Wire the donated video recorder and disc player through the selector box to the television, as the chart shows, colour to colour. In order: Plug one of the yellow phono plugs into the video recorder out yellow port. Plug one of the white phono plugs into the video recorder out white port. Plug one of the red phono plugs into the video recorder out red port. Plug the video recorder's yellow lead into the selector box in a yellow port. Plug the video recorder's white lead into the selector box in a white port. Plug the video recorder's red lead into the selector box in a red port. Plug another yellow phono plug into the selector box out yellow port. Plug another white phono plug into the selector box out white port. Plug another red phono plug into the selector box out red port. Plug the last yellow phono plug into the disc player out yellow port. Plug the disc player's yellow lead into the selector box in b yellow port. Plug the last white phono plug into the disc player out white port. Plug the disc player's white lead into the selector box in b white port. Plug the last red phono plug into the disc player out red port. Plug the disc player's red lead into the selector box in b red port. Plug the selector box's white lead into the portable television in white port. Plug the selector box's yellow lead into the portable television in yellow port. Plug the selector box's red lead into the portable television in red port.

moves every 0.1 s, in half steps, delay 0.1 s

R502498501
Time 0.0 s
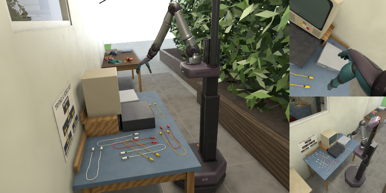C521 R489614699500600500400500495096t515488623i521606624m504606625r487607622l472604602e556489677

B500503500
B500510502
B501521504
B501532505
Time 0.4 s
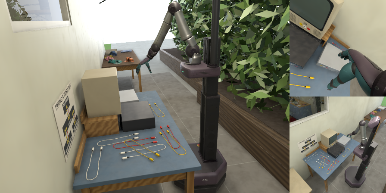C521 R489614695500600500400500494096t515488623i521606624m504606625r487607622l472604602e556489672

B501542506
B501550508
B502557510
B502562510
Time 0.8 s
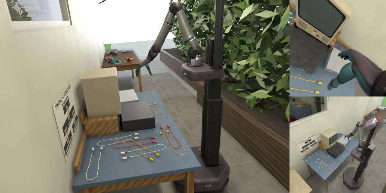C521 R489614668500600500400500491096t515488623i521606624m504606625r487607622l472604602e557489651

R503500499 B501566510
B501568511
B501569511
B502567511
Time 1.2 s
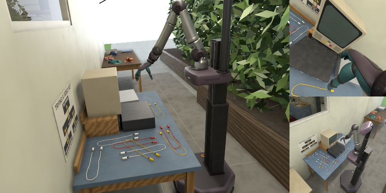C521 R491614639500600500401500489096t515488623i521606624m504606625r487607622l472604602e559489621

B502564510
B501559510
B501553509
B501545507
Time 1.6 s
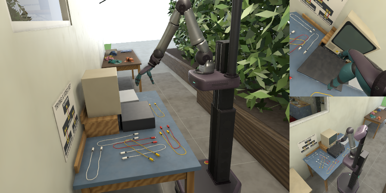C521 R493614607500600500401500486096t515488623i521606624m504606625r487607622l472604602e561489594

B501536506
B501526504
B501515503
hold
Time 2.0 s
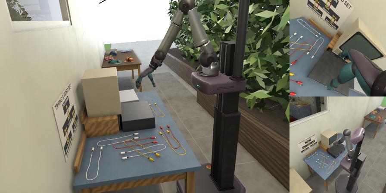C521 R494614596500600500401500485096t515488623i521606624m504606625r487607622l472604602e562489582

hold
hold
hold
hold
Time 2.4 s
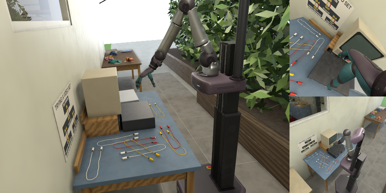C521 R494614597500600500401500485096t515488623i521606624m504606625r487607622l472604602e562489582

hold
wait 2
R502500501
R502510501e500512500
R502526501e500528500
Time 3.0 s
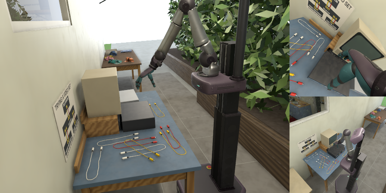C521 R494615597500600500401500484096t515488623i521606624m504606625r487607622l472604602e562489582

R502546501e498546499
R502562501e492558499
R504568502e489562500
R504564502e491560501
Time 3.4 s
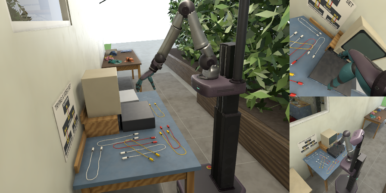C521 R494622597500600500401500485096t515488623i521606624m504606625r487607622l472604602e561497581

R504556502e497556501
R502554501e498554499
R502552501e502554501
R502550501e506554501
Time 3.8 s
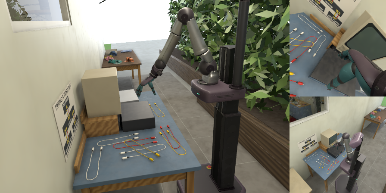C521 R494632597500600500401500485096t515488623i521606624m504606625r487607622l472604602e561506582

R502538501e515546500
hold
hold
hold
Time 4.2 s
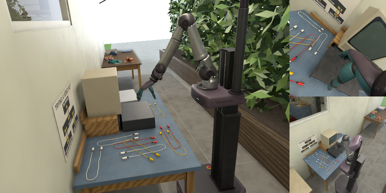C521 R494637597500600500401500484096t515488623i521606624m504606625r487607622l472604602e563512582

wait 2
Ri499500500m500491500r500498500
Ri497500500m500470494r500475500l501490505
Ri495500500m501447474r501445484l504460505
Ri495500500m502449453r502441459l507438483
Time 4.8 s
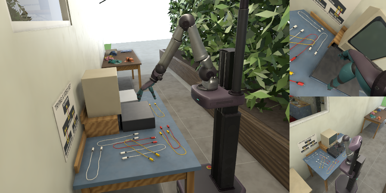C521 R494638597500600500401500485086t515488623i518605624m504573618r488578620l473590609e563512582

Rm502470457r502462446l506448457
Rr501488462l503476456
R502500501r501499484l500498475
Rm500500498l500501491
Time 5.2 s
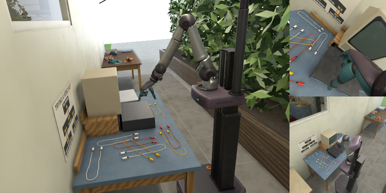C521 R494638597500600500401500485072t515488623i515605624m506543575r489540568l479538566e563512582

Rr500500499l500501497
Rr500500499
Rl501500499
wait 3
R509498508500506500500t500508502i500486502
R518496519498516499500t500512501i500483498
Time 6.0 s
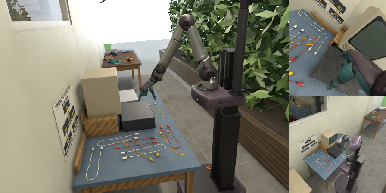C521 R494638597500600500401500485072t515488623i515605624m506544574r490540566l479539560e562512582

R531494535496528500500t500511501i500485496
R540494550496540500500t500510498i500487485
R550496565493554501500t500509493i501488485
R556496576493566501500t500512486i501490489
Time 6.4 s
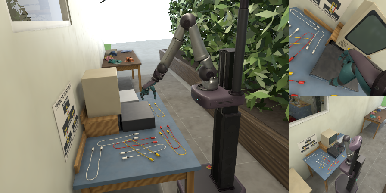C521 R498637602500600498400500500045t515503624i515581615m506544574r490540566l479539560e566510582

R562498583491574501500t500511484i501491496
R563502588492578503500t501512488i502489499
R557506590492578503500t501512495i501495500
R553510590492580503500t501510499i500495500
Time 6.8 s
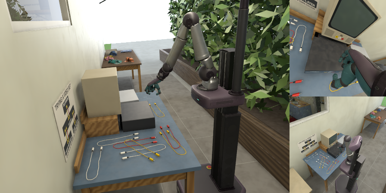C521 R507637615497600494408500540023t516518607i517568608m506544574r490540566l479539560e568510581

R549514588494580504500t500504500i500498499l500500499
R543518588493580506500t500504498i501491496m500500498r500500498l500500498
R539522586495580507500t500501499i500498500m500500501r499500500l500500499
R533524586497580507500t501503500m500500501r500500501
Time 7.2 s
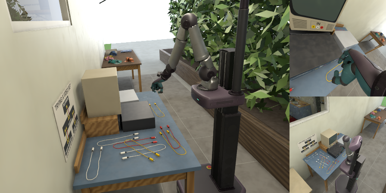C521 R515640631490599491439501579011t517526606i518562606m506543573r490540565l479539559e561513577

R529530584497580507500i500501501m500500501r500500501l500500501
R523534584499580508500t501507498i501493497m500500498r500500498l500500499
R519538582499580508500t500501500i500501500m500501500r500501500l500500501
R513542582501580509500m500500501r500500501
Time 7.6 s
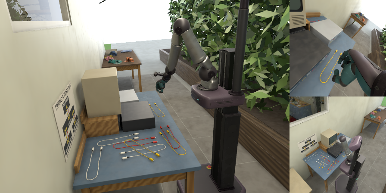C521 R519644643484599495473501596006t518531605i518560606m506543573r490540565l478539559e548521574

R509546580501580509500t500498501m500500501r500500501
R506550579502580510500
R499554578502580510500
R496558576503580508500e409612498
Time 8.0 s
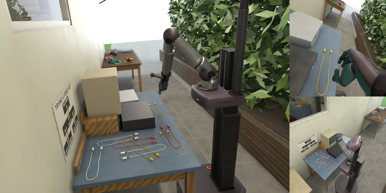C521 R519653657478597505523501597010t518529606i518565607m506543574r490540566l478539560e532535572

R489562576503580508500
R485566576506580507500
R479572574506580507500
R476576572506580507500
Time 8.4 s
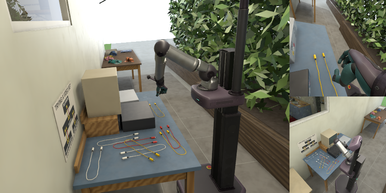C521 R517662669478596515559500581010t518529606i518565607m506543574r490540566l478539560e519555573

R472576571507576505500
R470574565507572505500
R470566555507562503500
R474556545506552502500
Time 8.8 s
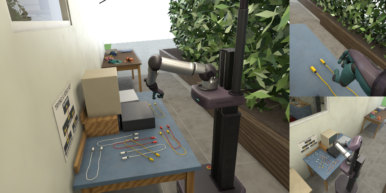C521 R512675682485595528589500546010t518529606i518565607m506543574r490540566l478539560e511577580

R481544533504538502500
R488530523502526501500
R492520514502516501500
R494510508502510501500
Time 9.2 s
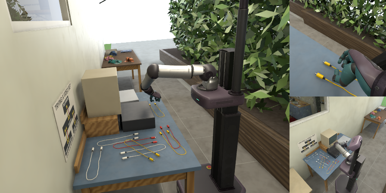C521 R509681686490594532595500530010t518529606i518565607m506543574r490540566l478539560e510587587

hold
hold
hold
hold
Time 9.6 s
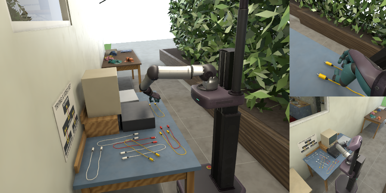C521 R509682687491594533596500527010t518529606i518565607m506543574r490540566l478539560e510588588

R503500499
hold
R504500500
hold
hold
R503498499
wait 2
R503506508502500501500
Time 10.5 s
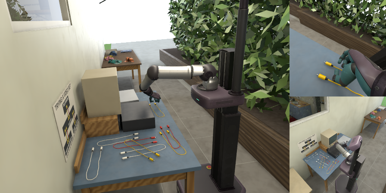C521 R509682687491594533596500527010t518529606i518565607m506543574r490540566l478539560e510588588

R506516518506500502500
R509528534509500504500
R510538543511500505500
R508546543511498505500
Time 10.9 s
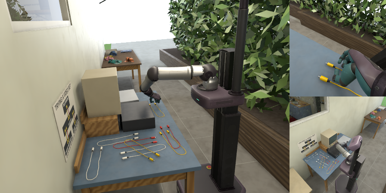C521 R510686692489592537596500527010t518529606i518565607m506543574r490540566l478539560e510592590

R507548534509500504500
R507542520
R504532511504500502500
R503518503
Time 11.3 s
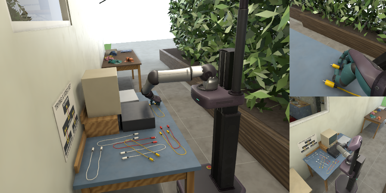C521 R510693696488591540596501527010t518529606i518565607m506543574r490540566l478539560e510599594

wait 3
R503504499
hold
hold
Rt499500501i499500501
hold
hold
R501506498t500505500i501495500
hold
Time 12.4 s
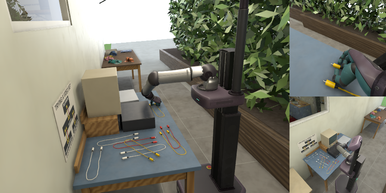C521 R510693696488591541596501527009t518530606i518564608m506543574r490540566l478539560e510600594

hold
Ri500496500
Ri500496501
Rt499498501i500496501
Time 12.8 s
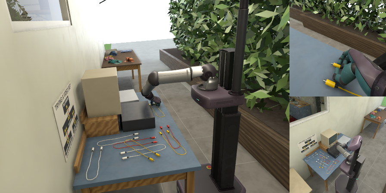C521 R510694696488591541596501527003t518533606i518559607m506543574r490540566l478539560e510600594

Rt500505497i501495497m500500499r500500499l501500499
Rt501514492i502489492m500500497r500500497l501500497
Rt502520488i504484488
Rt501518490i503485491m500500497r500500497l501500497
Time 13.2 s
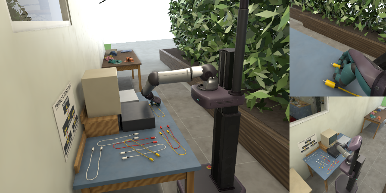C521 R510694696488591540596500527000t519535605i519557606m506543572r490540564l479539558e510600594

R503498499t502519490i504483491m500500497r500500497l501500497
R503492499i504483490m500500497
R502486501t502519489m500500497r500500497l500500498
R502478501m500500497r500500497l500500498
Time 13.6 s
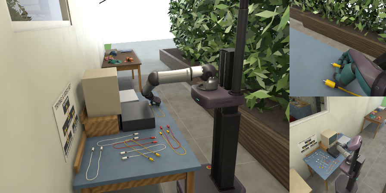C521 R510693696488591540596501527000t518536605i519557607m506543569r490540561l479539555e510599593

R502472501t501515491i503486491m500500497l500500498
R503472499t500511494i502489494m500500497r500501497l500501498
R503476499t500507496i501492496m500500497l500501498
R503484499
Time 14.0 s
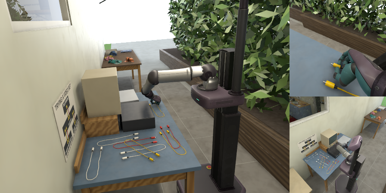C521 R510690696488591540596501527000t518535606i519557607m506544565r490540558l479540552e510596593

R503490499t501508496i502492496m500501498r500501499l500501499
hold
hold
Rm500501500r499502499l500501500
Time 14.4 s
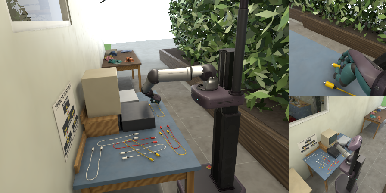C521 R510688696488591540596501527001t518535606i520557607m506544562r490541556l478541551e510596593

hold
hold
R500484500
R500464500
R499436497501496498500
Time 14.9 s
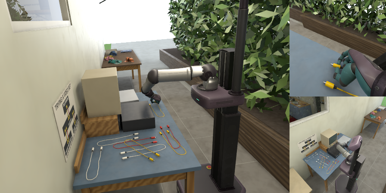C521 R510687696488591540596501527001t518535606i520557607m506545562r490543556l478542551e510594592

R497410497503492499500
R496382494506484496500
R492360492511474496500
R489346489516460494500
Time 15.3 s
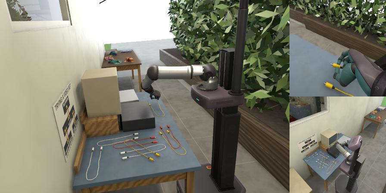C521 R509670695486590542594498534001t518535606i520557607m506545562r490543556l478542551e510583586

R488342488523446492500
R486348487527436494500
R486358487528430495500t502510495i501490494
R484370487529428497500t502513494i501488493
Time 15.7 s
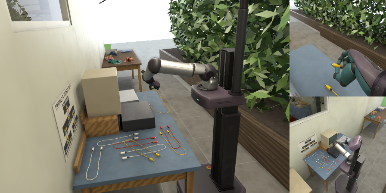C521 R506645694475585547578489562001t518535606i520557607m506545562r490543556l478542551e514568572

R484378487530426500500t502515492i502487491
R483382488531424504500t502517491i501485490
R483384488532424507500t503518489i500483488
R484386491530424511500t503519489i503482488e564382529
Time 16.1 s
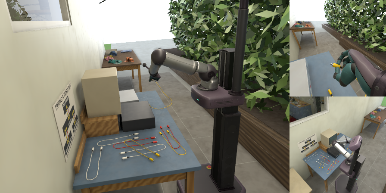C521 R502625692454577545547478586000t518536606i519557607m506545562r490543556l478542551e521551568

R482386490528424512500e572382550
R482386490526424515500t503519489e582384572
R481386488523424517500e588392584
R483382488522424520500e592404590
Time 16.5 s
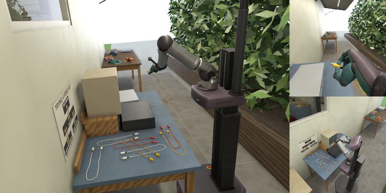C521 R499609690436569534515467593000t518536606i519557607m506545562r490543556l478542551e534532577

R482376490521422522500e588422590
R482366490518422523500e583438586
R484354491516422524500e574454577
R488342493512426523500e564464564
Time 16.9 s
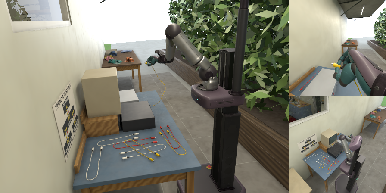C521 R495589688419557511481456588000t518536606i519557607m506545562r490543556l478542551e547521590

R493334495508434521500e553474553
R497330497506444518500e547478538
R499326497504454515500e540480528
R501326498503462512500e536484522
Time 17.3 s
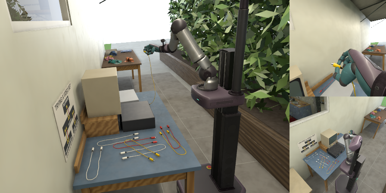C521 R493563686414548483457449574000t518536606i519557607m506545562r490543556l478542551e555517597

R501326498502466512500e531488520
R502332496502470510500e523494523
R499342493502472512500
R496372483501476509500
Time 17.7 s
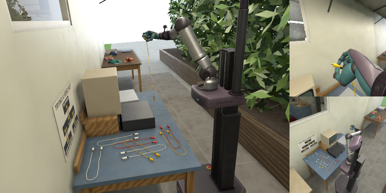C521 R492532685416543466446444563000t518536606i519557607m506545562r490543556l478542551e559515601

R493406475499482508500
R488444462497488507500t503517490i504484489
R484470452497492507500t503512493i503488492m500500499r500501499l500500499
R478488439496494505500t502508496i502492495l500501499
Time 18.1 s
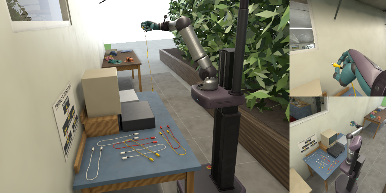C521 R491520681418540459443443559000t519536606i519557607m506545562r490543556l478542551e562514600

R476496429496496505500t501507497
R473500416l501500500
R468500406498498504500m500500501
R465498398498498504500
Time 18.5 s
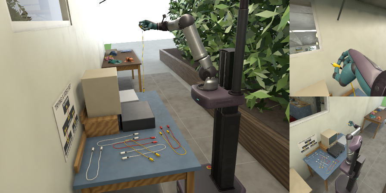C521 R487520669418537456443443559001t520535606i519557607m506545562r490544555l478542550e568510592

R462498390497496503500
R460498385t500509495i501491494r500500501
R459500382t500508496i501492495
R459500382
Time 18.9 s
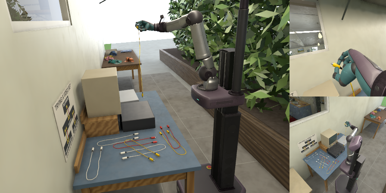C521 R479519649418535454443443559001t519535606i519557607m506545563r490544556l478542550e581506584

R460500385
R462500395
R466500403
R471500416
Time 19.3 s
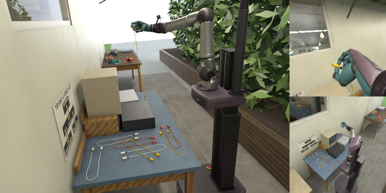C521 R473520634418535454443443559001t519535606i519557607m506545563r490544556l478542550e594505583

R476498424
R479498437
R483498449
R486500461
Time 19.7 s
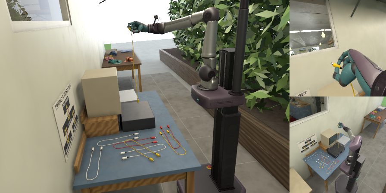C521 R469520621418535454443443559001t519535606i519557607m506545563r490544556l478542550e600505584

R490500472
R493500480
R497498488
hold
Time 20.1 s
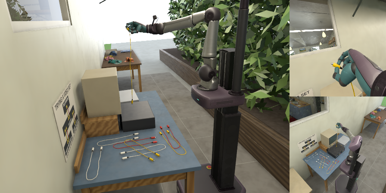C521 R467520617418535454443443559001t519535606i519557607m506545563r490544556l478542550e601505584

R501498498
hold
hold
hold
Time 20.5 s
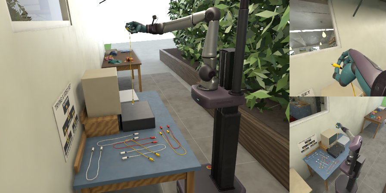C521 R467519616418535454443443559001t519535606i519557607m506545563r490544556l478542550e601505584

hold
hold
R501498503
hold
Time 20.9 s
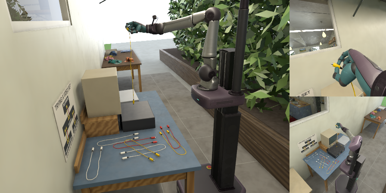C521 R467519616418535454443443559001t519535606i519557607m506545563r490544556l478542550e601505584

hold
hold
hold
R502514501
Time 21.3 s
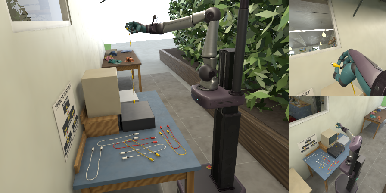C521 R467519616418535454443443559001t519535606i519557607m506545563r490544556l478542550e601505584

R502530501
R502550501
R502558501
R502550501
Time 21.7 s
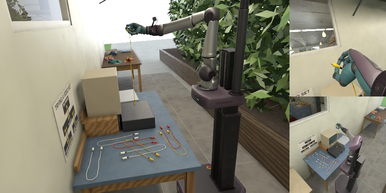C521 R467526616418535454443443559001t519535606i519557607m506545563r490544556l478542550e599505584

R502538501
R502526501
R502520501
R502518501
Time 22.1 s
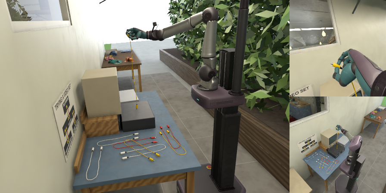C521 R467531616418535454443443559001t519535606i519557607m506545563r490544556l478542550e597505583

R504516502
R504518502
R506522502
R512534507500506496500
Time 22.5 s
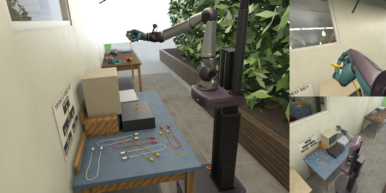C521 R467534616418535454443443559001t519535606i519557607m506545563r490544556l478542550e596505583

R522550516498512490500
R537570525496522483500
R549590532495528476500
R563610540494534469500
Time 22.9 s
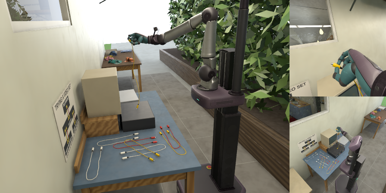C521 R472544620417540462445448565001t519535606i519557607m506545563r490544556l478542550e599505584

R570626545493538465500t501508497
R575634549490540463500t501509496i501491494
R576638550490540463500t501511495i501489493
R575642549488538462500t501513493i502487491
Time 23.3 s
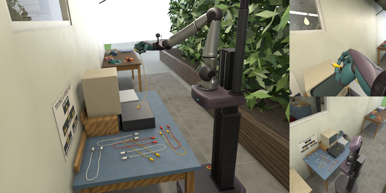C521 R483565628419554477452461579001t519535606i519557607m506545563r490544556l478542550e605505585

R573644549488536462500t501515492i503486490
R570646545487534464500t502517491i504484489
R568648544486532468500t502519489i503482487
R565650541487530470500
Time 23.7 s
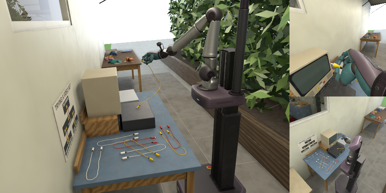C521 R493586635427567487460474588000t519535606i519557607m506545563r490544556l478542550e599505583

R563652542488526473500t502520489i504481487
R558654538487524475500
R557656535488522477500t502518490i504482488e332534511
R552658531489520480500i504481487e319552522
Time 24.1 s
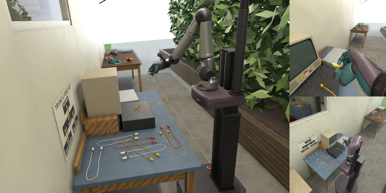C521 R504614643437577492472487595000t519536606i519557607m506545563r490544556l478542550e577507584

R551660528488518482500t502516491i504483488e313574535
R547662527489514485500t502514493i504485490e316596549
R544662523490512487500i503485490r500500499e324616560
R535658519492510488500t501511495i503487492e341630562
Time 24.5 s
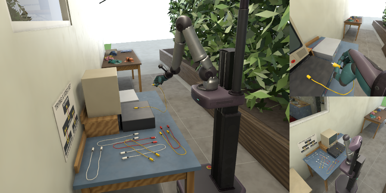C521 R512640647444582492480495598000t519536606i519557607m506545563r490544556l478542550e548521590

R527650514493510491500t501508497i502490494e362636558
R511630509e391626547
R498608504497504497500e418608530
R489578500499502497500e444580513
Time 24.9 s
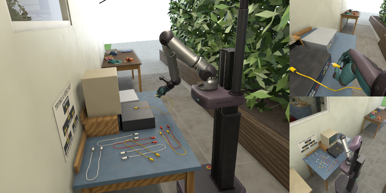C521 R514663649447584492484499599001t519535607i519557607m506545563r490543555l478542550e528541598

R488554497e463554504
R490532498e478534499
R492518499e487520499
Re494510498
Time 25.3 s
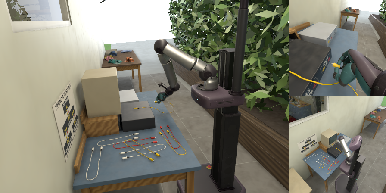C521 R512670649447585492484500599001t519535607i519557607m506545563r490543555l478542550e523548599

R500504500
hold
hold
hold
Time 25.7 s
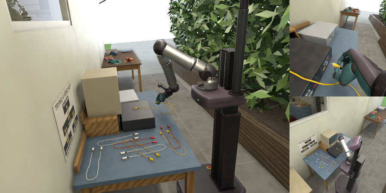C521 R512671649448585492484499599001t519535607i519557607m506545563r490543555l478542550e523549599

R494500498500500496500
R485502496501500487500
R473504493502500479500
R465510489502500475500t500509495
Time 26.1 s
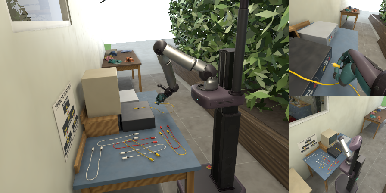C521 R511671648451587492484500599001t519535607i519557607m506545563r490543555l478542550e523548596

R469524491503500477500
R477540492502500481500
R489552495
R494556498
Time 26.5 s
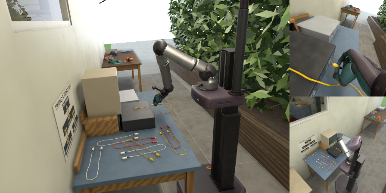C521 R506677647462592493484501599001t519535606i519557607m506545563r490543555l478542550e520551589

R498554499
R500548500
R496536498
R490524498e487530486
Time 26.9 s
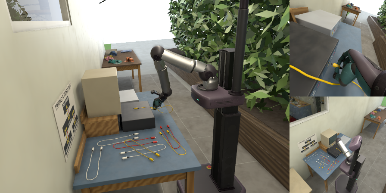C521 R505684647463593493484501599001t519535606i519557607m506545563r490543555l478542550e517559590

R485512496e492516483
R484504497t500510495i502491495
hold
R494498499
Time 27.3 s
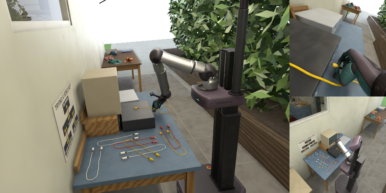C521 R503687647463593493484501599001t519535606i519557608m506545563r490543555l478542550e516561588

Rt501512494i502488494
Rt501514492i502486492l500500501
Rt501516491i502484490
Rt502517490i502482488
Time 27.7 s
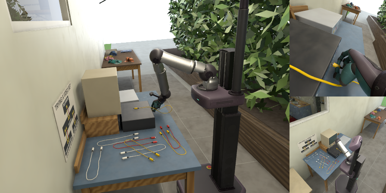C521 R503686647463593493484501599000t518536606i520557608m506545563r490543555l478542551e516561588

Rt502519488i503480486
Rt503520487
R495498496
R490498493
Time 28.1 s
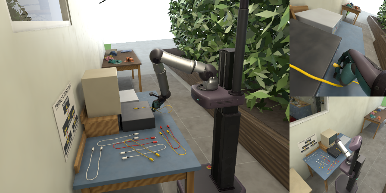C521 R503686647463593493484501599000t518536606i519557608m506545563r490543555l478542551e516561588

R484498491
R479496489
R477496488
hold
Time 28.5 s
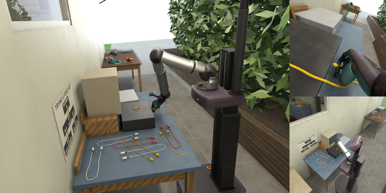C521 R502686646463593494485501599000t518537605i518558608m506545563r490543555l478542551e516560587

R480496491
hold
hold
hold
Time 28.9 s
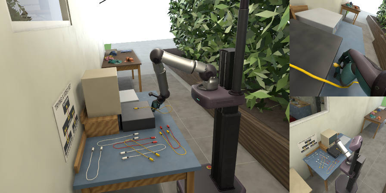C521 R501686646463593493485501599000t517537605i518558608m506545563r490543555l478542551e516560586

hold
R493498495502498501500
R497500497
R502500501
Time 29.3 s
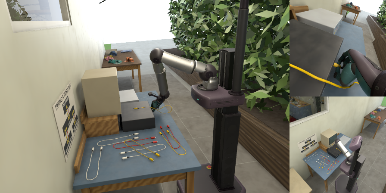C521 R501686646463593494485501599000t517537605i518558608m506545563r490543555l478542551e516560586

R506502502
hold
R504500502
hold
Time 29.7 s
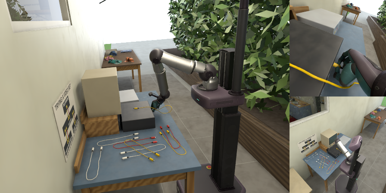C521 R501686646463593494484500599000t518537605i519557608m506545563r490543555l478542551e515561587

hold
R504500502t502519488r500500501
Rt501514492i503485490m500499503r500499502l500499501
R506498502t500502498i501497497m500498507r500498506l501498505
Rt499494502i499506500m500499507r500496507
Rt499492503i499508500m500499508r500498507
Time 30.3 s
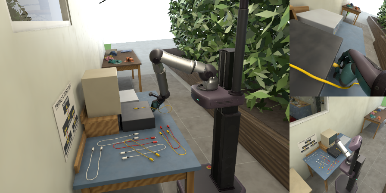C521 R501686646463593494484500599002t519535606i519559608m506543569r490541561l478540555e516561587

Rt499492503i499508500m500500506l500500502
R504488500t499496500i499504500r500500502l500500502
R509476499t500500498i499500500r500500502
R516454503i500499500l500500502
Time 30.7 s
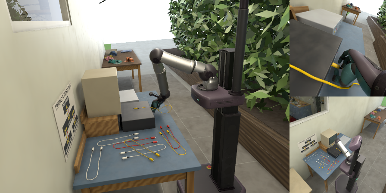C521 R502685647463593494484500599012t517528607i517566608m506543574r490540565l478540557e516559587

R524438504
R530428506
R531426504l501499501
R527436503
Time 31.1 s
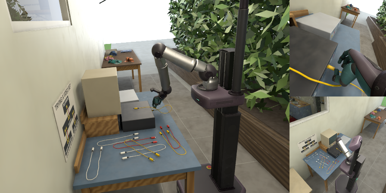C521 R506675647463593494484500599011t518529606i518565608m506543574r490540566l478540559e521549588

R521450502
R514470502
hold
hold
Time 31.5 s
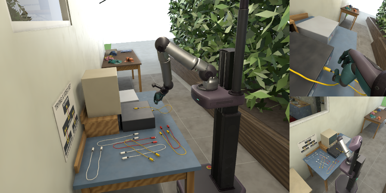C521 R509668648463593494484500599010t518529606i518565608m506543574r490540566l479539559e526542589

hold
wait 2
Re513486530
Re525476552
Re534470569
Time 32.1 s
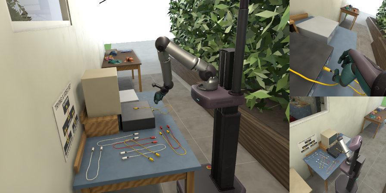C521 R509668647463593494484500599010t518529606i518565608m506543574r490540566l479539559e527540592

Re537472572
Re538476573
Re531482559
hold
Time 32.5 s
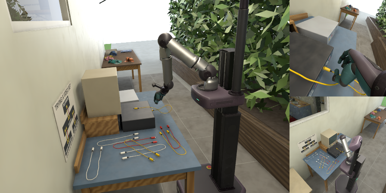C521 R509668648463593494484500599010t518529606i518565608m506543574r490540566l479539559e533537603

hold
hold
hold
R502484501
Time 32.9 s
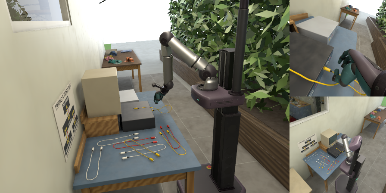C521 R509668648463593494484500599010t518529606i518565608m506543574r490540566l479539559e534536605

R502468501
R502442501
R503422499
R503402499
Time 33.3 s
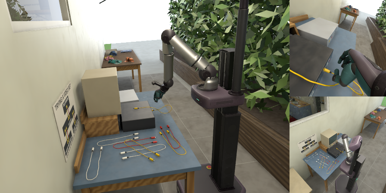C521 R509659648463593494484500599010t518529606i518565608m506543574r490540566l479539559e539530602

R503392499
R503396499
R503410499
R503432499
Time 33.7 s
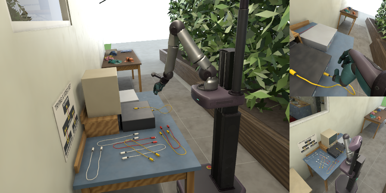C521 R509645648463593494484500599010t518529606i518565608m506543574r490540566l479539559e553518594

R502450501
R502468501
R500480500
hold
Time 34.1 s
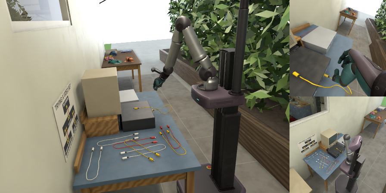C521 R509638648463593494484500599010t518529606i518565608m506543574r490540566l479539559e558514590

hold
R502498501
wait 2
R501500498500498500500
R492504492499494497500
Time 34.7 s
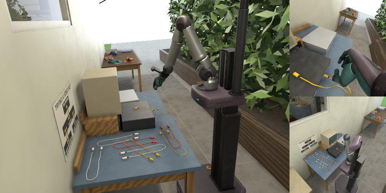C521 R509638648463593494484500599010t518529606i518565608m506543574r490540566l479539559e559514589

R477512482498484490500
R457524464497468481500
R437538443497452472500
R421548420495436465500
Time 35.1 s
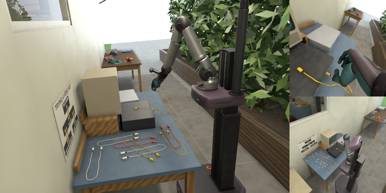C521 R503641643472595488470503595010t518529606i518565608m506543574r490540566l479539559e556515589

R411558399494420458500
R406564375492406453500e443538517
R406566353491392450500
R409566331489380450500
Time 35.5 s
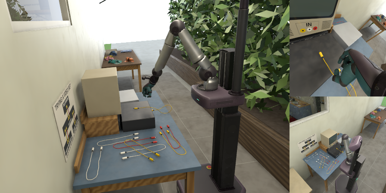C521 R488653621511597479427522565010t518529606i518565608m506543574r490540566l479539559e547521591

R416560316486368452500e427562519
R428550308484360456500e424570520
R439536306480354461500e426578520
R450522311475352467500e425586522
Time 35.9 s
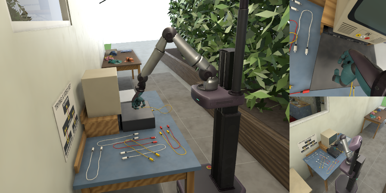C521 R478661591547588495412546496010t518529606i518565608m506543574r490540566l479539559e535532593

R457506321468354473500
R463492338463358480500
R467478358458366486500
R470468383456374492500e446598518
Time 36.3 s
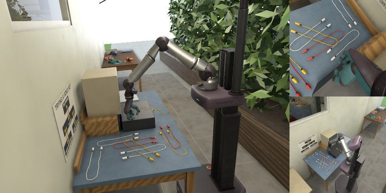C521 R472660568553583516442549435010t518529606i518565608m506543574r490540566l479539559e524546596

R472460408451384497500e453598519
R473458432452396499500e458596517
R477460453452410501500e462592512
R478464471454424502500e470584509
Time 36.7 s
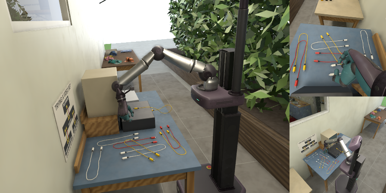C521 R467654554540589523500525403010t518529606i518565608m506543574r490540566l479539559e517561598

R483468484458436502500e477576508
R485474496462448501500e481568503
R490480502469458502500e486556503
R494486504475470502500e490542502
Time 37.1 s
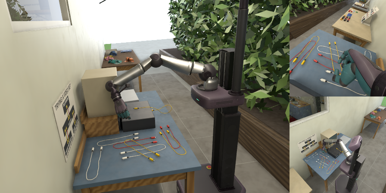C521 R464650553533593515528505404010t518529606i518565608m506543574r490540566l479539559e514571600

R496490505484480502500e494530499
hold
hold
hold
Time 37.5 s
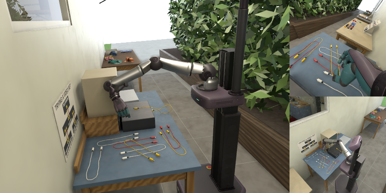C521 R463649553532594512534500406010t518529606i518565608m506543574r490540566l479539559e513575600

hold
R502498501501500494500
R503500499504500485500
R503500499509500473500
R503504499512500466500
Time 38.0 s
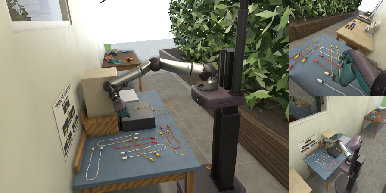C521 R463649553538591514534500406010t518529606i518565608m506543574r490540566l479539559e512579596

R504518500512500468500
R504534500509500478500
R506544501506500485500
R508546501504500491500
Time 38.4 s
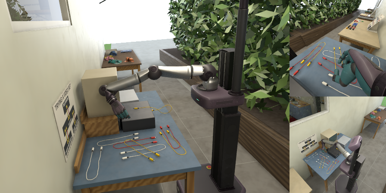C521 R464653553551584518534500406010t518529606i518565608m506543574r490540566l479539559e510592586

R508536501e500554454
Re501530468
hold
hold
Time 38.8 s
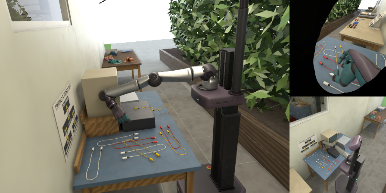C521 R464657553553583519534500406010t518529606i518565608m506543574r490540566l479539559e510598580

hold
hold
R504506502498500506500
R504516502497500512500
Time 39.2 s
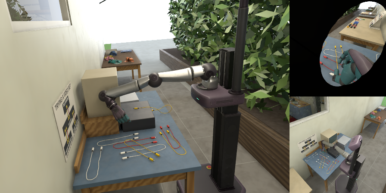C521 R464658553553583519534500406010t518529606i518565608m506543574r490540566l479539559e510598580

R506534502493500521500
R505550504490500528500
R505568504488500532500
R503580503489500530500
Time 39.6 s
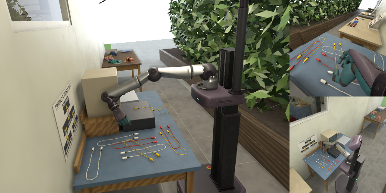C521 R464667553540591515534500406010t518529606i518565608m506543574r490540566l479539559e510588589

R502580501492500525500
R502572501494500519500
R502554501
R501538503497500507500
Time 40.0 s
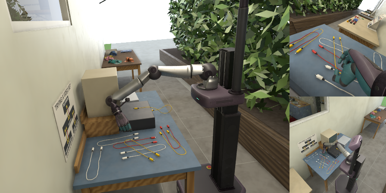C521 R464679553531594512534500406010t518529606i518565608m506543574r490540566l479539559e510589593

R501524503
R502516501498500504500
hold
hold
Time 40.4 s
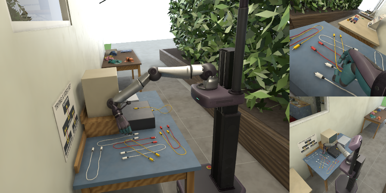C521 R464681553529595511534500406010t518529606i518565608m506543574r490540566l479539559e510591594

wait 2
R511506500
R520516500501500498500
R533530499502500496500
R540540498
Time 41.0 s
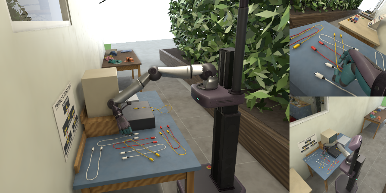C521 R465683553530595511534500406010t518529606i518565608m506543574r490540566l479539559e510591595

R539548499502500496500
R532548501
R522542501
R511532500
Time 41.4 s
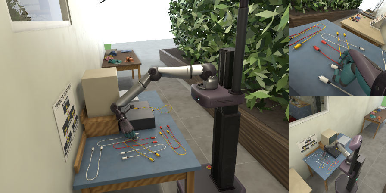C521 R471691553532594512534500406010t518529606i518565608m506543574r490540566l479539559e510594596

R504518500
hold
R502504501500500500500
hold
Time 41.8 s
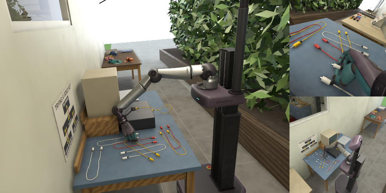C521 R472693552532594512534500406010t518529606i518565607m506543574r490540566l479539559e510595595

hold
hold
Rt500505500i500496501
hold
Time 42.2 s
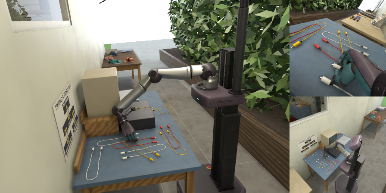C521 R472693552532594511534500406010t518529606i518565607m506543574r490540566l479539559e510596595

hold
Ri500502500
Rt500501500
Rt500499500i500500501
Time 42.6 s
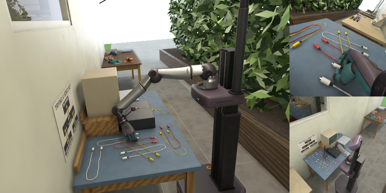C521 R472693552532594511534500406005t518534606i518564607m506543574r490540566l479539559e510596595

Rt500501498i500495499m500500499r500500499l500500499
Rt500499500i500498501m499500500r500501500l500500501
Rt500503501i499501501l500500501
hold
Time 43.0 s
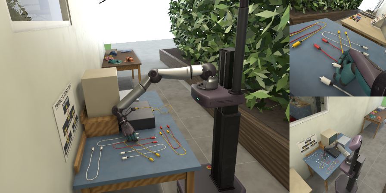C521 R472693552532594511534500406004t518534605i518562606m506543574r490540566l479539560e510596595

hold
Rm501500500l500500499
Rt500501499
Rt500499498i500499500
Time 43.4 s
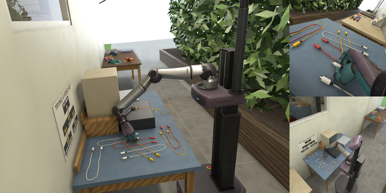C521 R472693552532594511534500406002t518537607i518563607m506543574r490541566l479539560e510596595

Rt501507495i502491497m500500498r500500498l500500498
Rt502514490i503485492m500500497r500500497l501500497
R503500503t502517489i503483490m500500497
R503492503t502517490i503483491m500500497r500500497l501501497
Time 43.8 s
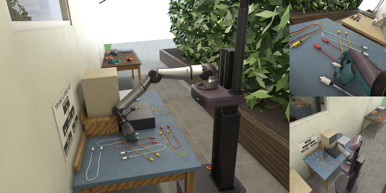C521 R472694552532594512534500406000t518538604i519561606m507543572r490541564l479539557e510596595

R503484503m500500497r500500497
R502476501m500500497l500500498
R502472501t503517489i504483490m500500497r500500497l500500498
R502472501
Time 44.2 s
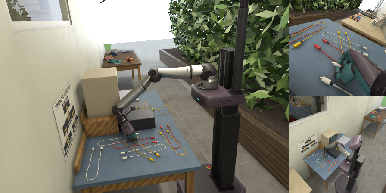C521 R472691553532594512534500406000t518539605i518560607m507543568r490541561l479540555e510593596

R502476501m500500497r500500497l500501498
R502484501
R502488501i504483489m500500497r499501498l500501498
hold
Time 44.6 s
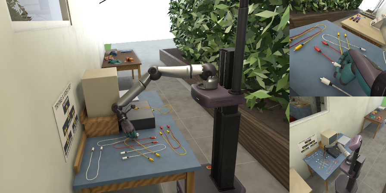C521 R472688553532594512534500406000t518539605i518560607m507544565r490541558l479541552e511590597

hold
Rt502518488m500501499r500501499l500501499
hold
hold
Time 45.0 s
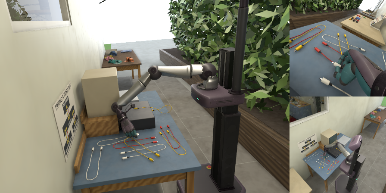C521 R472687553532594512534500406000t518539605i518560607m507544563r490542557l478542551e511590597

R514492504
R528482510
R549466517
R568454525
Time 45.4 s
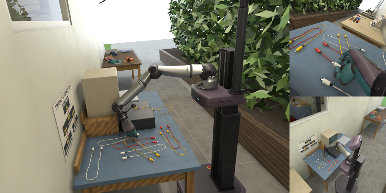C521 R475685554532594512534500406000t518539605i518560607m507544563r490542556l478542551e511586600

R582440531
R590430534
R592420533
R592416533
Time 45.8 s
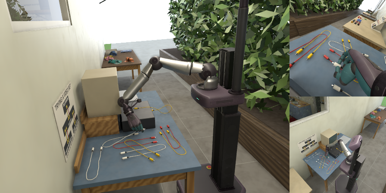C521 R488675559531594512534501406000t518539605i518560607m507544563r490542556l478542551e517569610

R591410532
R587404531
R583398529
R580394528
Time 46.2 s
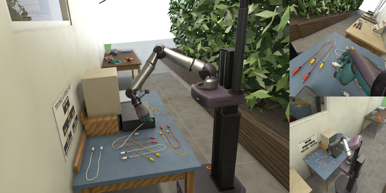C521 R500662563531594512534500406000t518539605i518560607m507544563r490542556l478542551e526552617

R575388528500504496500
R563382525496510494500
R541370520492524488500
R517360512487538486500
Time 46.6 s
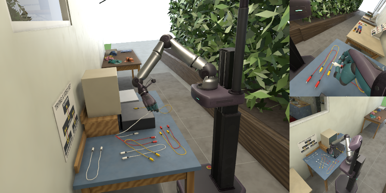C521 R512642568534594509529498404000t518539605i518560607m507544563r490542556l478542551e540536621

R484358502482550481500
R459360495476560479500
R437364490473566477500
R428366486469570480500
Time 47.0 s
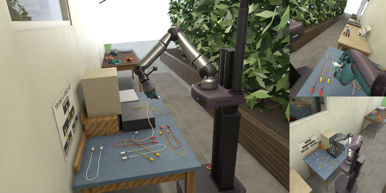C521 R509622567542590491504488401000t518539605i518560607m507544563r490542556l478542551e551528624

R424366485468572484500
R424366485464572487500
R421364486463572491500
R421362486463572495500
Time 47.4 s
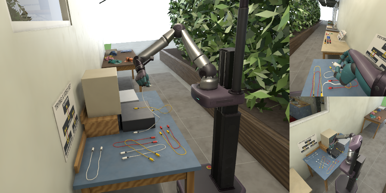C521 R496598563538581455460471413000t518539605i518560607m507544563r490542556l478542551e560524626

R426358486463570499500
R432352486465566505500
R446346490469560506500
R459342493473552508500
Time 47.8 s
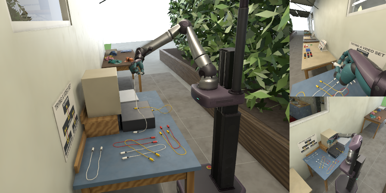C521 R483574559516570431433456440000t518539605i518560607m507544563r490542556l478542551e571517623

R474336495476544509500
R486334496481538509500
R493332497485532509500
R495334496488528508500
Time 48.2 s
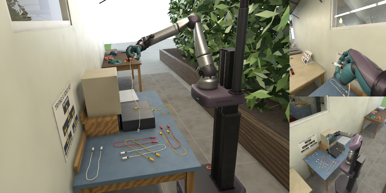C521 R479551559498563423425448459000t518539605i518560607m507544563r490542556l478542551e585509611

R492348494491530507500
R487368490491532505500
R480404487494534504500
R470438483497534503500
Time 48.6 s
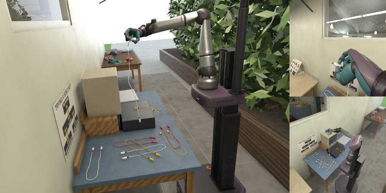C521 R476525557481559422420444477000t518539605i518560607m507544563r490542556l478542551e593504596

R460470476497534501500
R449486472499534502500
R439494465499534502500
R429498459499534502500
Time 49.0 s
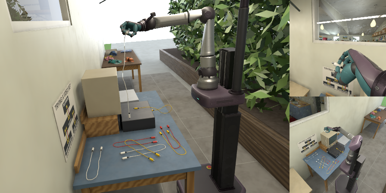C521 R469522554468558425418443491000t518539605i518560607m507544563r490542556l478542551e594504590

R418500454500534500500
R411500449500532500500
R407498447500528500500
R406498445499524502500e410518516
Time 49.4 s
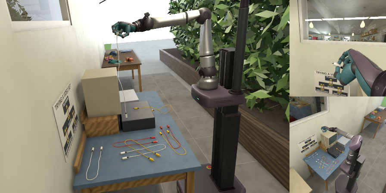C521 R456522546456558432417444505000t518539605i518560607m507544563r490542556l478542551e585505597

R404498444501520503500e404518490
R401498442501516503500e401520466
R398498439501512503500e398522448
R399498437e399528437
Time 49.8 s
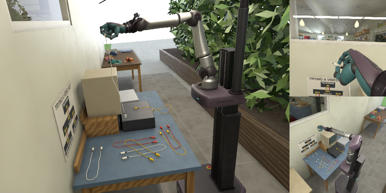C521 R437522537448558437419444515000t518539605i518560607m507544563r490542556l478542551e570508594

R402500439e403534432
R411500444e409538433
R419502450e416542436
R429502457e425542442
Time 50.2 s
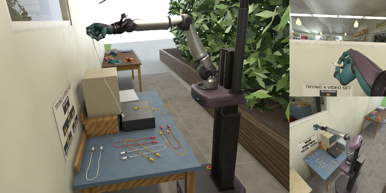C521 R424521528447558438419443516000t518539605i518560607m507544563r490542556l478542551e555514584

R440502463
R451500468
R461500475
R471498481
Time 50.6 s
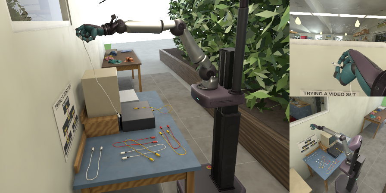C521 R414522522447558438419443515000t518539605i518560607m507544563r490542556l478542551e546520577

R481498489
R489498495
R494498498
hold
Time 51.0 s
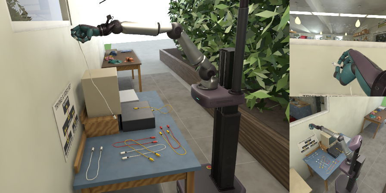C521 R410522519447558438419443516000t518539605i518560607m507544563r490542556l478542551e543522574

hold
hold
hold
hold
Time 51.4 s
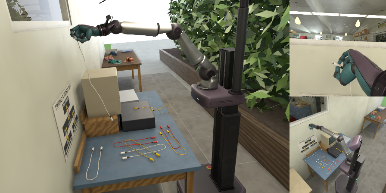C521 R410522519447558438419443516000t518539605i518560607m507544563r490542556l478542551e543523574

hold
R502496505
R504496506
hold
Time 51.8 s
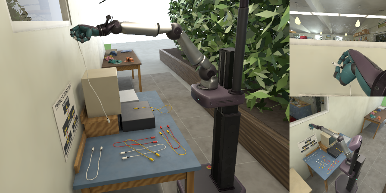C521 R410522519447558438419443516000t518539605i518560607m507544563r490542556l478542551e543523574

hold
R503498503
hold
hold
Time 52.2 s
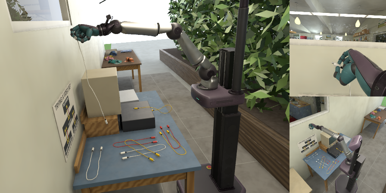C521 R410522520447558438419443516000t518539605i518560607m507544563r490542556l478542551e543523574

B499499500
B494495500
B487489500
B479482500
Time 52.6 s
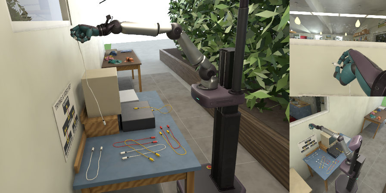C521 R410522520447558438419443515000t518539605i518560607m507544563r490542556l478542551e545523577

B471476500
B464470500
B459465500
B455461500
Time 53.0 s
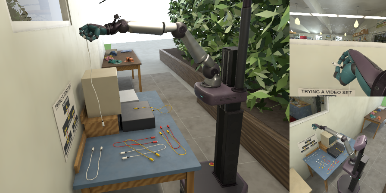C521 R422522534447558438419443516000t518539605i518560607m507544563r490542556l478542551e558522591

B451459500
B448457500
B446455500
B446454500
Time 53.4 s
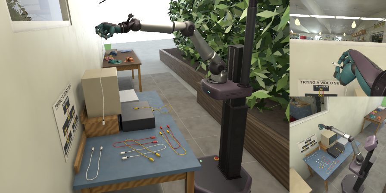C521 R440522555447558438419443516000t518539605i518560607m507544563r490542556l478542551e576523612

B448456499
B450458499
B453461500
B458464500
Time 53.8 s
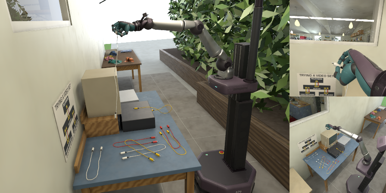C521 R461522579447558438419443516000t518539605i518560607m507544563r490542556l478542551e594523634

B464469500
B470475500
B477481500
B485487500
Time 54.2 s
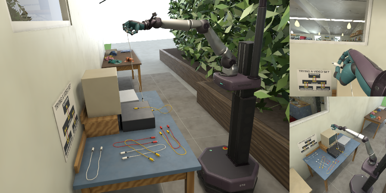C521 R471522592447558438419443516000t518539605i518560607m507544563r490542556l478542551e605523647

B492493500
hold
hold
hold
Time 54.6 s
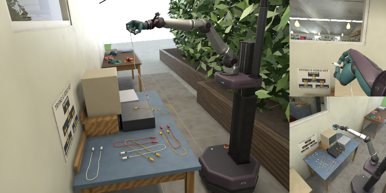C521 R474522594447558438419443516000t518539605i518560607m507544563r490542556l478542551e607523649

hold
hold
hold
hold
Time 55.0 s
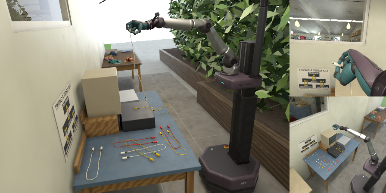C521 R474522594447558438419443516000t518539605i518560607m507544563r490542556l478542551e607523649

hold
hold
hold
hold
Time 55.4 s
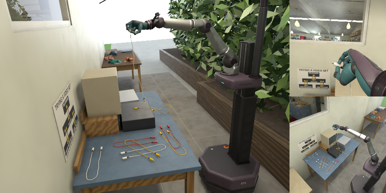C521 R474522594447558438419443516000t518539605i518560607m507544563r490542556l478542551e607523649

R503512503
R503526503
R503542503
R504550502
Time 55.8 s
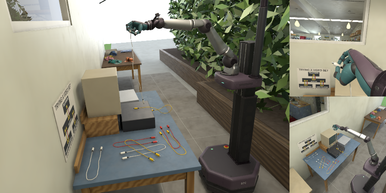C521 R474525594447558438419443516000t518539605i518560607m507544563r490542556l478542551e607522650

R503544503
R503534503
R504524502
R503518503
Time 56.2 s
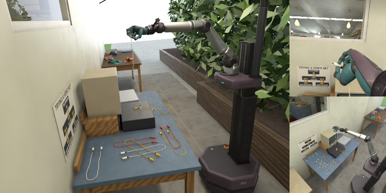C521 R474532594447558438419443516000t518539605i518560607m507544563r490542556l478542551e607522652

R504516502
R503514503
R503516503
R505520504
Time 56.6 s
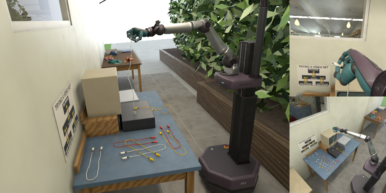C521 R474534594447558438419443516000t518539605i518560607m507544563r490542556l478542551e607523653

R510530513501506494500
R518542525498514488500
R529560539498526480500
R539576556497534472500
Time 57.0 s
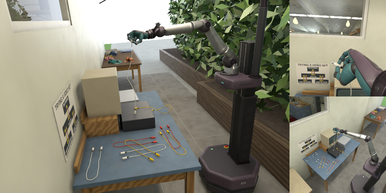C521 R476541597447561441417447521000t518539605i518560607m507544563r490542556l478542551e610520651

R547592572493544465500e570474393
R554602586491550459500e565486389
R559610595488556456500e558498390
R560612600487558455500e545510400
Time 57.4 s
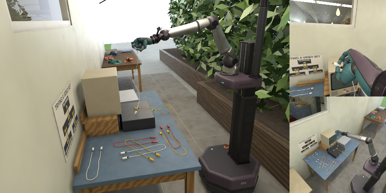C521 R483558609447570452416467543000t518539605i518560607m507544563r490542556l478542551e621517635

R561614600482558455500e531516413
R561618596479556458500e517520429
R561624591478554460500
R560628589477550462500
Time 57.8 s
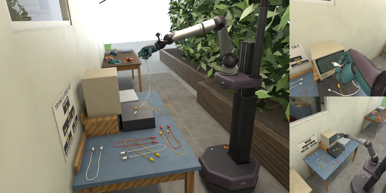C521 R492575622450576459427488567000t518539605i518560607m507544563r490542556l478542551e625519623

R558632584476548466500
R555636580474544469500
R553640575472542473500
R553644570473538476500
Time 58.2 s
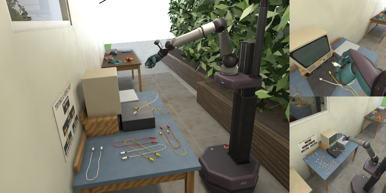C521 R500596635454580460446511584000t518539605i518560607m507544563r490542556l478542551e622522620

R550646565475534478500
R548648560476532481500
R545650556477528483500
R543654551480526487500
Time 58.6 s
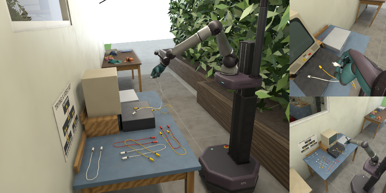C521 R509623646456579457468531589000t518539605i518560607m507544563r490542556l478542551e614526622

R543656547481524489500
R540656543482522490500
R531648535485518494500
R520640528487514494500
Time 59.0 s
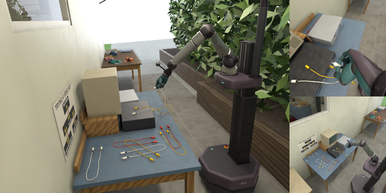C521 R514645652455577455479540589000t518539605i518560607m507544563r490542556l478542551e601533630

R505620519491510496500
R493598512
R489570506
R488548502
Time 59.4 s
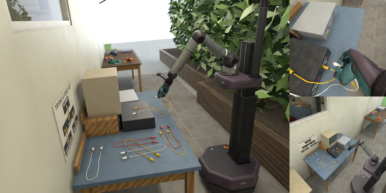C521 R514666655454576454485545588000t518539605i518560607m507544563r490542556l478542551e591543637

R491528501
R494516499
hold
hold
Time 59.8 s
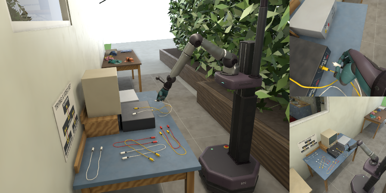C521 R513670655454576454485545588000t518539605i518560607m507544563r490542556l478542551e589546637

Rt503518487i503483490m500501500r500501499
hold
hold
hold
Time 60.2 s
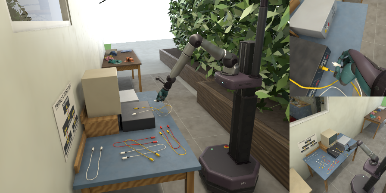C521 R513670655454576454485545588000t518539605i521561607m507545563r490543556l478542550e589546637

hold
R501500498
hold
hold
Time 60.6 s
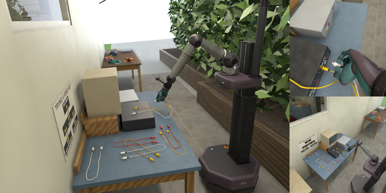C521 R513670655454576454485545588000t519539605i521561608m507545563r490543556l478542550e589546637

R500498500
hold
hold
hold
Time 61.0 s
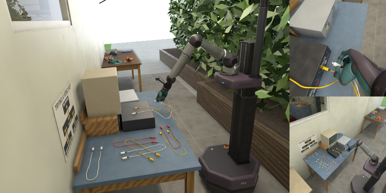C521 R513670655454576454485545588000t519539605i521561608m507545563r490543556l478542550e589546636

hold
hold
hold
hold
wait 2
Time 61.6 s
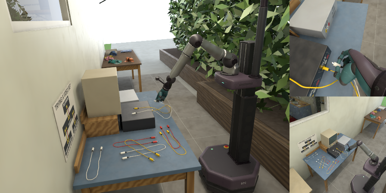C521 R512670655454576454485545588000t519539605i521561608m507545563r490543556l478542550e589546636

R488500497500498496500
R473504493500496489500t503518488i501482489
R457514488501492483500
R451526488502490479500
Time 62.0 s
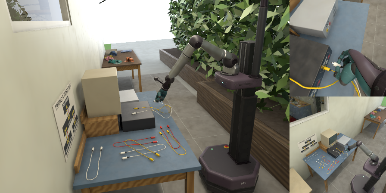C521 R508672653460579453486546588000t518539605i519561607m507545563r490543556l478542550e588550633

R461540490501492483500
R478552495
R492558499
R499556502
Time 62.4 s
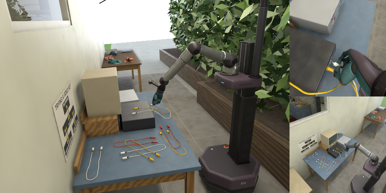C521 R504680652466581452486546588000t518539605i519560607m507545563r490543556l478542550e584560630

R496544500
R490530498
R486516498
R483506499
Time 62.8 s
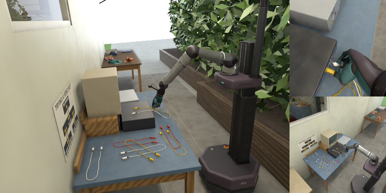C521 R503685652466581452486546588000t518539605i519560607m507545563r490543556l478542550e582565630

hold
hold
hold
R494496499
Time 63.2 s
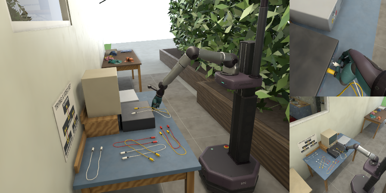C521 R502685652466581452486546588000t518539605i519560607m507545563r490543556l478542550e582567630

hold
hold
R487496501
R480496502
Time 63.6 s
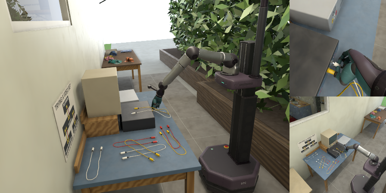C521 R502686652467581452487546588000t517539605i519560607m507545563r490543556l478542550e582567630

R474496500
R471492496t506518488i503483489
R474490495
hold
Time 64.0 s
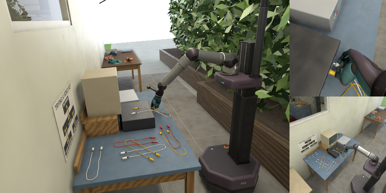C521 R500687651467581452487546588000t515540604i518561607m507545563r490543556l478542550e581569630

Rt505516489
hold
hold
R485482500
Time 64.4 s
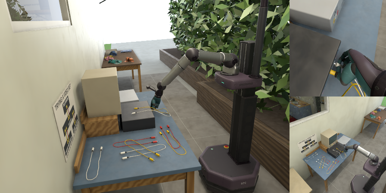C521 R500686652467581452487546588000t515540604i518561607m507545563r490543556l478542550e581569630

R483478504
R483478508
R483482508501498503500
R484490506
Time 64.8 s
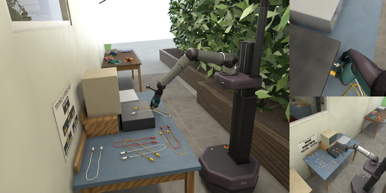C521 R499685653467581452487546588000t513540604i518560607m507545563r490543556l478542550e581569631

R485494500
R487494494
R489492489
R490486487
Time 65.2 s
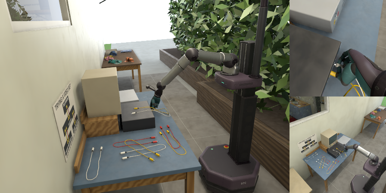C521 R499686652467581452487546588000t513540604i518560607m507545563r490543556l478542550e581570630

R489482489
R490478493
R488478497
R487478501
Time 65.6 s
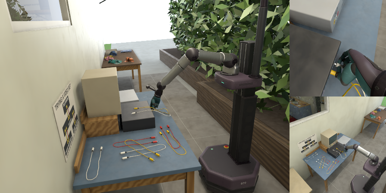C521 R499685652467581452487546588000t514540604i518561607m507545563r490543556l478542550e581569630

R486482503
R489490504
R489496504
R490498502
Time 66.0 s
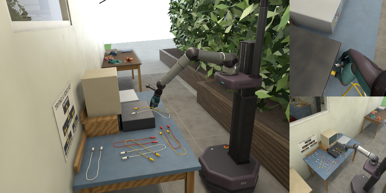C521 R499684652467581452487546588000t515539604i518560607m507545563r490543556l478542550e581568630

R492498499
hold
R493494497
R493492497
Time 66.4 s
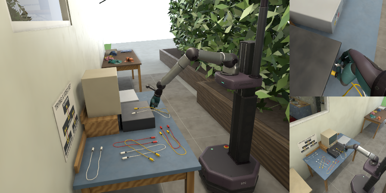C521 R498685652467581452486546588000t515539604i518560607m507545563r490543556l478542550e581569630

hold
hold
R489494500
R486494503
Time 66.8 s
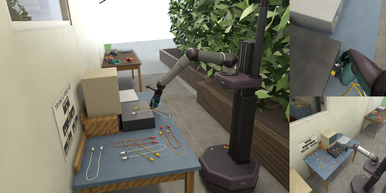C521 R498685652467581452487546588000t515539604i518560607m507545563r490543556l478542550e581569630

R484496506
R485498511
R486500507
R488504502
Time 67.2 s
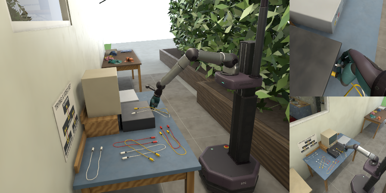C521 R498685653467581452486546588000t513539604i519560607m507545563r490543556l478542550e581570631

R492502494
R494498489
R495492487
R497486488
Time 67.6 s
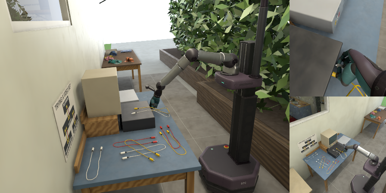C521 R497686652466581452487546588000t513540603i519560606m507545563r490543556l478542550e581570630

R495482491
R493480497
R490482502
R489486506
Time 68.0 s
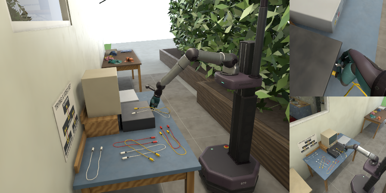C521 R498685652467581452487546588000t514539604i518560607m507545563r490543556l478542550e581569630

R489490506
R489494506
R490498502
R491498501t507517489i503484491
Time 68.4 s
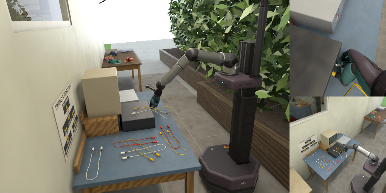C521 R498685652467581452486546588000t513539604i519560607m507545563r490543556l478542550e581570631

R493496497
R493492497
hold
hold
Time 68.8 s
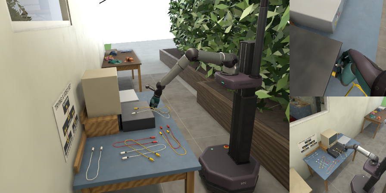C521 R498685652466581452487546588000t513540604i519560607m507545563r490543556l478542550e581570630

hold
R496492498
R501494498
R506494501
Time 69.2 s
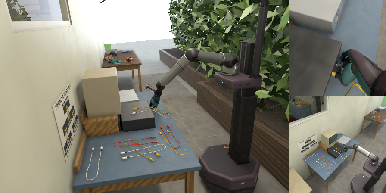C521 R498685652466581452486546588000t514539604i519560607m507545563r490543556l478542550e581569630

R508496501
R508496501
hold
hold
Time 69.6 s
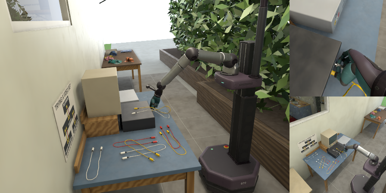C521 R499685652466581452486546588000t516539604i519560607m507545563r490543556l478542550e581568630

hold
hold
hold
hold
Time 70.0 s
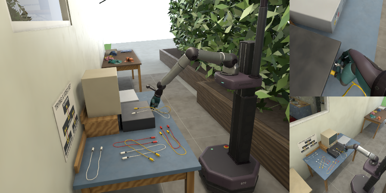C521 R499685652466581452486546588000t516539604i519560607m507545563r490543556l478542550e581568630

hold
R503500503
hold
hold
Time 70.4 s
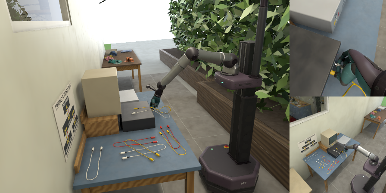C521 R499685652466581452486546588000t516539604i519560607m507545563r490543556l478542550e581568631

hold
R515498506
R528498512503500499500
R541500520510500498500
R546502524518498494500
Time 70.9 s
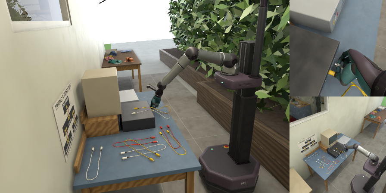C521 R502685654467582453486545588000t516539604i519560607m507545563r490543556l478542550e582566630

R543504527525498491500
R533504525533498490500
R525506524536498487500
R519504521539498486500
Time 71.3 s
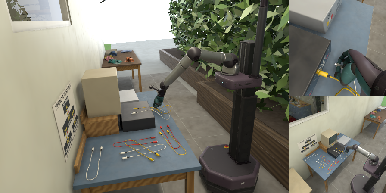C521 R508687658472590467487531594000t516539604i519560607m507545563r490543556l478542550e585570620

R515504520539500486500
R515504522539500486500
R514508519538502488500
R512512518533502488500
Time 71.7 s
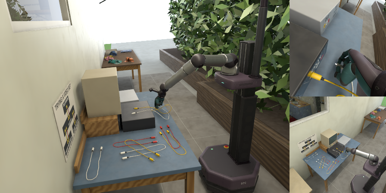C521 R511688662479597486489511599000t516539604i519560607m507545563r490543556l478542550e589582608

R510518513525502491500
R507522509516502494500
R504520506
R503516503
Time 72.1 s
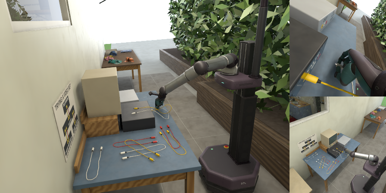C521 R512691664483599497490501599000t516539604i519560607m507545563r490543556l478542550e592591604

R501508503502500501500
hold
hold
hold
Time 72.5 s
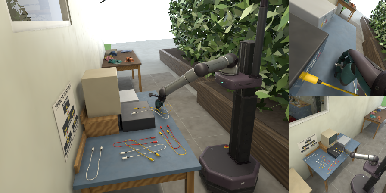C521 R512692664483599499490500599000t516539604i519560607m507545563r490543556l478542550e592592604

Rt503514492i502488494
Rt501505497i501495498
Rt500499500i500501500
Rt500496501i499503500
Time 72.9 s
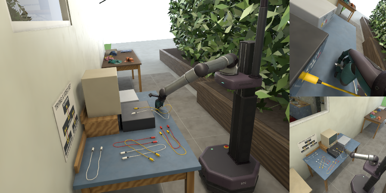C521 R512692664483599499490500599000t516538604i519561608m507545563r490543556l478542550e592592604

Rt500495501i499504499
hold
Rt500496500i499501500m500499503r500499502l500499501
Rt501496501m500499506r500498506l501498505
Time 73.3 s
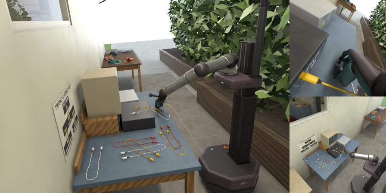C521 R512692664483599499490500599006t516534605i518565607m507545563r490543556l478542550e592592604

R502496501r500499504l500498504
R504486502t501498501m500500506r500499503
R506472501498500504500m500499505r500500502l501498503
R521460496497502512500t501499500m500499504
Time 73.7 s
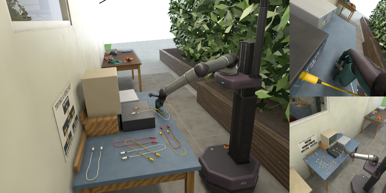C521 R512692664483599499490500600009t517530606i518564607m507544570r490541560l478540555e592591604

R537454490496506524500m500500503r500500502l501499503
R549458486497510532500t500499500r500500502
R552464485498512534500r500500502
R544472488498510530500r500500502l500500501
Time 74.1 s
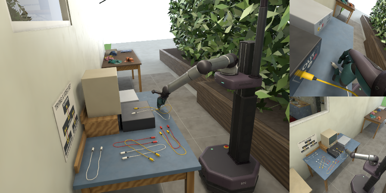C521 R518684662469595498494500600010t518530606i518564607m507544574r490541564l479538558e599585596

R534480493499508523500r500500502
R523488497500506515500l500501501
R516492498501504509500r500499501
R509496499
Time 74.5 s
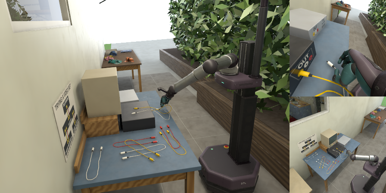C521 R522682661459591499498500600010t517529606i518564607m507544574r490541566l479539559e605585591

hold
hold
R496504505500504500500
R491508507500510500500
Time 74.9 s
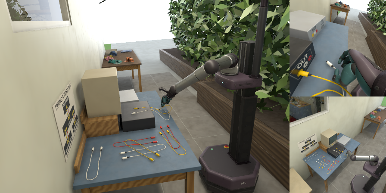C521 R522681661458591499498500600010t517529606i518564607m507544574r490540566l479539559e605585590

R482516512500520500500
R476524516500528500500
R471530518500534500500
R469534517500534500500
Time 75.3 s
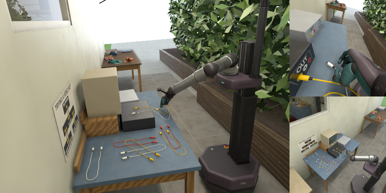C521 R519685663458591505512500599010t517529606i518564607m507544574r490540566l479539559e603593592

R474540515500530500500
R481542514500524500500
R489538511
R495530507499508502500
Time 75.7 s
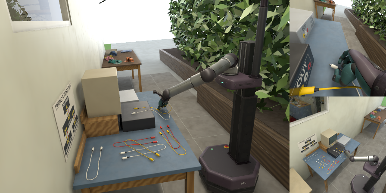C521 R515691665459591511526500596010t517529606i518564607m507544574r490540566l479539559e600603596

hold
hold
hold
hold
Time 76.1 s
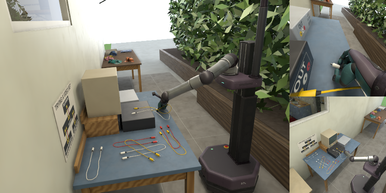C521 R514694665459590512528500596010t518529606i518564607m507544574r490540566l479539559e599605597

R501502503t500499501
R501504503i500500501
hold
hold
Ri499501501
hold
Rt500499502
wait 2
Rt500504500i501495500
Rt500505500
hold
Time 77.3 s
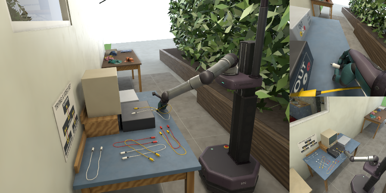C521 R514693665459590512527500596007t518531606i518562608m507544574r490540566l479539559e599604597

Ri500495500
hold
Rt499500499i500497499
Rt501509495i502491495m500500497r500501498l500500498
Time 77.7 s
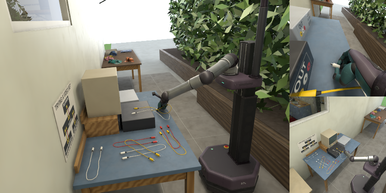C521 R514693666459590512528500596003t518533606i518558608m507544574r490540566l479539559e599605597

R502504501t501517490i503485490r500500497
R502500501t502518489i504484489m500500497r500500497l501500497
R502492501t502519489i503482489m500500497r500500497
R502484501m500500497r500500497l501501498
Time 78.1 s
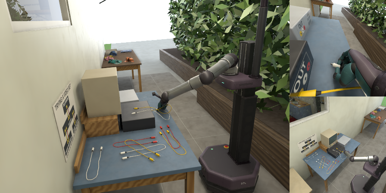C521 R514694665459590512528500596000t518535605i519557607m507544570r490540562l479539556e599605597

R502476501t502517491i504483490m500500497r500500497l500500498
R501472503t501513493i502487492m500500497r500500497l500500498
R501474503t501509496i502491495m500500497l500500498
R501478503t500508496m500500497r500501497l500501498
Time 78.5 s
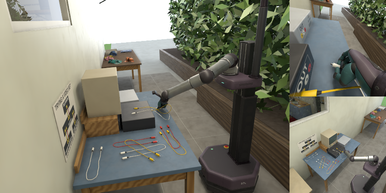C521 R514690665459590512528500596000t518535606i520557608m507544566r491540559l479540553e599602597

R502484501m500500497l500501498
R502490501
Rm500501498r499501499l500501499
hold
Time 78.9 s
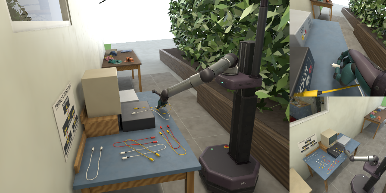C521 R514688665459590512528500596001t518535606i520557608m507545563r490541557l478541551e599600596

R501498503
Rt502509496r500502499
hold
R501496503
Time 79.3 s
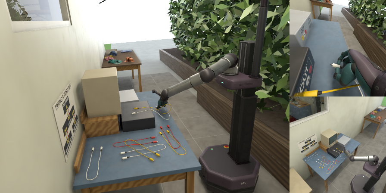C521 R514688665459590512528500596001t518535606i520557608m507545563r490543556l478541551e599600596

R501490498495496502500
R502478496489490504500
R502462490482482507500
R504444486476476511500
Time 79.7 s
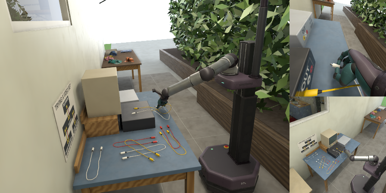C521 R514685664457590506523505597001t518535606i520557608m507545563r490543556l478541551e599595596

R505426483466468514500
R507412479459462515500
R504408476452458514500t502511494i500490494
R500416474453460513500t502513493i501488492
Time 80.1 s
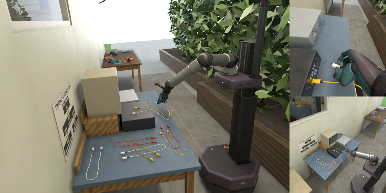C521 R515673660452585478504527596001t518535606i519557607m507545563r490543556l478541551e595564607

R487444475461466509500t503515491i503486491
R477474477471472507500t502517490i503485490
R475502483481482505500t503519489i504483489
R478516491i504482488
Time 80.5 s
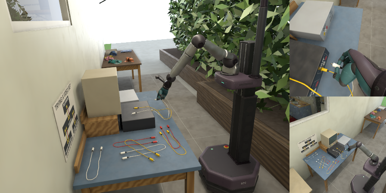C521 R512667655454577456487544589000t519535605i519557607m507545563r490543556l478541551e591546632

R486516496t502517490i503483489
R494514499t501513493i503487492m500500499r500501499l500501499
R497508501t501508496i502491495
hold
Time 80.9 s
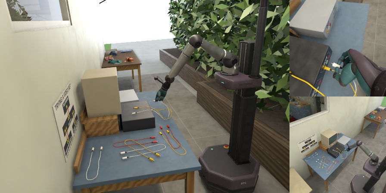C521 R510670654454576453485545588001t519535606i519557607m507545562r490544555l478542550e588547636

Ri502492495
hold
hold
hold
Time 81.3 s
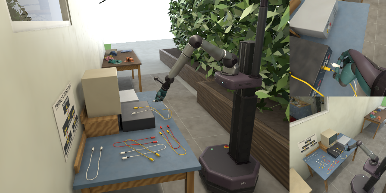C521 R510670654454576453486546588001t519535606i520557608m507545562r490544555l478542550e588548636

hold
R494500499500496496500
R485502500502494490500
R473506497503490482500
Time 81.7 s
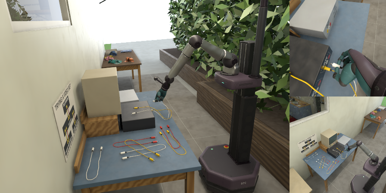C521 R509670654457577453485546588001t519535606i520557607m507545562r490544555l478542550e588549635

R467512497503488477500
R468526497502488479500
R478540499502490486500
R488552502501494492500
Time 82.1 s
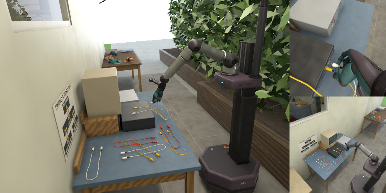C521 R504675654469582452485546588001t519535606i520557607m507545562r490544555l478542550e585556632

R497556501
R500554500
R500548500
R496534500
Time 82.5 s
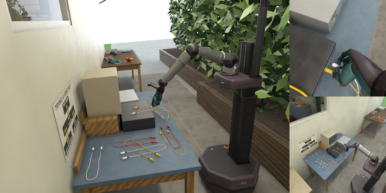C521 R504684653471582452484546588001t519535606i520557607m507545562r490544555l478542550e582563633

R489522500
R483510499
R483504499
hold
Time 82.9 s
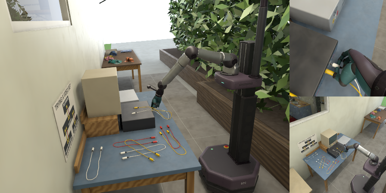C521 R502686653471582452485546588001t519535605i520557607m507545562r490544555l478542550e581567633

Rt501509496i501490494m500500501r500499501
Rt501511495i501488493
Rt502513494i502486492
Rt502515492i501484489
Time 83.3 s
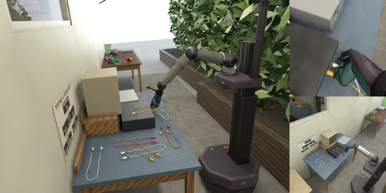C521 R501686654471583452485546588001t518535606i522557608m507545563r490543556l478542550e581568633

Rt503517491i500482487
Rt504519489i503481486
hold
R494496498
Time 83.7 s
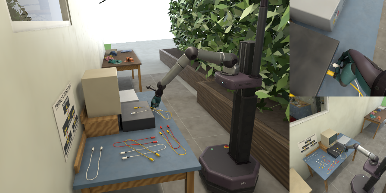C521 R501686653470582452485546588000t518535605i519557607m507545563r490543556l478542550e581568633

R489496495i504482487
R484494491
R479492489
R479492489
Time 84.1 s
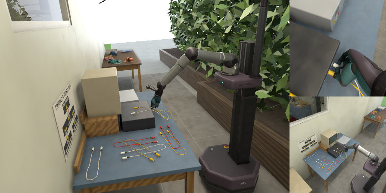C521 R500686653471583452485546588000t517536605i519557607m507545563r490543556l478542550e581569632

hold
hold
hold
R493494495
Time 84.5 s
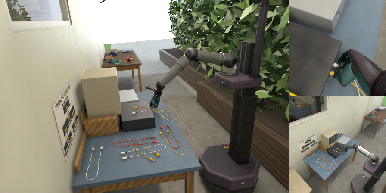C521 R499686652471583452485546588000t518536605i519557607m507545563r490543556l478542550e580569632

R499494497
R503494499
R509494499
hold
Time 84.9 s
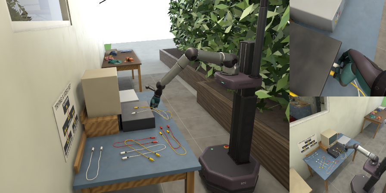C521 R499686653470582452485546588000t518536605i519557608m507545563r490543556l478542550e581568632

hold
hold
hold
R504496500t501509496i502489494
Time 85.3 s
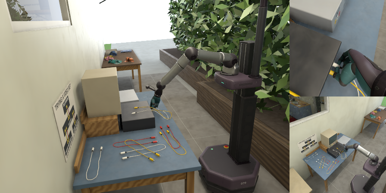C521 R500686652470582452485546588000t519536605i518557608m507545563r490543556l478542550e581568632

R504498500t499500500i500499500
Rt500498500i500502500
Rt500496500i500504499
Rt499494500i499507499m500499503r500499502l500499502
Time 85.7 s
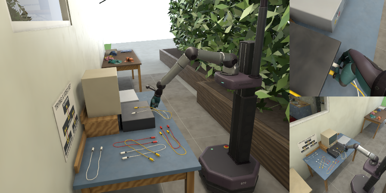C521 R500686652470582452484546588004t519534606i518560608m507545563r490543556l478542550e581568632

R502498501t499494500i499507499m500499507r500497503
R506488507t499497500i499504500m500498507r500498506l501498505
R510474513t499500500i500501500m500499507r500499504l501498506
R517452520i500499500m499500505r500500503
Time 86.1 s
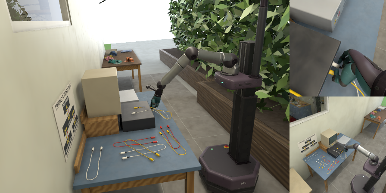C521 R501684653470582452484546588011t518529606i517566607m507543571r490540562l479540556e581566633

R527430524500502500500r500500502l500500503
R541408522502510501500r500500502l500500502
R556396517506520501500m500500501r500500502
R575398504513536501500r500500502
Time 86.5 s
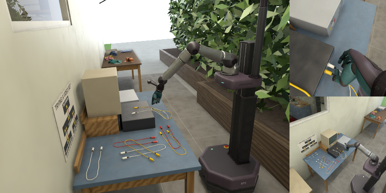C521 R506672657468583454488545589010t517529606i517565607m506543573r490540564l478540559e586555631

R586404491517552501500r500500502
R592414483520562500500
R592418478522568501500
R586424478520568498500
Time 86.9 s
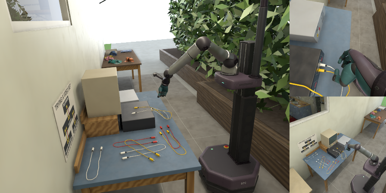C521 R521656655456587477520535592010t517529606i517565607m506543574r490540566l478540559e601550609

R579432479520562498500
R565442484517554496500
R553454488514544497500
R541466491510532498500
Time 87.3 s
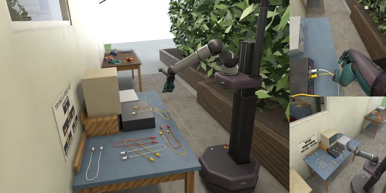C521 R531647653453588498546526585010t517529606i517565607m506543574r490540566l478540559e613554594

R528478495508522497500
R519486497503514497500
R511492500
R506494501501504498500
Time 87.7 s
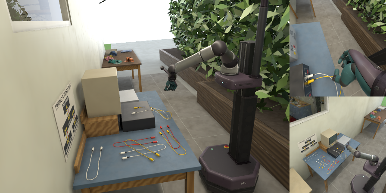C521 R534645653455589503553524581010t517529606i517565607m506543574r490540566l478540559e616555592

R504496500
hold
hold
hold
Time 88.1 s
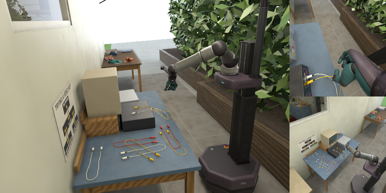C521 R534645652455589504554523581010t517529606i517565607m506543574r490540566l478540559e616555591

hold
B504505500
B510513500
B517524500
B523533500
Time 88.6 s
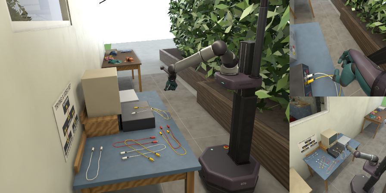C521 R533645649455589504554523581010t517529606i517565607m506543574r490540566l478540559e613555586

B529540500
B534546500
B537550500
B539553500
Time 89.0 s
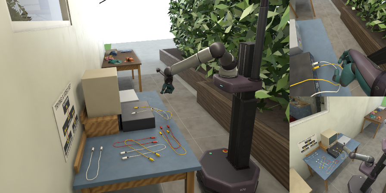C521 R521645626455589504554523581010t517529606i517565607m506543574r490540566l478540559e603555565

B539555500
B538554500
B537551500
B534546500
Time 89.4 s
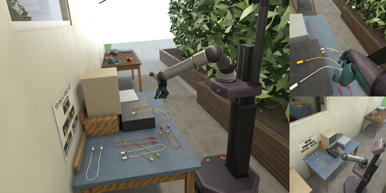C521 R510645604455589504554523581010t517529606i517565607m506543574r490540566l478540559e590555540

B529541499
B524533499
B518525500
B511515501
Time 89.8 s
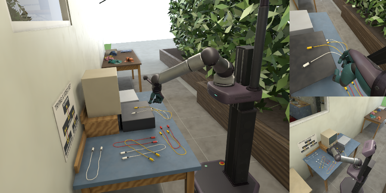C521 R500645586455589504554523581010t517529606i517565607m506543574r490540566l478540559e582555524

hold
hold
hold
hold
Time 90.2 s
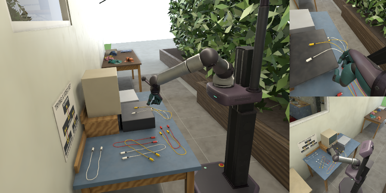C521 R499645584455589504554523581010t517529606i517565607m506543574r490540566l478540559e581555523

hold
hold
hold
hold
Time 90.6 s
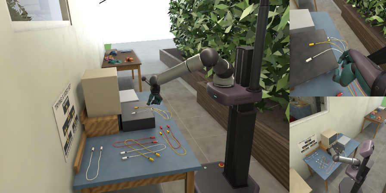C521 R499645584455589504554523581010t517529606i517565607m506543574r490540566l478540559e581555523

R509500499501506498500
R519504497503512499500
R531512494506524496500
R545522491509534495500
R559540488512546492500
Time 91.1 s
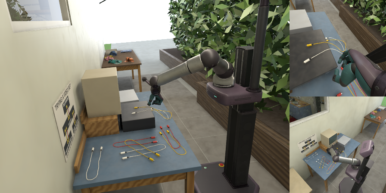C521 R503647583457590511562520576010t517529606i517565607m506543574r490540566l478540559e582558520

R572562483514554488500
R580588482513562486500
R582606481513564486500
R576612485511560485500
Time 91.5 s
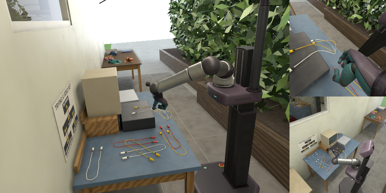C521 R514656581468591527581512557010t517529606i517565607m506543574r490540566l478540559e581570517

R567610485508552486500
R553596488506540487500
R543580492504532491500
R530558496501522494500
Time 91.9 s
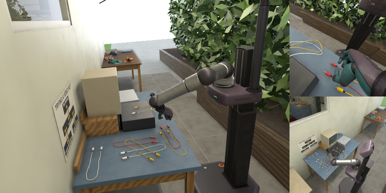C521 R524674579484591539595503532010t517529606i517565607m506543574r490540566l478540559e576582518

R520542498500516496500
R513526499
R509516499
R504508500500502500500
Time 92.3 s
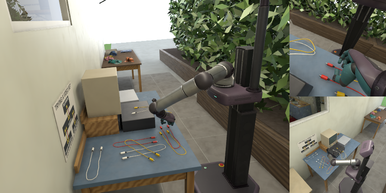C521 R528681578490591541597500524010t517529606i517565607m506543574r490540566l478540559e574586519

hold
hold
hold
R503506512
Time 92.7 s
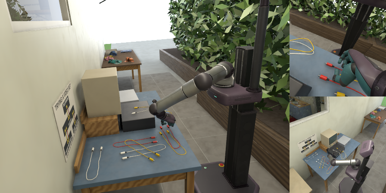C521 R528681578490591541597500523010t517529606i517565607m506543574r490540566l478540559e573586519

R506516522500502500500
R508530536
R512540544500504500500
R512546542
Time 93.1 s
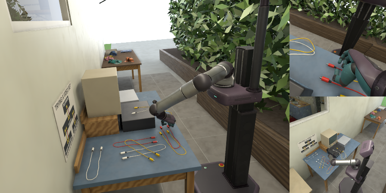C521 R529686583491591541598500522010t517529606i517565607m506543574r490540566l478540559e571589520

R509548534
R507542520498502499500
R504534511e490530509
hold
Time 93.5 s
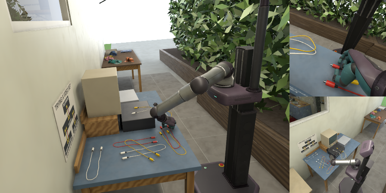C521 R530692586491591541598500521010t517529606i517565607m506543574r490540566l478540559e569594522

R503510503500500500500
hold
Rt500500501
Ri500499501
Rt500499501
Rt500504501i501495501
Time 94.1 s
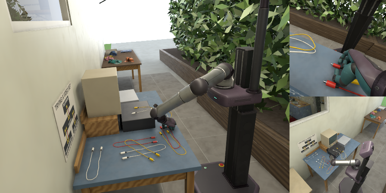C521 R530693586491591541598500521010t518529606i518565608m506543574r490540566l478540559e569595522

hold
Ri501495500
R501502503t499503500i500495500
Ri500495500
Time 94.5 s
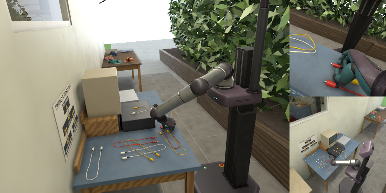C521 R530693586491591541598500521003t518533606i519559608m506543574r490540566l478540559e569595522

Rt499498500i499499500
Rt500505497i501493496m500500499r500500499
Rt502514492i503487491m500500497r500500497l501500498
Rt502520488i504482487
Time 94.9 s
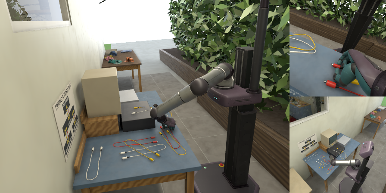C521 R530694586491591541598500521000t518534605i519557607m506543573r490540565l479540559e569595522

Rt502518490i504483489m500500497r500500497l501500497
R501496503t501515492i503485491m500500497r500500497
R501490503t501511495i502489495m500500497l500500498
R501482503t501510496m500500497r500500497l500500498
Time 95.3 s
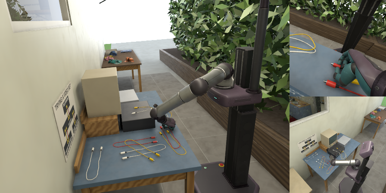C521 R530693586491591541598500521000t518535605i519557607m506543569r491540561l479540556e569595522

R502476501t501507496i502491495m500500497l500500498
R502474501i502491495m500500497r500500497l500501498
R502474501m500500497l500501498
R501478503r499501498l500501498
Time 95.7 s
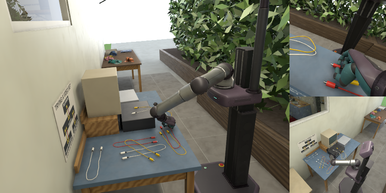C521 R530689586491591541598500521000t518535606i519557608m506543565r491540558l479541553e570592522

R501484503m500501498l500501498
R501490503
Rm500501499r500502499
hold
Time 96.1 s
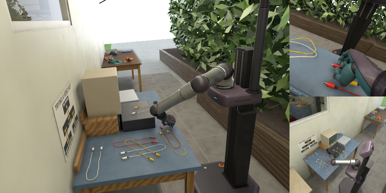C521 R530688586491591541598500521001t518535606i519557608m506544563r490541557l478542551e570591522

hold
R502484501
R499466502
R497436501500498500500
R495412502501496498500
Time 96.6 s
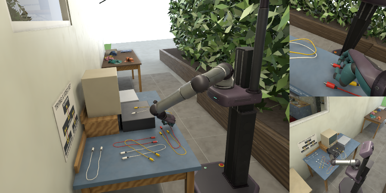C521 R530683586491591541598500522001t518535606i519557608m506544563r490543556l478542551e571588521

R491384501504492495500
R487362501507488494500e532432486
R483346499510480491500t501509496i501490495m500501500e538434483
R477338499514474488500t501512494i502488493e542440483
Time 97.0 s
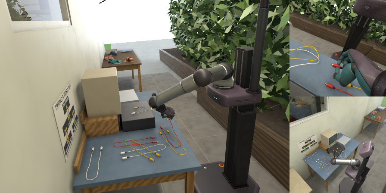C521 R528663586491590543596497527001t518535606i519556607m506545563r490543556l478542551e575577519

R472336499520466485500t502514493i503487492
R466334498525458482500t502516491i503485490
R462332497528452481500t502518490i504483489
R460332496529450482500t502519488i504482487
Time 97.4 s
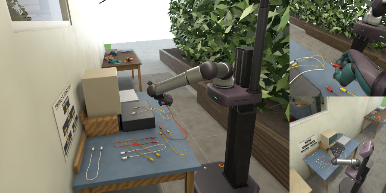C521 R523640586489586549589486543001t518535606i519556608m506545563r490543556l478542551e583568516

R460332496533448484500
R460334498534446486500
R460334498535446489500
R462334497534446491500
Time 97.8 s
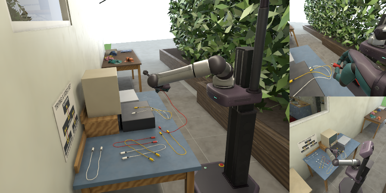C521 R516613585481578559572470563001t518535606i519556608m506545563r490543556l478542551e592562514

R466332498531448494500
R468332497530452496500
R474330500528456497500
R480330500525462498500
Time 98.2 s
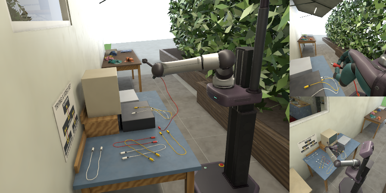C521 R509583585465568564549455575001t518535606i519556608m506545563r490543556l478542551e603554513

R487328501520468500500
R493326501515474500500
R498326504513480501500
R500326504512482503500
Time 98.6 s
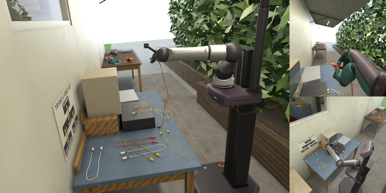C521 R507559584456563564537448577001t518535606i519556608m506545563r490543556l478542551e610545517

R501330507511480505500t502517490i504483488e530438537
R499338508510474507500t502519489i504481487
R496362515511466509500
R488392523510458513500
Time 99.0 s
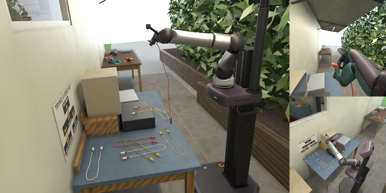C521 R506532585447559561529445578000t518535606i519556608m506545563r490543556l478542551e615535523

R480430531508452517500
R473462538507450520500
R464484548504448521500
R457496555503448523500
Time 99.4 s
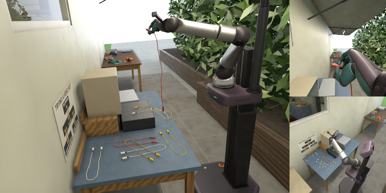C521 R502520589428551548513443581001t518535606i519556608m506545563r490543556l478542551e623530527

R447500567501448522500
R442502575500450520500
R434502583498454519500
R430502587499460517500
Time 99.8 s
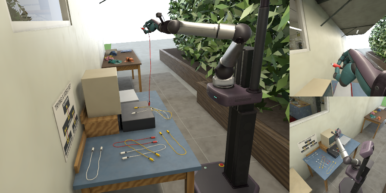C521 R492519598413541526497442582001t518535606i519556608m506545563r490543556l478542551e619527531

R426502590499470513500
R423502593498478510500
R424500596
R425500594
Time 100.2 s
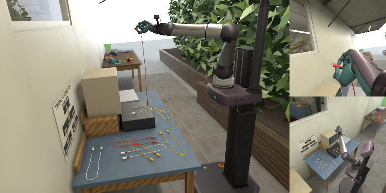C521 R478519613407535510487443581001t518535606i519556608m506545563r490543556l478542551e603525537

R429498589
R436498584
R442498575
R450500566
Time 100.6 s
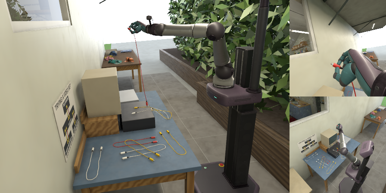C521 R467519626407535509486443581001t518535606i519556608m506545563r490543556l478542551e590524547

R459500556
R465500546
R474500535t502517490i504483488
R482500527t501513493i503486491m500500499r500501499l500501499
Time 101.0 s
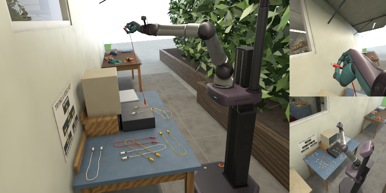C521 R460519633407535509486443581001t518535606i519556608m506545563r490543556l478542551e583524554

R490500518t501508496i502490494m500500498
R494498513t501507496i502491494m500500499
hold
Rm500500501
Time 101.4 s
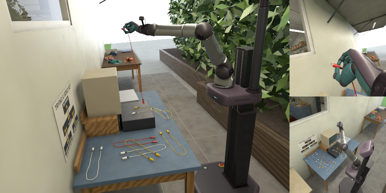C521 R458519635407535509486443581001t518535606i519556608m506545561r490543555l478543550e581524557

hold
hold
hold
R502514501e487518486
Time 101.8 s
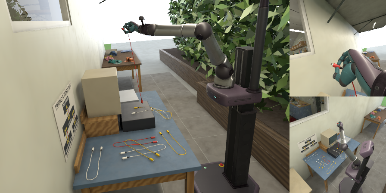C521 R458519636407535509486443581001t518535606i519556607m506545562r490543555l478543550e581524557

R502530501
R502548501
R502556501
R504548502
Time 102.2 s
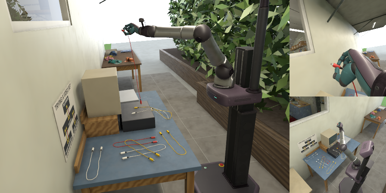C521 R458524635407535509486443581001t518535606i519556607m506545562r490543555l478543550e577530552

R503536503
R503524503
R504518502
R504518502
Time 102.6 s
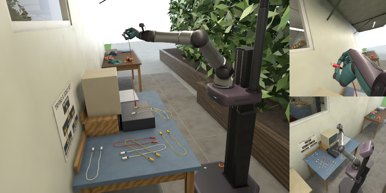C521 R458531636407534509486443581001t518535606i519556607m506545562r490543555l478543550e574534549

R504518502
R503518503
R505522504
R514532508493502495500
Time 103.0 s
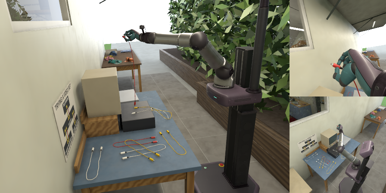C521 R458534636407535509486443581001t518535606i519556607m506545562r490543555l478543550e572537547

R524548515486504492500
R542570524476506485500
R556590533470508478500
R568610540462508473500
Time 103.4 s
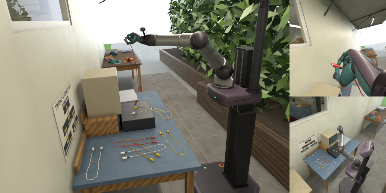C521 R463544639409541508485452587001t518535606i519556607m506545562r490543555l478543550e577531550

R577624544457508468500t500510495i502489493l500499501
R579628545456508466500t501512494i503487492
R578626542458506467500t501515492i502485490
R572618535460504467500t502517490i502483488
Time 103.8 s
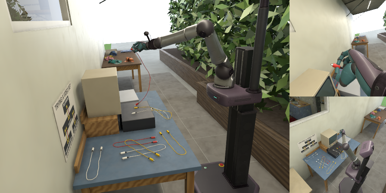C521 R475566646418557500484477596001t518535606i519556607m506545562r490543555l478542551e589516568

R568612534462502471500t502519489i504482487
R567608531464500472500e547470633
R565614530466498472500e532486618
R566624528466498472500e516498609
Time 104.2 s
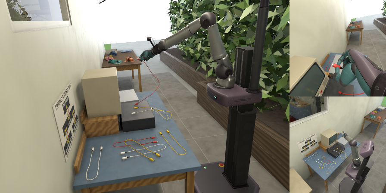C521 R485582651427567490483497599001t518535606i519556607m506545562r490543555l478542551e596510589

R565636530466496472500e507508612
R566644533465496474500e500518617
R565650532467496475500e495528624
R563654531470496478500e490538626
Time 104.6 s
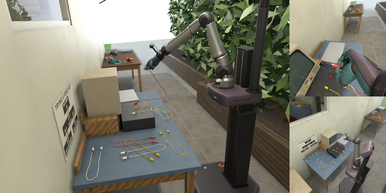C521 R497608656439575474483520597001t518535606i519556607m506545562r490543555l478542551e596512607

R559656530474494480500t503518490i504483489e485550626
R556658526475494483500t502513493i503487492m500500499l501501499
R551660524478496484500t501509496i502491495
R548660520480496487500t501508496i502492495
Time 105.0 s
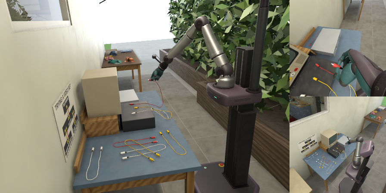C521 R505630659448576463483534593001t518535606i519556608m506545562r490543555l478542550e593521627

R539656517483496488500
R529650513487496490500m500500501l500500501
R512630507490498493500
R497608501
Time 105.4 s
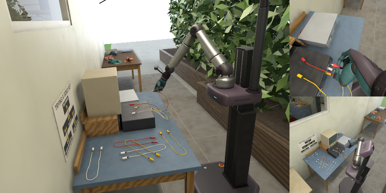C521 R511658662454576454484544588002t518534606i520556608m506545562r490543555l478542551e588535643

R490578498t501511494i501489493l500499500
R486552496t502513493i502488492
R491532496t501509496i500491495
R494518498t501508496
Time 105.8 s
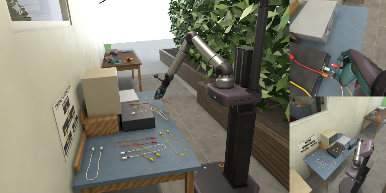C521 R509668662454575453484545588001t518535606i519556608m506545562r490543555l478542551e582543646

hold
R501502498
hold
hold
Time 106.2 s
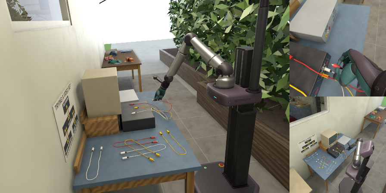C521 R508670662454575453484545588002t518534606i519556608m506545562r490543555l478542551e582544646

hold
hold
hold
R502498496
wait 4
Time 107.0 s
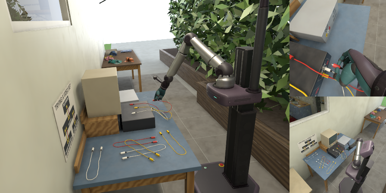C521 R508670662454575453484545588002t518534606i519556608m506545562r490543555l478542551e581544646

R494498498501498494500
R486500496500494489500
R475506493503490482500
R468512493503488477500
R470526494505490478500
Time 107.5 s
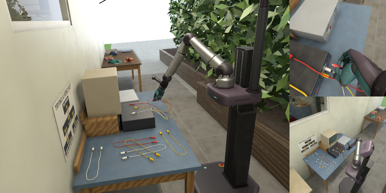C521 R506671661461578452484546588002t518534606i519556608m506545562r490543555l478542551e576545642

R478540495503494482500
R488550497502496490500
R496554498
R501552498
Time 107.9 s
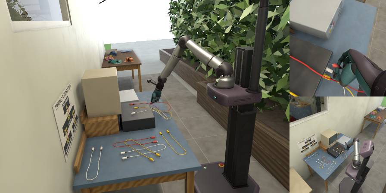C521 R502679661470582452485546588002t518534606i519556608m506545562r490543555l478542551e568551639

R501548498
R494536498
R488522497
R485510496
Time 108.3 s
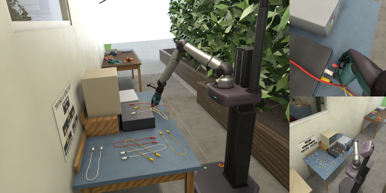C521 R501686660471582452485546588002t518534606i519556608m506545562r490543555l478542551e566556640

R485502496
R489500495
Rt501509495i502491494
Rt502512494i503489492
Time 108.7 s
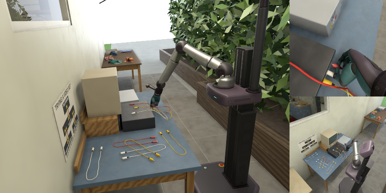C521 R500686660471582452485546588001t518535606i519556608m506545562r490543555l478542551e564557639

Rt502514493i503487491
Rt503516492i504485490
Rt503517490i504483488
Rt503519489i504482487
hold
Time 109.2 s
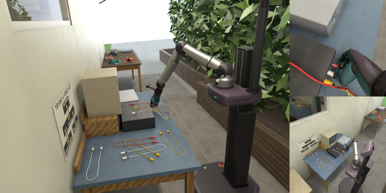C521 R500686660471582452485546588001t518535606i519556607m506545562r490543555l478542551e564557639

R494496498
R487494494
R482492492
R476492490
R476490490
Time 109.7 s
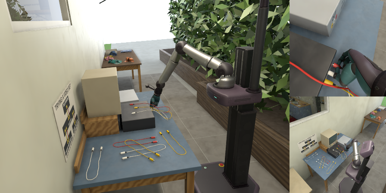C521 R499686660471583452486546588001t517535605i519556607m506545562r490543555l478542551e563558639

hold
hold
R488494493
hold
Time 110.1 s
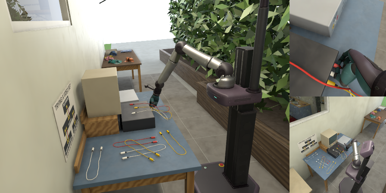C521 R498686660471583452486546588000t517536605i519557608m506545562r490543555l478542551e563558638

hold
R492494494
R498496495
R503498497
R505498498
R507498499
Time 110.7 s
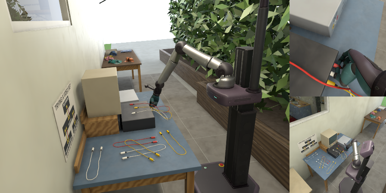C521 R498686660470582452485546588001t517535605i519557608m506545562r490543555l478542551e563558638

R505498498
hold
hold
hold
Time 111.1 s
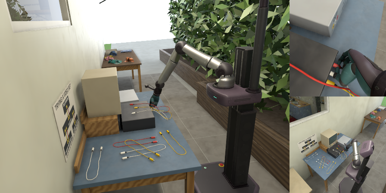C521 R498686660471583452485546588001t518535606i519556608m506545562r490543555l478542551e564557639

hold
Rt502512494i503487492
R504498500t500503499i500496499
Rt500498500i500501500
Rt500496500i500504500
Rt500494500i500508499m500500501r500499501l500500501
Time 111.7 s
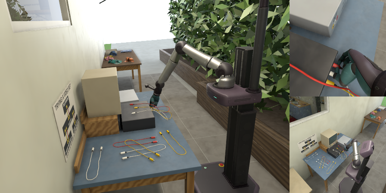C521 R498686660471582452485546588004t518533606i518558608m506545562r490543555l478542551e564557639

Rt499493501i499508499m500499505r500498504l501499504
R504486506t499498500i499505500m500498507r500496505l501497504
R511472511i499501500m500498507r500498506l501499504
R518448519t500502500m500500506
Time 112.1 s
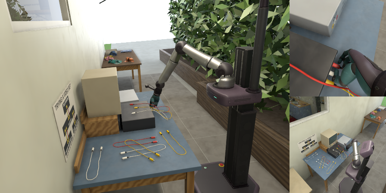C521 R499685660470583452485546588011t517528606i517566607m506543569r490540560l478539555e565556639

R526428520i500499500m500500505r500499503l500500502e544448510
R531402513501494498500r500500502l500500502
R530384500501486494500r500500502
R520376469502468486500r500500502l500500502
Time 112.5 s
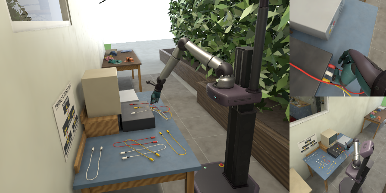C521 R502674663471583452484546588010t518529606i518565607m506543574r490540564l478540557e572546640

R507380438503450477500r500500502
R495392415505438474500
R490406402506432470500l501499501
R489424399508430471500
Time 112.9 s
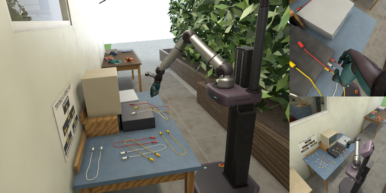C521 R504654652498586449464547581010t518529606i518565607m506543574r490540566l478539559e577535633

R488438401510430472500e488478456
R490456407511434474500e482488460
R491470414512440477500e479494463
R492482427512450481500e476500466
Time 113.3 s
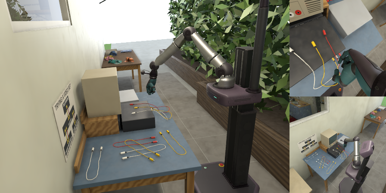C521 R503646637528587460444549567010t518529606i518565607m506543574r490540566l479539559e575532626

R493492440511460485500
R495496456507470490500
R498500469506478492500
R500500480504486495500
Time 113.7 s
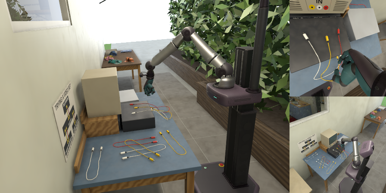C521 R503645630541586471435550557010t518529606i518565607m506543574r490540566l479539559e572532622

R501500487
R501500492501496498500
R502500496500498500500
hold
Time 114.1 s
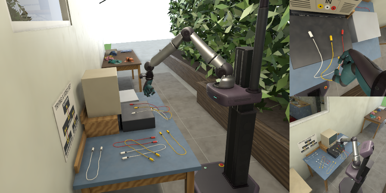C521 R503645628544586474434551555010t518529606i518565607m506543574r490540566l479539559e571533621

hold
hold
B504501500
B514506500
B529513500
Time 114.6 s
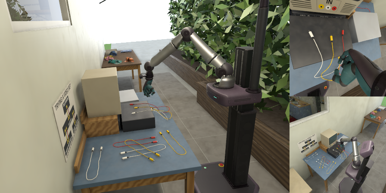C521 R500645627543586473434550555010t518529606i518565607m506543574r490540566l479539559e569533619

B543519500
B550521500
B550521500
B543519500
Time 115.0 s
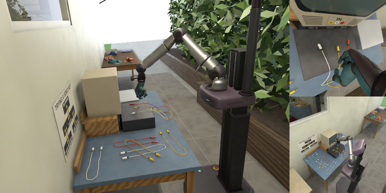C521 R482645615544586474434550555010t518529606i518565607m506543574r490540566l479539559e551533608

R507496503 B531514500
B516507500
hold
hold
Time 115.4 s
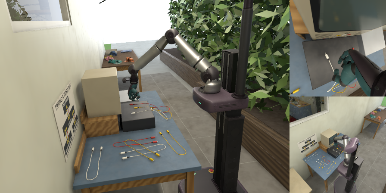C521 R475645611543586474434550555010t518529606i518565607m506543574r490540566l479539559e544532603

hold
hold
hold
hold
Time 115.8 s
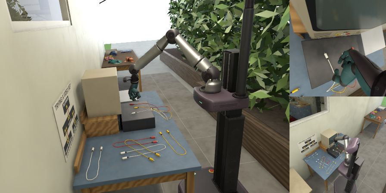C521 R475645611543586473434550555010t518529606i518565607m506543574r490540566l479539559e543533603

hold
hold
Rt507503502i499505503m500500502
Rt529517501i498523510m499504521r499500511l500500502
Rt544535493i502552506m497538549r497515540l499502520
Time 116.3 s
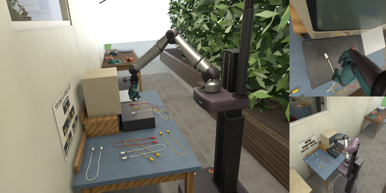C521 R475645611543586473434550555010t528533609i516572612m506543580r490539568l479539560e543533603

Rt540550479i505566489m498592537r493561552l491530543
Rt516555469i509551481m499600507r493595526l481571532
Rt494544471i508523486r495589490l482576507
Rt488524484i506508493
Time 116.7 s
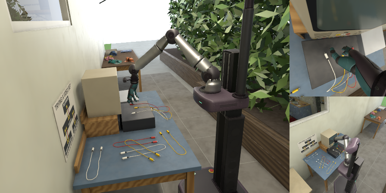C521 R475645611543586473434550555029t563599576i525639601m504646609r482636606l461610596e543533603

Ri503504496m501509491l499517489
Rt495502501m500506494r500504496l500507493
R511498500500498500500t497501500i500502498l500505495
R526498500501496498500l499504496
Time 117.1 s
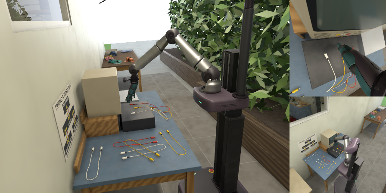C521 R476645611544586474434550555030t556604575i527643597m504654602r482645598l461621586e543532603

R547498496504486495500
R569498486508476492500
R575500462511462489500
R567498435516450487500
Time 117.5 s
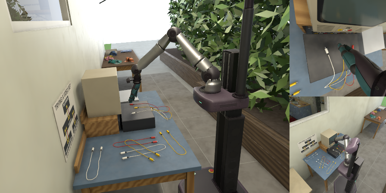C521 R484645609549585481430551549030t556604574i527644597m504654602r482645598l460622585e547528601

R546498409520438485500
R524500388524432484500
R500502378526430485500e468502428
R481506372526430485500
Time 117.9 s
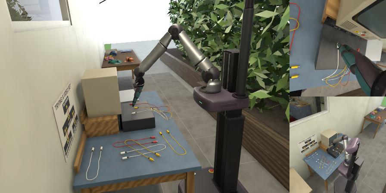C521 R489645592557581515419553526030t556604574i527644597m504654602r482645598l460622585e546525591

R459514378524432489500
R437524388524436491500
R426530414520448493500
R426532438515462496500
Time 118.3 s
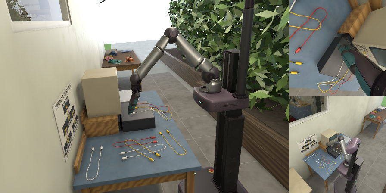C521 R479648576552574544417555505030t556604574i527644597m504654602r482645598l460622585e536531579

R439528465509476499500
R454520480506486501500
R469512491504492502500
R480508496502494501500
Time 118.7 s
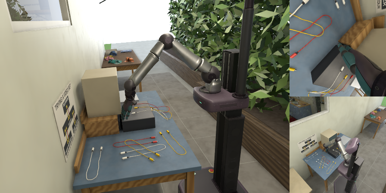C521 R472652573548572551417556500030t556604574i527644597m504654602r482645598l460622585e530538575

hold
hold
hold
hold
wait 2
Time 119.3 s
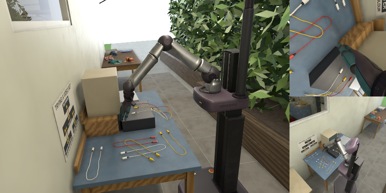C521 R470652573547572551417556499030t556604574i527644597m504654602r482645598l460622585e529539574

hold
R501500503
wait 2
R501510507
R499520513
R497530516
R496534520e484524513
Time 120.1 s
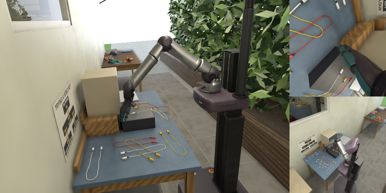C521 R470655574547572551417556499030t556604574i527644597m504654602r482645598l460622585e528541575

R496534520
R494534519499502502500
R496536515
R496534515
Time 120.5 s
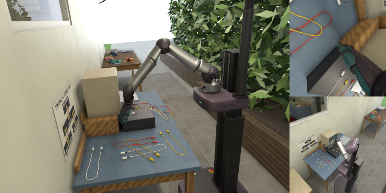C521 R469661577547572551417555499030t556604574i527644597m504654602r482645598l460622585e526544576

R496534515500500500500
R496530515
R497522512
hold
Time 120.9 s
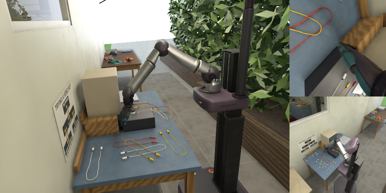C521 R468666579548572551417556499030t556604574i527644597m504654602r482645598l460622585e523548577

hold
hold
hold
R514498504500498500500
R525498507500496500500
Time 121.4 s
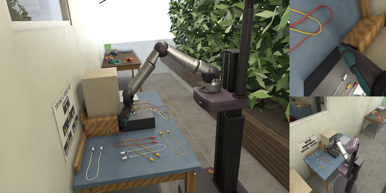C521 R468667579547572551417555499030t556604574i527644597m504654602r482645598l460622585e523548577

R538500512500494500500
R546500513500494500500m501498502
R556502517500494500500m502496505r500499501
R561502520501494498500m503493509
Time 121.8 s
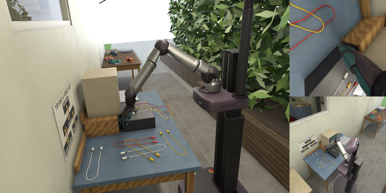C521 R473666580544573553416554495034t556604574i527644597m503661591r482649592l460622585e526544577

R565504521501494498500m503490513r500495505
R568504525502494496500m502488515r500494507
R569506527502496496500m501487517r500495506e515482511
R569506532502498494500m501485519e513484510
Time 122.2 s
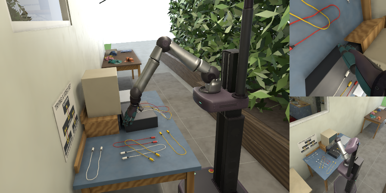C521 R479666581541573555416554490034t556604574i527644597m506661591r483650591l460622585e529539577

R566506533502500496500m500485519r499494507e511486509
R562506533502502494500m499483521r498493509
R552508531m497482522r498492510
Rm496480523r497492510
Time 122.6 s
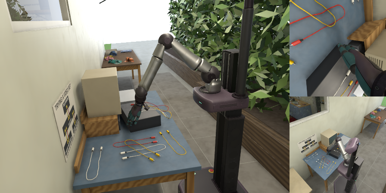C521 R485666582538574556416553486034t556604574i528643597m508661591r484650591l460622585e532536577

R529508528505508493500m496479524r497491511
R523508527i498500500m495479523r497491511
Rm495479522r497490512
Rm494479521r498489512
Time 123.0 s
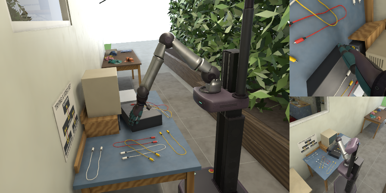C521 R486666583536574556417553484031t556604574i527643597m507657597r483647595l460622585e532535577

Rm494482519
Rm493482518r498489511
Rm493481518r498491509
Rm493480519r498490509
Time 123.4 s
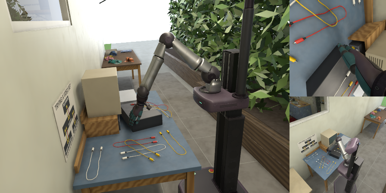C521 R486666582536575556417553484030t556604574i526643597m506654601r482644598l460622585e532535577

Rm493481518
hold
Ri501500500m493482516
hold
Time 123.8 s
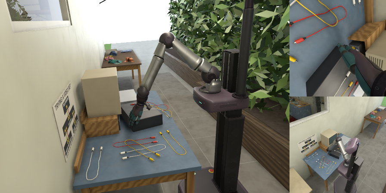C521 R486666582536575556417553484029t556604574i526643597m505653603r482642600l460622585e532535577

hold
R512508523m494484515r499493507
R500506515m494484514r499494506
R487504531500518489500m494484514
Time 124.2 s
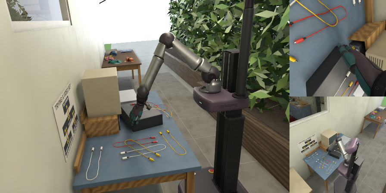C521 R485666582536574556417553484029t556604574i527643597m504651605r483641601l460622585e532536577

R476502557496524485500m495484514r498496504
R470498585488528482500
R469494602485528480500m497489509r499498502
R473492613483528480500i499500500m498491507r499499501
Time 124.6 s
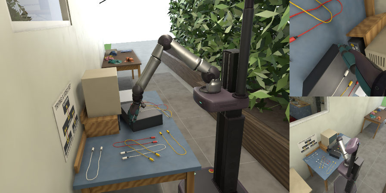C521 R480666591547574548419558489026t557603574i527643597m503646610r482639603l460622585e530540587

R476490616482526481500m497492506r499500500
R478492617484524482500t497501501m496493505r499500500e501552594
R482494612487520486500t497501500m495493506r499501499e502550581
R486496603492516488500m494494506r498500500e501546564
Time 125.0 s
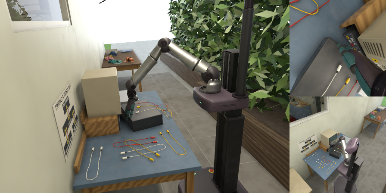C521 R474664605556575536423563489028t558603574i526644597m506649607r483644598l460622585e531547602

R490496596497514492500m494495505r498499501e499540548
R494498585m493494506r497498502
R500500576m493493506
R513502562m492493506r497497504
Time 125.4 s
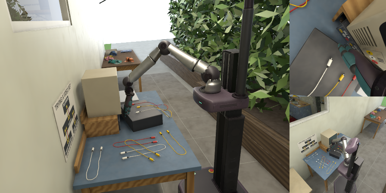C521 R471663616558575532424564488030t555604574i527645595m506653603r483647595l460622585e531551609

R527506549i499498502m492493506r497496505
R540508539m492493507
R550508536m492492508r496495506
R560508539i497496506r496494508
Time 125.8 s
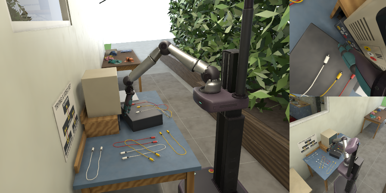C521 R472663619557576533423563487033t555604574i528648591m504656598r483650591l460622585e533551611

R570506541i498494508m493491510r496493509
R574506540i498492510m494489512r497491511
R574506536i499492510m495491511r498489513
R563506531504510491500i500490512m496490512r499489513
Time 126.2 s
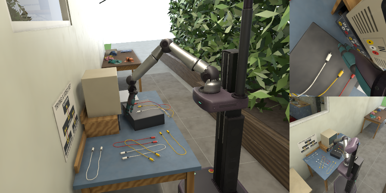C521 R478663622557576532423563488034t555604574i525648591m501657598r480650591l460622585e536547612

Ri501490512m497488513r499489513
Ri501490512m498488513r500488513
Ri501491510m499488513r500487514
Ri501491510m499488512r501487513
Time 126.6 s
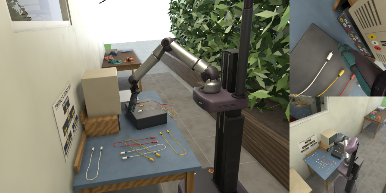C521 R480663624557575532423563489030t555604574i526645595m502653602r481646595l460622585e537546613

R530506515i501491510m500489511r501487513
R529506514i501491510r501487513
Ri501492509m500491509
Rm500492508
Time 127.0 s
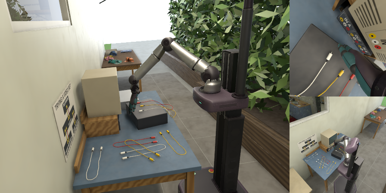C521 R481663624557575532423563490028t555604574i527643597m503651605r482645597l460622585e537546613

Rm500493507
Rm500494506r501488511
Ri501493507m500495506
R521506511m500495505
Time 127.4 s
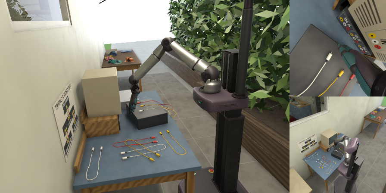C521 R481663624557576531423563490029t555604574i527642598m504652604r482644598l460622585e537546613

R512504514m500494506r500489511
R501504524500504489500i500494506m500492508
R492502549496506489500m500495505
R487502575489506489500i498496504m499498502r499491509
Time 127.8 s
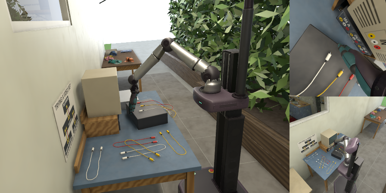C521 R479663626559575530424564488025t556604574i529640601m506648608r486642601l460622585e537548614

R484502598488508488500m498499500e495570557
R481500610486508487500i497498502m498500499r496492507
R481498611486508487500i497499502m498501499
R483498610486508487500i496499501m499502499
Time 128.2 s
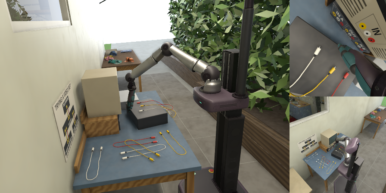C521 R474662639562575524427566483026t556604574i528641600m504649606r487642600l460622585e536559622

R489498606489508491500m499502498r494494506
R496500596492508492500i496498502m500501498r493494506
R504500582i497500500m500501499r493494506
R514500565502508494500m500502497r492493507
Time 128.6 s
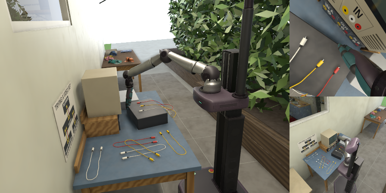C521 R470662653564575518429567479029t556604574i527643597m504653603r487645597l460622585e534571626

R527500544504510495500
R542502529506514496500m500501499r491492508
R554502521506516496500m500500501r490491509
R565502517504518495500m501499501r490489511
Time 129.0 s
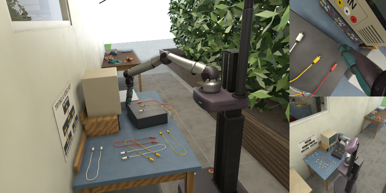C521 R473662655564575517428566481032t556604574i525646594m503656599r484648594l460622585e536570628

R571502513505518493500i499495506m501498503r491488512
R573502507503516493500i501494507m502497503
R575502504503514493500i501494508m502496505
R575504502501514492500i502493508m503496505r497488513e532472516
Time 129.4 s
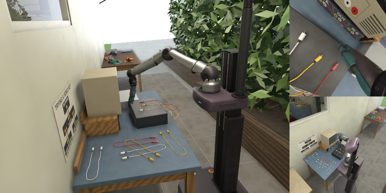C521 R481662657565575512426566488033t556604574i520647592m503656598r475648593l460622585e541563630

R577504498501514492500i504492509m503496505r501488514
R573504497501512492500i505492510m503495506r504487514
R569504492499510493500i507492510m503494507r506486515
R555504493i507492509r507487513
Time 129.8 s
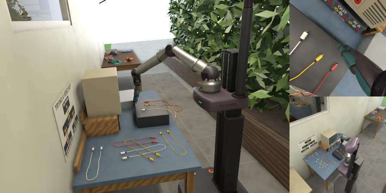C521 R489662657566575508425566494030t556604574i521644595m505653603r474644598l460622585e546558632

R541506491i507492508m502497503r507489511
R532506492499500493500i507492508r508489511
Ri508493507m501499501r508490510
R521504492i509493508r509490510
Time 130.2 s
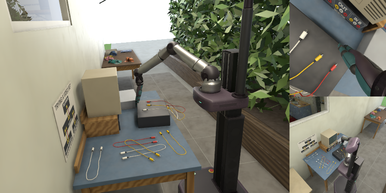C521 R491662657566575507425566496029t556604574i523643597m506651604r476643598l460622585e548556632

R521504492i509493508m500499501r510490510
Ri509492508m499499501r510490510
R511504496r510491510
R501504498r508491510
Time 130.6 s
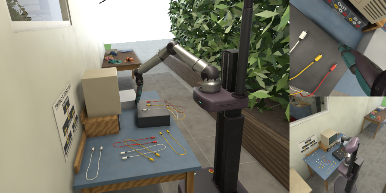C521 R491661657566575507425566497029t556604574i528643597m506651604r480644599l460622585e548556632

R496504479495498491500m498500501r509491510
R498504449494500493500m499502498r508491509
R503502416493502495500i504495504r507494505
R510502391493504495500i503496503r505496503
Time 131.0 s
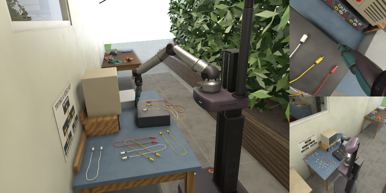C521 R489662650567574504426567496027t556604574i532638602m504653603r486640603l460622585e546556631

R514500376493504495500r504496503e493468471
R517498370495504496500i501499501r502497502e493464466
R518498366497504497500i500500501r502496504e492462462
R521498365i499501500r501496503
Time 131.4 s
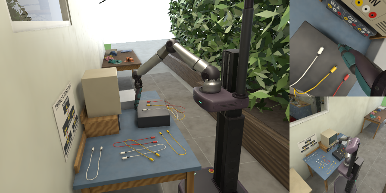C521 R491661630567574501426567497028t556604574i533640600m504653602r486641601l460622585e545550625

R521496365499504497500i498500500r500498502
R522498368i498499501r500498502
R523498379i497499501r500497503
R523498395497502497500i497501499r500498503
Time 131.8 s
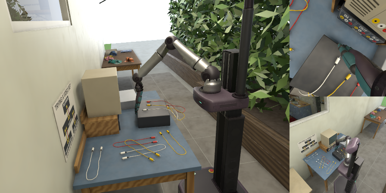C521 R493661612567574501426567499029t556604574i529642599m504653602r483643599l460622585e543543617

R525498417i497501499r501498503
R526500435r502497504
R528500455i500499501r503497503
R530502470e503496499
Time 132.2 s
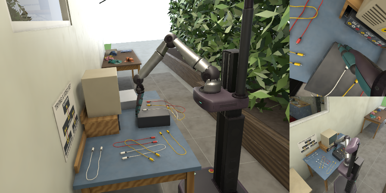C521 R495661601567574499426567500031t556604574i524646594m504654601r481648593l460622585e542540612

R535504480i502497503r504495506
R537504485i503496505r504493509
R533504488i503496505r505492509
Ri504496505m502497504
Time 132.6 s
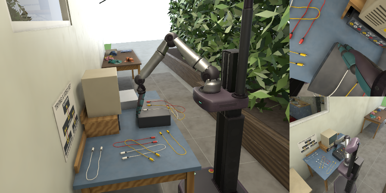C521 R497661600566575499425566500033t556604574i525647593m504656598r481650591l460622585e543538613

R525504491i504494506r505491511
Ri504494507m501496505r504488514
Rm501495506r504487514
Ri503493508m501495507r504487514
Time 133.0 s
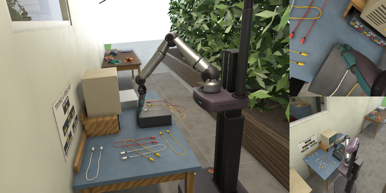C521 R497661600566575499425566499031t556604574i527645595m505655600r483648594l460622585e544538613

Ri502494507m500495506r503489512
Rr503489512
Rm500497504
Ri501495505m500496504r502489512
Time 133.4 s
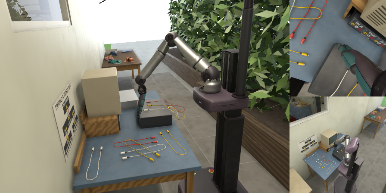C521 R498661600566575499425566499030t556604574i528643597m505654602r483647595l460622585e544538613

Rm499497504r502488513
R519504497m499495505r502487513
Rm499497503r502487513
Rm499495505r502487513
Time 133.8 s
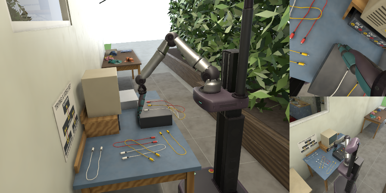C521 R497661599566575500425566498028t556604574i528642598m505652604r483646596l460622585e544538613

Rm499498502
R515502500i500497504r501487513
R506496502m498499501
R499478502i500498503r501486513
R498448504m498500500
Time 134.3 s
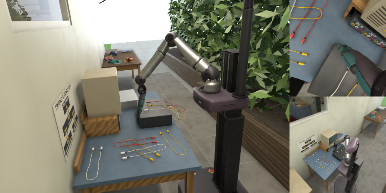C521 R497660600567574500426567498028t556604574i528642599m504651604r484645598l460622585e544539613

R503426508498512499500i499500500m500501499r500487512
R511420520497530507500i499502498m501502498
R515438530493548517500i499502497m501502498r499499501
R515464537492558523500i500502497r499507494
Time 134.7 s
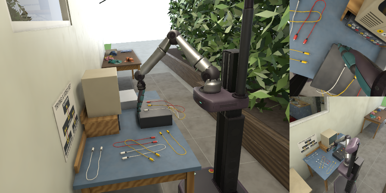C521 R498650601566575493425566503029t556604574i527643599m504653603r484632609l460622585e551532612

R516484539492564525500i500502497r499511490
R519496541493566527500i500503497r499509491
R521502542494566528500e557474509
R521506542496566529500e552474505
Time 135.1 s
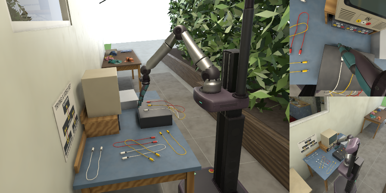C521 R499648607545583467422554531030t556604574i527644597m504653602r483645598l460622585e561526614

R521506542500568530500i500501498
R521506542502568531500
R521506542504566532500i500499500
R521508542506566531500i500499501
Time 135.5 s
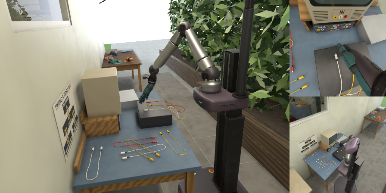C521 R501649613519588456429543556030t556604574i527644596m504653602r482645597l460622585e567522612

R522508540508566532500
R522508540511566531500
R522506540513564530500
R521506542518564529500
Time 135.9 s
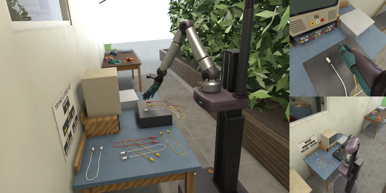C521 R503651619488590459448530580030t556604574i527643597m504653602r482645597l460622585e564519604

R521506542520564528500
R519506543523564527500
R519506541524560525500
R518506538524554521500
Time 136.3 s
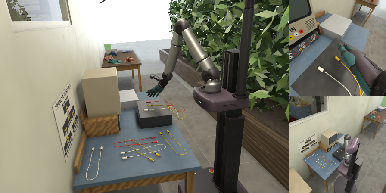C521 R505652628459589480480513597030t556604574i527643597m504653602r482645597l460622585e553521591

R517506531522546516500
R513506525517534512500
R509504515512524507500
R505502509
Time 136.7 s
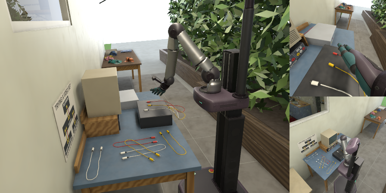C521 R506653633450587498500502600030t556604574i527643597m504653602r482645597l460622585e545525584

hold
hold
hold
hold
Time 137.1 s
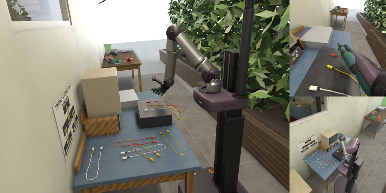C521 R506653633449586501504500600030t556604574i527643597m504653602r482645597l460622585e543525583

Rt502499501i499499501m500499501
Rt517484510i496492509m500482514r500493507l500499501
Rt522456528i492479519m499435523r502457523l502482514
Rt503427543i491471522m501401494r505412508l509445517
Rt461410541i493471517m502415457r507409469l517422488
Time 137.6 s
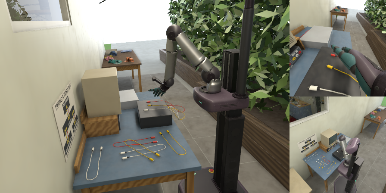C521 R506653633450586501503501600028t573549610i518619618m505567615r486576617l465584604e543526583

Rt441424523i496481509m501457451r506443449l515439461
Rm501490473r503482463l513474459
Rt477480497m501499492l505497480
Rt491493498r500499494
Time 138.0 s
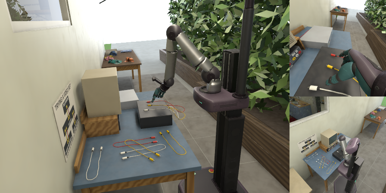C521 R506653633450586501503500600071t518489624i515606623m506544575r490540570l478539561e543525583

Rm500500499l501500498
hold
hold
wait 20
R502502501t500514501i500484501
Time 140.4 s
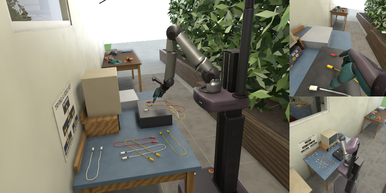C521 R506653633449586501503500600071t515488623i515605624m506544574r490540566l479539560e543525583

R502506501t500516501i500482498
R501510503501500503500t500514498i500484494
R499510502t500509493i501486483
R499510502t501511486i501489486
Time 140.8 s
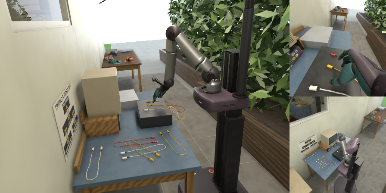C521 R506654634449586502504500600042t515506622i515582617m506544574r490540566l479539560e542527584

R499510502499498502500t501510485i501490491
R499512502t501511489i501491498
R499512502501498503500t501511495i501489500
R499512502501500503500t501510498i501495500
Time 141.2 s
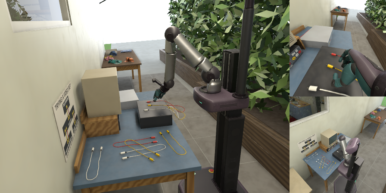C521 R506656634448586501503500600022t517520607i517569608m506544574r490540566l479539560e541529586

R499510502501500503500t501507500i500499500
R499510502t500502499i501495498m500500499r500500499l500500499
R500510500t499498500i500497500m500500501r500501500l500501500
Rt500501500i500498500m500500501r500501500
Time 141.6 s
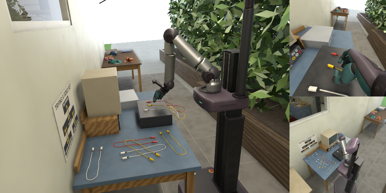C521 R505658634447585502503500600014t517525606i518564608m506543574r490540566l479539559e539530587

Rt501503500m500500501r500500501l500500501
Rt501504500i500499500
Rt500507497i501492496m500500498r500500498l500500499
Rt500501500i500500499m500500499r500500499l501500500
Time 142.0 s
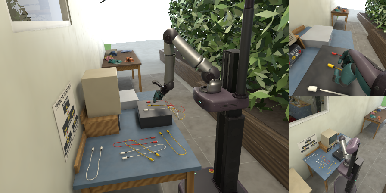C521 R505659634447585502503500600006t517531605i518561606m506543573r490540565l478539559e538531587

Ri500502501m500500501
Rm500500501r500500501
hold
R497504503
R491512507499500502500
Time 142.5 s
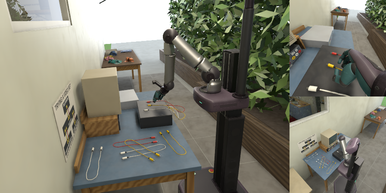C521 R505659634447585502503500600010t518529606i518565608m506543574r490540566l479539560e538531587

R479524513
R468536519
R465544520
R471550518500498500500
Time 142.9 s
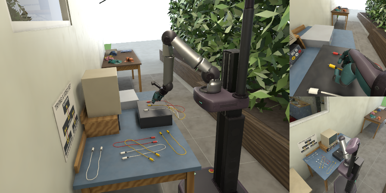C521 R500664636447585501503500600010t517529606i518565608m506543574r490540566l479539560e534536589

R479548513
R491538507
R495526502
hold
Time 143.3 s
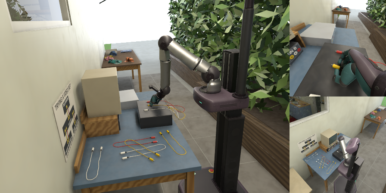C521 R498670638447585501502500600010t517529606i518565608m506543574r490540566l479539560e530543592

hold
hold
hold
Rt500505500i500495500
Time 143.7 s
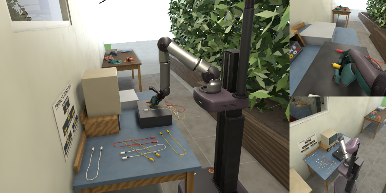C521 R498671638447585501502500600010t518529606i518565608m506543574r490540566l479539560e529543592

hold
Ri500495500
R503502499i501495500
Rt500502500i501495500
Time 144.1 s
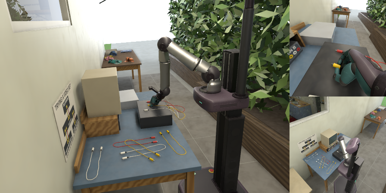C521 R497671638447585501502500600004t518533606i518560608m506543574r490540566l479539560e529543592

Rt500498500i501495500
Rt500502499i500496498
Rt501511494i502488493m500500497r500500497l500500498
Rt502520489i504482488l500500497
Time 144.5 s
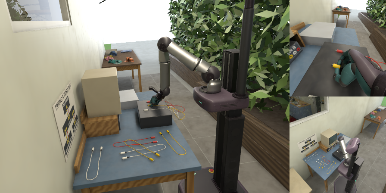C521 R497671638447585501502500600001t518534606i519556607m506543572r490540565l479539559e529543592

Rt502521487i504481487m500500497r500500497
R503496499m500500497r500500497l501500497
R503490499m500500497r500500497
R503484499m500500497r500500497l501500498
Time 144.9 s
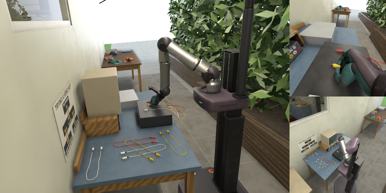C521 R498671638447585501502500600000t518535606i519557608m506543569r490540562l479539556e530543592

R503476499t502516491i503484490m500500497r500500497l500500498
R503474499t501512494i502488493m500500497l500500498
R502474501t501509496i502490495m500500497r500501497l500500498
R502478501t501509495m500500497l500501498
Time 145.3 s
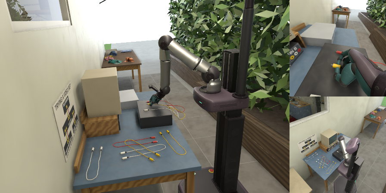C521 R498667638447585501502500600000t517535607i524556608m506543565r491540558l479539553e532540591

R502484501m500501498
Rm500501498r499501499l500501499
hold
R503496499
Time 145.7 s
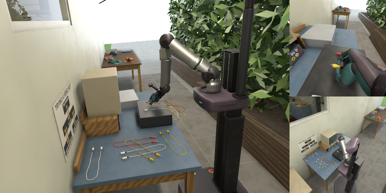C521 R498665638447585501502500600001t517535606i520556608m506544563r490542557l479541552e533538590

Rt503510495i500491495m500501500r500501499l500501499
hold
hold
hold
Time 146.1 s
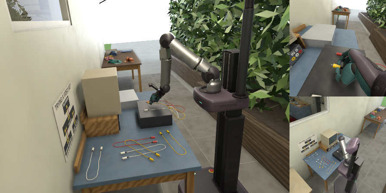C521 R498665638447585501502500600001t518535606i519556608m506545563r490542556l478542551e533538590

hold
R492494492
R479488482500498500500
R461480468501496503500
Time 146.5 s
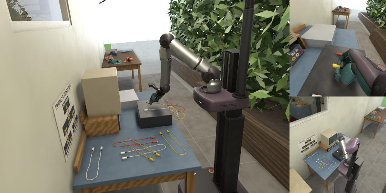C521 R496664637447585501501500600001t518535606i519556608m506545563r490542556l478542551e533537589

R445474455501494503500
R425472437499492502500
R405472422500490500500
R391480410500488500500
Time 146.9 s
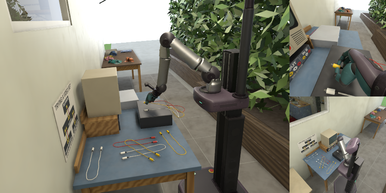C521 R483660627446584498497500600001t518535606i519556608m506545563r490542556l478542551e533535579

R383490402500486500500
R380504399499486502500
R380516399499486502500
R385536403501488503500
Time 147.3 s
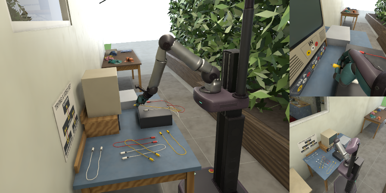C521 R464661611446584494489500599001t518535606i519556608m506545563r490542556l478542551e529539564

R393554410501488503500e458584415
R414576431
R435590453499494502500
R461590475t502512493i502490494r500501500
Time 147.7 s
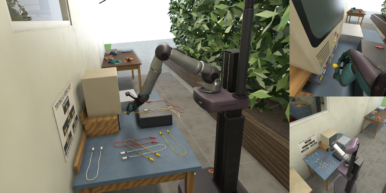C521 R450673599446584492485500599001t518535606i519556608m506545563r490542556l478542551e522553552

R476582490t502514492i502488493
R488562497t501517491i503484490
R494546499t501513494i501488493m500500499r499501499
R497528501t501511495i499489494
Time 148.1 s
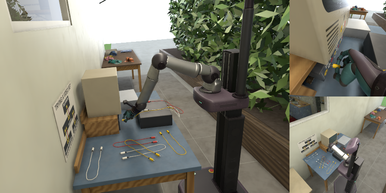C521 R448683598446584491484500599001t517535606i519556608m506545562r490543556l478542551e518564553

R497518501
hold
hold
hold
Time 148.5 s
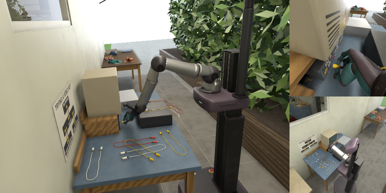C521 R447685598446584492484500599001t517535607i520556608m506545562r489544555l478542551e517566553

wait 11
R498504504500498500500
R493510506
R493512506
R493510506
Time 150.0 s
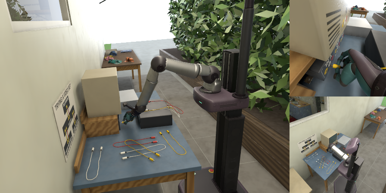C521 R447686599446584491484500599001t517535607i520556608m506545562r489544555l478542551e517567554

R497504503500500500500
hold
hold
R500500500500500500500
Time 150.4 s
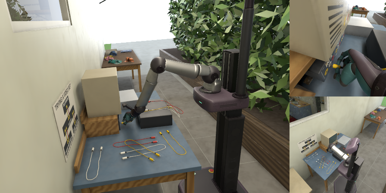C521 R446687599446584491483500599001t517535607i520556608m506545562r489544555l478542551e516568554

hold
hold
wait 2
R493500501
R487500501
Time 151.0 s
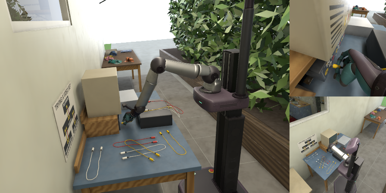C521 R446687599446584491483500599001t517535607i520556608m506545562r489544555l478542551e516568553

R481500498
R481500498t503512494i501488493m500500501
R482500497t504514493i501487492
Rt505516491i502485491
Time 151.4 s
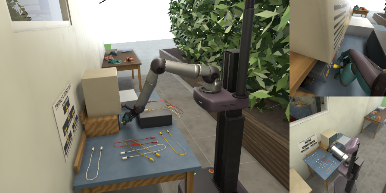C521 R444687600446584491484500599001t515535606i519556608m506545562r489544555l478542551e516570553

Rt505518490i504483489
Rt505520489i504482488
Rt506521487i504480486
hold
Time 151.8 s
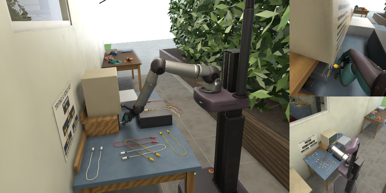C521 R443687599446584491484500599000t514535606i519556608m506545563r489544555l478542551e516570553

hold
R501498498
R511498500
R523498501
R530496500
R525492498t504519488i504481487
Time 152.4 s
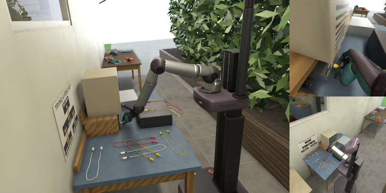C521 R445687599446584491483500599000t516535606i519556608m506545563r489544555l478542551e516568554

R512488492500502500500t503515492i503485491m500500499
R501488492t503511495i502489494l500501499
R497490492t503510495i502490494l500501500
Ri502490494
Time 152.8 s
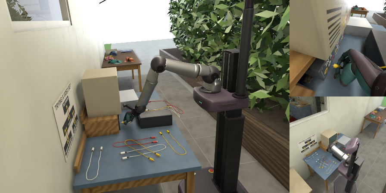C521 R447685598446584491484500599001t516535606i519556608m506545562r489544555l478542550e517567552

R500496500
hold
hold
hold
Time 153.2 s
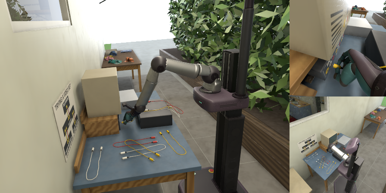C521 R446685598446584492484500599001t517535606i519556608m506545562r489544555l478543550e517566552

R498506504499500502500
R492512508
R486512507
R483508504
R483502499
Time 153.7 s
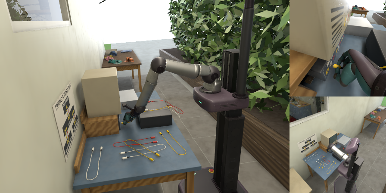C521 R445687599446584491484500599001t517535606i519556608m506545562r489544555l478543550e516569553

R484502497t502512494i502489493m500500501l501499500e499512493
Rt503514493i503487492e499510491
R489500495t503516492i503485491
R491498496499498502500t504518491i504483490
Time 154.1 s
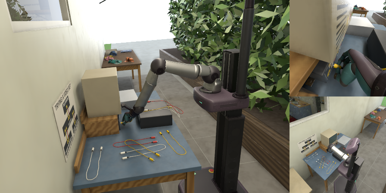C521 R444687599446584492485500599001t515535606i519556608m506545563r489544555l478542550e516570552

Rt504519489i504482488
Rt505521487i504480486
hold
hold
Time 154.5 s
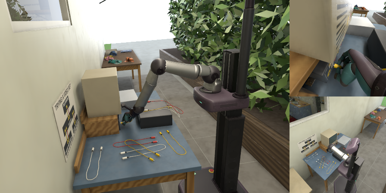C521 R444687599446583491484500599000t515536605i519556608m506545563r489544555l478542550e516570552

R492498494i504480486
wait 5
R493498495
R501498498
R509496499
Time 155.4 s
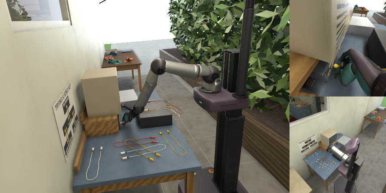C521 R444687599445583491484500599000t515536605i519557608m506545563r489544555l478542550e516570552

R522496501
R530496502
R525492498
R511488494501500498500t504519488i504481487
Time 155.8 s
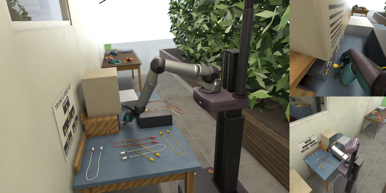C521 R447687599445583491484500599000t516536606i519556608m506545563r489544555l478542550e516568553

R501488492t503515492i503485491m500500499
R497490492t503511495i502489494l500501500
Rt502510495
hold
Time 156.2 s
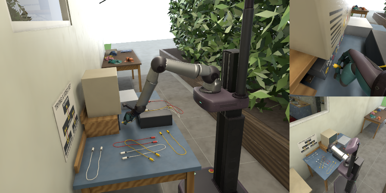C521 R446685598446584491484500599001t516535606i519556608m506545562r489544555l478543550e517567552

Rl500499500
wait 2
R506502492
R510504482
R514506473499500502500
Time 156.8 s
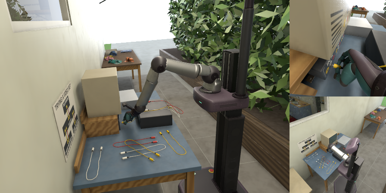C521 R447685596446584491484500599001t516535606i519556608m506545562r489544555l477542550e517567551

R514504473
R511502481
hold
hold
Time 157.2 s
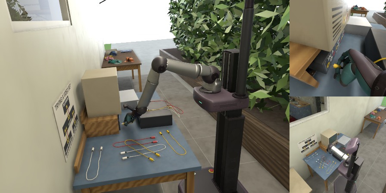C521 R448686593446583491484500599001t516535606i519556608m506545562r489544555l477542550e518566549

hold
hold
R493504497
R483506495e497522486
R477506492e498522484
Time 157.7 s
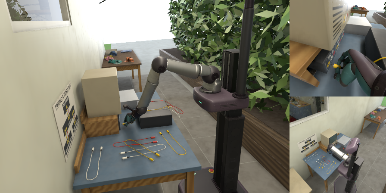C521 R447687592446584491484500599001t516535606i519556608m506545562r489544555l477542550e518567548

R477504492
R485502496t503513494i502488493m500500501r500500501l501500501
Rt503515492i502486491
R494500498t504516491i503484490
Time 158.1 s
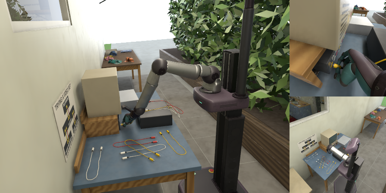C521 R445687592446584491484500599000t516536606i520557608m506545562r489544556l478542551e518569547

Rt504518489i502482488
Rt505520488i503480486
Rt505521487
hold
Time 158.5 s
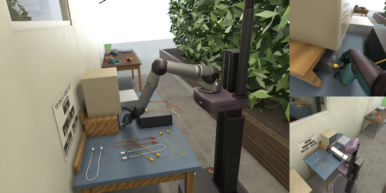C521 R445687592446584491484500599000t515536606i519557608m506545563r489544556l478542551e518569547

hold
R494494493
R491488490
R487486486
R480488485
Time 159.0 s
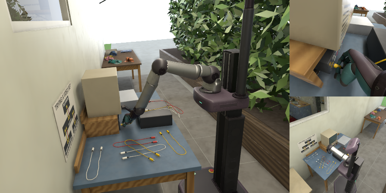C521 R445686592446584491484500599000t515536606i518557608m506545563r489544556l478542551e518569547

R477490483
R475492483499500502500
R475494483
R482496486
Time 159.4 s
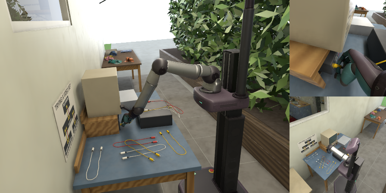C521 R443686591446584492485500599000t515537606i518558609m506545563r489544556l478542551e518569547

hold
Ri505478484
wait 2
R491496492
R496498494
R503498499
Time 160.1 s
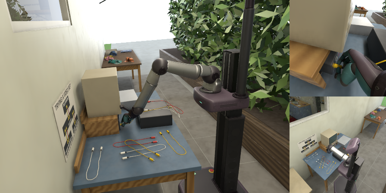C521 R443686591446584492485500599000t515537605i518558609m506545563r489544556l478542551e518569547

R506498501
R506498501
R506498501
hold
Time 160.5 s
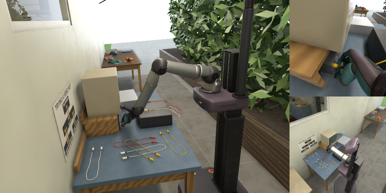C521 R443686591446583491485500599000t516537606i518558609m506545563r489544556l478542551e518569547

hold
hold
hold
R504500502t503514492i503484489m500499503r500499501l501500501
Rt502502498i501497496m500498507r501497504l501498505
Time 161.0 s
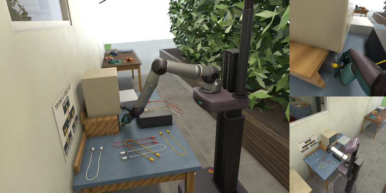C521 R443686591446584491485500599000t516536606i519558609m506545563r490543556l478542551e518569547

Rt501494502i499506499m500500508r500497508
Rt502492502i499507499m500499508r500499504l500498507
R504498502t501492503i498507500m500500505r500500502l500499506
R507486503t500496500i499503500r500500502l500500505
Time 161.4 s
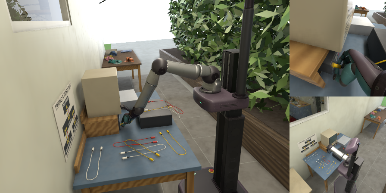C521 R443686591446583491484500599011t518528608i517565608m506543574r490541563l479539559e518569547

R512472503t500500499m500500501r500499503
R518448503i500499500r500500502l499500502
R524424504t500501499r500500501
R531402504r500500501l500500499e539416491
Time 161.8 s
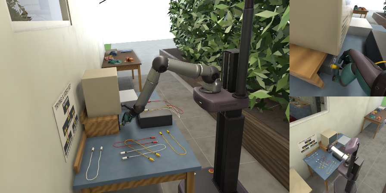C521 R446677592445583491485500599010t518529607i517565608m506543574r490540566l478539561e520562546

R538388508
R559388519502498496500
R582394531502498494500
R609414545501498492500
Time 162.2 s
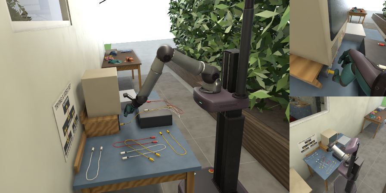C521 R454662594446584491484500599010t518529606i517565608m506543574r490540566l479539560e529546546

R628436551502498490500
R641462558501498487500
R644482560501498487500
R639498557501498487500
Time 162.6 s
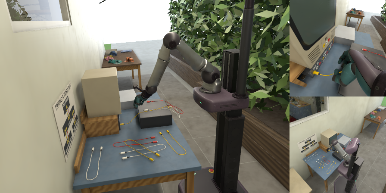C521 R475654603452587492483500599010t518529606i517565608m506543574r490540566l479539560e538531556

R628512551502498490500
R608520542501498492500
R585524534501498494500
R561522524
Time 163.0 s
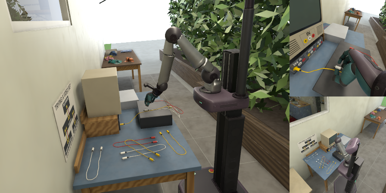C521 R493656610456590492482500598010t518529606i517565608m506543574r490540566l479539560e540528567

R543518516500500496500
R528512510
R517506507
R511502505
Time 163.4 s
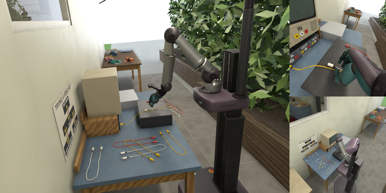C521 R499659612458590492482500598010t518529606i517565608m506543574r490540566l479539560e539528571

hold
R504500502
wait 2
R492506508
R480512517
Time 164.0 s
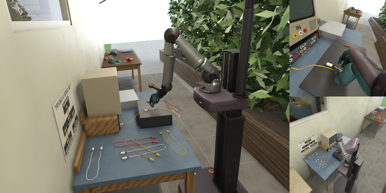C521 R499659613458590492482500598010t518529606i517565608m506543574r490540566l479539560e539529572

R464524528
R452532536
R459538530
R472538520
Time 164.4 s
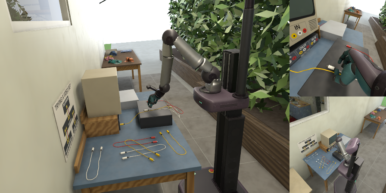C521 R493664617458590492482500598010t518529606i517565608m506543574r490540566l479539560e534534574

R488530503
R498522490
R503518484
R503516482
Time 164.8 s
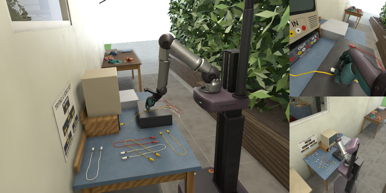C521 R491668617458590492482500598010t518529606i517565608m506543574r490540566l479539560e530538575

R506518487
R504518491
R502512496
hold
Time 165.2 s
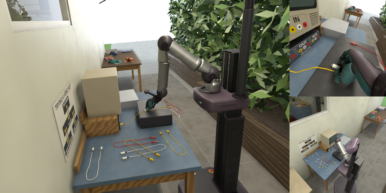C521 R491671615458590492482500598009t518530605i517565608m506543574r490540566l479539560e529540574

hold
R502504501
Rt499498502
hold
Rt500503502i501495500
Rt500503501
Rt500503501i501495500
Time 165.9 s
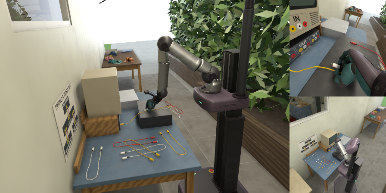C521 R491671615458590492482500598007t518531606i518563608m506543574r490540566l479539560e529540574

Rt499498501i500495500
R501504503i500495500
Ri500495500
R502504501501502498500i501495500
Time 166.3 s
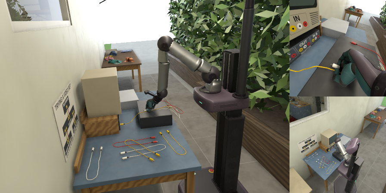C521 R491671615458590492482500598004t518531605i518556608m506543574r490540566l479539560e529540574

Rt500503500i501496498l500500499
Rt501513496i503489493m500500497r500500497l500500497
Rt502520491i504483487l501500497
R501500503t502521489i505481486m500500497r500500497
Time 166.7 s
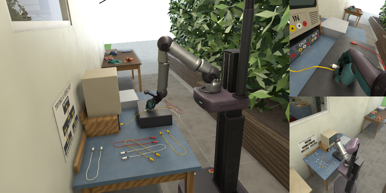C521 R491671615459591493483500598001t518533606i519555608m506543572r490540564l479539558e529540573

R500494504t502521488i505480485m500500497r500500497l501501497
R500488504m500500497
R500480504t502521487i505479485m500500497r500500497
R502474501t502521487m500500497r500500497l500500498
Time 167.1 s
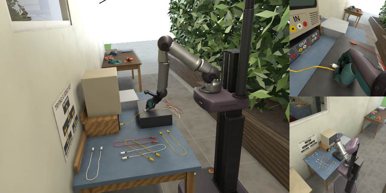C521 R491670615459591493483500598000t518534607i519555609m507543568r490540561l479540555e529539573

R502472501
R502478501i505478484m500500497r500501497l500500498
R502484501
R502490501m500501497l500501498
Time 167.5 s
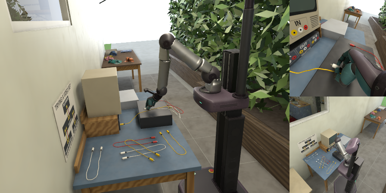C521 R491666615459591493483500599000t518534607i519555609m507544565r490541558l479540553e532536572

hold
Rt502522486r499501499
hold
hold
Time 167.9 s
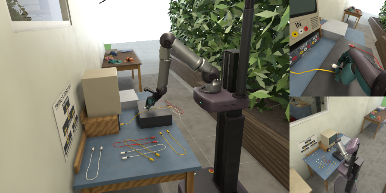C521 R491665615459591493483500599001t518534607i519555609m507545563r490541557l478541551e532535572

R489492495495500502500r500502499l500501499
R473482491490500502500
R449472482481500505500
R426466475473500508500
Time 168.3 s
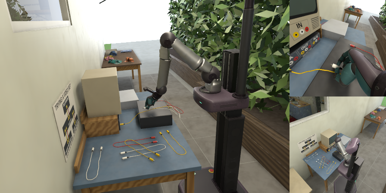C521 R489664614458590490483503598001t518534607i519555609m507545563r490543556l478542551e534533572

R398472465461502509500
R374484459453504513500
R359510453447506512500
R360538451447508512500
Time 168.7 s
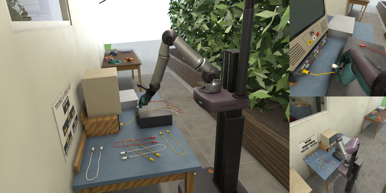C521 R469661606452582469484526595001t518534607i519555609m507545563r490543556l478542550e535533578

R382570456457506510500
R409592463468506508500
R445602472481504505500
R467596480
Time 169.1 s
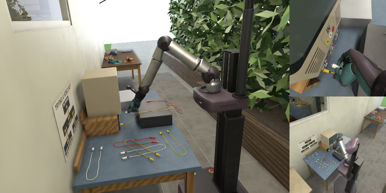C521 R453671600448573456485543589001t518534607i519555609m507545563r490543556l478542550e526547588

R485578485
R493556491
R497536492
R498524495
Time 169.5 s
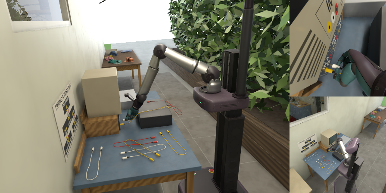C521 R450683598448572454486546588001t517534607i519555609m507545563r490543556l478542550e522556591

hold
hold
hold
hold
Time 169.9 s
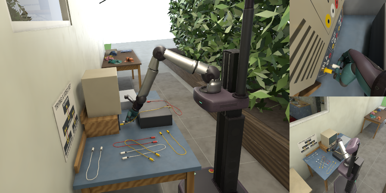C521 R449685597448572454486545588001t517534607i519555609m507545563r490543556l478542550e521557591

hold
hold
hold
hold
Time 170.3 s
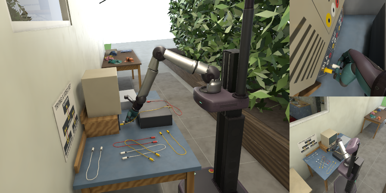C521 R449685597448572454486545588001t517534607i519555609m507545563r490543556l478542550e521557590

hold
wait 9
R495510502
R489516504500502504500
R483520504
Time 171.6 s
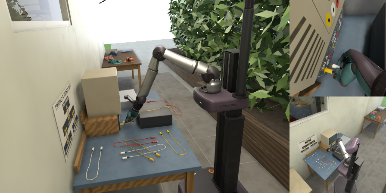C521 R449686598448572454486545588001t517534607i519555609m507545563r490543556l478542550e520558591

R476516501
R476512496
R478506495498500504500
R485504496
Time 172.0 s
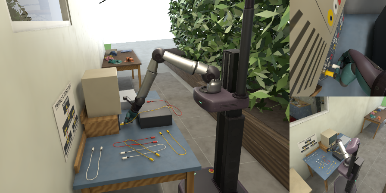C521 R446687598447572455486545588001t516534607i519555609m507545563r490543556l478542550e519561589

hold
hold
hold
R492502494
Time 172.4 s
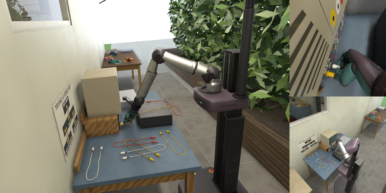C521 R445687598447571454486546588000t516534607i519555609m507545563r490543556l478542550e519561590

R490494493
R488488493
R482486490
R479486489
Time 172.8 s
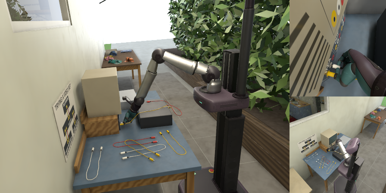C521 R445687598447571454486546588000t516534607i518555609m507545563r490543556l478542550e519561589

R473488486
R470488485
R472490484i506477482
hold
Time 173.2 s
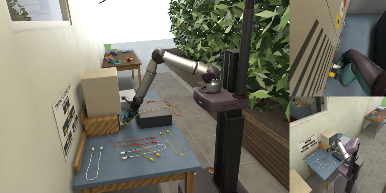C521 R443686598447572454486546588000t513535606i518556610m507545563r490543556l478542550e518561586

hold
hold
R491498490
R496500494
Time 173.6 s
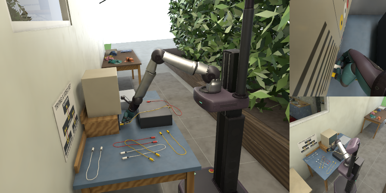C521 R442685598447572455487546588000t514535606i518556610m507545563r490543556l478542550e518561585

R502502496
R505504498
R505506498
hold
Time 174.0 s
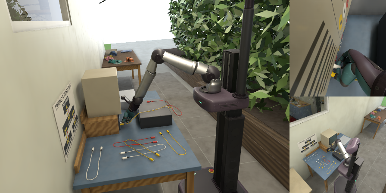C521 R443686598447571454486546588000t514535606i518556610m507545563r490543556l478542550e519561588

hold
hold
R505504498l500500501
Rt505516491i504484487m500500502r500499502l501499503
Rt503504498i501497495m500499507r500498506l500499503
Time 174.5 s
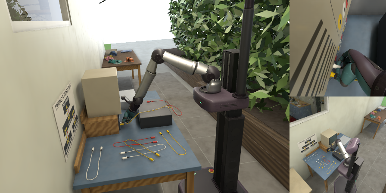C521 R443686598447571454485545588000t515535606i518556610m507544563r490543556l479542551e519561588

Rt502496500i499508498m500498508r500496507l501497506
Rt502494501i499509499m500500504r500498507l500498508
R504502500t502493502i499509500m500500502r500499506
R507492503t501496501i499504500m500500502r500501505l499500506
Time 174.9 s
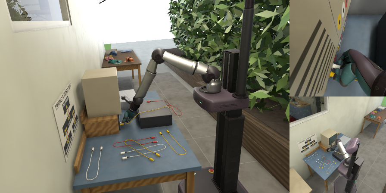C521 R443686598447571454486545588008t517530607i518563608m507543570r490540563l479539556e519561588

R509478508t500500499i500501500m499500504r500500504l499500505
R516454513i500499500l499500504
R523430518l499500503
R528402521502500501500r500500499l500500501
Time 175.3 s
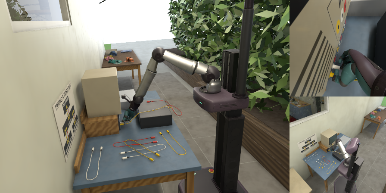C521 R444682599447571454486546588011t518529606i517565608m506543574r490540568l479539562e522555589

R532386522507500499500l500500499
R541380531524500495500r500500498
R554384541539500491500l500500498
R574402562546502489500
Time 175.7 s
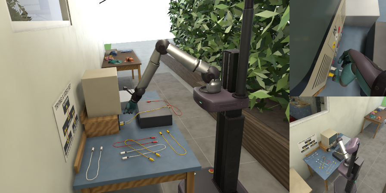C521 R451663605448576461486537592010t517529606i517565608m506543574r490540566l478539561e528541578

R593422581544504488500
R608450598537504490500
R617470607530504491500
R620484610525502493500
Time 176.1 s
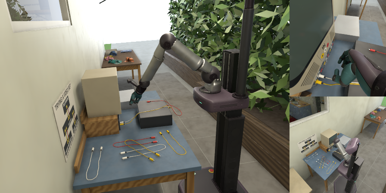C521 R464653617452585478489518598010t517529606i517565608m506543574r490540566l478539560e534534568

R622492611520502493500
R621498608516502494500
R620504606513502495500
R614510599513502495500
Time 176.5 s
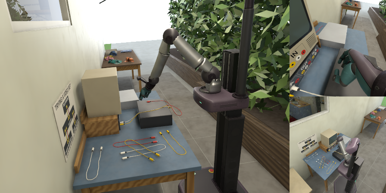C521 R486652638455589490491507599010t517529606i517565608m506543574r490540566l478539560e540528583

R605514591512502497500
R588520575511502496500
R570524560e509514560
R548526540505500498500e498518545
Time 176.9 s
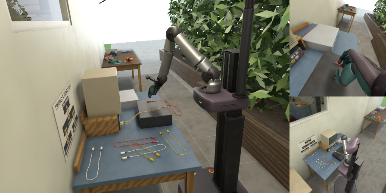C521 R499655650457590495492502600010t517529606i517565608m506543574r490540566l478539560e544529597

R531524524
R517520512
R508516506
hold
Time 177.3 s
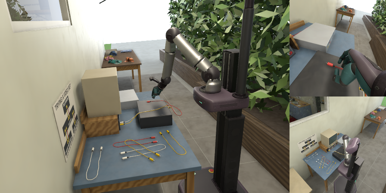C521 R504659654458590496492500600010t517529606i517565608m506543574r490540566l478539560e544531601

hold
R503500499
hold
hold
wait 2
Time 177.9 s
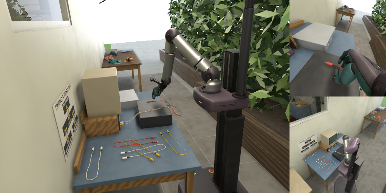C521 R504660654458590497492500600010t517529606i517565608m506543574r490540566l478539560e543532602

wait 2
R495506502
R484514506500502500500
R471526512
R462536517
R464544517
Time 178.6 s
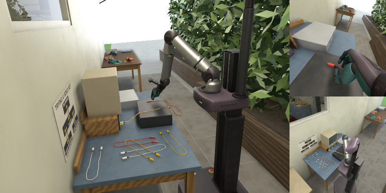C521 R500664656458591497493500600010t517529606i517565608m506543574r490540566l478539560e540535602

R470546513
R482540507
R492530503
R500518500
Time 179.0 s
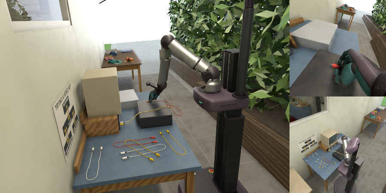C521 R496671658458591497493500600010t517529606i517565608m506543574r490540566l478539560e535542604

hold
hold
hold
R503502499t500500501
R503504499
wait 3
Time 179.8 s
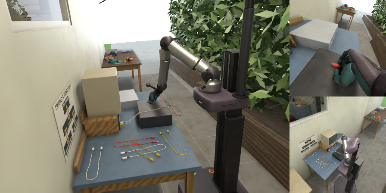C521 R496671658457590497492500600010t518529606i518565608m506543574r490540566l478539560e534543605

Rt500505500i501495500
hold
hold
Ri500495500
Ri500495500
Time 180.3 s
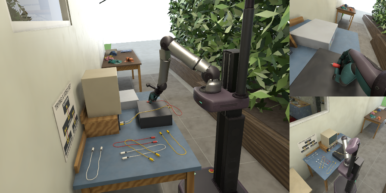C521 R496671658458590497493500600005t518532606i518560608m506543574r490540566l478539560e534543605

Rt499498500i500495500
Rt499498500i500499500
Rt500507497i501493496m500500499r500501499l501500498
Rt502515493i503487492m501500497r500500497l501500497
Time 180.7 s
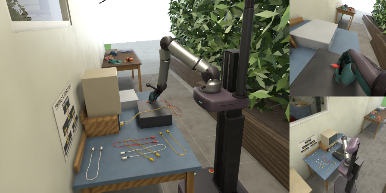C521 R496671658457590497493500600003t518532606i519558607m506543574r490540566l479539560e534543605

Rt502520489i504482488
R502498501m500500497r500500497l501500497
R502492501t502519489i504482489m500500497r500500497
R502484501m500500497r500500497l501500497
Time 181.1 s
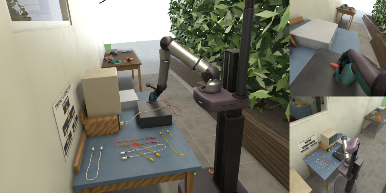C521 R496671658458591497493500600000t519535605i519557607m506543569r490540561l480539556e534543605

R503476499t502517490i504483489m500500497r500500497
R503472499t501513493i503487492m500500497r500500497l500500498
R503474499t500508496i502491495m500500497l500500498
R501478498m500500497r500501497l500500498
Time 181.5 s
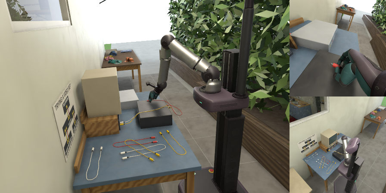C521 R496667658458591497493500600000t518535606i519557607m507543566r491540559l479539553e536540603

R501484498l500501498
Rm500501498r499501499
hold
Rm500502499r499502499l500501499
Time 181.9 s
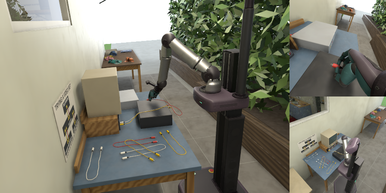C521 R496666658458591497493500600001t518535606i519557608m507545563r490541557l479540551e537539603

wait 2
R498486495
R492474488
R475466472497500501500
R459464454495500502500
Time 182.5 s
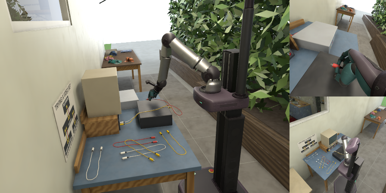C521 R495663656458590497493500600001t518535606i519557608m507545563r490542556l478541551e537537600

R437470429490500502500
R419474411488498503500
R405484396487498505500
R398490389485498504500
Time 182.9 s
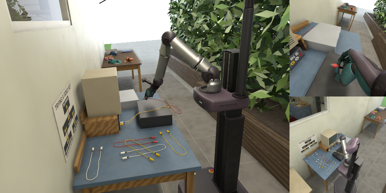C521 R483659644456589491492506600001t518535606i519557608m507545563r490542556l478541551e535534587

R395498385484498506500
R394502383482498506500
R395510383477496508500
R397518386470496509500r500501500l500501500
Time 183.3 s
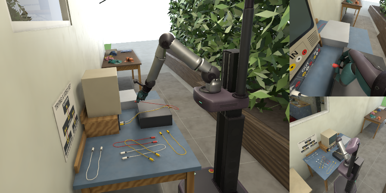C521 R468659627454587484491514599001t518535606i519557608m507545563r490542556l478541551e530538572

R410542400459496511500t501510495
R424564418451498514500t501512493i501489493
R444584443453498513500t502514492i502487492
R460592461465500511500t502516491i503485491
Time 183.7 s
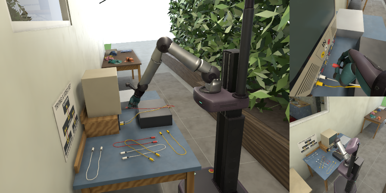C521 R453666610450579464488534593001t518535606i519556607m507545563r490543556l478542551e526544582

R473588476479500508500t502518489i504484489
R484580482489500504500t502521488i504481487
R492562488t502519489i504482488
R495546491t501515492i503485491m500500499r500501499
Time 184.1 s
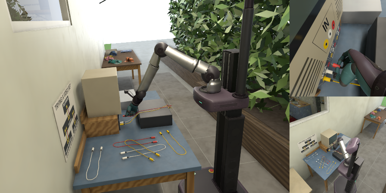C521 R449681605447572455486545588001t518535606i519557608m507545563r490543556l478542550e523555595

R496530494t502514493i503486492
R496520494t502516491i503484490
R496514494t503518490i504483489m500500501
Rt503520488i504481487r500499500
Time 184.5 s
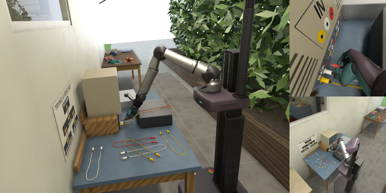C521 R449684605448572455487545588001t517535606i519557608m507545562r490544555l478542550e522558595

Rt503521487i504480486
hold
hold
hold
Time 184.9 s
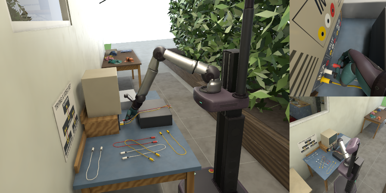C521 R448685605448572455486545588001t516535606i519557608m507546563r490543555l479542550e521558595

hold
hold
hold
hold
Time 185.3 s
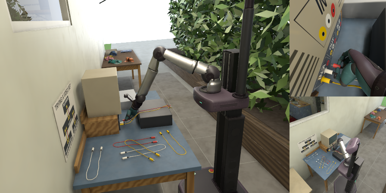C521 R448685604448572455486545588000t516535606i519555607m507546563r490543555l479542550e521559595

hold
R500500500
hold
hold
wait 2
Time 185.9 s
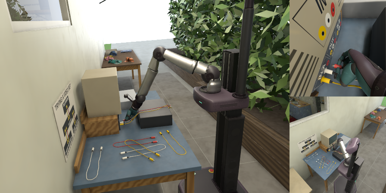C521 R448685605448572455486545588000t515535606i519556607m507546563r490543555l478542550e521559595

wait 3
R496504500498502504500
R488508502
R487510501499502506500
R485510500
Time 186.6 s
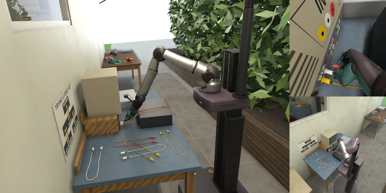C521 R447686605447571455487546588000t515535606i519556607m507546563r490543555l478542550e521560596

R486510496
R486508496
hold
hold
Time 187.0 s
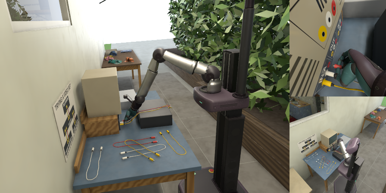C521 R445687605446571455486545588000t515535606i519556607m507546563r490543555l478542550e521562596

hold
hold
R499502497498500504500
hold
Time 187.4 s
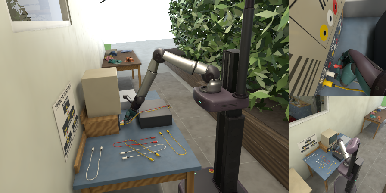C521 R445687605446571455486545588000t515535606i519556607m507546563r490543555l478542550e521562597

hold
hold
hold
R491500496501500503500
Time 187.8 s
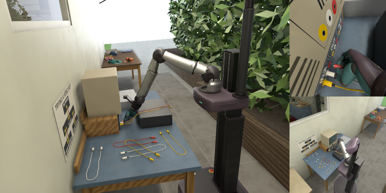C521 R445687605445570455486546588000t515535606i519556607m507546563r490543555l478542550e521562598

R483500495
R476500494
R476500494501502503500
hold
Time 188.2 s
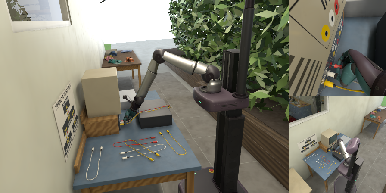C521 R443687605445570455486545588001t515535606i519556607m507546563r490543555l478542550e520563595

R485502494
hold
hold
hold
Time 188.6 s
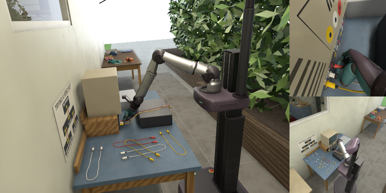C521 R442687605445570455486545588000t514535606i519556607m507546563r490543555l478542550e519563594

hold
hold
hold
R492498492
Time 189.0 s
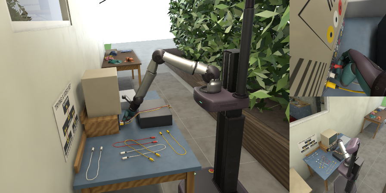C521 R442687605444570455486545588000t514535606i519556607m507546563r490543555l478542550e519563594

R491492490
R488486488
R484484487
R480484485
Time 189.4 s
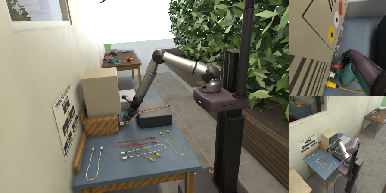C521 R442686604444570455487545588000t514535605i519556608m507546563r490543555l478542550e519562593

R477486483
R472488484
R470488483
hold
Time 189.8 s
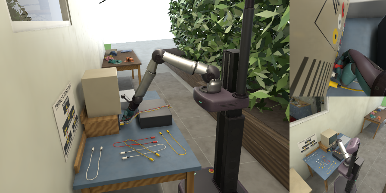C521 R440685604444570456487545588000t515537604i518558609m507546563r490543555l478542550e519562590

R478492484
hold
hold
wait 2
R479492482
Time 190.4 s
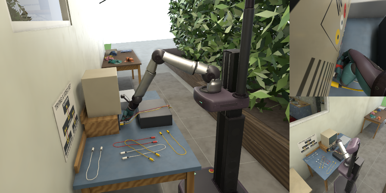C521 R440685604444570456487545588000t515537604i518558609m507546563r490543555l478542550e519562590

R478494486
R479496489
R481500489
R480502487
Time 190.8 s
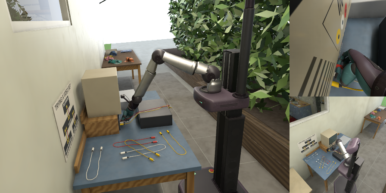C521 R440685604444570455487545588000t514537604i518558609m507546563r490543555l478542550e518563590

R482504481
R482502477
R482498475
R482494475
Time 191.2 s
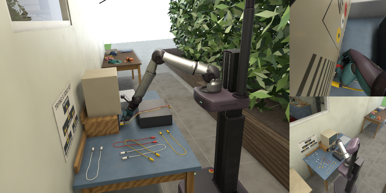C521 R440685603444570456487545588000t515537604i518559609m507546563r490543554l478542550e518563590

R483490478
R482488481
R482488486
R481488489
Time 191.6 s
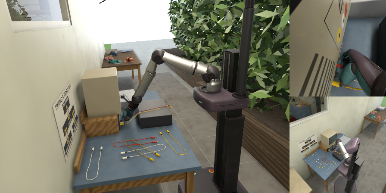C521 R440685603444570456487546588000t515538604i518559609m507546563r490543555l478542550e518562589

R481492489
R481494489
R481496488
R482498486
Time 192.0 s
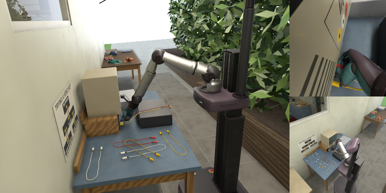C521 R440685603444570455487545588000t515538604i518559609m507546563r490543555l478542550e518562590

R482496486
R483494484
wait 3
R480494485
R479492489
R477494492
R477496497
R478500495
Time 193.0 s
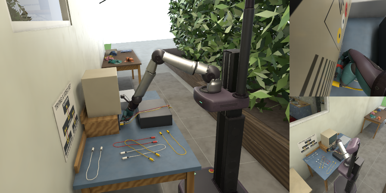C521 R440685603444570455487546588000t515537604i518559609m507546563r490543555l478542550e518563590

R478504491
R481506483
R481504479
R482498475
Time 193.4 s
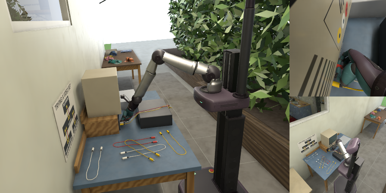C521 R440685603444570456487545588000t515537604i518559608m507546563r490543555l478542550e518563590

R482492475
R483488480
R481486483
R481486488
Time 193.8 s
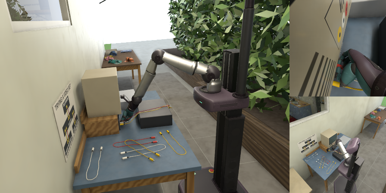C521 R440685603444570456487545588000t515538604i518559609m507546563r490543555l478542550e518563589

R480486491
R481490494
R479494493
R481496489
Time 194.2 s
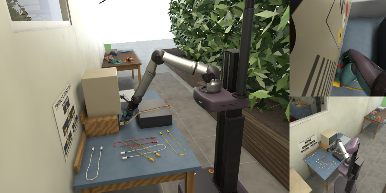C521 R440685603444570455487546588000t515537604i518559609m507546563r490543555l478542550e518563590

R481498488
R482496486
R480494485
hold
hold
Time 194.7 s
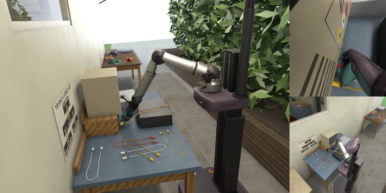C521 R440685603444570456487545588000t515537604i518559609m507546563r490543555l478542550e518563590

hold
R487496490
R492498492
R498500495
R502502496
R502502496
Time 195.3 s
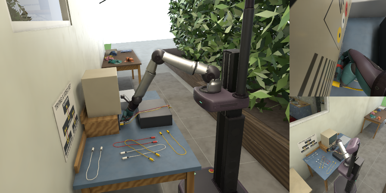C521 R440685603444570455486545588000t516537604i518559609m507546563r490543555l478542550e519563591

R502500496
hold
R500500496
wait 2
R510500498501498498500
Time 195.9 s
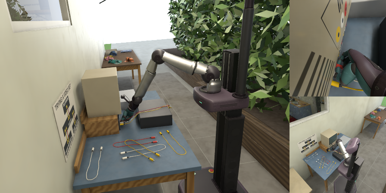C521 R440685603444570455486545588000t516537604i519559609m507546563r490543555l478542551e519562592

R520498500502498496500
R533488503502496490500
R543474507502494486500
R541446511502492486500t503518490i504479486
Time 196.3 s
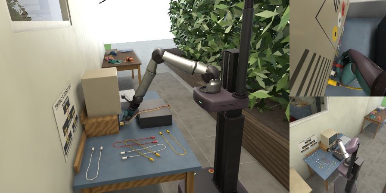C521 R444684604448572455486545588000t516537605i519558609m507546563r490543555l478542551e520559591

R534422517502494490500t503513493i503483489m500500499r500501500l500500499
R530402522503496493500t502509496i502487493r500501499
R534398528506498496500t503509496r500501500
R550412545514500497500t503511495i503486492
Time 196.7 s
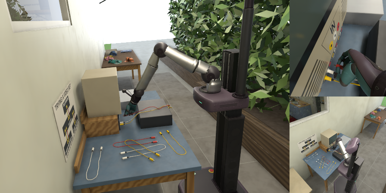C521 R450669608453576455486544589001t516536605i518558609m507546562r490544555l478542550e525547586

R567434561522502499500t503513493i503484490r500500501l500500501
R581460580530504500500t502511495i503486492
R589478588534506502500i503487492
R593490592539506501500t502510496i502488493
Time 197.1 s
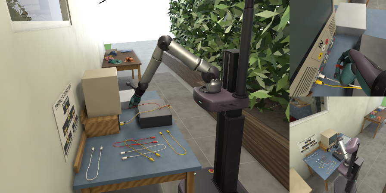C521 R460663619452581467488531594001t516536605i518558609m507546562r490544556l478542551e531539585

R595496593539506501500t503510495i503487492
R593498592539506501500t503513494i503485491m500500501e506498511
R589502586537506501500t503515492i503483489e498506510
R572514570530506500500t503511495i503487492e488520512
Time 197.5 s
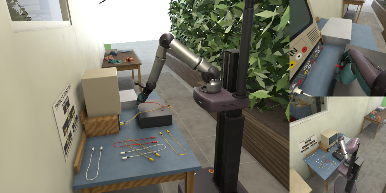C521 R477663636450586489491508599001t516536605i519558609m507546563r490544556l478542551e533537588

R554528551523504501500i502486491
R532536531t503514493i503484490
R517534516506502501500t502510496i502488493m500500499
R507526505
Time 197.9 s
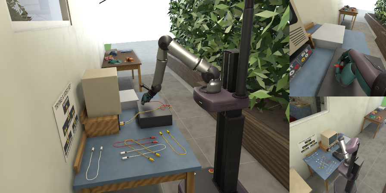C521 R482668641450587496492500600001t516536606i518558609m507546563r490544556l478542551e530542592

R502518501
R503510499
hold
hold
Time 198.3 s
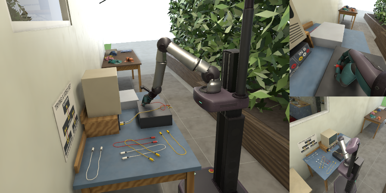C521 R482670642450587496493500600001t516536606i518558609m507546562r490544556l478542551e529544592

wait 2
Rt502508496i502490494m500499502r500499501
Rt502502499i501497496m500499505r499500503l501498502
Rt502496501i500504498m500498510r500496506l500499505
Rt501494501i499507499m500501508r500496507l500498505
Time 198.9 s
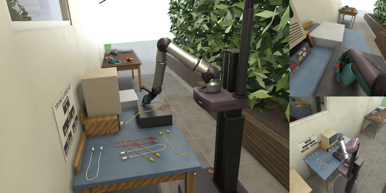C521 R482670642450587496493500600003t517533606i518560607m507543569r490541560l478541554e529544592

Rt501494501i499507500m500500504r500498507
Rt500496500m500500502r500500504l500500502
Rt500499500i500501500m500500502l501500502
Rm500499503r500500501
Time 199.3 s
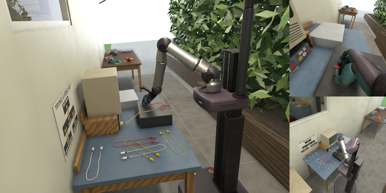C521 R482670642450587496493500600011t517529607i517565608m507544573r490540565l478540558e529544592

R502492501
R502480501l500500501
R512466498501500498500
R527454492502500494500
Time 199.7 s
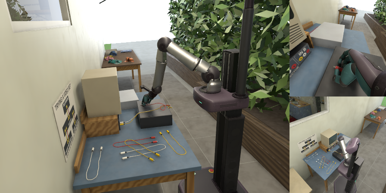C521 R482668642450587496493500600010t517529607i518565608m507543575r490540566l478540558e530542592

R542452488502502490500l500499501
R552456485500502489500
R549466486500500489500
R539476491501500492500
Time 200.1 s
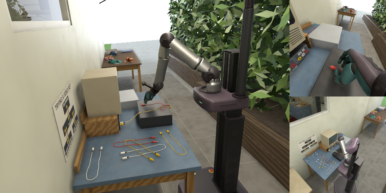C521 R490660639456590497493500600010t517529607i518565608m507543575r490540566l478539559e534535586

R529484493501500494500
R519490495l501500500
R512494497
R507496499501500498500
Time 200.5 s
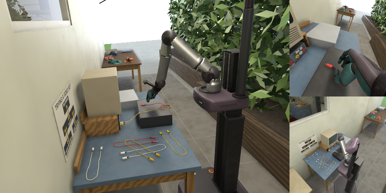C521 R493659639458591497493500600010t517529607i518565608m507543575r490540566l479539559e536532584

hold
hold
hold
R495506502
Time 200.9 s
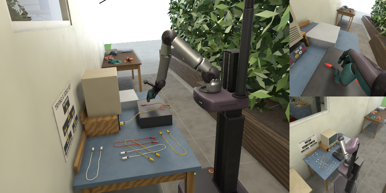C521 R493659639458591498493499600010t517529607i518565608m507543575r490540566l479539559e536532584

R485516504
R470530509497502501500
R460542511
R463548510497504501500
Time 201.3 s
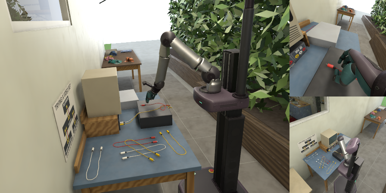C521 R489663640458591497494500600010t517529607i518565608m507543575r490540566l479539559e533536584

R471550507
R483542504
R492532503
R499518502
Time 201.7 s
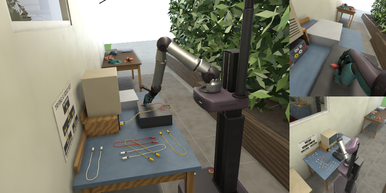C521 R485671641458591497495501600010t517529607i518565608m507543575r490540566l479539559e528543586

hold
hold
hold
Rt500505500i500495500
hold
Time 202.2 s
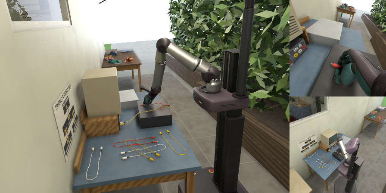C521 R485671641458591497495501600009t517530606i518564608m507543575r490540566l479539559e527544586

Ri501495500
R503502499i501495500
Ri501495500
Rt500498500i500499500
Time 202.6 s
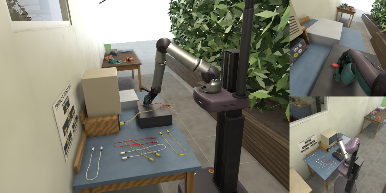C521 R485671641458591497495501600003t518533607i519559608m507543575r490540566l479539559e527544586

Rt501505497i501494496m500500498r500500499l500500499
Rt501514492i502487491m500500497r500500497l500500497
Rt502519489i503483488m500500497
Rt501514492i501487492m500500497r500500497l501501497
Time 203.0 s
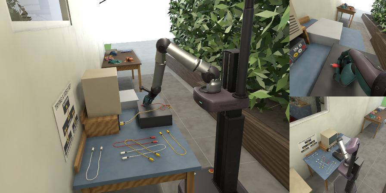C521 R485671641458591497495501600000t517535605i522556606m507543572r490540563l479539557e527544586

R502496501t502513494i499488494m500500497r500500497l501501497
R502490501t502510496i500490496m500500497
R502482501t501508497i501492497m500500497r500500497l500500498
R503476499t501508496m500500497r500501497l500500498
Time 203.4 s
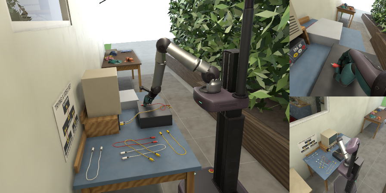C521 R485670641458591497495501600000t518535606i519557608m507543568r490540561l479540554e528543586

R503472499m500500497l500500498
R501474498m500500497r500501498l500501498
R502478501
R502484501m500501498r500501498
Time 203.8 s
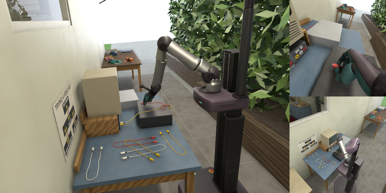C521 R485666641458591497495501600000t518535606i518557608m507543565r490541558l478541552e529540584

R502490501
R502494501
Rm500501499r499501499l500501499
hold
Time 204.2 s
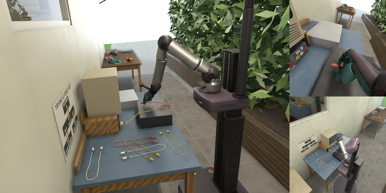C521 R485665641458591497495501600001t518535606i518557608m507545563r490542556l478541551e530539583

hold
R507486505
R511470511501498503500
R517444522501496503500
R523420534500494504500
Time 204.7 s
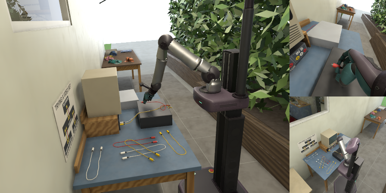C521 R486663642457590497495500600001t518535606i518557608m507545563r490542556l478542551e533536585

R529392543499492506500
R536372553499492506500
R538356558501490509500
R538348558501490509500
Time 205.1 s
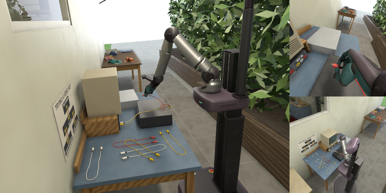C521 R491643650454589495490500600001t518535606i518557608m507545563r490542556l478542551e548523590

R535342554501490509500
R533340549499492508500
R528340542499494508500
R522340535499496508500
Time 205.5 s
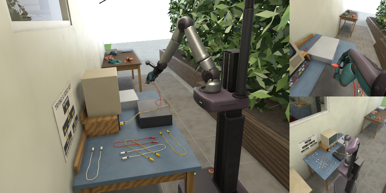C521 R495621657451587493486500599001t518535606i518557608m507545563r490542556l478542551e570512589

R516340529499498508500
R509338524499498508500
R508340521499500508500
R504346517499500508500
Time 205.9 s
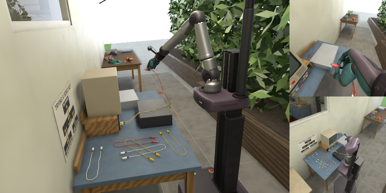C521 R497595662447584492485500599001t518535606i518557608m507545563r490542556l478542551e583507583

R483376508495500507500
R457416499491500505500
R425486483488500502500
R402548471485500500500
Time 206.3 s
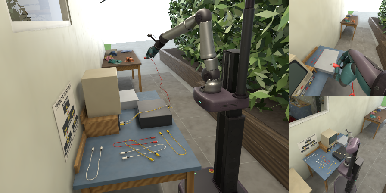C521 R494576663444582490485502599001t518535606i518557608m507545563r490542556l478542551e584507580

R392594458481500498500
R393616450481500498500
R403626443480500496500
R414632437480500496500
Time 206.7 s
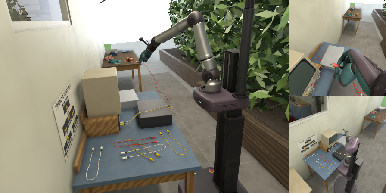C521 R477590657445581481485512598001t518535606i518557608m507545563r490542556l478542551e570511586

R429636433480500496500t501509495i502490494r500501500
R439638428482500497500t501508496i502491495
R450638424482500497500
R456636420481500498500
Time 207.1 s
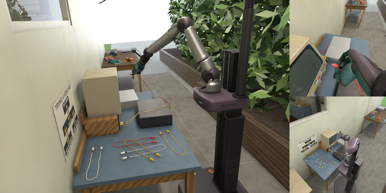C521 R464612646447580473485523596001t518535606i519557608m507545563r490543556l478542551e556518589

R463634419483500499500
R467630419483500499500
R471626416485500500500
R473622415485500500500
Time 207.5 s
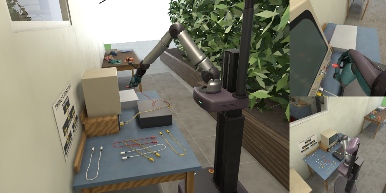C521 R458634632448578465485533593001t518535606i519557608m507545563r490543556l478542551e545526591

R476620414487500501500
R478618414487502501500
R479616417487502501500
R477614421488502502500
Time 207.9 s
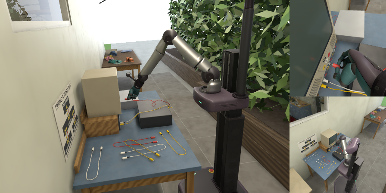C521 R453656617448574458486541590001t518535606i519557608m507545563r490543556l478542551e534536591

R481614433490502502500
R482612446493500501500
R486604461t501509495i501490494
R488592473t501508496i501491495
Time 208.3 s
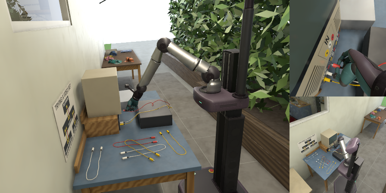C521 R450674607447572455486545588001t518535606i518557607m507545563r490543556l478542551e526549593

R492572483t501510495i502490495
R494552489
R498534495
R499520497
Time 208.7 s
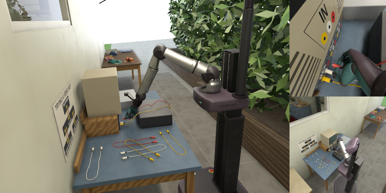C521 R448684605447572455486545588001t518535606i519556608m507545563r490543556l478542550e521557593

hold
hold
hold
hold
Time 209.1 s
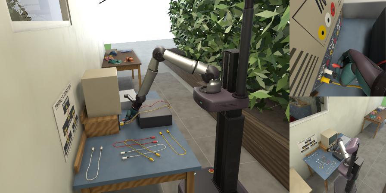C521 R448685605447572455486545588001t518535606i519556608m507545563r490543556l478542550e521559593

hold
R494506499499502502500
R487512499497502501500
R481514498
R479510498
R480504496
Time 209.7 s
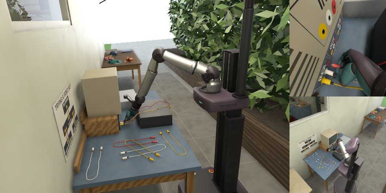C521 R446687604447572455486546588001t518535606i519556608m507545563r490543556l478542550e520561593

R484502497
R488500497
Rt502512494i503488493
Rt503514493i503486492
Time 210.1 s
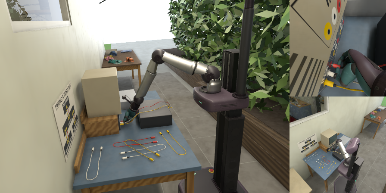C521 R444688604447571454486546588001t516535606i518557608m507545563r490543556l478542550e519563592

Rt503516491i503484490
Rt504518490i504483489
Rt504520488i504481487
Rt504521487i504480486
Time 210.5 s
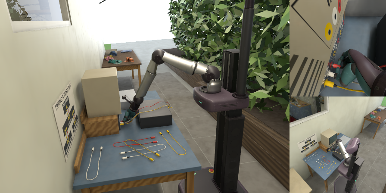C521 R444688604447571454486546588001t516535606i519556608m507545563r490543556l478542550e519563592

hold
R495494496
R495488496
R492484494
R490480493
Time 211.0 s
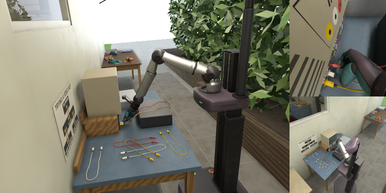C521 R444687604447571454486546588000t516536606i519557608m507545563r490543556l478542550e519562591

R486478492
R481480489
R477482488
R473484486
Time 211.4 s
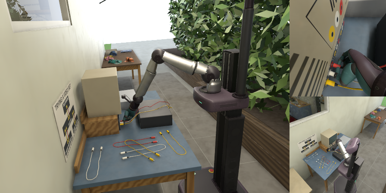C521 R443686604447572455487546588000t516536606i518558608m507545563r490543556l478542550e519561589

R472486488
hold
hold
hold
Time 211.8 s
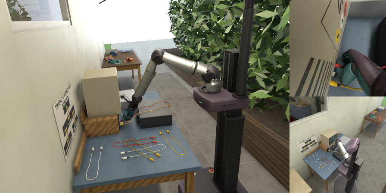C521 R441685604447572455488546588000t516537605i518559609m507545563r490543556l478542550e518562587

R491492492
R496494494
R502496496
R505498498
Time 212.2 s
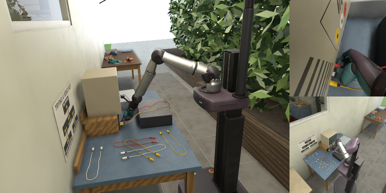C521 R442686604447572455487546588000t516537605i518558609m507545563r490543556l478542550e518562588

R505498498
hold
R503498497
hold
hold
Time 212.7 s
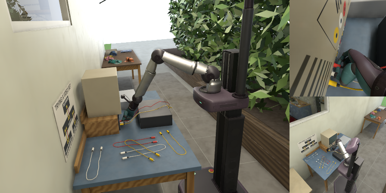C521 R442686604447572455486546588000t517537605i518558609m507545563r490543556l478542550e519561589

R503498497t503517489i504480486m500500501r500500501l500500501
R505500498t502508497i502490493m500499505r500498503
Rt501497501i500502498m499501507r500499505l501497505
Rt500492501i499507499m499499509r500498505l501497508
Rt500492500i499507499m500498505r500499504l501498508
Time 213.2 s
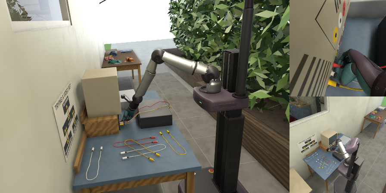C521 R442686604447571454486546588004t518534606i518561608m506545570r490541561l479539555e519561590

R502496501t500494501i499506500m500499504r500500502
R506486507t500498500i500501500m500500502r500500502l500500504
R511472511m500501503r500500502
R517448516t500501500m500500501r500500502
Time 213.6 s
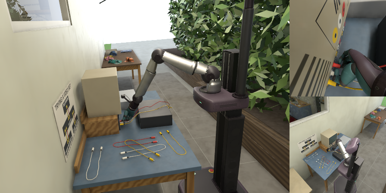C521 R443684604447572455486546588011t518528606i518566608m506544574r490541564l479539561e519560590

R521424518r500500502l500500499
R526400515500498500500
R531388504503490499500
R541392474507472499500l500500499
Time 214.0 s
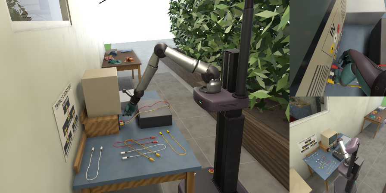C521 R446671607447572454485545588010t518529607i518565608m506543574r490541566l479539560e526548591

R553408442512454498500
R561432413513438499500
R561452398515430500500
R562466392516426503500
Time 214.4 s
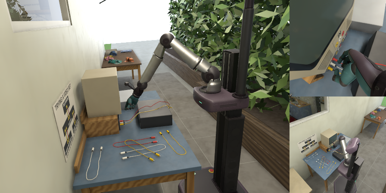C521 R457658593465576445457539581010t518530607i518565608m506543574r490541566l478539560e536536595

R561476389515424504500
R561486387517424507500
R561494387515424506500
R561500387514424508500
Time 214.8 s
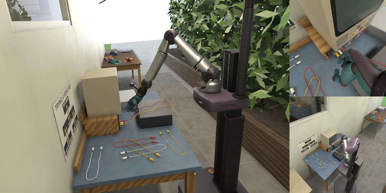C521 R466656577484580442429531563010t518530607i518565608m506543574r490541566l478539560e542532600

R561506387513426510500
R564512386512426512500
R562518385512426514500e486524518
R563524383510424513500e478532517
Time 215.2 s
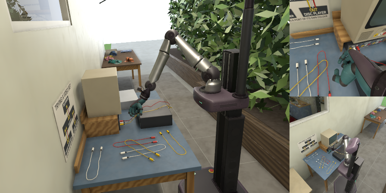C521 R477658559503584446408523531010t518530607i518565608m506543574r490541566l478539560e542534604

R563530383509424515500e468540513
R563538383506424516500e460552511
R565544384504426517500
R565552384504426517500
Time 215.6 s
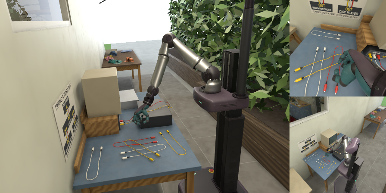C521 R487664541517587454401514490010t518530607i518565608m506543574r490541566l478539560e536541605

R562558385501426518500
R561560389499430517500
R557562398498436514500
R549554412499446513500
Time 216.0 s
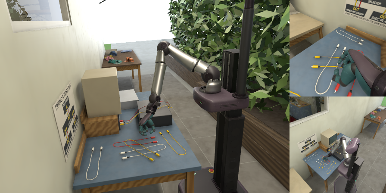C521 R498675521526590464414505449010t518530607i518565608m506543574r490541566l478539560e527555604

R539548430498456510500
R531536448499466508500
R521526466498476506500
R514516478498486504500
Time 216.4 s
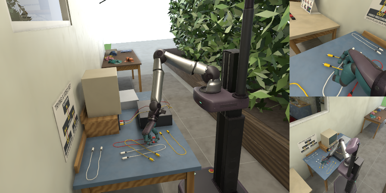C521 R503681513528591469425501434010t518530607i518565608m506543574r490541566l478539560e522566603

R510508487498492504500
R508504492499496502500
hold
hold
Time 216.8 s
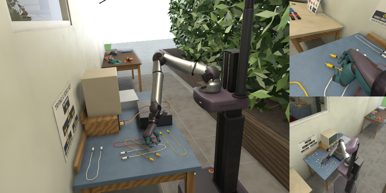C521 R504682512528591469427500432010t518530607i518565608m506543574r490541566l478539560e521568603

hold
R503506493
R506516485
R512530472
R515540465
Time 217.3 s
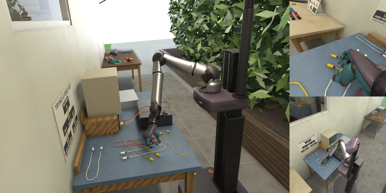C521 R504683510529591469427500432010t518530607i518565608m506543574r490541566l478539560e519569599

R515546465
R512548472
R509540484
R505532493
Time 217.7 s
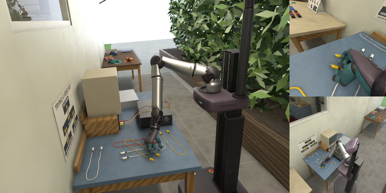C521 R506691505529591469427500432010t518530607i518565608m506543574r490541566l478539560e515573591

hold
R502508501
hold
R502502501
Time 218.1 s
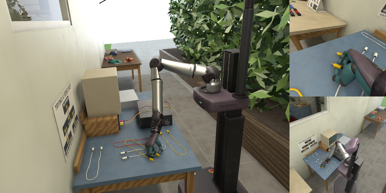C521 R506694504528591469427500432010t518530606i518565608m506543574r490541566l478539560e515575590

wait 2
Rt499504500i500495500
hold
Rt500504500
Ri501495500
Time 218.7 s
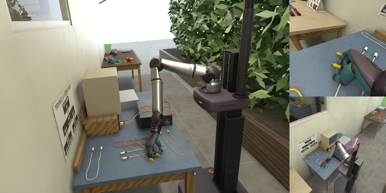C521 R506694504528591469427500432005t518533606i518561608m506543574r490541566l478539560e515575589

Rt500502500
Rt500498500i501495500
Rt500502498i500497498
Rt501510495i502491494m500500497r500500497l501501498
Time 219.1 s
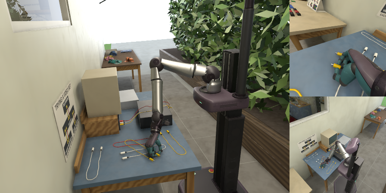C521 R506694504528591469427500432002t518533605i519557607m506543574r490541566l478539560e515575589

Rt502519490i503485489
R502500501498500499500m500500497r500500497l501501497
R502496501t501514494i501487494m500500497r500500497
R501490503t501509496i501491496m500500497l501500498
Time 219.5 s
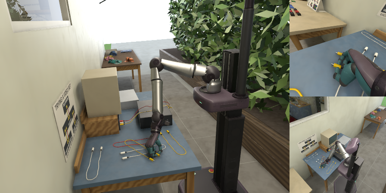C521 R506694504529591469427500432000t518535606i521557607m506543570r490541562l479540557e515575590

R502482501t500508496m500500497r500500497l500500498
R502474501m500500497l500500498
R502472501t501509496i501492496m500500497r500500497l500500498
R502472501
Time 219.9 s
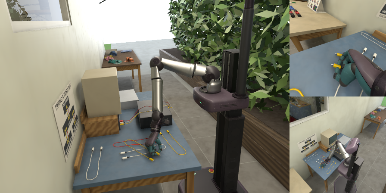C521 R506690504529591469427500432000t518535606i519557607m506544566r490541559l479540554e516573591

R502478501m500500497r500501497l500501498
R502484501
hold
R499494502m500501499r500501499l500501498
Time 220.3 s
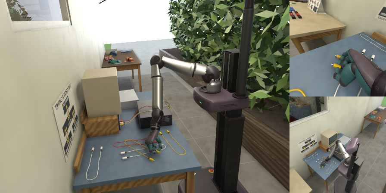C521 R506688504529591469427500432000t518535606i518557608m506544564r490541557l478541552e516570591

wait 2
R502498501
hold
R502496501
R501484503
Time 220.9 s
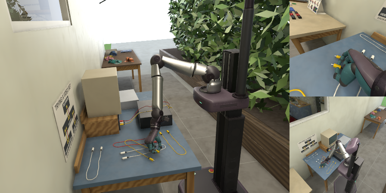C521 R506688504529591469427500432001t518535606i518557608m506544563r490542556l478542551e516570592

R498468504
R494442504
R489418506500502500500
R480390511497506501500
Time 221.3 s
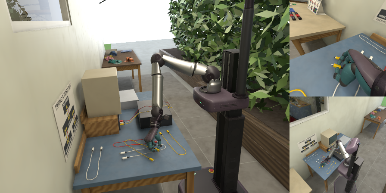C521 R506682505529591469426500432001t518535606i518557608m506544563r490542556l478542551e519564594

R471370516493510501500
R460358522489514504500
R449354528484518506500t502510495i502491495m500501500r499501499
R438356534482524507500t502512494i502489494
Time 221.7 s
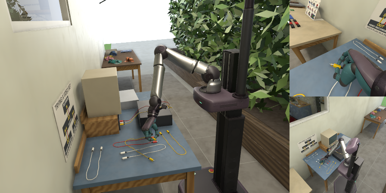C521 R500662507525590464423496437001t518535606i518557608m506544563r490542556l478542551e528553604

R431358538478528510500t502514492i503487492
R424360539477532512500t502516491i503485491
R421362542477534514500t502515491i503486491
R419364542476534516500i503485491
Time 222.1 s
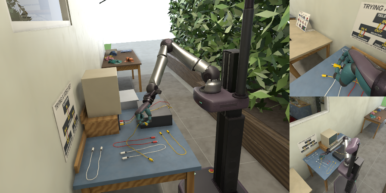C521 R488639512514586451414485451001t518535606i519557607m506545563r490543556l478542551e539545615

R418364543478534517500t502513492i503487492
R419364542479534519500t502513493i502488492m500500499
R419364542479534519500t501511494i502490494
R420364540480534522500t501508496i502492496
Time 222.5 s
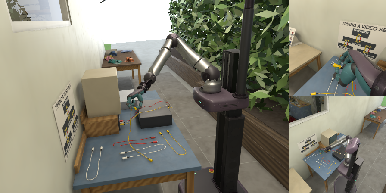C521 R474617518495580440409472470001t519535606i519557607m506545562r490543556l478542551e549537618

R420364540482532523500
R423362539483532523500e546440463
R428360537486530522500i501492495e546438454
R436354532486528522500m500500501e550436445
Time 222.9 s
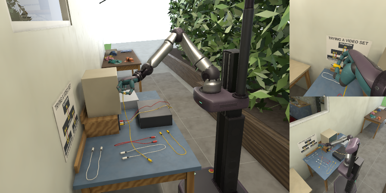C521 R460595525475572435409459490001t519535606i520557608m506545562r490543556l478542551e557528613

R447346527489526521500e554436440
R463342519491524520500e562436437
R481338514492522518500
R498342514496518515500
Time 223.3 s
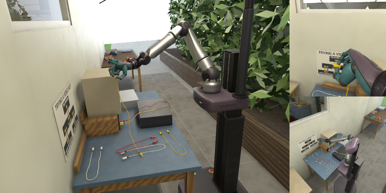C521 R450567529456563436415448507001t519535606i519557608m506545563r490543556l478542551e566518604

R511352520496516514500
R518384525498512510500
R519418528497508507500
R520454530
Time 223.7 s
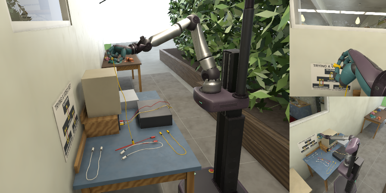C521 R452547532448559438419443514001t519535606i519557607m506545563r490543556l478542551e578512598

R521476533
R525490539
R528496540
R529498543
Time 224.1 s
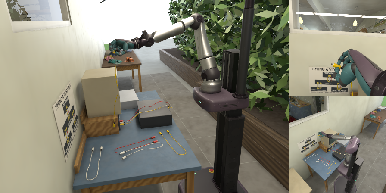C521 R454544537447558438419443515001t519535606i519557607m506545563r490543556l478542551e582513603

R529498543
R529498543
R529498543
R529498543
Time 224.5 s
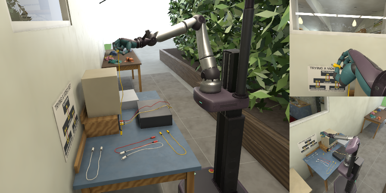C521 R458544544447558438419443516001t519535606i519557607m506545563r490543556l478542551e587515610

R529498543
R528498540
R527500538
R523498532
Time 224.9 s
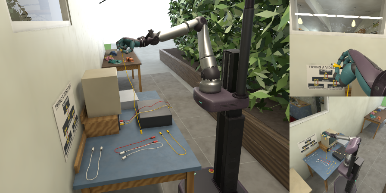C521 R463544551447558438420443515001t519535606i519557607m506545563r490543556l478542551e592518617

R519498526
R513498516
R509500510
hold
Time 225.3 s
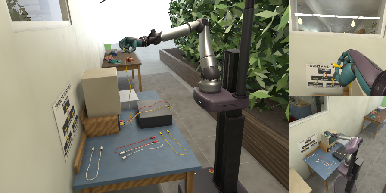C521 R465544555447558438420443515001t519535606i519557607m506545563r490543556l478542551e594520620

hold
hold
hold
R502512501
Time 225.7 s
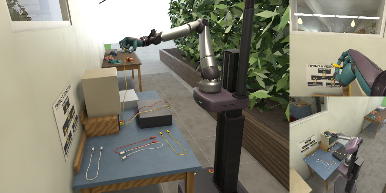C521 R465544555447558438419443515001t519535606i519557607m506545563r490543556l478542551e594520621

R502526501
R502544501
R502552501
R503546499
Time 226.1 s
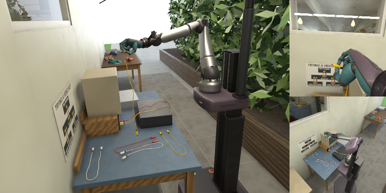C521 R465549555447558438419443515001t519535606i519557607m506545563r490543556l478542551e593521621

R502534501
R503524499
R502518501
R503516499
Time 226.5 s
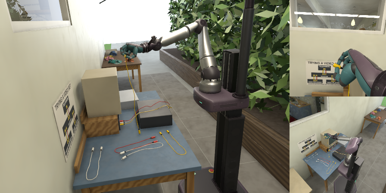C521 R465555555447558438420443515001t519535606i519557607m506545563r490543556l478542551e592521622

R503516499
R503518499
R502520501501502498500
R501532503501508494500
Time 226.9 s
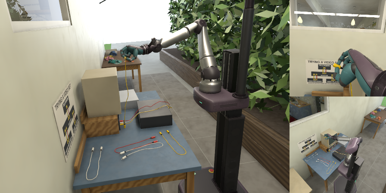C521 R465558555447558438419443516001t519535606i519557607m506545563r490543556l478542551e591521622

R501544507498516488500
R499566513496526479500
R497582518495534472500
R495590522493540466500t501509496i501491495
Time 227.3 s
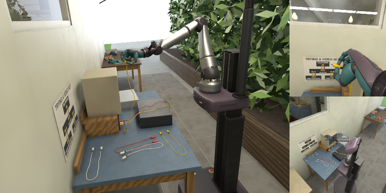C521 R465565556446561442417449523001t519535606i519557607m506545563r490543556l478542551e590514609

R496590524491544466500t502512494i502489493
R496586524490544467500t502514492i503486491e473466375
R498586525488544467500t502516491i502484490e466482403
R500588526486544466500t502518489i501483487e459492428
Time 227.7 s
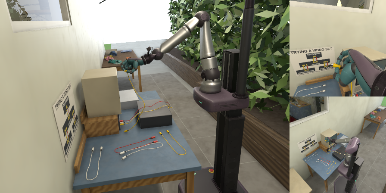C521 R464581560446569451417467545001t519535606i520556607m506545563r490543556l478542551e586508590

R498598530483548464500t503519489i504482488e448500443
R499612532477552462500t502519489e435506453
R502626536473556460500
R507634540467558460500
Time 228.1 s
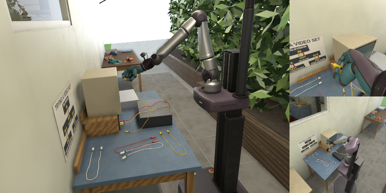C521 R463600565449575458430492571000t519535606i519556607m506545563r490543556l478542551e576509582

R514636549465558461500
R523636558461558464500
R539622576464552472500
R559602597470540478500
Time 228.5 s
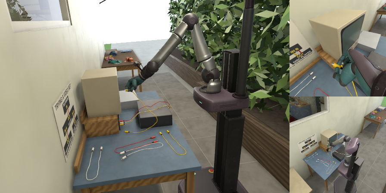C521 R465619573451576458453517587000t519535606i519556607m506545563r490543556l478542551e564513583

R559586617478530486500
R541586628481524489500t501515491i503486490m500500499e471534579
R510596628484520491500t501511494i502489493r500501499l500501499e449552593
R480606622483518493500t501508496i502492495e433572600
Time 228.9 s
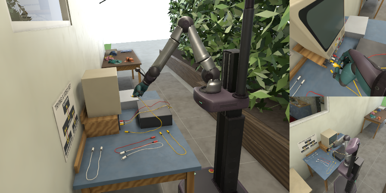C521 R472636593450575457472533590001t519535606i520556608m506545562r490543555l478542550e559518593

R455610611485516494500e421586588
R436612599487516494500t501511495i498490493l501499501e411596566
R419610587489514495500t502513493i501488492r500500501e399602533
R406610573491512496500t502515492i502486491m500500501e383606483
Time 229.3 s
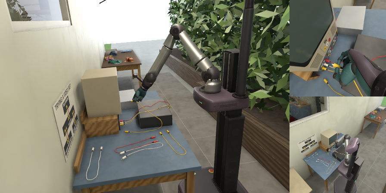C521 R464652608449573455480541589001t519535606i519556607m506545562r490544555l478542550e545532605

R408610552494510499500t502517491i503485490e385608464
R420608529496506500500t502519489i504483488e407610480
R441604510e438604517
R464594498i504482487e467596551
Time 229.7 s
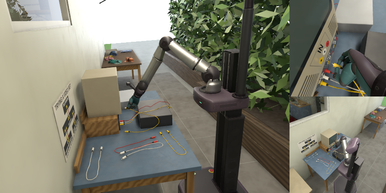C521 R449672617448572454485545588001t519535606i519556607m506545563r490543556l478542551e529549602

R477578492e485580556
R488556493e495560548
R492538492t502515491i503485490m500500499e496542529
R496524494t501511495i502489494r500500499l500501499e497528516
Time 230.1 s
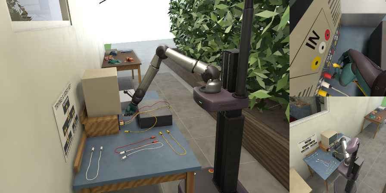C521 R446682616448572454485545588001t519535606i519556607m506545563r490543556l478542551e527560610

R499512497t501508496i502492495e497516507
R502506496e498508504
Rl500500501e497506501
hold
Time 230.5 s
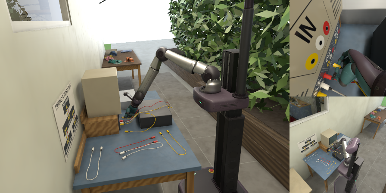C521 R446685615447572454485545588001t519535606i520557608m506545562r490543555l478543550e527562611

hold
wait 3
R496506498500502500500
R491512496
R485514496
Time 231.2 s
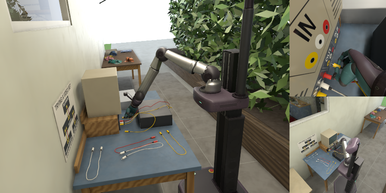C521 R445686615447572455486545588001t519535606i520557608m506545562r490543555l477542551e526563610

R481510494
R482506497
R485502496
R488498497
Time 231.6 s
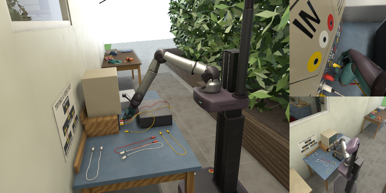C521 R442688614447572455486545588001t519535606i520557607m506545562r490543555l477542551e522565604

Rt501509496i501490494m500500501r500500501
Rt501511495i501489493
Rt503514494i502487492
Rt503516492i502485491
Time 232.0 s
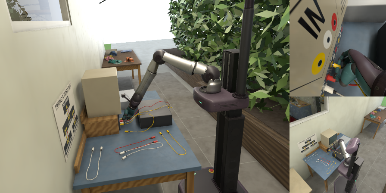C521 R442688614447572455486545588001t517535605i519557607m506545563r490543556l477542551e521565601

Rt504518490i504484489
Rt504519489i504482488
hold
R498494499
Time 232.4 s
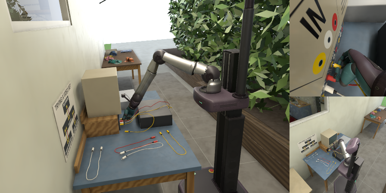C521 R441688614447572455486545588001t517535605i519556607m506545563r490543556l478542551e521565601

R496486498
R493480497e484488441
R487478494e475494415
R480478491e473502406
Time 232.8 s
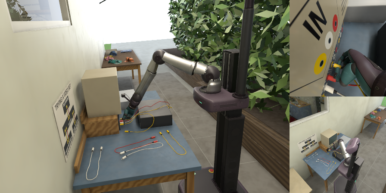C521 R441687614447572455487545588001t517536606i519557607m506545563r490543556l478542551e519564595

R474482489e475510411
R472484488e482512431
R480490487499500502500t503520488i505479486e488510456
Re494506473
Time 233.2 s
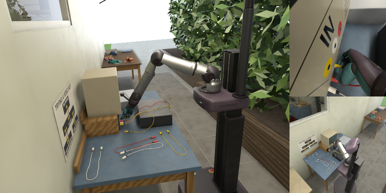C521 R439685614447572455487545588000t517536605i518558609m506545563r490543556l478542551e516566585

hold
hold
hold
R495492491
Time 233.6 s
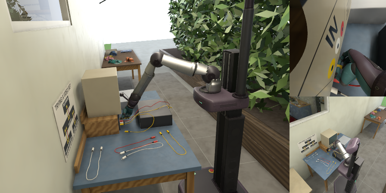C521 R439685614447572456488546588000t516537605i518558609m506545563r490543556l478542551e516566584

R501496494
R506498496
R510500498e509494539
R510500498e509494530
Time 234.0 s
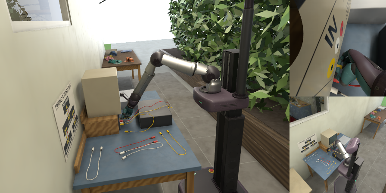C521 R439685614446572455487545588000t516536606i518558609m506545563r490543556l478542551e517565589

Re505498519
Re501500507
hold
hold
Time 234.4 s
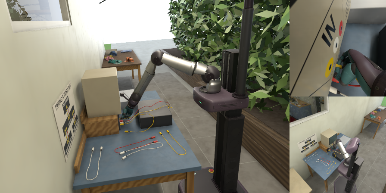C521 R439685614446572455487545588000t517536606i518558609m506545563r490543556l478542551e518564591

hold
R505500498t501511494i502488493
R504500500t499500500i500499500
Rt500498500i500502500
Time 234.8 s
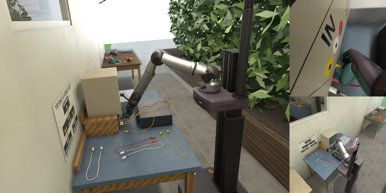C521 R439685614447572455487545588001t517536606i518558609m506545563r490543556l478542551e518564590

Rt500495501i499504500
Rt500493501i499508499m500499503r500499502l500499501
R504498502t500492502i499507499m500499506r500498506l501498504
R508486506t500497500i500503499r500499504l501499503
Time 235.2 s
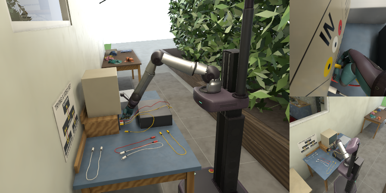C521 R440686614447572455487546588011t517529607i517566609m506544566r490542558l478541552e518565590

R512470512t500500499m500500506r500497504l501498505e509476495
R519442517m500500505r500498504l500500503e512456481
R525418517m500499505r500499505l500500502e519438467
R532392512502498501500i500499500l500500502e528418455
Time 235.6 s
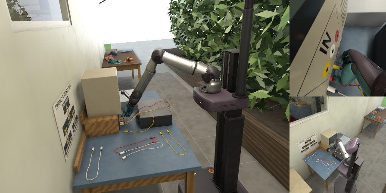C521 R442678617447572455487545588011t517529606i518566608m506544573r490540564l478540557e520558589

R542380498502496501500
R559380469507490499500
R573392436510484498500
R579412412512480497500l501500501
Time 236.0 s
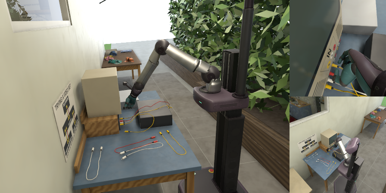C521 R449660614449573455483543589010t517529606i518565608m506543574r490540566l478540558e528541583

R577432402512480497500e586408522
R574446393514478497500l501499501e586424543
R572452378516476498500e578436536
R571458361518470499500e564446503
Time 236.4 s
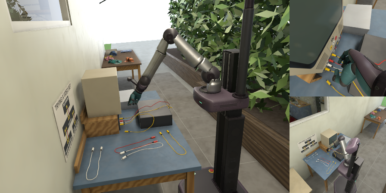C521 R462650597455577455474536589010t517529606i518565608m506543574r490540566l479539560e542528587

R564470345520468500500e543460471
R557484337520468500500e523474442
R546502332522468501500
R536516330521468502500
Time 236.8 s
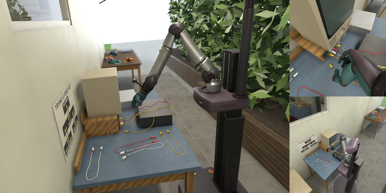C521 R471647572462582457459526587010t517529606i518565608m506543574r490540566l479539560e547522580

R526532333521470502500
R514546334521470502500
R504560338520472504500
R495572343518474503500
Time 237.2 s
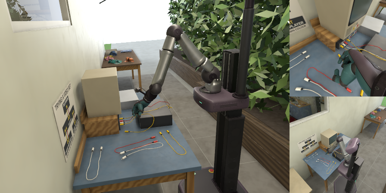C521 R474655542469587462442514581010t517529606i518565608m506543574r490540566l479539560e540527567

R486582350517476505500
R479588356515476504500
R474590367515478506500
R472586382513480506500
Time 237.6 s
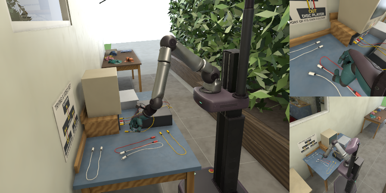C521 R471667522471589466433507574010t517529606i518565608m506543574r490540566l479539560e530542552

R475576402511484505500
R478562423509488504500
R483546447505492504500
R488532467503494503500
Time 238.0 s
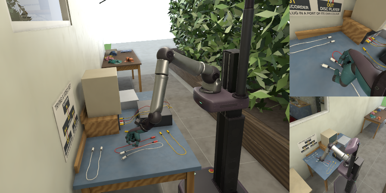C521 R467679507472591469428501569010t517529606i518565608m506543574r490540566l479539560e525555541

R493520482
R496510489
hold
R501500498
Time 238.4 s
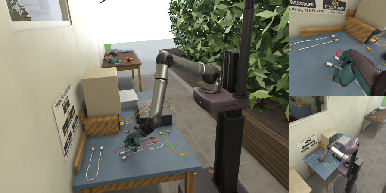C521 R466681505471591469427500568010t517529606i518565608m506543574r490540566l479539560e525558539

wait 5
R500498504
hold
hold
hold
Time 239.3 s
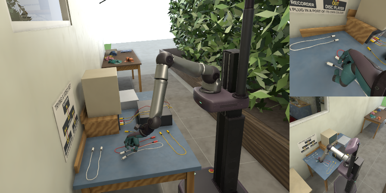C521 R466682505471591469427500568010t517529606i518565608m506543574r490540566l479539560e524558539

R493506501
R484514497500498500500
R468528493
R458538491
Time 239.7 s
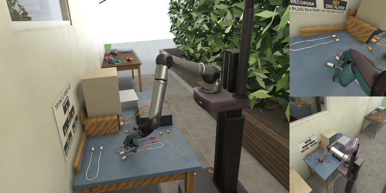C521 R464684504471591469426500567010t517529606i518565608m506543574r490540566l479539560e524561539

R460546492500498500500
R468548493
R482542497
R492532499
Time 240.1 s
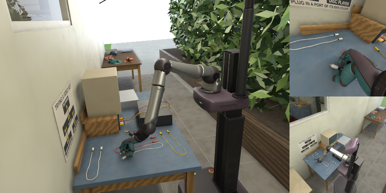C521 R458692502472591469426500567010t517529606i518565608m506543574r490540566l479539560e521569538

hold
R502508501
hold
hold
Rt500505500i500495500
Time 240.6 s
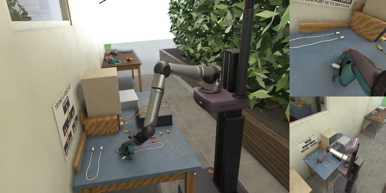C521 R457693502472591469426500567010t517529606i518565608m506543574r490540566l479539560e521572537

hold
Ri501495500
Ri501495500
Ri501495500
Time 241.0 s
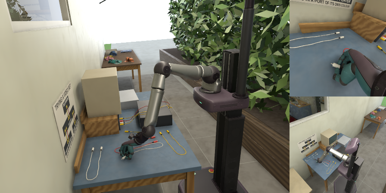C521 R457694502472591469426500567003t518534606i518560608m506543574r490540566l479539560e521572537

Rt500499500i500499500
Rt501505497i501494496m500500499r500500499l500500499
Rt501514492i502487491m500500497r500500497l500500497
Rt502519489i503482488
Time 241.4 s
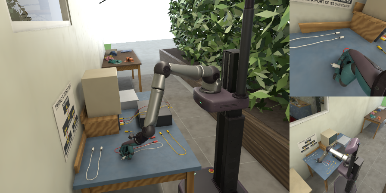C521 R458694502472591469426500567000t518535605i522557607m506543572r490540564l479539558e521572537

R501492503t501514493i501487492m500500497r500500497l501500497
R501486503t502511495i499489495m500500497r500500497l501501497
R501478503t502508497i500492497m500500497
R501472503t502508496m500500497r500500497l500500498
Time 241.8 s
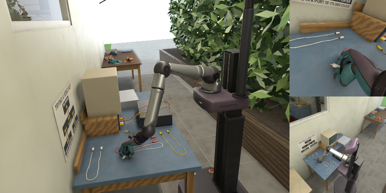C521 R457692502472591469426500567000t517535606i521556608m506543568r490540561l479540554e521570537

R501472503m500500497r500500497l500500498
R501474503
R502480501i500491495m500500497r500501498l500501498
R500484500
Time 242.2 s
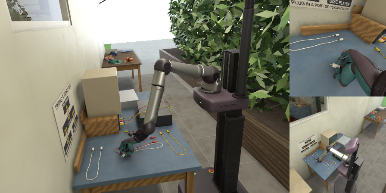C521 R457688502472591469426500567000t518535606i519557608m506543565r490540558l479540552e521567538

hold
Ri502492496m500501498r499501499l500501499
hold
hold
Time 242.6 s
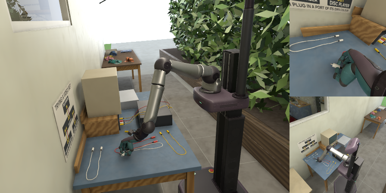C521 R457688502472591469426500567001t518535606i520557608m506544563r490541557l478541551e522566538

Rm500501500r500501499
R503496503
R503484503
R503466503
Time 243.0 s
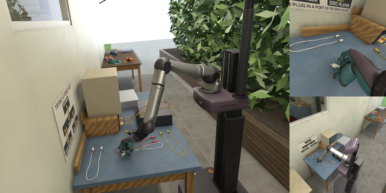C521 R457687502472591469426500567001t518535606i520557608m506545563r490542556l478541551e522566538

R501440503
R501414503501498503500
R500388504499496506500
R500368504500494511500
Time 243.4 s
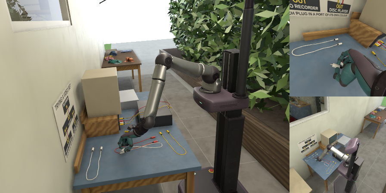C521 R457676502471590468425499566001t518535606i520557608m506545563r490542556l478541551e525557541

R499352506498490514500
R499344506498486521500
R499340506497480527500
R499338506495476533500
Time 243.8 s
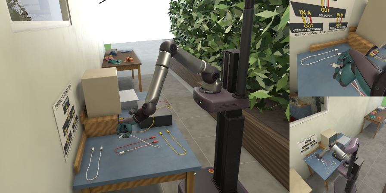C521 R457651503464587465421492561001t518535606i520557608m506545563r490542556l478541551e533540546

R499338508493472536500
R498338510492470538500t502509496r500501499e563420562
R498338510490468539500
R498338510490468539500t502510495i500490494
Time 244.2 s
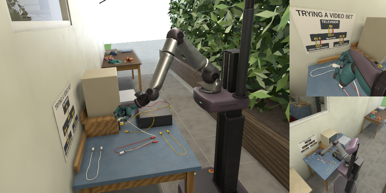C521 R456625503454577456416477549001t518535606i520557608m506545563r490543556l478541551e544526555

R498338510488466538500t503512494i501489493
R498338510488466538500t502514492i502487492
R499338508486464538500t502516491i503485491
R499338508485464535500t502518489i501483488
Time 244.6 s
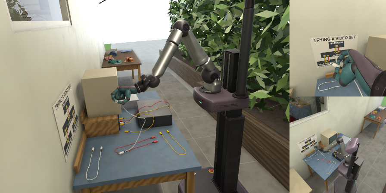C521 R455599504448563442414462535001t519535606i520556608m506545563r490543556l478541551e554517567

R499338506487466531500t503519488i502482487
R499338506488470528500i504482488
R500338504490474524500
R501338507489476519500
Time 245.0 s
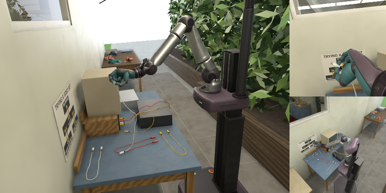C521 R454569504451549428417449522000t519535605i519556607m506545563r490543556l478541551e563513576

R507342514490478518500t502515492i503486491m500500499
R510354522489480515500t501510495i502490494m500501498r500501499l500501499
R513382525491484511500t501508497i502492496m500500499
R514414528490488509500e523500547
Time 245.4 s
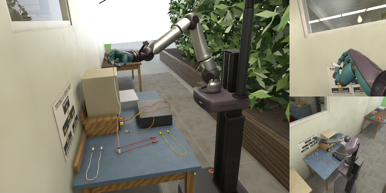C521 R455549506455542421419444517001t519535606i519556608m506546561r490543555l478542550e571510584

R518450534491490507500l500500501e519502543
R521474542491492505500
R526490550492494503500
R529496554493494501500
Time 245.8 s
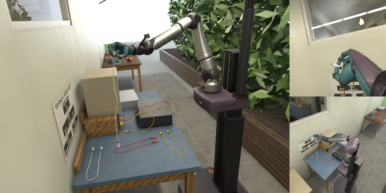C521 R458542512458537417420443516001t519535606i520557608m506545562r490544555l478542551e574510590

R531498559
R532498562
R533500564
R535500565
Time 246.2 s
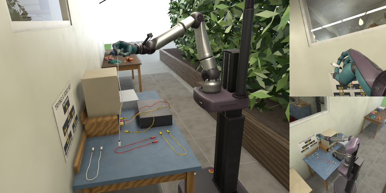C521 R463542521459535416419443516001t519535606i520557608m506545562r490544555l478542551e581509592

R533500564
R533500564
R532498562
R531500559
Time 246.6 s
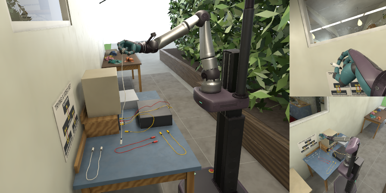C521 R468542532459535416419443516001t519535606i520557608m506545562r490544555l478542551e589508590

R527500553
R524500545
R520500535
R515498526
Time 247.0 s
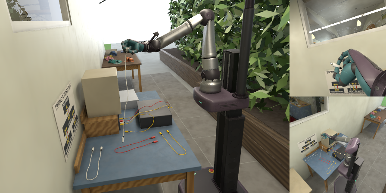C521 R471542539459535416419443515001t519535606i520557608m506545562r490544555l478542551e594506586

R510500517
R508498512
hold
hold
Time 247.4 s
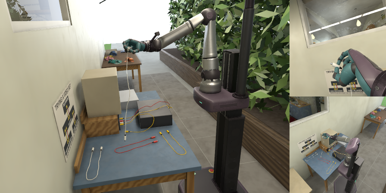C521 R473542541459535416419443515001t519535606i520557608m506545562r490544555l478542551e595506584

hold
hold
hold
R502514501
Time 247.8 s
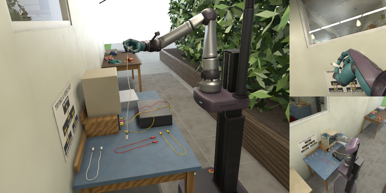C521 R473542542459535416419443515001t519535606i520557608m506545562r490544555l478542551e595506584

R502530501
R501548503
R501556503
R502550501
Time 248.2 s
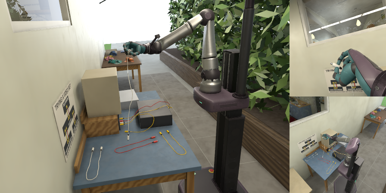C521 R473548542459535416419443515001t519535606i520557608m506545562r490544555l478542551e592507590

R502538501
R502526501
R502520501
R502516501
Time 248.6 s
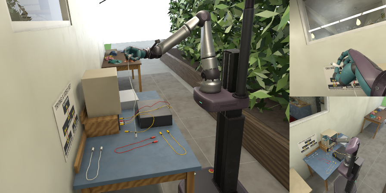C521 R472554542459535416419443515001t519535606i520557608m506545562r490544555l478542551e589509594

R502516501
R502518501
R503522503500502500500
R500532511501510494500
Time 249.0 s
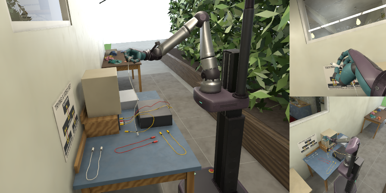C521 R472557542459535416419443515001t519535606i520557608m506545562r490544555l478542551e587509597

R497546518502518486500
R494564530502530475500
R490580539503540468500
R487598551502550460500
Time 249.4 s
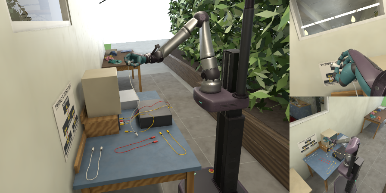C521 R470568547450542424416454529001t519535606i520557608m506545562r490544555l478542551e587509594

R485612556500556454500t500511494i501489493m500500501r500500501
R484620563496560448500t500513493i501487492
R485624565492562447500t501515491i501486490
R485626565489560445500t502517490i501484489
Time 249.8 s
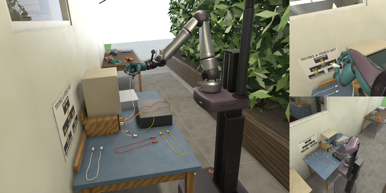C521 R467588557442555440421478557001t518535606i520556608m506545563r490544556l478542551e583508588

R487630566486560446500t503519488i502482487
R490632570482558446500
R494632576477558447500
R501634583474556450500
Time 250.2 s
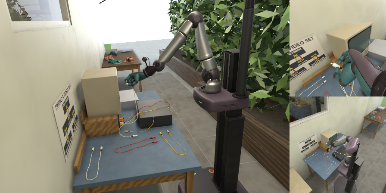C521 R465609569443567452441506580000t519535605i519556608m506545563r490544556l478542551e572510583

R512628594470554452500
R534612608473546462500
R552592622477536473500
R550586632482526481500
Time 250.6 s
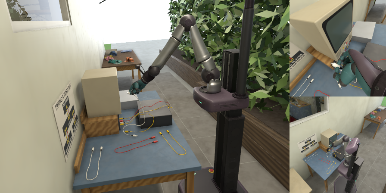C521 R468626583446571456463527589000t519536605i519556608m506545563r490544556l478542551e563513582

R530592637485520485500t502515491i503485490
R498604632487518486500t501510494i502489493m500500499r499500499l500500499
R471608624488516488500t501507496i501492495
R446612612489514491500t501509496i502491495
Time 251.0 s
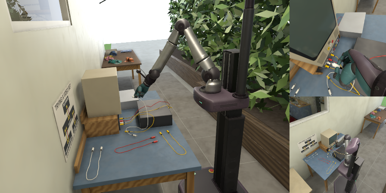C521 R469644607447572455476538589001t519535605i519556608m506545562r489543555l477542550e554522598

R429614600489514491500t501511494i502489493l501500500
R411614586490512493500t502513493i503487492m500500501r500500501
R403612569492510494500t502516492i502485490
R410612546495508496500t502517490i501483488
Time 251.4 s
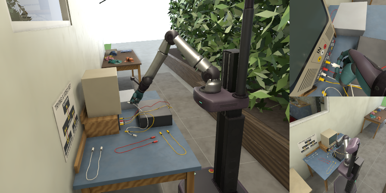C521 R454662621447572454483544588000t519535605i519556607m506545563r490543556l478542550e538539605

R426612525497506497500t502519489i504482488
R449606507498504499500
R467594495
R482572490i504482487
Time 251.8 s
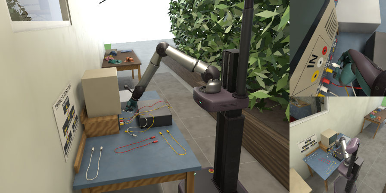C521 R446678623448572454486546588000t519535606i519556608m506545563r490543556l478542550e526556604

R491552490
R496532494t501515491i503485490m500500499r500500499
R498520495t501511494i502489493
Rt501508496i502492495
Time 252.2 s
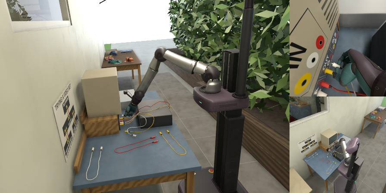C521 R445685621447571454486546588001t519535606i523556608m506545562r490543555l478542550e524562607

hold
Ri497491494
hold
Ri501492495m500500501
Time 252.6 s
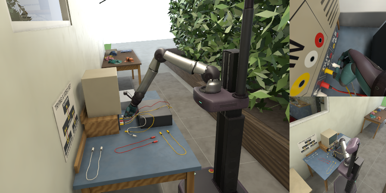C521 R445685621447571454486546588001t519535606i519556607m506545562r490543555l478542550e524563607

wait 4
R503498497
hold
hold
hold
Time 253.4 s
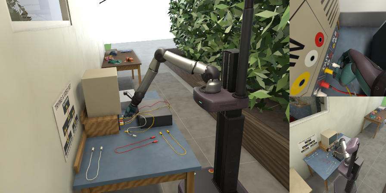C521 R445685621447571454486546588001t519535606i519556607m506545563r490543555l478542550e524563607

R496504498
R490510498
R486512496
R485508496
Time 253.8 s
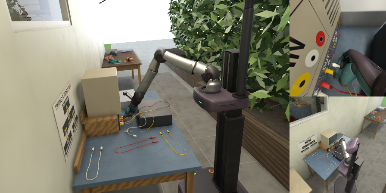C521 R443687621447571454486546588001t519535606i519556607m506545563r490543555l478542550e523564605

R485504496
R486500496
Rt500509496i502491495
R491500496t501511495i502488493
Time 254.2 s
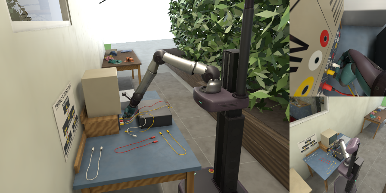C521 R442687621447571454486546588001t518535605i519557607m506545563r490543555l478542550e521566603

Rt502513494i503487492
Rt502515492i501484489
R497496492t503517491i500482487
Rt505518489i504481486
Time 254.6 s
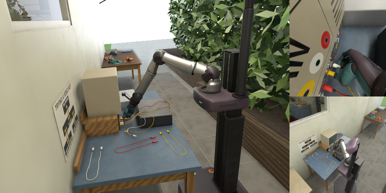C521 R441687621447571454486546588000t516536605i519557608m506545563r490543555l478542550e521566602

hold
Rt505518490
R498496495
R495490496
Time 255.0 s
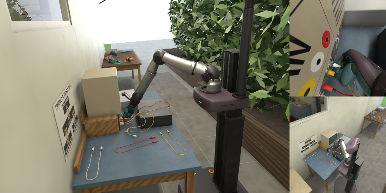C521 R441687621447571454486546588000t517536605i518557608m506545563r490543555l478542550e521566602

R491482496
R485480494
R481478494
R473480491
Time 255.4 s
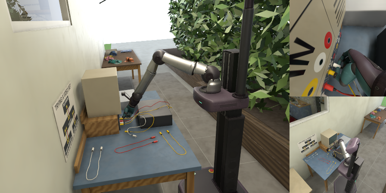C521 R441686621447572454487546588000t517536605i518558608m506545563r490543555l478542550e520565600

R471482487
Rt503518489
hold
R487488490t502518489i505478485
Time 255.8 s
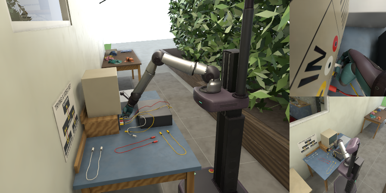C521 R438685621447572455487546588000t518537605i518559609m506545563r490543555l478542550e519566596

hold
hold
R494492493
R499496497
R503498499
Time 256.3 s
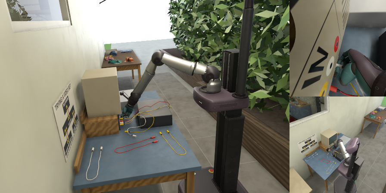C521 R438685621447572455487546588000t518538605i518559609m506545563r490543555l478542550e519566597

R506502501
R508502501
hold
Rt502517490i505480487
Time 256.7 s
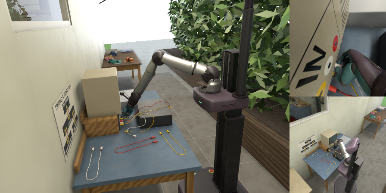C521 R438686621447571454486546588000t518537605i518558609m506545563r490543555l478542550e520566599

Rt502517489i505479486
Rt502518488i505478485
hold
Rt500510495i502488494
R504498502t500501500i500499500
Rt500498500i500502500
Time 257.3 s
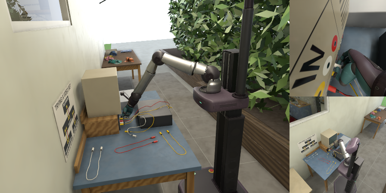C521 R439686621447571454486545588001t518536606i518558609m506545563r490543555l478542550e520566599

Rt500496500i499504499
Rt499493500i499507498m500499503r500499502l500499501
Rt499493501m500499507r500498506l501498505
R503492503t499497501i499503500m500498507r500499504l500498504
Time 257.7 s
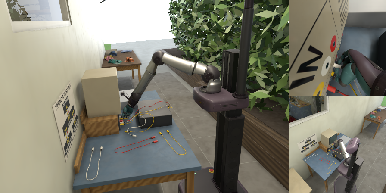C521 R439686621447571454486546588012t518528606i517566608m506544568r490542559l478541553e520566599

R508482508i500500499m500499507r500499507l501498505
R514460513i500499500m500500505r500499505l500500503
R519438517l500501503
R525414517500498500500r500500502l500500502e522430479
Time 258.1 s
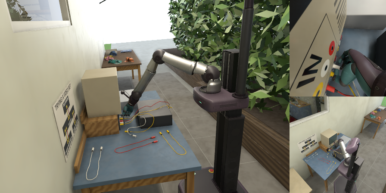C521 R441680623447571455486545588010t517529607i517565608m506543573r490541565l478540557e522562600

R530394515r500500502e530416471
R544382504503488499500m500500501e548402484
R563380490503474499500l501500501e573392512
R587388474505458498500l501500501
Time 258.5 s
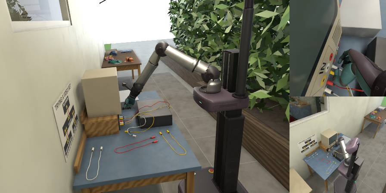C521 R446664624449572453481545588010t517529607i517565608m506543574r490541566l478540559e529547598

R604398460507444499500
R615408449509434499500
R623418442510428502500
R626428439510424502500
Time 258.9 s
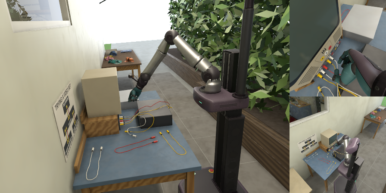C521 R467647616470575441451540577010t517529607i517565608m506543574r490541566l479540559e548531607

R629440438511424505500
R632450437509422504500
R632460435508422506500
R632470435508422506500
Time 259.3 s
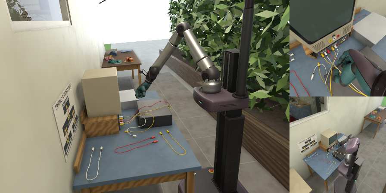C521 R486640607490578438425536556010t517529607i517565608m506543574r490541566l479540559e566522612

R632480435508422508500
R632492435508422508500
R632504437505422509500
R629514438503426508500
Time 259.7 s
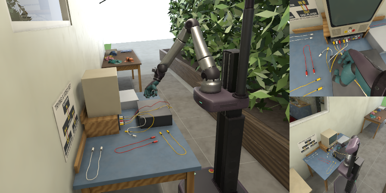C521 R508638597513581443407530522010t517529607i517565608m506543574r490541566l479540559e579519614

R621522441503430508500
R607524448503438508500
R589526455501448507500
R567522466499460506500
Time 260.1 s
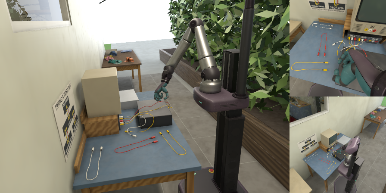C521 R527643588529583453404525486010t517529607i517565608m506543574r490541566l479540559e585519618

R547518477498472504500
R533512484499482502500
R522508490500488500500
R514506493
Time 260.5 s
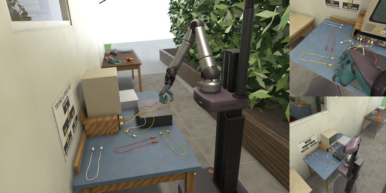C521 R533645586533583455406524476010t517529607i517565608m506543574r490541566l479540559e586521620

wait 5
R500500500
hold
hold
R500500500 B496497500
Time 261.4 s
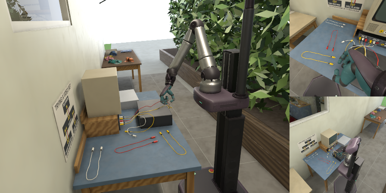C521 R533645586534583456406524474010t517529607i517565608m506543574r490541566l479540559e586521620

B487489500
B475479500
R507498505499500502500 B468472500
B468473499
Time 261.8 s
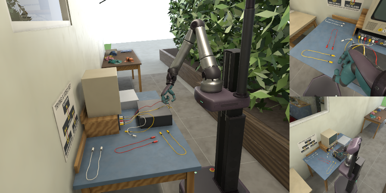C521 R539645592534583456407525474010t517529607i517565608m506543574r490541566l479540559e594521629

B477481499
B490492500
hold
hold
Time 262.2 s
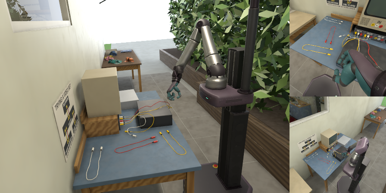C521 R547645601533583456406524474010t517529607i517565608m506543574r490541566l479540559e599521635

R498500499
hold
hold
hold
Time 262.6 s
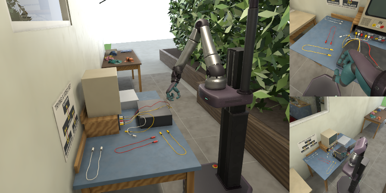C521 R546645600533583456406524474010t517529607i517565608m506543574r490541566l479540559e599521635

hold
R493504491500494500500
R485510480501484503500
R470520463500472504500
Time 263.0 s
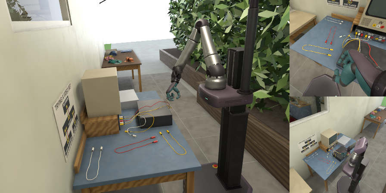C521 R545646599534583457407524472010t517529607i517565608m506543574r490541566l479540559e597522636

R457530447499460506500
R443540430499448508500
R432548414498436510500
R424554404497428512500
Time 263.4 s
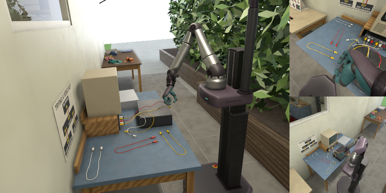C521 R537652590541585466417520448010t517529607i517565608m506543574r490541566l479540559e582530639

R420556398496424514500
R419558395496422514500
R419558394494422513500
R419558394493422510500
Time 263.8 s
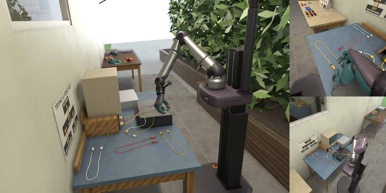C521 R522662572547587486450513415010t517529607i517565608m506543574r490541566l479540559e558544635

R419560394492422509500
R419560394492422509500
R420558396490422509500
R423556400491424507500
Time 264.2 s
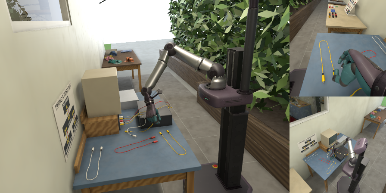C521 R509672556545589502491507401010t517529607i517565608m506543574r490541566l479540559e538561622

R429552407489430506500
R440546418491440505500
R450538433492450503500
R464526452495462502500
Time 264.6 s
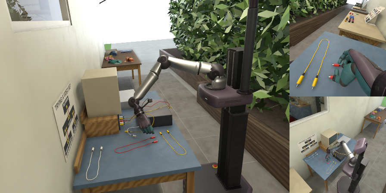C521 R500679544542590511521502402010t517529607i517565608m506543574r490541566l479540559e527579604

R476518466496474500500
R485510480497484501500
R492506488497490501500
R496502494
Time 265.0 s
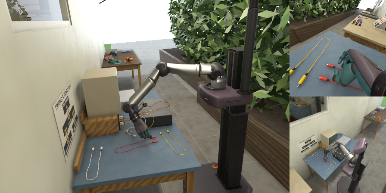C521 R496681539540591514533500406010t517529607i517565608m506543574r490541566l479540559e524586596

hold
hold
hold
R511508500
R520516500
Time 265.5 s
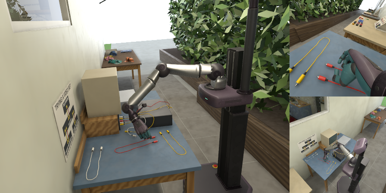C521 R496681539540591514534500406010t517529607i517565608m506543574r490541566l479540559e524586595

R533530499
R542540498500498500500
R539548499
R533548499
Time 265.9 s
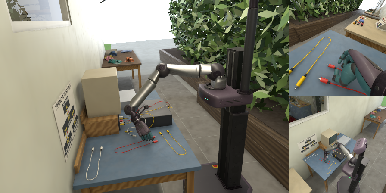C521 R501688539540591515534500406010t517529607i517565608m506543574r490541566l479540559e524588596

R520542500
R511532500
R504518500
R502508501
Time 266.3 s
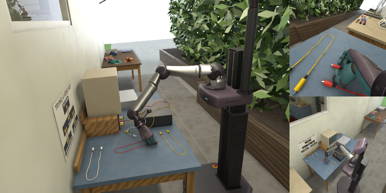C521 R504693539540591515535500406010t517529607i517565608m506543574r490541566l479540559e524591596

hold
hold
Rt500505500i501495500
hold
Ri501495500
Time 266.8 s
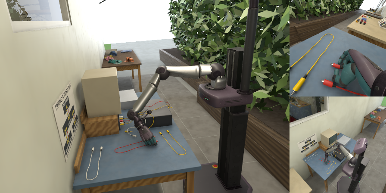C521 R504694539540591515535500406007t518531606i518563608m506543574r490541566l479540559e524591596

Ri500495500
Ri500495500
Rt499498500i499500500
Rt500506496i501494496m500500498r500500498l500500499
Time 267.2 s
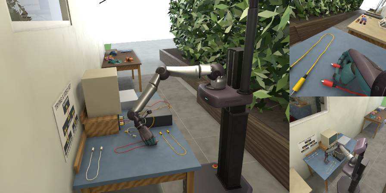C521 R504694538540591515535500406003t518533606i518558608m506543574r490541566l479540559e524591596

Rt501514492i503487492m500500497r500500497l500500497
Rt502519489i504483488m500500497
Rt502515492i503485491m500500497r500500497l501501498
R502496501i503486492m500500497r500500497l501501498
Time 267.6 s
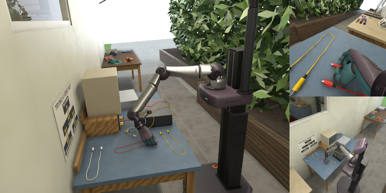C521 R504694538540591515535500406000t518535605i519557606m507544571r490540563l479540556e524591596

R502490501t501510495i502490495m500500497l501501498
R504482502t500506497i501493496m500500497r500500497l500500498
R502474501t500505497m500500497l500500498
R502472501m500500497r500501497l500500498
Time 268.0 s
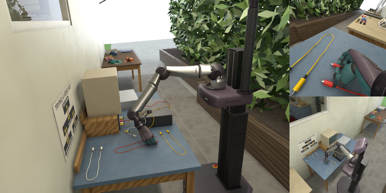C521 R504692538540591515535500406000t518535605i519557607m507544567r490540560l479541554e524590596

R502472501t501509496i502491496m500500497r500501497l500501498
R502478501
R502484501m500501498r500501498l500501498
R502490501
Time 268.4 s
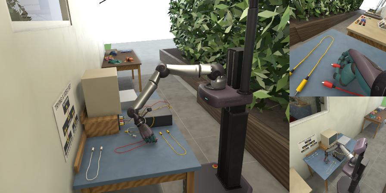C521 R504688538540591515535500406001t518535606i520557607m507544564r490542557l478542552e524587597

hold
hold
hold
R502484501
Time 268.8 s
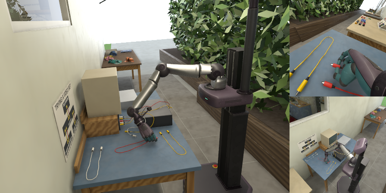C521 R504688538540591515535500406001t518535606i520557607m507545563r490542556l478542551e525586597

R501466503
R503436503500502500500
R503412503499504497500
R504382506498512495500
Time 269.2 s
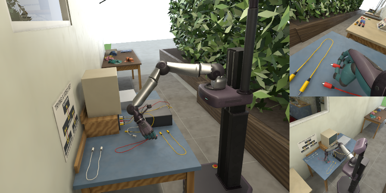C521 R504680539540591514534500406001t518535606i520557607m507545563r490542556l478542551e525580599

R505362509496520489500
R506346511491530485500
R507338514486538481500t502510495i501490495r499501499
R508334517482548477500t502512494i501488494
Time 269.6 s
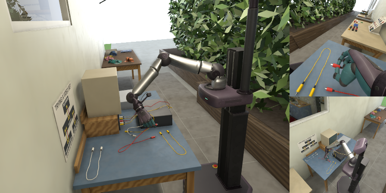C521 R505657539547588505520494402001t518535606i520557607m507545563r490542556l478542551e531566607

R509334519477556473500t502514492i502486492
R510334522471564472500t502517491i502484490
R510334522466566472500t502519489i502483488
R509332524465568476500t502520487i504482487
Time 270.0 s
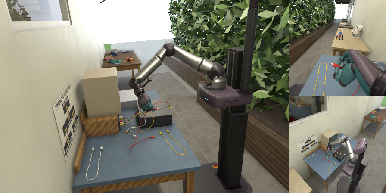C521 R506626542556578471481478404000t519535606i519556608m507545563r489543556l478542551e542552622

R510332522461566479500t502520488
R512332523461566485500
R513332521459562489500
R511332520461558494500
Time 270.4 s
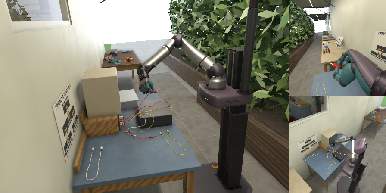C521 R507602543547565441451464421000t519535606i519556608m507545563r489543556l478542551e562541636

R511332515464552498500
R510332513470546500500
R509332510473538502500
R506332507477530503500
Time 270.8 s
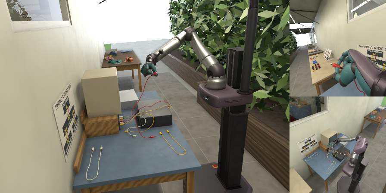C521 R508572545527552419431451446000t519535606i519556608m507545563r489543556l478542551e582532641

R506330502481524503500e591442470
R504328500485520504500
R505326498488516503500
R505330498488514503500
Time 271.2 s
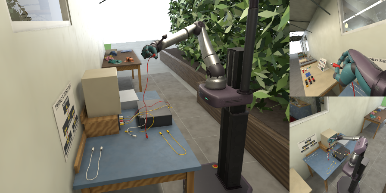C521 R508548545517546413427447457000t519535606i519556608m507545563r489543556l478542551e596522636

R503338497486512503500
R507364494485506500500
R510394491486502498500e521484476
R512432488486498496500e509492489
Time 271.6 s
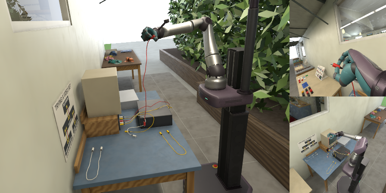C521 R508523544513539409425444465000t519535606i519556608m507545563r489543556l478542551e603517630

R513462486488496497500t502516491i503485490m500501499e503496497
R515482485t501512494i502489493m500501498r500501499
R515494485t501509496i502491495
R515498485
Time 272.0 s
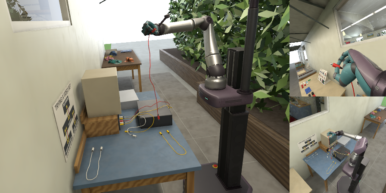C521 R510520542515535408425443466001t519535606i520556608m507546561r490543555l478542550e604517629

R515498485m500500501
R515498485
R515500485
R515500485
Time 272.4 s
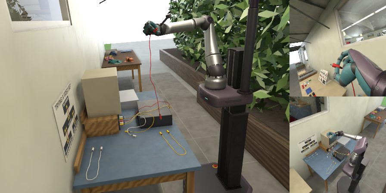C521 R512519539515535408425443466002t519535606i521556608m507546562r490543555l478542550e605516629

R515500485
R514500487
R514498487
R511498489
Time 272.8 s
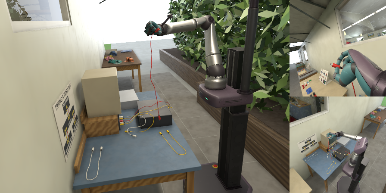C521 R514520537515535408425443466002t519535606i521556608m507546562r490543555l478542550e606516628

R509498493
hold
hold
hold
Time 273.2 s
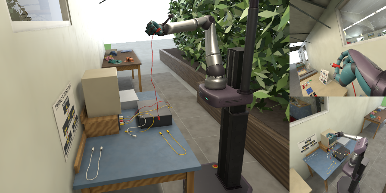C521 R515519536515535408425443466002t519535606i521556608m507546562r490543555l478542550e607516628

hold
B500497500
B497489500
B494476500
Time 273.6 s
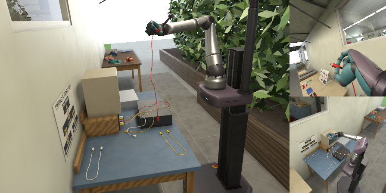C521 R515520538515535408425443466002t519535606i521556608m507546562r490543555l478542550e607516630

B491463500
B489453500
B487445500
B486439500
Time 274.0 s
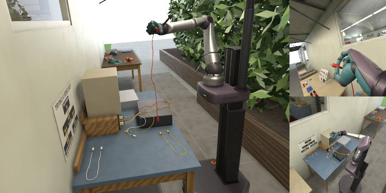C521 R517520560515535408425443466002t519535606i521556608m507546562r490543555l478542550e608516649

B485437501
Rt502510495r500500501 B485437501
B485440500
B487446500
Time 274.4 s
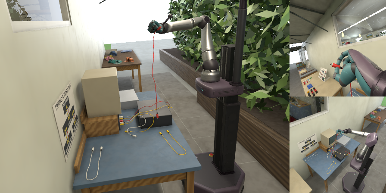C521 R519519584515535408425443466002t519535606i521556608m507546562r490543556l478542550e610516676

B489454500
B492464500
B494476500
B497489500
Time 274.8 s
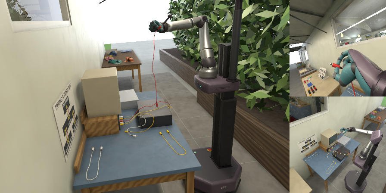C521 R520519601515535407425443466002t519535606i521556608m507546562r490543556l478542551e612516693

hold
hold
R501500498
hold
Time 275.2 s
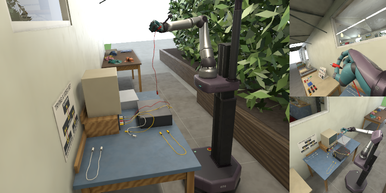C521 R520520600515535408425443466002t519535606i521556608m507546562r490543556l478542551e612516693

hold
hold
hold
hold
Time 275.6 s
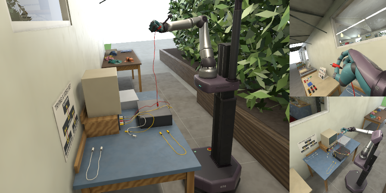C521 R520520601515535408425443466002t519535606i521556608m507546562r490543556l478542551e612516693

hold
hold
R502514501
R502530501
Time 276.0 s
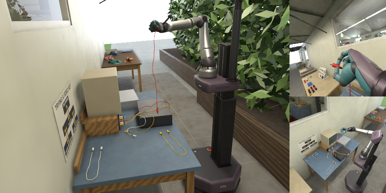C521 R520520601515535408425443466002t519535606i521556608m507546562r490543556l478542551e612516693

R502548501
R502554501
R503550499
R502538501t503510495
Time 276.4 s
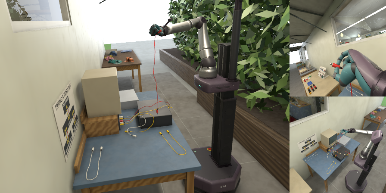C521 R520528601515535408425443466002t519535606i521556608m507546562r490543556l478542551e609519697

R502526501e495504507
R502518501
R504516502
R502518501
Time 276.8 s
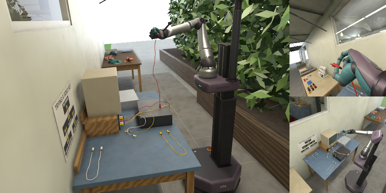C521 R520532601515535408425443466002t521535606i521556608m507546562r490543556l478542551e608520698

R502518501
R499520502501502498500
R491528505503510497500
R481538509508520492500
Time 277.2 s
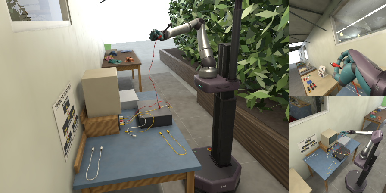C521 R520535601514535408425443467002t521535606i521556608m507546562r490543556l478542551e608520700

R463552515513534486500
R449562522517544481500t501509496i500491494e529474462
R436576527519556476500e527470453
R426586531519564471500t501511495i501489493e517468446
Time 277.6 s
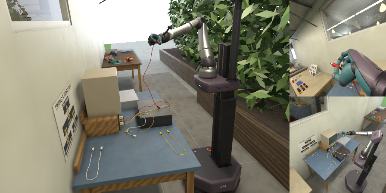C521 R512545604498542409414453480002t521534606i519556608m507546562r490543556l478542551e611517695

R419592531519568467500t501514493i502488492e501472448
R417596532516568463500t501516492i503486491e487472440
R421594532514564462500t501517491i503484489e480462409
R426590529511562463500t501519489i504482487e478454373
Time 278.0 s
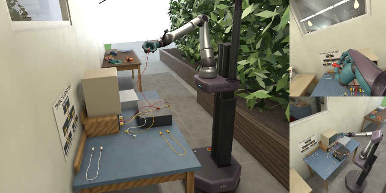C521 R497560609475552418405471510001t521535606i519556608m507546562r490543556l478542551e610513686

R439574526509552469500e481456368
R455554520506542476500e483468386
R467538516503532484500
R472528514501526487500
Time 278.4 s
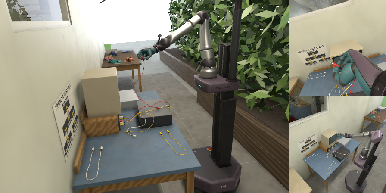C521 R487572613464560428407486535001t521535606i519556608m507546562r490543556l478542551e607507668

R475526513501522487500t501518490i504483488r500500499
R475526513501522487500t501518489
R476528511501520487500t500514492i503486490m500500499
R478528510501520487500t500510495i502489493r500501499l500501499
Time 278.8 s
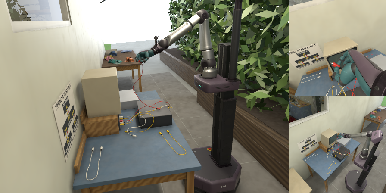C521 R483577615460563433411492545001t521535606i519556608m507546562r490543556l478542550e603506660

R477530512500520489500t500508497i502491495
R477530512498520488500i501491494
R477532512498520488500i500490494m500500501l500499501
R477532512498520488500t500509496i501491494r500499501
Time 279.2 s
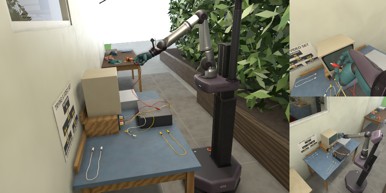C521 R479582616458565436416498553001t520535606i519556608m507546562r490544555l478543550e600506651

R477532512498520488500
R477532512498520488500
R466552518496528483500
R448584525493540475500e423530441
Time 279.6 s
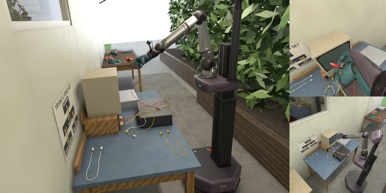C521 R474590618455568441424506565001t520535606i519556608m507546562r490543556l477542551e595508643

R433618530489550469500e393546445
R427636534486554468500e375558457
R429646535484552471500t500510495i501490494l501500500e371568466
R438652534482548475500t501512493i502488492e372576478
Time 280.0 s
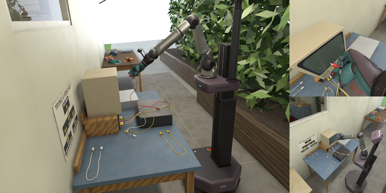C521 R462611623452571449447523582001t519535606i518556608m507546562r490543556l478542551e577516635

R446656529483542478500t501514492i503486491
R453660528483538480500t502516491i504485490
R459662526483534484500t502518489i504483488
R466664524484530487500t502520488i504481487
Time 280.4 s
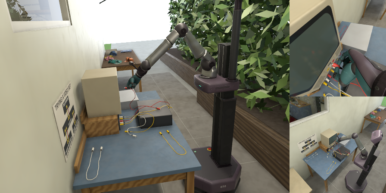C521 R455634627450572452466535588001t520535606i519556608m507546562r490543556l478542551e558530633

R468664523485528489500e405610498
R472662520487524490500
R474656515489520491500i504481486
R479644508492514494500
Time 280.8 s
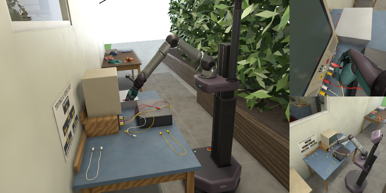C521 R449660630448572454481543588001t520535606i519556608m507546562r490543556l478542551e543547633

R483626499494510498500
R487608494
R489584491
R492562492
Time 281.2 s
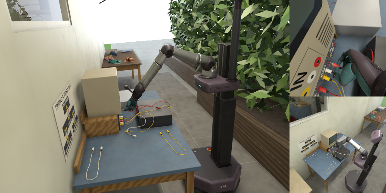C521 R446679629447572455486545588001t520535606i519556608m507546562r490543556l478542551e536563631

R496540494t501515491i503485489r500500499
R499524497t500511495i502489493m500500499r500501499l500501499
R500512500t500508496i502491494
hold
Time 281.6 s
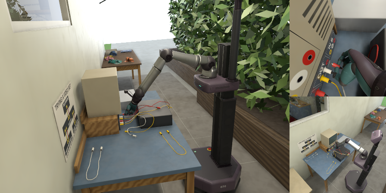C521 R445685629447572455486545588001t519535606i520556608m507546562r490544555l478543550e535568629

Rl500499501
R502500501
hold
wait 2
R493504501e497512503
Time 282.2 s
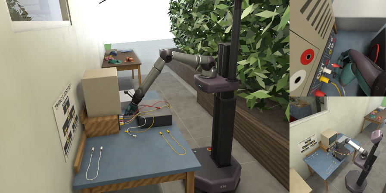C521 R445685628447572455486545588002t519534606i520556608m507546562r490544555l477542551e535569629

R484510502498500499500e491524511
R477514503e488530519
R477510503
R478504501
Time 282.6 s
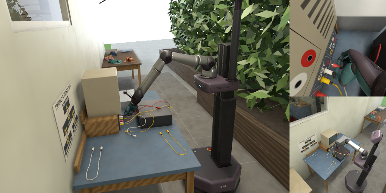C521 R443687629447572454486546588002t519534606i520556608m507546562r490544555l477542551e533572631

R483500499
R489500500
R494498499
Rt502511495i501489493m500499501r500499501l501500500
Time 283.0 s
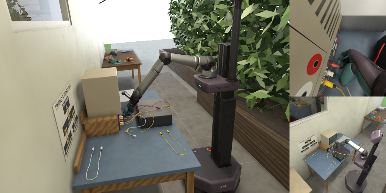C521 R440688629447572454486546588002t518534606i520556608m507546562r490544555l477542551e533574633

Rt503513493i501487491
Rt501516491i501484491m500500501
Rt502518489i501483489
Rt503520488i503481487
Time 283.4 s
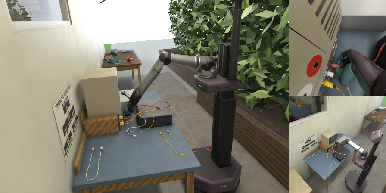C521 R440688629447572454486546588001t517535606i519556608m507545563r490543556l478542551e533574633

Rt503521487i504480486
R499496497
R497490497
R495484496
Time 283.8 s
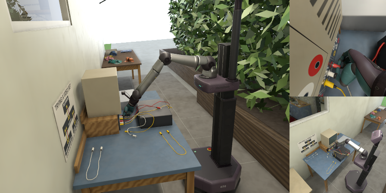C521 R440688629447572454486546588001t517535606i519556608m507545563r490543556l478542551e533574633

R493480495
R490478493
R484478491
R478480491
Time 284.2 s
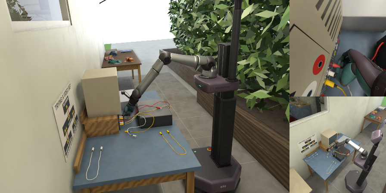C521 R440686628448572455487546588000t516536606i518557608m507545563r490543556l478542551e533573634

R474482489
R475484487
hold
hold
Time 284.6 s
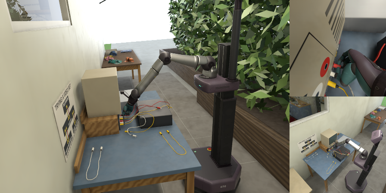C521 R438685628448572455487546588000t515536605i518558609m507545563r490543556l478542551e532574635

hold
R492492492
R498494495
R503496497
R507498499
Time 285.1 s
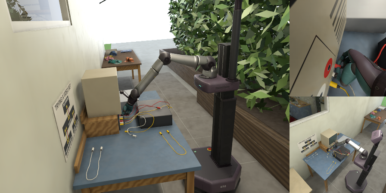C521 R438685628447572455487546588000t515536605i518558609m507545563r490543556l478542551e532574635

R507498499
R507498499
hold
hold
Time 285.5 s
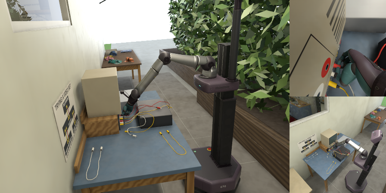C521 R438686628447572454486546588000t516536606i518558609m507545563r490543556l478542551e532573634

hold
R504498500t503518489i504480486m500500501l500500501
Rt502509496i502490493m500499505r500498504l501499503
Rt501498500i500502497m500497508r500497508l501498507
Rt501493501i499507499m500499507r500498505l500498504
R502498501t501492500i499508499m500500507r500500503l500499502
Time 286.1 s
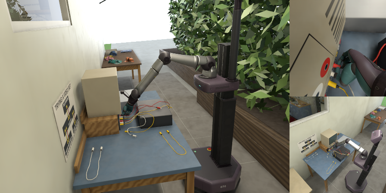C521 R438686628447572454486546588003t517534606i518560607m507543570r490540562l479540556e532573634

R501496503t500493501i499507500m499501504r500500502l500500502
R506486507t500498500i500502500
R510472513m500500501r500500502
R516446518t500501500r500500502l500500502
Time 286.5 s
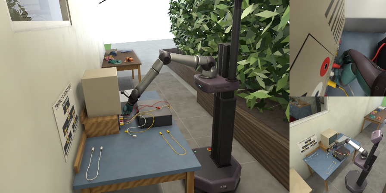C521 R439684629447572454486546588012t518528606i518566607m506544574r490540564l478539558e533571635

R522424520t500501500i500499500
R528400516500502500500e531410509
R537384509503504499500e542398498
R555380484505514498500
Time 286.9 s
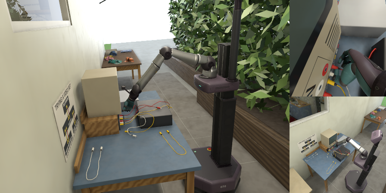C521 R443670632447572455487545588011t518529606i518565608m506544574r490540566l478539560e537558636

R574384455511524496500
R592398426513536495500e576416413
R605412408516546494500e577434407
R614430397518552493500e572456407
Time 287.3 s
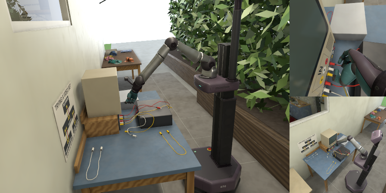C521 R453655625443575466499541591010t518529606i518565608m506544574r490540566l478539560e549543624

R618444392520554489500e564478408
R622464387519556486500e544498423
R625480386517558486500e526516435
R626500384515558485500e502536449
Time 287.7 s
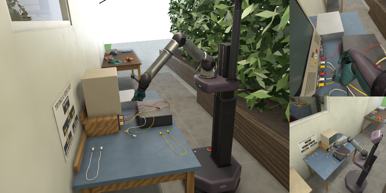C521 R471647608441580491528531591010t518529606i518565607m506544574r490540566l478539560e558540612

R625514386516558483500e486554457
R622530387514556482500e470574463
R619544390512556481500e460592466
R615558395510554482500e455608468
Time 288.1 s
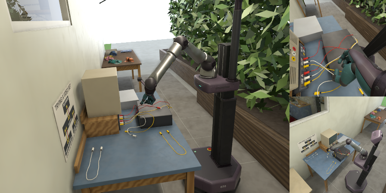C521 R491649591449585515557521579010t518529606i518565607m506544574r490540566l478539560e555549605

R611570399508554482500e459622465
R606582404506552481500e468632462
R602590409503550482500e476640459
R595592416503544484500e485640465
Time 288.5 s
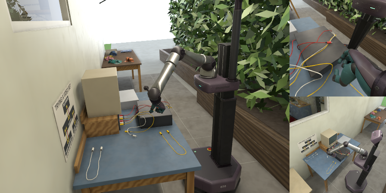C521 R509660575465588531579511560010t518529606i518565607m506544574r490540566l478539560e549569599

R585590428503540484500e496636468
R571580441501534487500e503620473
R555568454500528489500e503606482
R540550467499520493500
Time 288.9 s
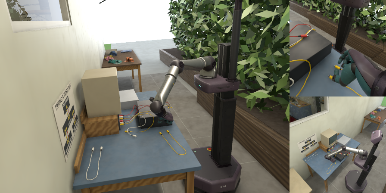C521 R523675564480590539591503541010t518529606i518565607m506544574r490540566l478539560e549588595

R529536478498512495500
R519522486499508497500
R512512492
R507506499
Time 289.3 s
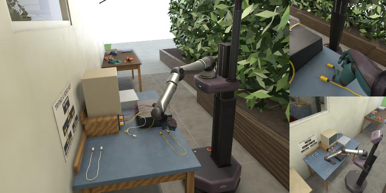C521 R528681559485590540594500534010t518529606i518565607m506544574r490540566l478539560e550596594

hold
hold
hold
hold
hold
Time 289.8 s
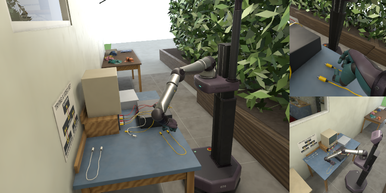C521 R528681559485590540594500534010t518529606i518565607m506544574r490540566l478539560e550596594

hold
hold
R503496503
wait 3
R502506512
R501516522
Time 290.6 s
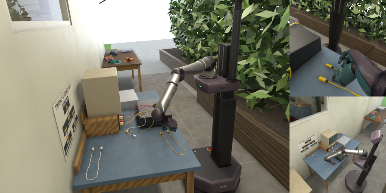C521 R528681559485591540594500534010t518529606i518565607m506544574r490540566l478539560e550595594

R502530536
R503542545498498499500
R502548542
R502550536
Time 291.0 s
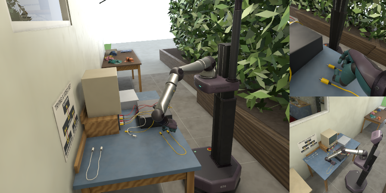C521 R528686564485591540594500534010t518529606i518565607m506544574r490540566l478539560e547595597

R501542522
R503532512
R502520505
hold
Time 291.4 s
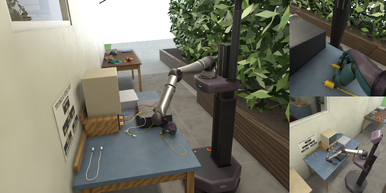C521 R528693568486591539594500535010t518529606i518565607m506544574r490540566l478539560e546599598

hold
hold
Rt499504500i500495500
hold
hold
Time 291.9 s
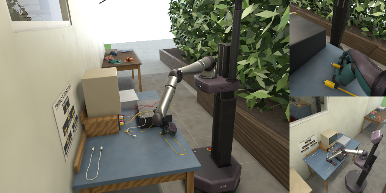C521 R528694568485591539594500535006t518532606i518562608m507544574r490540566l478539560e546599598

Rt500502500i501495500
Rt500502500
Ri501495500
Rt500502499i500497499
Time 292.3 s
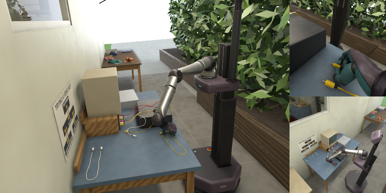C521 R528694568485591539594500535003t518533606i519558608m507544574r490540566l478539560e546599598

Rt501510494i502491494m500500497r500500498l501500498
Rt502518490i503485489r500500497
Ri503485490m500500497l501500497
Rt502514494i502487493m500500497r500500497
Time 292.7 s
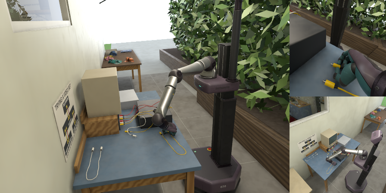C521 R528694568485591539594500535000t518535605i519557607m507544571r490540563l479539557e547599598

R501492503t501509496i501491496m500500497r500500497l501500498
R501486503m500500497r500500497l500500498
R501478503m500500497r500500497l500500498
R501472503t501508496m500500497l500500498
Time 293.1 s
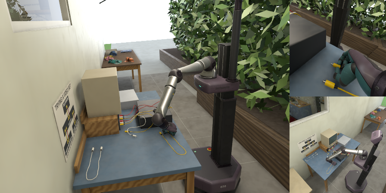C521 R528693568485591539594500535000t518535606i519557607m507544568r491540561l479539555e546598598

R501472503m500500497r500501497l500501498
R503474503m500500497l500501498
R502480501
R502486501m500501498r499501499l500501498
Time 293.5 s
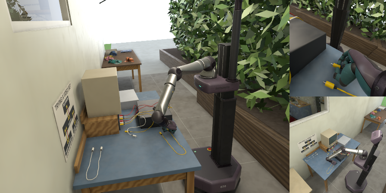C521 R528688568485591539594500535000t518535606i519557607m507544564r491541557l479540552e545594599

R502492501
hold
Rr500501499l500501500
hold
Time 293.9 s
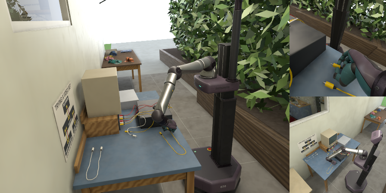C521 R528688568485591539594500535001t518535606i519557607m507545563r490542556l478542551e545594599

hold
R501484503500494500500
R501466503500488500500
R499436502500480500500
R497410501502474501500
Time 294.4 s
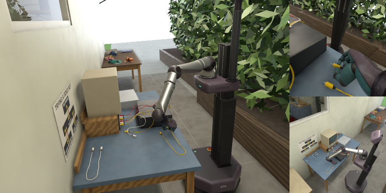C521 R528684568483591538592500540001t518535606i519557607m507545563r490542556l478542551e545590600

R494382499504466502500
R489362500504458502500
R484346497505448504500e528386495
R479338498508438506500
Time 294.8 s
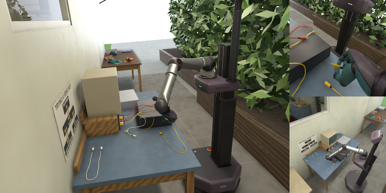C521 R526663567475590535581500559001t518535606i519557607m507545563r490542556l478542551e547574600

R475334498509426508500t501511495i502490495r500501500
R471334496511418511500t501513493i502488493
R467334497510414513500t502515492i503486491
R465334496508412517500t502517490i501484489
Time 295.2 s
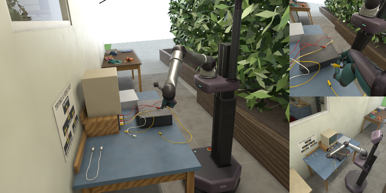C521 R519634565454586522544500590000t517535606i522556607m507545563r490543556l478542551e555553602

R463334495507412518500t504519488i500483488
R463334495506412518500t504520488i502482488
R463334495503414519500
R463332495501418518500t503515491i503486491r500500499l500500499
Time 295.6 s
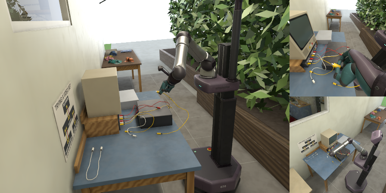C521 R512607563442581497496500600000t517536606i519556607m507545563r490543556l478542551e564533612

R467332497499424517500t503511494i502489494m500501498r499501498
R471332496497432516500t502508496i501492496m500501499
R477330499496442514500
R481328498495452511500r500500501
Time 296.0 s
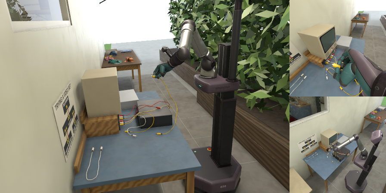C521 R508584561440577476463500593001t518535606i519556608m507546562r489544555l478542550e576518628

R487328501496464509500
R493328501497474507500
R497328501497482507500
R501326503
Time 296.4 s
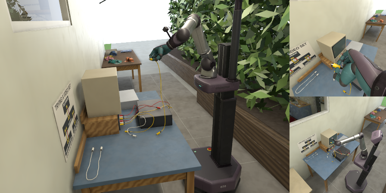C521 R505556561442574465448500585001t518535606i519556608m507546562r490544556l478542550e585511637

R500328504497492507500
R501336509499494508500
R496360515501494513500
R492390523504496517500
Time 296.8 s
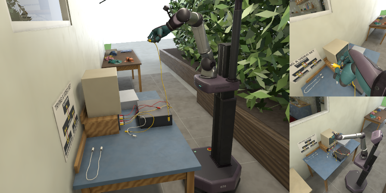C521 R505530561441571462444498583001t518535606i519556608m507546562r490544556l478542550e589510638

R487428531507498518500t502510495i502491495m500499501l501500501
R481460540508502521500t502509495i502492495
R473482552510504522500t502509496
R469494563510506522500t501509496
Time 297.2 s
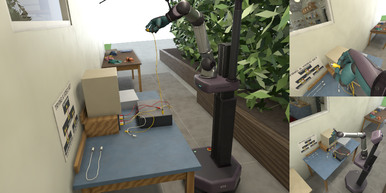C521 R501521567432565465445487583001t518535606i519556607m507545563r490544556l478542551e592509641

R464496574510506522500
R457498584511504520500
R451498594511502520500
R444498605511500520500
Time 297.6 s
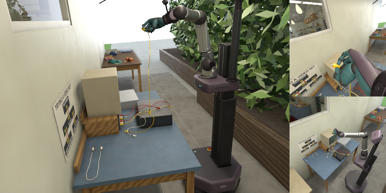C521 R493520581425559471449476583001t518535606i520556607m507545563r490544556l478542551e597507645

R439498617511494520500
R433498626511488520500
R428498637511482520500t502510495i501491495
R425498644509480519500t502512494i501489494
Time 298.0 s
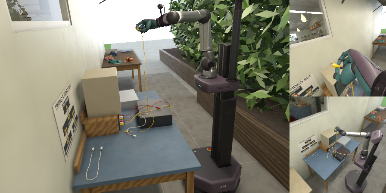C521 R481520600420552469447465577001t518535606i519556607m507545563r490544556l478542551e607505650

R420498651509478519500t502514492i502487492
R420498651508478521500t502516491i503486491
R426498642509480519500t503518489i504484489
R434498628507482518500t503520488i504482487
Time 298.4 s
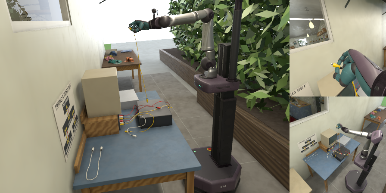C521 R469519620419546463443457570000t518535605i519556607m507545563r490544556l478542551e610505651

R440500614506484516500i504482488
R446502601505484513500t502520488i504481487
R452504591504486511500e457508545
R455504585503488508500t502518490i504483489e456512568
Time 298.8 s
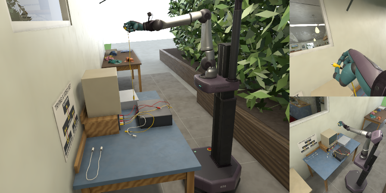C521 R460520636419541457441450563000t518536606i519556607m507545563r490544556l478542551e605506654

R452500591502488510500t502514493i503486492m500501499r500500499
R443496608503486512500t501510496i502490495l500500499
R435492627503486514500t501509496
R433490637503490512500t501512494i502489493
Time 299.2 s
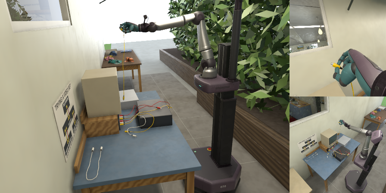C521 R450521651421538452439446557001t518535606i519556608m507546562r490544556l478542550e595511673

R435488637502494512500t502514492i502486491m500500501l500500501
R440494624t502516491i503485490
R444498611t503518490i504483489
R449500598t502515492i503486491l501500500
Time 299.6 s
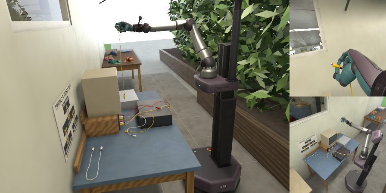C521 R438519674421535450440442555001t518535606i519556608m507546563r490544555l478542551e585522693

R454498587t501510496i502490495m500500499
R460498574i502491495
R466498564500500500500
R473500554
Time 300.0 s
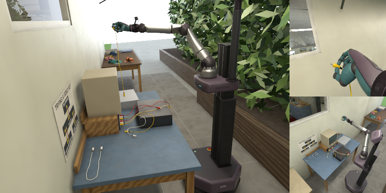C521 R432519685421535450440442555001t518535606i519556608m507546562r490544555l478542550e577531699

R479498543
R485498530
R491498522
R494498513
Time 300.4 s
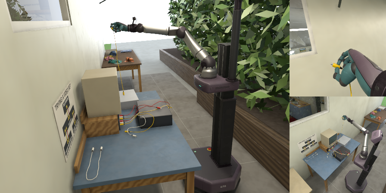C521 R429519691421535450440443555001t518535607i519556608m507546562r490544555l478542550e573535701

hold
R499498502
hold
hold
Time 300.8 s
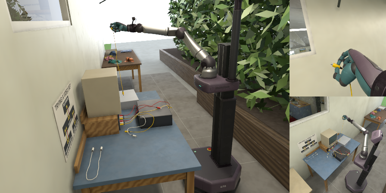C521 R428519692421535450440443555001t518535607i519556608m507546562r490544555l478542550e572536701

hold
hold
hold
R505498498
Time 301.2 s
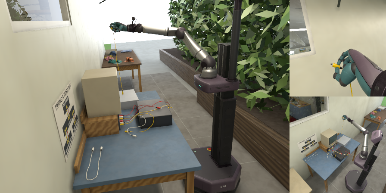C521 R428519692421535450440443555001t518535607i519556608m507546562r490544555l478542550e572536701

R506496496
hold
hold
hold
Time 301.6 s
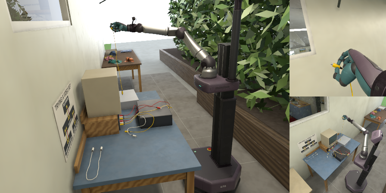C521 R428519692421535450440442555001t518535607i519556608m507546562r490544555l478542550e572536701

R503500497
hold
R503512497
R503526497
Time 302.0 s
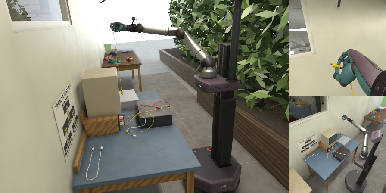C521 R428519692421535450440442555001t518535607i519556608m507546562r490544555l478542550e572536701

R503548499
R504562500
R504562500
R504550500
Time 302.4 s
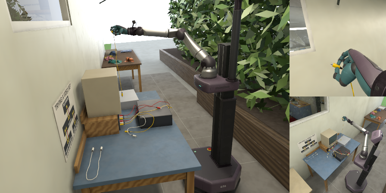C521 R428528692421535450440443556001t518535607i519556608m507546562r490544555l478542550e573539705

R503534497
R503526497
R503518497t502510494m500499501
R503516499
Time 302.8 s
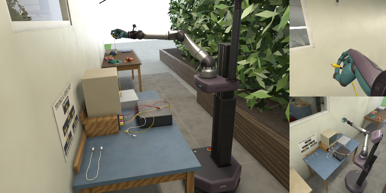C521 R428534692421535450440442556001t518535606i519556608m507545562r490544555l478542550e573542708

R503516499
R503516499
R507520499501500498500
R512526498499504497500
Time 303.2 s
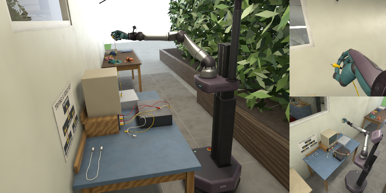C521 R428537692421535450440443555001t519535606i519556608m507545563r490544555l478542550e574544709

R525542498499510491500
R540560498497516486500
R559582499499526478500
R575602504497532472500t502510495
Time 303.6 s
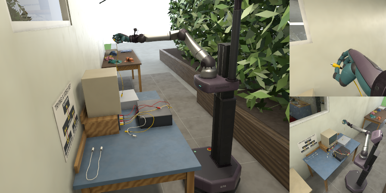C521 R434548692420541457441448562001t519535606i519556608m507545563r490544555l478542550e579536706

R586616507494538467500t502512494i502488493
R594626510493540465500t502514492i502486491
R597630511492542462500t502516491i503485490
R599630512492542462500t502518490i504483489
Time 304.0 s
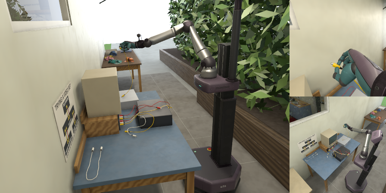C521 R446566693421553470445460574000t519535606i519556608m507545563r490544555l478542550e585520689

R597632511490540463500t503520488i504482487e506454400
R595634512489536465500t502521487i504481486
R589638510488532467500
R586642508490530467500
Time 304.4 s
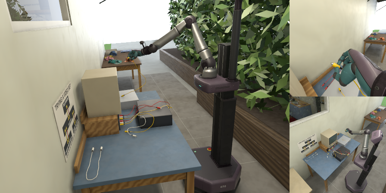C521 R461588696427566482456474586000t519536606i519556608m507545563r490544555l478542550e586514676

R580646506489528469500
R576648504490524472500
R572650505489522476500
R567652505488520477500t502519488i504482487
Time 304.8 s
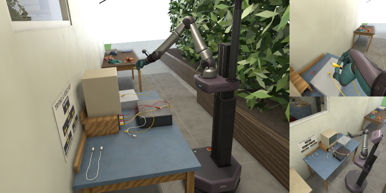C521 R475615697437577488467487593000t519536606i519556608m507545563r490544555l478542550e581516675

R563654505489518480500t502515492i503485491m500501499e442548545
R559656504491516481500t501510495i502489494r500500499l500500499e436560553
R557656505492514483500t501509496i502490495
R552656505493512486500i502490494l501500500
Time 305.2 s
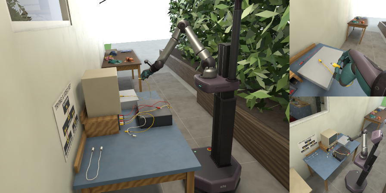C521 R484640698444582489474495596001t519535606i519556608m507546562r490543555l478542550e571525683

R542652503494510489500r500500501l500500501
R530644502493508491500
R513624499
R499602497497504497500
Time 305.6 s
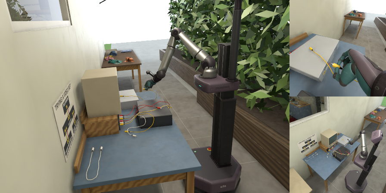C521 R489663698448585489478499598001t519535606i518556608m507546562r490543556l477542551e559540691

R492576494
R489552495
R491532496
R494518498e491522507
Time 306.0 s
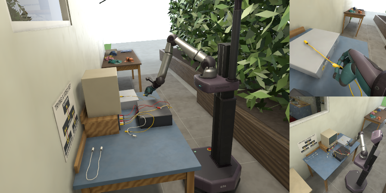C521 R487672698448585489479500598001t519535606i518556608m507546562r490543556l477542551e553549693

R496508498
hold
hold
hold
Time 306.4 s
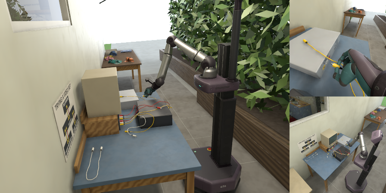C521 R486673698448585489479500598001t519535606i518556608m507546562r490543556l477542551e553550693

hold
hold
hold
R500500500
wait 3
R494500499501500494500
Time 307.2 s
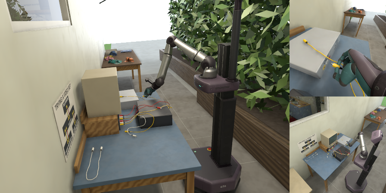C521 R486673698448585489479500598001t519535606i518556608m507546562r490543556l477542551e553551693

R484502497504500486500
R470508494505500478500
R463516491505500474500
R469530491503500477500
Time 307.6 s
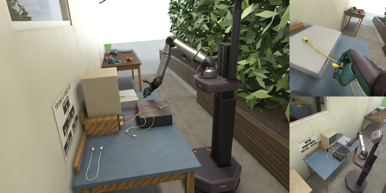C521 R482675697459591491479500598001t519535606i518556608m507546562r490543556l477542551e549550688

R479544493503500484500
R491554496
R496552498
R494542498t500511494m500499501l501500500
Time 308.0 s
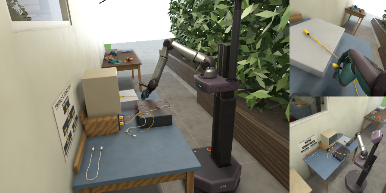C521 R480683696464593492479500598001t519535606i518556608m507546562r490543556l477542551e544557685

R490528498
R486514496
R485506496
R488500497
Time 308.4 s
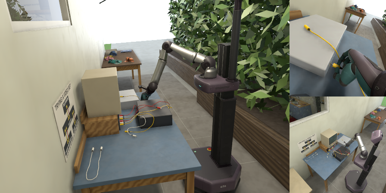C521 R478686696464593492479500598000t518535606i518557608m507545563r490543556l478542551e542560684

Rt501511494i502489493
Rt502513493i503487492
Rt502515492i503485491
Rt503517490i504483489
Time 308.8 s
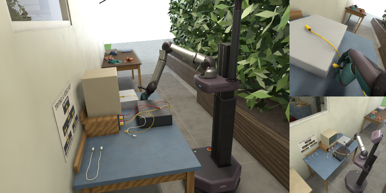C521 R477686696464593492479500598000t517535606i518556608m507545563r490543556l478542551e542561684

Rt503519489i504482488
Rt503521487i505480486
hold
R493498495
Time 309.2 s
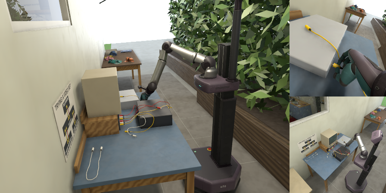C521 R477686696463593492479500598000t517536606i518556608m507545563r490543556l478542551e542561684

R488496493
R482496490
R478496486
R478496486
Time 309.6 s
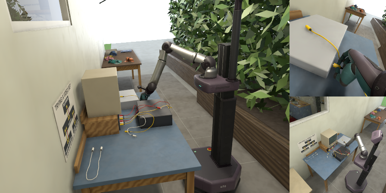C521 R476686696464593492479500598000t516536606i518557608m507545563r490543556l478542551e542561684

hold
hold
hold
R495498491
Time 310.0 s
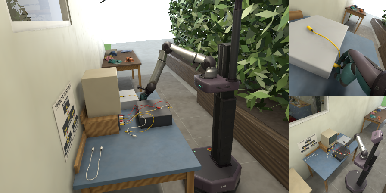C521 R475686695464593492480500598000t516536605i518557608m507545563r490543556l478542551e541561683

R499498493
R503498497
R507498499
R507498499
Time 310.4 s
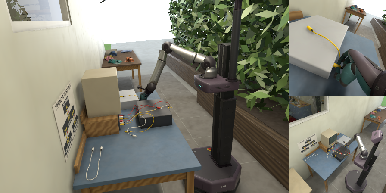C521 R475686695463593492479500598000t517536606i518557608m507545563r490543556l478542551e541561683

hold
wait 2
R505498498t503518489i504482488m500500501r500499501l500499501
Rt501509495i502492494m500499505r500498504l501498502
R504498500t500498499i500504498m500498508r500498507l501499505
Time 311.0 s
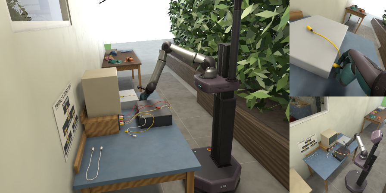C521 R476686695463593492479500598000t518536606i519557608m507544566r490542558l478541552e542561683

R504498500t500493501i499508500m500500506r500498508l501498505
Rt500492501i499508500m500500506
R504494500i499506501m499500505r500499503l500500502
R506484501t500498500i500502500r500500502l500500502
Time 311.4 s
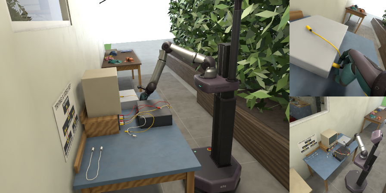C521 R476686695463593492479500598011t518528607i518565608m506543573r490540565l479539557e542561684

R513468501t500501500i500499500r500500501
R523444503i500499500l500500502
R532422507500502500500
R540402528500506500500l500500501e553414508
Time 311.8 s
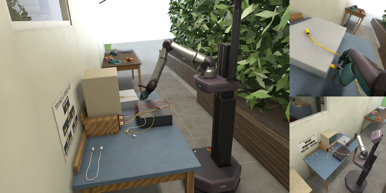C521 R479677696463593492479500598010t518529607i518565608m506543574r490540566l478540559e545554683

R544394554499512502500
R544400591499520502500
R540414619498528504500
R538424640500534504500
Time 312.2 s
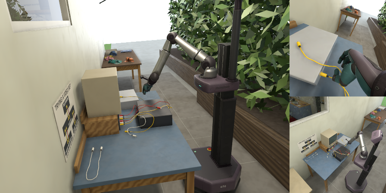C521 R485663708462592495488500599010t518529607i518565608m506543574r490540566l478539559e555541686

R535430646500536504500
R534432645501536503500
R531436635501534503500e543482532
R527444616501528503500
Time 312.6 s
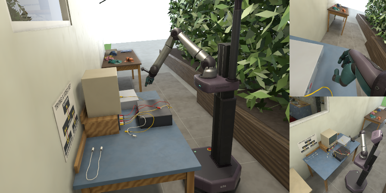C521 R490652731460591503508500600010t518529606i518565608m506543574r490540566l478539559e563536690

R524454595501524503500
R518466569501518503500
R512476549501512503500
R509484530501508503500
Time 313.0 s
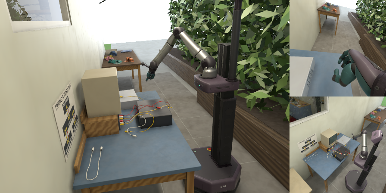C521 R493646746459591508519500598010t518529606i518565608m506543574r490540566l478539559e567535694

R507490520
hold
hold
hold
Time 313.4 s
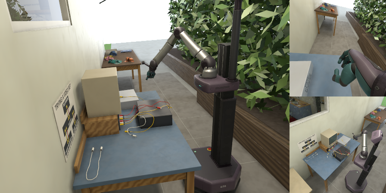C521 R493645748459591509521500598010t518529606i518565608m506543574r490540566l478539559e567535694

hold
B502502500
B509506500
B520512500
R498498495 B531519501
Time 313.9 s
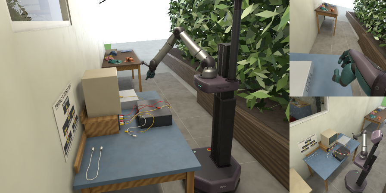C521 R489645744458590509521500598010t518529606i518565608m506543574r490540566l478539559e564535691

B540525501
B547529501
B552532501
B555535501
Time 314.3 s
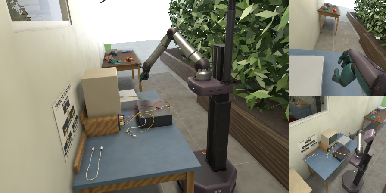C521 R473645729458591509520500598010t518529606i518565608m506543574r490540566l478539559e547535677

B556536501
B555535501
B552532501
B547529500
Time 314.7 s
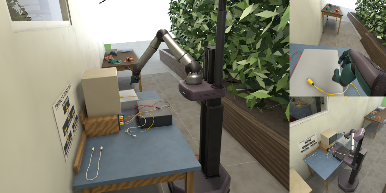C521 R449645709459591509520500598010t518529606i518565608m506543574r490540566l478539559e526535658

B539524500
B530519500
B521513501
B510507500
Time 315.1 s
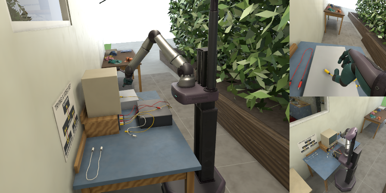C521 R439645699459591509520500598010t518529606i518565608m506543574r490540566l478539559e514534648

hold
hold
hold
hold
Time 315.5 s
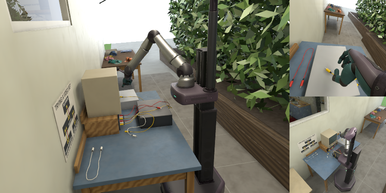C521 R440645700458591509520500598010t518529606i518565608m506543574r490540566l478539559e514534647

hold
hold
hold
R497506501500506500500
R491516505500512500500
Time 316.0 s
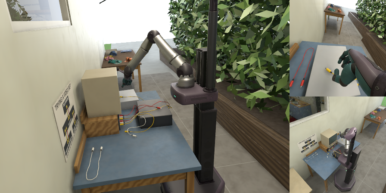C521 R439645700459591509520500598010t518529606i518565608m506543574r490540566l478539559e513535647

R481530509500520500500
R473540512500526500500
R472542514500528500500
R475540513500526500500
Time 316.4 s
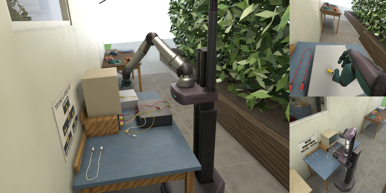C521 R435651702460591514533500594010t518529606i518565608m506543574r490540566l478539559e507542649

R483532510500520500500
R488524508500516500500
R492514503
R495508502500506500500
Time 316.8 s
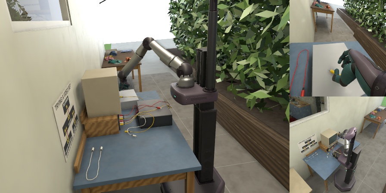C521 R433655704462591517542500591010t518529606i518565608m506543574r490540566l478539559e503548649

hold
R500500500
hold
hold
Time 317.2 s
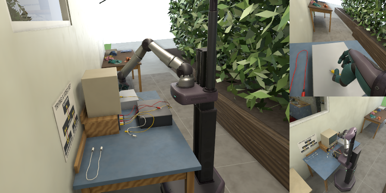C521 R432656704462591518543500590010t518529606i518565608m506543574r490540566l478539559e502549650

R503486499
R503472499
R503448499
R503432499
R503424499
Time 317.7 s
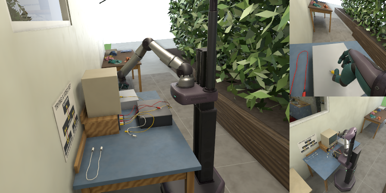C521 R432650704462591518543500590010t518529606i518565608m506543574r490540566l478539559e505545649

R503428497
R503442497
R503456499
R503472499
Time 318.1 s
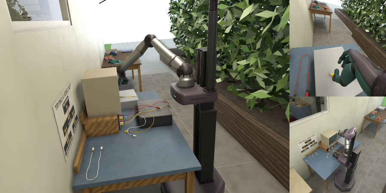C521 R432640704462591518543500590010t518529606i518565608m506543574r490540566l478539559e508540648

R503482499
R501490498
hold
hold
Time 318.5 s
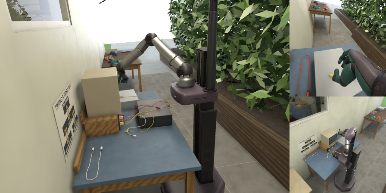C521 R432638704462591518543500590010t518529606i518565608m506543574r490540566l478539559e509539648

hold
R506512496
R508530491
R516558483
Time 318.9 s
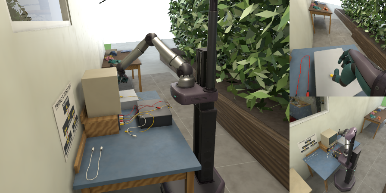C521 R432641703462591518543500590010t518529606i518565608m506543574r490540566l478539559e509540648

R518578477
R522588475
R521586476501500503500
R518572479
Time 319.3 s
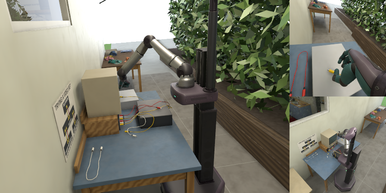C521 R435654700462591518543500590010t518529606i518565608m506543574r490540566l478539559e504544648

R515554485
R509532489
R508520492
hold
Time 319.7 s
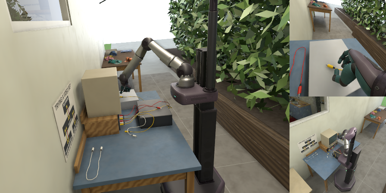C521 R437660698461590518543500590010t518529606i518565608m506543574r490540566l478539559e502547647

hold
R503500499
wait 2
R498506506
R492516514
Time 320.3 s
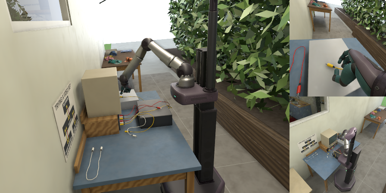C521 R437661698461590518543500590010t518529606i518565608m506543574r490540566l478539559e501548647

R483532523
R478544530499502497500
R479550528
R484550522
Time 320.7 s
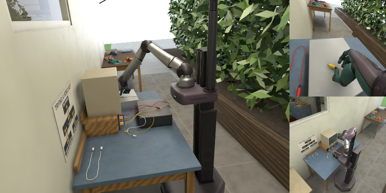C521 R433667702462591518544500590010t518529606i518565608m506543574r490540566l478539559e499555650

R493542512
R498532506
hold
hold
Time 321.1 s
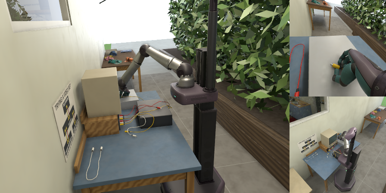C521 R432673704463591518544500590010t518529606i518565608m506543574r490540566l478539559e497561651

R503502499
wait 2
Rt499504500i500495500
hold
Rt500504500
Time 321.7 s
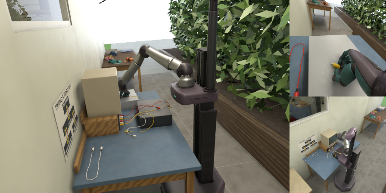C521 R432673704462591518544500590007t518531606i518563608m506543574r490540566l478539559e496561651

Rt500503500i501495500
Ri501495500
Rt500498500i501495500
Rt500498500i500499500
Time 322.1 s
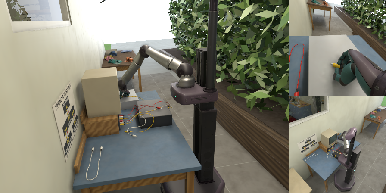C521 R432673704463591518544500590003t518533606i519558608m506543574r490540566l478539559e496561651

Rt500507496i501492495m500501498r500500499l501500499
Rt501516492i502486491m501500497r500500497l501500497
Rt502521488i504481487m501500497
R503496499t502518491i503484490m500500497r500500497
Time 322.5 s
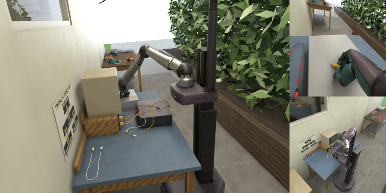C521 R432674704463591518544500590000t518535605i520556607m507543572r490540564l479539557e496561651

R503490499t502520489i502482488m500500497r500500497l501500498
R503482499m500500497l501500498
R503474499t502516491i503485491m500500497r500500497l500500498
R503470499t501511494i502488493m500500497r500500497l500500498
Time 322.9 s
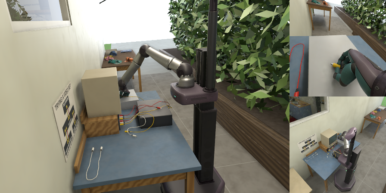C521 R432672704463591518544500590000t518535606i519557607m506543568r490540561l479540555e497560651

R503472499t501508496i502491495m500500497l500500498
R501478498i501491495m500500497r500501497l500501498
R501484498m500500497l500501498
R501488498
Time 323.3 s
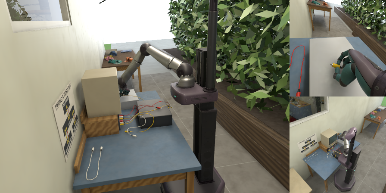C521 R432668704463591518544500590000t518535606i519557607m506543564r490541557l479540552e498557651

Rt501509495m500501499r499501499l500501499
R503496499
hold
Rm500501500r500502499
hold
R505496498
R512490492499498502500
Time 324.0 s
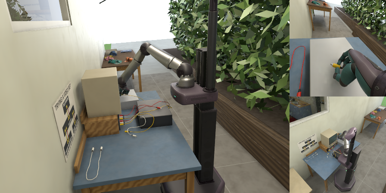C521 R432668704463591518544500590001t518535606i519556607m506545563r490543556l478541551e498557651

R524482484498496504500
R542468472495490507500
R561458459492486509500
R581446439487480514500
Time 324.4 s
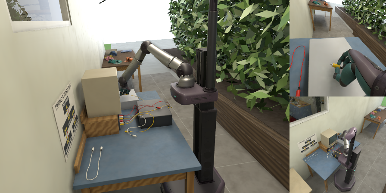C521 R436665701460590516541502591001t518535606i519556607m506545563r490543556l478541551e502549650

R592440418482474516500t501511494i502489494
R595442395480468517500t502513493i503487493
R588454377474464519500t502515491i503486491
R566476361470462520500t502517490i503484490e585434495
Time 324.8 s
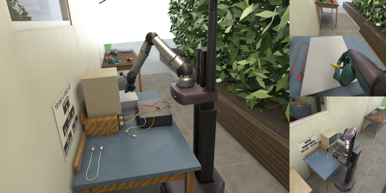C521 R451655685450586499524515596001t518535606i519556608m506545563r490543556l478541551e516532645

R542498351468460519500t502519488i504482488e575466523
R511522348467460516500t503520488i504482487e548504551
R483542351468462514500e519538567
R456564364471466512500
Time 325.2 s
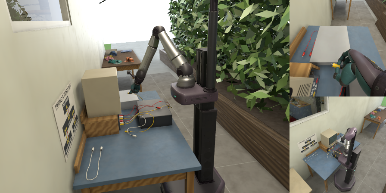C521 R455656661445579473501533594001t518535606i519556608m506545563r490543556l478541551e524529651

R440578381475472509500
R441592405480480507500
R450600429487486505500
R466598453t503521487i505480486
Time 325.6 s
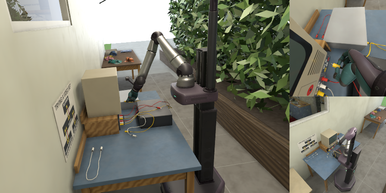C521 R446670643447573457488544589000t518535606i519556608m506545563r490543556l478541551e517545661

R478588471497496503500
R488568482
R494550489t502517490i504483489m500500499l500501500
R496532494t501513494i502487493m500501498r500501499l500501499
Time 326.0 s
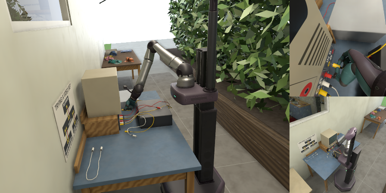C521 R443682639447572454486545588000t518535606i519556608m506545563r490543556l478542551e511559665

R498520495t501510495i502490495
Rm500500499
Rm500499501
R503500499
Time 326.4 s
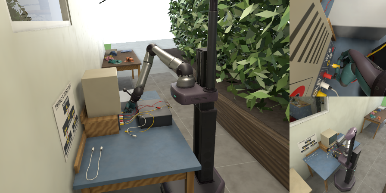C521 R442685639447571454486545588001t517535606i519556608m506546561r490544555l478542550e510561666

hold
hold
hold
hold
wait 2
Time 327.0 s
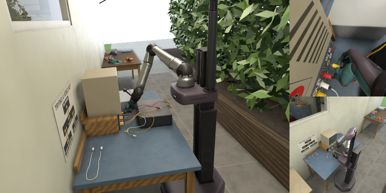C521 R442685639447572455486545588001t517535606i519556608m506545562r490544555l478542550e510561666

hold
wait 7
R497504501
R495510502
R494514504
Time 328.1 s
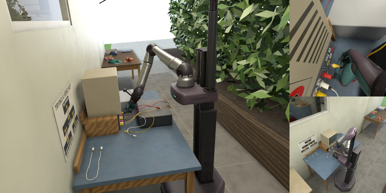C521 R442685639447572455486545588001t517535606i519556608m506545562r490544555l478542550e510562666

R495512502
R497506503500502500500
hold
hold
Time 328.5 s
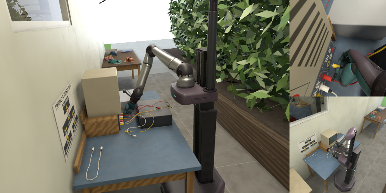C521 R441687640447572455486545588001t517535606i519556608m506545562r490544555l478542550e509564666

R501498498500500500500
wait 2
R494500498
R487500494500498500500
R483500495
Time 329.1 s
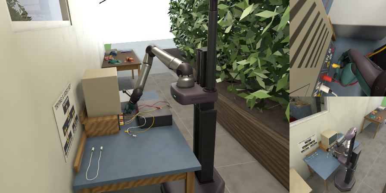C521 R440688640447572455486545588001t517535606i519556608m506545562r490544555l478542550e508563665

R483500495
hold
Rt502512494i502488493r500499501l500500501
Rt503514493i503487492
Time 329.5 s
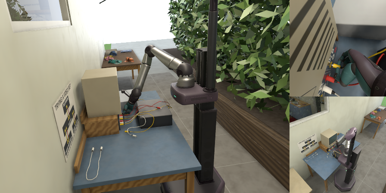C521 R438688639448572454486546588001t516535606i519556608m506545562r490544555l478542550e507563664

Rt503516491i502485490
Rt503518490i502483489
Rt504520489i504481488
Rt504521487i504480486
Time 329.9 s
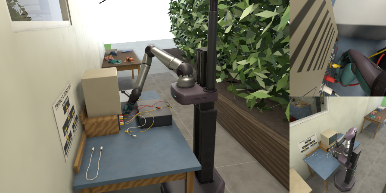C521 R438688639447572454486546588000t516535606i519556608m506545562r490543556l478542551e507564664

hold
R497494497
R495488496
R492482492
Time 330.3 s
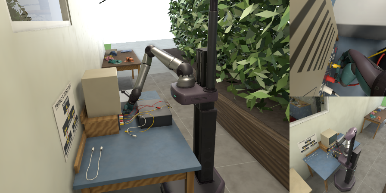C521 R438688639447572454486546588000t515535606i519556608m506545562r490543556l478542551e507563664

R491480492e498484490
R487480490e496486489
R481482489e492490488
R477486488
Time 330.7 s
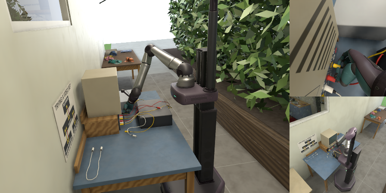C521 R438686639448572455487546588000t515536606i518557609m506545562r490543556l478542551e506561663

R476488485
R476490485
Rt505520487i505477484
hold
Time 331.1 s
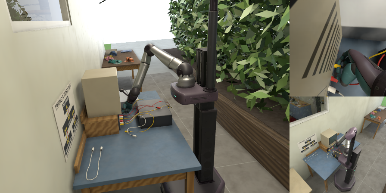C521 R436685639447572455487546588000t514537605i518558609m506545562r490543556l478542551e505561661

hold
R489496491
R496500494
R502502496
R505504498
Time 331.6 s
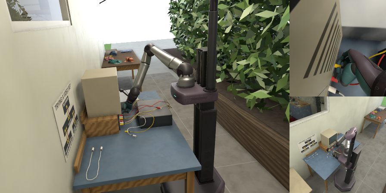C521 R436685639447572455487546588000t515537605i518558609m506545562r490543556l478542551e506561662

R507506499
R505504498
hold
hold
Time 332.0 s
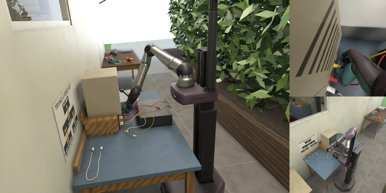C521 R436686639447572454486545588000t516537606i518558609m506545562r490543556l478542551e506562663

R503500499i505478484
Rt504514492i503484489m500499503r500499502l501499502
Rt503503498i501497495m500498507r500499504
Rt502494501i499506498m500499507r500497507l501497507
Rt502492502i499508499m500500506r500498508l500498505
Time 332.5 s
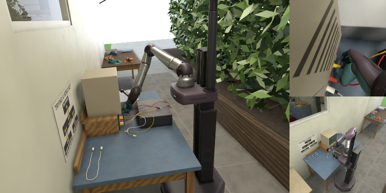C521 R436686639448572454486545588001t517535605i519559607m506543568r490541560l478540554e506562663

R504496502t501492502i499507500m500501506r500499507l500499504
R508486506t500496500r500501505l500500504
R512470512t500500499i499500500m500500503r500501504l501500502
R519444517i500499500
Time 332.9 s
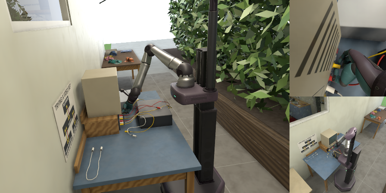C521 R437684639448572454486545588012t518528607i517566607m506544574r490540567l478539560e507560663

R523420518r499500500
R530396517r500500498
R539382510501496498500
R558374497503490497500
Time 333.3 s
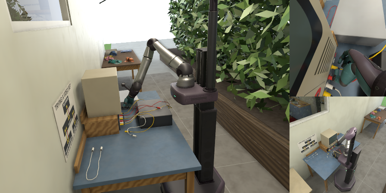C521 R441670642448572454486545588010t518529606i518565607m506543574r490540567l479539559e514545659

R579372479506482496500
R597376466509474495500
R607380454509470493500
R610384447511466494500
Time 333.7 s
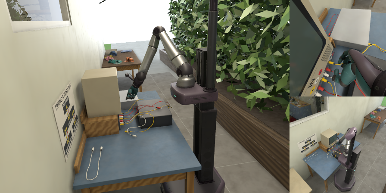C521 R457648637456576451475542587010t518529606i518565607m506543574r490540566l479539559e528523645

R609386438512464492500
R609388429514458493500
R605392419516454494500
R597396407518448493500
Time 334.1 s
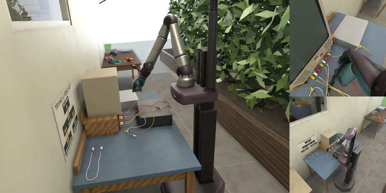C521 R475630626470581450457535583010t518529606i518565607m506543574r490540566l479539559e548507619

R588406392520444493500
R569424375525438493500
R546446361527434494500
R514478356528432497500
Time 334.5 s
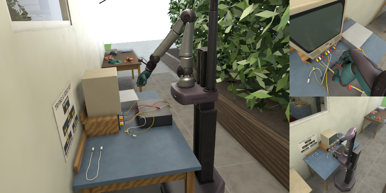C521 R486618606489588455432527569010t518529606i518565607m506543574r490540566l479539559e572506596

R486504359527434498500
R473520384522448501500
R471522416514464502500
R472520442508476501500
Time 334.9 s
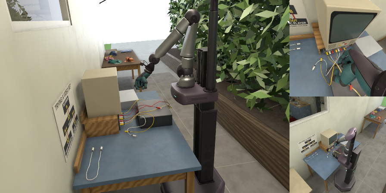C521 R484621590500593464417520552010t518529606i518565607m506543574r490540566l479539559e571505596

R477518457504482502500
R478518465504486502500e442498560
R477516466503486503500e442502564
R479516467504488502500e440504559
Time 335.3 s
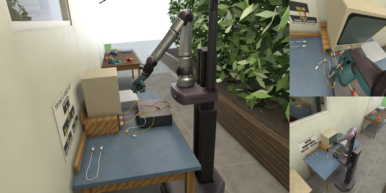C521 R480624584503594467412518545010t518529606i518565607m506543574r490540566l479539559e562505605

R478516469506488502500e438506548
R472524464506486502500e420512544
R459538450508480506500e388522543
R445550440508476506500e360534538
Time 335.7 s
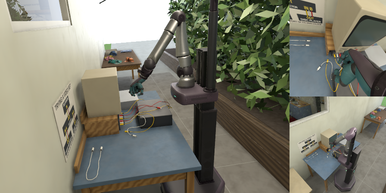C521 R475629577504596471408515536010t518529606i518565607m506543574r490540566l479539559e549506613

R431564427510474507500e333552529
R417576419512472507500
R407588412514470508500
R399596411514470508500
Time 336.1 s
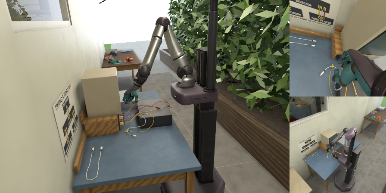C521 R464639566506597477404511524010t518529606i518565607m506543574r490540566l479539559e521516616

R395602414512470507500
R394604418511472509500
R394604422509474508500
R393604426509476510500
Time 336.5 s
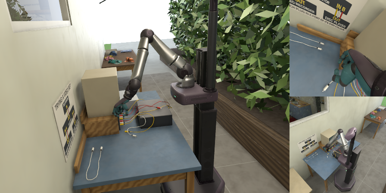C521 R445658550505599485400506507010t518529606i518565607m506543574r490540566l479539559e497535610

R395602431509476508500
R399598435508478508500
R409588444508480508500
R422574454505484509500
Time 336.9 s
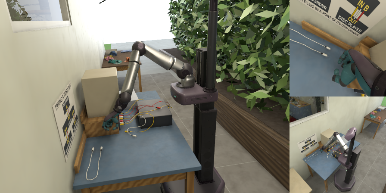C521 R429674540503599490400503495010t518529606i518565607m506543574r490540566l479539559e485553601

R438556467503488508500
R456538477
R469524487501496503500
R482514492
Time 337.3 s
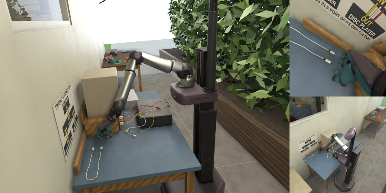C521 R422681536501600491400501491010t518529606i518565607m506543574r490540566l479539559e481563595

R489506495499498502500
R496502498
hold
hold
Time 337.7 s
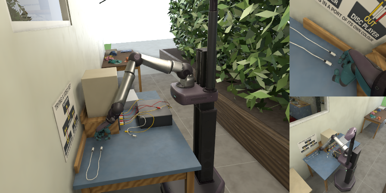C521 R420682535501600491400500490010t518529606i518565607m506543574r490540566l479539559e480565595

hold
hold
R501498503
R502498505
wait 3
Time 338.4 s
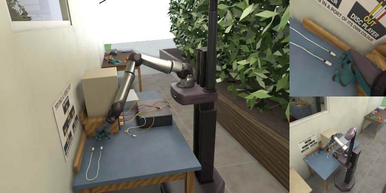C521 R420682535501600491400500490010t518529606i518565607m506543574r490540566l479539559e480565595

R501498503
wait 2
R499506493
R496514485
R493528471500502500500
R487538464
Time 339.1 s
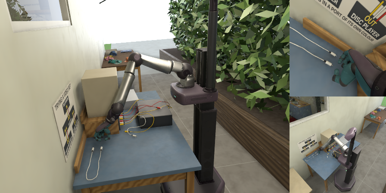C521 R420683534501600491400500490010t518529606i518565607m506543574r490540566l479539559e480567593

R489546465
R490548472500502500500
R496540485
R499532493
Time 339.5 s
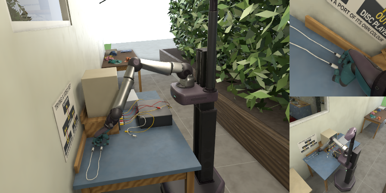C521 R418691528501600491400501491010t518529606i518565607m506543574r490540566l479539559e478575588

hold
R502508501
hold
hold
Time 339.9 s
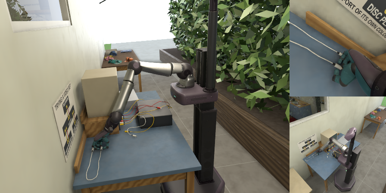C521 R418694528501600491400500492010t518529606i518565607m506543574r490540566l479539559e478577587

hold
R501500503
R501502503
hold
Ri500500501
hold
Rt499500501
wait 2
Rt500505500i500495500
hold
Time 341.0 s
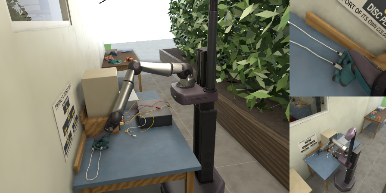C521 R418694528501600491400500492007t517531606i518562608m507543574r490540566l479539559e478577587

hold
Ri501495500
hold
Rt500497500i500500501
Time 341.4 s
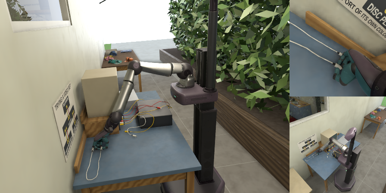C521 R417694528501600491400500492003t518534606i519558608m507543574r490540566l479539559e478577587

Rt501506496i501494496m500500498r500500498l500500499
Rt501514492i502488492m500500497r500500497l500500497
Rt502520489i503483489m500500497
Rt502517490m500500497r500500497l501500497
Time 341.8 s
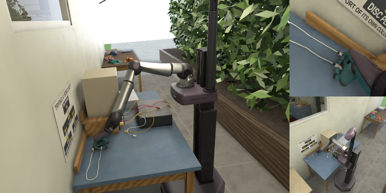C521 R417694528501600491400500492000t518536604i519557606m507544571r490540564l479539557e478577587

R504496502t503518490i504482490m500500497r500500497
R502490501m500500497l501501498
R502482501i503482489m500500497r500500497l500500498e499494506
R501474503m500500497l500500498
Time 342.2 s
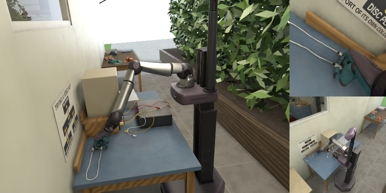C521 R418693528501600491400500492000t518536605i519557607m507544568r491540560l479540554e478577587

R501472503
R501472503i504482488m500500497r500501497l500501498
R502476501
R502482501
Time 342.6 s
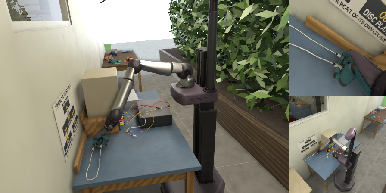C521 R418689528501600491400500492000t518536605i519557607m507544565r491541558l479540552e479574589

Rm500501498r499501499l500501499
hold
R501496503
Rr500501499
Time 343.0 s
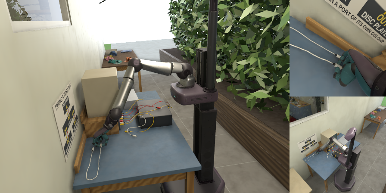C521 R418688528501600491400500492000t518536605i519557607m507545563r490542556l478541551e479573589

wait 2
R514494502500494500500
R530490502500486500500
R553484503500474500500
R572482505500462500500
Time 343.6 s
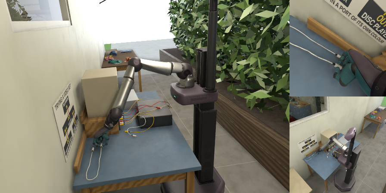C521 R421687528501600492401500486000t518536605i519557607m507545563r490542556l478541551e479570590

R588478503500452500500
R597478502500444500500
R597478502500440500500
R595478502500438500500
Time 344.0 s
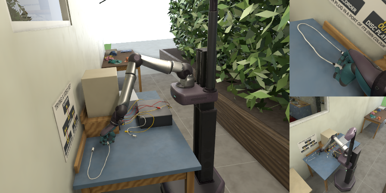C521 R433684528503600493407500462000t518536605i519557607m507545563r490542556l478541551e480564598

R589482501500438500500
R586484498498438499500
R577488498499438497500
R571490496499438497500
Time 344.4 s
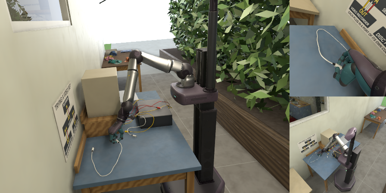C521 R448681528505600494426500433000t518536605i519557607m507545563r490542556l478541551e481561605

R564492497501438498500
R561494496500440500500
R555496493500440500500e505486483
R551498493500438500500e507482468
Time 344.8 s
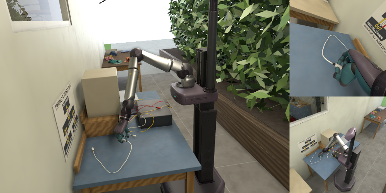C521 R459680527507600497456501410000t518536605i519557607m507545563r490542556l478541551e482559606

R545500491498438499500e509482449
R539502491498438499500
R535504489498440499500e510486430
R529506488500440500500
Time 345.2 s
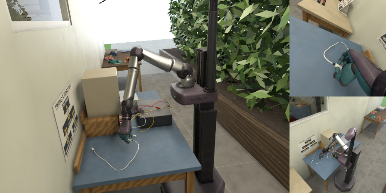C521 R466681525508600499489500401000t518536605i519557607m507545563r490542556l478541551e483556598

R520510489501438498500e509504419
R512516488501438498500t502517491i504482487r500501500e509514413
R501522487501440498500e508528410
R493528486500442500500e505542413
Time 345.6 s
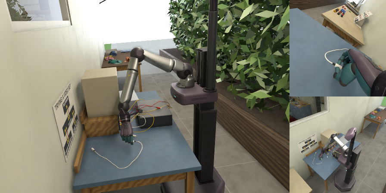C521 R468683523508600502523500403000t518536605i519557607m507545563r490543556l478541551e485558584

R488534486500448500500e503552421
R487542490500456500500e502558429
R490542493500468500500e502554444
R493536495500480500500e502544460
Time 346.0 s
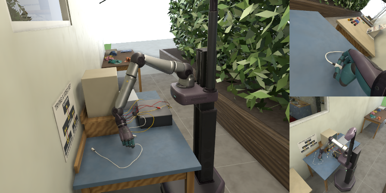C521 R466690521508600504547500412000t518536605i519557607m507545563r490543556l478541551e485566573

R499526497e499532476
R500518500e501518487
hold
hold
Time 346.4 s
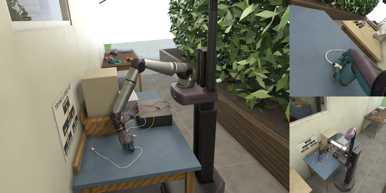C521 R465693521508600505551500414000t518536605i519557607m507545563r490543556l478541551e485570570

hold
hold
Rt501509496i502490494
Rt501500500i500499500
Rt500498500i500502500
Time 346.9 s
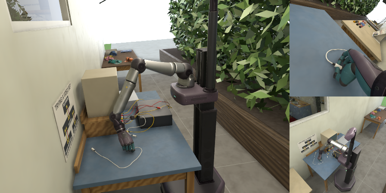C521 R465694521507600505551500414001t518535606i519557607m507545563r490543556l478541551e485570569

Rt500496500i499504500
Rt500494500i499506500m500499503r500499502l500499501
Rt499494500i498507499m500499506r500500504l501497503
Rt499498500i499504500r500499504l500498505
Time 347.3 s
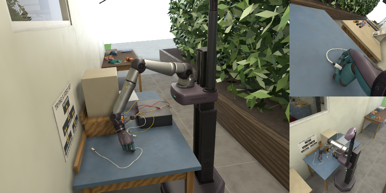C521 R465694521507600505551500414010t518529606i518564607m507544566r490542558l478540552e485570569

Rm500500506r500497504
R501492503m500500506r500497504l500500502
R501480503r500499505l501500502
R501462503
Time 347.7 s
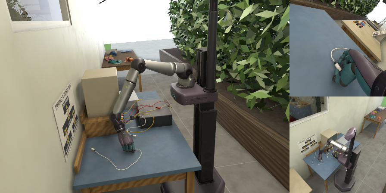C521 R465693521508600505551500414011t517529606i517565608m507543573r490540564l478539556e486569570

R502442501499498502500r500500502l500500502
R502430501r500500501l500500502
R502428501
R501438503
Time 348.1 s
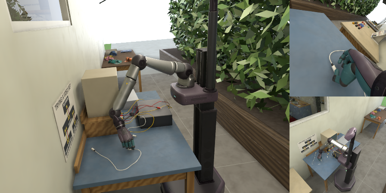C521 R465683521506600505552501414011t517529606i517565608m507543574r490540566l479539559e488561570

R503452503l500500501e509468510
R501466503e505480509
R501478503
R502486501
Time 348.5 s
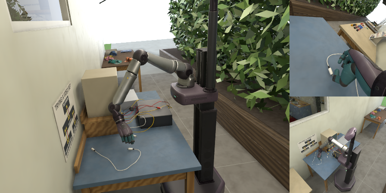C521 R465677521507600505552501414011t517529606i517565608m507543574r490540566l478539560e490557571

hold
hold
hold
R500490504499508497500
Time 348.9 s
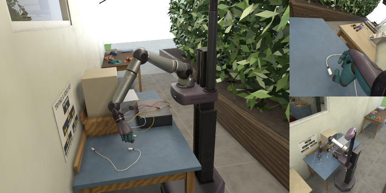C521 R465676521507600505552501414011t517529606i517565608m507543574r490540566l478539560e490556571

R499482506501516498500
R499468508501528498500
R496454509501538498500
R495440511502550496500
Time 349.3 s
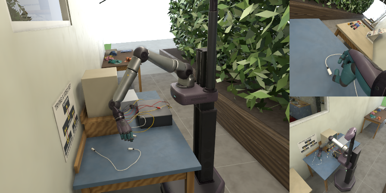C521 R465671521509600504538500407011t517529606i517565608m507543574r490540566l478539560e491552573

R494428515501562494500
R493420517501570494500
R493416517501574492500e548420536
R493418517501572494500
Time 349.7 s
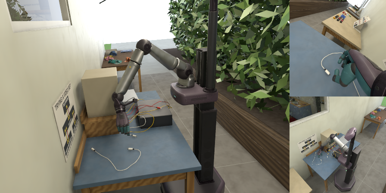C521 R464659523513599500500500400011t517529606i517565608m507543574r490540566l478539560e498540578

R494422515499568493500
R496434515498560495500
R497444512498548495500
R498460510499536497500
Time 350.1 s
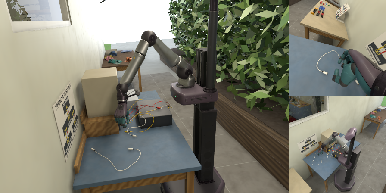C521 R463649525516599495471500404011t517529606i517565608m507543574r490540566l478539560e506529582

R499470506501524498500
R500482504501516498500
R500488504
R501494503500504500500
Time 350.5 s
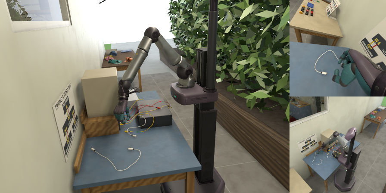C521 R462645525516598494460501408011t517529606i517565608m507543574r490540566l478539560e510526583

R501496503
hold
hold
B498503500
B491514499
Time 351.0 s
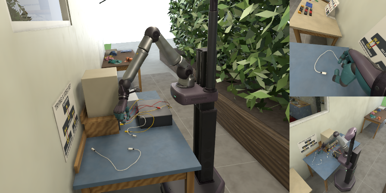C521 R463645525516598493460500409011t517529606i517565608m507543574r490540566l478539560e510526582

B483528499
B476539498
B472544498
B473543498
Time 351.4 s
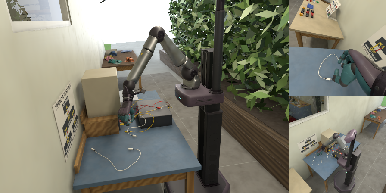C521 R474645513516598493459500409011t517529606i517565608m507543574r490540566l478539560e521526570

B479535499
B487521499
hold
hold
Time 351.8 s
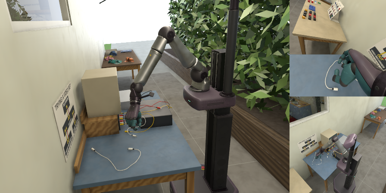C521 R481645504516599493459501409011t517529606i517565608m507543574r490540566l478539560e529526561

hold
hold
hold
hold
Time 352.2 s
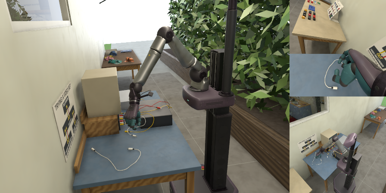C521 R481645504516598493459501409011t517529606i517565608m507543574r490540566l478539560e529526561

hold
hold
R501494503500506500500
R500488504498514499500
R499480506499526497500
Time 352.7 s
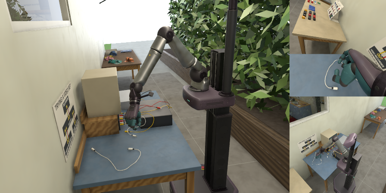C521 R481645505516598493458501409011t517529606i517565608m507543574r490540566l478539560e529525561

R500472511497538497500
R499466513497550497500
R498464514497562497500
R496466515495568496500
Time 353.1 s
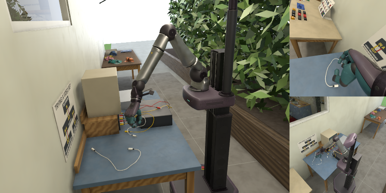C521 R480641505516598488439500421011t517529606i517565608m507543574r490540566l478539560e535521563

R496468515495572496500
R498476514494570498500
R500482515495568496500
R499490517495566496500e560488441
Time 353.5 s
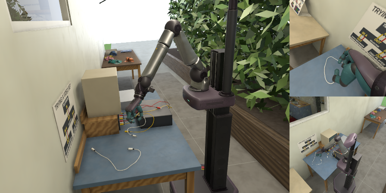C521 R479636507511597479411500454011t517529606i517565608m507543574r490540566l478539560e542517563

R500496515494566498500e576494404
R499500513494568499500e587506383
R498502514496572500500e590518376
R496506515493576501500e593532368
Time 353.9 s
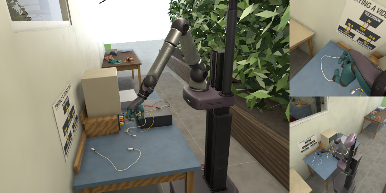C521 R478636509504596474401501489011t517529606i517565608m507543574r490540566l478539560e554517548

R496512515493578501500
R496520514494578504500
R496528514494578504500
R497536512493578506500
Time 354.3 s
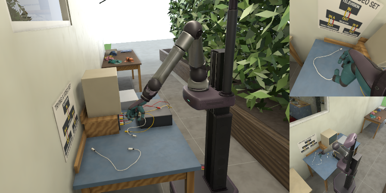C521 R477639511492595471405501531011t517529606i517565608m507543574r490540566l478539560e566524529

R497544512493578506500
R497550512495576507500
R497558512496576505500
R497566512496576505500
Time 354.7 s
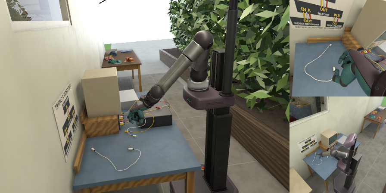C521 R476647513477594475427500568011t517529606i517565608m507543574r490540566l478539560e573538514

R497574512498578506500
R497582512497578507500
R499588513497576507500
R499592513498574506500
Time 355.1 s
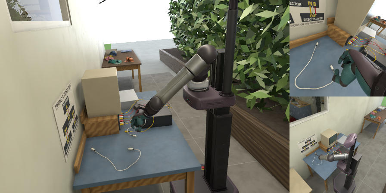C521 R475660515465592485462500593011t517529606i517565608m507543574r490540566l478539560e573555503

R499594513499570506500
R498590510500564504500
R499578508500554504500
R499562506498542504500
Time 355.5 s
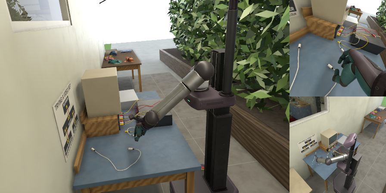C521 R474673517459591498495500600011t517529606i517565608m507543574r490540566l478539560e566572498

R499546506499530502500
R500532504499520502500
R500520504500514500500
hold
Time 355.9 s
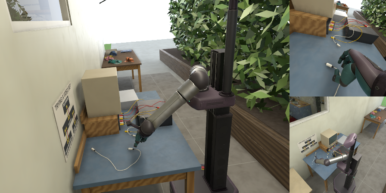C521 R474681518458591506513500599011t517529606i517565608m507543574r490540566l478539560e562579498

hold
R501502503
R501500503
hold
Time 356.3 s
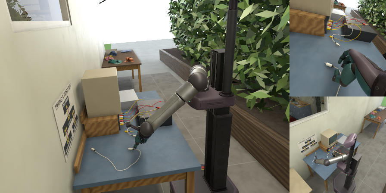C521 R473681518459591506514500599011t517529606i517565608m507543574r490540566l478539560e561580498

hold
R492506508
R486514513
R472530520499500502500
R466540524
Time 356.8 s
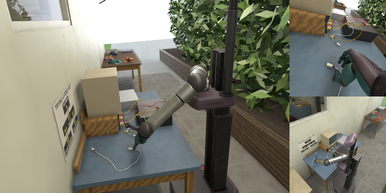C521 R471684519459591506514500599011t517529606i517565608m507543574r490540566l478539560e559582498

R466546523
R473548521
R484542513
R492532508
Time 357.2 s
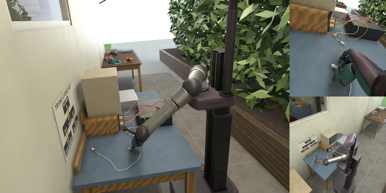C521 R466692522458591506514500599011t517529606i517565608m507543574r490540566l478539560e553589499

R498520504
hold
hold
Rt500500501
hold
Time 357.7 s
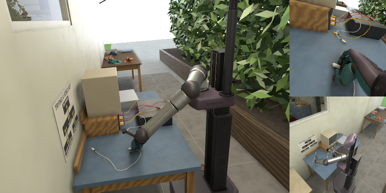C521 R466693522458590506514500599010t517529606i518565608m507543574r490540566l478539560e553590499

Ri500499501
Rt500504500i500495500
hold
Rt500504500i500495500
Ri501495500
hold
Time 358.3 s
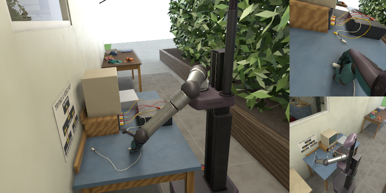C521 R466693522458590506514500599003t518533606i518559608m507543574r490540566l478539560e553590499

Rt500498500i501495500
Rt501505497i501494497m500500499r500500499l501500499
Rt501513493i502488492m500500497r500500497l501500497
Rt502520489i503484489
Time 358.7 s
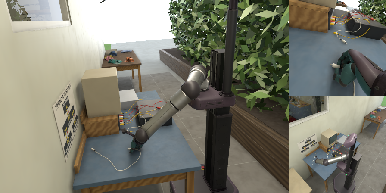C521 R466694522458591506514500599001t518534605i519556607m507544572r490540565l479539558e553591499

Rt501517491i502486491m500500497r500500497l501500497
R501496503t502519489i503483489m500500497r500500497l501500497
R501490503t502520489i503482488m500500497r500500497
R501482503m500500497r500500497l500500498
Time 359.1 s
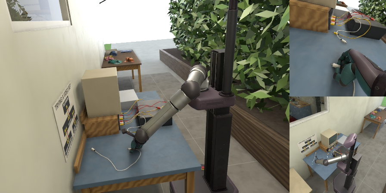C521 R466693522458591506514500599000t518535605i519557607m507544568r491540561l480539554e553590499

R501474503t502516492i503485491m500500497r500500497l500500498
R502472501t501511494i502489493m500500497l500500498
R502472501t501508496i501491495m500500497r500501497l500501498
R501478503m500500497
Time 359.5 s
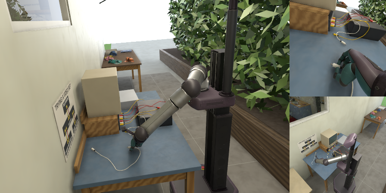C521 R466690522458591506514500599000t518535606i518557607m507544565r491540558l479539552e553587499

R501482503m500501498r499501499
hold
Rr499502499l500501499
hold
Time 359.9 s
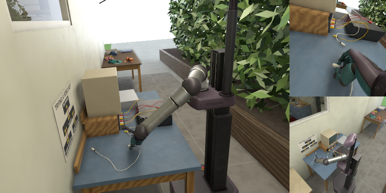C521 R466688522458591506514500599001t518535606i518557607m507545563r490542556l479541551e554586499

hold
R501484503
R501466503
R498436504
R495412507502500501500
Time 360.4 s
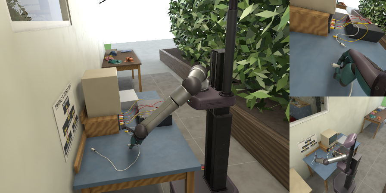C521 R466685522458591506514500599001t518535606i518557607m507545563r490542556l478541551e555583499

R490382509505502504500
R484362513510502507500
R478348515513504510500
R472342519519504512500t501510495i502490495r500501500l500501500
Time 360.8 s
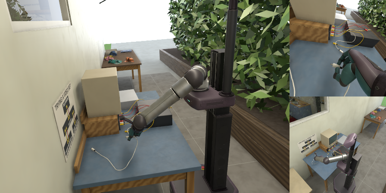C521 R463663524455589510515497599001t518535606i518557607m507545563r490542556l478541551e558572500

R467338521523504517500t502512494i503488493
R461338525529504519500t502514493i503487492
R459338526532504522500t502516491i503485490
R456340527534504523500t503518490i504483489
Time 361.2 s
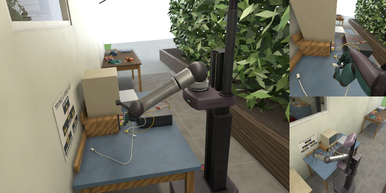C521 R457637528448582523518485597000t518535606i519557607m507545563r490543556l478542551e561566501

R455340529534502523500t503519488i504482487
R453338528536500522500
R455338529536500522500
R455338529536498522500
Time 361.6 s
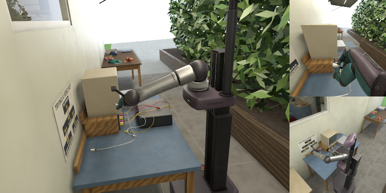C521 R449611532439570537521469593000t518535606i519557607m507545563r490543556l478542551e562565501

R458338528533498519500
R461336525532496518500
R469334522529496514500
R475334518525496513500
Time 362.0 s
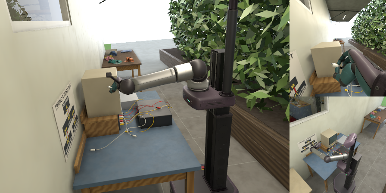C521 R443588536433558547523457587000t518535606i519557607m507545563r490543556l478542551e560563502

R484330513521496511500
R489328511518496510500t502517490i504483489
R497328507514498508500t501515491i503485490
R499328506513498506500t501511494i502488493m500501499r500501499
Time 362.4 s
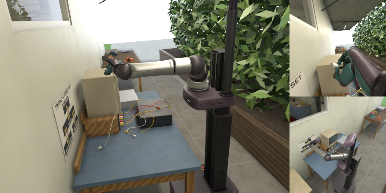C521 R439561538429548551524448582000t518535606i519557608m507545563r490543556l478542551e558557505

R501330507511498505500t501508496i502491495
R502336510509496504500
R506358516507494503500t502510495i498490494
R509384524506492501500t502509496i500491495m500500501
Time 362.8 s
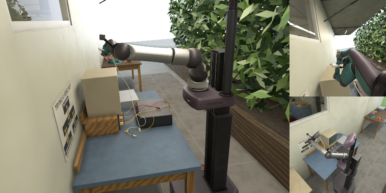C521 R439534538427544553524444579001t518535606i520556608m507546562r490544555l478542551e556548511

R511424535503490499500
R513456545502490496500
R517478557500490496500r500499500
R518492569500490496500
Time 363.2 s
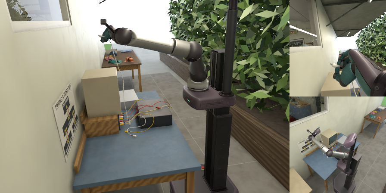C521 R440522543425544550519442579002t518535606i519556608m507546563r490544555l478542551e560542514

R522496581498490495500
R525498593498490495500
R528500608498490495500
R529500619500490496500
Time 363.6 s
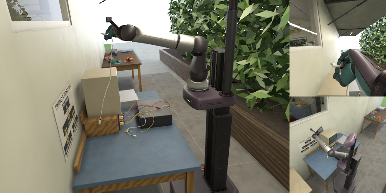C521 R444521558424546545512443581002t518535606i519556608m507546563r490543556l478542551e568536516

R529500630500490496500
R529500641501490494500
R530500654499490493500e531448550
R528500662499490493500e521446557
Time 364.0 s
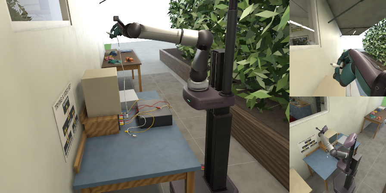C521 R447521576423548541507442581002t518535606i519556608m507546563r490543556l478542551e574529522

R525500670498490495500e512446564
R520500672500490496500
R515500674500490496500t502509495i501492495
R511500672501488494500t502511494i501490494
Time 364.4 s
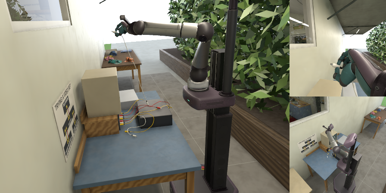C521 R451521606422552536499443582002t518535606i519556608m507546563r490543556l478542551e574520533

R504498674501488494500t502513493i502488493
R498498673501490494500t502515492i503486492e465452607
R490498665500490496500t502517490i503485490e460456613
R484498654500492496500t503519488i504483488e461462616
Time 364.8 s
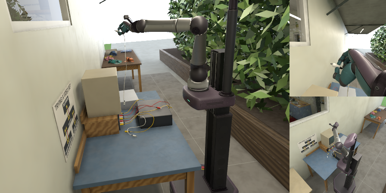C521 R450522629422555531493443582001t519535606i519556608m507546563r490543556l478542551e568513549

R482496638502492496500t503520488i504482487e461472607
R481494620501492498500t503521488i504481487e462482595
R483494606501494498500t502521488e464490585
R482494599501494498500e465494581
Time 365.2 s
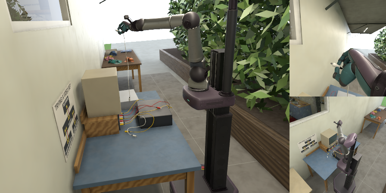C521 R447522651422557528487443581000t519535606i519556608m507546563r490543556l478542551e562509565

R480496593
R475496594501496498500
R473496593501496498500
R471496598e463510591
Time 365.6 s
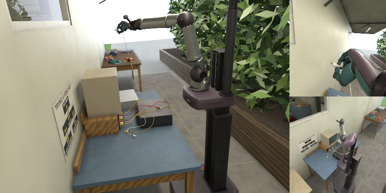C521 R443522666423558526484442580000t519536606i519556608m507546563r490543556l478542551e557509578

R468498604500496500500e457518595
R464500609e454526602
R462500614e454532608
R463498612
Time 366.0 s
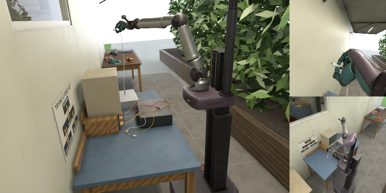C521 R437522682423558525482442580000t519536606i519556608m507546563r490543556l478542551e550512594

R463498606
R466500594
R472500581
R476500570
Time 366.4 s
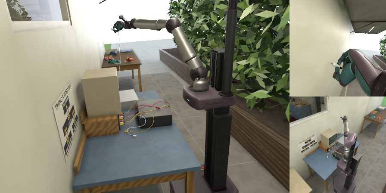C521 R430522699422558525482443580000t519536606i519556608m507546563r490543556l478542551e543519609

R480498557t502519489
R485498546t501515492i503484490m500500499r500501499
R489498535t500511495i502488493l500500499
R492498523t500509495i502490494
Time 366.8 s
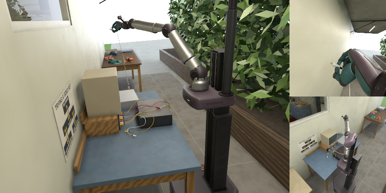C521 R426522709422558524482443580001t518535606i521556608m507546562r490543555l478542550e538526618

R496498515
R499498508t503510495i498490494l501500501
hold
hold
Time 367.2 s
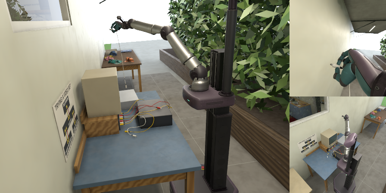C521 R425522711422558524482443580001t518535607i521556608m507546562r490544555l478542550e536528620

hold
R503496497
hold
hold
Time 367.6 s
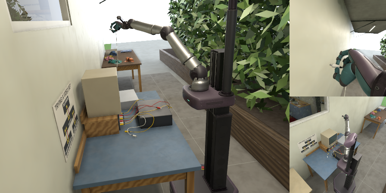C521 R425522712422558524482443580001t518534607i523556608m507546562r490544555l478542551e536528620

R503496493
hold
hold
hold
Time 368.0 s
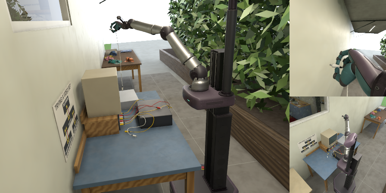C521 R425522711422558524483443580001t518534607i523556608m507546562r490544555l478542551e536528620

hold
Rt503511494m500500501r500500501
hold
R503508497
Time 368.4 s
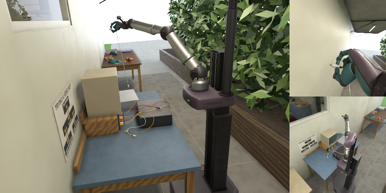C521 R425522711422558525483443580001t518534607i523556608m507546562r490544556l478542551e536528620

R503522497
R503542497
R503558497
R503558497
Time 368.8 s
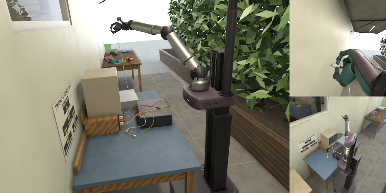C521 R425526711422558525482443580001t519534607i523556608m507546563r490544556l478542551e537527619

R505548498t504511494i498489493
R505532498
R505522498
R503518497
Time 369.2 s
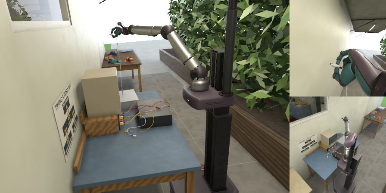C521 R425534711422558525483442580002t521534606i522556608m507546563r490544556l478542551e538526618

R503516497
R503516497
R503514499
R507518499498500499500
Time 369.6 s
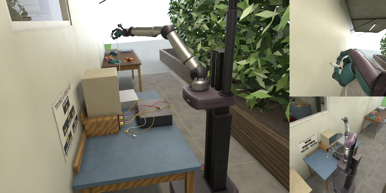C521 R425537711422558525483442580001t521534606i522556608m507546563r490544556l478542551e538526618

R512528497494500498500
R526542496489502495500
R540556493482502492500
R558578492472504488500
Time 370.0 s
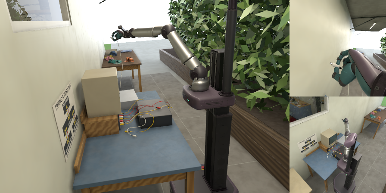C521 R427542711423560523482446582001t521534606i522556608m507546563r490544556l478542551e539525618

R574598490465504485500
R587614489458504482500t501511495
R592622489454502480500t501513494i499487492
R596626489452502480500t502515492i500485490
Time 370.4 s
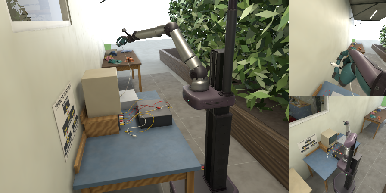C521 R439558709429569512480464591001t521535606i522556608m507546563r490544556l478542551e547521619

R594628488454502480500t502518491i501484489
R594632488455502478500t502519489i502483488
R592634487457500479500t502521487i504482487
R589638490459500480500
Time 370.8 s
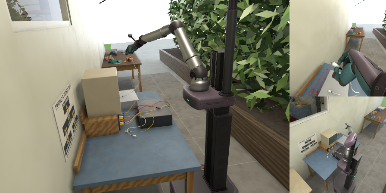C521 R456583707438578492479494598000t521535606i519556608m507546563r490544556l478542551e554520623

R585640491460498483500e535522554
R582642492461498483500t501520488e531530559
R577642492465498485500t500516492i503485491m500500499r499500499
R575646493467498486500t500513494i502488493
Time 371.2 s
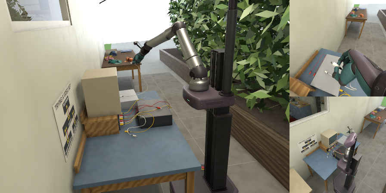C521 R467603705445580476479514597000t521536606i519556608m507546563r490544556l478542551e559524632

R570648493471498487500t500509496i502491495l500500499
R565652495472498488500i500490493
R561654496476498490500i499489492
R556656496478498491500i501490494l500500501
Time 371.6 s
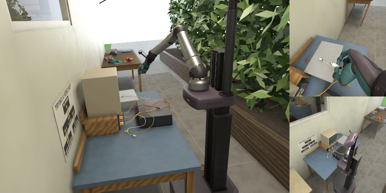C521 R479627704451579462480531593001t520535607i518556608m507546562r489543555l478542550e561533643

R552656496482498492500
R544652495483500493500
R533644494488500493500t501510495i502490494m500500501
R516626494492500494500
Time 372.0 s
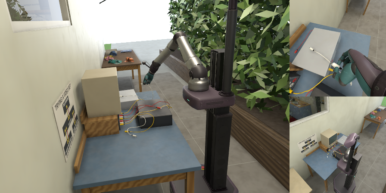C521 R487655704455576453481543588001t521535606i518556608m507546562r489544555l477542551e562546653

R501606494t500510495
R490578493496500498500
R488554493498500499500
R489534495
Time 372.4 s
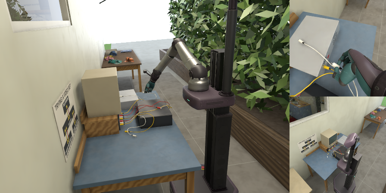C521 R486670703457575451481546587001t520535606i518556608m507546563r489544555l477542551e559556658

R493520497
R494510498
hold
hold
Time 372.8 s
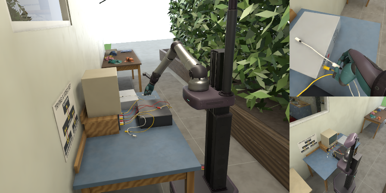C521 R485672703457576451481546587001t520535606i518556608m507546563r489544555l477542551e558558659

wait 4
R501500498
hold
hold
hold
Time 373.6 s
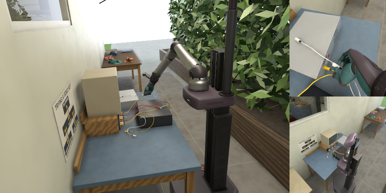C521 R485673703457576451481546587001t520535606i518556608m507546563r489544555l477542551e557559659

R493500497502498496500
R484502497503494488500t499509496
R470510494504490480500
R464518493506486476500
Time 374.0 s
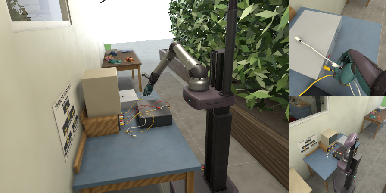C521 R482674702464579450481546587001t519535607i518556608m507546563r489544555l477542551e552559657

R468532493506488481500
R480544496504492486500
R492552499503496493500
R496552498
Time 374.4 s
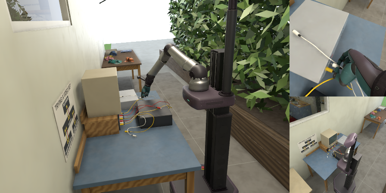C521 R479680702472582450481546587001t519535607i518556608m507546563r489544555l477542551e543564655

R493540497t500510494
R489526495
R485514494
R485506496
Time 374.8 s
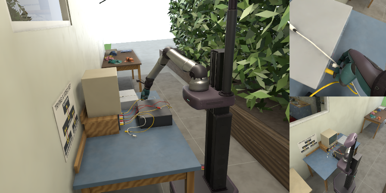C521 R477686701472583451481545587001t518535606i518556608m507546563r489544555l477542551e541568655

hold
R493500497t501511494i502489493
R496498494t501513493i503487492
Rt501515492i503485491
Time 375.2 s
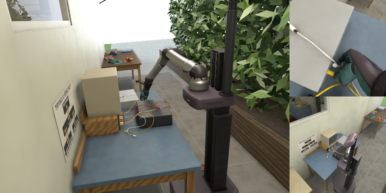C521 R476686701472583451481545587001t518535606i518556608m507546563r489544555l477542551e540569655

Rt502517490i504483489
Rt502519488i504481487
Rt503521487i505480486
hold
R494498493
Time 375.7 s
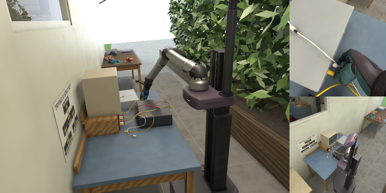C521 R476686701472583451481545587001t518536606i518557608m507546563r489544555l477542551e540569655

R489496491i505479485
R483494488
R478492486
R476492485
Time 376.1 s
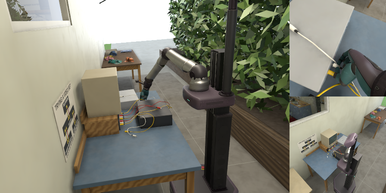C521 R475686701473583451481545587000t517536606i518557609m507546563r489544555l477542551e539569654

hold
hold
hold
hold
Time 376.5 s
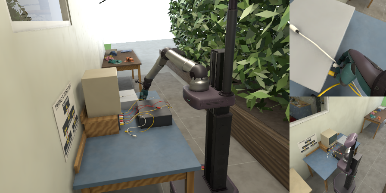C521 R474686700472583451481545587000t517536606i518557609m507546563r489544555l477542551e538569654

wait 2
R489496491
R489498491
R483498488
R480498487
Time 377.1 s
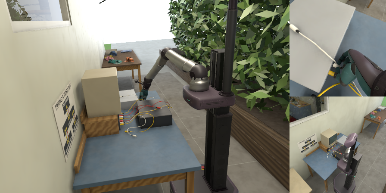C521 R474686700472583451481545587000t517536606i518557609m507546563r489544555l477542551e538569654

hold
hold
hold
hold
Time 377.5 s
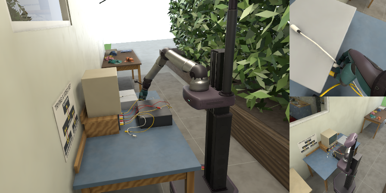C521 R473686700472583451481545587000t517536606i518557609m507546563r489544555l477542551e537569653

R492498492
R498498495
R502498496
R505500498
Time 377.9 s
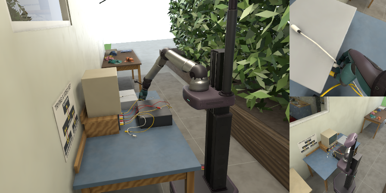C521 R473686700472583451481545587000t517536606i518557609m507546563r489544555l477542551e537569654

R505500498
hold
hold
R505498498r500500501
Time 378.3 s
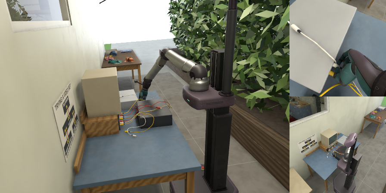C521 R473686700472583451481545587000t518536606i518557609m507546563r489544555l477542551e538569654

Rt501515491i503485490m500499502r500498502l501499502
R504498500t500503497i501498496m500498507r501496504
Rt499495501i499507499m499500508r500499506l501498507
R504498500t499492502i498508499m499498508r500499505l501499504
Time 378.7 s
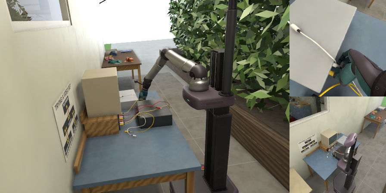C521 R474686700473583451481545587002t518535606i519559607m507544569r490540560l478541554e538569654

R504496502t499492503i498508501m500500505
R507486505t500496500i500504501r500500502l500500502e511494505
R511470511t500500498i500501500r500500502
R520444519i500499500m500500501r500500502
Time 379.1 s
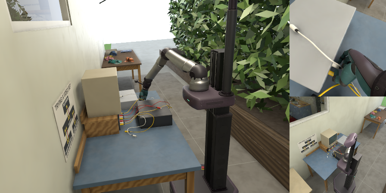C521 R475684701472583451481545587012t517528607i518566608m507544574r490541564l478540558e539569654

R525420524502502501500r500500502
R525394522510508502500l501500501
R516378518522516505500
R486378507537526509500l501499501
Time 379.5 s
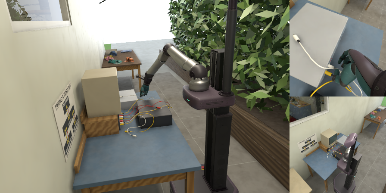C521 R478670705470584456483541590011t517529606i517565608m506543574r490541565l479540559e543557652

R446390494548534510500
R400418483548534510500
R368444478544530508500
R351470477537524505500
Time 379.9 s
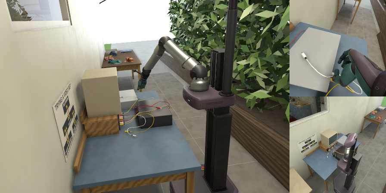C521 R463656705459590487501515599011t517529606i517565608m506543574r490541566l479539560e527546632

R351490477529518504500
R368508478523514501500
R395522481519510502500
R430530485
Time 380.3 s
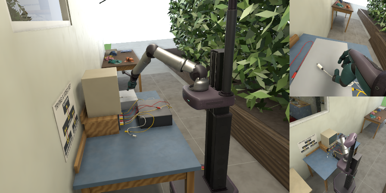C521 R444656703458591500508504600011t517529606i517565608m506543574r490541566l479539560e507560613

R459530489
R481524494
R493516497
R499508497502500501500
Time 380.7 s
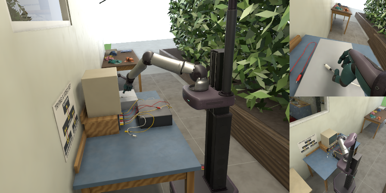C521 R438661702458591503509501600011t517529606i517565608m506543574r490541566l479539560e503568610

hold
hold
hold
hold
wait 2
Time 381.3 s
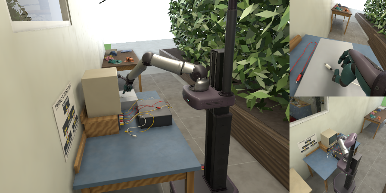C521 R438661701458591504509500600011t517529606i517565608m506543574r490541566l479539560e502568610

R504498500
hold
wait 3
R493506501501506503500
R484514502501512507500
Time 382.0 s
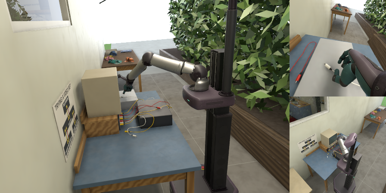C521 R439661702458591504509500600011t517529606i517565608m506543574r490541566l479539560e502569610

R472528505502520512500
R463536506504526517500
R463546506504526517500
R466550503504522515500
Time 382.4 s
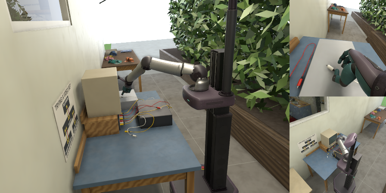C521 R434666703453588510520500598011t517529606i517565608m506543574r490541566l479539560e498581606

R478544499502514510500
R490534498
R498520499
hold
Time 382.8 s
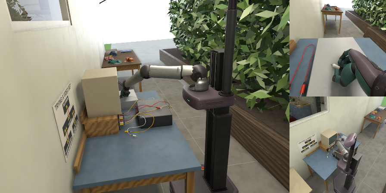C521 R430673704449585514528500596011t517529606i517565608m506543574r490541566l479539560e497591605

hold
hold
Rt500504500i500495500
hold
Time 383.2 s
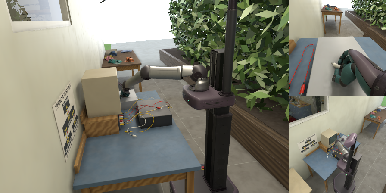C521 R430673704449585515528500596010t517529606i518565608m506543574r490541566l479539560e497591605

hold
Rt500503500i501495500
Ri501495500
hold
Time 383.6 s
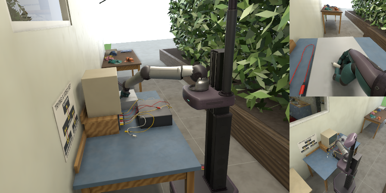C521 R430673704449585515528500596004t518533606i518560608m506543574r490541566l479539560e497591605

Rt500501499i500497498
Rt501510495i502489494m500500497r500500498l500500498
Rt502518490i503483489r500500497l500500497
Rt503520489i504481488m500500497l501500497
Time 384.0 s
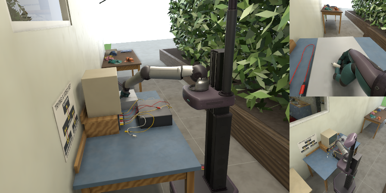C521 R430674704449585514528500596000t517535605i519557607m506543572r490541564l479539558e497591605

Rm500500497r500500497l501501497
R503494499t503519489m500500497r500500497
R503488499i504481488m500500497l500500498
R503478499t503519488i504481487m500500497r500500497l500500498
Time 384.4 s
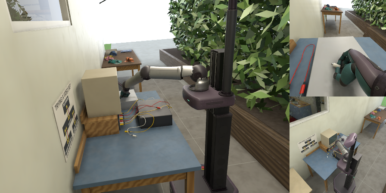C521 R430673704449585514528500596000t517536605i519557607m507544569r490541561l479540555e497591605

R503472499t502516491i503483490m500500497l500500498
R503472499t502512494i503487493m500500497r500501497l500501498
R503474499t501509496i501490495m500500497r500501497l500501498
R501478498m500500497l500501498
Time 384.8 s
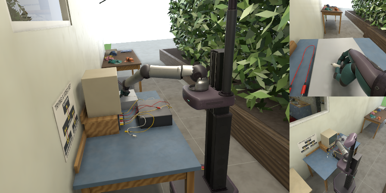C521 R430670704449585514528500596000t517536606i518557608m507544565r490541558l479540553e497588604

R501484498i502489494m500501498r500501498
hold
R503494499
hold
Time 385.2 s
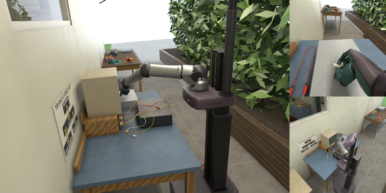C521 R430668704449585514528500596000t517535606i518557608m507544563r490542556l478541551e497586604

hold
R514490493499500502500
R525482487497498503500
R543468477494494504500
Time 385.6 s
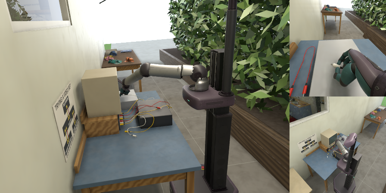C521 R431667703449585514527501596000t517535606i518557608m507545563r490542556l478541551e497584603

R560458467491490505500
R579448449487486505500
R593442431482482507500t502512494i503487493r499501500l500501500
R594444408475476509500t502514493i503486491
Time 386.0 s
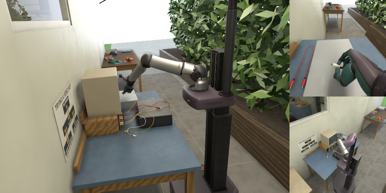C521 R444658695445583503520509597000t517535606i518557608m507545563r490542556l478542551e503562605

R587452387470472509500t503516491i504484489
R565470369467468510500t503518490i504482488
R540490356466464509500t503520488i504480486
R506518355465466507500t504521487i505480486
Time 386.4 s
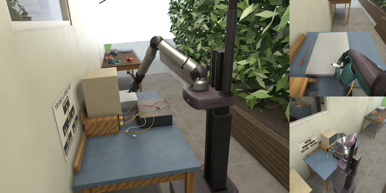C521 R454655677443580483506525597000t517536606i519557608m507545563r489543556l478542551e523539618

R477542362467468506500
R453566376471472503500
R442584392475478502500
R445594420482486501500
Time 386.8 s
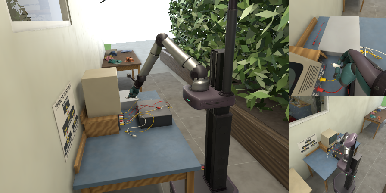C521 R449663655446574461490540591000t517536606i518557608m507545563r489543556l478542551e527542628

R455600442487492501500
R471594461
R482582475t503519488i504481487
R491564485t502515492i503485491m500501499r500501499l500500499
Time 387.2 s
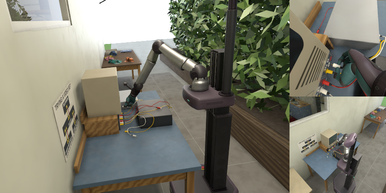C521 R442680647447572455487545588000t517536606i519557608m507545563r489543556l478542551e520555631

R496546489t502511495i502489494
R497530492t502510495
R498518495
Rl501500501
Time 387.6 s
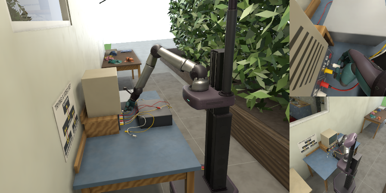C521 R441685646447572455487545588001t517535606i518557609m507546562r490543555l478542550e518560632

hold
hold
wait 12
R496506500500498500500
R488510502
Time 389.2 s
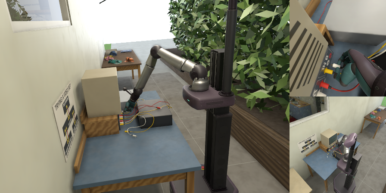C521 R441685646447572455487545588001t517535606i518557609m507546562r490544555l478542551e517561632

R483512499
R479508498
R481504498
R484500497
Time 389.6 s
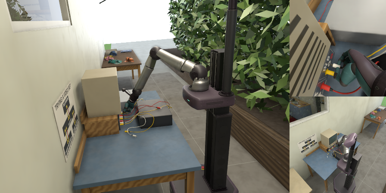C521 R438687646448572454486545588001t517535606i518557609m507546562r490544555l478542551e516564631

hold
Rt502512494i502488493m500500501
Rt503514493i503486492
Rt503516492i502484490
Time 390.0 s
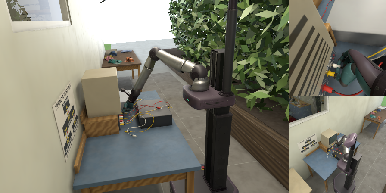C521 R437688646448572455486546588001t516535606i522557609m507546562r490544555l478542551e515564631

Rt503518490i500483488
Rt505520488i504481487
Rt505521487i505480486
hold
R498494495
R494486493
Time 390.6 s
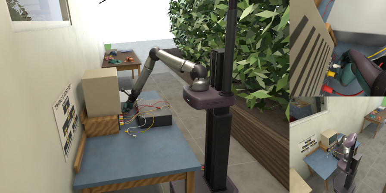C521 R437687646448572454486546588000t515535606i518556608m507546563r490544555l478542551e515564630

R491482492
R485480489
R480482487501498503500
R474484485
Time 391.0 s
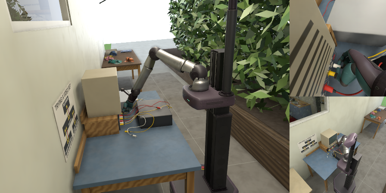C521 R437686646448572454487546588000t515536606i518557609m507546563r490544555l478542551e514563629

R473484486
R476486485
hold
Ri505477484
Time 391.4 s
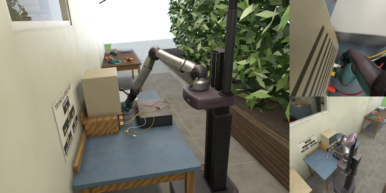C521 R435685645448572455487546588000t515537605i518559609m507546563r490544555l478542551e513563628

R485490489
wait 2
R491492492
R495496496
R499498497
R504500502
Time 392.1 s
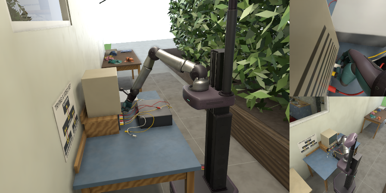C521 R435685645447572454486546588000t515537605i518558609m507546563r490544555l478542551e514563628

R504502500
R503500499
hold
hold
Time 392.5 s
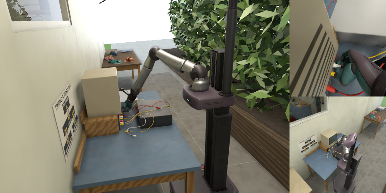C521 R435686646447572454485545588000t516537606i518558609m507546563r490544555l478542551e514563629

R503498499t504518489i504480486m500499501r500499501
Rt503508496i502490492m500499505r500500503l501498502
Rt502497500i500502497m500498508r500498508l501499505
Rt501493501i499507499m500500506r500498506l501498505
Rt501492501i499508500m500500503r500499504l500499505
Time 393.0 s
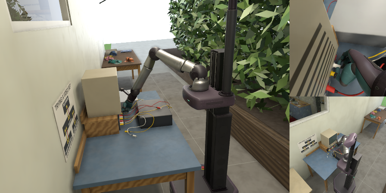C521 R436686646447572454485545588006t518532606i518562608m507544570r490541562l479540556e515563630

R504496502i499506500m500500502r500500502
R507486505t500498500i500502500m500499504r500500502l500499504
R511472511i500499500r500500502l501500504
R515448515l501500505
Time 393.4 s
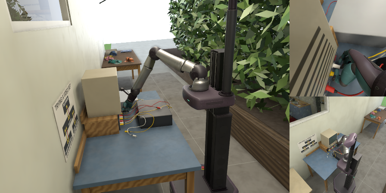C521 R436684646447572454485545588011t518529607i517566608m507543573r490541564l479539560e516562630

R521426518r500499501l500500501
R528404516500498500500l500500499
R538388514503494499500r500499501
R560384506505480498500
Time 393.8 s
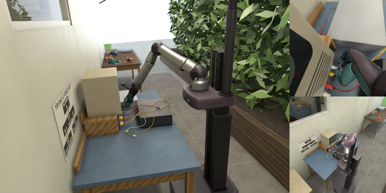C521 R441669650448572454484545588010t518529607i517565608m507543574r490540566l479539560e522551630

R582386496509468499500
R599400488513456499500
R603412483515452500500
R593428481513454499500
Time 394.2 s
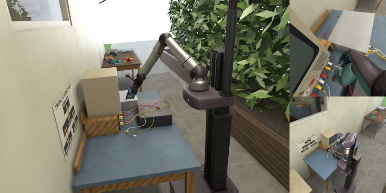C521 R456653648459576449465538585010t518529606i517565608m507543574r490540566l479539560e540537634

R579442484511460500500
R558458488506470501500e586482528
R541470491504480502500
R526480496502488501500
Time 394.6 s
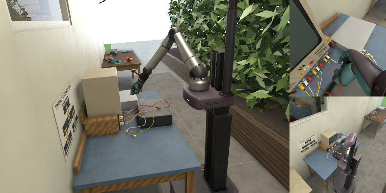C521 R465647646467578447452535581010t518529606i517565608m507543574r490540566l479539560e554532639

R517488496502492501500
hold
hold
hold
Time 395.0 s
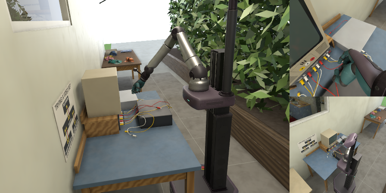C521 R467645646469578446449534579010t518529606i517565608m507543574r490540566l479539560e557531639

hold
B501497500
B502490500
B503480500
R501500503 B505469500
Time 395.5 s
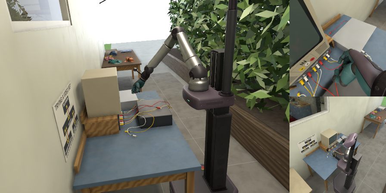C521 R466645649469578446449534579010t518529606i517565608m507543574r490540566l479539560e556531643

B507458500
B509449500
B510443500
B511438500
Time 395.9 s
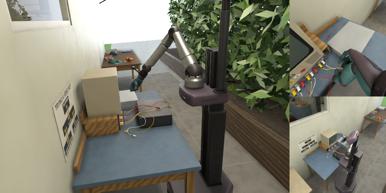C521 R460645666469578446449534579010t518529606i517565608m507543574r490540566l479539560e549531663

B512434500
B512432500
B512432500
B512434500
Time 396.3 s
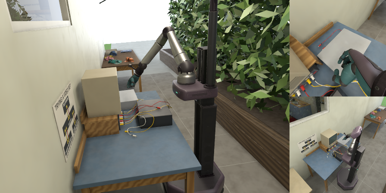C521 R450645697469578446449534579010t518529606i517565608m507543574r490540566l479539560e540531690

B511438500
B510444500
B509451500
B508459500
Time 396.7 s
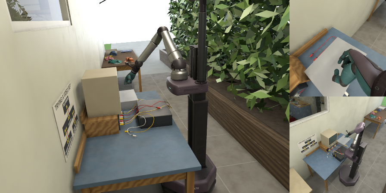C521 R442645720469578446449535579010t518529606i517565608m507543574r490540566l479539560e532531713

B506468500
B503478500
B501489500
hold
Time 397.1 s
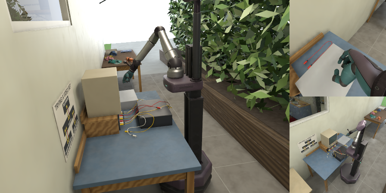C521 R438645730469578446449535579010t518529606i517565608m507543574r490540566l479539560e529531723

hold
hold
hold
hold
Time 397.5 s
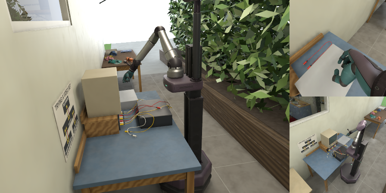C521 R439645729469578446449534579010t518529606i517565608m507543574r490540566l479539560e529531723

hold
hold
R501498498507498505500
R501498498514496508500
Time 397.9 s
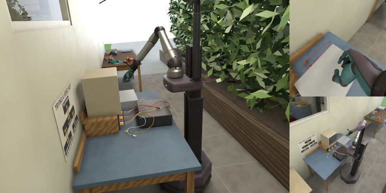C521 R438645730469578446449534579010t518529606i517565608m507543574r490540566l479539560e529531723

R500498496524492515500
R496498494533488520500
R488498488542482529500
R477498482550476535500
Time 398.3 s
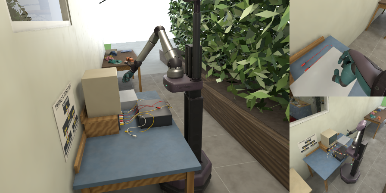C521 R437645729463583457442516580010t518529606i517565608m507543574r490540566l479539560e528531722

R462498471553468540500
R445498461552460542500
R424498448547452542500
R406496436540444539500
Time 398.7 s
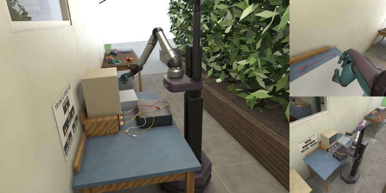C521 R427645724451583473425476562010t518529606i517565608m507543574r490540566l479539560e523536725

R387498423531436535500
R379500418524432530500
R385506423515438520500
R400512433511446511500
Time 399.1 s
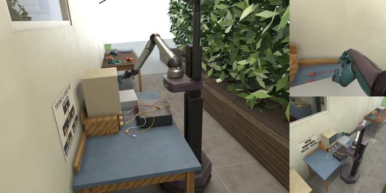C521 R410646712449579467415459532010t518529606i517565608m507543574r490540566l479539560e517551733

R414518446507454505500e473608538
R422530454505458498500e440572498
R427548458505460489500e398530448
R429564457506458481500
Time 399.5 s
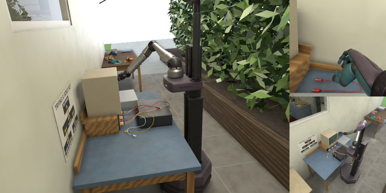C521 R397650703458580457410457508010t518529606i517565608m507543574r490540566l479539560e509564735

R437584458506458470500
R446604464507460457500
R459614469510466450500
R473608477512474451500
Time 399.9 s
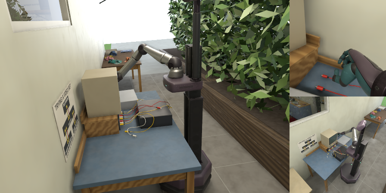C521 R388666697485587453404476486010t518529606i517565608m507543574r490540566l479539560e485569715

R485590485511482459500
R494566493509490469500
R499546497507494479500
R501528498506498487500
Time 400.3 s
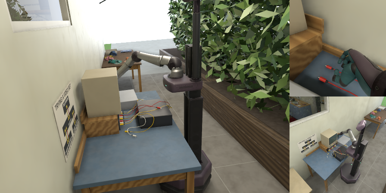C521 R387680696508590458403497476010t518529606i517565608m507543574r490540566l479539560e475581703

R501516498503500493500
R501506498502500496500
hold
R503500499
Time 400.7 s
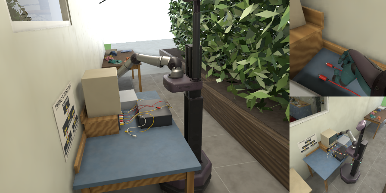C521 R387681695510591459403500476010t518529606i517565608m507543574r490540566l479539560e474583701

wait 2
R499506491
R500516480500502500500
R497530466500504500500
R495540456500506500500
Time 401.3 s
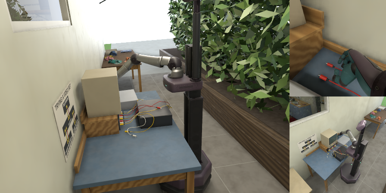C521 R386684693510591459403500477010t518529606i517565608m507543574r490540566l479539560e474584700

R496546459500506500500
R496548468502506501500
R500542480
R500532489
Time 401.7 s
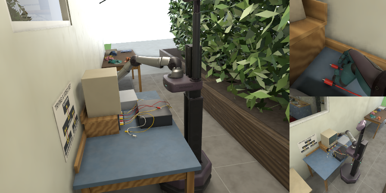C521 R386691688509591459402500480010t518529606i517565608m507543574r490540566l479539560e472589698

R502520496
hold
hold
hold
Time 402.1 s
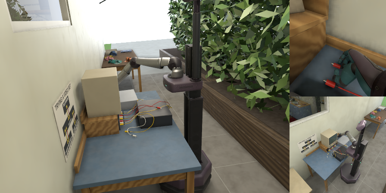C521 R385694687508591459402500480010t518529606i518565608m507543574r490540566l479539560e472591697

Rt500505500i501495500
hold
Ri500495500
Ri500495500
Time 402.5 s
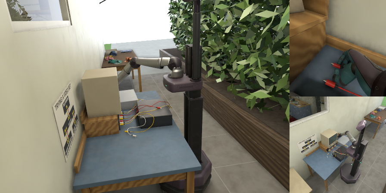C521 R385694687508591459402500480004t518533606i518560608m507543574r490540566l479539560e472591697

Rt499502500i500495500
Rt499499500i500499500
Rt500506496i501494496m500501499r500500499l500500498
Rt501514492i503487491m500500497r500500497l501500497
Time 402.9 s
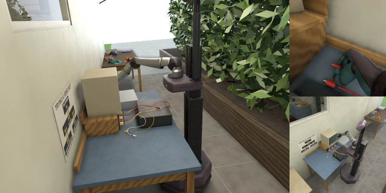C521 R385694687508591459402500480002t518533606i518558607m507543574r490540566l479539560e472591697

R504500500t502519489i504483488
R503492499t502514493i503487492m500500497r500500497l501501497e505496509
R503486499t501511495i502489495m500500497r500500497e505490509
R503476499t501508497i502491497m500500497l501500498e500484504
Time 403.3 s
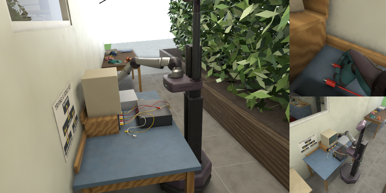C521 R386694687508591459402500480000t518535605i519557607m507543570r490540563l479540556e472590698

R501470498m500500497r500500497l500500498
R500472500t501508496m500500497l500500498
R503476499
R503480499m500500497r500501497l500501498
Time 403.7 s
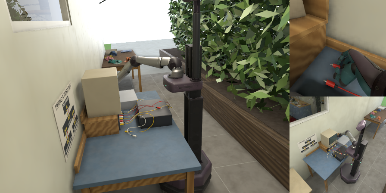C521 R385690687508591459402500480000t518535606i520557608m507543567r490540559l479540554e473587698

R503484499
hold
Ri500491495m500501498r500501499l500501499
hold
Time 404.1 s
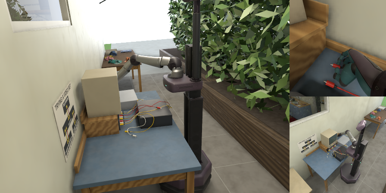C521 R386688687508591459402500480000t518535606i520556608m507543564r490541557l478541552e473585698

hold
Ri502492495m500501500r499501499
R502496501
R502484501
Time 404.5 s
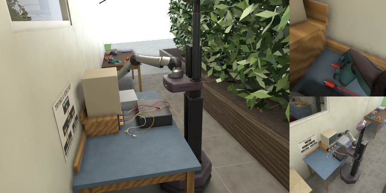C521 R386688687508591459402500480001t518534606i519556608m507545563r490542556l478542551e473585698

R503466499
R503440499497502501500
R503414497497504501500
R507388499495510502500e524404506
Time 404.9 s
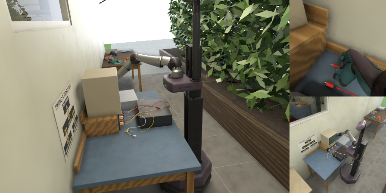C521 R386682687508591459402500481001t518534606i519556608m507545563r489542556l478542551e473578698

R508364497491518505500
R510348498487528510500
R512340497485538515500e567366520
R515338496481548520500
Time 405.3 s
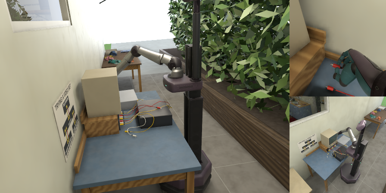C521 R386661687500589454400495492001t518534606i519556608m507545563r489542556l478542551e481558700

R518344494479556524500
R518370494482550523500
R518402494488540519500
R515426496491532516500
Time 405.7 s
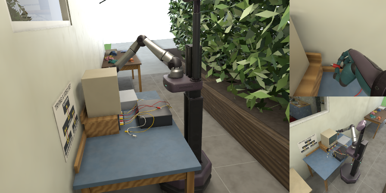C521 R387635686472581448404482524001t518534606i519556608m507545563r489542556l478542551e495543708

R513436495493528512500t502509495r500501500l500500499
R512436492493526512500
R512422492493532517500
R512408492492538523500
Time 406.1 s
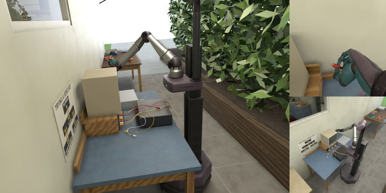C521 R388626685461577450410478537001t519534606i519556608m507545563r490543556l478542551e500535704

R512390497493546527500t502510495i501491495
R514372497495554533500t502512494i501489494
R516354498498558536500t502515492i502486492
R519342497501560538500t502517490i503485490
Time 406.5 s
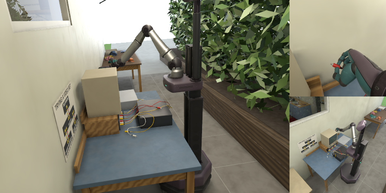C521 R389606684436566462429466561001t519535606i519556607m507545563r490543556l478542551e505521681

R519334497504558537500t502519489i504483489
R517332496506552531500t502520488i504482488
R512332497506546527500t502521488i504481487
R510332498506538522500
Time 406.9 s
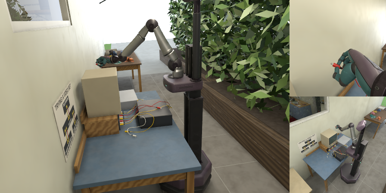C521 R391579684417553486457453577000t519535606i519556608m507545563r490543556l478542551e516513662

R505332498507532518500
R504332500507524514500
R504332500506520511500t502517490i504484489m500500499r500501499
R503334503505518509500t501512494i502487493m500500498l500501499
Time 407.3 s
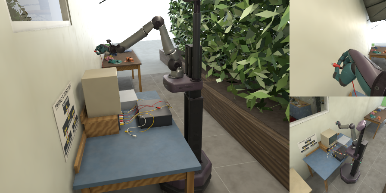C521 R391555685411547500472447580000t519536606i519556608m507545563r490543556l478542551e526510658

R504338506505516509500t501509496i502490495m500500499
R504358511505512509500l501500500
R506382518503510508500t501510495i500489494
R506420531
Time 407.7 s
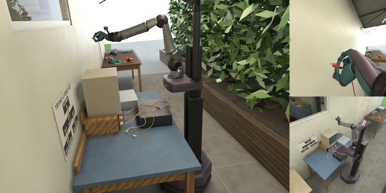C521 R391531686410542508481444581001t519535607i519556608m507545562r490544555l478542550e531508658

R508452543502502505500
R509478554500500504500
R511490566500498504500
R512496579500498504500
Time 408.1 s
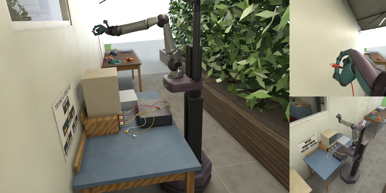C521 R392522692409540510484443581001t519535607i523556609m507545562r490544555l478542550e532508659

R514498589500498504500
R515500602498498504500
R517500614498498504500
R518500625498498504500
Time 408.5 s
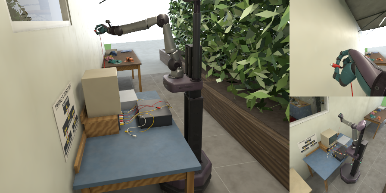C521 R394522709408537508484443581001t519535607i523556609m507545562r490544555l478542550e531508662

R520500637t502510494i498489492m500500501l500500501
R519502648498498504500
R521502655
R523500660498498504500t503511494i495489493
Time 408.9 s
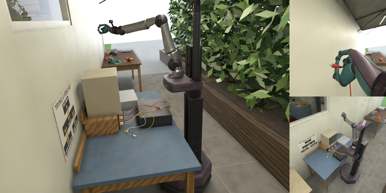C521 R396522731407536507484443581001t518534607i526554607m507545562r490544555l478542551e528509669

R524500658499498502500
R523498654t504511494
R524498647i498490494
R523498638t503513493i500488492r500499500
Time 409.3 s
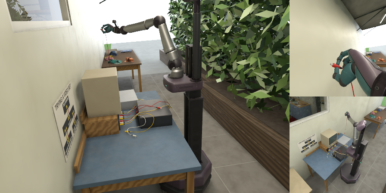C521 R398523753407535506484443581001t520534606i521556608m507545563r490544555l478542551e527512687

R522498627t502512494i501490494
R521496613501500503500t501511495i502492495
R519496602
R519496588t500510496i501491495
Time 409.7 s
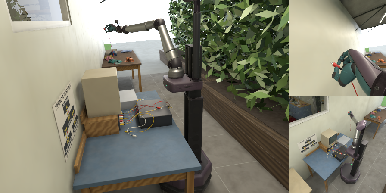C521 R400523773407535506484443581001t522535606i520556608m507545563r490543556l478542551e529518704

R515496576
R513498562
R511498550
R509498539
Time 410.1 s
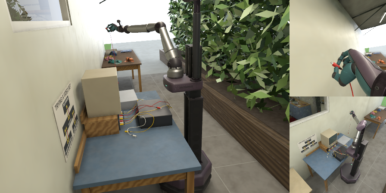C521 R402523786406535506484443581001t522535606i520556608m507545563r490543556l478542551e530524715

R509498530
R507496518
R504498511i501490494
hold
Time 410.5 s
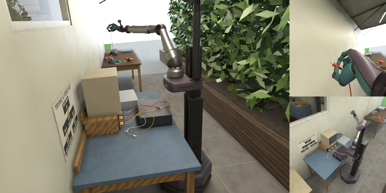C521 R403523791406535506484443581001t522535606i520556608m507545563r490543556l478542551e531528720

R503498499
hold
Ri500489493
hold
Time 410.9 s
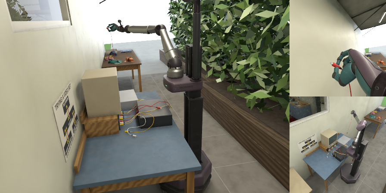C521 R403523791406535506484443581001t521535606i523556609m507545563r490543556l478542551e531528720

hold
Ri495489492
hold
R504496495
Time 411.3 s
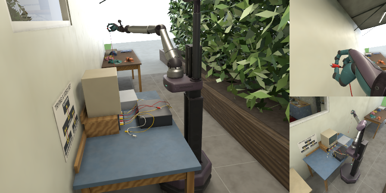C521 R403523791406535506484443581001t520534607i521556608m507545563r490543556l478542551e531528720

Rt502511494i502492495
hold
R504498495
hold
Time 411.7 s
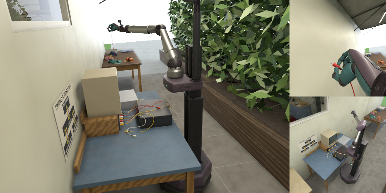C521 R403522791406535506484443581001t522535606i519556608m507545563r490543556l478542551e531528720

hold
hold
Rt500510496i502490495 B499503500
B498511500
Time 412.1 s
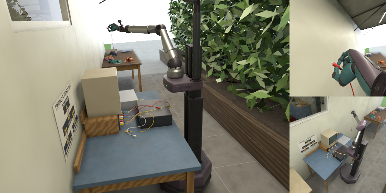C521 R403523791406535506484443581001t522535606i519556608m507545563r490543556l478542551e531527719

B496522500
Rt500510495i499489492 B493534500
B491544500
B489553501
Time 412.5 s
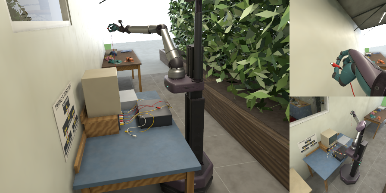C521 R407523778406535506484443581001t521535607i523556608m507545563r490543556l478542551e536527706

B488559501
B487564500
B486566500
B486566500
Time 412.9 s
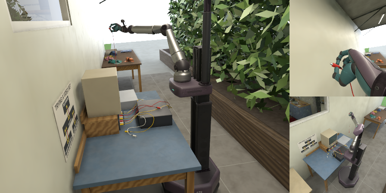C521 R415523756406535506484443580001t520534607i523556608m507545563r490543556l478542551e545527681

B487563501
B488559501
B489553501
B491544500
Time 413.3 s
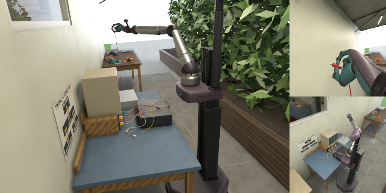C521 R425522730406535506484443580001t520534607i523556608m507545563r490543556l478542551e554528657

B493534500
B495523500
B498512500
hold
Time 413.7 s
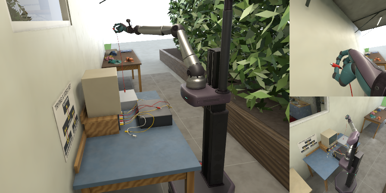C521 R430522716406534506484443580001t520534607i523556608m507545563r490543556l478542551e558527647

hold
hold
hold
hold
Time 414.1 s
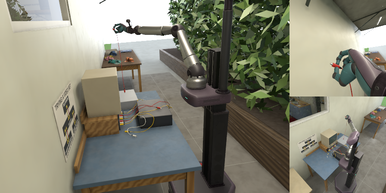C521 R429523718406535506484443581001t520534607i523556608m507545563r490543556l478542551e558527647

hold
hold
hold
hold
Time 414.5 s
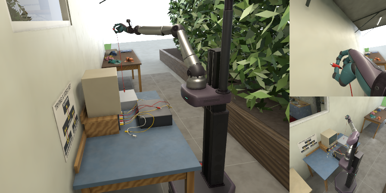C521 R429523718406535506484443580001t520534607i523556608m507545563r490543556l478542551e558527647

R503512497
R503528497
R503544497
R503552497
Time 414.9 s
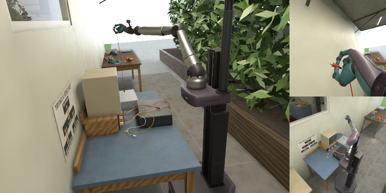C521 R429525717406535506484443580001t520534607i523556608m507545563r490543556l478542551e558528647

R503546497
R503534497
R504522500
R503518497
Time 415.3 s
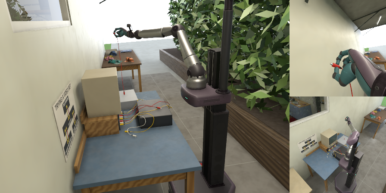C521 R429532717406534506484443580001t520534607i523556608m507545563r490543556l478542551e558528647

R503516497
R503514497
R503516497
R506522496498500499500
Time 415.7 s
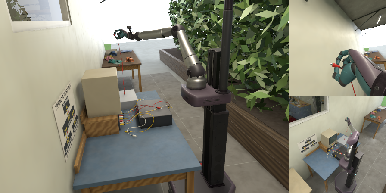C521 R429535717406535506484443580001t520534607i523556608m507545563r490543556l478542551e558528648

R517534496493502495500
R529548493487504490500
R548570490477508483500
R562590487468510478500
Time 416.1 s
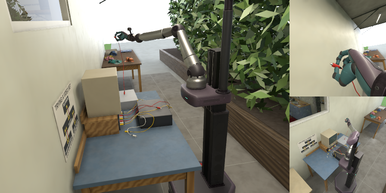C521 R433543717408539505483449584001t520534607i523556608m507545563r490543556l478542551e559526645

R575610487462510471500t502512494i498488492
R584624486458510467500t503514493i499486491
R589632486455508463500t503516491i500485489
R591636485455506463500t502518490i502484490
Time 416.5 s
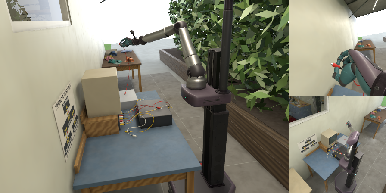C521 R443560715415552501482468593001t521535606i519556608m507545563r490543556l478542551e564521640

R588638483455504463500t502519489i504483489
R585640484457502464500t501521487i504481487
R582642485459500465500
R579644488461500468500
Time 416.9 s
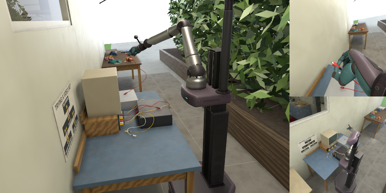C521 R458583713427567488480495598000t522536606i519556608m507545563r490543556l478542551e569521643

R576648489463498469500e521534548
R572648489466496472500
R569652491470496474500t500519489i504482487
R565654491471496477500t500514492i503486491m500500499r500501499l500500499
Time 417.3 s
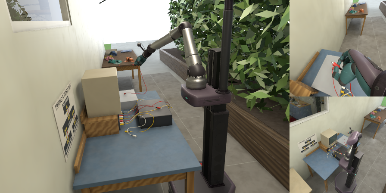C521 R471611711440575472481521596000t522536606i519556608m507545563r490543556l478542551e572527651

R560656493475496478500t499510495i502490494
R557658494477496482500t499509495
R553660494479496482500l501500500
R548660494482496486500t500510495i502489493m500500501r500500501l501500501
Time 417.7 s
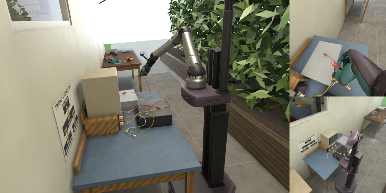C521 R480633710448576461482534592001t521535606i519556608m507545562r490544555l477542550e572537660

R539656495486496487500i502490494e495590563
R527648494487496490500t500512494i502488493e491592557
R512628492t500509496i502490494e483584545
R497606492495498496500i500489493e473572532
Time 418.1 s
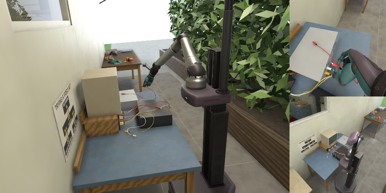C521 R486661709455576453482544588001t521535607i522556609m507545563r490544556l478542551e571552670

R488576493t500511494i499488491e472552520
R485552494499500497500t501510495i500489492e475538513
R489532495i500489493e482524507
R493518497e488514503
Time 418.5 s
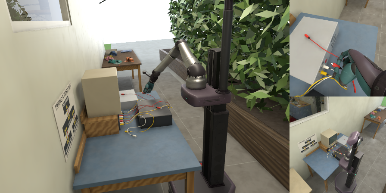C521 R484671708456576451482546587001t521535606i518556608m507545563r490544556l478542551e567559673

Rt500510495i502490494
hold
hold
hold
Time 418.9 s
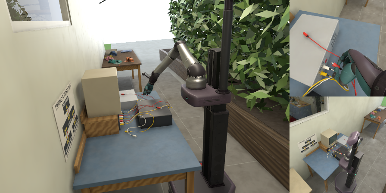C521 R484673708456576452483546587001t521535606i518556608m507545563r490544556l478542551e566560673

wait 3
R498500499
R497500501
hold
R500498500
hold
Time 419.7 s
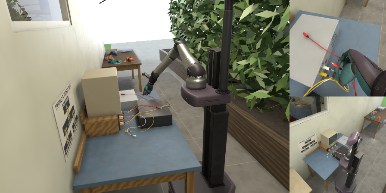C521 R483673708456576452483546587001t521535606i519556608m507545563r490544556l478542551e565560673

hold
R493500497502498496500
R483502495502496490500
R468506493505492483500
R462512492505488478500t499509496
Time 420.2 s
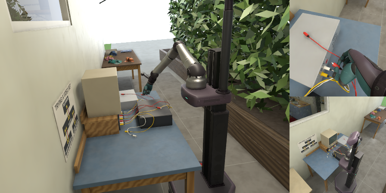C521 R481673708460578451483546587001t521535606i519556608m507545563r490544556l478542551e561560672

R464526493504490480500
R475540493504492485500
R486550496
R495550496
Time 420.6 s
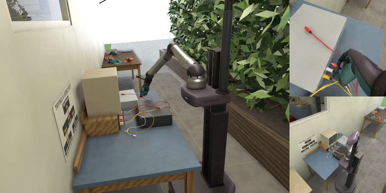C521 R476680707471582452483545587001t520535607i519556608m507545563r490544556l478542551e550563670

R499542497t499510494
R501534498
R502522501
R503514499
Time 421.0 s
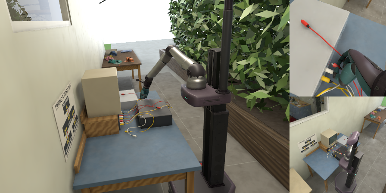C521 R476685707471583452483545588001t519535606i519556608m507545563r490544556l478542551e548568670

hold
hold
R501500498
hold
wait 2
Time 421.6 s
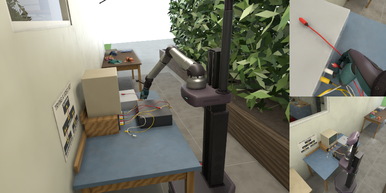C521 R476686707471583452483545588001t519535606i519556608m507545563r490544556l478542551e548568671

R494496499498500499500
R487494501
R483494499
R481494498
hold
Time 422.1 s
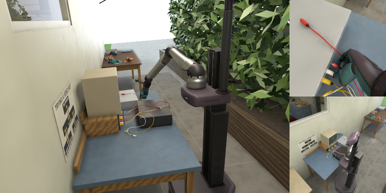C521 R474686707471582451483546587001t519535606i519556608m507545563r490544556l478542551e547569670

Rt500511494i502488493
Rt501514493i503486492
Rt501516492i502484490
R496496494t502518490i500482487
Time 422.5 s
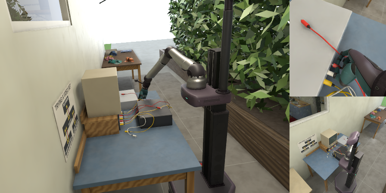C521 R473686707471582451483546587001t517535606i521557609m507545563r490544556l478542551e546569670

Rt504520488i504480485
Rt504521486i505478484
hold
R495498496
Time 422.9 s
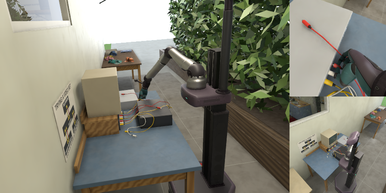C521 R473686707471582451483546587000t516536606i518557609m507545563r490544556l478542551e546569670

R490496493
R484496491
R479496489
R477494488
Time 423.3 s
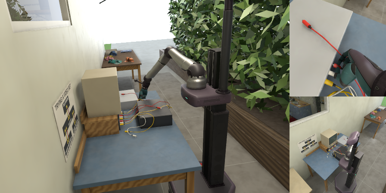C521 R472686707471583451483546587000t516536606i518557609m507545563r490544556l478542551e545569670

hold
hold
hold
hold
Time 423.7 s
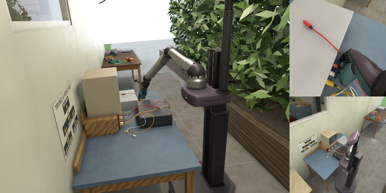C521 R472686706471582451484546587000t515536606i518557609m507545563r490544556l478542551e544569669

hold
hold
R488498493
hold
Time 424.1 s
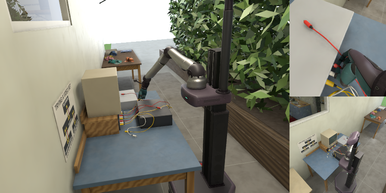C521 R471686706471582451484546587000t515536606i518557609m507545563r490544556l478542551e544569669

R482500490
R479500489
hold
R485500489
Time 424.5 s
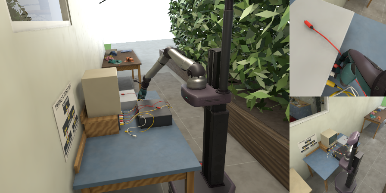C521 R470686706471583451483546587000t515536606i518557609m507545563r490544556l478542551e544570669

hold
R485498489500498500500
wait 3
R491500492
R496500494
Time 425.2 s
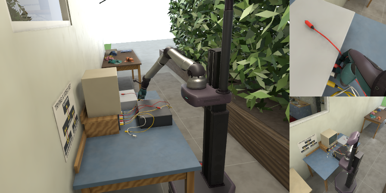C521 R470686706472583451483546587000t515536606i518557609m507545563r490544556l478542551e543570669

R502500496
R505500498
R505500498
hold
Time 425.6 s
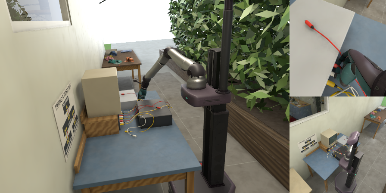C521 R471686706472583451483546587000t516536606i518557609m507545563r490544556l478542551e544570669

hold
R503500497
R505500498t503515491i503485489m500499503r500499502l500499501
Rt502504498i501497495m500498507r500498506l501499503
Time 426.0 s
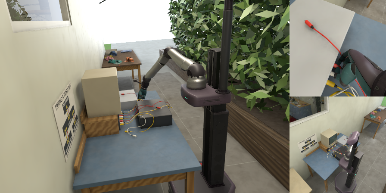C521 R471686706472583451483546587000t517536606i519557609m507545564r490543557l478541551e544570669

Rt501495500i499507498m500499506l501497506
Rt500493501i498508499m499499508l501498507
R504496502t500492502i498509500r500500502
R504486506t500496501m500500502r500500502
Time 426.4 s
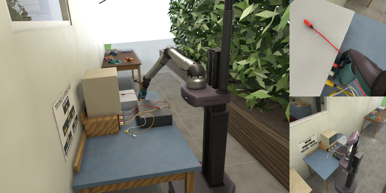C521 R472686706472582451483546587011t518528607i517566607m506543573r490542563l479539559e545570669

R508470512t500499499i499504500m500501502r500500502l500500501
R518446519t500501499i500500501r500500502l500500501
R523422523502500501500i500498500
R516396524506506502500r500499501e530430487
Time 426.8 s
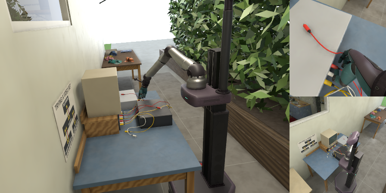C521 R473679709472583451483546587012t518529606i517567608m506544574r490542565l478539560e547565669

R496380524514512504500i500498500r500499501e511418470
R453386519526522505500
R410406516539532506500i500499500r500499501
R379438509547538507500
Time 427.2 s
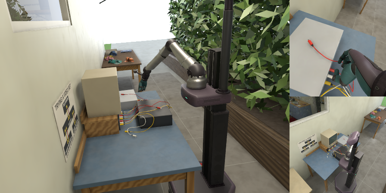C521 R466661714464588468494532595011t518529606i517565608m506544574r490540566l478539560e543552661

R368464509551540507500
R379486507547536507500
R397500506541530505500
R424508504532522503500
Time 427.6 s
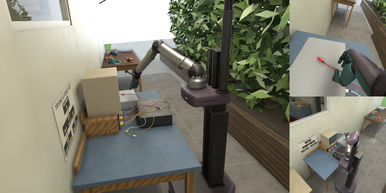C521 R449660716459591494510511599011t517529606i517565608m506544574r490540566l479539560e516555639

R447510501523514501500
R466508498515510500500
R481506498
R490504498
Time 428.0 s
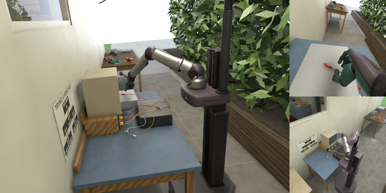C521 R441661717458591507517501599011t517529606i517565608m506544574r490540566l479539560e506564629

hold
R501500498502500501500
hold
hold
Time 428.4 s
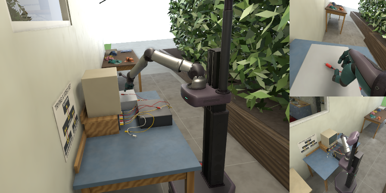C521 R441661717458591507517500598011t517529606i517565608m506544574r490540566l479539560e505565629

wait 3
R503500499
R504500500
hold
hold
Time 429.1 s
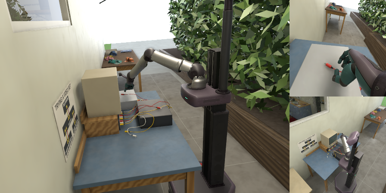C521 R441662717458591507517500599011t517529606i517565608m506544574r490540566l479539560e505565629

hold
hold
R495504502500506500500
R484512506500512500500
R471528512500520500500
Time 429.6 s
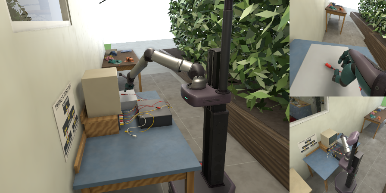C521 R441662717458591508519500598011t517529606i517565608m506544574r490540566l479539560e505567628

R463538515500526500500
R466546514500524500500
R474546511500520500500
R487540505
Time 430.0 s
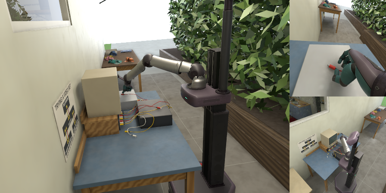C521 R435668720460591513531500595011t517529606i517565608m506544574r490540566l479539560e502580630

R495530502
R498518499
hold
hold
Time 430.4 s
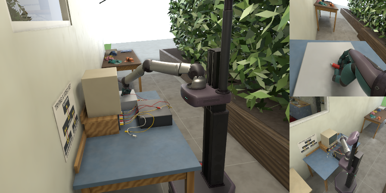C521 R434673721461591514534500594011t517529606i517565608m506544574r490540566l479539560e502585630

hold
hold
R501502498i500499500
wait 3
Rt500505500i501495500
hold
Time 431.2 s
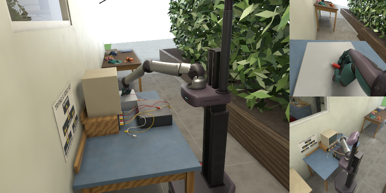C521 R434673721460591514534500594008t518531606i518563608m506544574r490540566l479539560e502586630

Ri500495500
Ri500495500
R504502500i500495500
Rt500498500i501495500
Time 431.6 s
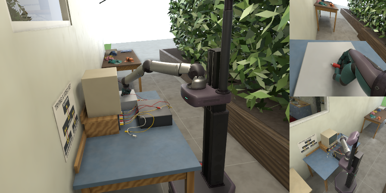C521 R434673721460591515534500594003t518533606i518559608m506544574r490540566l479539560e502586631

Rt500501499i501497498
Rt501511495i502489494m500500497r500500498l500500498
Rt502519490i503483489r500500497l501500497
Rt502521488i504482488m500500497r500500497
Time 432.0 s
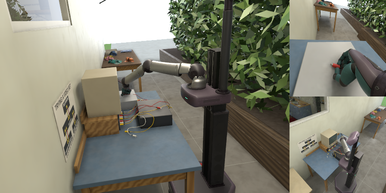C521 R434674720461591514534500594001t518534605i519556607m506544572r490540564l479539558e502586630

R503498499i504482488m500500497r500500497l501501497
R503490499m500500497r500500497
R503484499t502521488i504481488m500500497r500500497l501500498
R503476499t502519489i504482489m500500497r500500497l500500498
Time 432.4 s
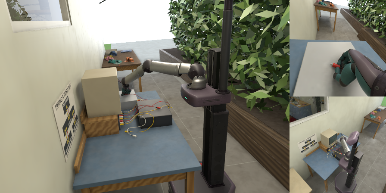C521 R434673721461591514534500594000t518535606i519556608m506544569r490540561l479540555e502585630

R502472496t502515492i503486491m500500497l500500498
R503470497t501510495i502490494m500500497r500501497l500500498
R503476497t501509495i502491495m500500497l500501498
R503482499m500500497
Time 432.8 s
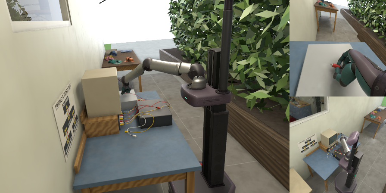C521 R434669720461591514534500594001t518535606i519556608m506544564r490541557l479540552e502582630

Rm500501498r499501499l500501499
hold
hold
R503496499r500501499l500501499
hold
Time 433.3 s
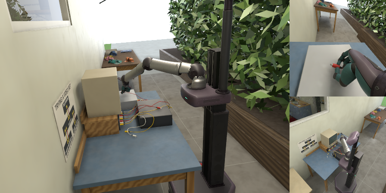C521 R434668721461591514534500594001t518535606i519556608m506545563r490542556l478542551e502581630

hold
R504492486498498504500
R506486470496494505500
R509476447492488509500
R514470426486484512500
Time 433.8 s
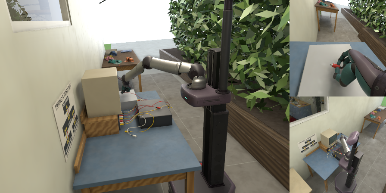C521 R434666716457590510531504595001t518535606i519556608m506545563r490542556l478542551e502576628

R517466399481478514500
R521466374476472516500t502512494i502489493r500501500
R525474356472468519500t502514493i502487492
R525482345470466520500t502516491i501485490
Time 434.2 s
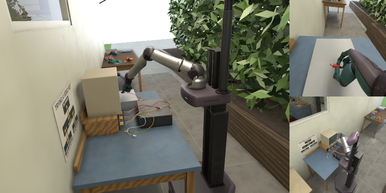C521 R437661696449586492516518597001t518535606i520556608m506545563r490543556l478542551e507557624

R525496341468466519500t503518489i501483488
R523508340467466516500t503520487i503482487
R523526345466468514500t503521487i503481487
R522542353467470512500
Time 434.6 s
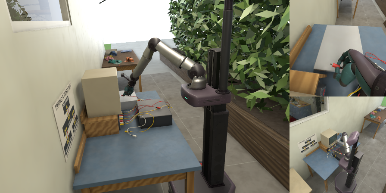C521 R441662673446579471498533594000t518535606i519556608m506545563r490543556l478542551e517545629

R513566379473476508500
R504586408481482505500
R497592442i504480486
R493586465t502518490i503483489m500500499r500501499
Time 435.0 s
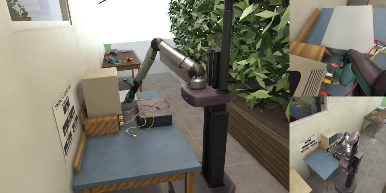C521 R442676655447572455487545588000t518535606i519556608m506545563r490543556l478542551e518550637

R493566482t501513493i502487492m500501498l500501499
R496550489499500502500t501510495i502490494
R499532493m501500500
R500520496m500499501l500499501
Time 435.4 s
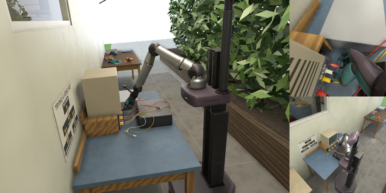C521 R441684653447572455486545588001t517535606i520556608m507546561r490544555l478543550e514558638

hold
hold
hold
hold
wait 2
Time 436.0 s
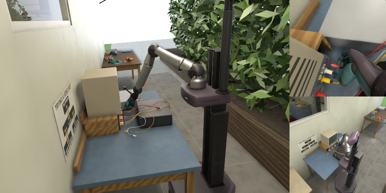C521 R440685653447572455486545588001t517535606i520556608m506545562r490544555l478542551e513559638

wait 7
R496508498
R491514501
R485516500
R480512500500500500500
R481506498
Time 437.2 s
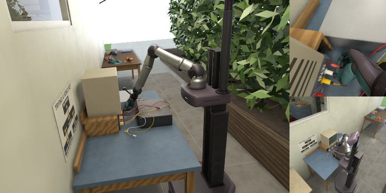C521 R439687653447572455486545588001t517535606i520556608m506545562r490544555l478542551e512562638

R484502497
hold
R493498497t502512494i501488493l501500500
Rt503514493i502487492
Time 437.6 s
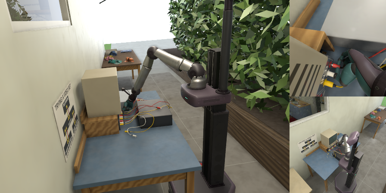C521 R437688653447572455486545588001t517535606i520556608m506545562r490544555l478542551e511563638

Rt503516491i501485490
Rt503518490i501483489
Rt504520488i504481488
Rt505522486i505480486
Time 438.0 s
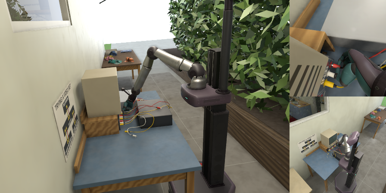C521 R436688653447572455486545588000t516535606i518556608m506545562r490544555l478542551e511563638

hold
R497494497
R496488494
R494482493
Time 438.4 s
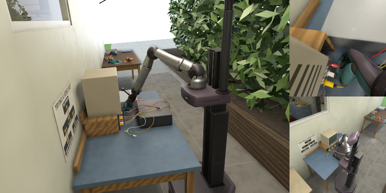C521 R436688653447572455486546588000t516535606i518556608m506545562r490544555l478542551e511563638

R491478492
R487478490
R481480489
R477482488
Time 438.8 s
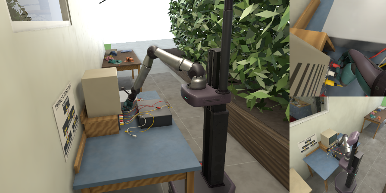C521 R436686652448572455487546588000t517536606i518557609m506545562r490544555l478542551e511561636

R472484488501498503500
R471484487
hold
Ri506477483
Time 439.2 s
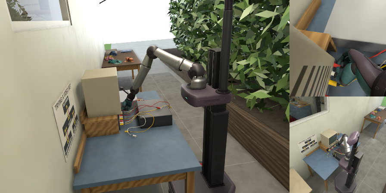C521 R434685652448572455487546588000t516537605i518558609m506545562r490544555l478542551e510561635

R483490488
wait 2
R489492491
R494496493
R500498496
R503500497
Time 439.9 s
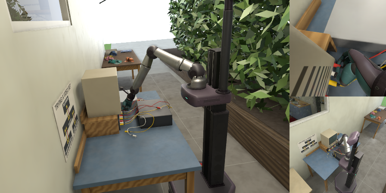C521 R434685652448572455487546588000t516537605i518558609m506545562r490544555l478542551e511561636

R503502497
hold
R502500496
hold
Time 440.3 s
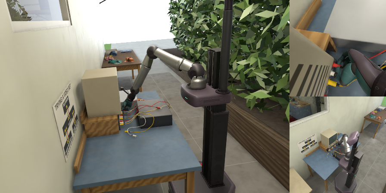C521 R435686652447572455486545588000t517537606i518558609m506545562r490544555l478542551e511562636

hold
R503498497t503518489i505480486m500500501r500499501l500500501
Rt502508496i503490492m500499505r499500503
Rt501497500i500502497m500501508r500498508l501498505
Rt500492501i499507499m500499509r500498506l501498508
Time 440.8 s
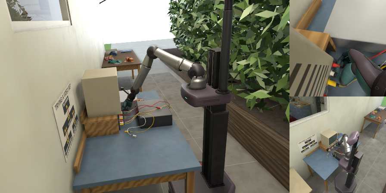C521 R435686652447572454486545588002t518536605i519560608m506545568r490542560l478540554e511562637

Rt499491501i497507499m500499507r500498505l501498507
R504496500r500499504
R506486507t500498500i500501500m500500502r500499504l500500502
R510472513r500500505
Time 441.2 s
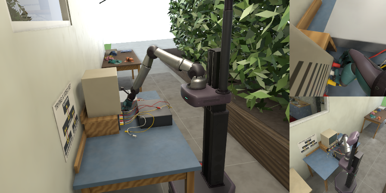C521 R435685652447572455486545588012t517528606i517566608m506543574r490540565l479539559e511561637

R516448518t500501500r500500505
R521422518r500500502
R528398516500498500500r500500499
R535382511502494496500
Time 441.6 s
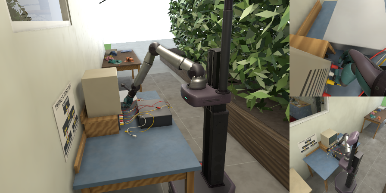C521 R438675655447572455486545588011t517529606i518565608m506544574r490540568l479539560e517553638

R555376493502482490500r500500498
R573378472505470483500
R590384454508458477500r500500499
R598392438509448473500
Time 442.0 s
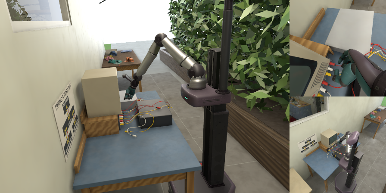C521 R448656653459576451478544587010t517529606i518565608m506544574r490540567l479539560e531536638

R600406425508438471500
R596420417506432470500e595442502
R591438410504428471500
R583452407502424475500
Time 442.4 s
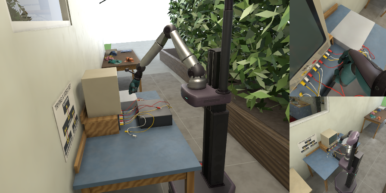C521 R465643640489583445457546578010t517529606i518565608m506544574r490540566l479539560e546525637

R573464405498422480500
R565474404494422482500
R559482403492422488500
R553488403489422491500
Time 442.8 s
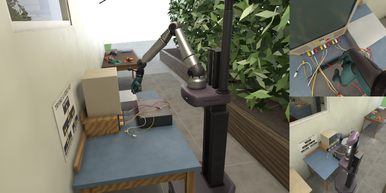C521 R477638625521582447434552554010t517529606i518565608m506544574r490540566l479539560e553523638

R544494403486422496500e507526540
R535500404485422500500e496534544
R528508405483424504500e485544550
R521516405482424507500e472554549
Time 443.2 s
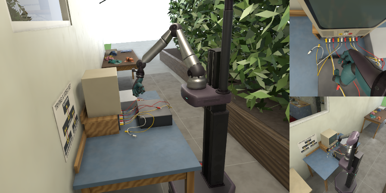C521 R484637610544578455419556517010t517529606i518565608m506544574r490540566l479539560e553527644

R512524405480426511500e463564551
R503532406480428517500e452576551
R494540408478430521500
R487550409476430525500
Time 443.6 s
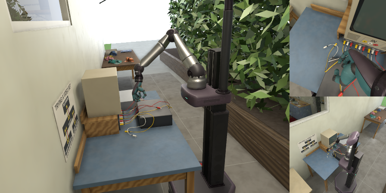C521 R485642596554578467416549477010t517529606i518565608m506544574r490540566l479539560e546538652

R478560410477432529500
R470572409475434533500
R458590410476438535500
R446604414477442538500
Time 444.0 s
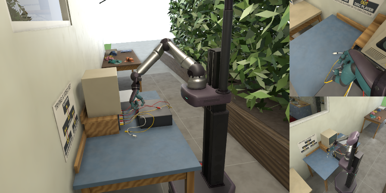C521 R479656580550583478427527437010t517529606i518565608m506544574r490540566l479539560e533557658

R441610420478450536500
R443608430480456533500e433656489
R451594442484466528500e450642485
R459578454486474522500
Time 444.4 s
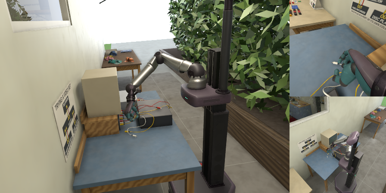C521 R470673569541589479442508419010t517529606i518565608m506544574r490540566l479539560e521582656

R470556468490482518500
R481540479493488512500
R488526486496492509500
R493516491
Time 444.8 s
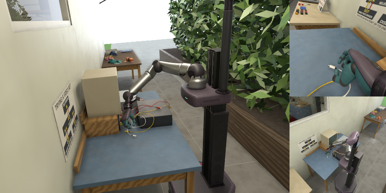C521 R466679565537590478447501415010t517529606i518565608m506544574r490540566l479539560e518594654

hold
hold
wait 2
R504508495
R507520490498498499500
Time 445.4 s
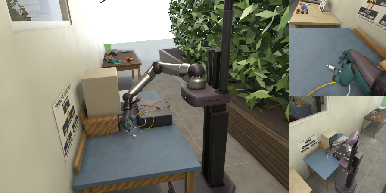C521 R465680565536591478448500415010t517529606i518565608m506544574r490540566l479539560e518595654

R512536481
R515548476
R517554477
R512554481
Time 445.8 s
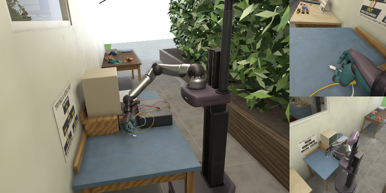C521 R467686562537590478448500414010t517529606i518565608m506544574r490540566l479539560e516600652

R508544491
R504532495
R503520499
hold
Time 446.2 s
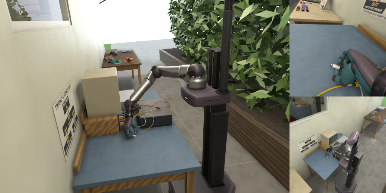C521 R468693560537590478448500414010t517529606i518565608m506544574r490540566l479539560e515604650

hold
hold
Rt500505500i500495500
hold
hold
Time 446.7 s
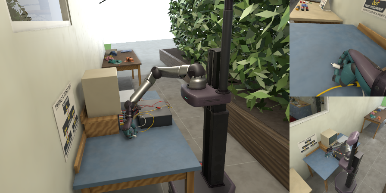C521 R468694560536590478448500414007t518531606i518563608m506544574r490540566l479539560e515604650

Ri501495500
hold
Rt499499500i500498500
Rt500504498i501495497m500500499r500500498l500500499
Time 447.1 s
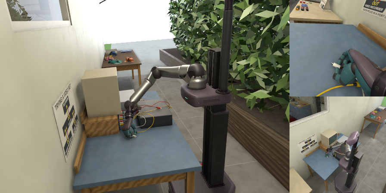C521 R468694560536590478448500414003t518534606i519559608m506544574r490540566l479539560e515604650

Rt501512493i502488492m500500497r500500497l501500497
Rt502519489i504483488r500500497
Rt502516491i503485491m500500497r500500497l501501497
R503496499t501513494i502487494m500500497r500500497l501500497
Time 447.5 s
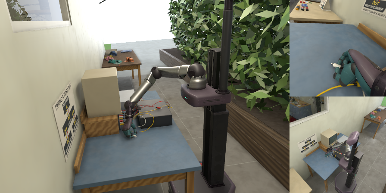C521 R468694560536590478448500414000t518535605i519557606m506544571r490540563l479539557e515604650

R503490499t501509496i502491496m500500497r500500497l500500498
R503482499t500507497i500492496m500500497r500500497l500500498
R503476499t501508496m500500497r500500497l500500498
R502472501t502508496i500492496m500500497l500501498
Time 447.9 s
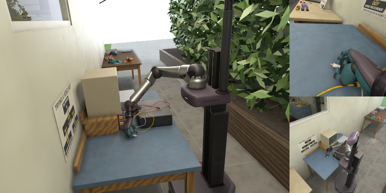C521 R468692560536590478448500414000t517535606i519557607m506544567r490540559l479540554e515603651

R502472501
R502478501m500500497r500501498l500501498
R501484498
R501490498
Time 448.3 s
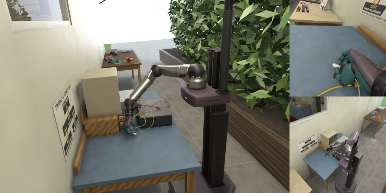C521 R468689560536590478448500414000t518535606i519557607m507544564r490540557l478541552e516600651

Rm500501499r499502499l500501499
R503496499
hold
hold
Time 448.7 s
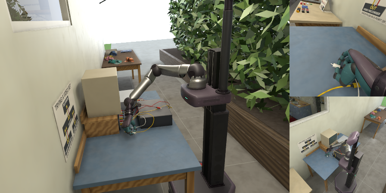C521 R468688560536590478448500414001t518535606i519557607m506545563r490542556l478542551e516599651

hold
hold
hold
R501500503
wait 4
R508486506500506500500
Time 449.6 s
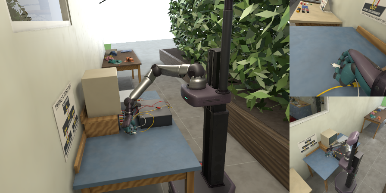C521 R468688560536590478448500414001t518535606i519557607m506545563r490542556l478542551e516600651

R513472514500514500500
R524450530500528500500
R531430544500540500500
R543410558498552499500
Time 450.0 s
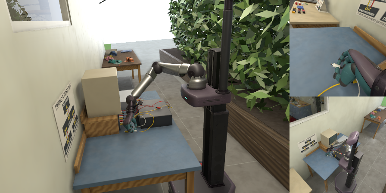C521 R470681564533590474438500421001t518535606i519557607m506545563r490542556l478542551e520591656

R549396569498564499500
R551392579496572498500
R548392581497576497500t502508496r500501500
R543400582497578497500t502511495i501490495
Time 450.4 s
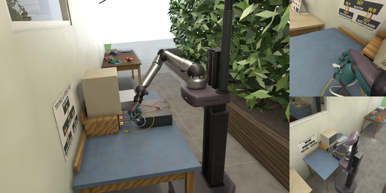C521 R477665575522590462414499449001t518535606i519557607m506545563r490542556l478542551e535566663

R536410579496578498500t503513493i502488493
R528420577496580498500t503515492i503487492
R522430577498580499500t503517490i503485490
R514440578498580499500t503518489i504483489
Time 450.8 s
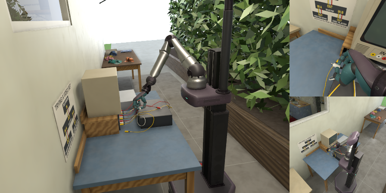C521 R481650589501589454400500497000t519536606i519557607m507545563r490543556l478542551e549540656

R509450576497578501500t503519488i504482488
R501460574497578501500t502520488i504481488
R493468573497580501500t502520488
R486476572497580501500
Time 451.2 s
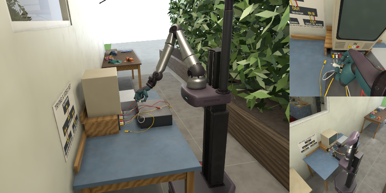C521 R481644600484588456406500535000t519536606i519557608m507545563r490543556l478542551e554525642

R478484571499580502500
R473496569499578502500
R465506567499580502500
R455520565499580502500
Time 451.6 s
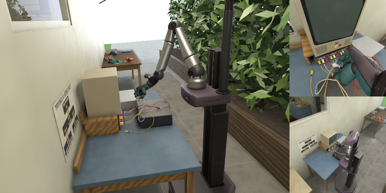C521 R476642612465587466430500572000t519536606i518557608m507545563r490543556l478542551e548520629

R447532562499580502500
R436546558500576500500
R429554550500570500500
R424554535500556500500
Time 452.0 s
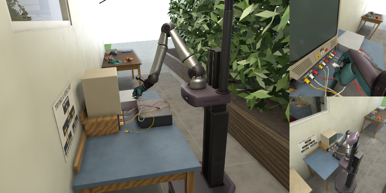C521 R464649623452586485470500596000t519536606i518557608m507545563r490543556l478542551e534525624

R426548520500540500500
R439536506
R454524500500512500500
R470512498t502516491i504484490r500501499
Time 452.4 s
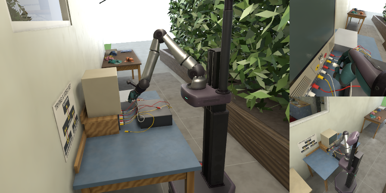C521 R455655625450586491483500599000t519536606i518557608m507545563r490543556l478542551e523533622

R481506498t501512494i502488493m500501499r500501498l500500499
Rt501509496i502491495r500501499
Ri500490494
Rt502510495l500500501
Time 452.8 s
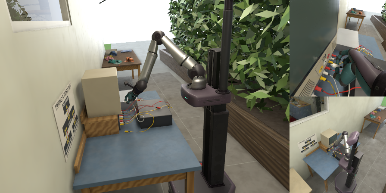C521 R452655625450586492484500599001t518535606i520557608m506546562r490544555l478542550e521535622

hold
hold
R490496498
R479496498
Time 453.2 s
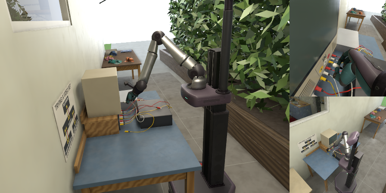C521 R452655625450586492484500599001t519535606i518557608m506546562r490544555l477542551e521535622

R471496496501498498500
R471496496e491510501
R476496496
R480498496
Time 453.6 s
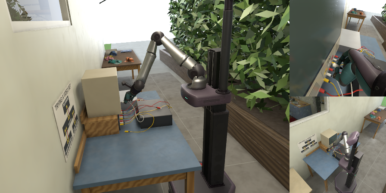C521 R447655624451587492484500599001t519535606i518557608m506546562r490544555l477542551e520536621

hold
Rt501511494i502490494m500500501r500499500l501500500
Rt502513493i503488493
Rt502515491i503486491
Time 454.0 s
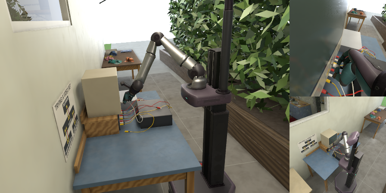C521 R446655624451587492484500599001t518535606i518557608m506546562r490543556l478542551e519537621

Rt503517490i504484490
Rt503519488i504482488
Rt504521487i505481487
hold
R494496498
R491492496
R485492494
R482492492
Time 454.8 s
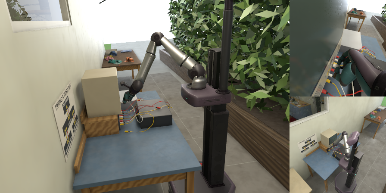C521 R446655624451587492484500599001t518536606i518557608m506546563r490543556l478542551e519537621

R479492489
R475494487
R475496487
hold
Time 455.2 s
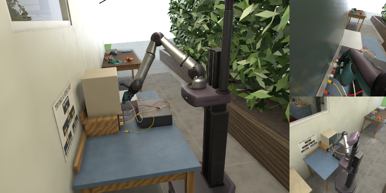C521 R444655624451587492484500599000t516536606i518557608m506546563r490543556l478542551e518537620

Rt504520487i505480485
R484496491
hold
hold
R492496494
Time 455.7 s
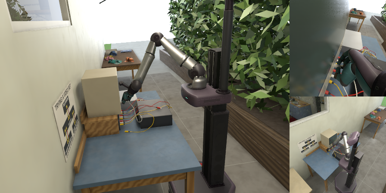C521 R444655623451587492485500599000t515536605i518558608m506546563r490543556l478542551e518537620

R498498495
R503498497
R507500499
R509500499
hold
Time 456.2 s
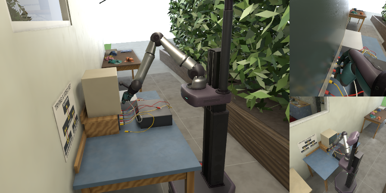C521 R444655623451587492484500599000t516536606i518558608m506546563r490543556l478542551e519537621

hold
hold
R504498500t501511495i502489494
Rt499500500i500499500
Rt500498500i500502500
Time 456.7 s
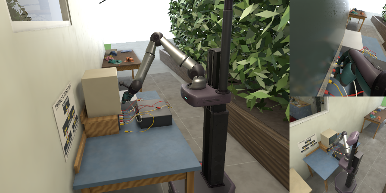C521 R444655623451587492484500599001t516536606i518558609m506546563r490543556l478542551e519537621

Rt500496500i499504500
Rt500493500i499507499m500499503r500499502l500499501
R504498502t500493501i499507499m500498507r500496504l501497503
R508486501t501497500i500504499m500498507r500498506l500499504
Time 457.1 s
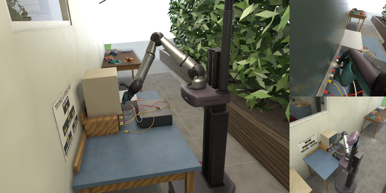C521 R445655623451587492484500599011t516529606i517565608m506544566r490541557l478541552e519537621

R516472503i500500499m500499507r500499504l500499503
R535456504i500499500m500500505r500500502l501499506
R556446502i500499500r500500502
R570444484499504502500r500500502
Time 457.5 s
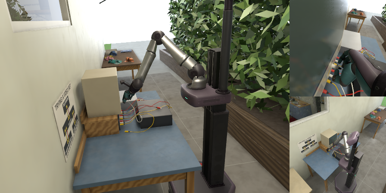C521 R449649624451587492484500599011t517529606i517565608m506543573r490540562l479539558e524531620

R570450458499508502500m500500501r500500502
R555466413501516503500r500500502
R536484374501520503500r500500502e479498443
R522496346501524503500r500500502e453520432
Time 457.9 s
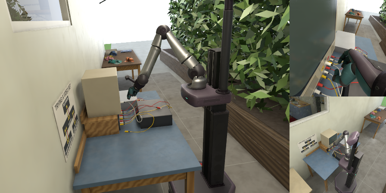C521 R458643616449586494489500599011t517529606i517565608m506543574r490540564l479539559e528525613

R518506336499526502500
R517526338499526502500
R518550347499526502500
R515586369499522502500
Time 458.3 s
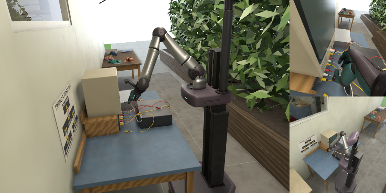C521 R460646588448585502505500600011t517529606i517565608m506543574r490540566l479539559e518532601

R511612394501518503500
R508630425501512503500
R506632450499508502500
R506618472
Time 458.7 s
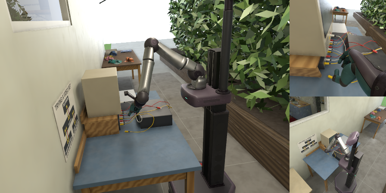C521 R462662574447585507513499599011t517529606i517565608m506543574r490540566l479539559e504550587

R504598486500502500500
R504572495
R503550499500500500500e482546490
R502530501e489530500
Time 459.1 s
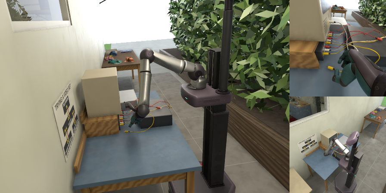C521 R462679572447585508514499599011t517529606i517565608m506543574r490540566l479539559e499562583

R502518501
hold
R502504501
hold
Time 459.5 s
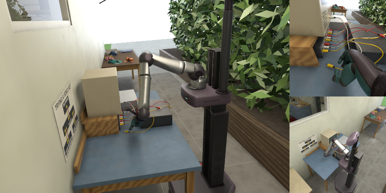C521 R462681571447585508514500599011t517529606i517565608m506543574r490540566l479539559e498564583

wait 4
R501498503
R500498504
hold
hold
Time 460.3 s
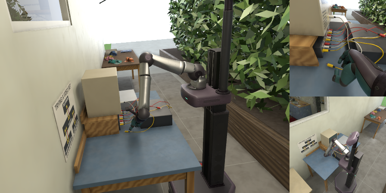C521 R462681572447585508514500599011t517529606i517565608m506543574r490540566l479539559e498564583

hold
R495506507499500497500
R486516513499500493500
R473530521497498486500
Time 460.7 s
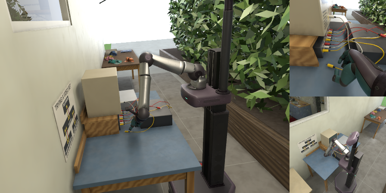C521 R461682572449585508514500599011t517529606i517565608m506543574r490540566l479539559e498565584

R464540528496498483500
R465546526496498483500
R473548521497498486500
R484542513
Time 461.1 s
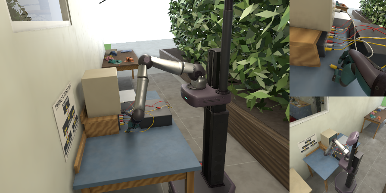C521 R456689576456590506513500599011t517529606i517565608m506543574r490540566l479539559e496570587

R494532508
R498518504
hold
hold
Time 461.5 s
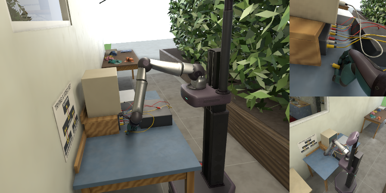C521 R455694577458591505513500599010t517529606i518565607m506543574r490540566l479539559e495573588

hold
R502502501
R502504501t500500501
hold
hold
Rt500500501
Ri500499501
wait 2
Rt500505500i501495500
hold
Ri500495500
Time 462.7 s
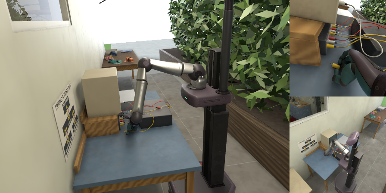C521 R455694577458591505513500599007t518531606i518562608m506543574r490540566l479539559e495574587

Ri500495500
hold
R502504501t499498500i499500500
Rt500506497i501494497m500500499r500500499l500501499
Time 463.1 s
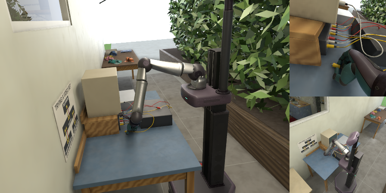C521 R455694577458591506513500599003t518533606i518558608m507543574r490540566l479539559e495574587

Rt501514492i503487492m500500497r500500497l500500498
Rt502519489i504483489l501500497
Rt502517490m500500497r500500497l501500497
R502498501t502519489i504482489m500500497r500500497
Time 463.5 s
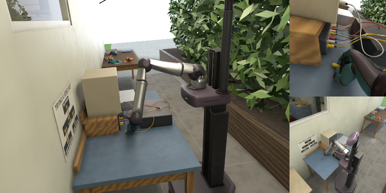C521 R455694577458591506513500599000t518535605i519557606m507543571r490540563l479539556e495574587

R502492501t502518490m500500497r500500497l500500498
R502484501m500500497r500500497l500500498
R502476501t502517490i504483489m500500497r500500497l500500498
R502472501t501512493i503487492m500500497l500501498
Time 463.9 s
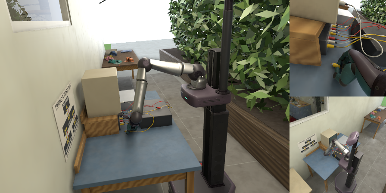C521 R455693576458591505513500599000t518536605i519557607m507543568r490540560l479539554e495572588

R502474501t500508496i502491495m500500497r500501497l500501498
R501478503t500507496m500500497l500501498
R501484503m500501498
R501490503i501492496r499502499l500501499
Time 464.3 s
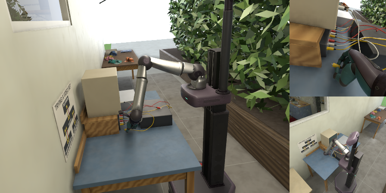C521 R455689576458591505513500599000t518535606i519557607m507544563r491541556l479540551e496569588

hold
hold
hold
R503486508502498501500
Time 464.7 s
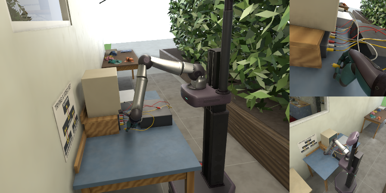C521 R455688577458591505513500599001t518535606i519557607m507544563r490542556l478541551e496569589

R505470513506498501500
R507446525511496500500
R509426534515494500500
R509404550522490501500
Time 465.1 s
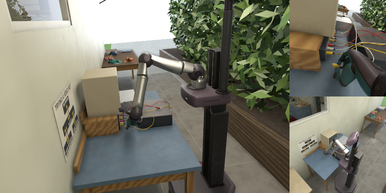C521 R456680580458590510510494599001t518535606i519557607m507544563r490542556l478541551e498563589

R513386562528488501500
R515376576536484502500
R519376588541480505500t502509495i502491495r500501500l500501500
R523386603550476506500t502511494i502489494
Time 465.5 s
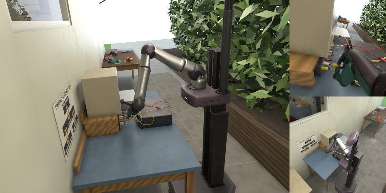C521 R457663591455587521502478598001t518535606i519557607m507544563r490542556l478542551e505549591

R524402617555474508500t502514493i503487493e533446505
R520442620556474511500t501516491i503486491
R511480616552474511500t502518490i504484490
R491512592540480508500t502519488i504482488
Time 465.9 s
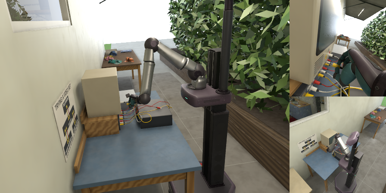C521 R460651612446574539490448585000t518535606i519556607m507544563r490543556l478542551e508544591

R472524566527486507500
R463522541
R466516524t502515491i503485490m500501499r500500499
R477508514t501511494i502489493m500501498r500501499l500500499
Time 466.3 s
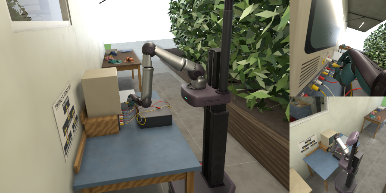C521 R454654619442569543487440579001t519535606i519557607m507545563r490543556l478542551e503551591

R485504509t501508496i502492495
hold
Rm500500501l501500500
hold
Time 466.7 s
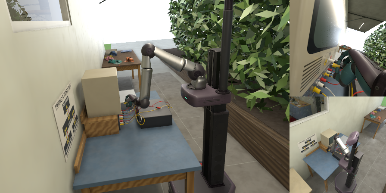C521 R452655620442569543487440579001t518535606i520557607m507545562r490544555l478542550e503552592

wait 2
R491500501
R483502499501500498500
R477502499
R475502498
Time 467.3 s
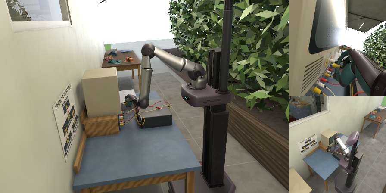C521 R451655620443569543487440579001t518535606i520557607m507545562r490544555l478542550e503553592

R479500498
R481500498
hold
Rt502509496i500491495r500499501l500500501
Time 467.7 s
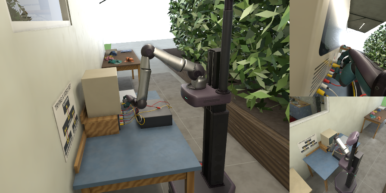C521 R447655620443569544487440579001t518535606i520557607m507545562r490544555l478542550e502553591

Rt502511494i500489493
R496498498t503514493i502487492
Rt503516492i503486492
Rt503517490i503484490
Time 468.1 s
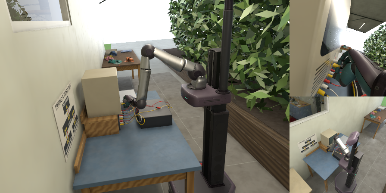C521 R447655620443570544487440579001t518535605i519556607m507545562r490543556l478542551e502553591

Rt503519489i504483489
hold
R498496495
R496492489t504519489
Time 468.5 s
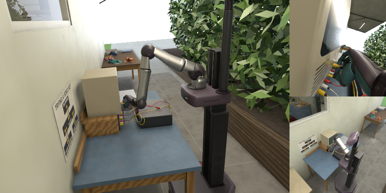C521 R447655620443570544487440579001t518535605i519556607m507545562r490543556l478542551e502553591

R492490483
R486492481
R479494482
R475498483
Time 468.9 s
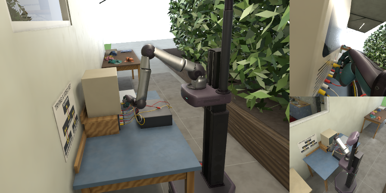C521 R447654618443570544487440579000t518536605i518557608m507545562r490543556l478542551e502553591

R474498485i504481487
hold
Rt502517489
hold
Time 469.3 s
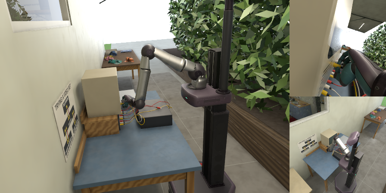C521 R445654618443570544488440579000t517537605i518558608m507545562r490543556l478542551e502554590

hold
hold
hold
R492498492
R499498497
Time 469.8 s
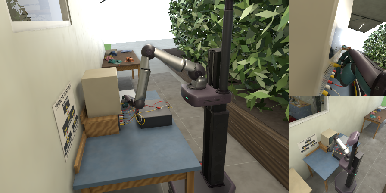C521 R445654618443569544488440579000t516537605i518558608m507545562r490543556l478542551e502554590

R504500500
R507500503
R507498503
hold
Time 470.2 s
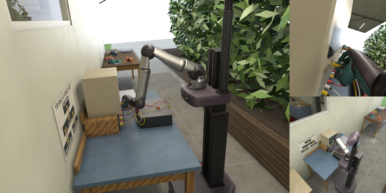C521 R445654618443569543487440579000t517537605i519558608m507545562r490543556l478542551e502553591

R506498501
Rt503516490i504482487r500500499
Rt502513492i503485490
Rt502515491i504483489
R504498502t501508496i502491495
Rt500501500i500499500r500500501
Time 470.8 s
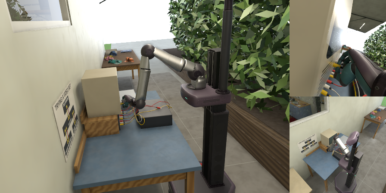C521 R445654618443570543487440579001t517536606i518558609m507545562r490543556l478542551e502553591

R503498503t500498500i500502500
Rt500496501i500504500
Rt500493501i499507499m500499503r500499502l500499501
Rt500493501m500499506r500497503l501498504
R505494498t500497500i499503499r500497504l500499503
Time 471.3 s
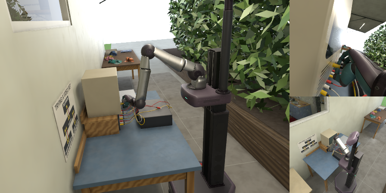C521 R446654618443570544487440579011t517529607i517565608m507544565r490541558l478541552e502553591

R513484490m500500506r500499506l501498505
R530470485i500499500m500500506l500500503
R553454483m500499505l500500503
R573450488498488499500r500500502l500500502
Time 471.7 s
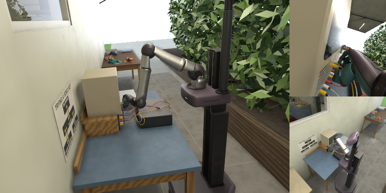C521 R449651616443570543487440579011t517529606i517565608m507544573r490540564l478540557e504549590

R588454498494470498500r500500502e546430520
R586470507491450496500
R577488513485436494500l501500501
R564502514484428491500
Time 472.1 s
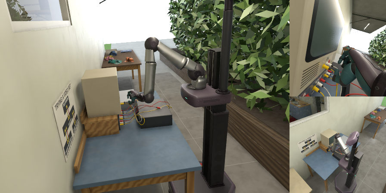C521 R462645616436572527469443576010t517529606i517565608m507543574r490540566l478540559e511539594

R556510515483424488500l500499501
R553514514485424485500
R551516513487422484500
R551516513490422483500
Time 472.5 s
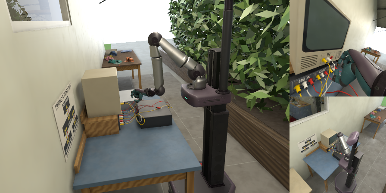C521 R469647617436577498440451563010t517529606i517565608m507543574r490540566l478539560e516535606

R550516515490422483500l501500500
R550514515493422482500
R549514517495422481500
R549514517497420481500
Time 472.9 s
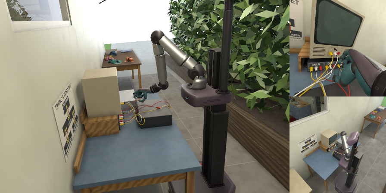C521 R477649618453582467412462529010t517529606i517565608m507543574r490540566l479539560e521533618

R549516517500420480500
R549516517502420481500
R548516516504422480500
R548516516506422481500
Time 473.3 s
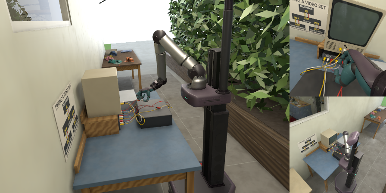C521 R486652619480585452405471489010t517529606i517565608m507543574r490540566l479539560e523534623

R546514515508422482500
R546514513510422482500
R546514513512422483500
R547514512513422484500
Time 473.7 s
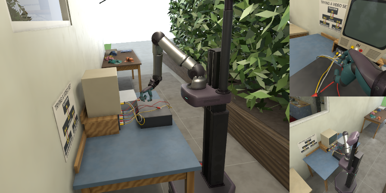C521 R493654621505588453414480454010t517529606i517565608m507543574r490540566l479539560e519538623

R547514512514422487500
R546514509515422489500
R544512508515426491500
R541510507514434493500
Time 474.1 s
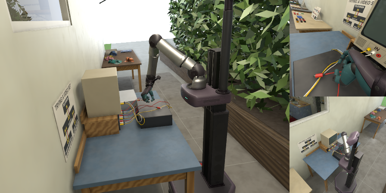C521 R503657624531590470444492417010t517529606i517565608m507543574r490540566l479539560e514541619

R534508506513444495500
R526506505511458496500
R520506504508470497500
R514504502505480498500
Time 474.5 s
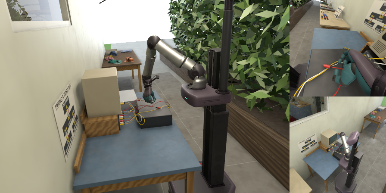C521 R508659625539591486468499405010t517529606i517565608m507543574r490540566l479539560e512542614

R510502502503486499500
hold
hold
hold
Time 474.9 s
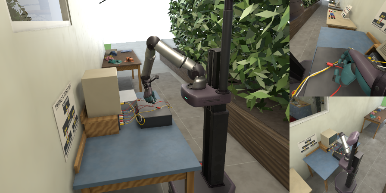C521 R509659626541591489474500403010t517529606i517565608m507543574r490540566l479539560e512542613

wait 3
R502500496
hold
hold
R503498499
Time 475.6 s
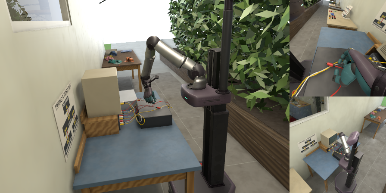C521 R509659625541591489474500403010t517529606i517565608m507543574r490540566l479539560e512542612

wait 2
R509504495
R516512487
R527524479500498500500
R532532472
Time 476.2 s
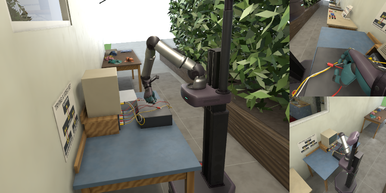C521 R510661624541591489474500403010t517529606i517565608m507543574r490540566l479539560e511542612

R531538474
R524540480
R516536487
R509530495
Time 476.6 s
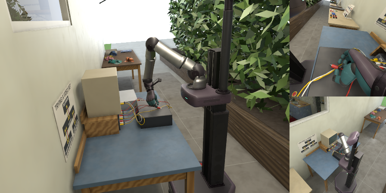C521 R514666621541591490475500403010t517529606i517565608m507543574r490540566l479539560e509545612

hold
hold
hold
hold
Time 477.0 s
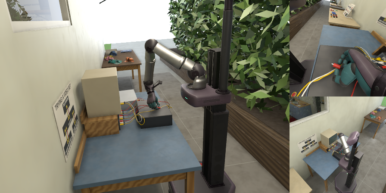C521 R515669620541591489475500403010t517529606i517565608m507543574r490540566l479539560e508547613

Rt500505500i501495500
hold
Ri501495500
Rt500502500i500495500
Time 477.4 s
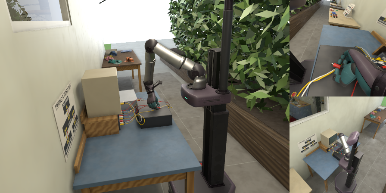C521 R515669620541591489475500403004t517533606i518561608m507543574r490540566l479539560e508547613

Ri500495500
Rt500501498i500496498
Rt501511494i502488493m500500498r500500498l500500498
Rt502519489i504482488m500500497r500500497l500500497
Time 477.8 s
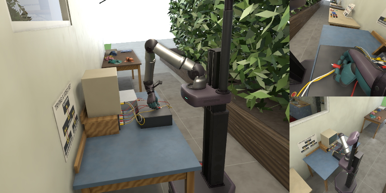C521 R515669620541591490475500403001t517534606i519556607m507543573r490540565l479539559e508547613

Rt503521488i504481487m500500497l501500497
R503494499m500500497r500500497l501501497
R503486499m500500497r500500497
R503478499i504481487m500500497l500500498
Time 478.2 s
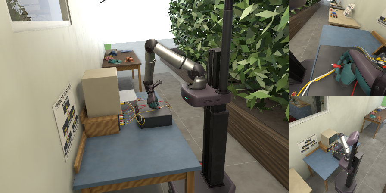C521 R515669620541591489475500403000t517535606i519556608m507543569r490540561l479540555e509546613

R503474499m500500497r500500497l500500498
R500474500
R500476500m500500497r500501497l500501498
R500482500
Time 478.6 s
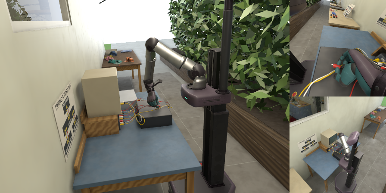C521 R515665620541591490475500403000t517535606i519556608m507543566r491540558l479540553e510544612

R503486499
Rt503520487m500501498r499501499l500501499
hold
hold
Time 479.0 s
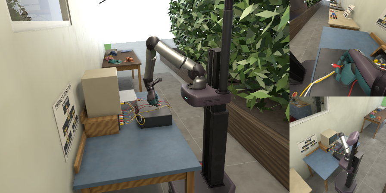C521 R515663620541591490475500403000t517535606i519556608m507544563r490542557l478541552e511542611

Rm500501499r500501499l500501499
hold
hold
R495496502500504504500
R485494504502510510500
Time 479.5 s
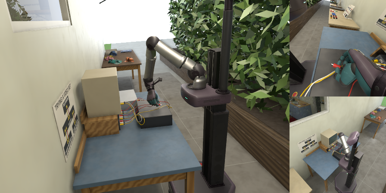C521 R514663620540591489474500403001t517535606i519556608m507545562r490542556l478542551e511542611

R473488508503520519500
R461486509506528527500
R449480513509538534500
R437476519511546540500
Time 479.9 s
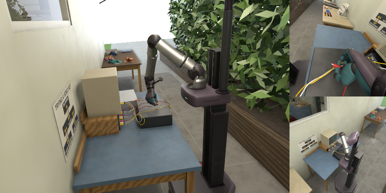C521 R508661621527595487462499408001t517535606i519556608m507545562r490542556l478542551e515538613

R428470526514554543500
R422466534516558544500
R418462545519562543500
R418458554518564540500
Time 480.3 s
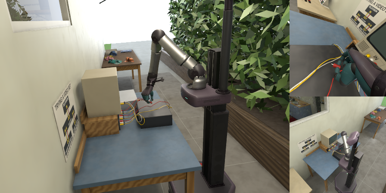C521 R493656627498600492433493426001t517535606i519556608m507545562r490542556l478542551e523531615

R423456563517568536500
R430456572516570533500
R440454579514572528500
R449454583511574524500
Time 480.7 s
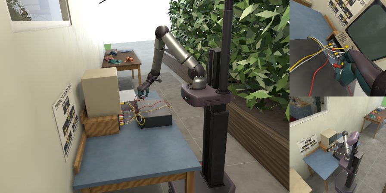C521 R482650637481598504414485451001t517535606i519556608m507545562r490542556l478542551e529525614

R461456586508576521500
R475460585506576518500
R486464583501578513500
R497468579498578510500
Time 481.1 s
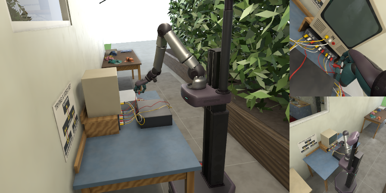C521 R475643653476596517403476495001t517535606i519556608m507545562r490542556l478542551e532522612

R505476570493578506500
R513484562488576503500
R518492549481576503500
R525500539478574501500
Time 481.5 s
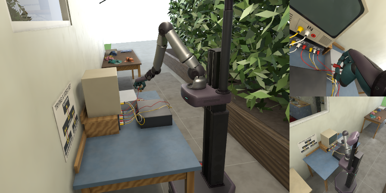C521 R477640662481596519408476532001t517535606i519556608m507545562r490542556l478542551e533521608

R524508521471572501500
R523514508468570499500
R518518493462568501500
R513522480458564502500
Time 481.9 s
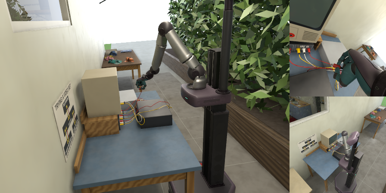C521 R481643664487599506432486572001t517535606i519556608m507545562r490542556l478542551e532520604

R502526464453560504500
R492528453449558507500
R476528440446554509500
R460528431442550512500
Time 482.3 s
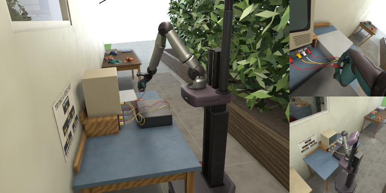C521 R479647657483598486455504589001t517535606i519556608m507545562r490542556l478542551e532520606

R441528420441548516500
R423526417440544518500
R410524416445540518500
R407522419451534518500
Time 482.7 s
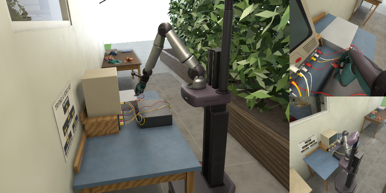C521 R468651643468587463477531592001t517535606i519556608m507545562r490542556l478542551e531523613

R415520429466526514500
R427518442478518510500
R445514457489508506500
R461510470494504504500t502520488i504480486r500501500
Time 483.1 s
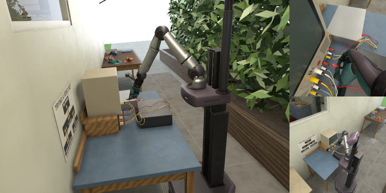C521 R453654632457578454486545588001t517535606i519556608m507545562r490542556l478542551e525528613

R475506483
R487504490
hold
R498500499
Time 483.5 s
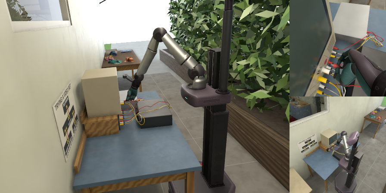C521 R451655630457577453486545588001t517535606i519556608m507545562r490543556l478542551e523529612

hold
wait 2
R491498501
R480500502
R473500502
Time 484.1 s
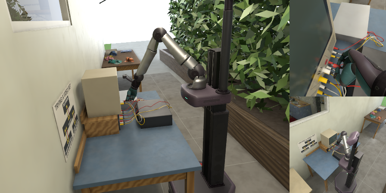C521 R450655630457577453486545588001t517535606i519556608m507545562r490543556l478542551e522530612

R471502501
R477500499
R481498498500500500500
R488498497
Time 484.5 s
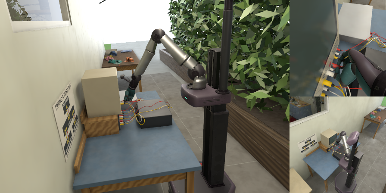C521 R446656630457577453486545588001t516535606i519556608m507545562r490543556l478542551e520532611

hold
hold
hold
R493492495
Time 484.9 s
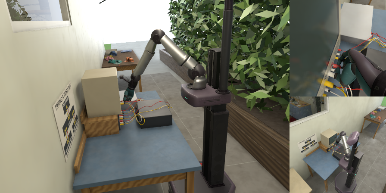C521 R445656630457577453486546588000t515535606i519556608m507545562r490543556l478542551e520532610

R491486492
R487484490
R481484489
R475486487
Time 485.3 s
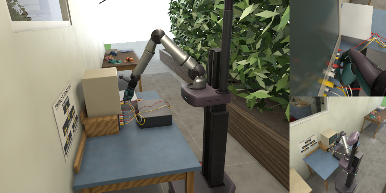C521 R444655630457577453487546588000t515536606i519556608m507545562r490543556l478542551e520532609

R472488484t505521487i504479485
R474490485
R478490486
hold
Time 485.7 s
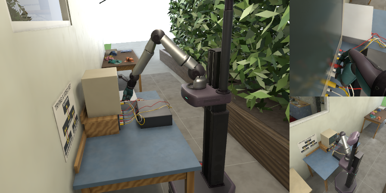C521 R442654629457577453487546588000t513537605i518557609m507545562r490543556l478542551e519532607

hold
R491494492
R495498496
R501500498
R504502500
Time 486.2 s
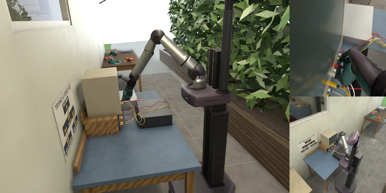C521 R443654629457577453487546588000t514536605i519557609m507545562r490543556l478542551e519532608

R506502501
hold
hold
hold
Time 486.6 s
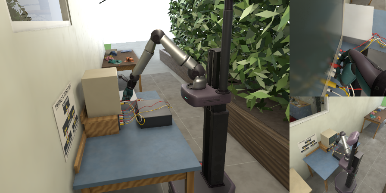C521 R443655630457577453486545588000t515536606i519557609m507545562r490543556l478542551e519532609

hold
R504498500t504514492i503485489m500499503r500499502l500499501
Rt503503499i500497496m500498507r500498506l501498505
Rt502495501i499507499m499500508r500498505l501497506
Rt502493502i499508500m499500509r500498507l501498506
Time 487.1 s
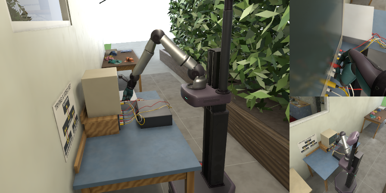C521 R443655630457577453486545588002t516534606i518559607m507544568r490541561l479540555e520532609

R504496502t502493501i499508500m500498504l500499504
R506486507t501496500i500504500m500499503r500499503l500500502
R515474515t500499499i500501500m500500501r500500502l500500501
R535458524t500501499i500499500l500500501
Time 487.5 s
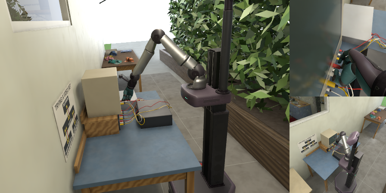C521 R444652631457577453486545588011t518528607i518566608m506543574r490540566l479539559e521531609

R559448534502500501500
R587454546506502502500
R604468558510502502500
R601488559514504504500
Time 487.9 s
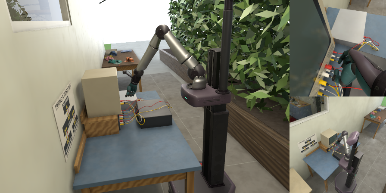C521 R455646637456578456486543589010t518529606i518565608m506543574r490540566l478539560e531523613

R587504555514504504500
R565512541512502503500
R548512531509502504500
R531508520
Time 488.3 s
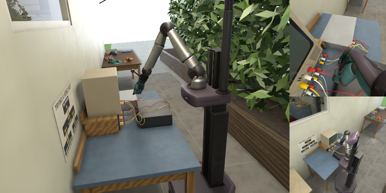C521 R467647645454580462487537592010t518529606i518565608m506543574r490540566l478539560e536521618

R520504513504502502500
hold
R507500503502500501500
hold
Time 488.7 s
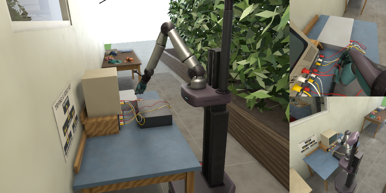C521 R469648647453580463487535593010t518529606i518565608m506543574r490540566l478539560e537521619

hold
hold
hold
B496506500
B490516500
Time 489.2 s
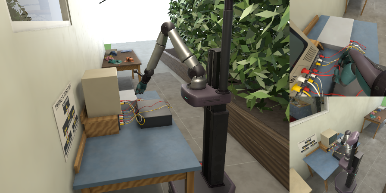C521 R469648647453580463487535593010t518529606i518565608m506543574r490540566l478539560e538521619

B482529500
B476540500
B471548500
B468552500
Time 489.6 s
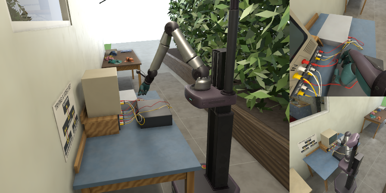C521 R479648635453580463487535593010t518529606i518565608m506543574r490540566l478539560e550521605

R500500500 B467554500
B467553500
B470549500
B474542500
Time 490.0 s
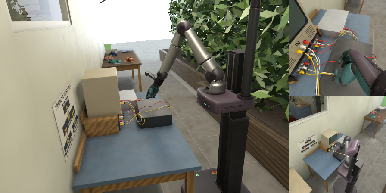C521 R499648612453580463487535593010t518529606i518565608m506543574r490540566l478539560e566521585

B480533500
B486523500
B493511500
hold
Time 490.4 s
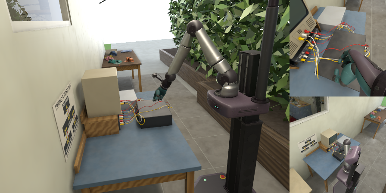C521 R507648603452580464487534593010t518529606i518565608m506543574r490540566l478539560e574521576

hold
hold
hold
hold
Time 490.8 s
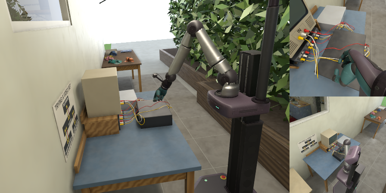C521 R506648604453580463487535593010t518529606i518565608m506543574r490540566l478539560e574521576

R514502508502500501500t499491501i499510500
R527506518506502502500t497485507i497520510
R549514534511504505500t498480515i497529518
R570520545515504504500t498472516i499528514
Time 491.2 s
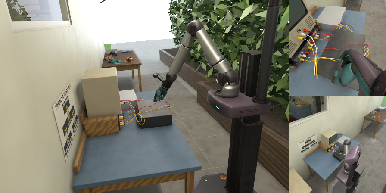C521 R509649606452581466487532594035t516515614i514586620m506543574r490540566l478539560e575521578

R592528564521506507500t500474509
R611534576525506507500t500482502i501509499
R625540584529508508500t500492499
R630544588529508508500
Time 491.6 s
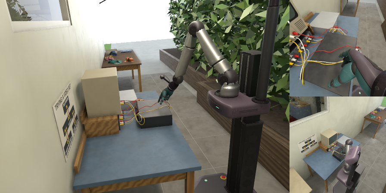C521 R525654618448582478489519598070t516489623i515604624m506543574r490540566l478539560e579524588

R621552584529506508500
R603560579527506507500
R564570558521504507500
R527572538515504504500
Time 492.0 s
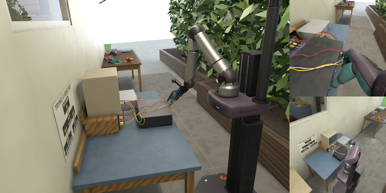C521 R541662630444583491492506600071t515488623i515604624m506543574r490540566l478539560e580534603

R499562517
R489546506
R487530499
R490518498
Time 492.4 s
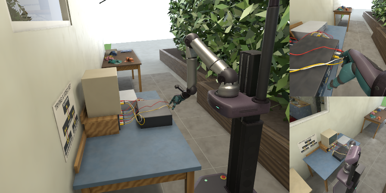C521 R541672634443582496493500600071t515488623i515604624m506543574r490540566l478539560e575544609

hold
hold
hold
hold
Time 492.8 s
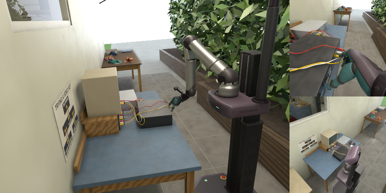C521 R540673634443582496493500600071t515488623i515604624m506543574r490540566l478539560e574545609

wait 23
R492498499502496501500
R481498498502494501500
R468498497501492503500
R463498495499492502500
R459498493500492500500
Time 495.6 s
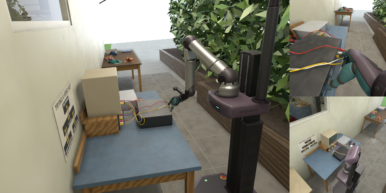C521 R537673634443582495490500600071t515488623i515604624m506543574r490540566l478539560e573546608

R456498492
R447498491t503500500
R437500488501496503500i505502500
R427502488501494503500t509501501
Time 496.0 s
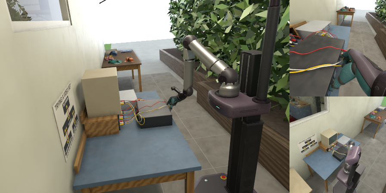C521 R534673634444582494489500599072t508487622i510604623m506543574r490540566l478539560e571545606

R419502487t512501501i507502500
R413502485503490503500t516501502i508500501
R409502483t519501502i509499501
R409500483t521501502i510498502
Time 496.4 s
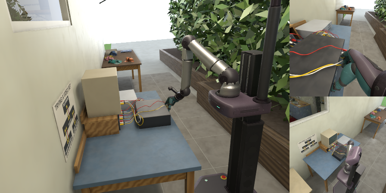C521 R528673633445583494490501599073t503488621i510608622m506543574r490540566l478539560e567545603

R410500481502488505500t523501502i511497502
R418500482t523501502i512497503
R423500482t527501502i513496503
R435500485t525502501i514496503
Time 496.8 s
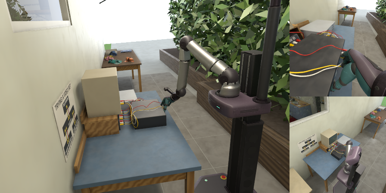C521 R520673632445583493488500599073t506488622i510608622m506543574r490540566l478539560e564546600

R443498486t526501501i514494504
Rt526501501i515493504
Rt525501501i516492504
Rt525502501i517492504
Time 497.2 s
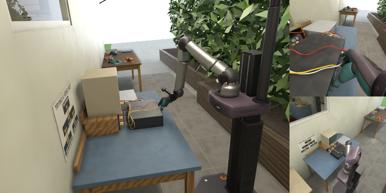C521 R516673631444583493487500599073t510488623i512607622m506543574r490540566l478539560e562546599

R465496489i516492504
R467496490t522503500i515492503
hold
Rt520503500
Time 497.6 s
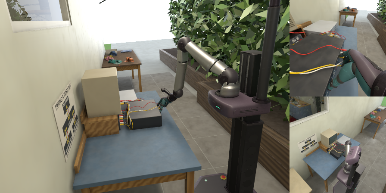C521 R515674631444583493487500599073t516488623i516607623m506543574r490540566l478539560e562547599

hold
Ri511490504
Rt517503500
Rt516503500
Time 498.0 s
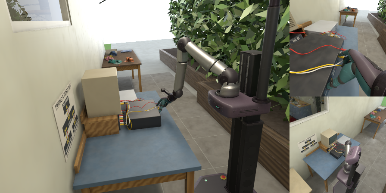C521 R515674631444583493487500599073t518488623i518607623m506543574r490540566l478539560e562547599

Rt514503500i509490503
R472492490
R466492488t513503500
R461494485500492504500t512503501i508490504
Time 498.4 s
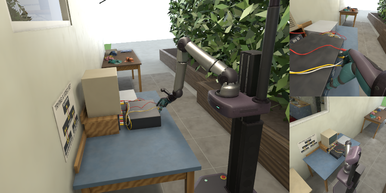C521 R515674631444583493487500599073t517487623i517607623m506543574r490540566l478539560e562547599

R455494483t512503501
R455494483t512503501
Rt512503501
R463496484i511489504
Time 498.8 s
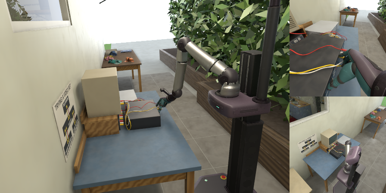C521 R513673630444582492487500599072t514488623i514607623m506543574r490540566l478539560e561547598

R467496486501492503500t513503501
R469496487
Ri512488505
hold
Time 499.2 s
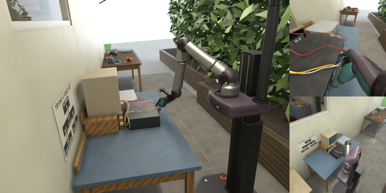C521 R512673630444582492486500599072t514488623i514607623m506543574r490540566l478539560e561547598

R466496488i512487505
R461496485501490503500
R455496483501486503500t513503501i512487505
hold
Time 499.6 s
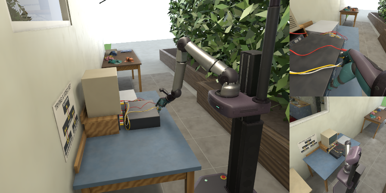C521 R512673630444583492486500599072t514488623i514606623m506543574r490540566l478539560e561547598

Ri514487505
hold
Rt512503501i515487505
hold
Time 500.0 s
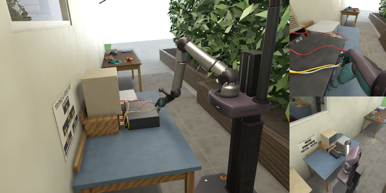C521 R511673630445583492485500599072t514488623i513606623m506543574r490540566l478539560e560547597

Ri515486505
R470496485500490504500t511502501
R480494487i516486505
R496492489
R514486493
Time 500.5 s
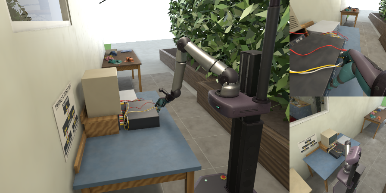C521 R511673630444583492485500599071t516488623i515606624m506543574r490540566l478539560e561547598

R529472497i515485504
R539448499t505501500
R549422503t496499500i508491502
R558398507t491498499i503499500
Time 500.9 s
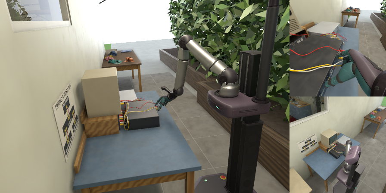C521 R517665630444582490482500598063t522489624i529592628m506543574r490540566l478539560e567540599

R569382512i492510498
R573374512i488512497
R573372512t498499500i489510497
R569378512i494504498
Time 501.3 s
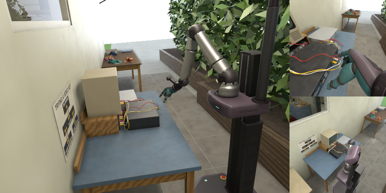C521 R527648632443582490481500598071t516488623i518604625m506543574r490540566l478539560e584524593

R563388510i497502499
R553406509
R543426507
R531446504
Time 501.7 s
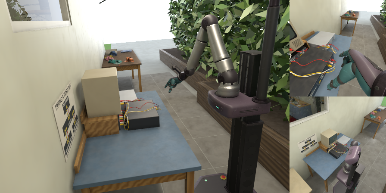C521 R537630634443582489481499598072t515488623i515606624m506543574r490540566l478539560e601513583

R521462502
R513476501
R508486501
hold
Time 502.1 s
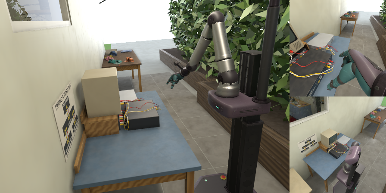C521 R539626634443582489481500598072t515488623i515606624m506543574r490540566l478539560e606511579

R502496501
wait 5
R498498499
hold
hold
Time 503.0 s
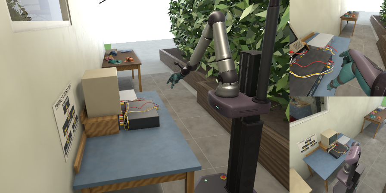C521 R539626635443582489481500598072t515488623i515606624m506543574r490540566l478539560e606511579

hold
hold
hold
hold
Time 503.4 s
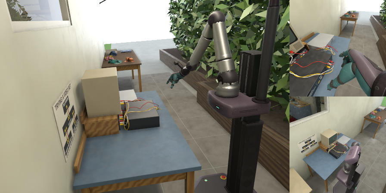C521 R539626635443582489481500598072t515488623i515606624m506543574r490540566l478539560e606511579

hold
hold
hold
hold
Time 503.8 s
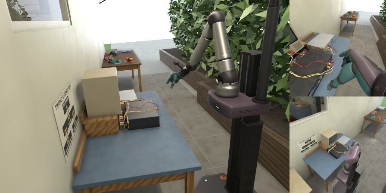C521 R539626635443582489481500598072t515488623i515606624m506543574r490540566l478539560e606511579

done
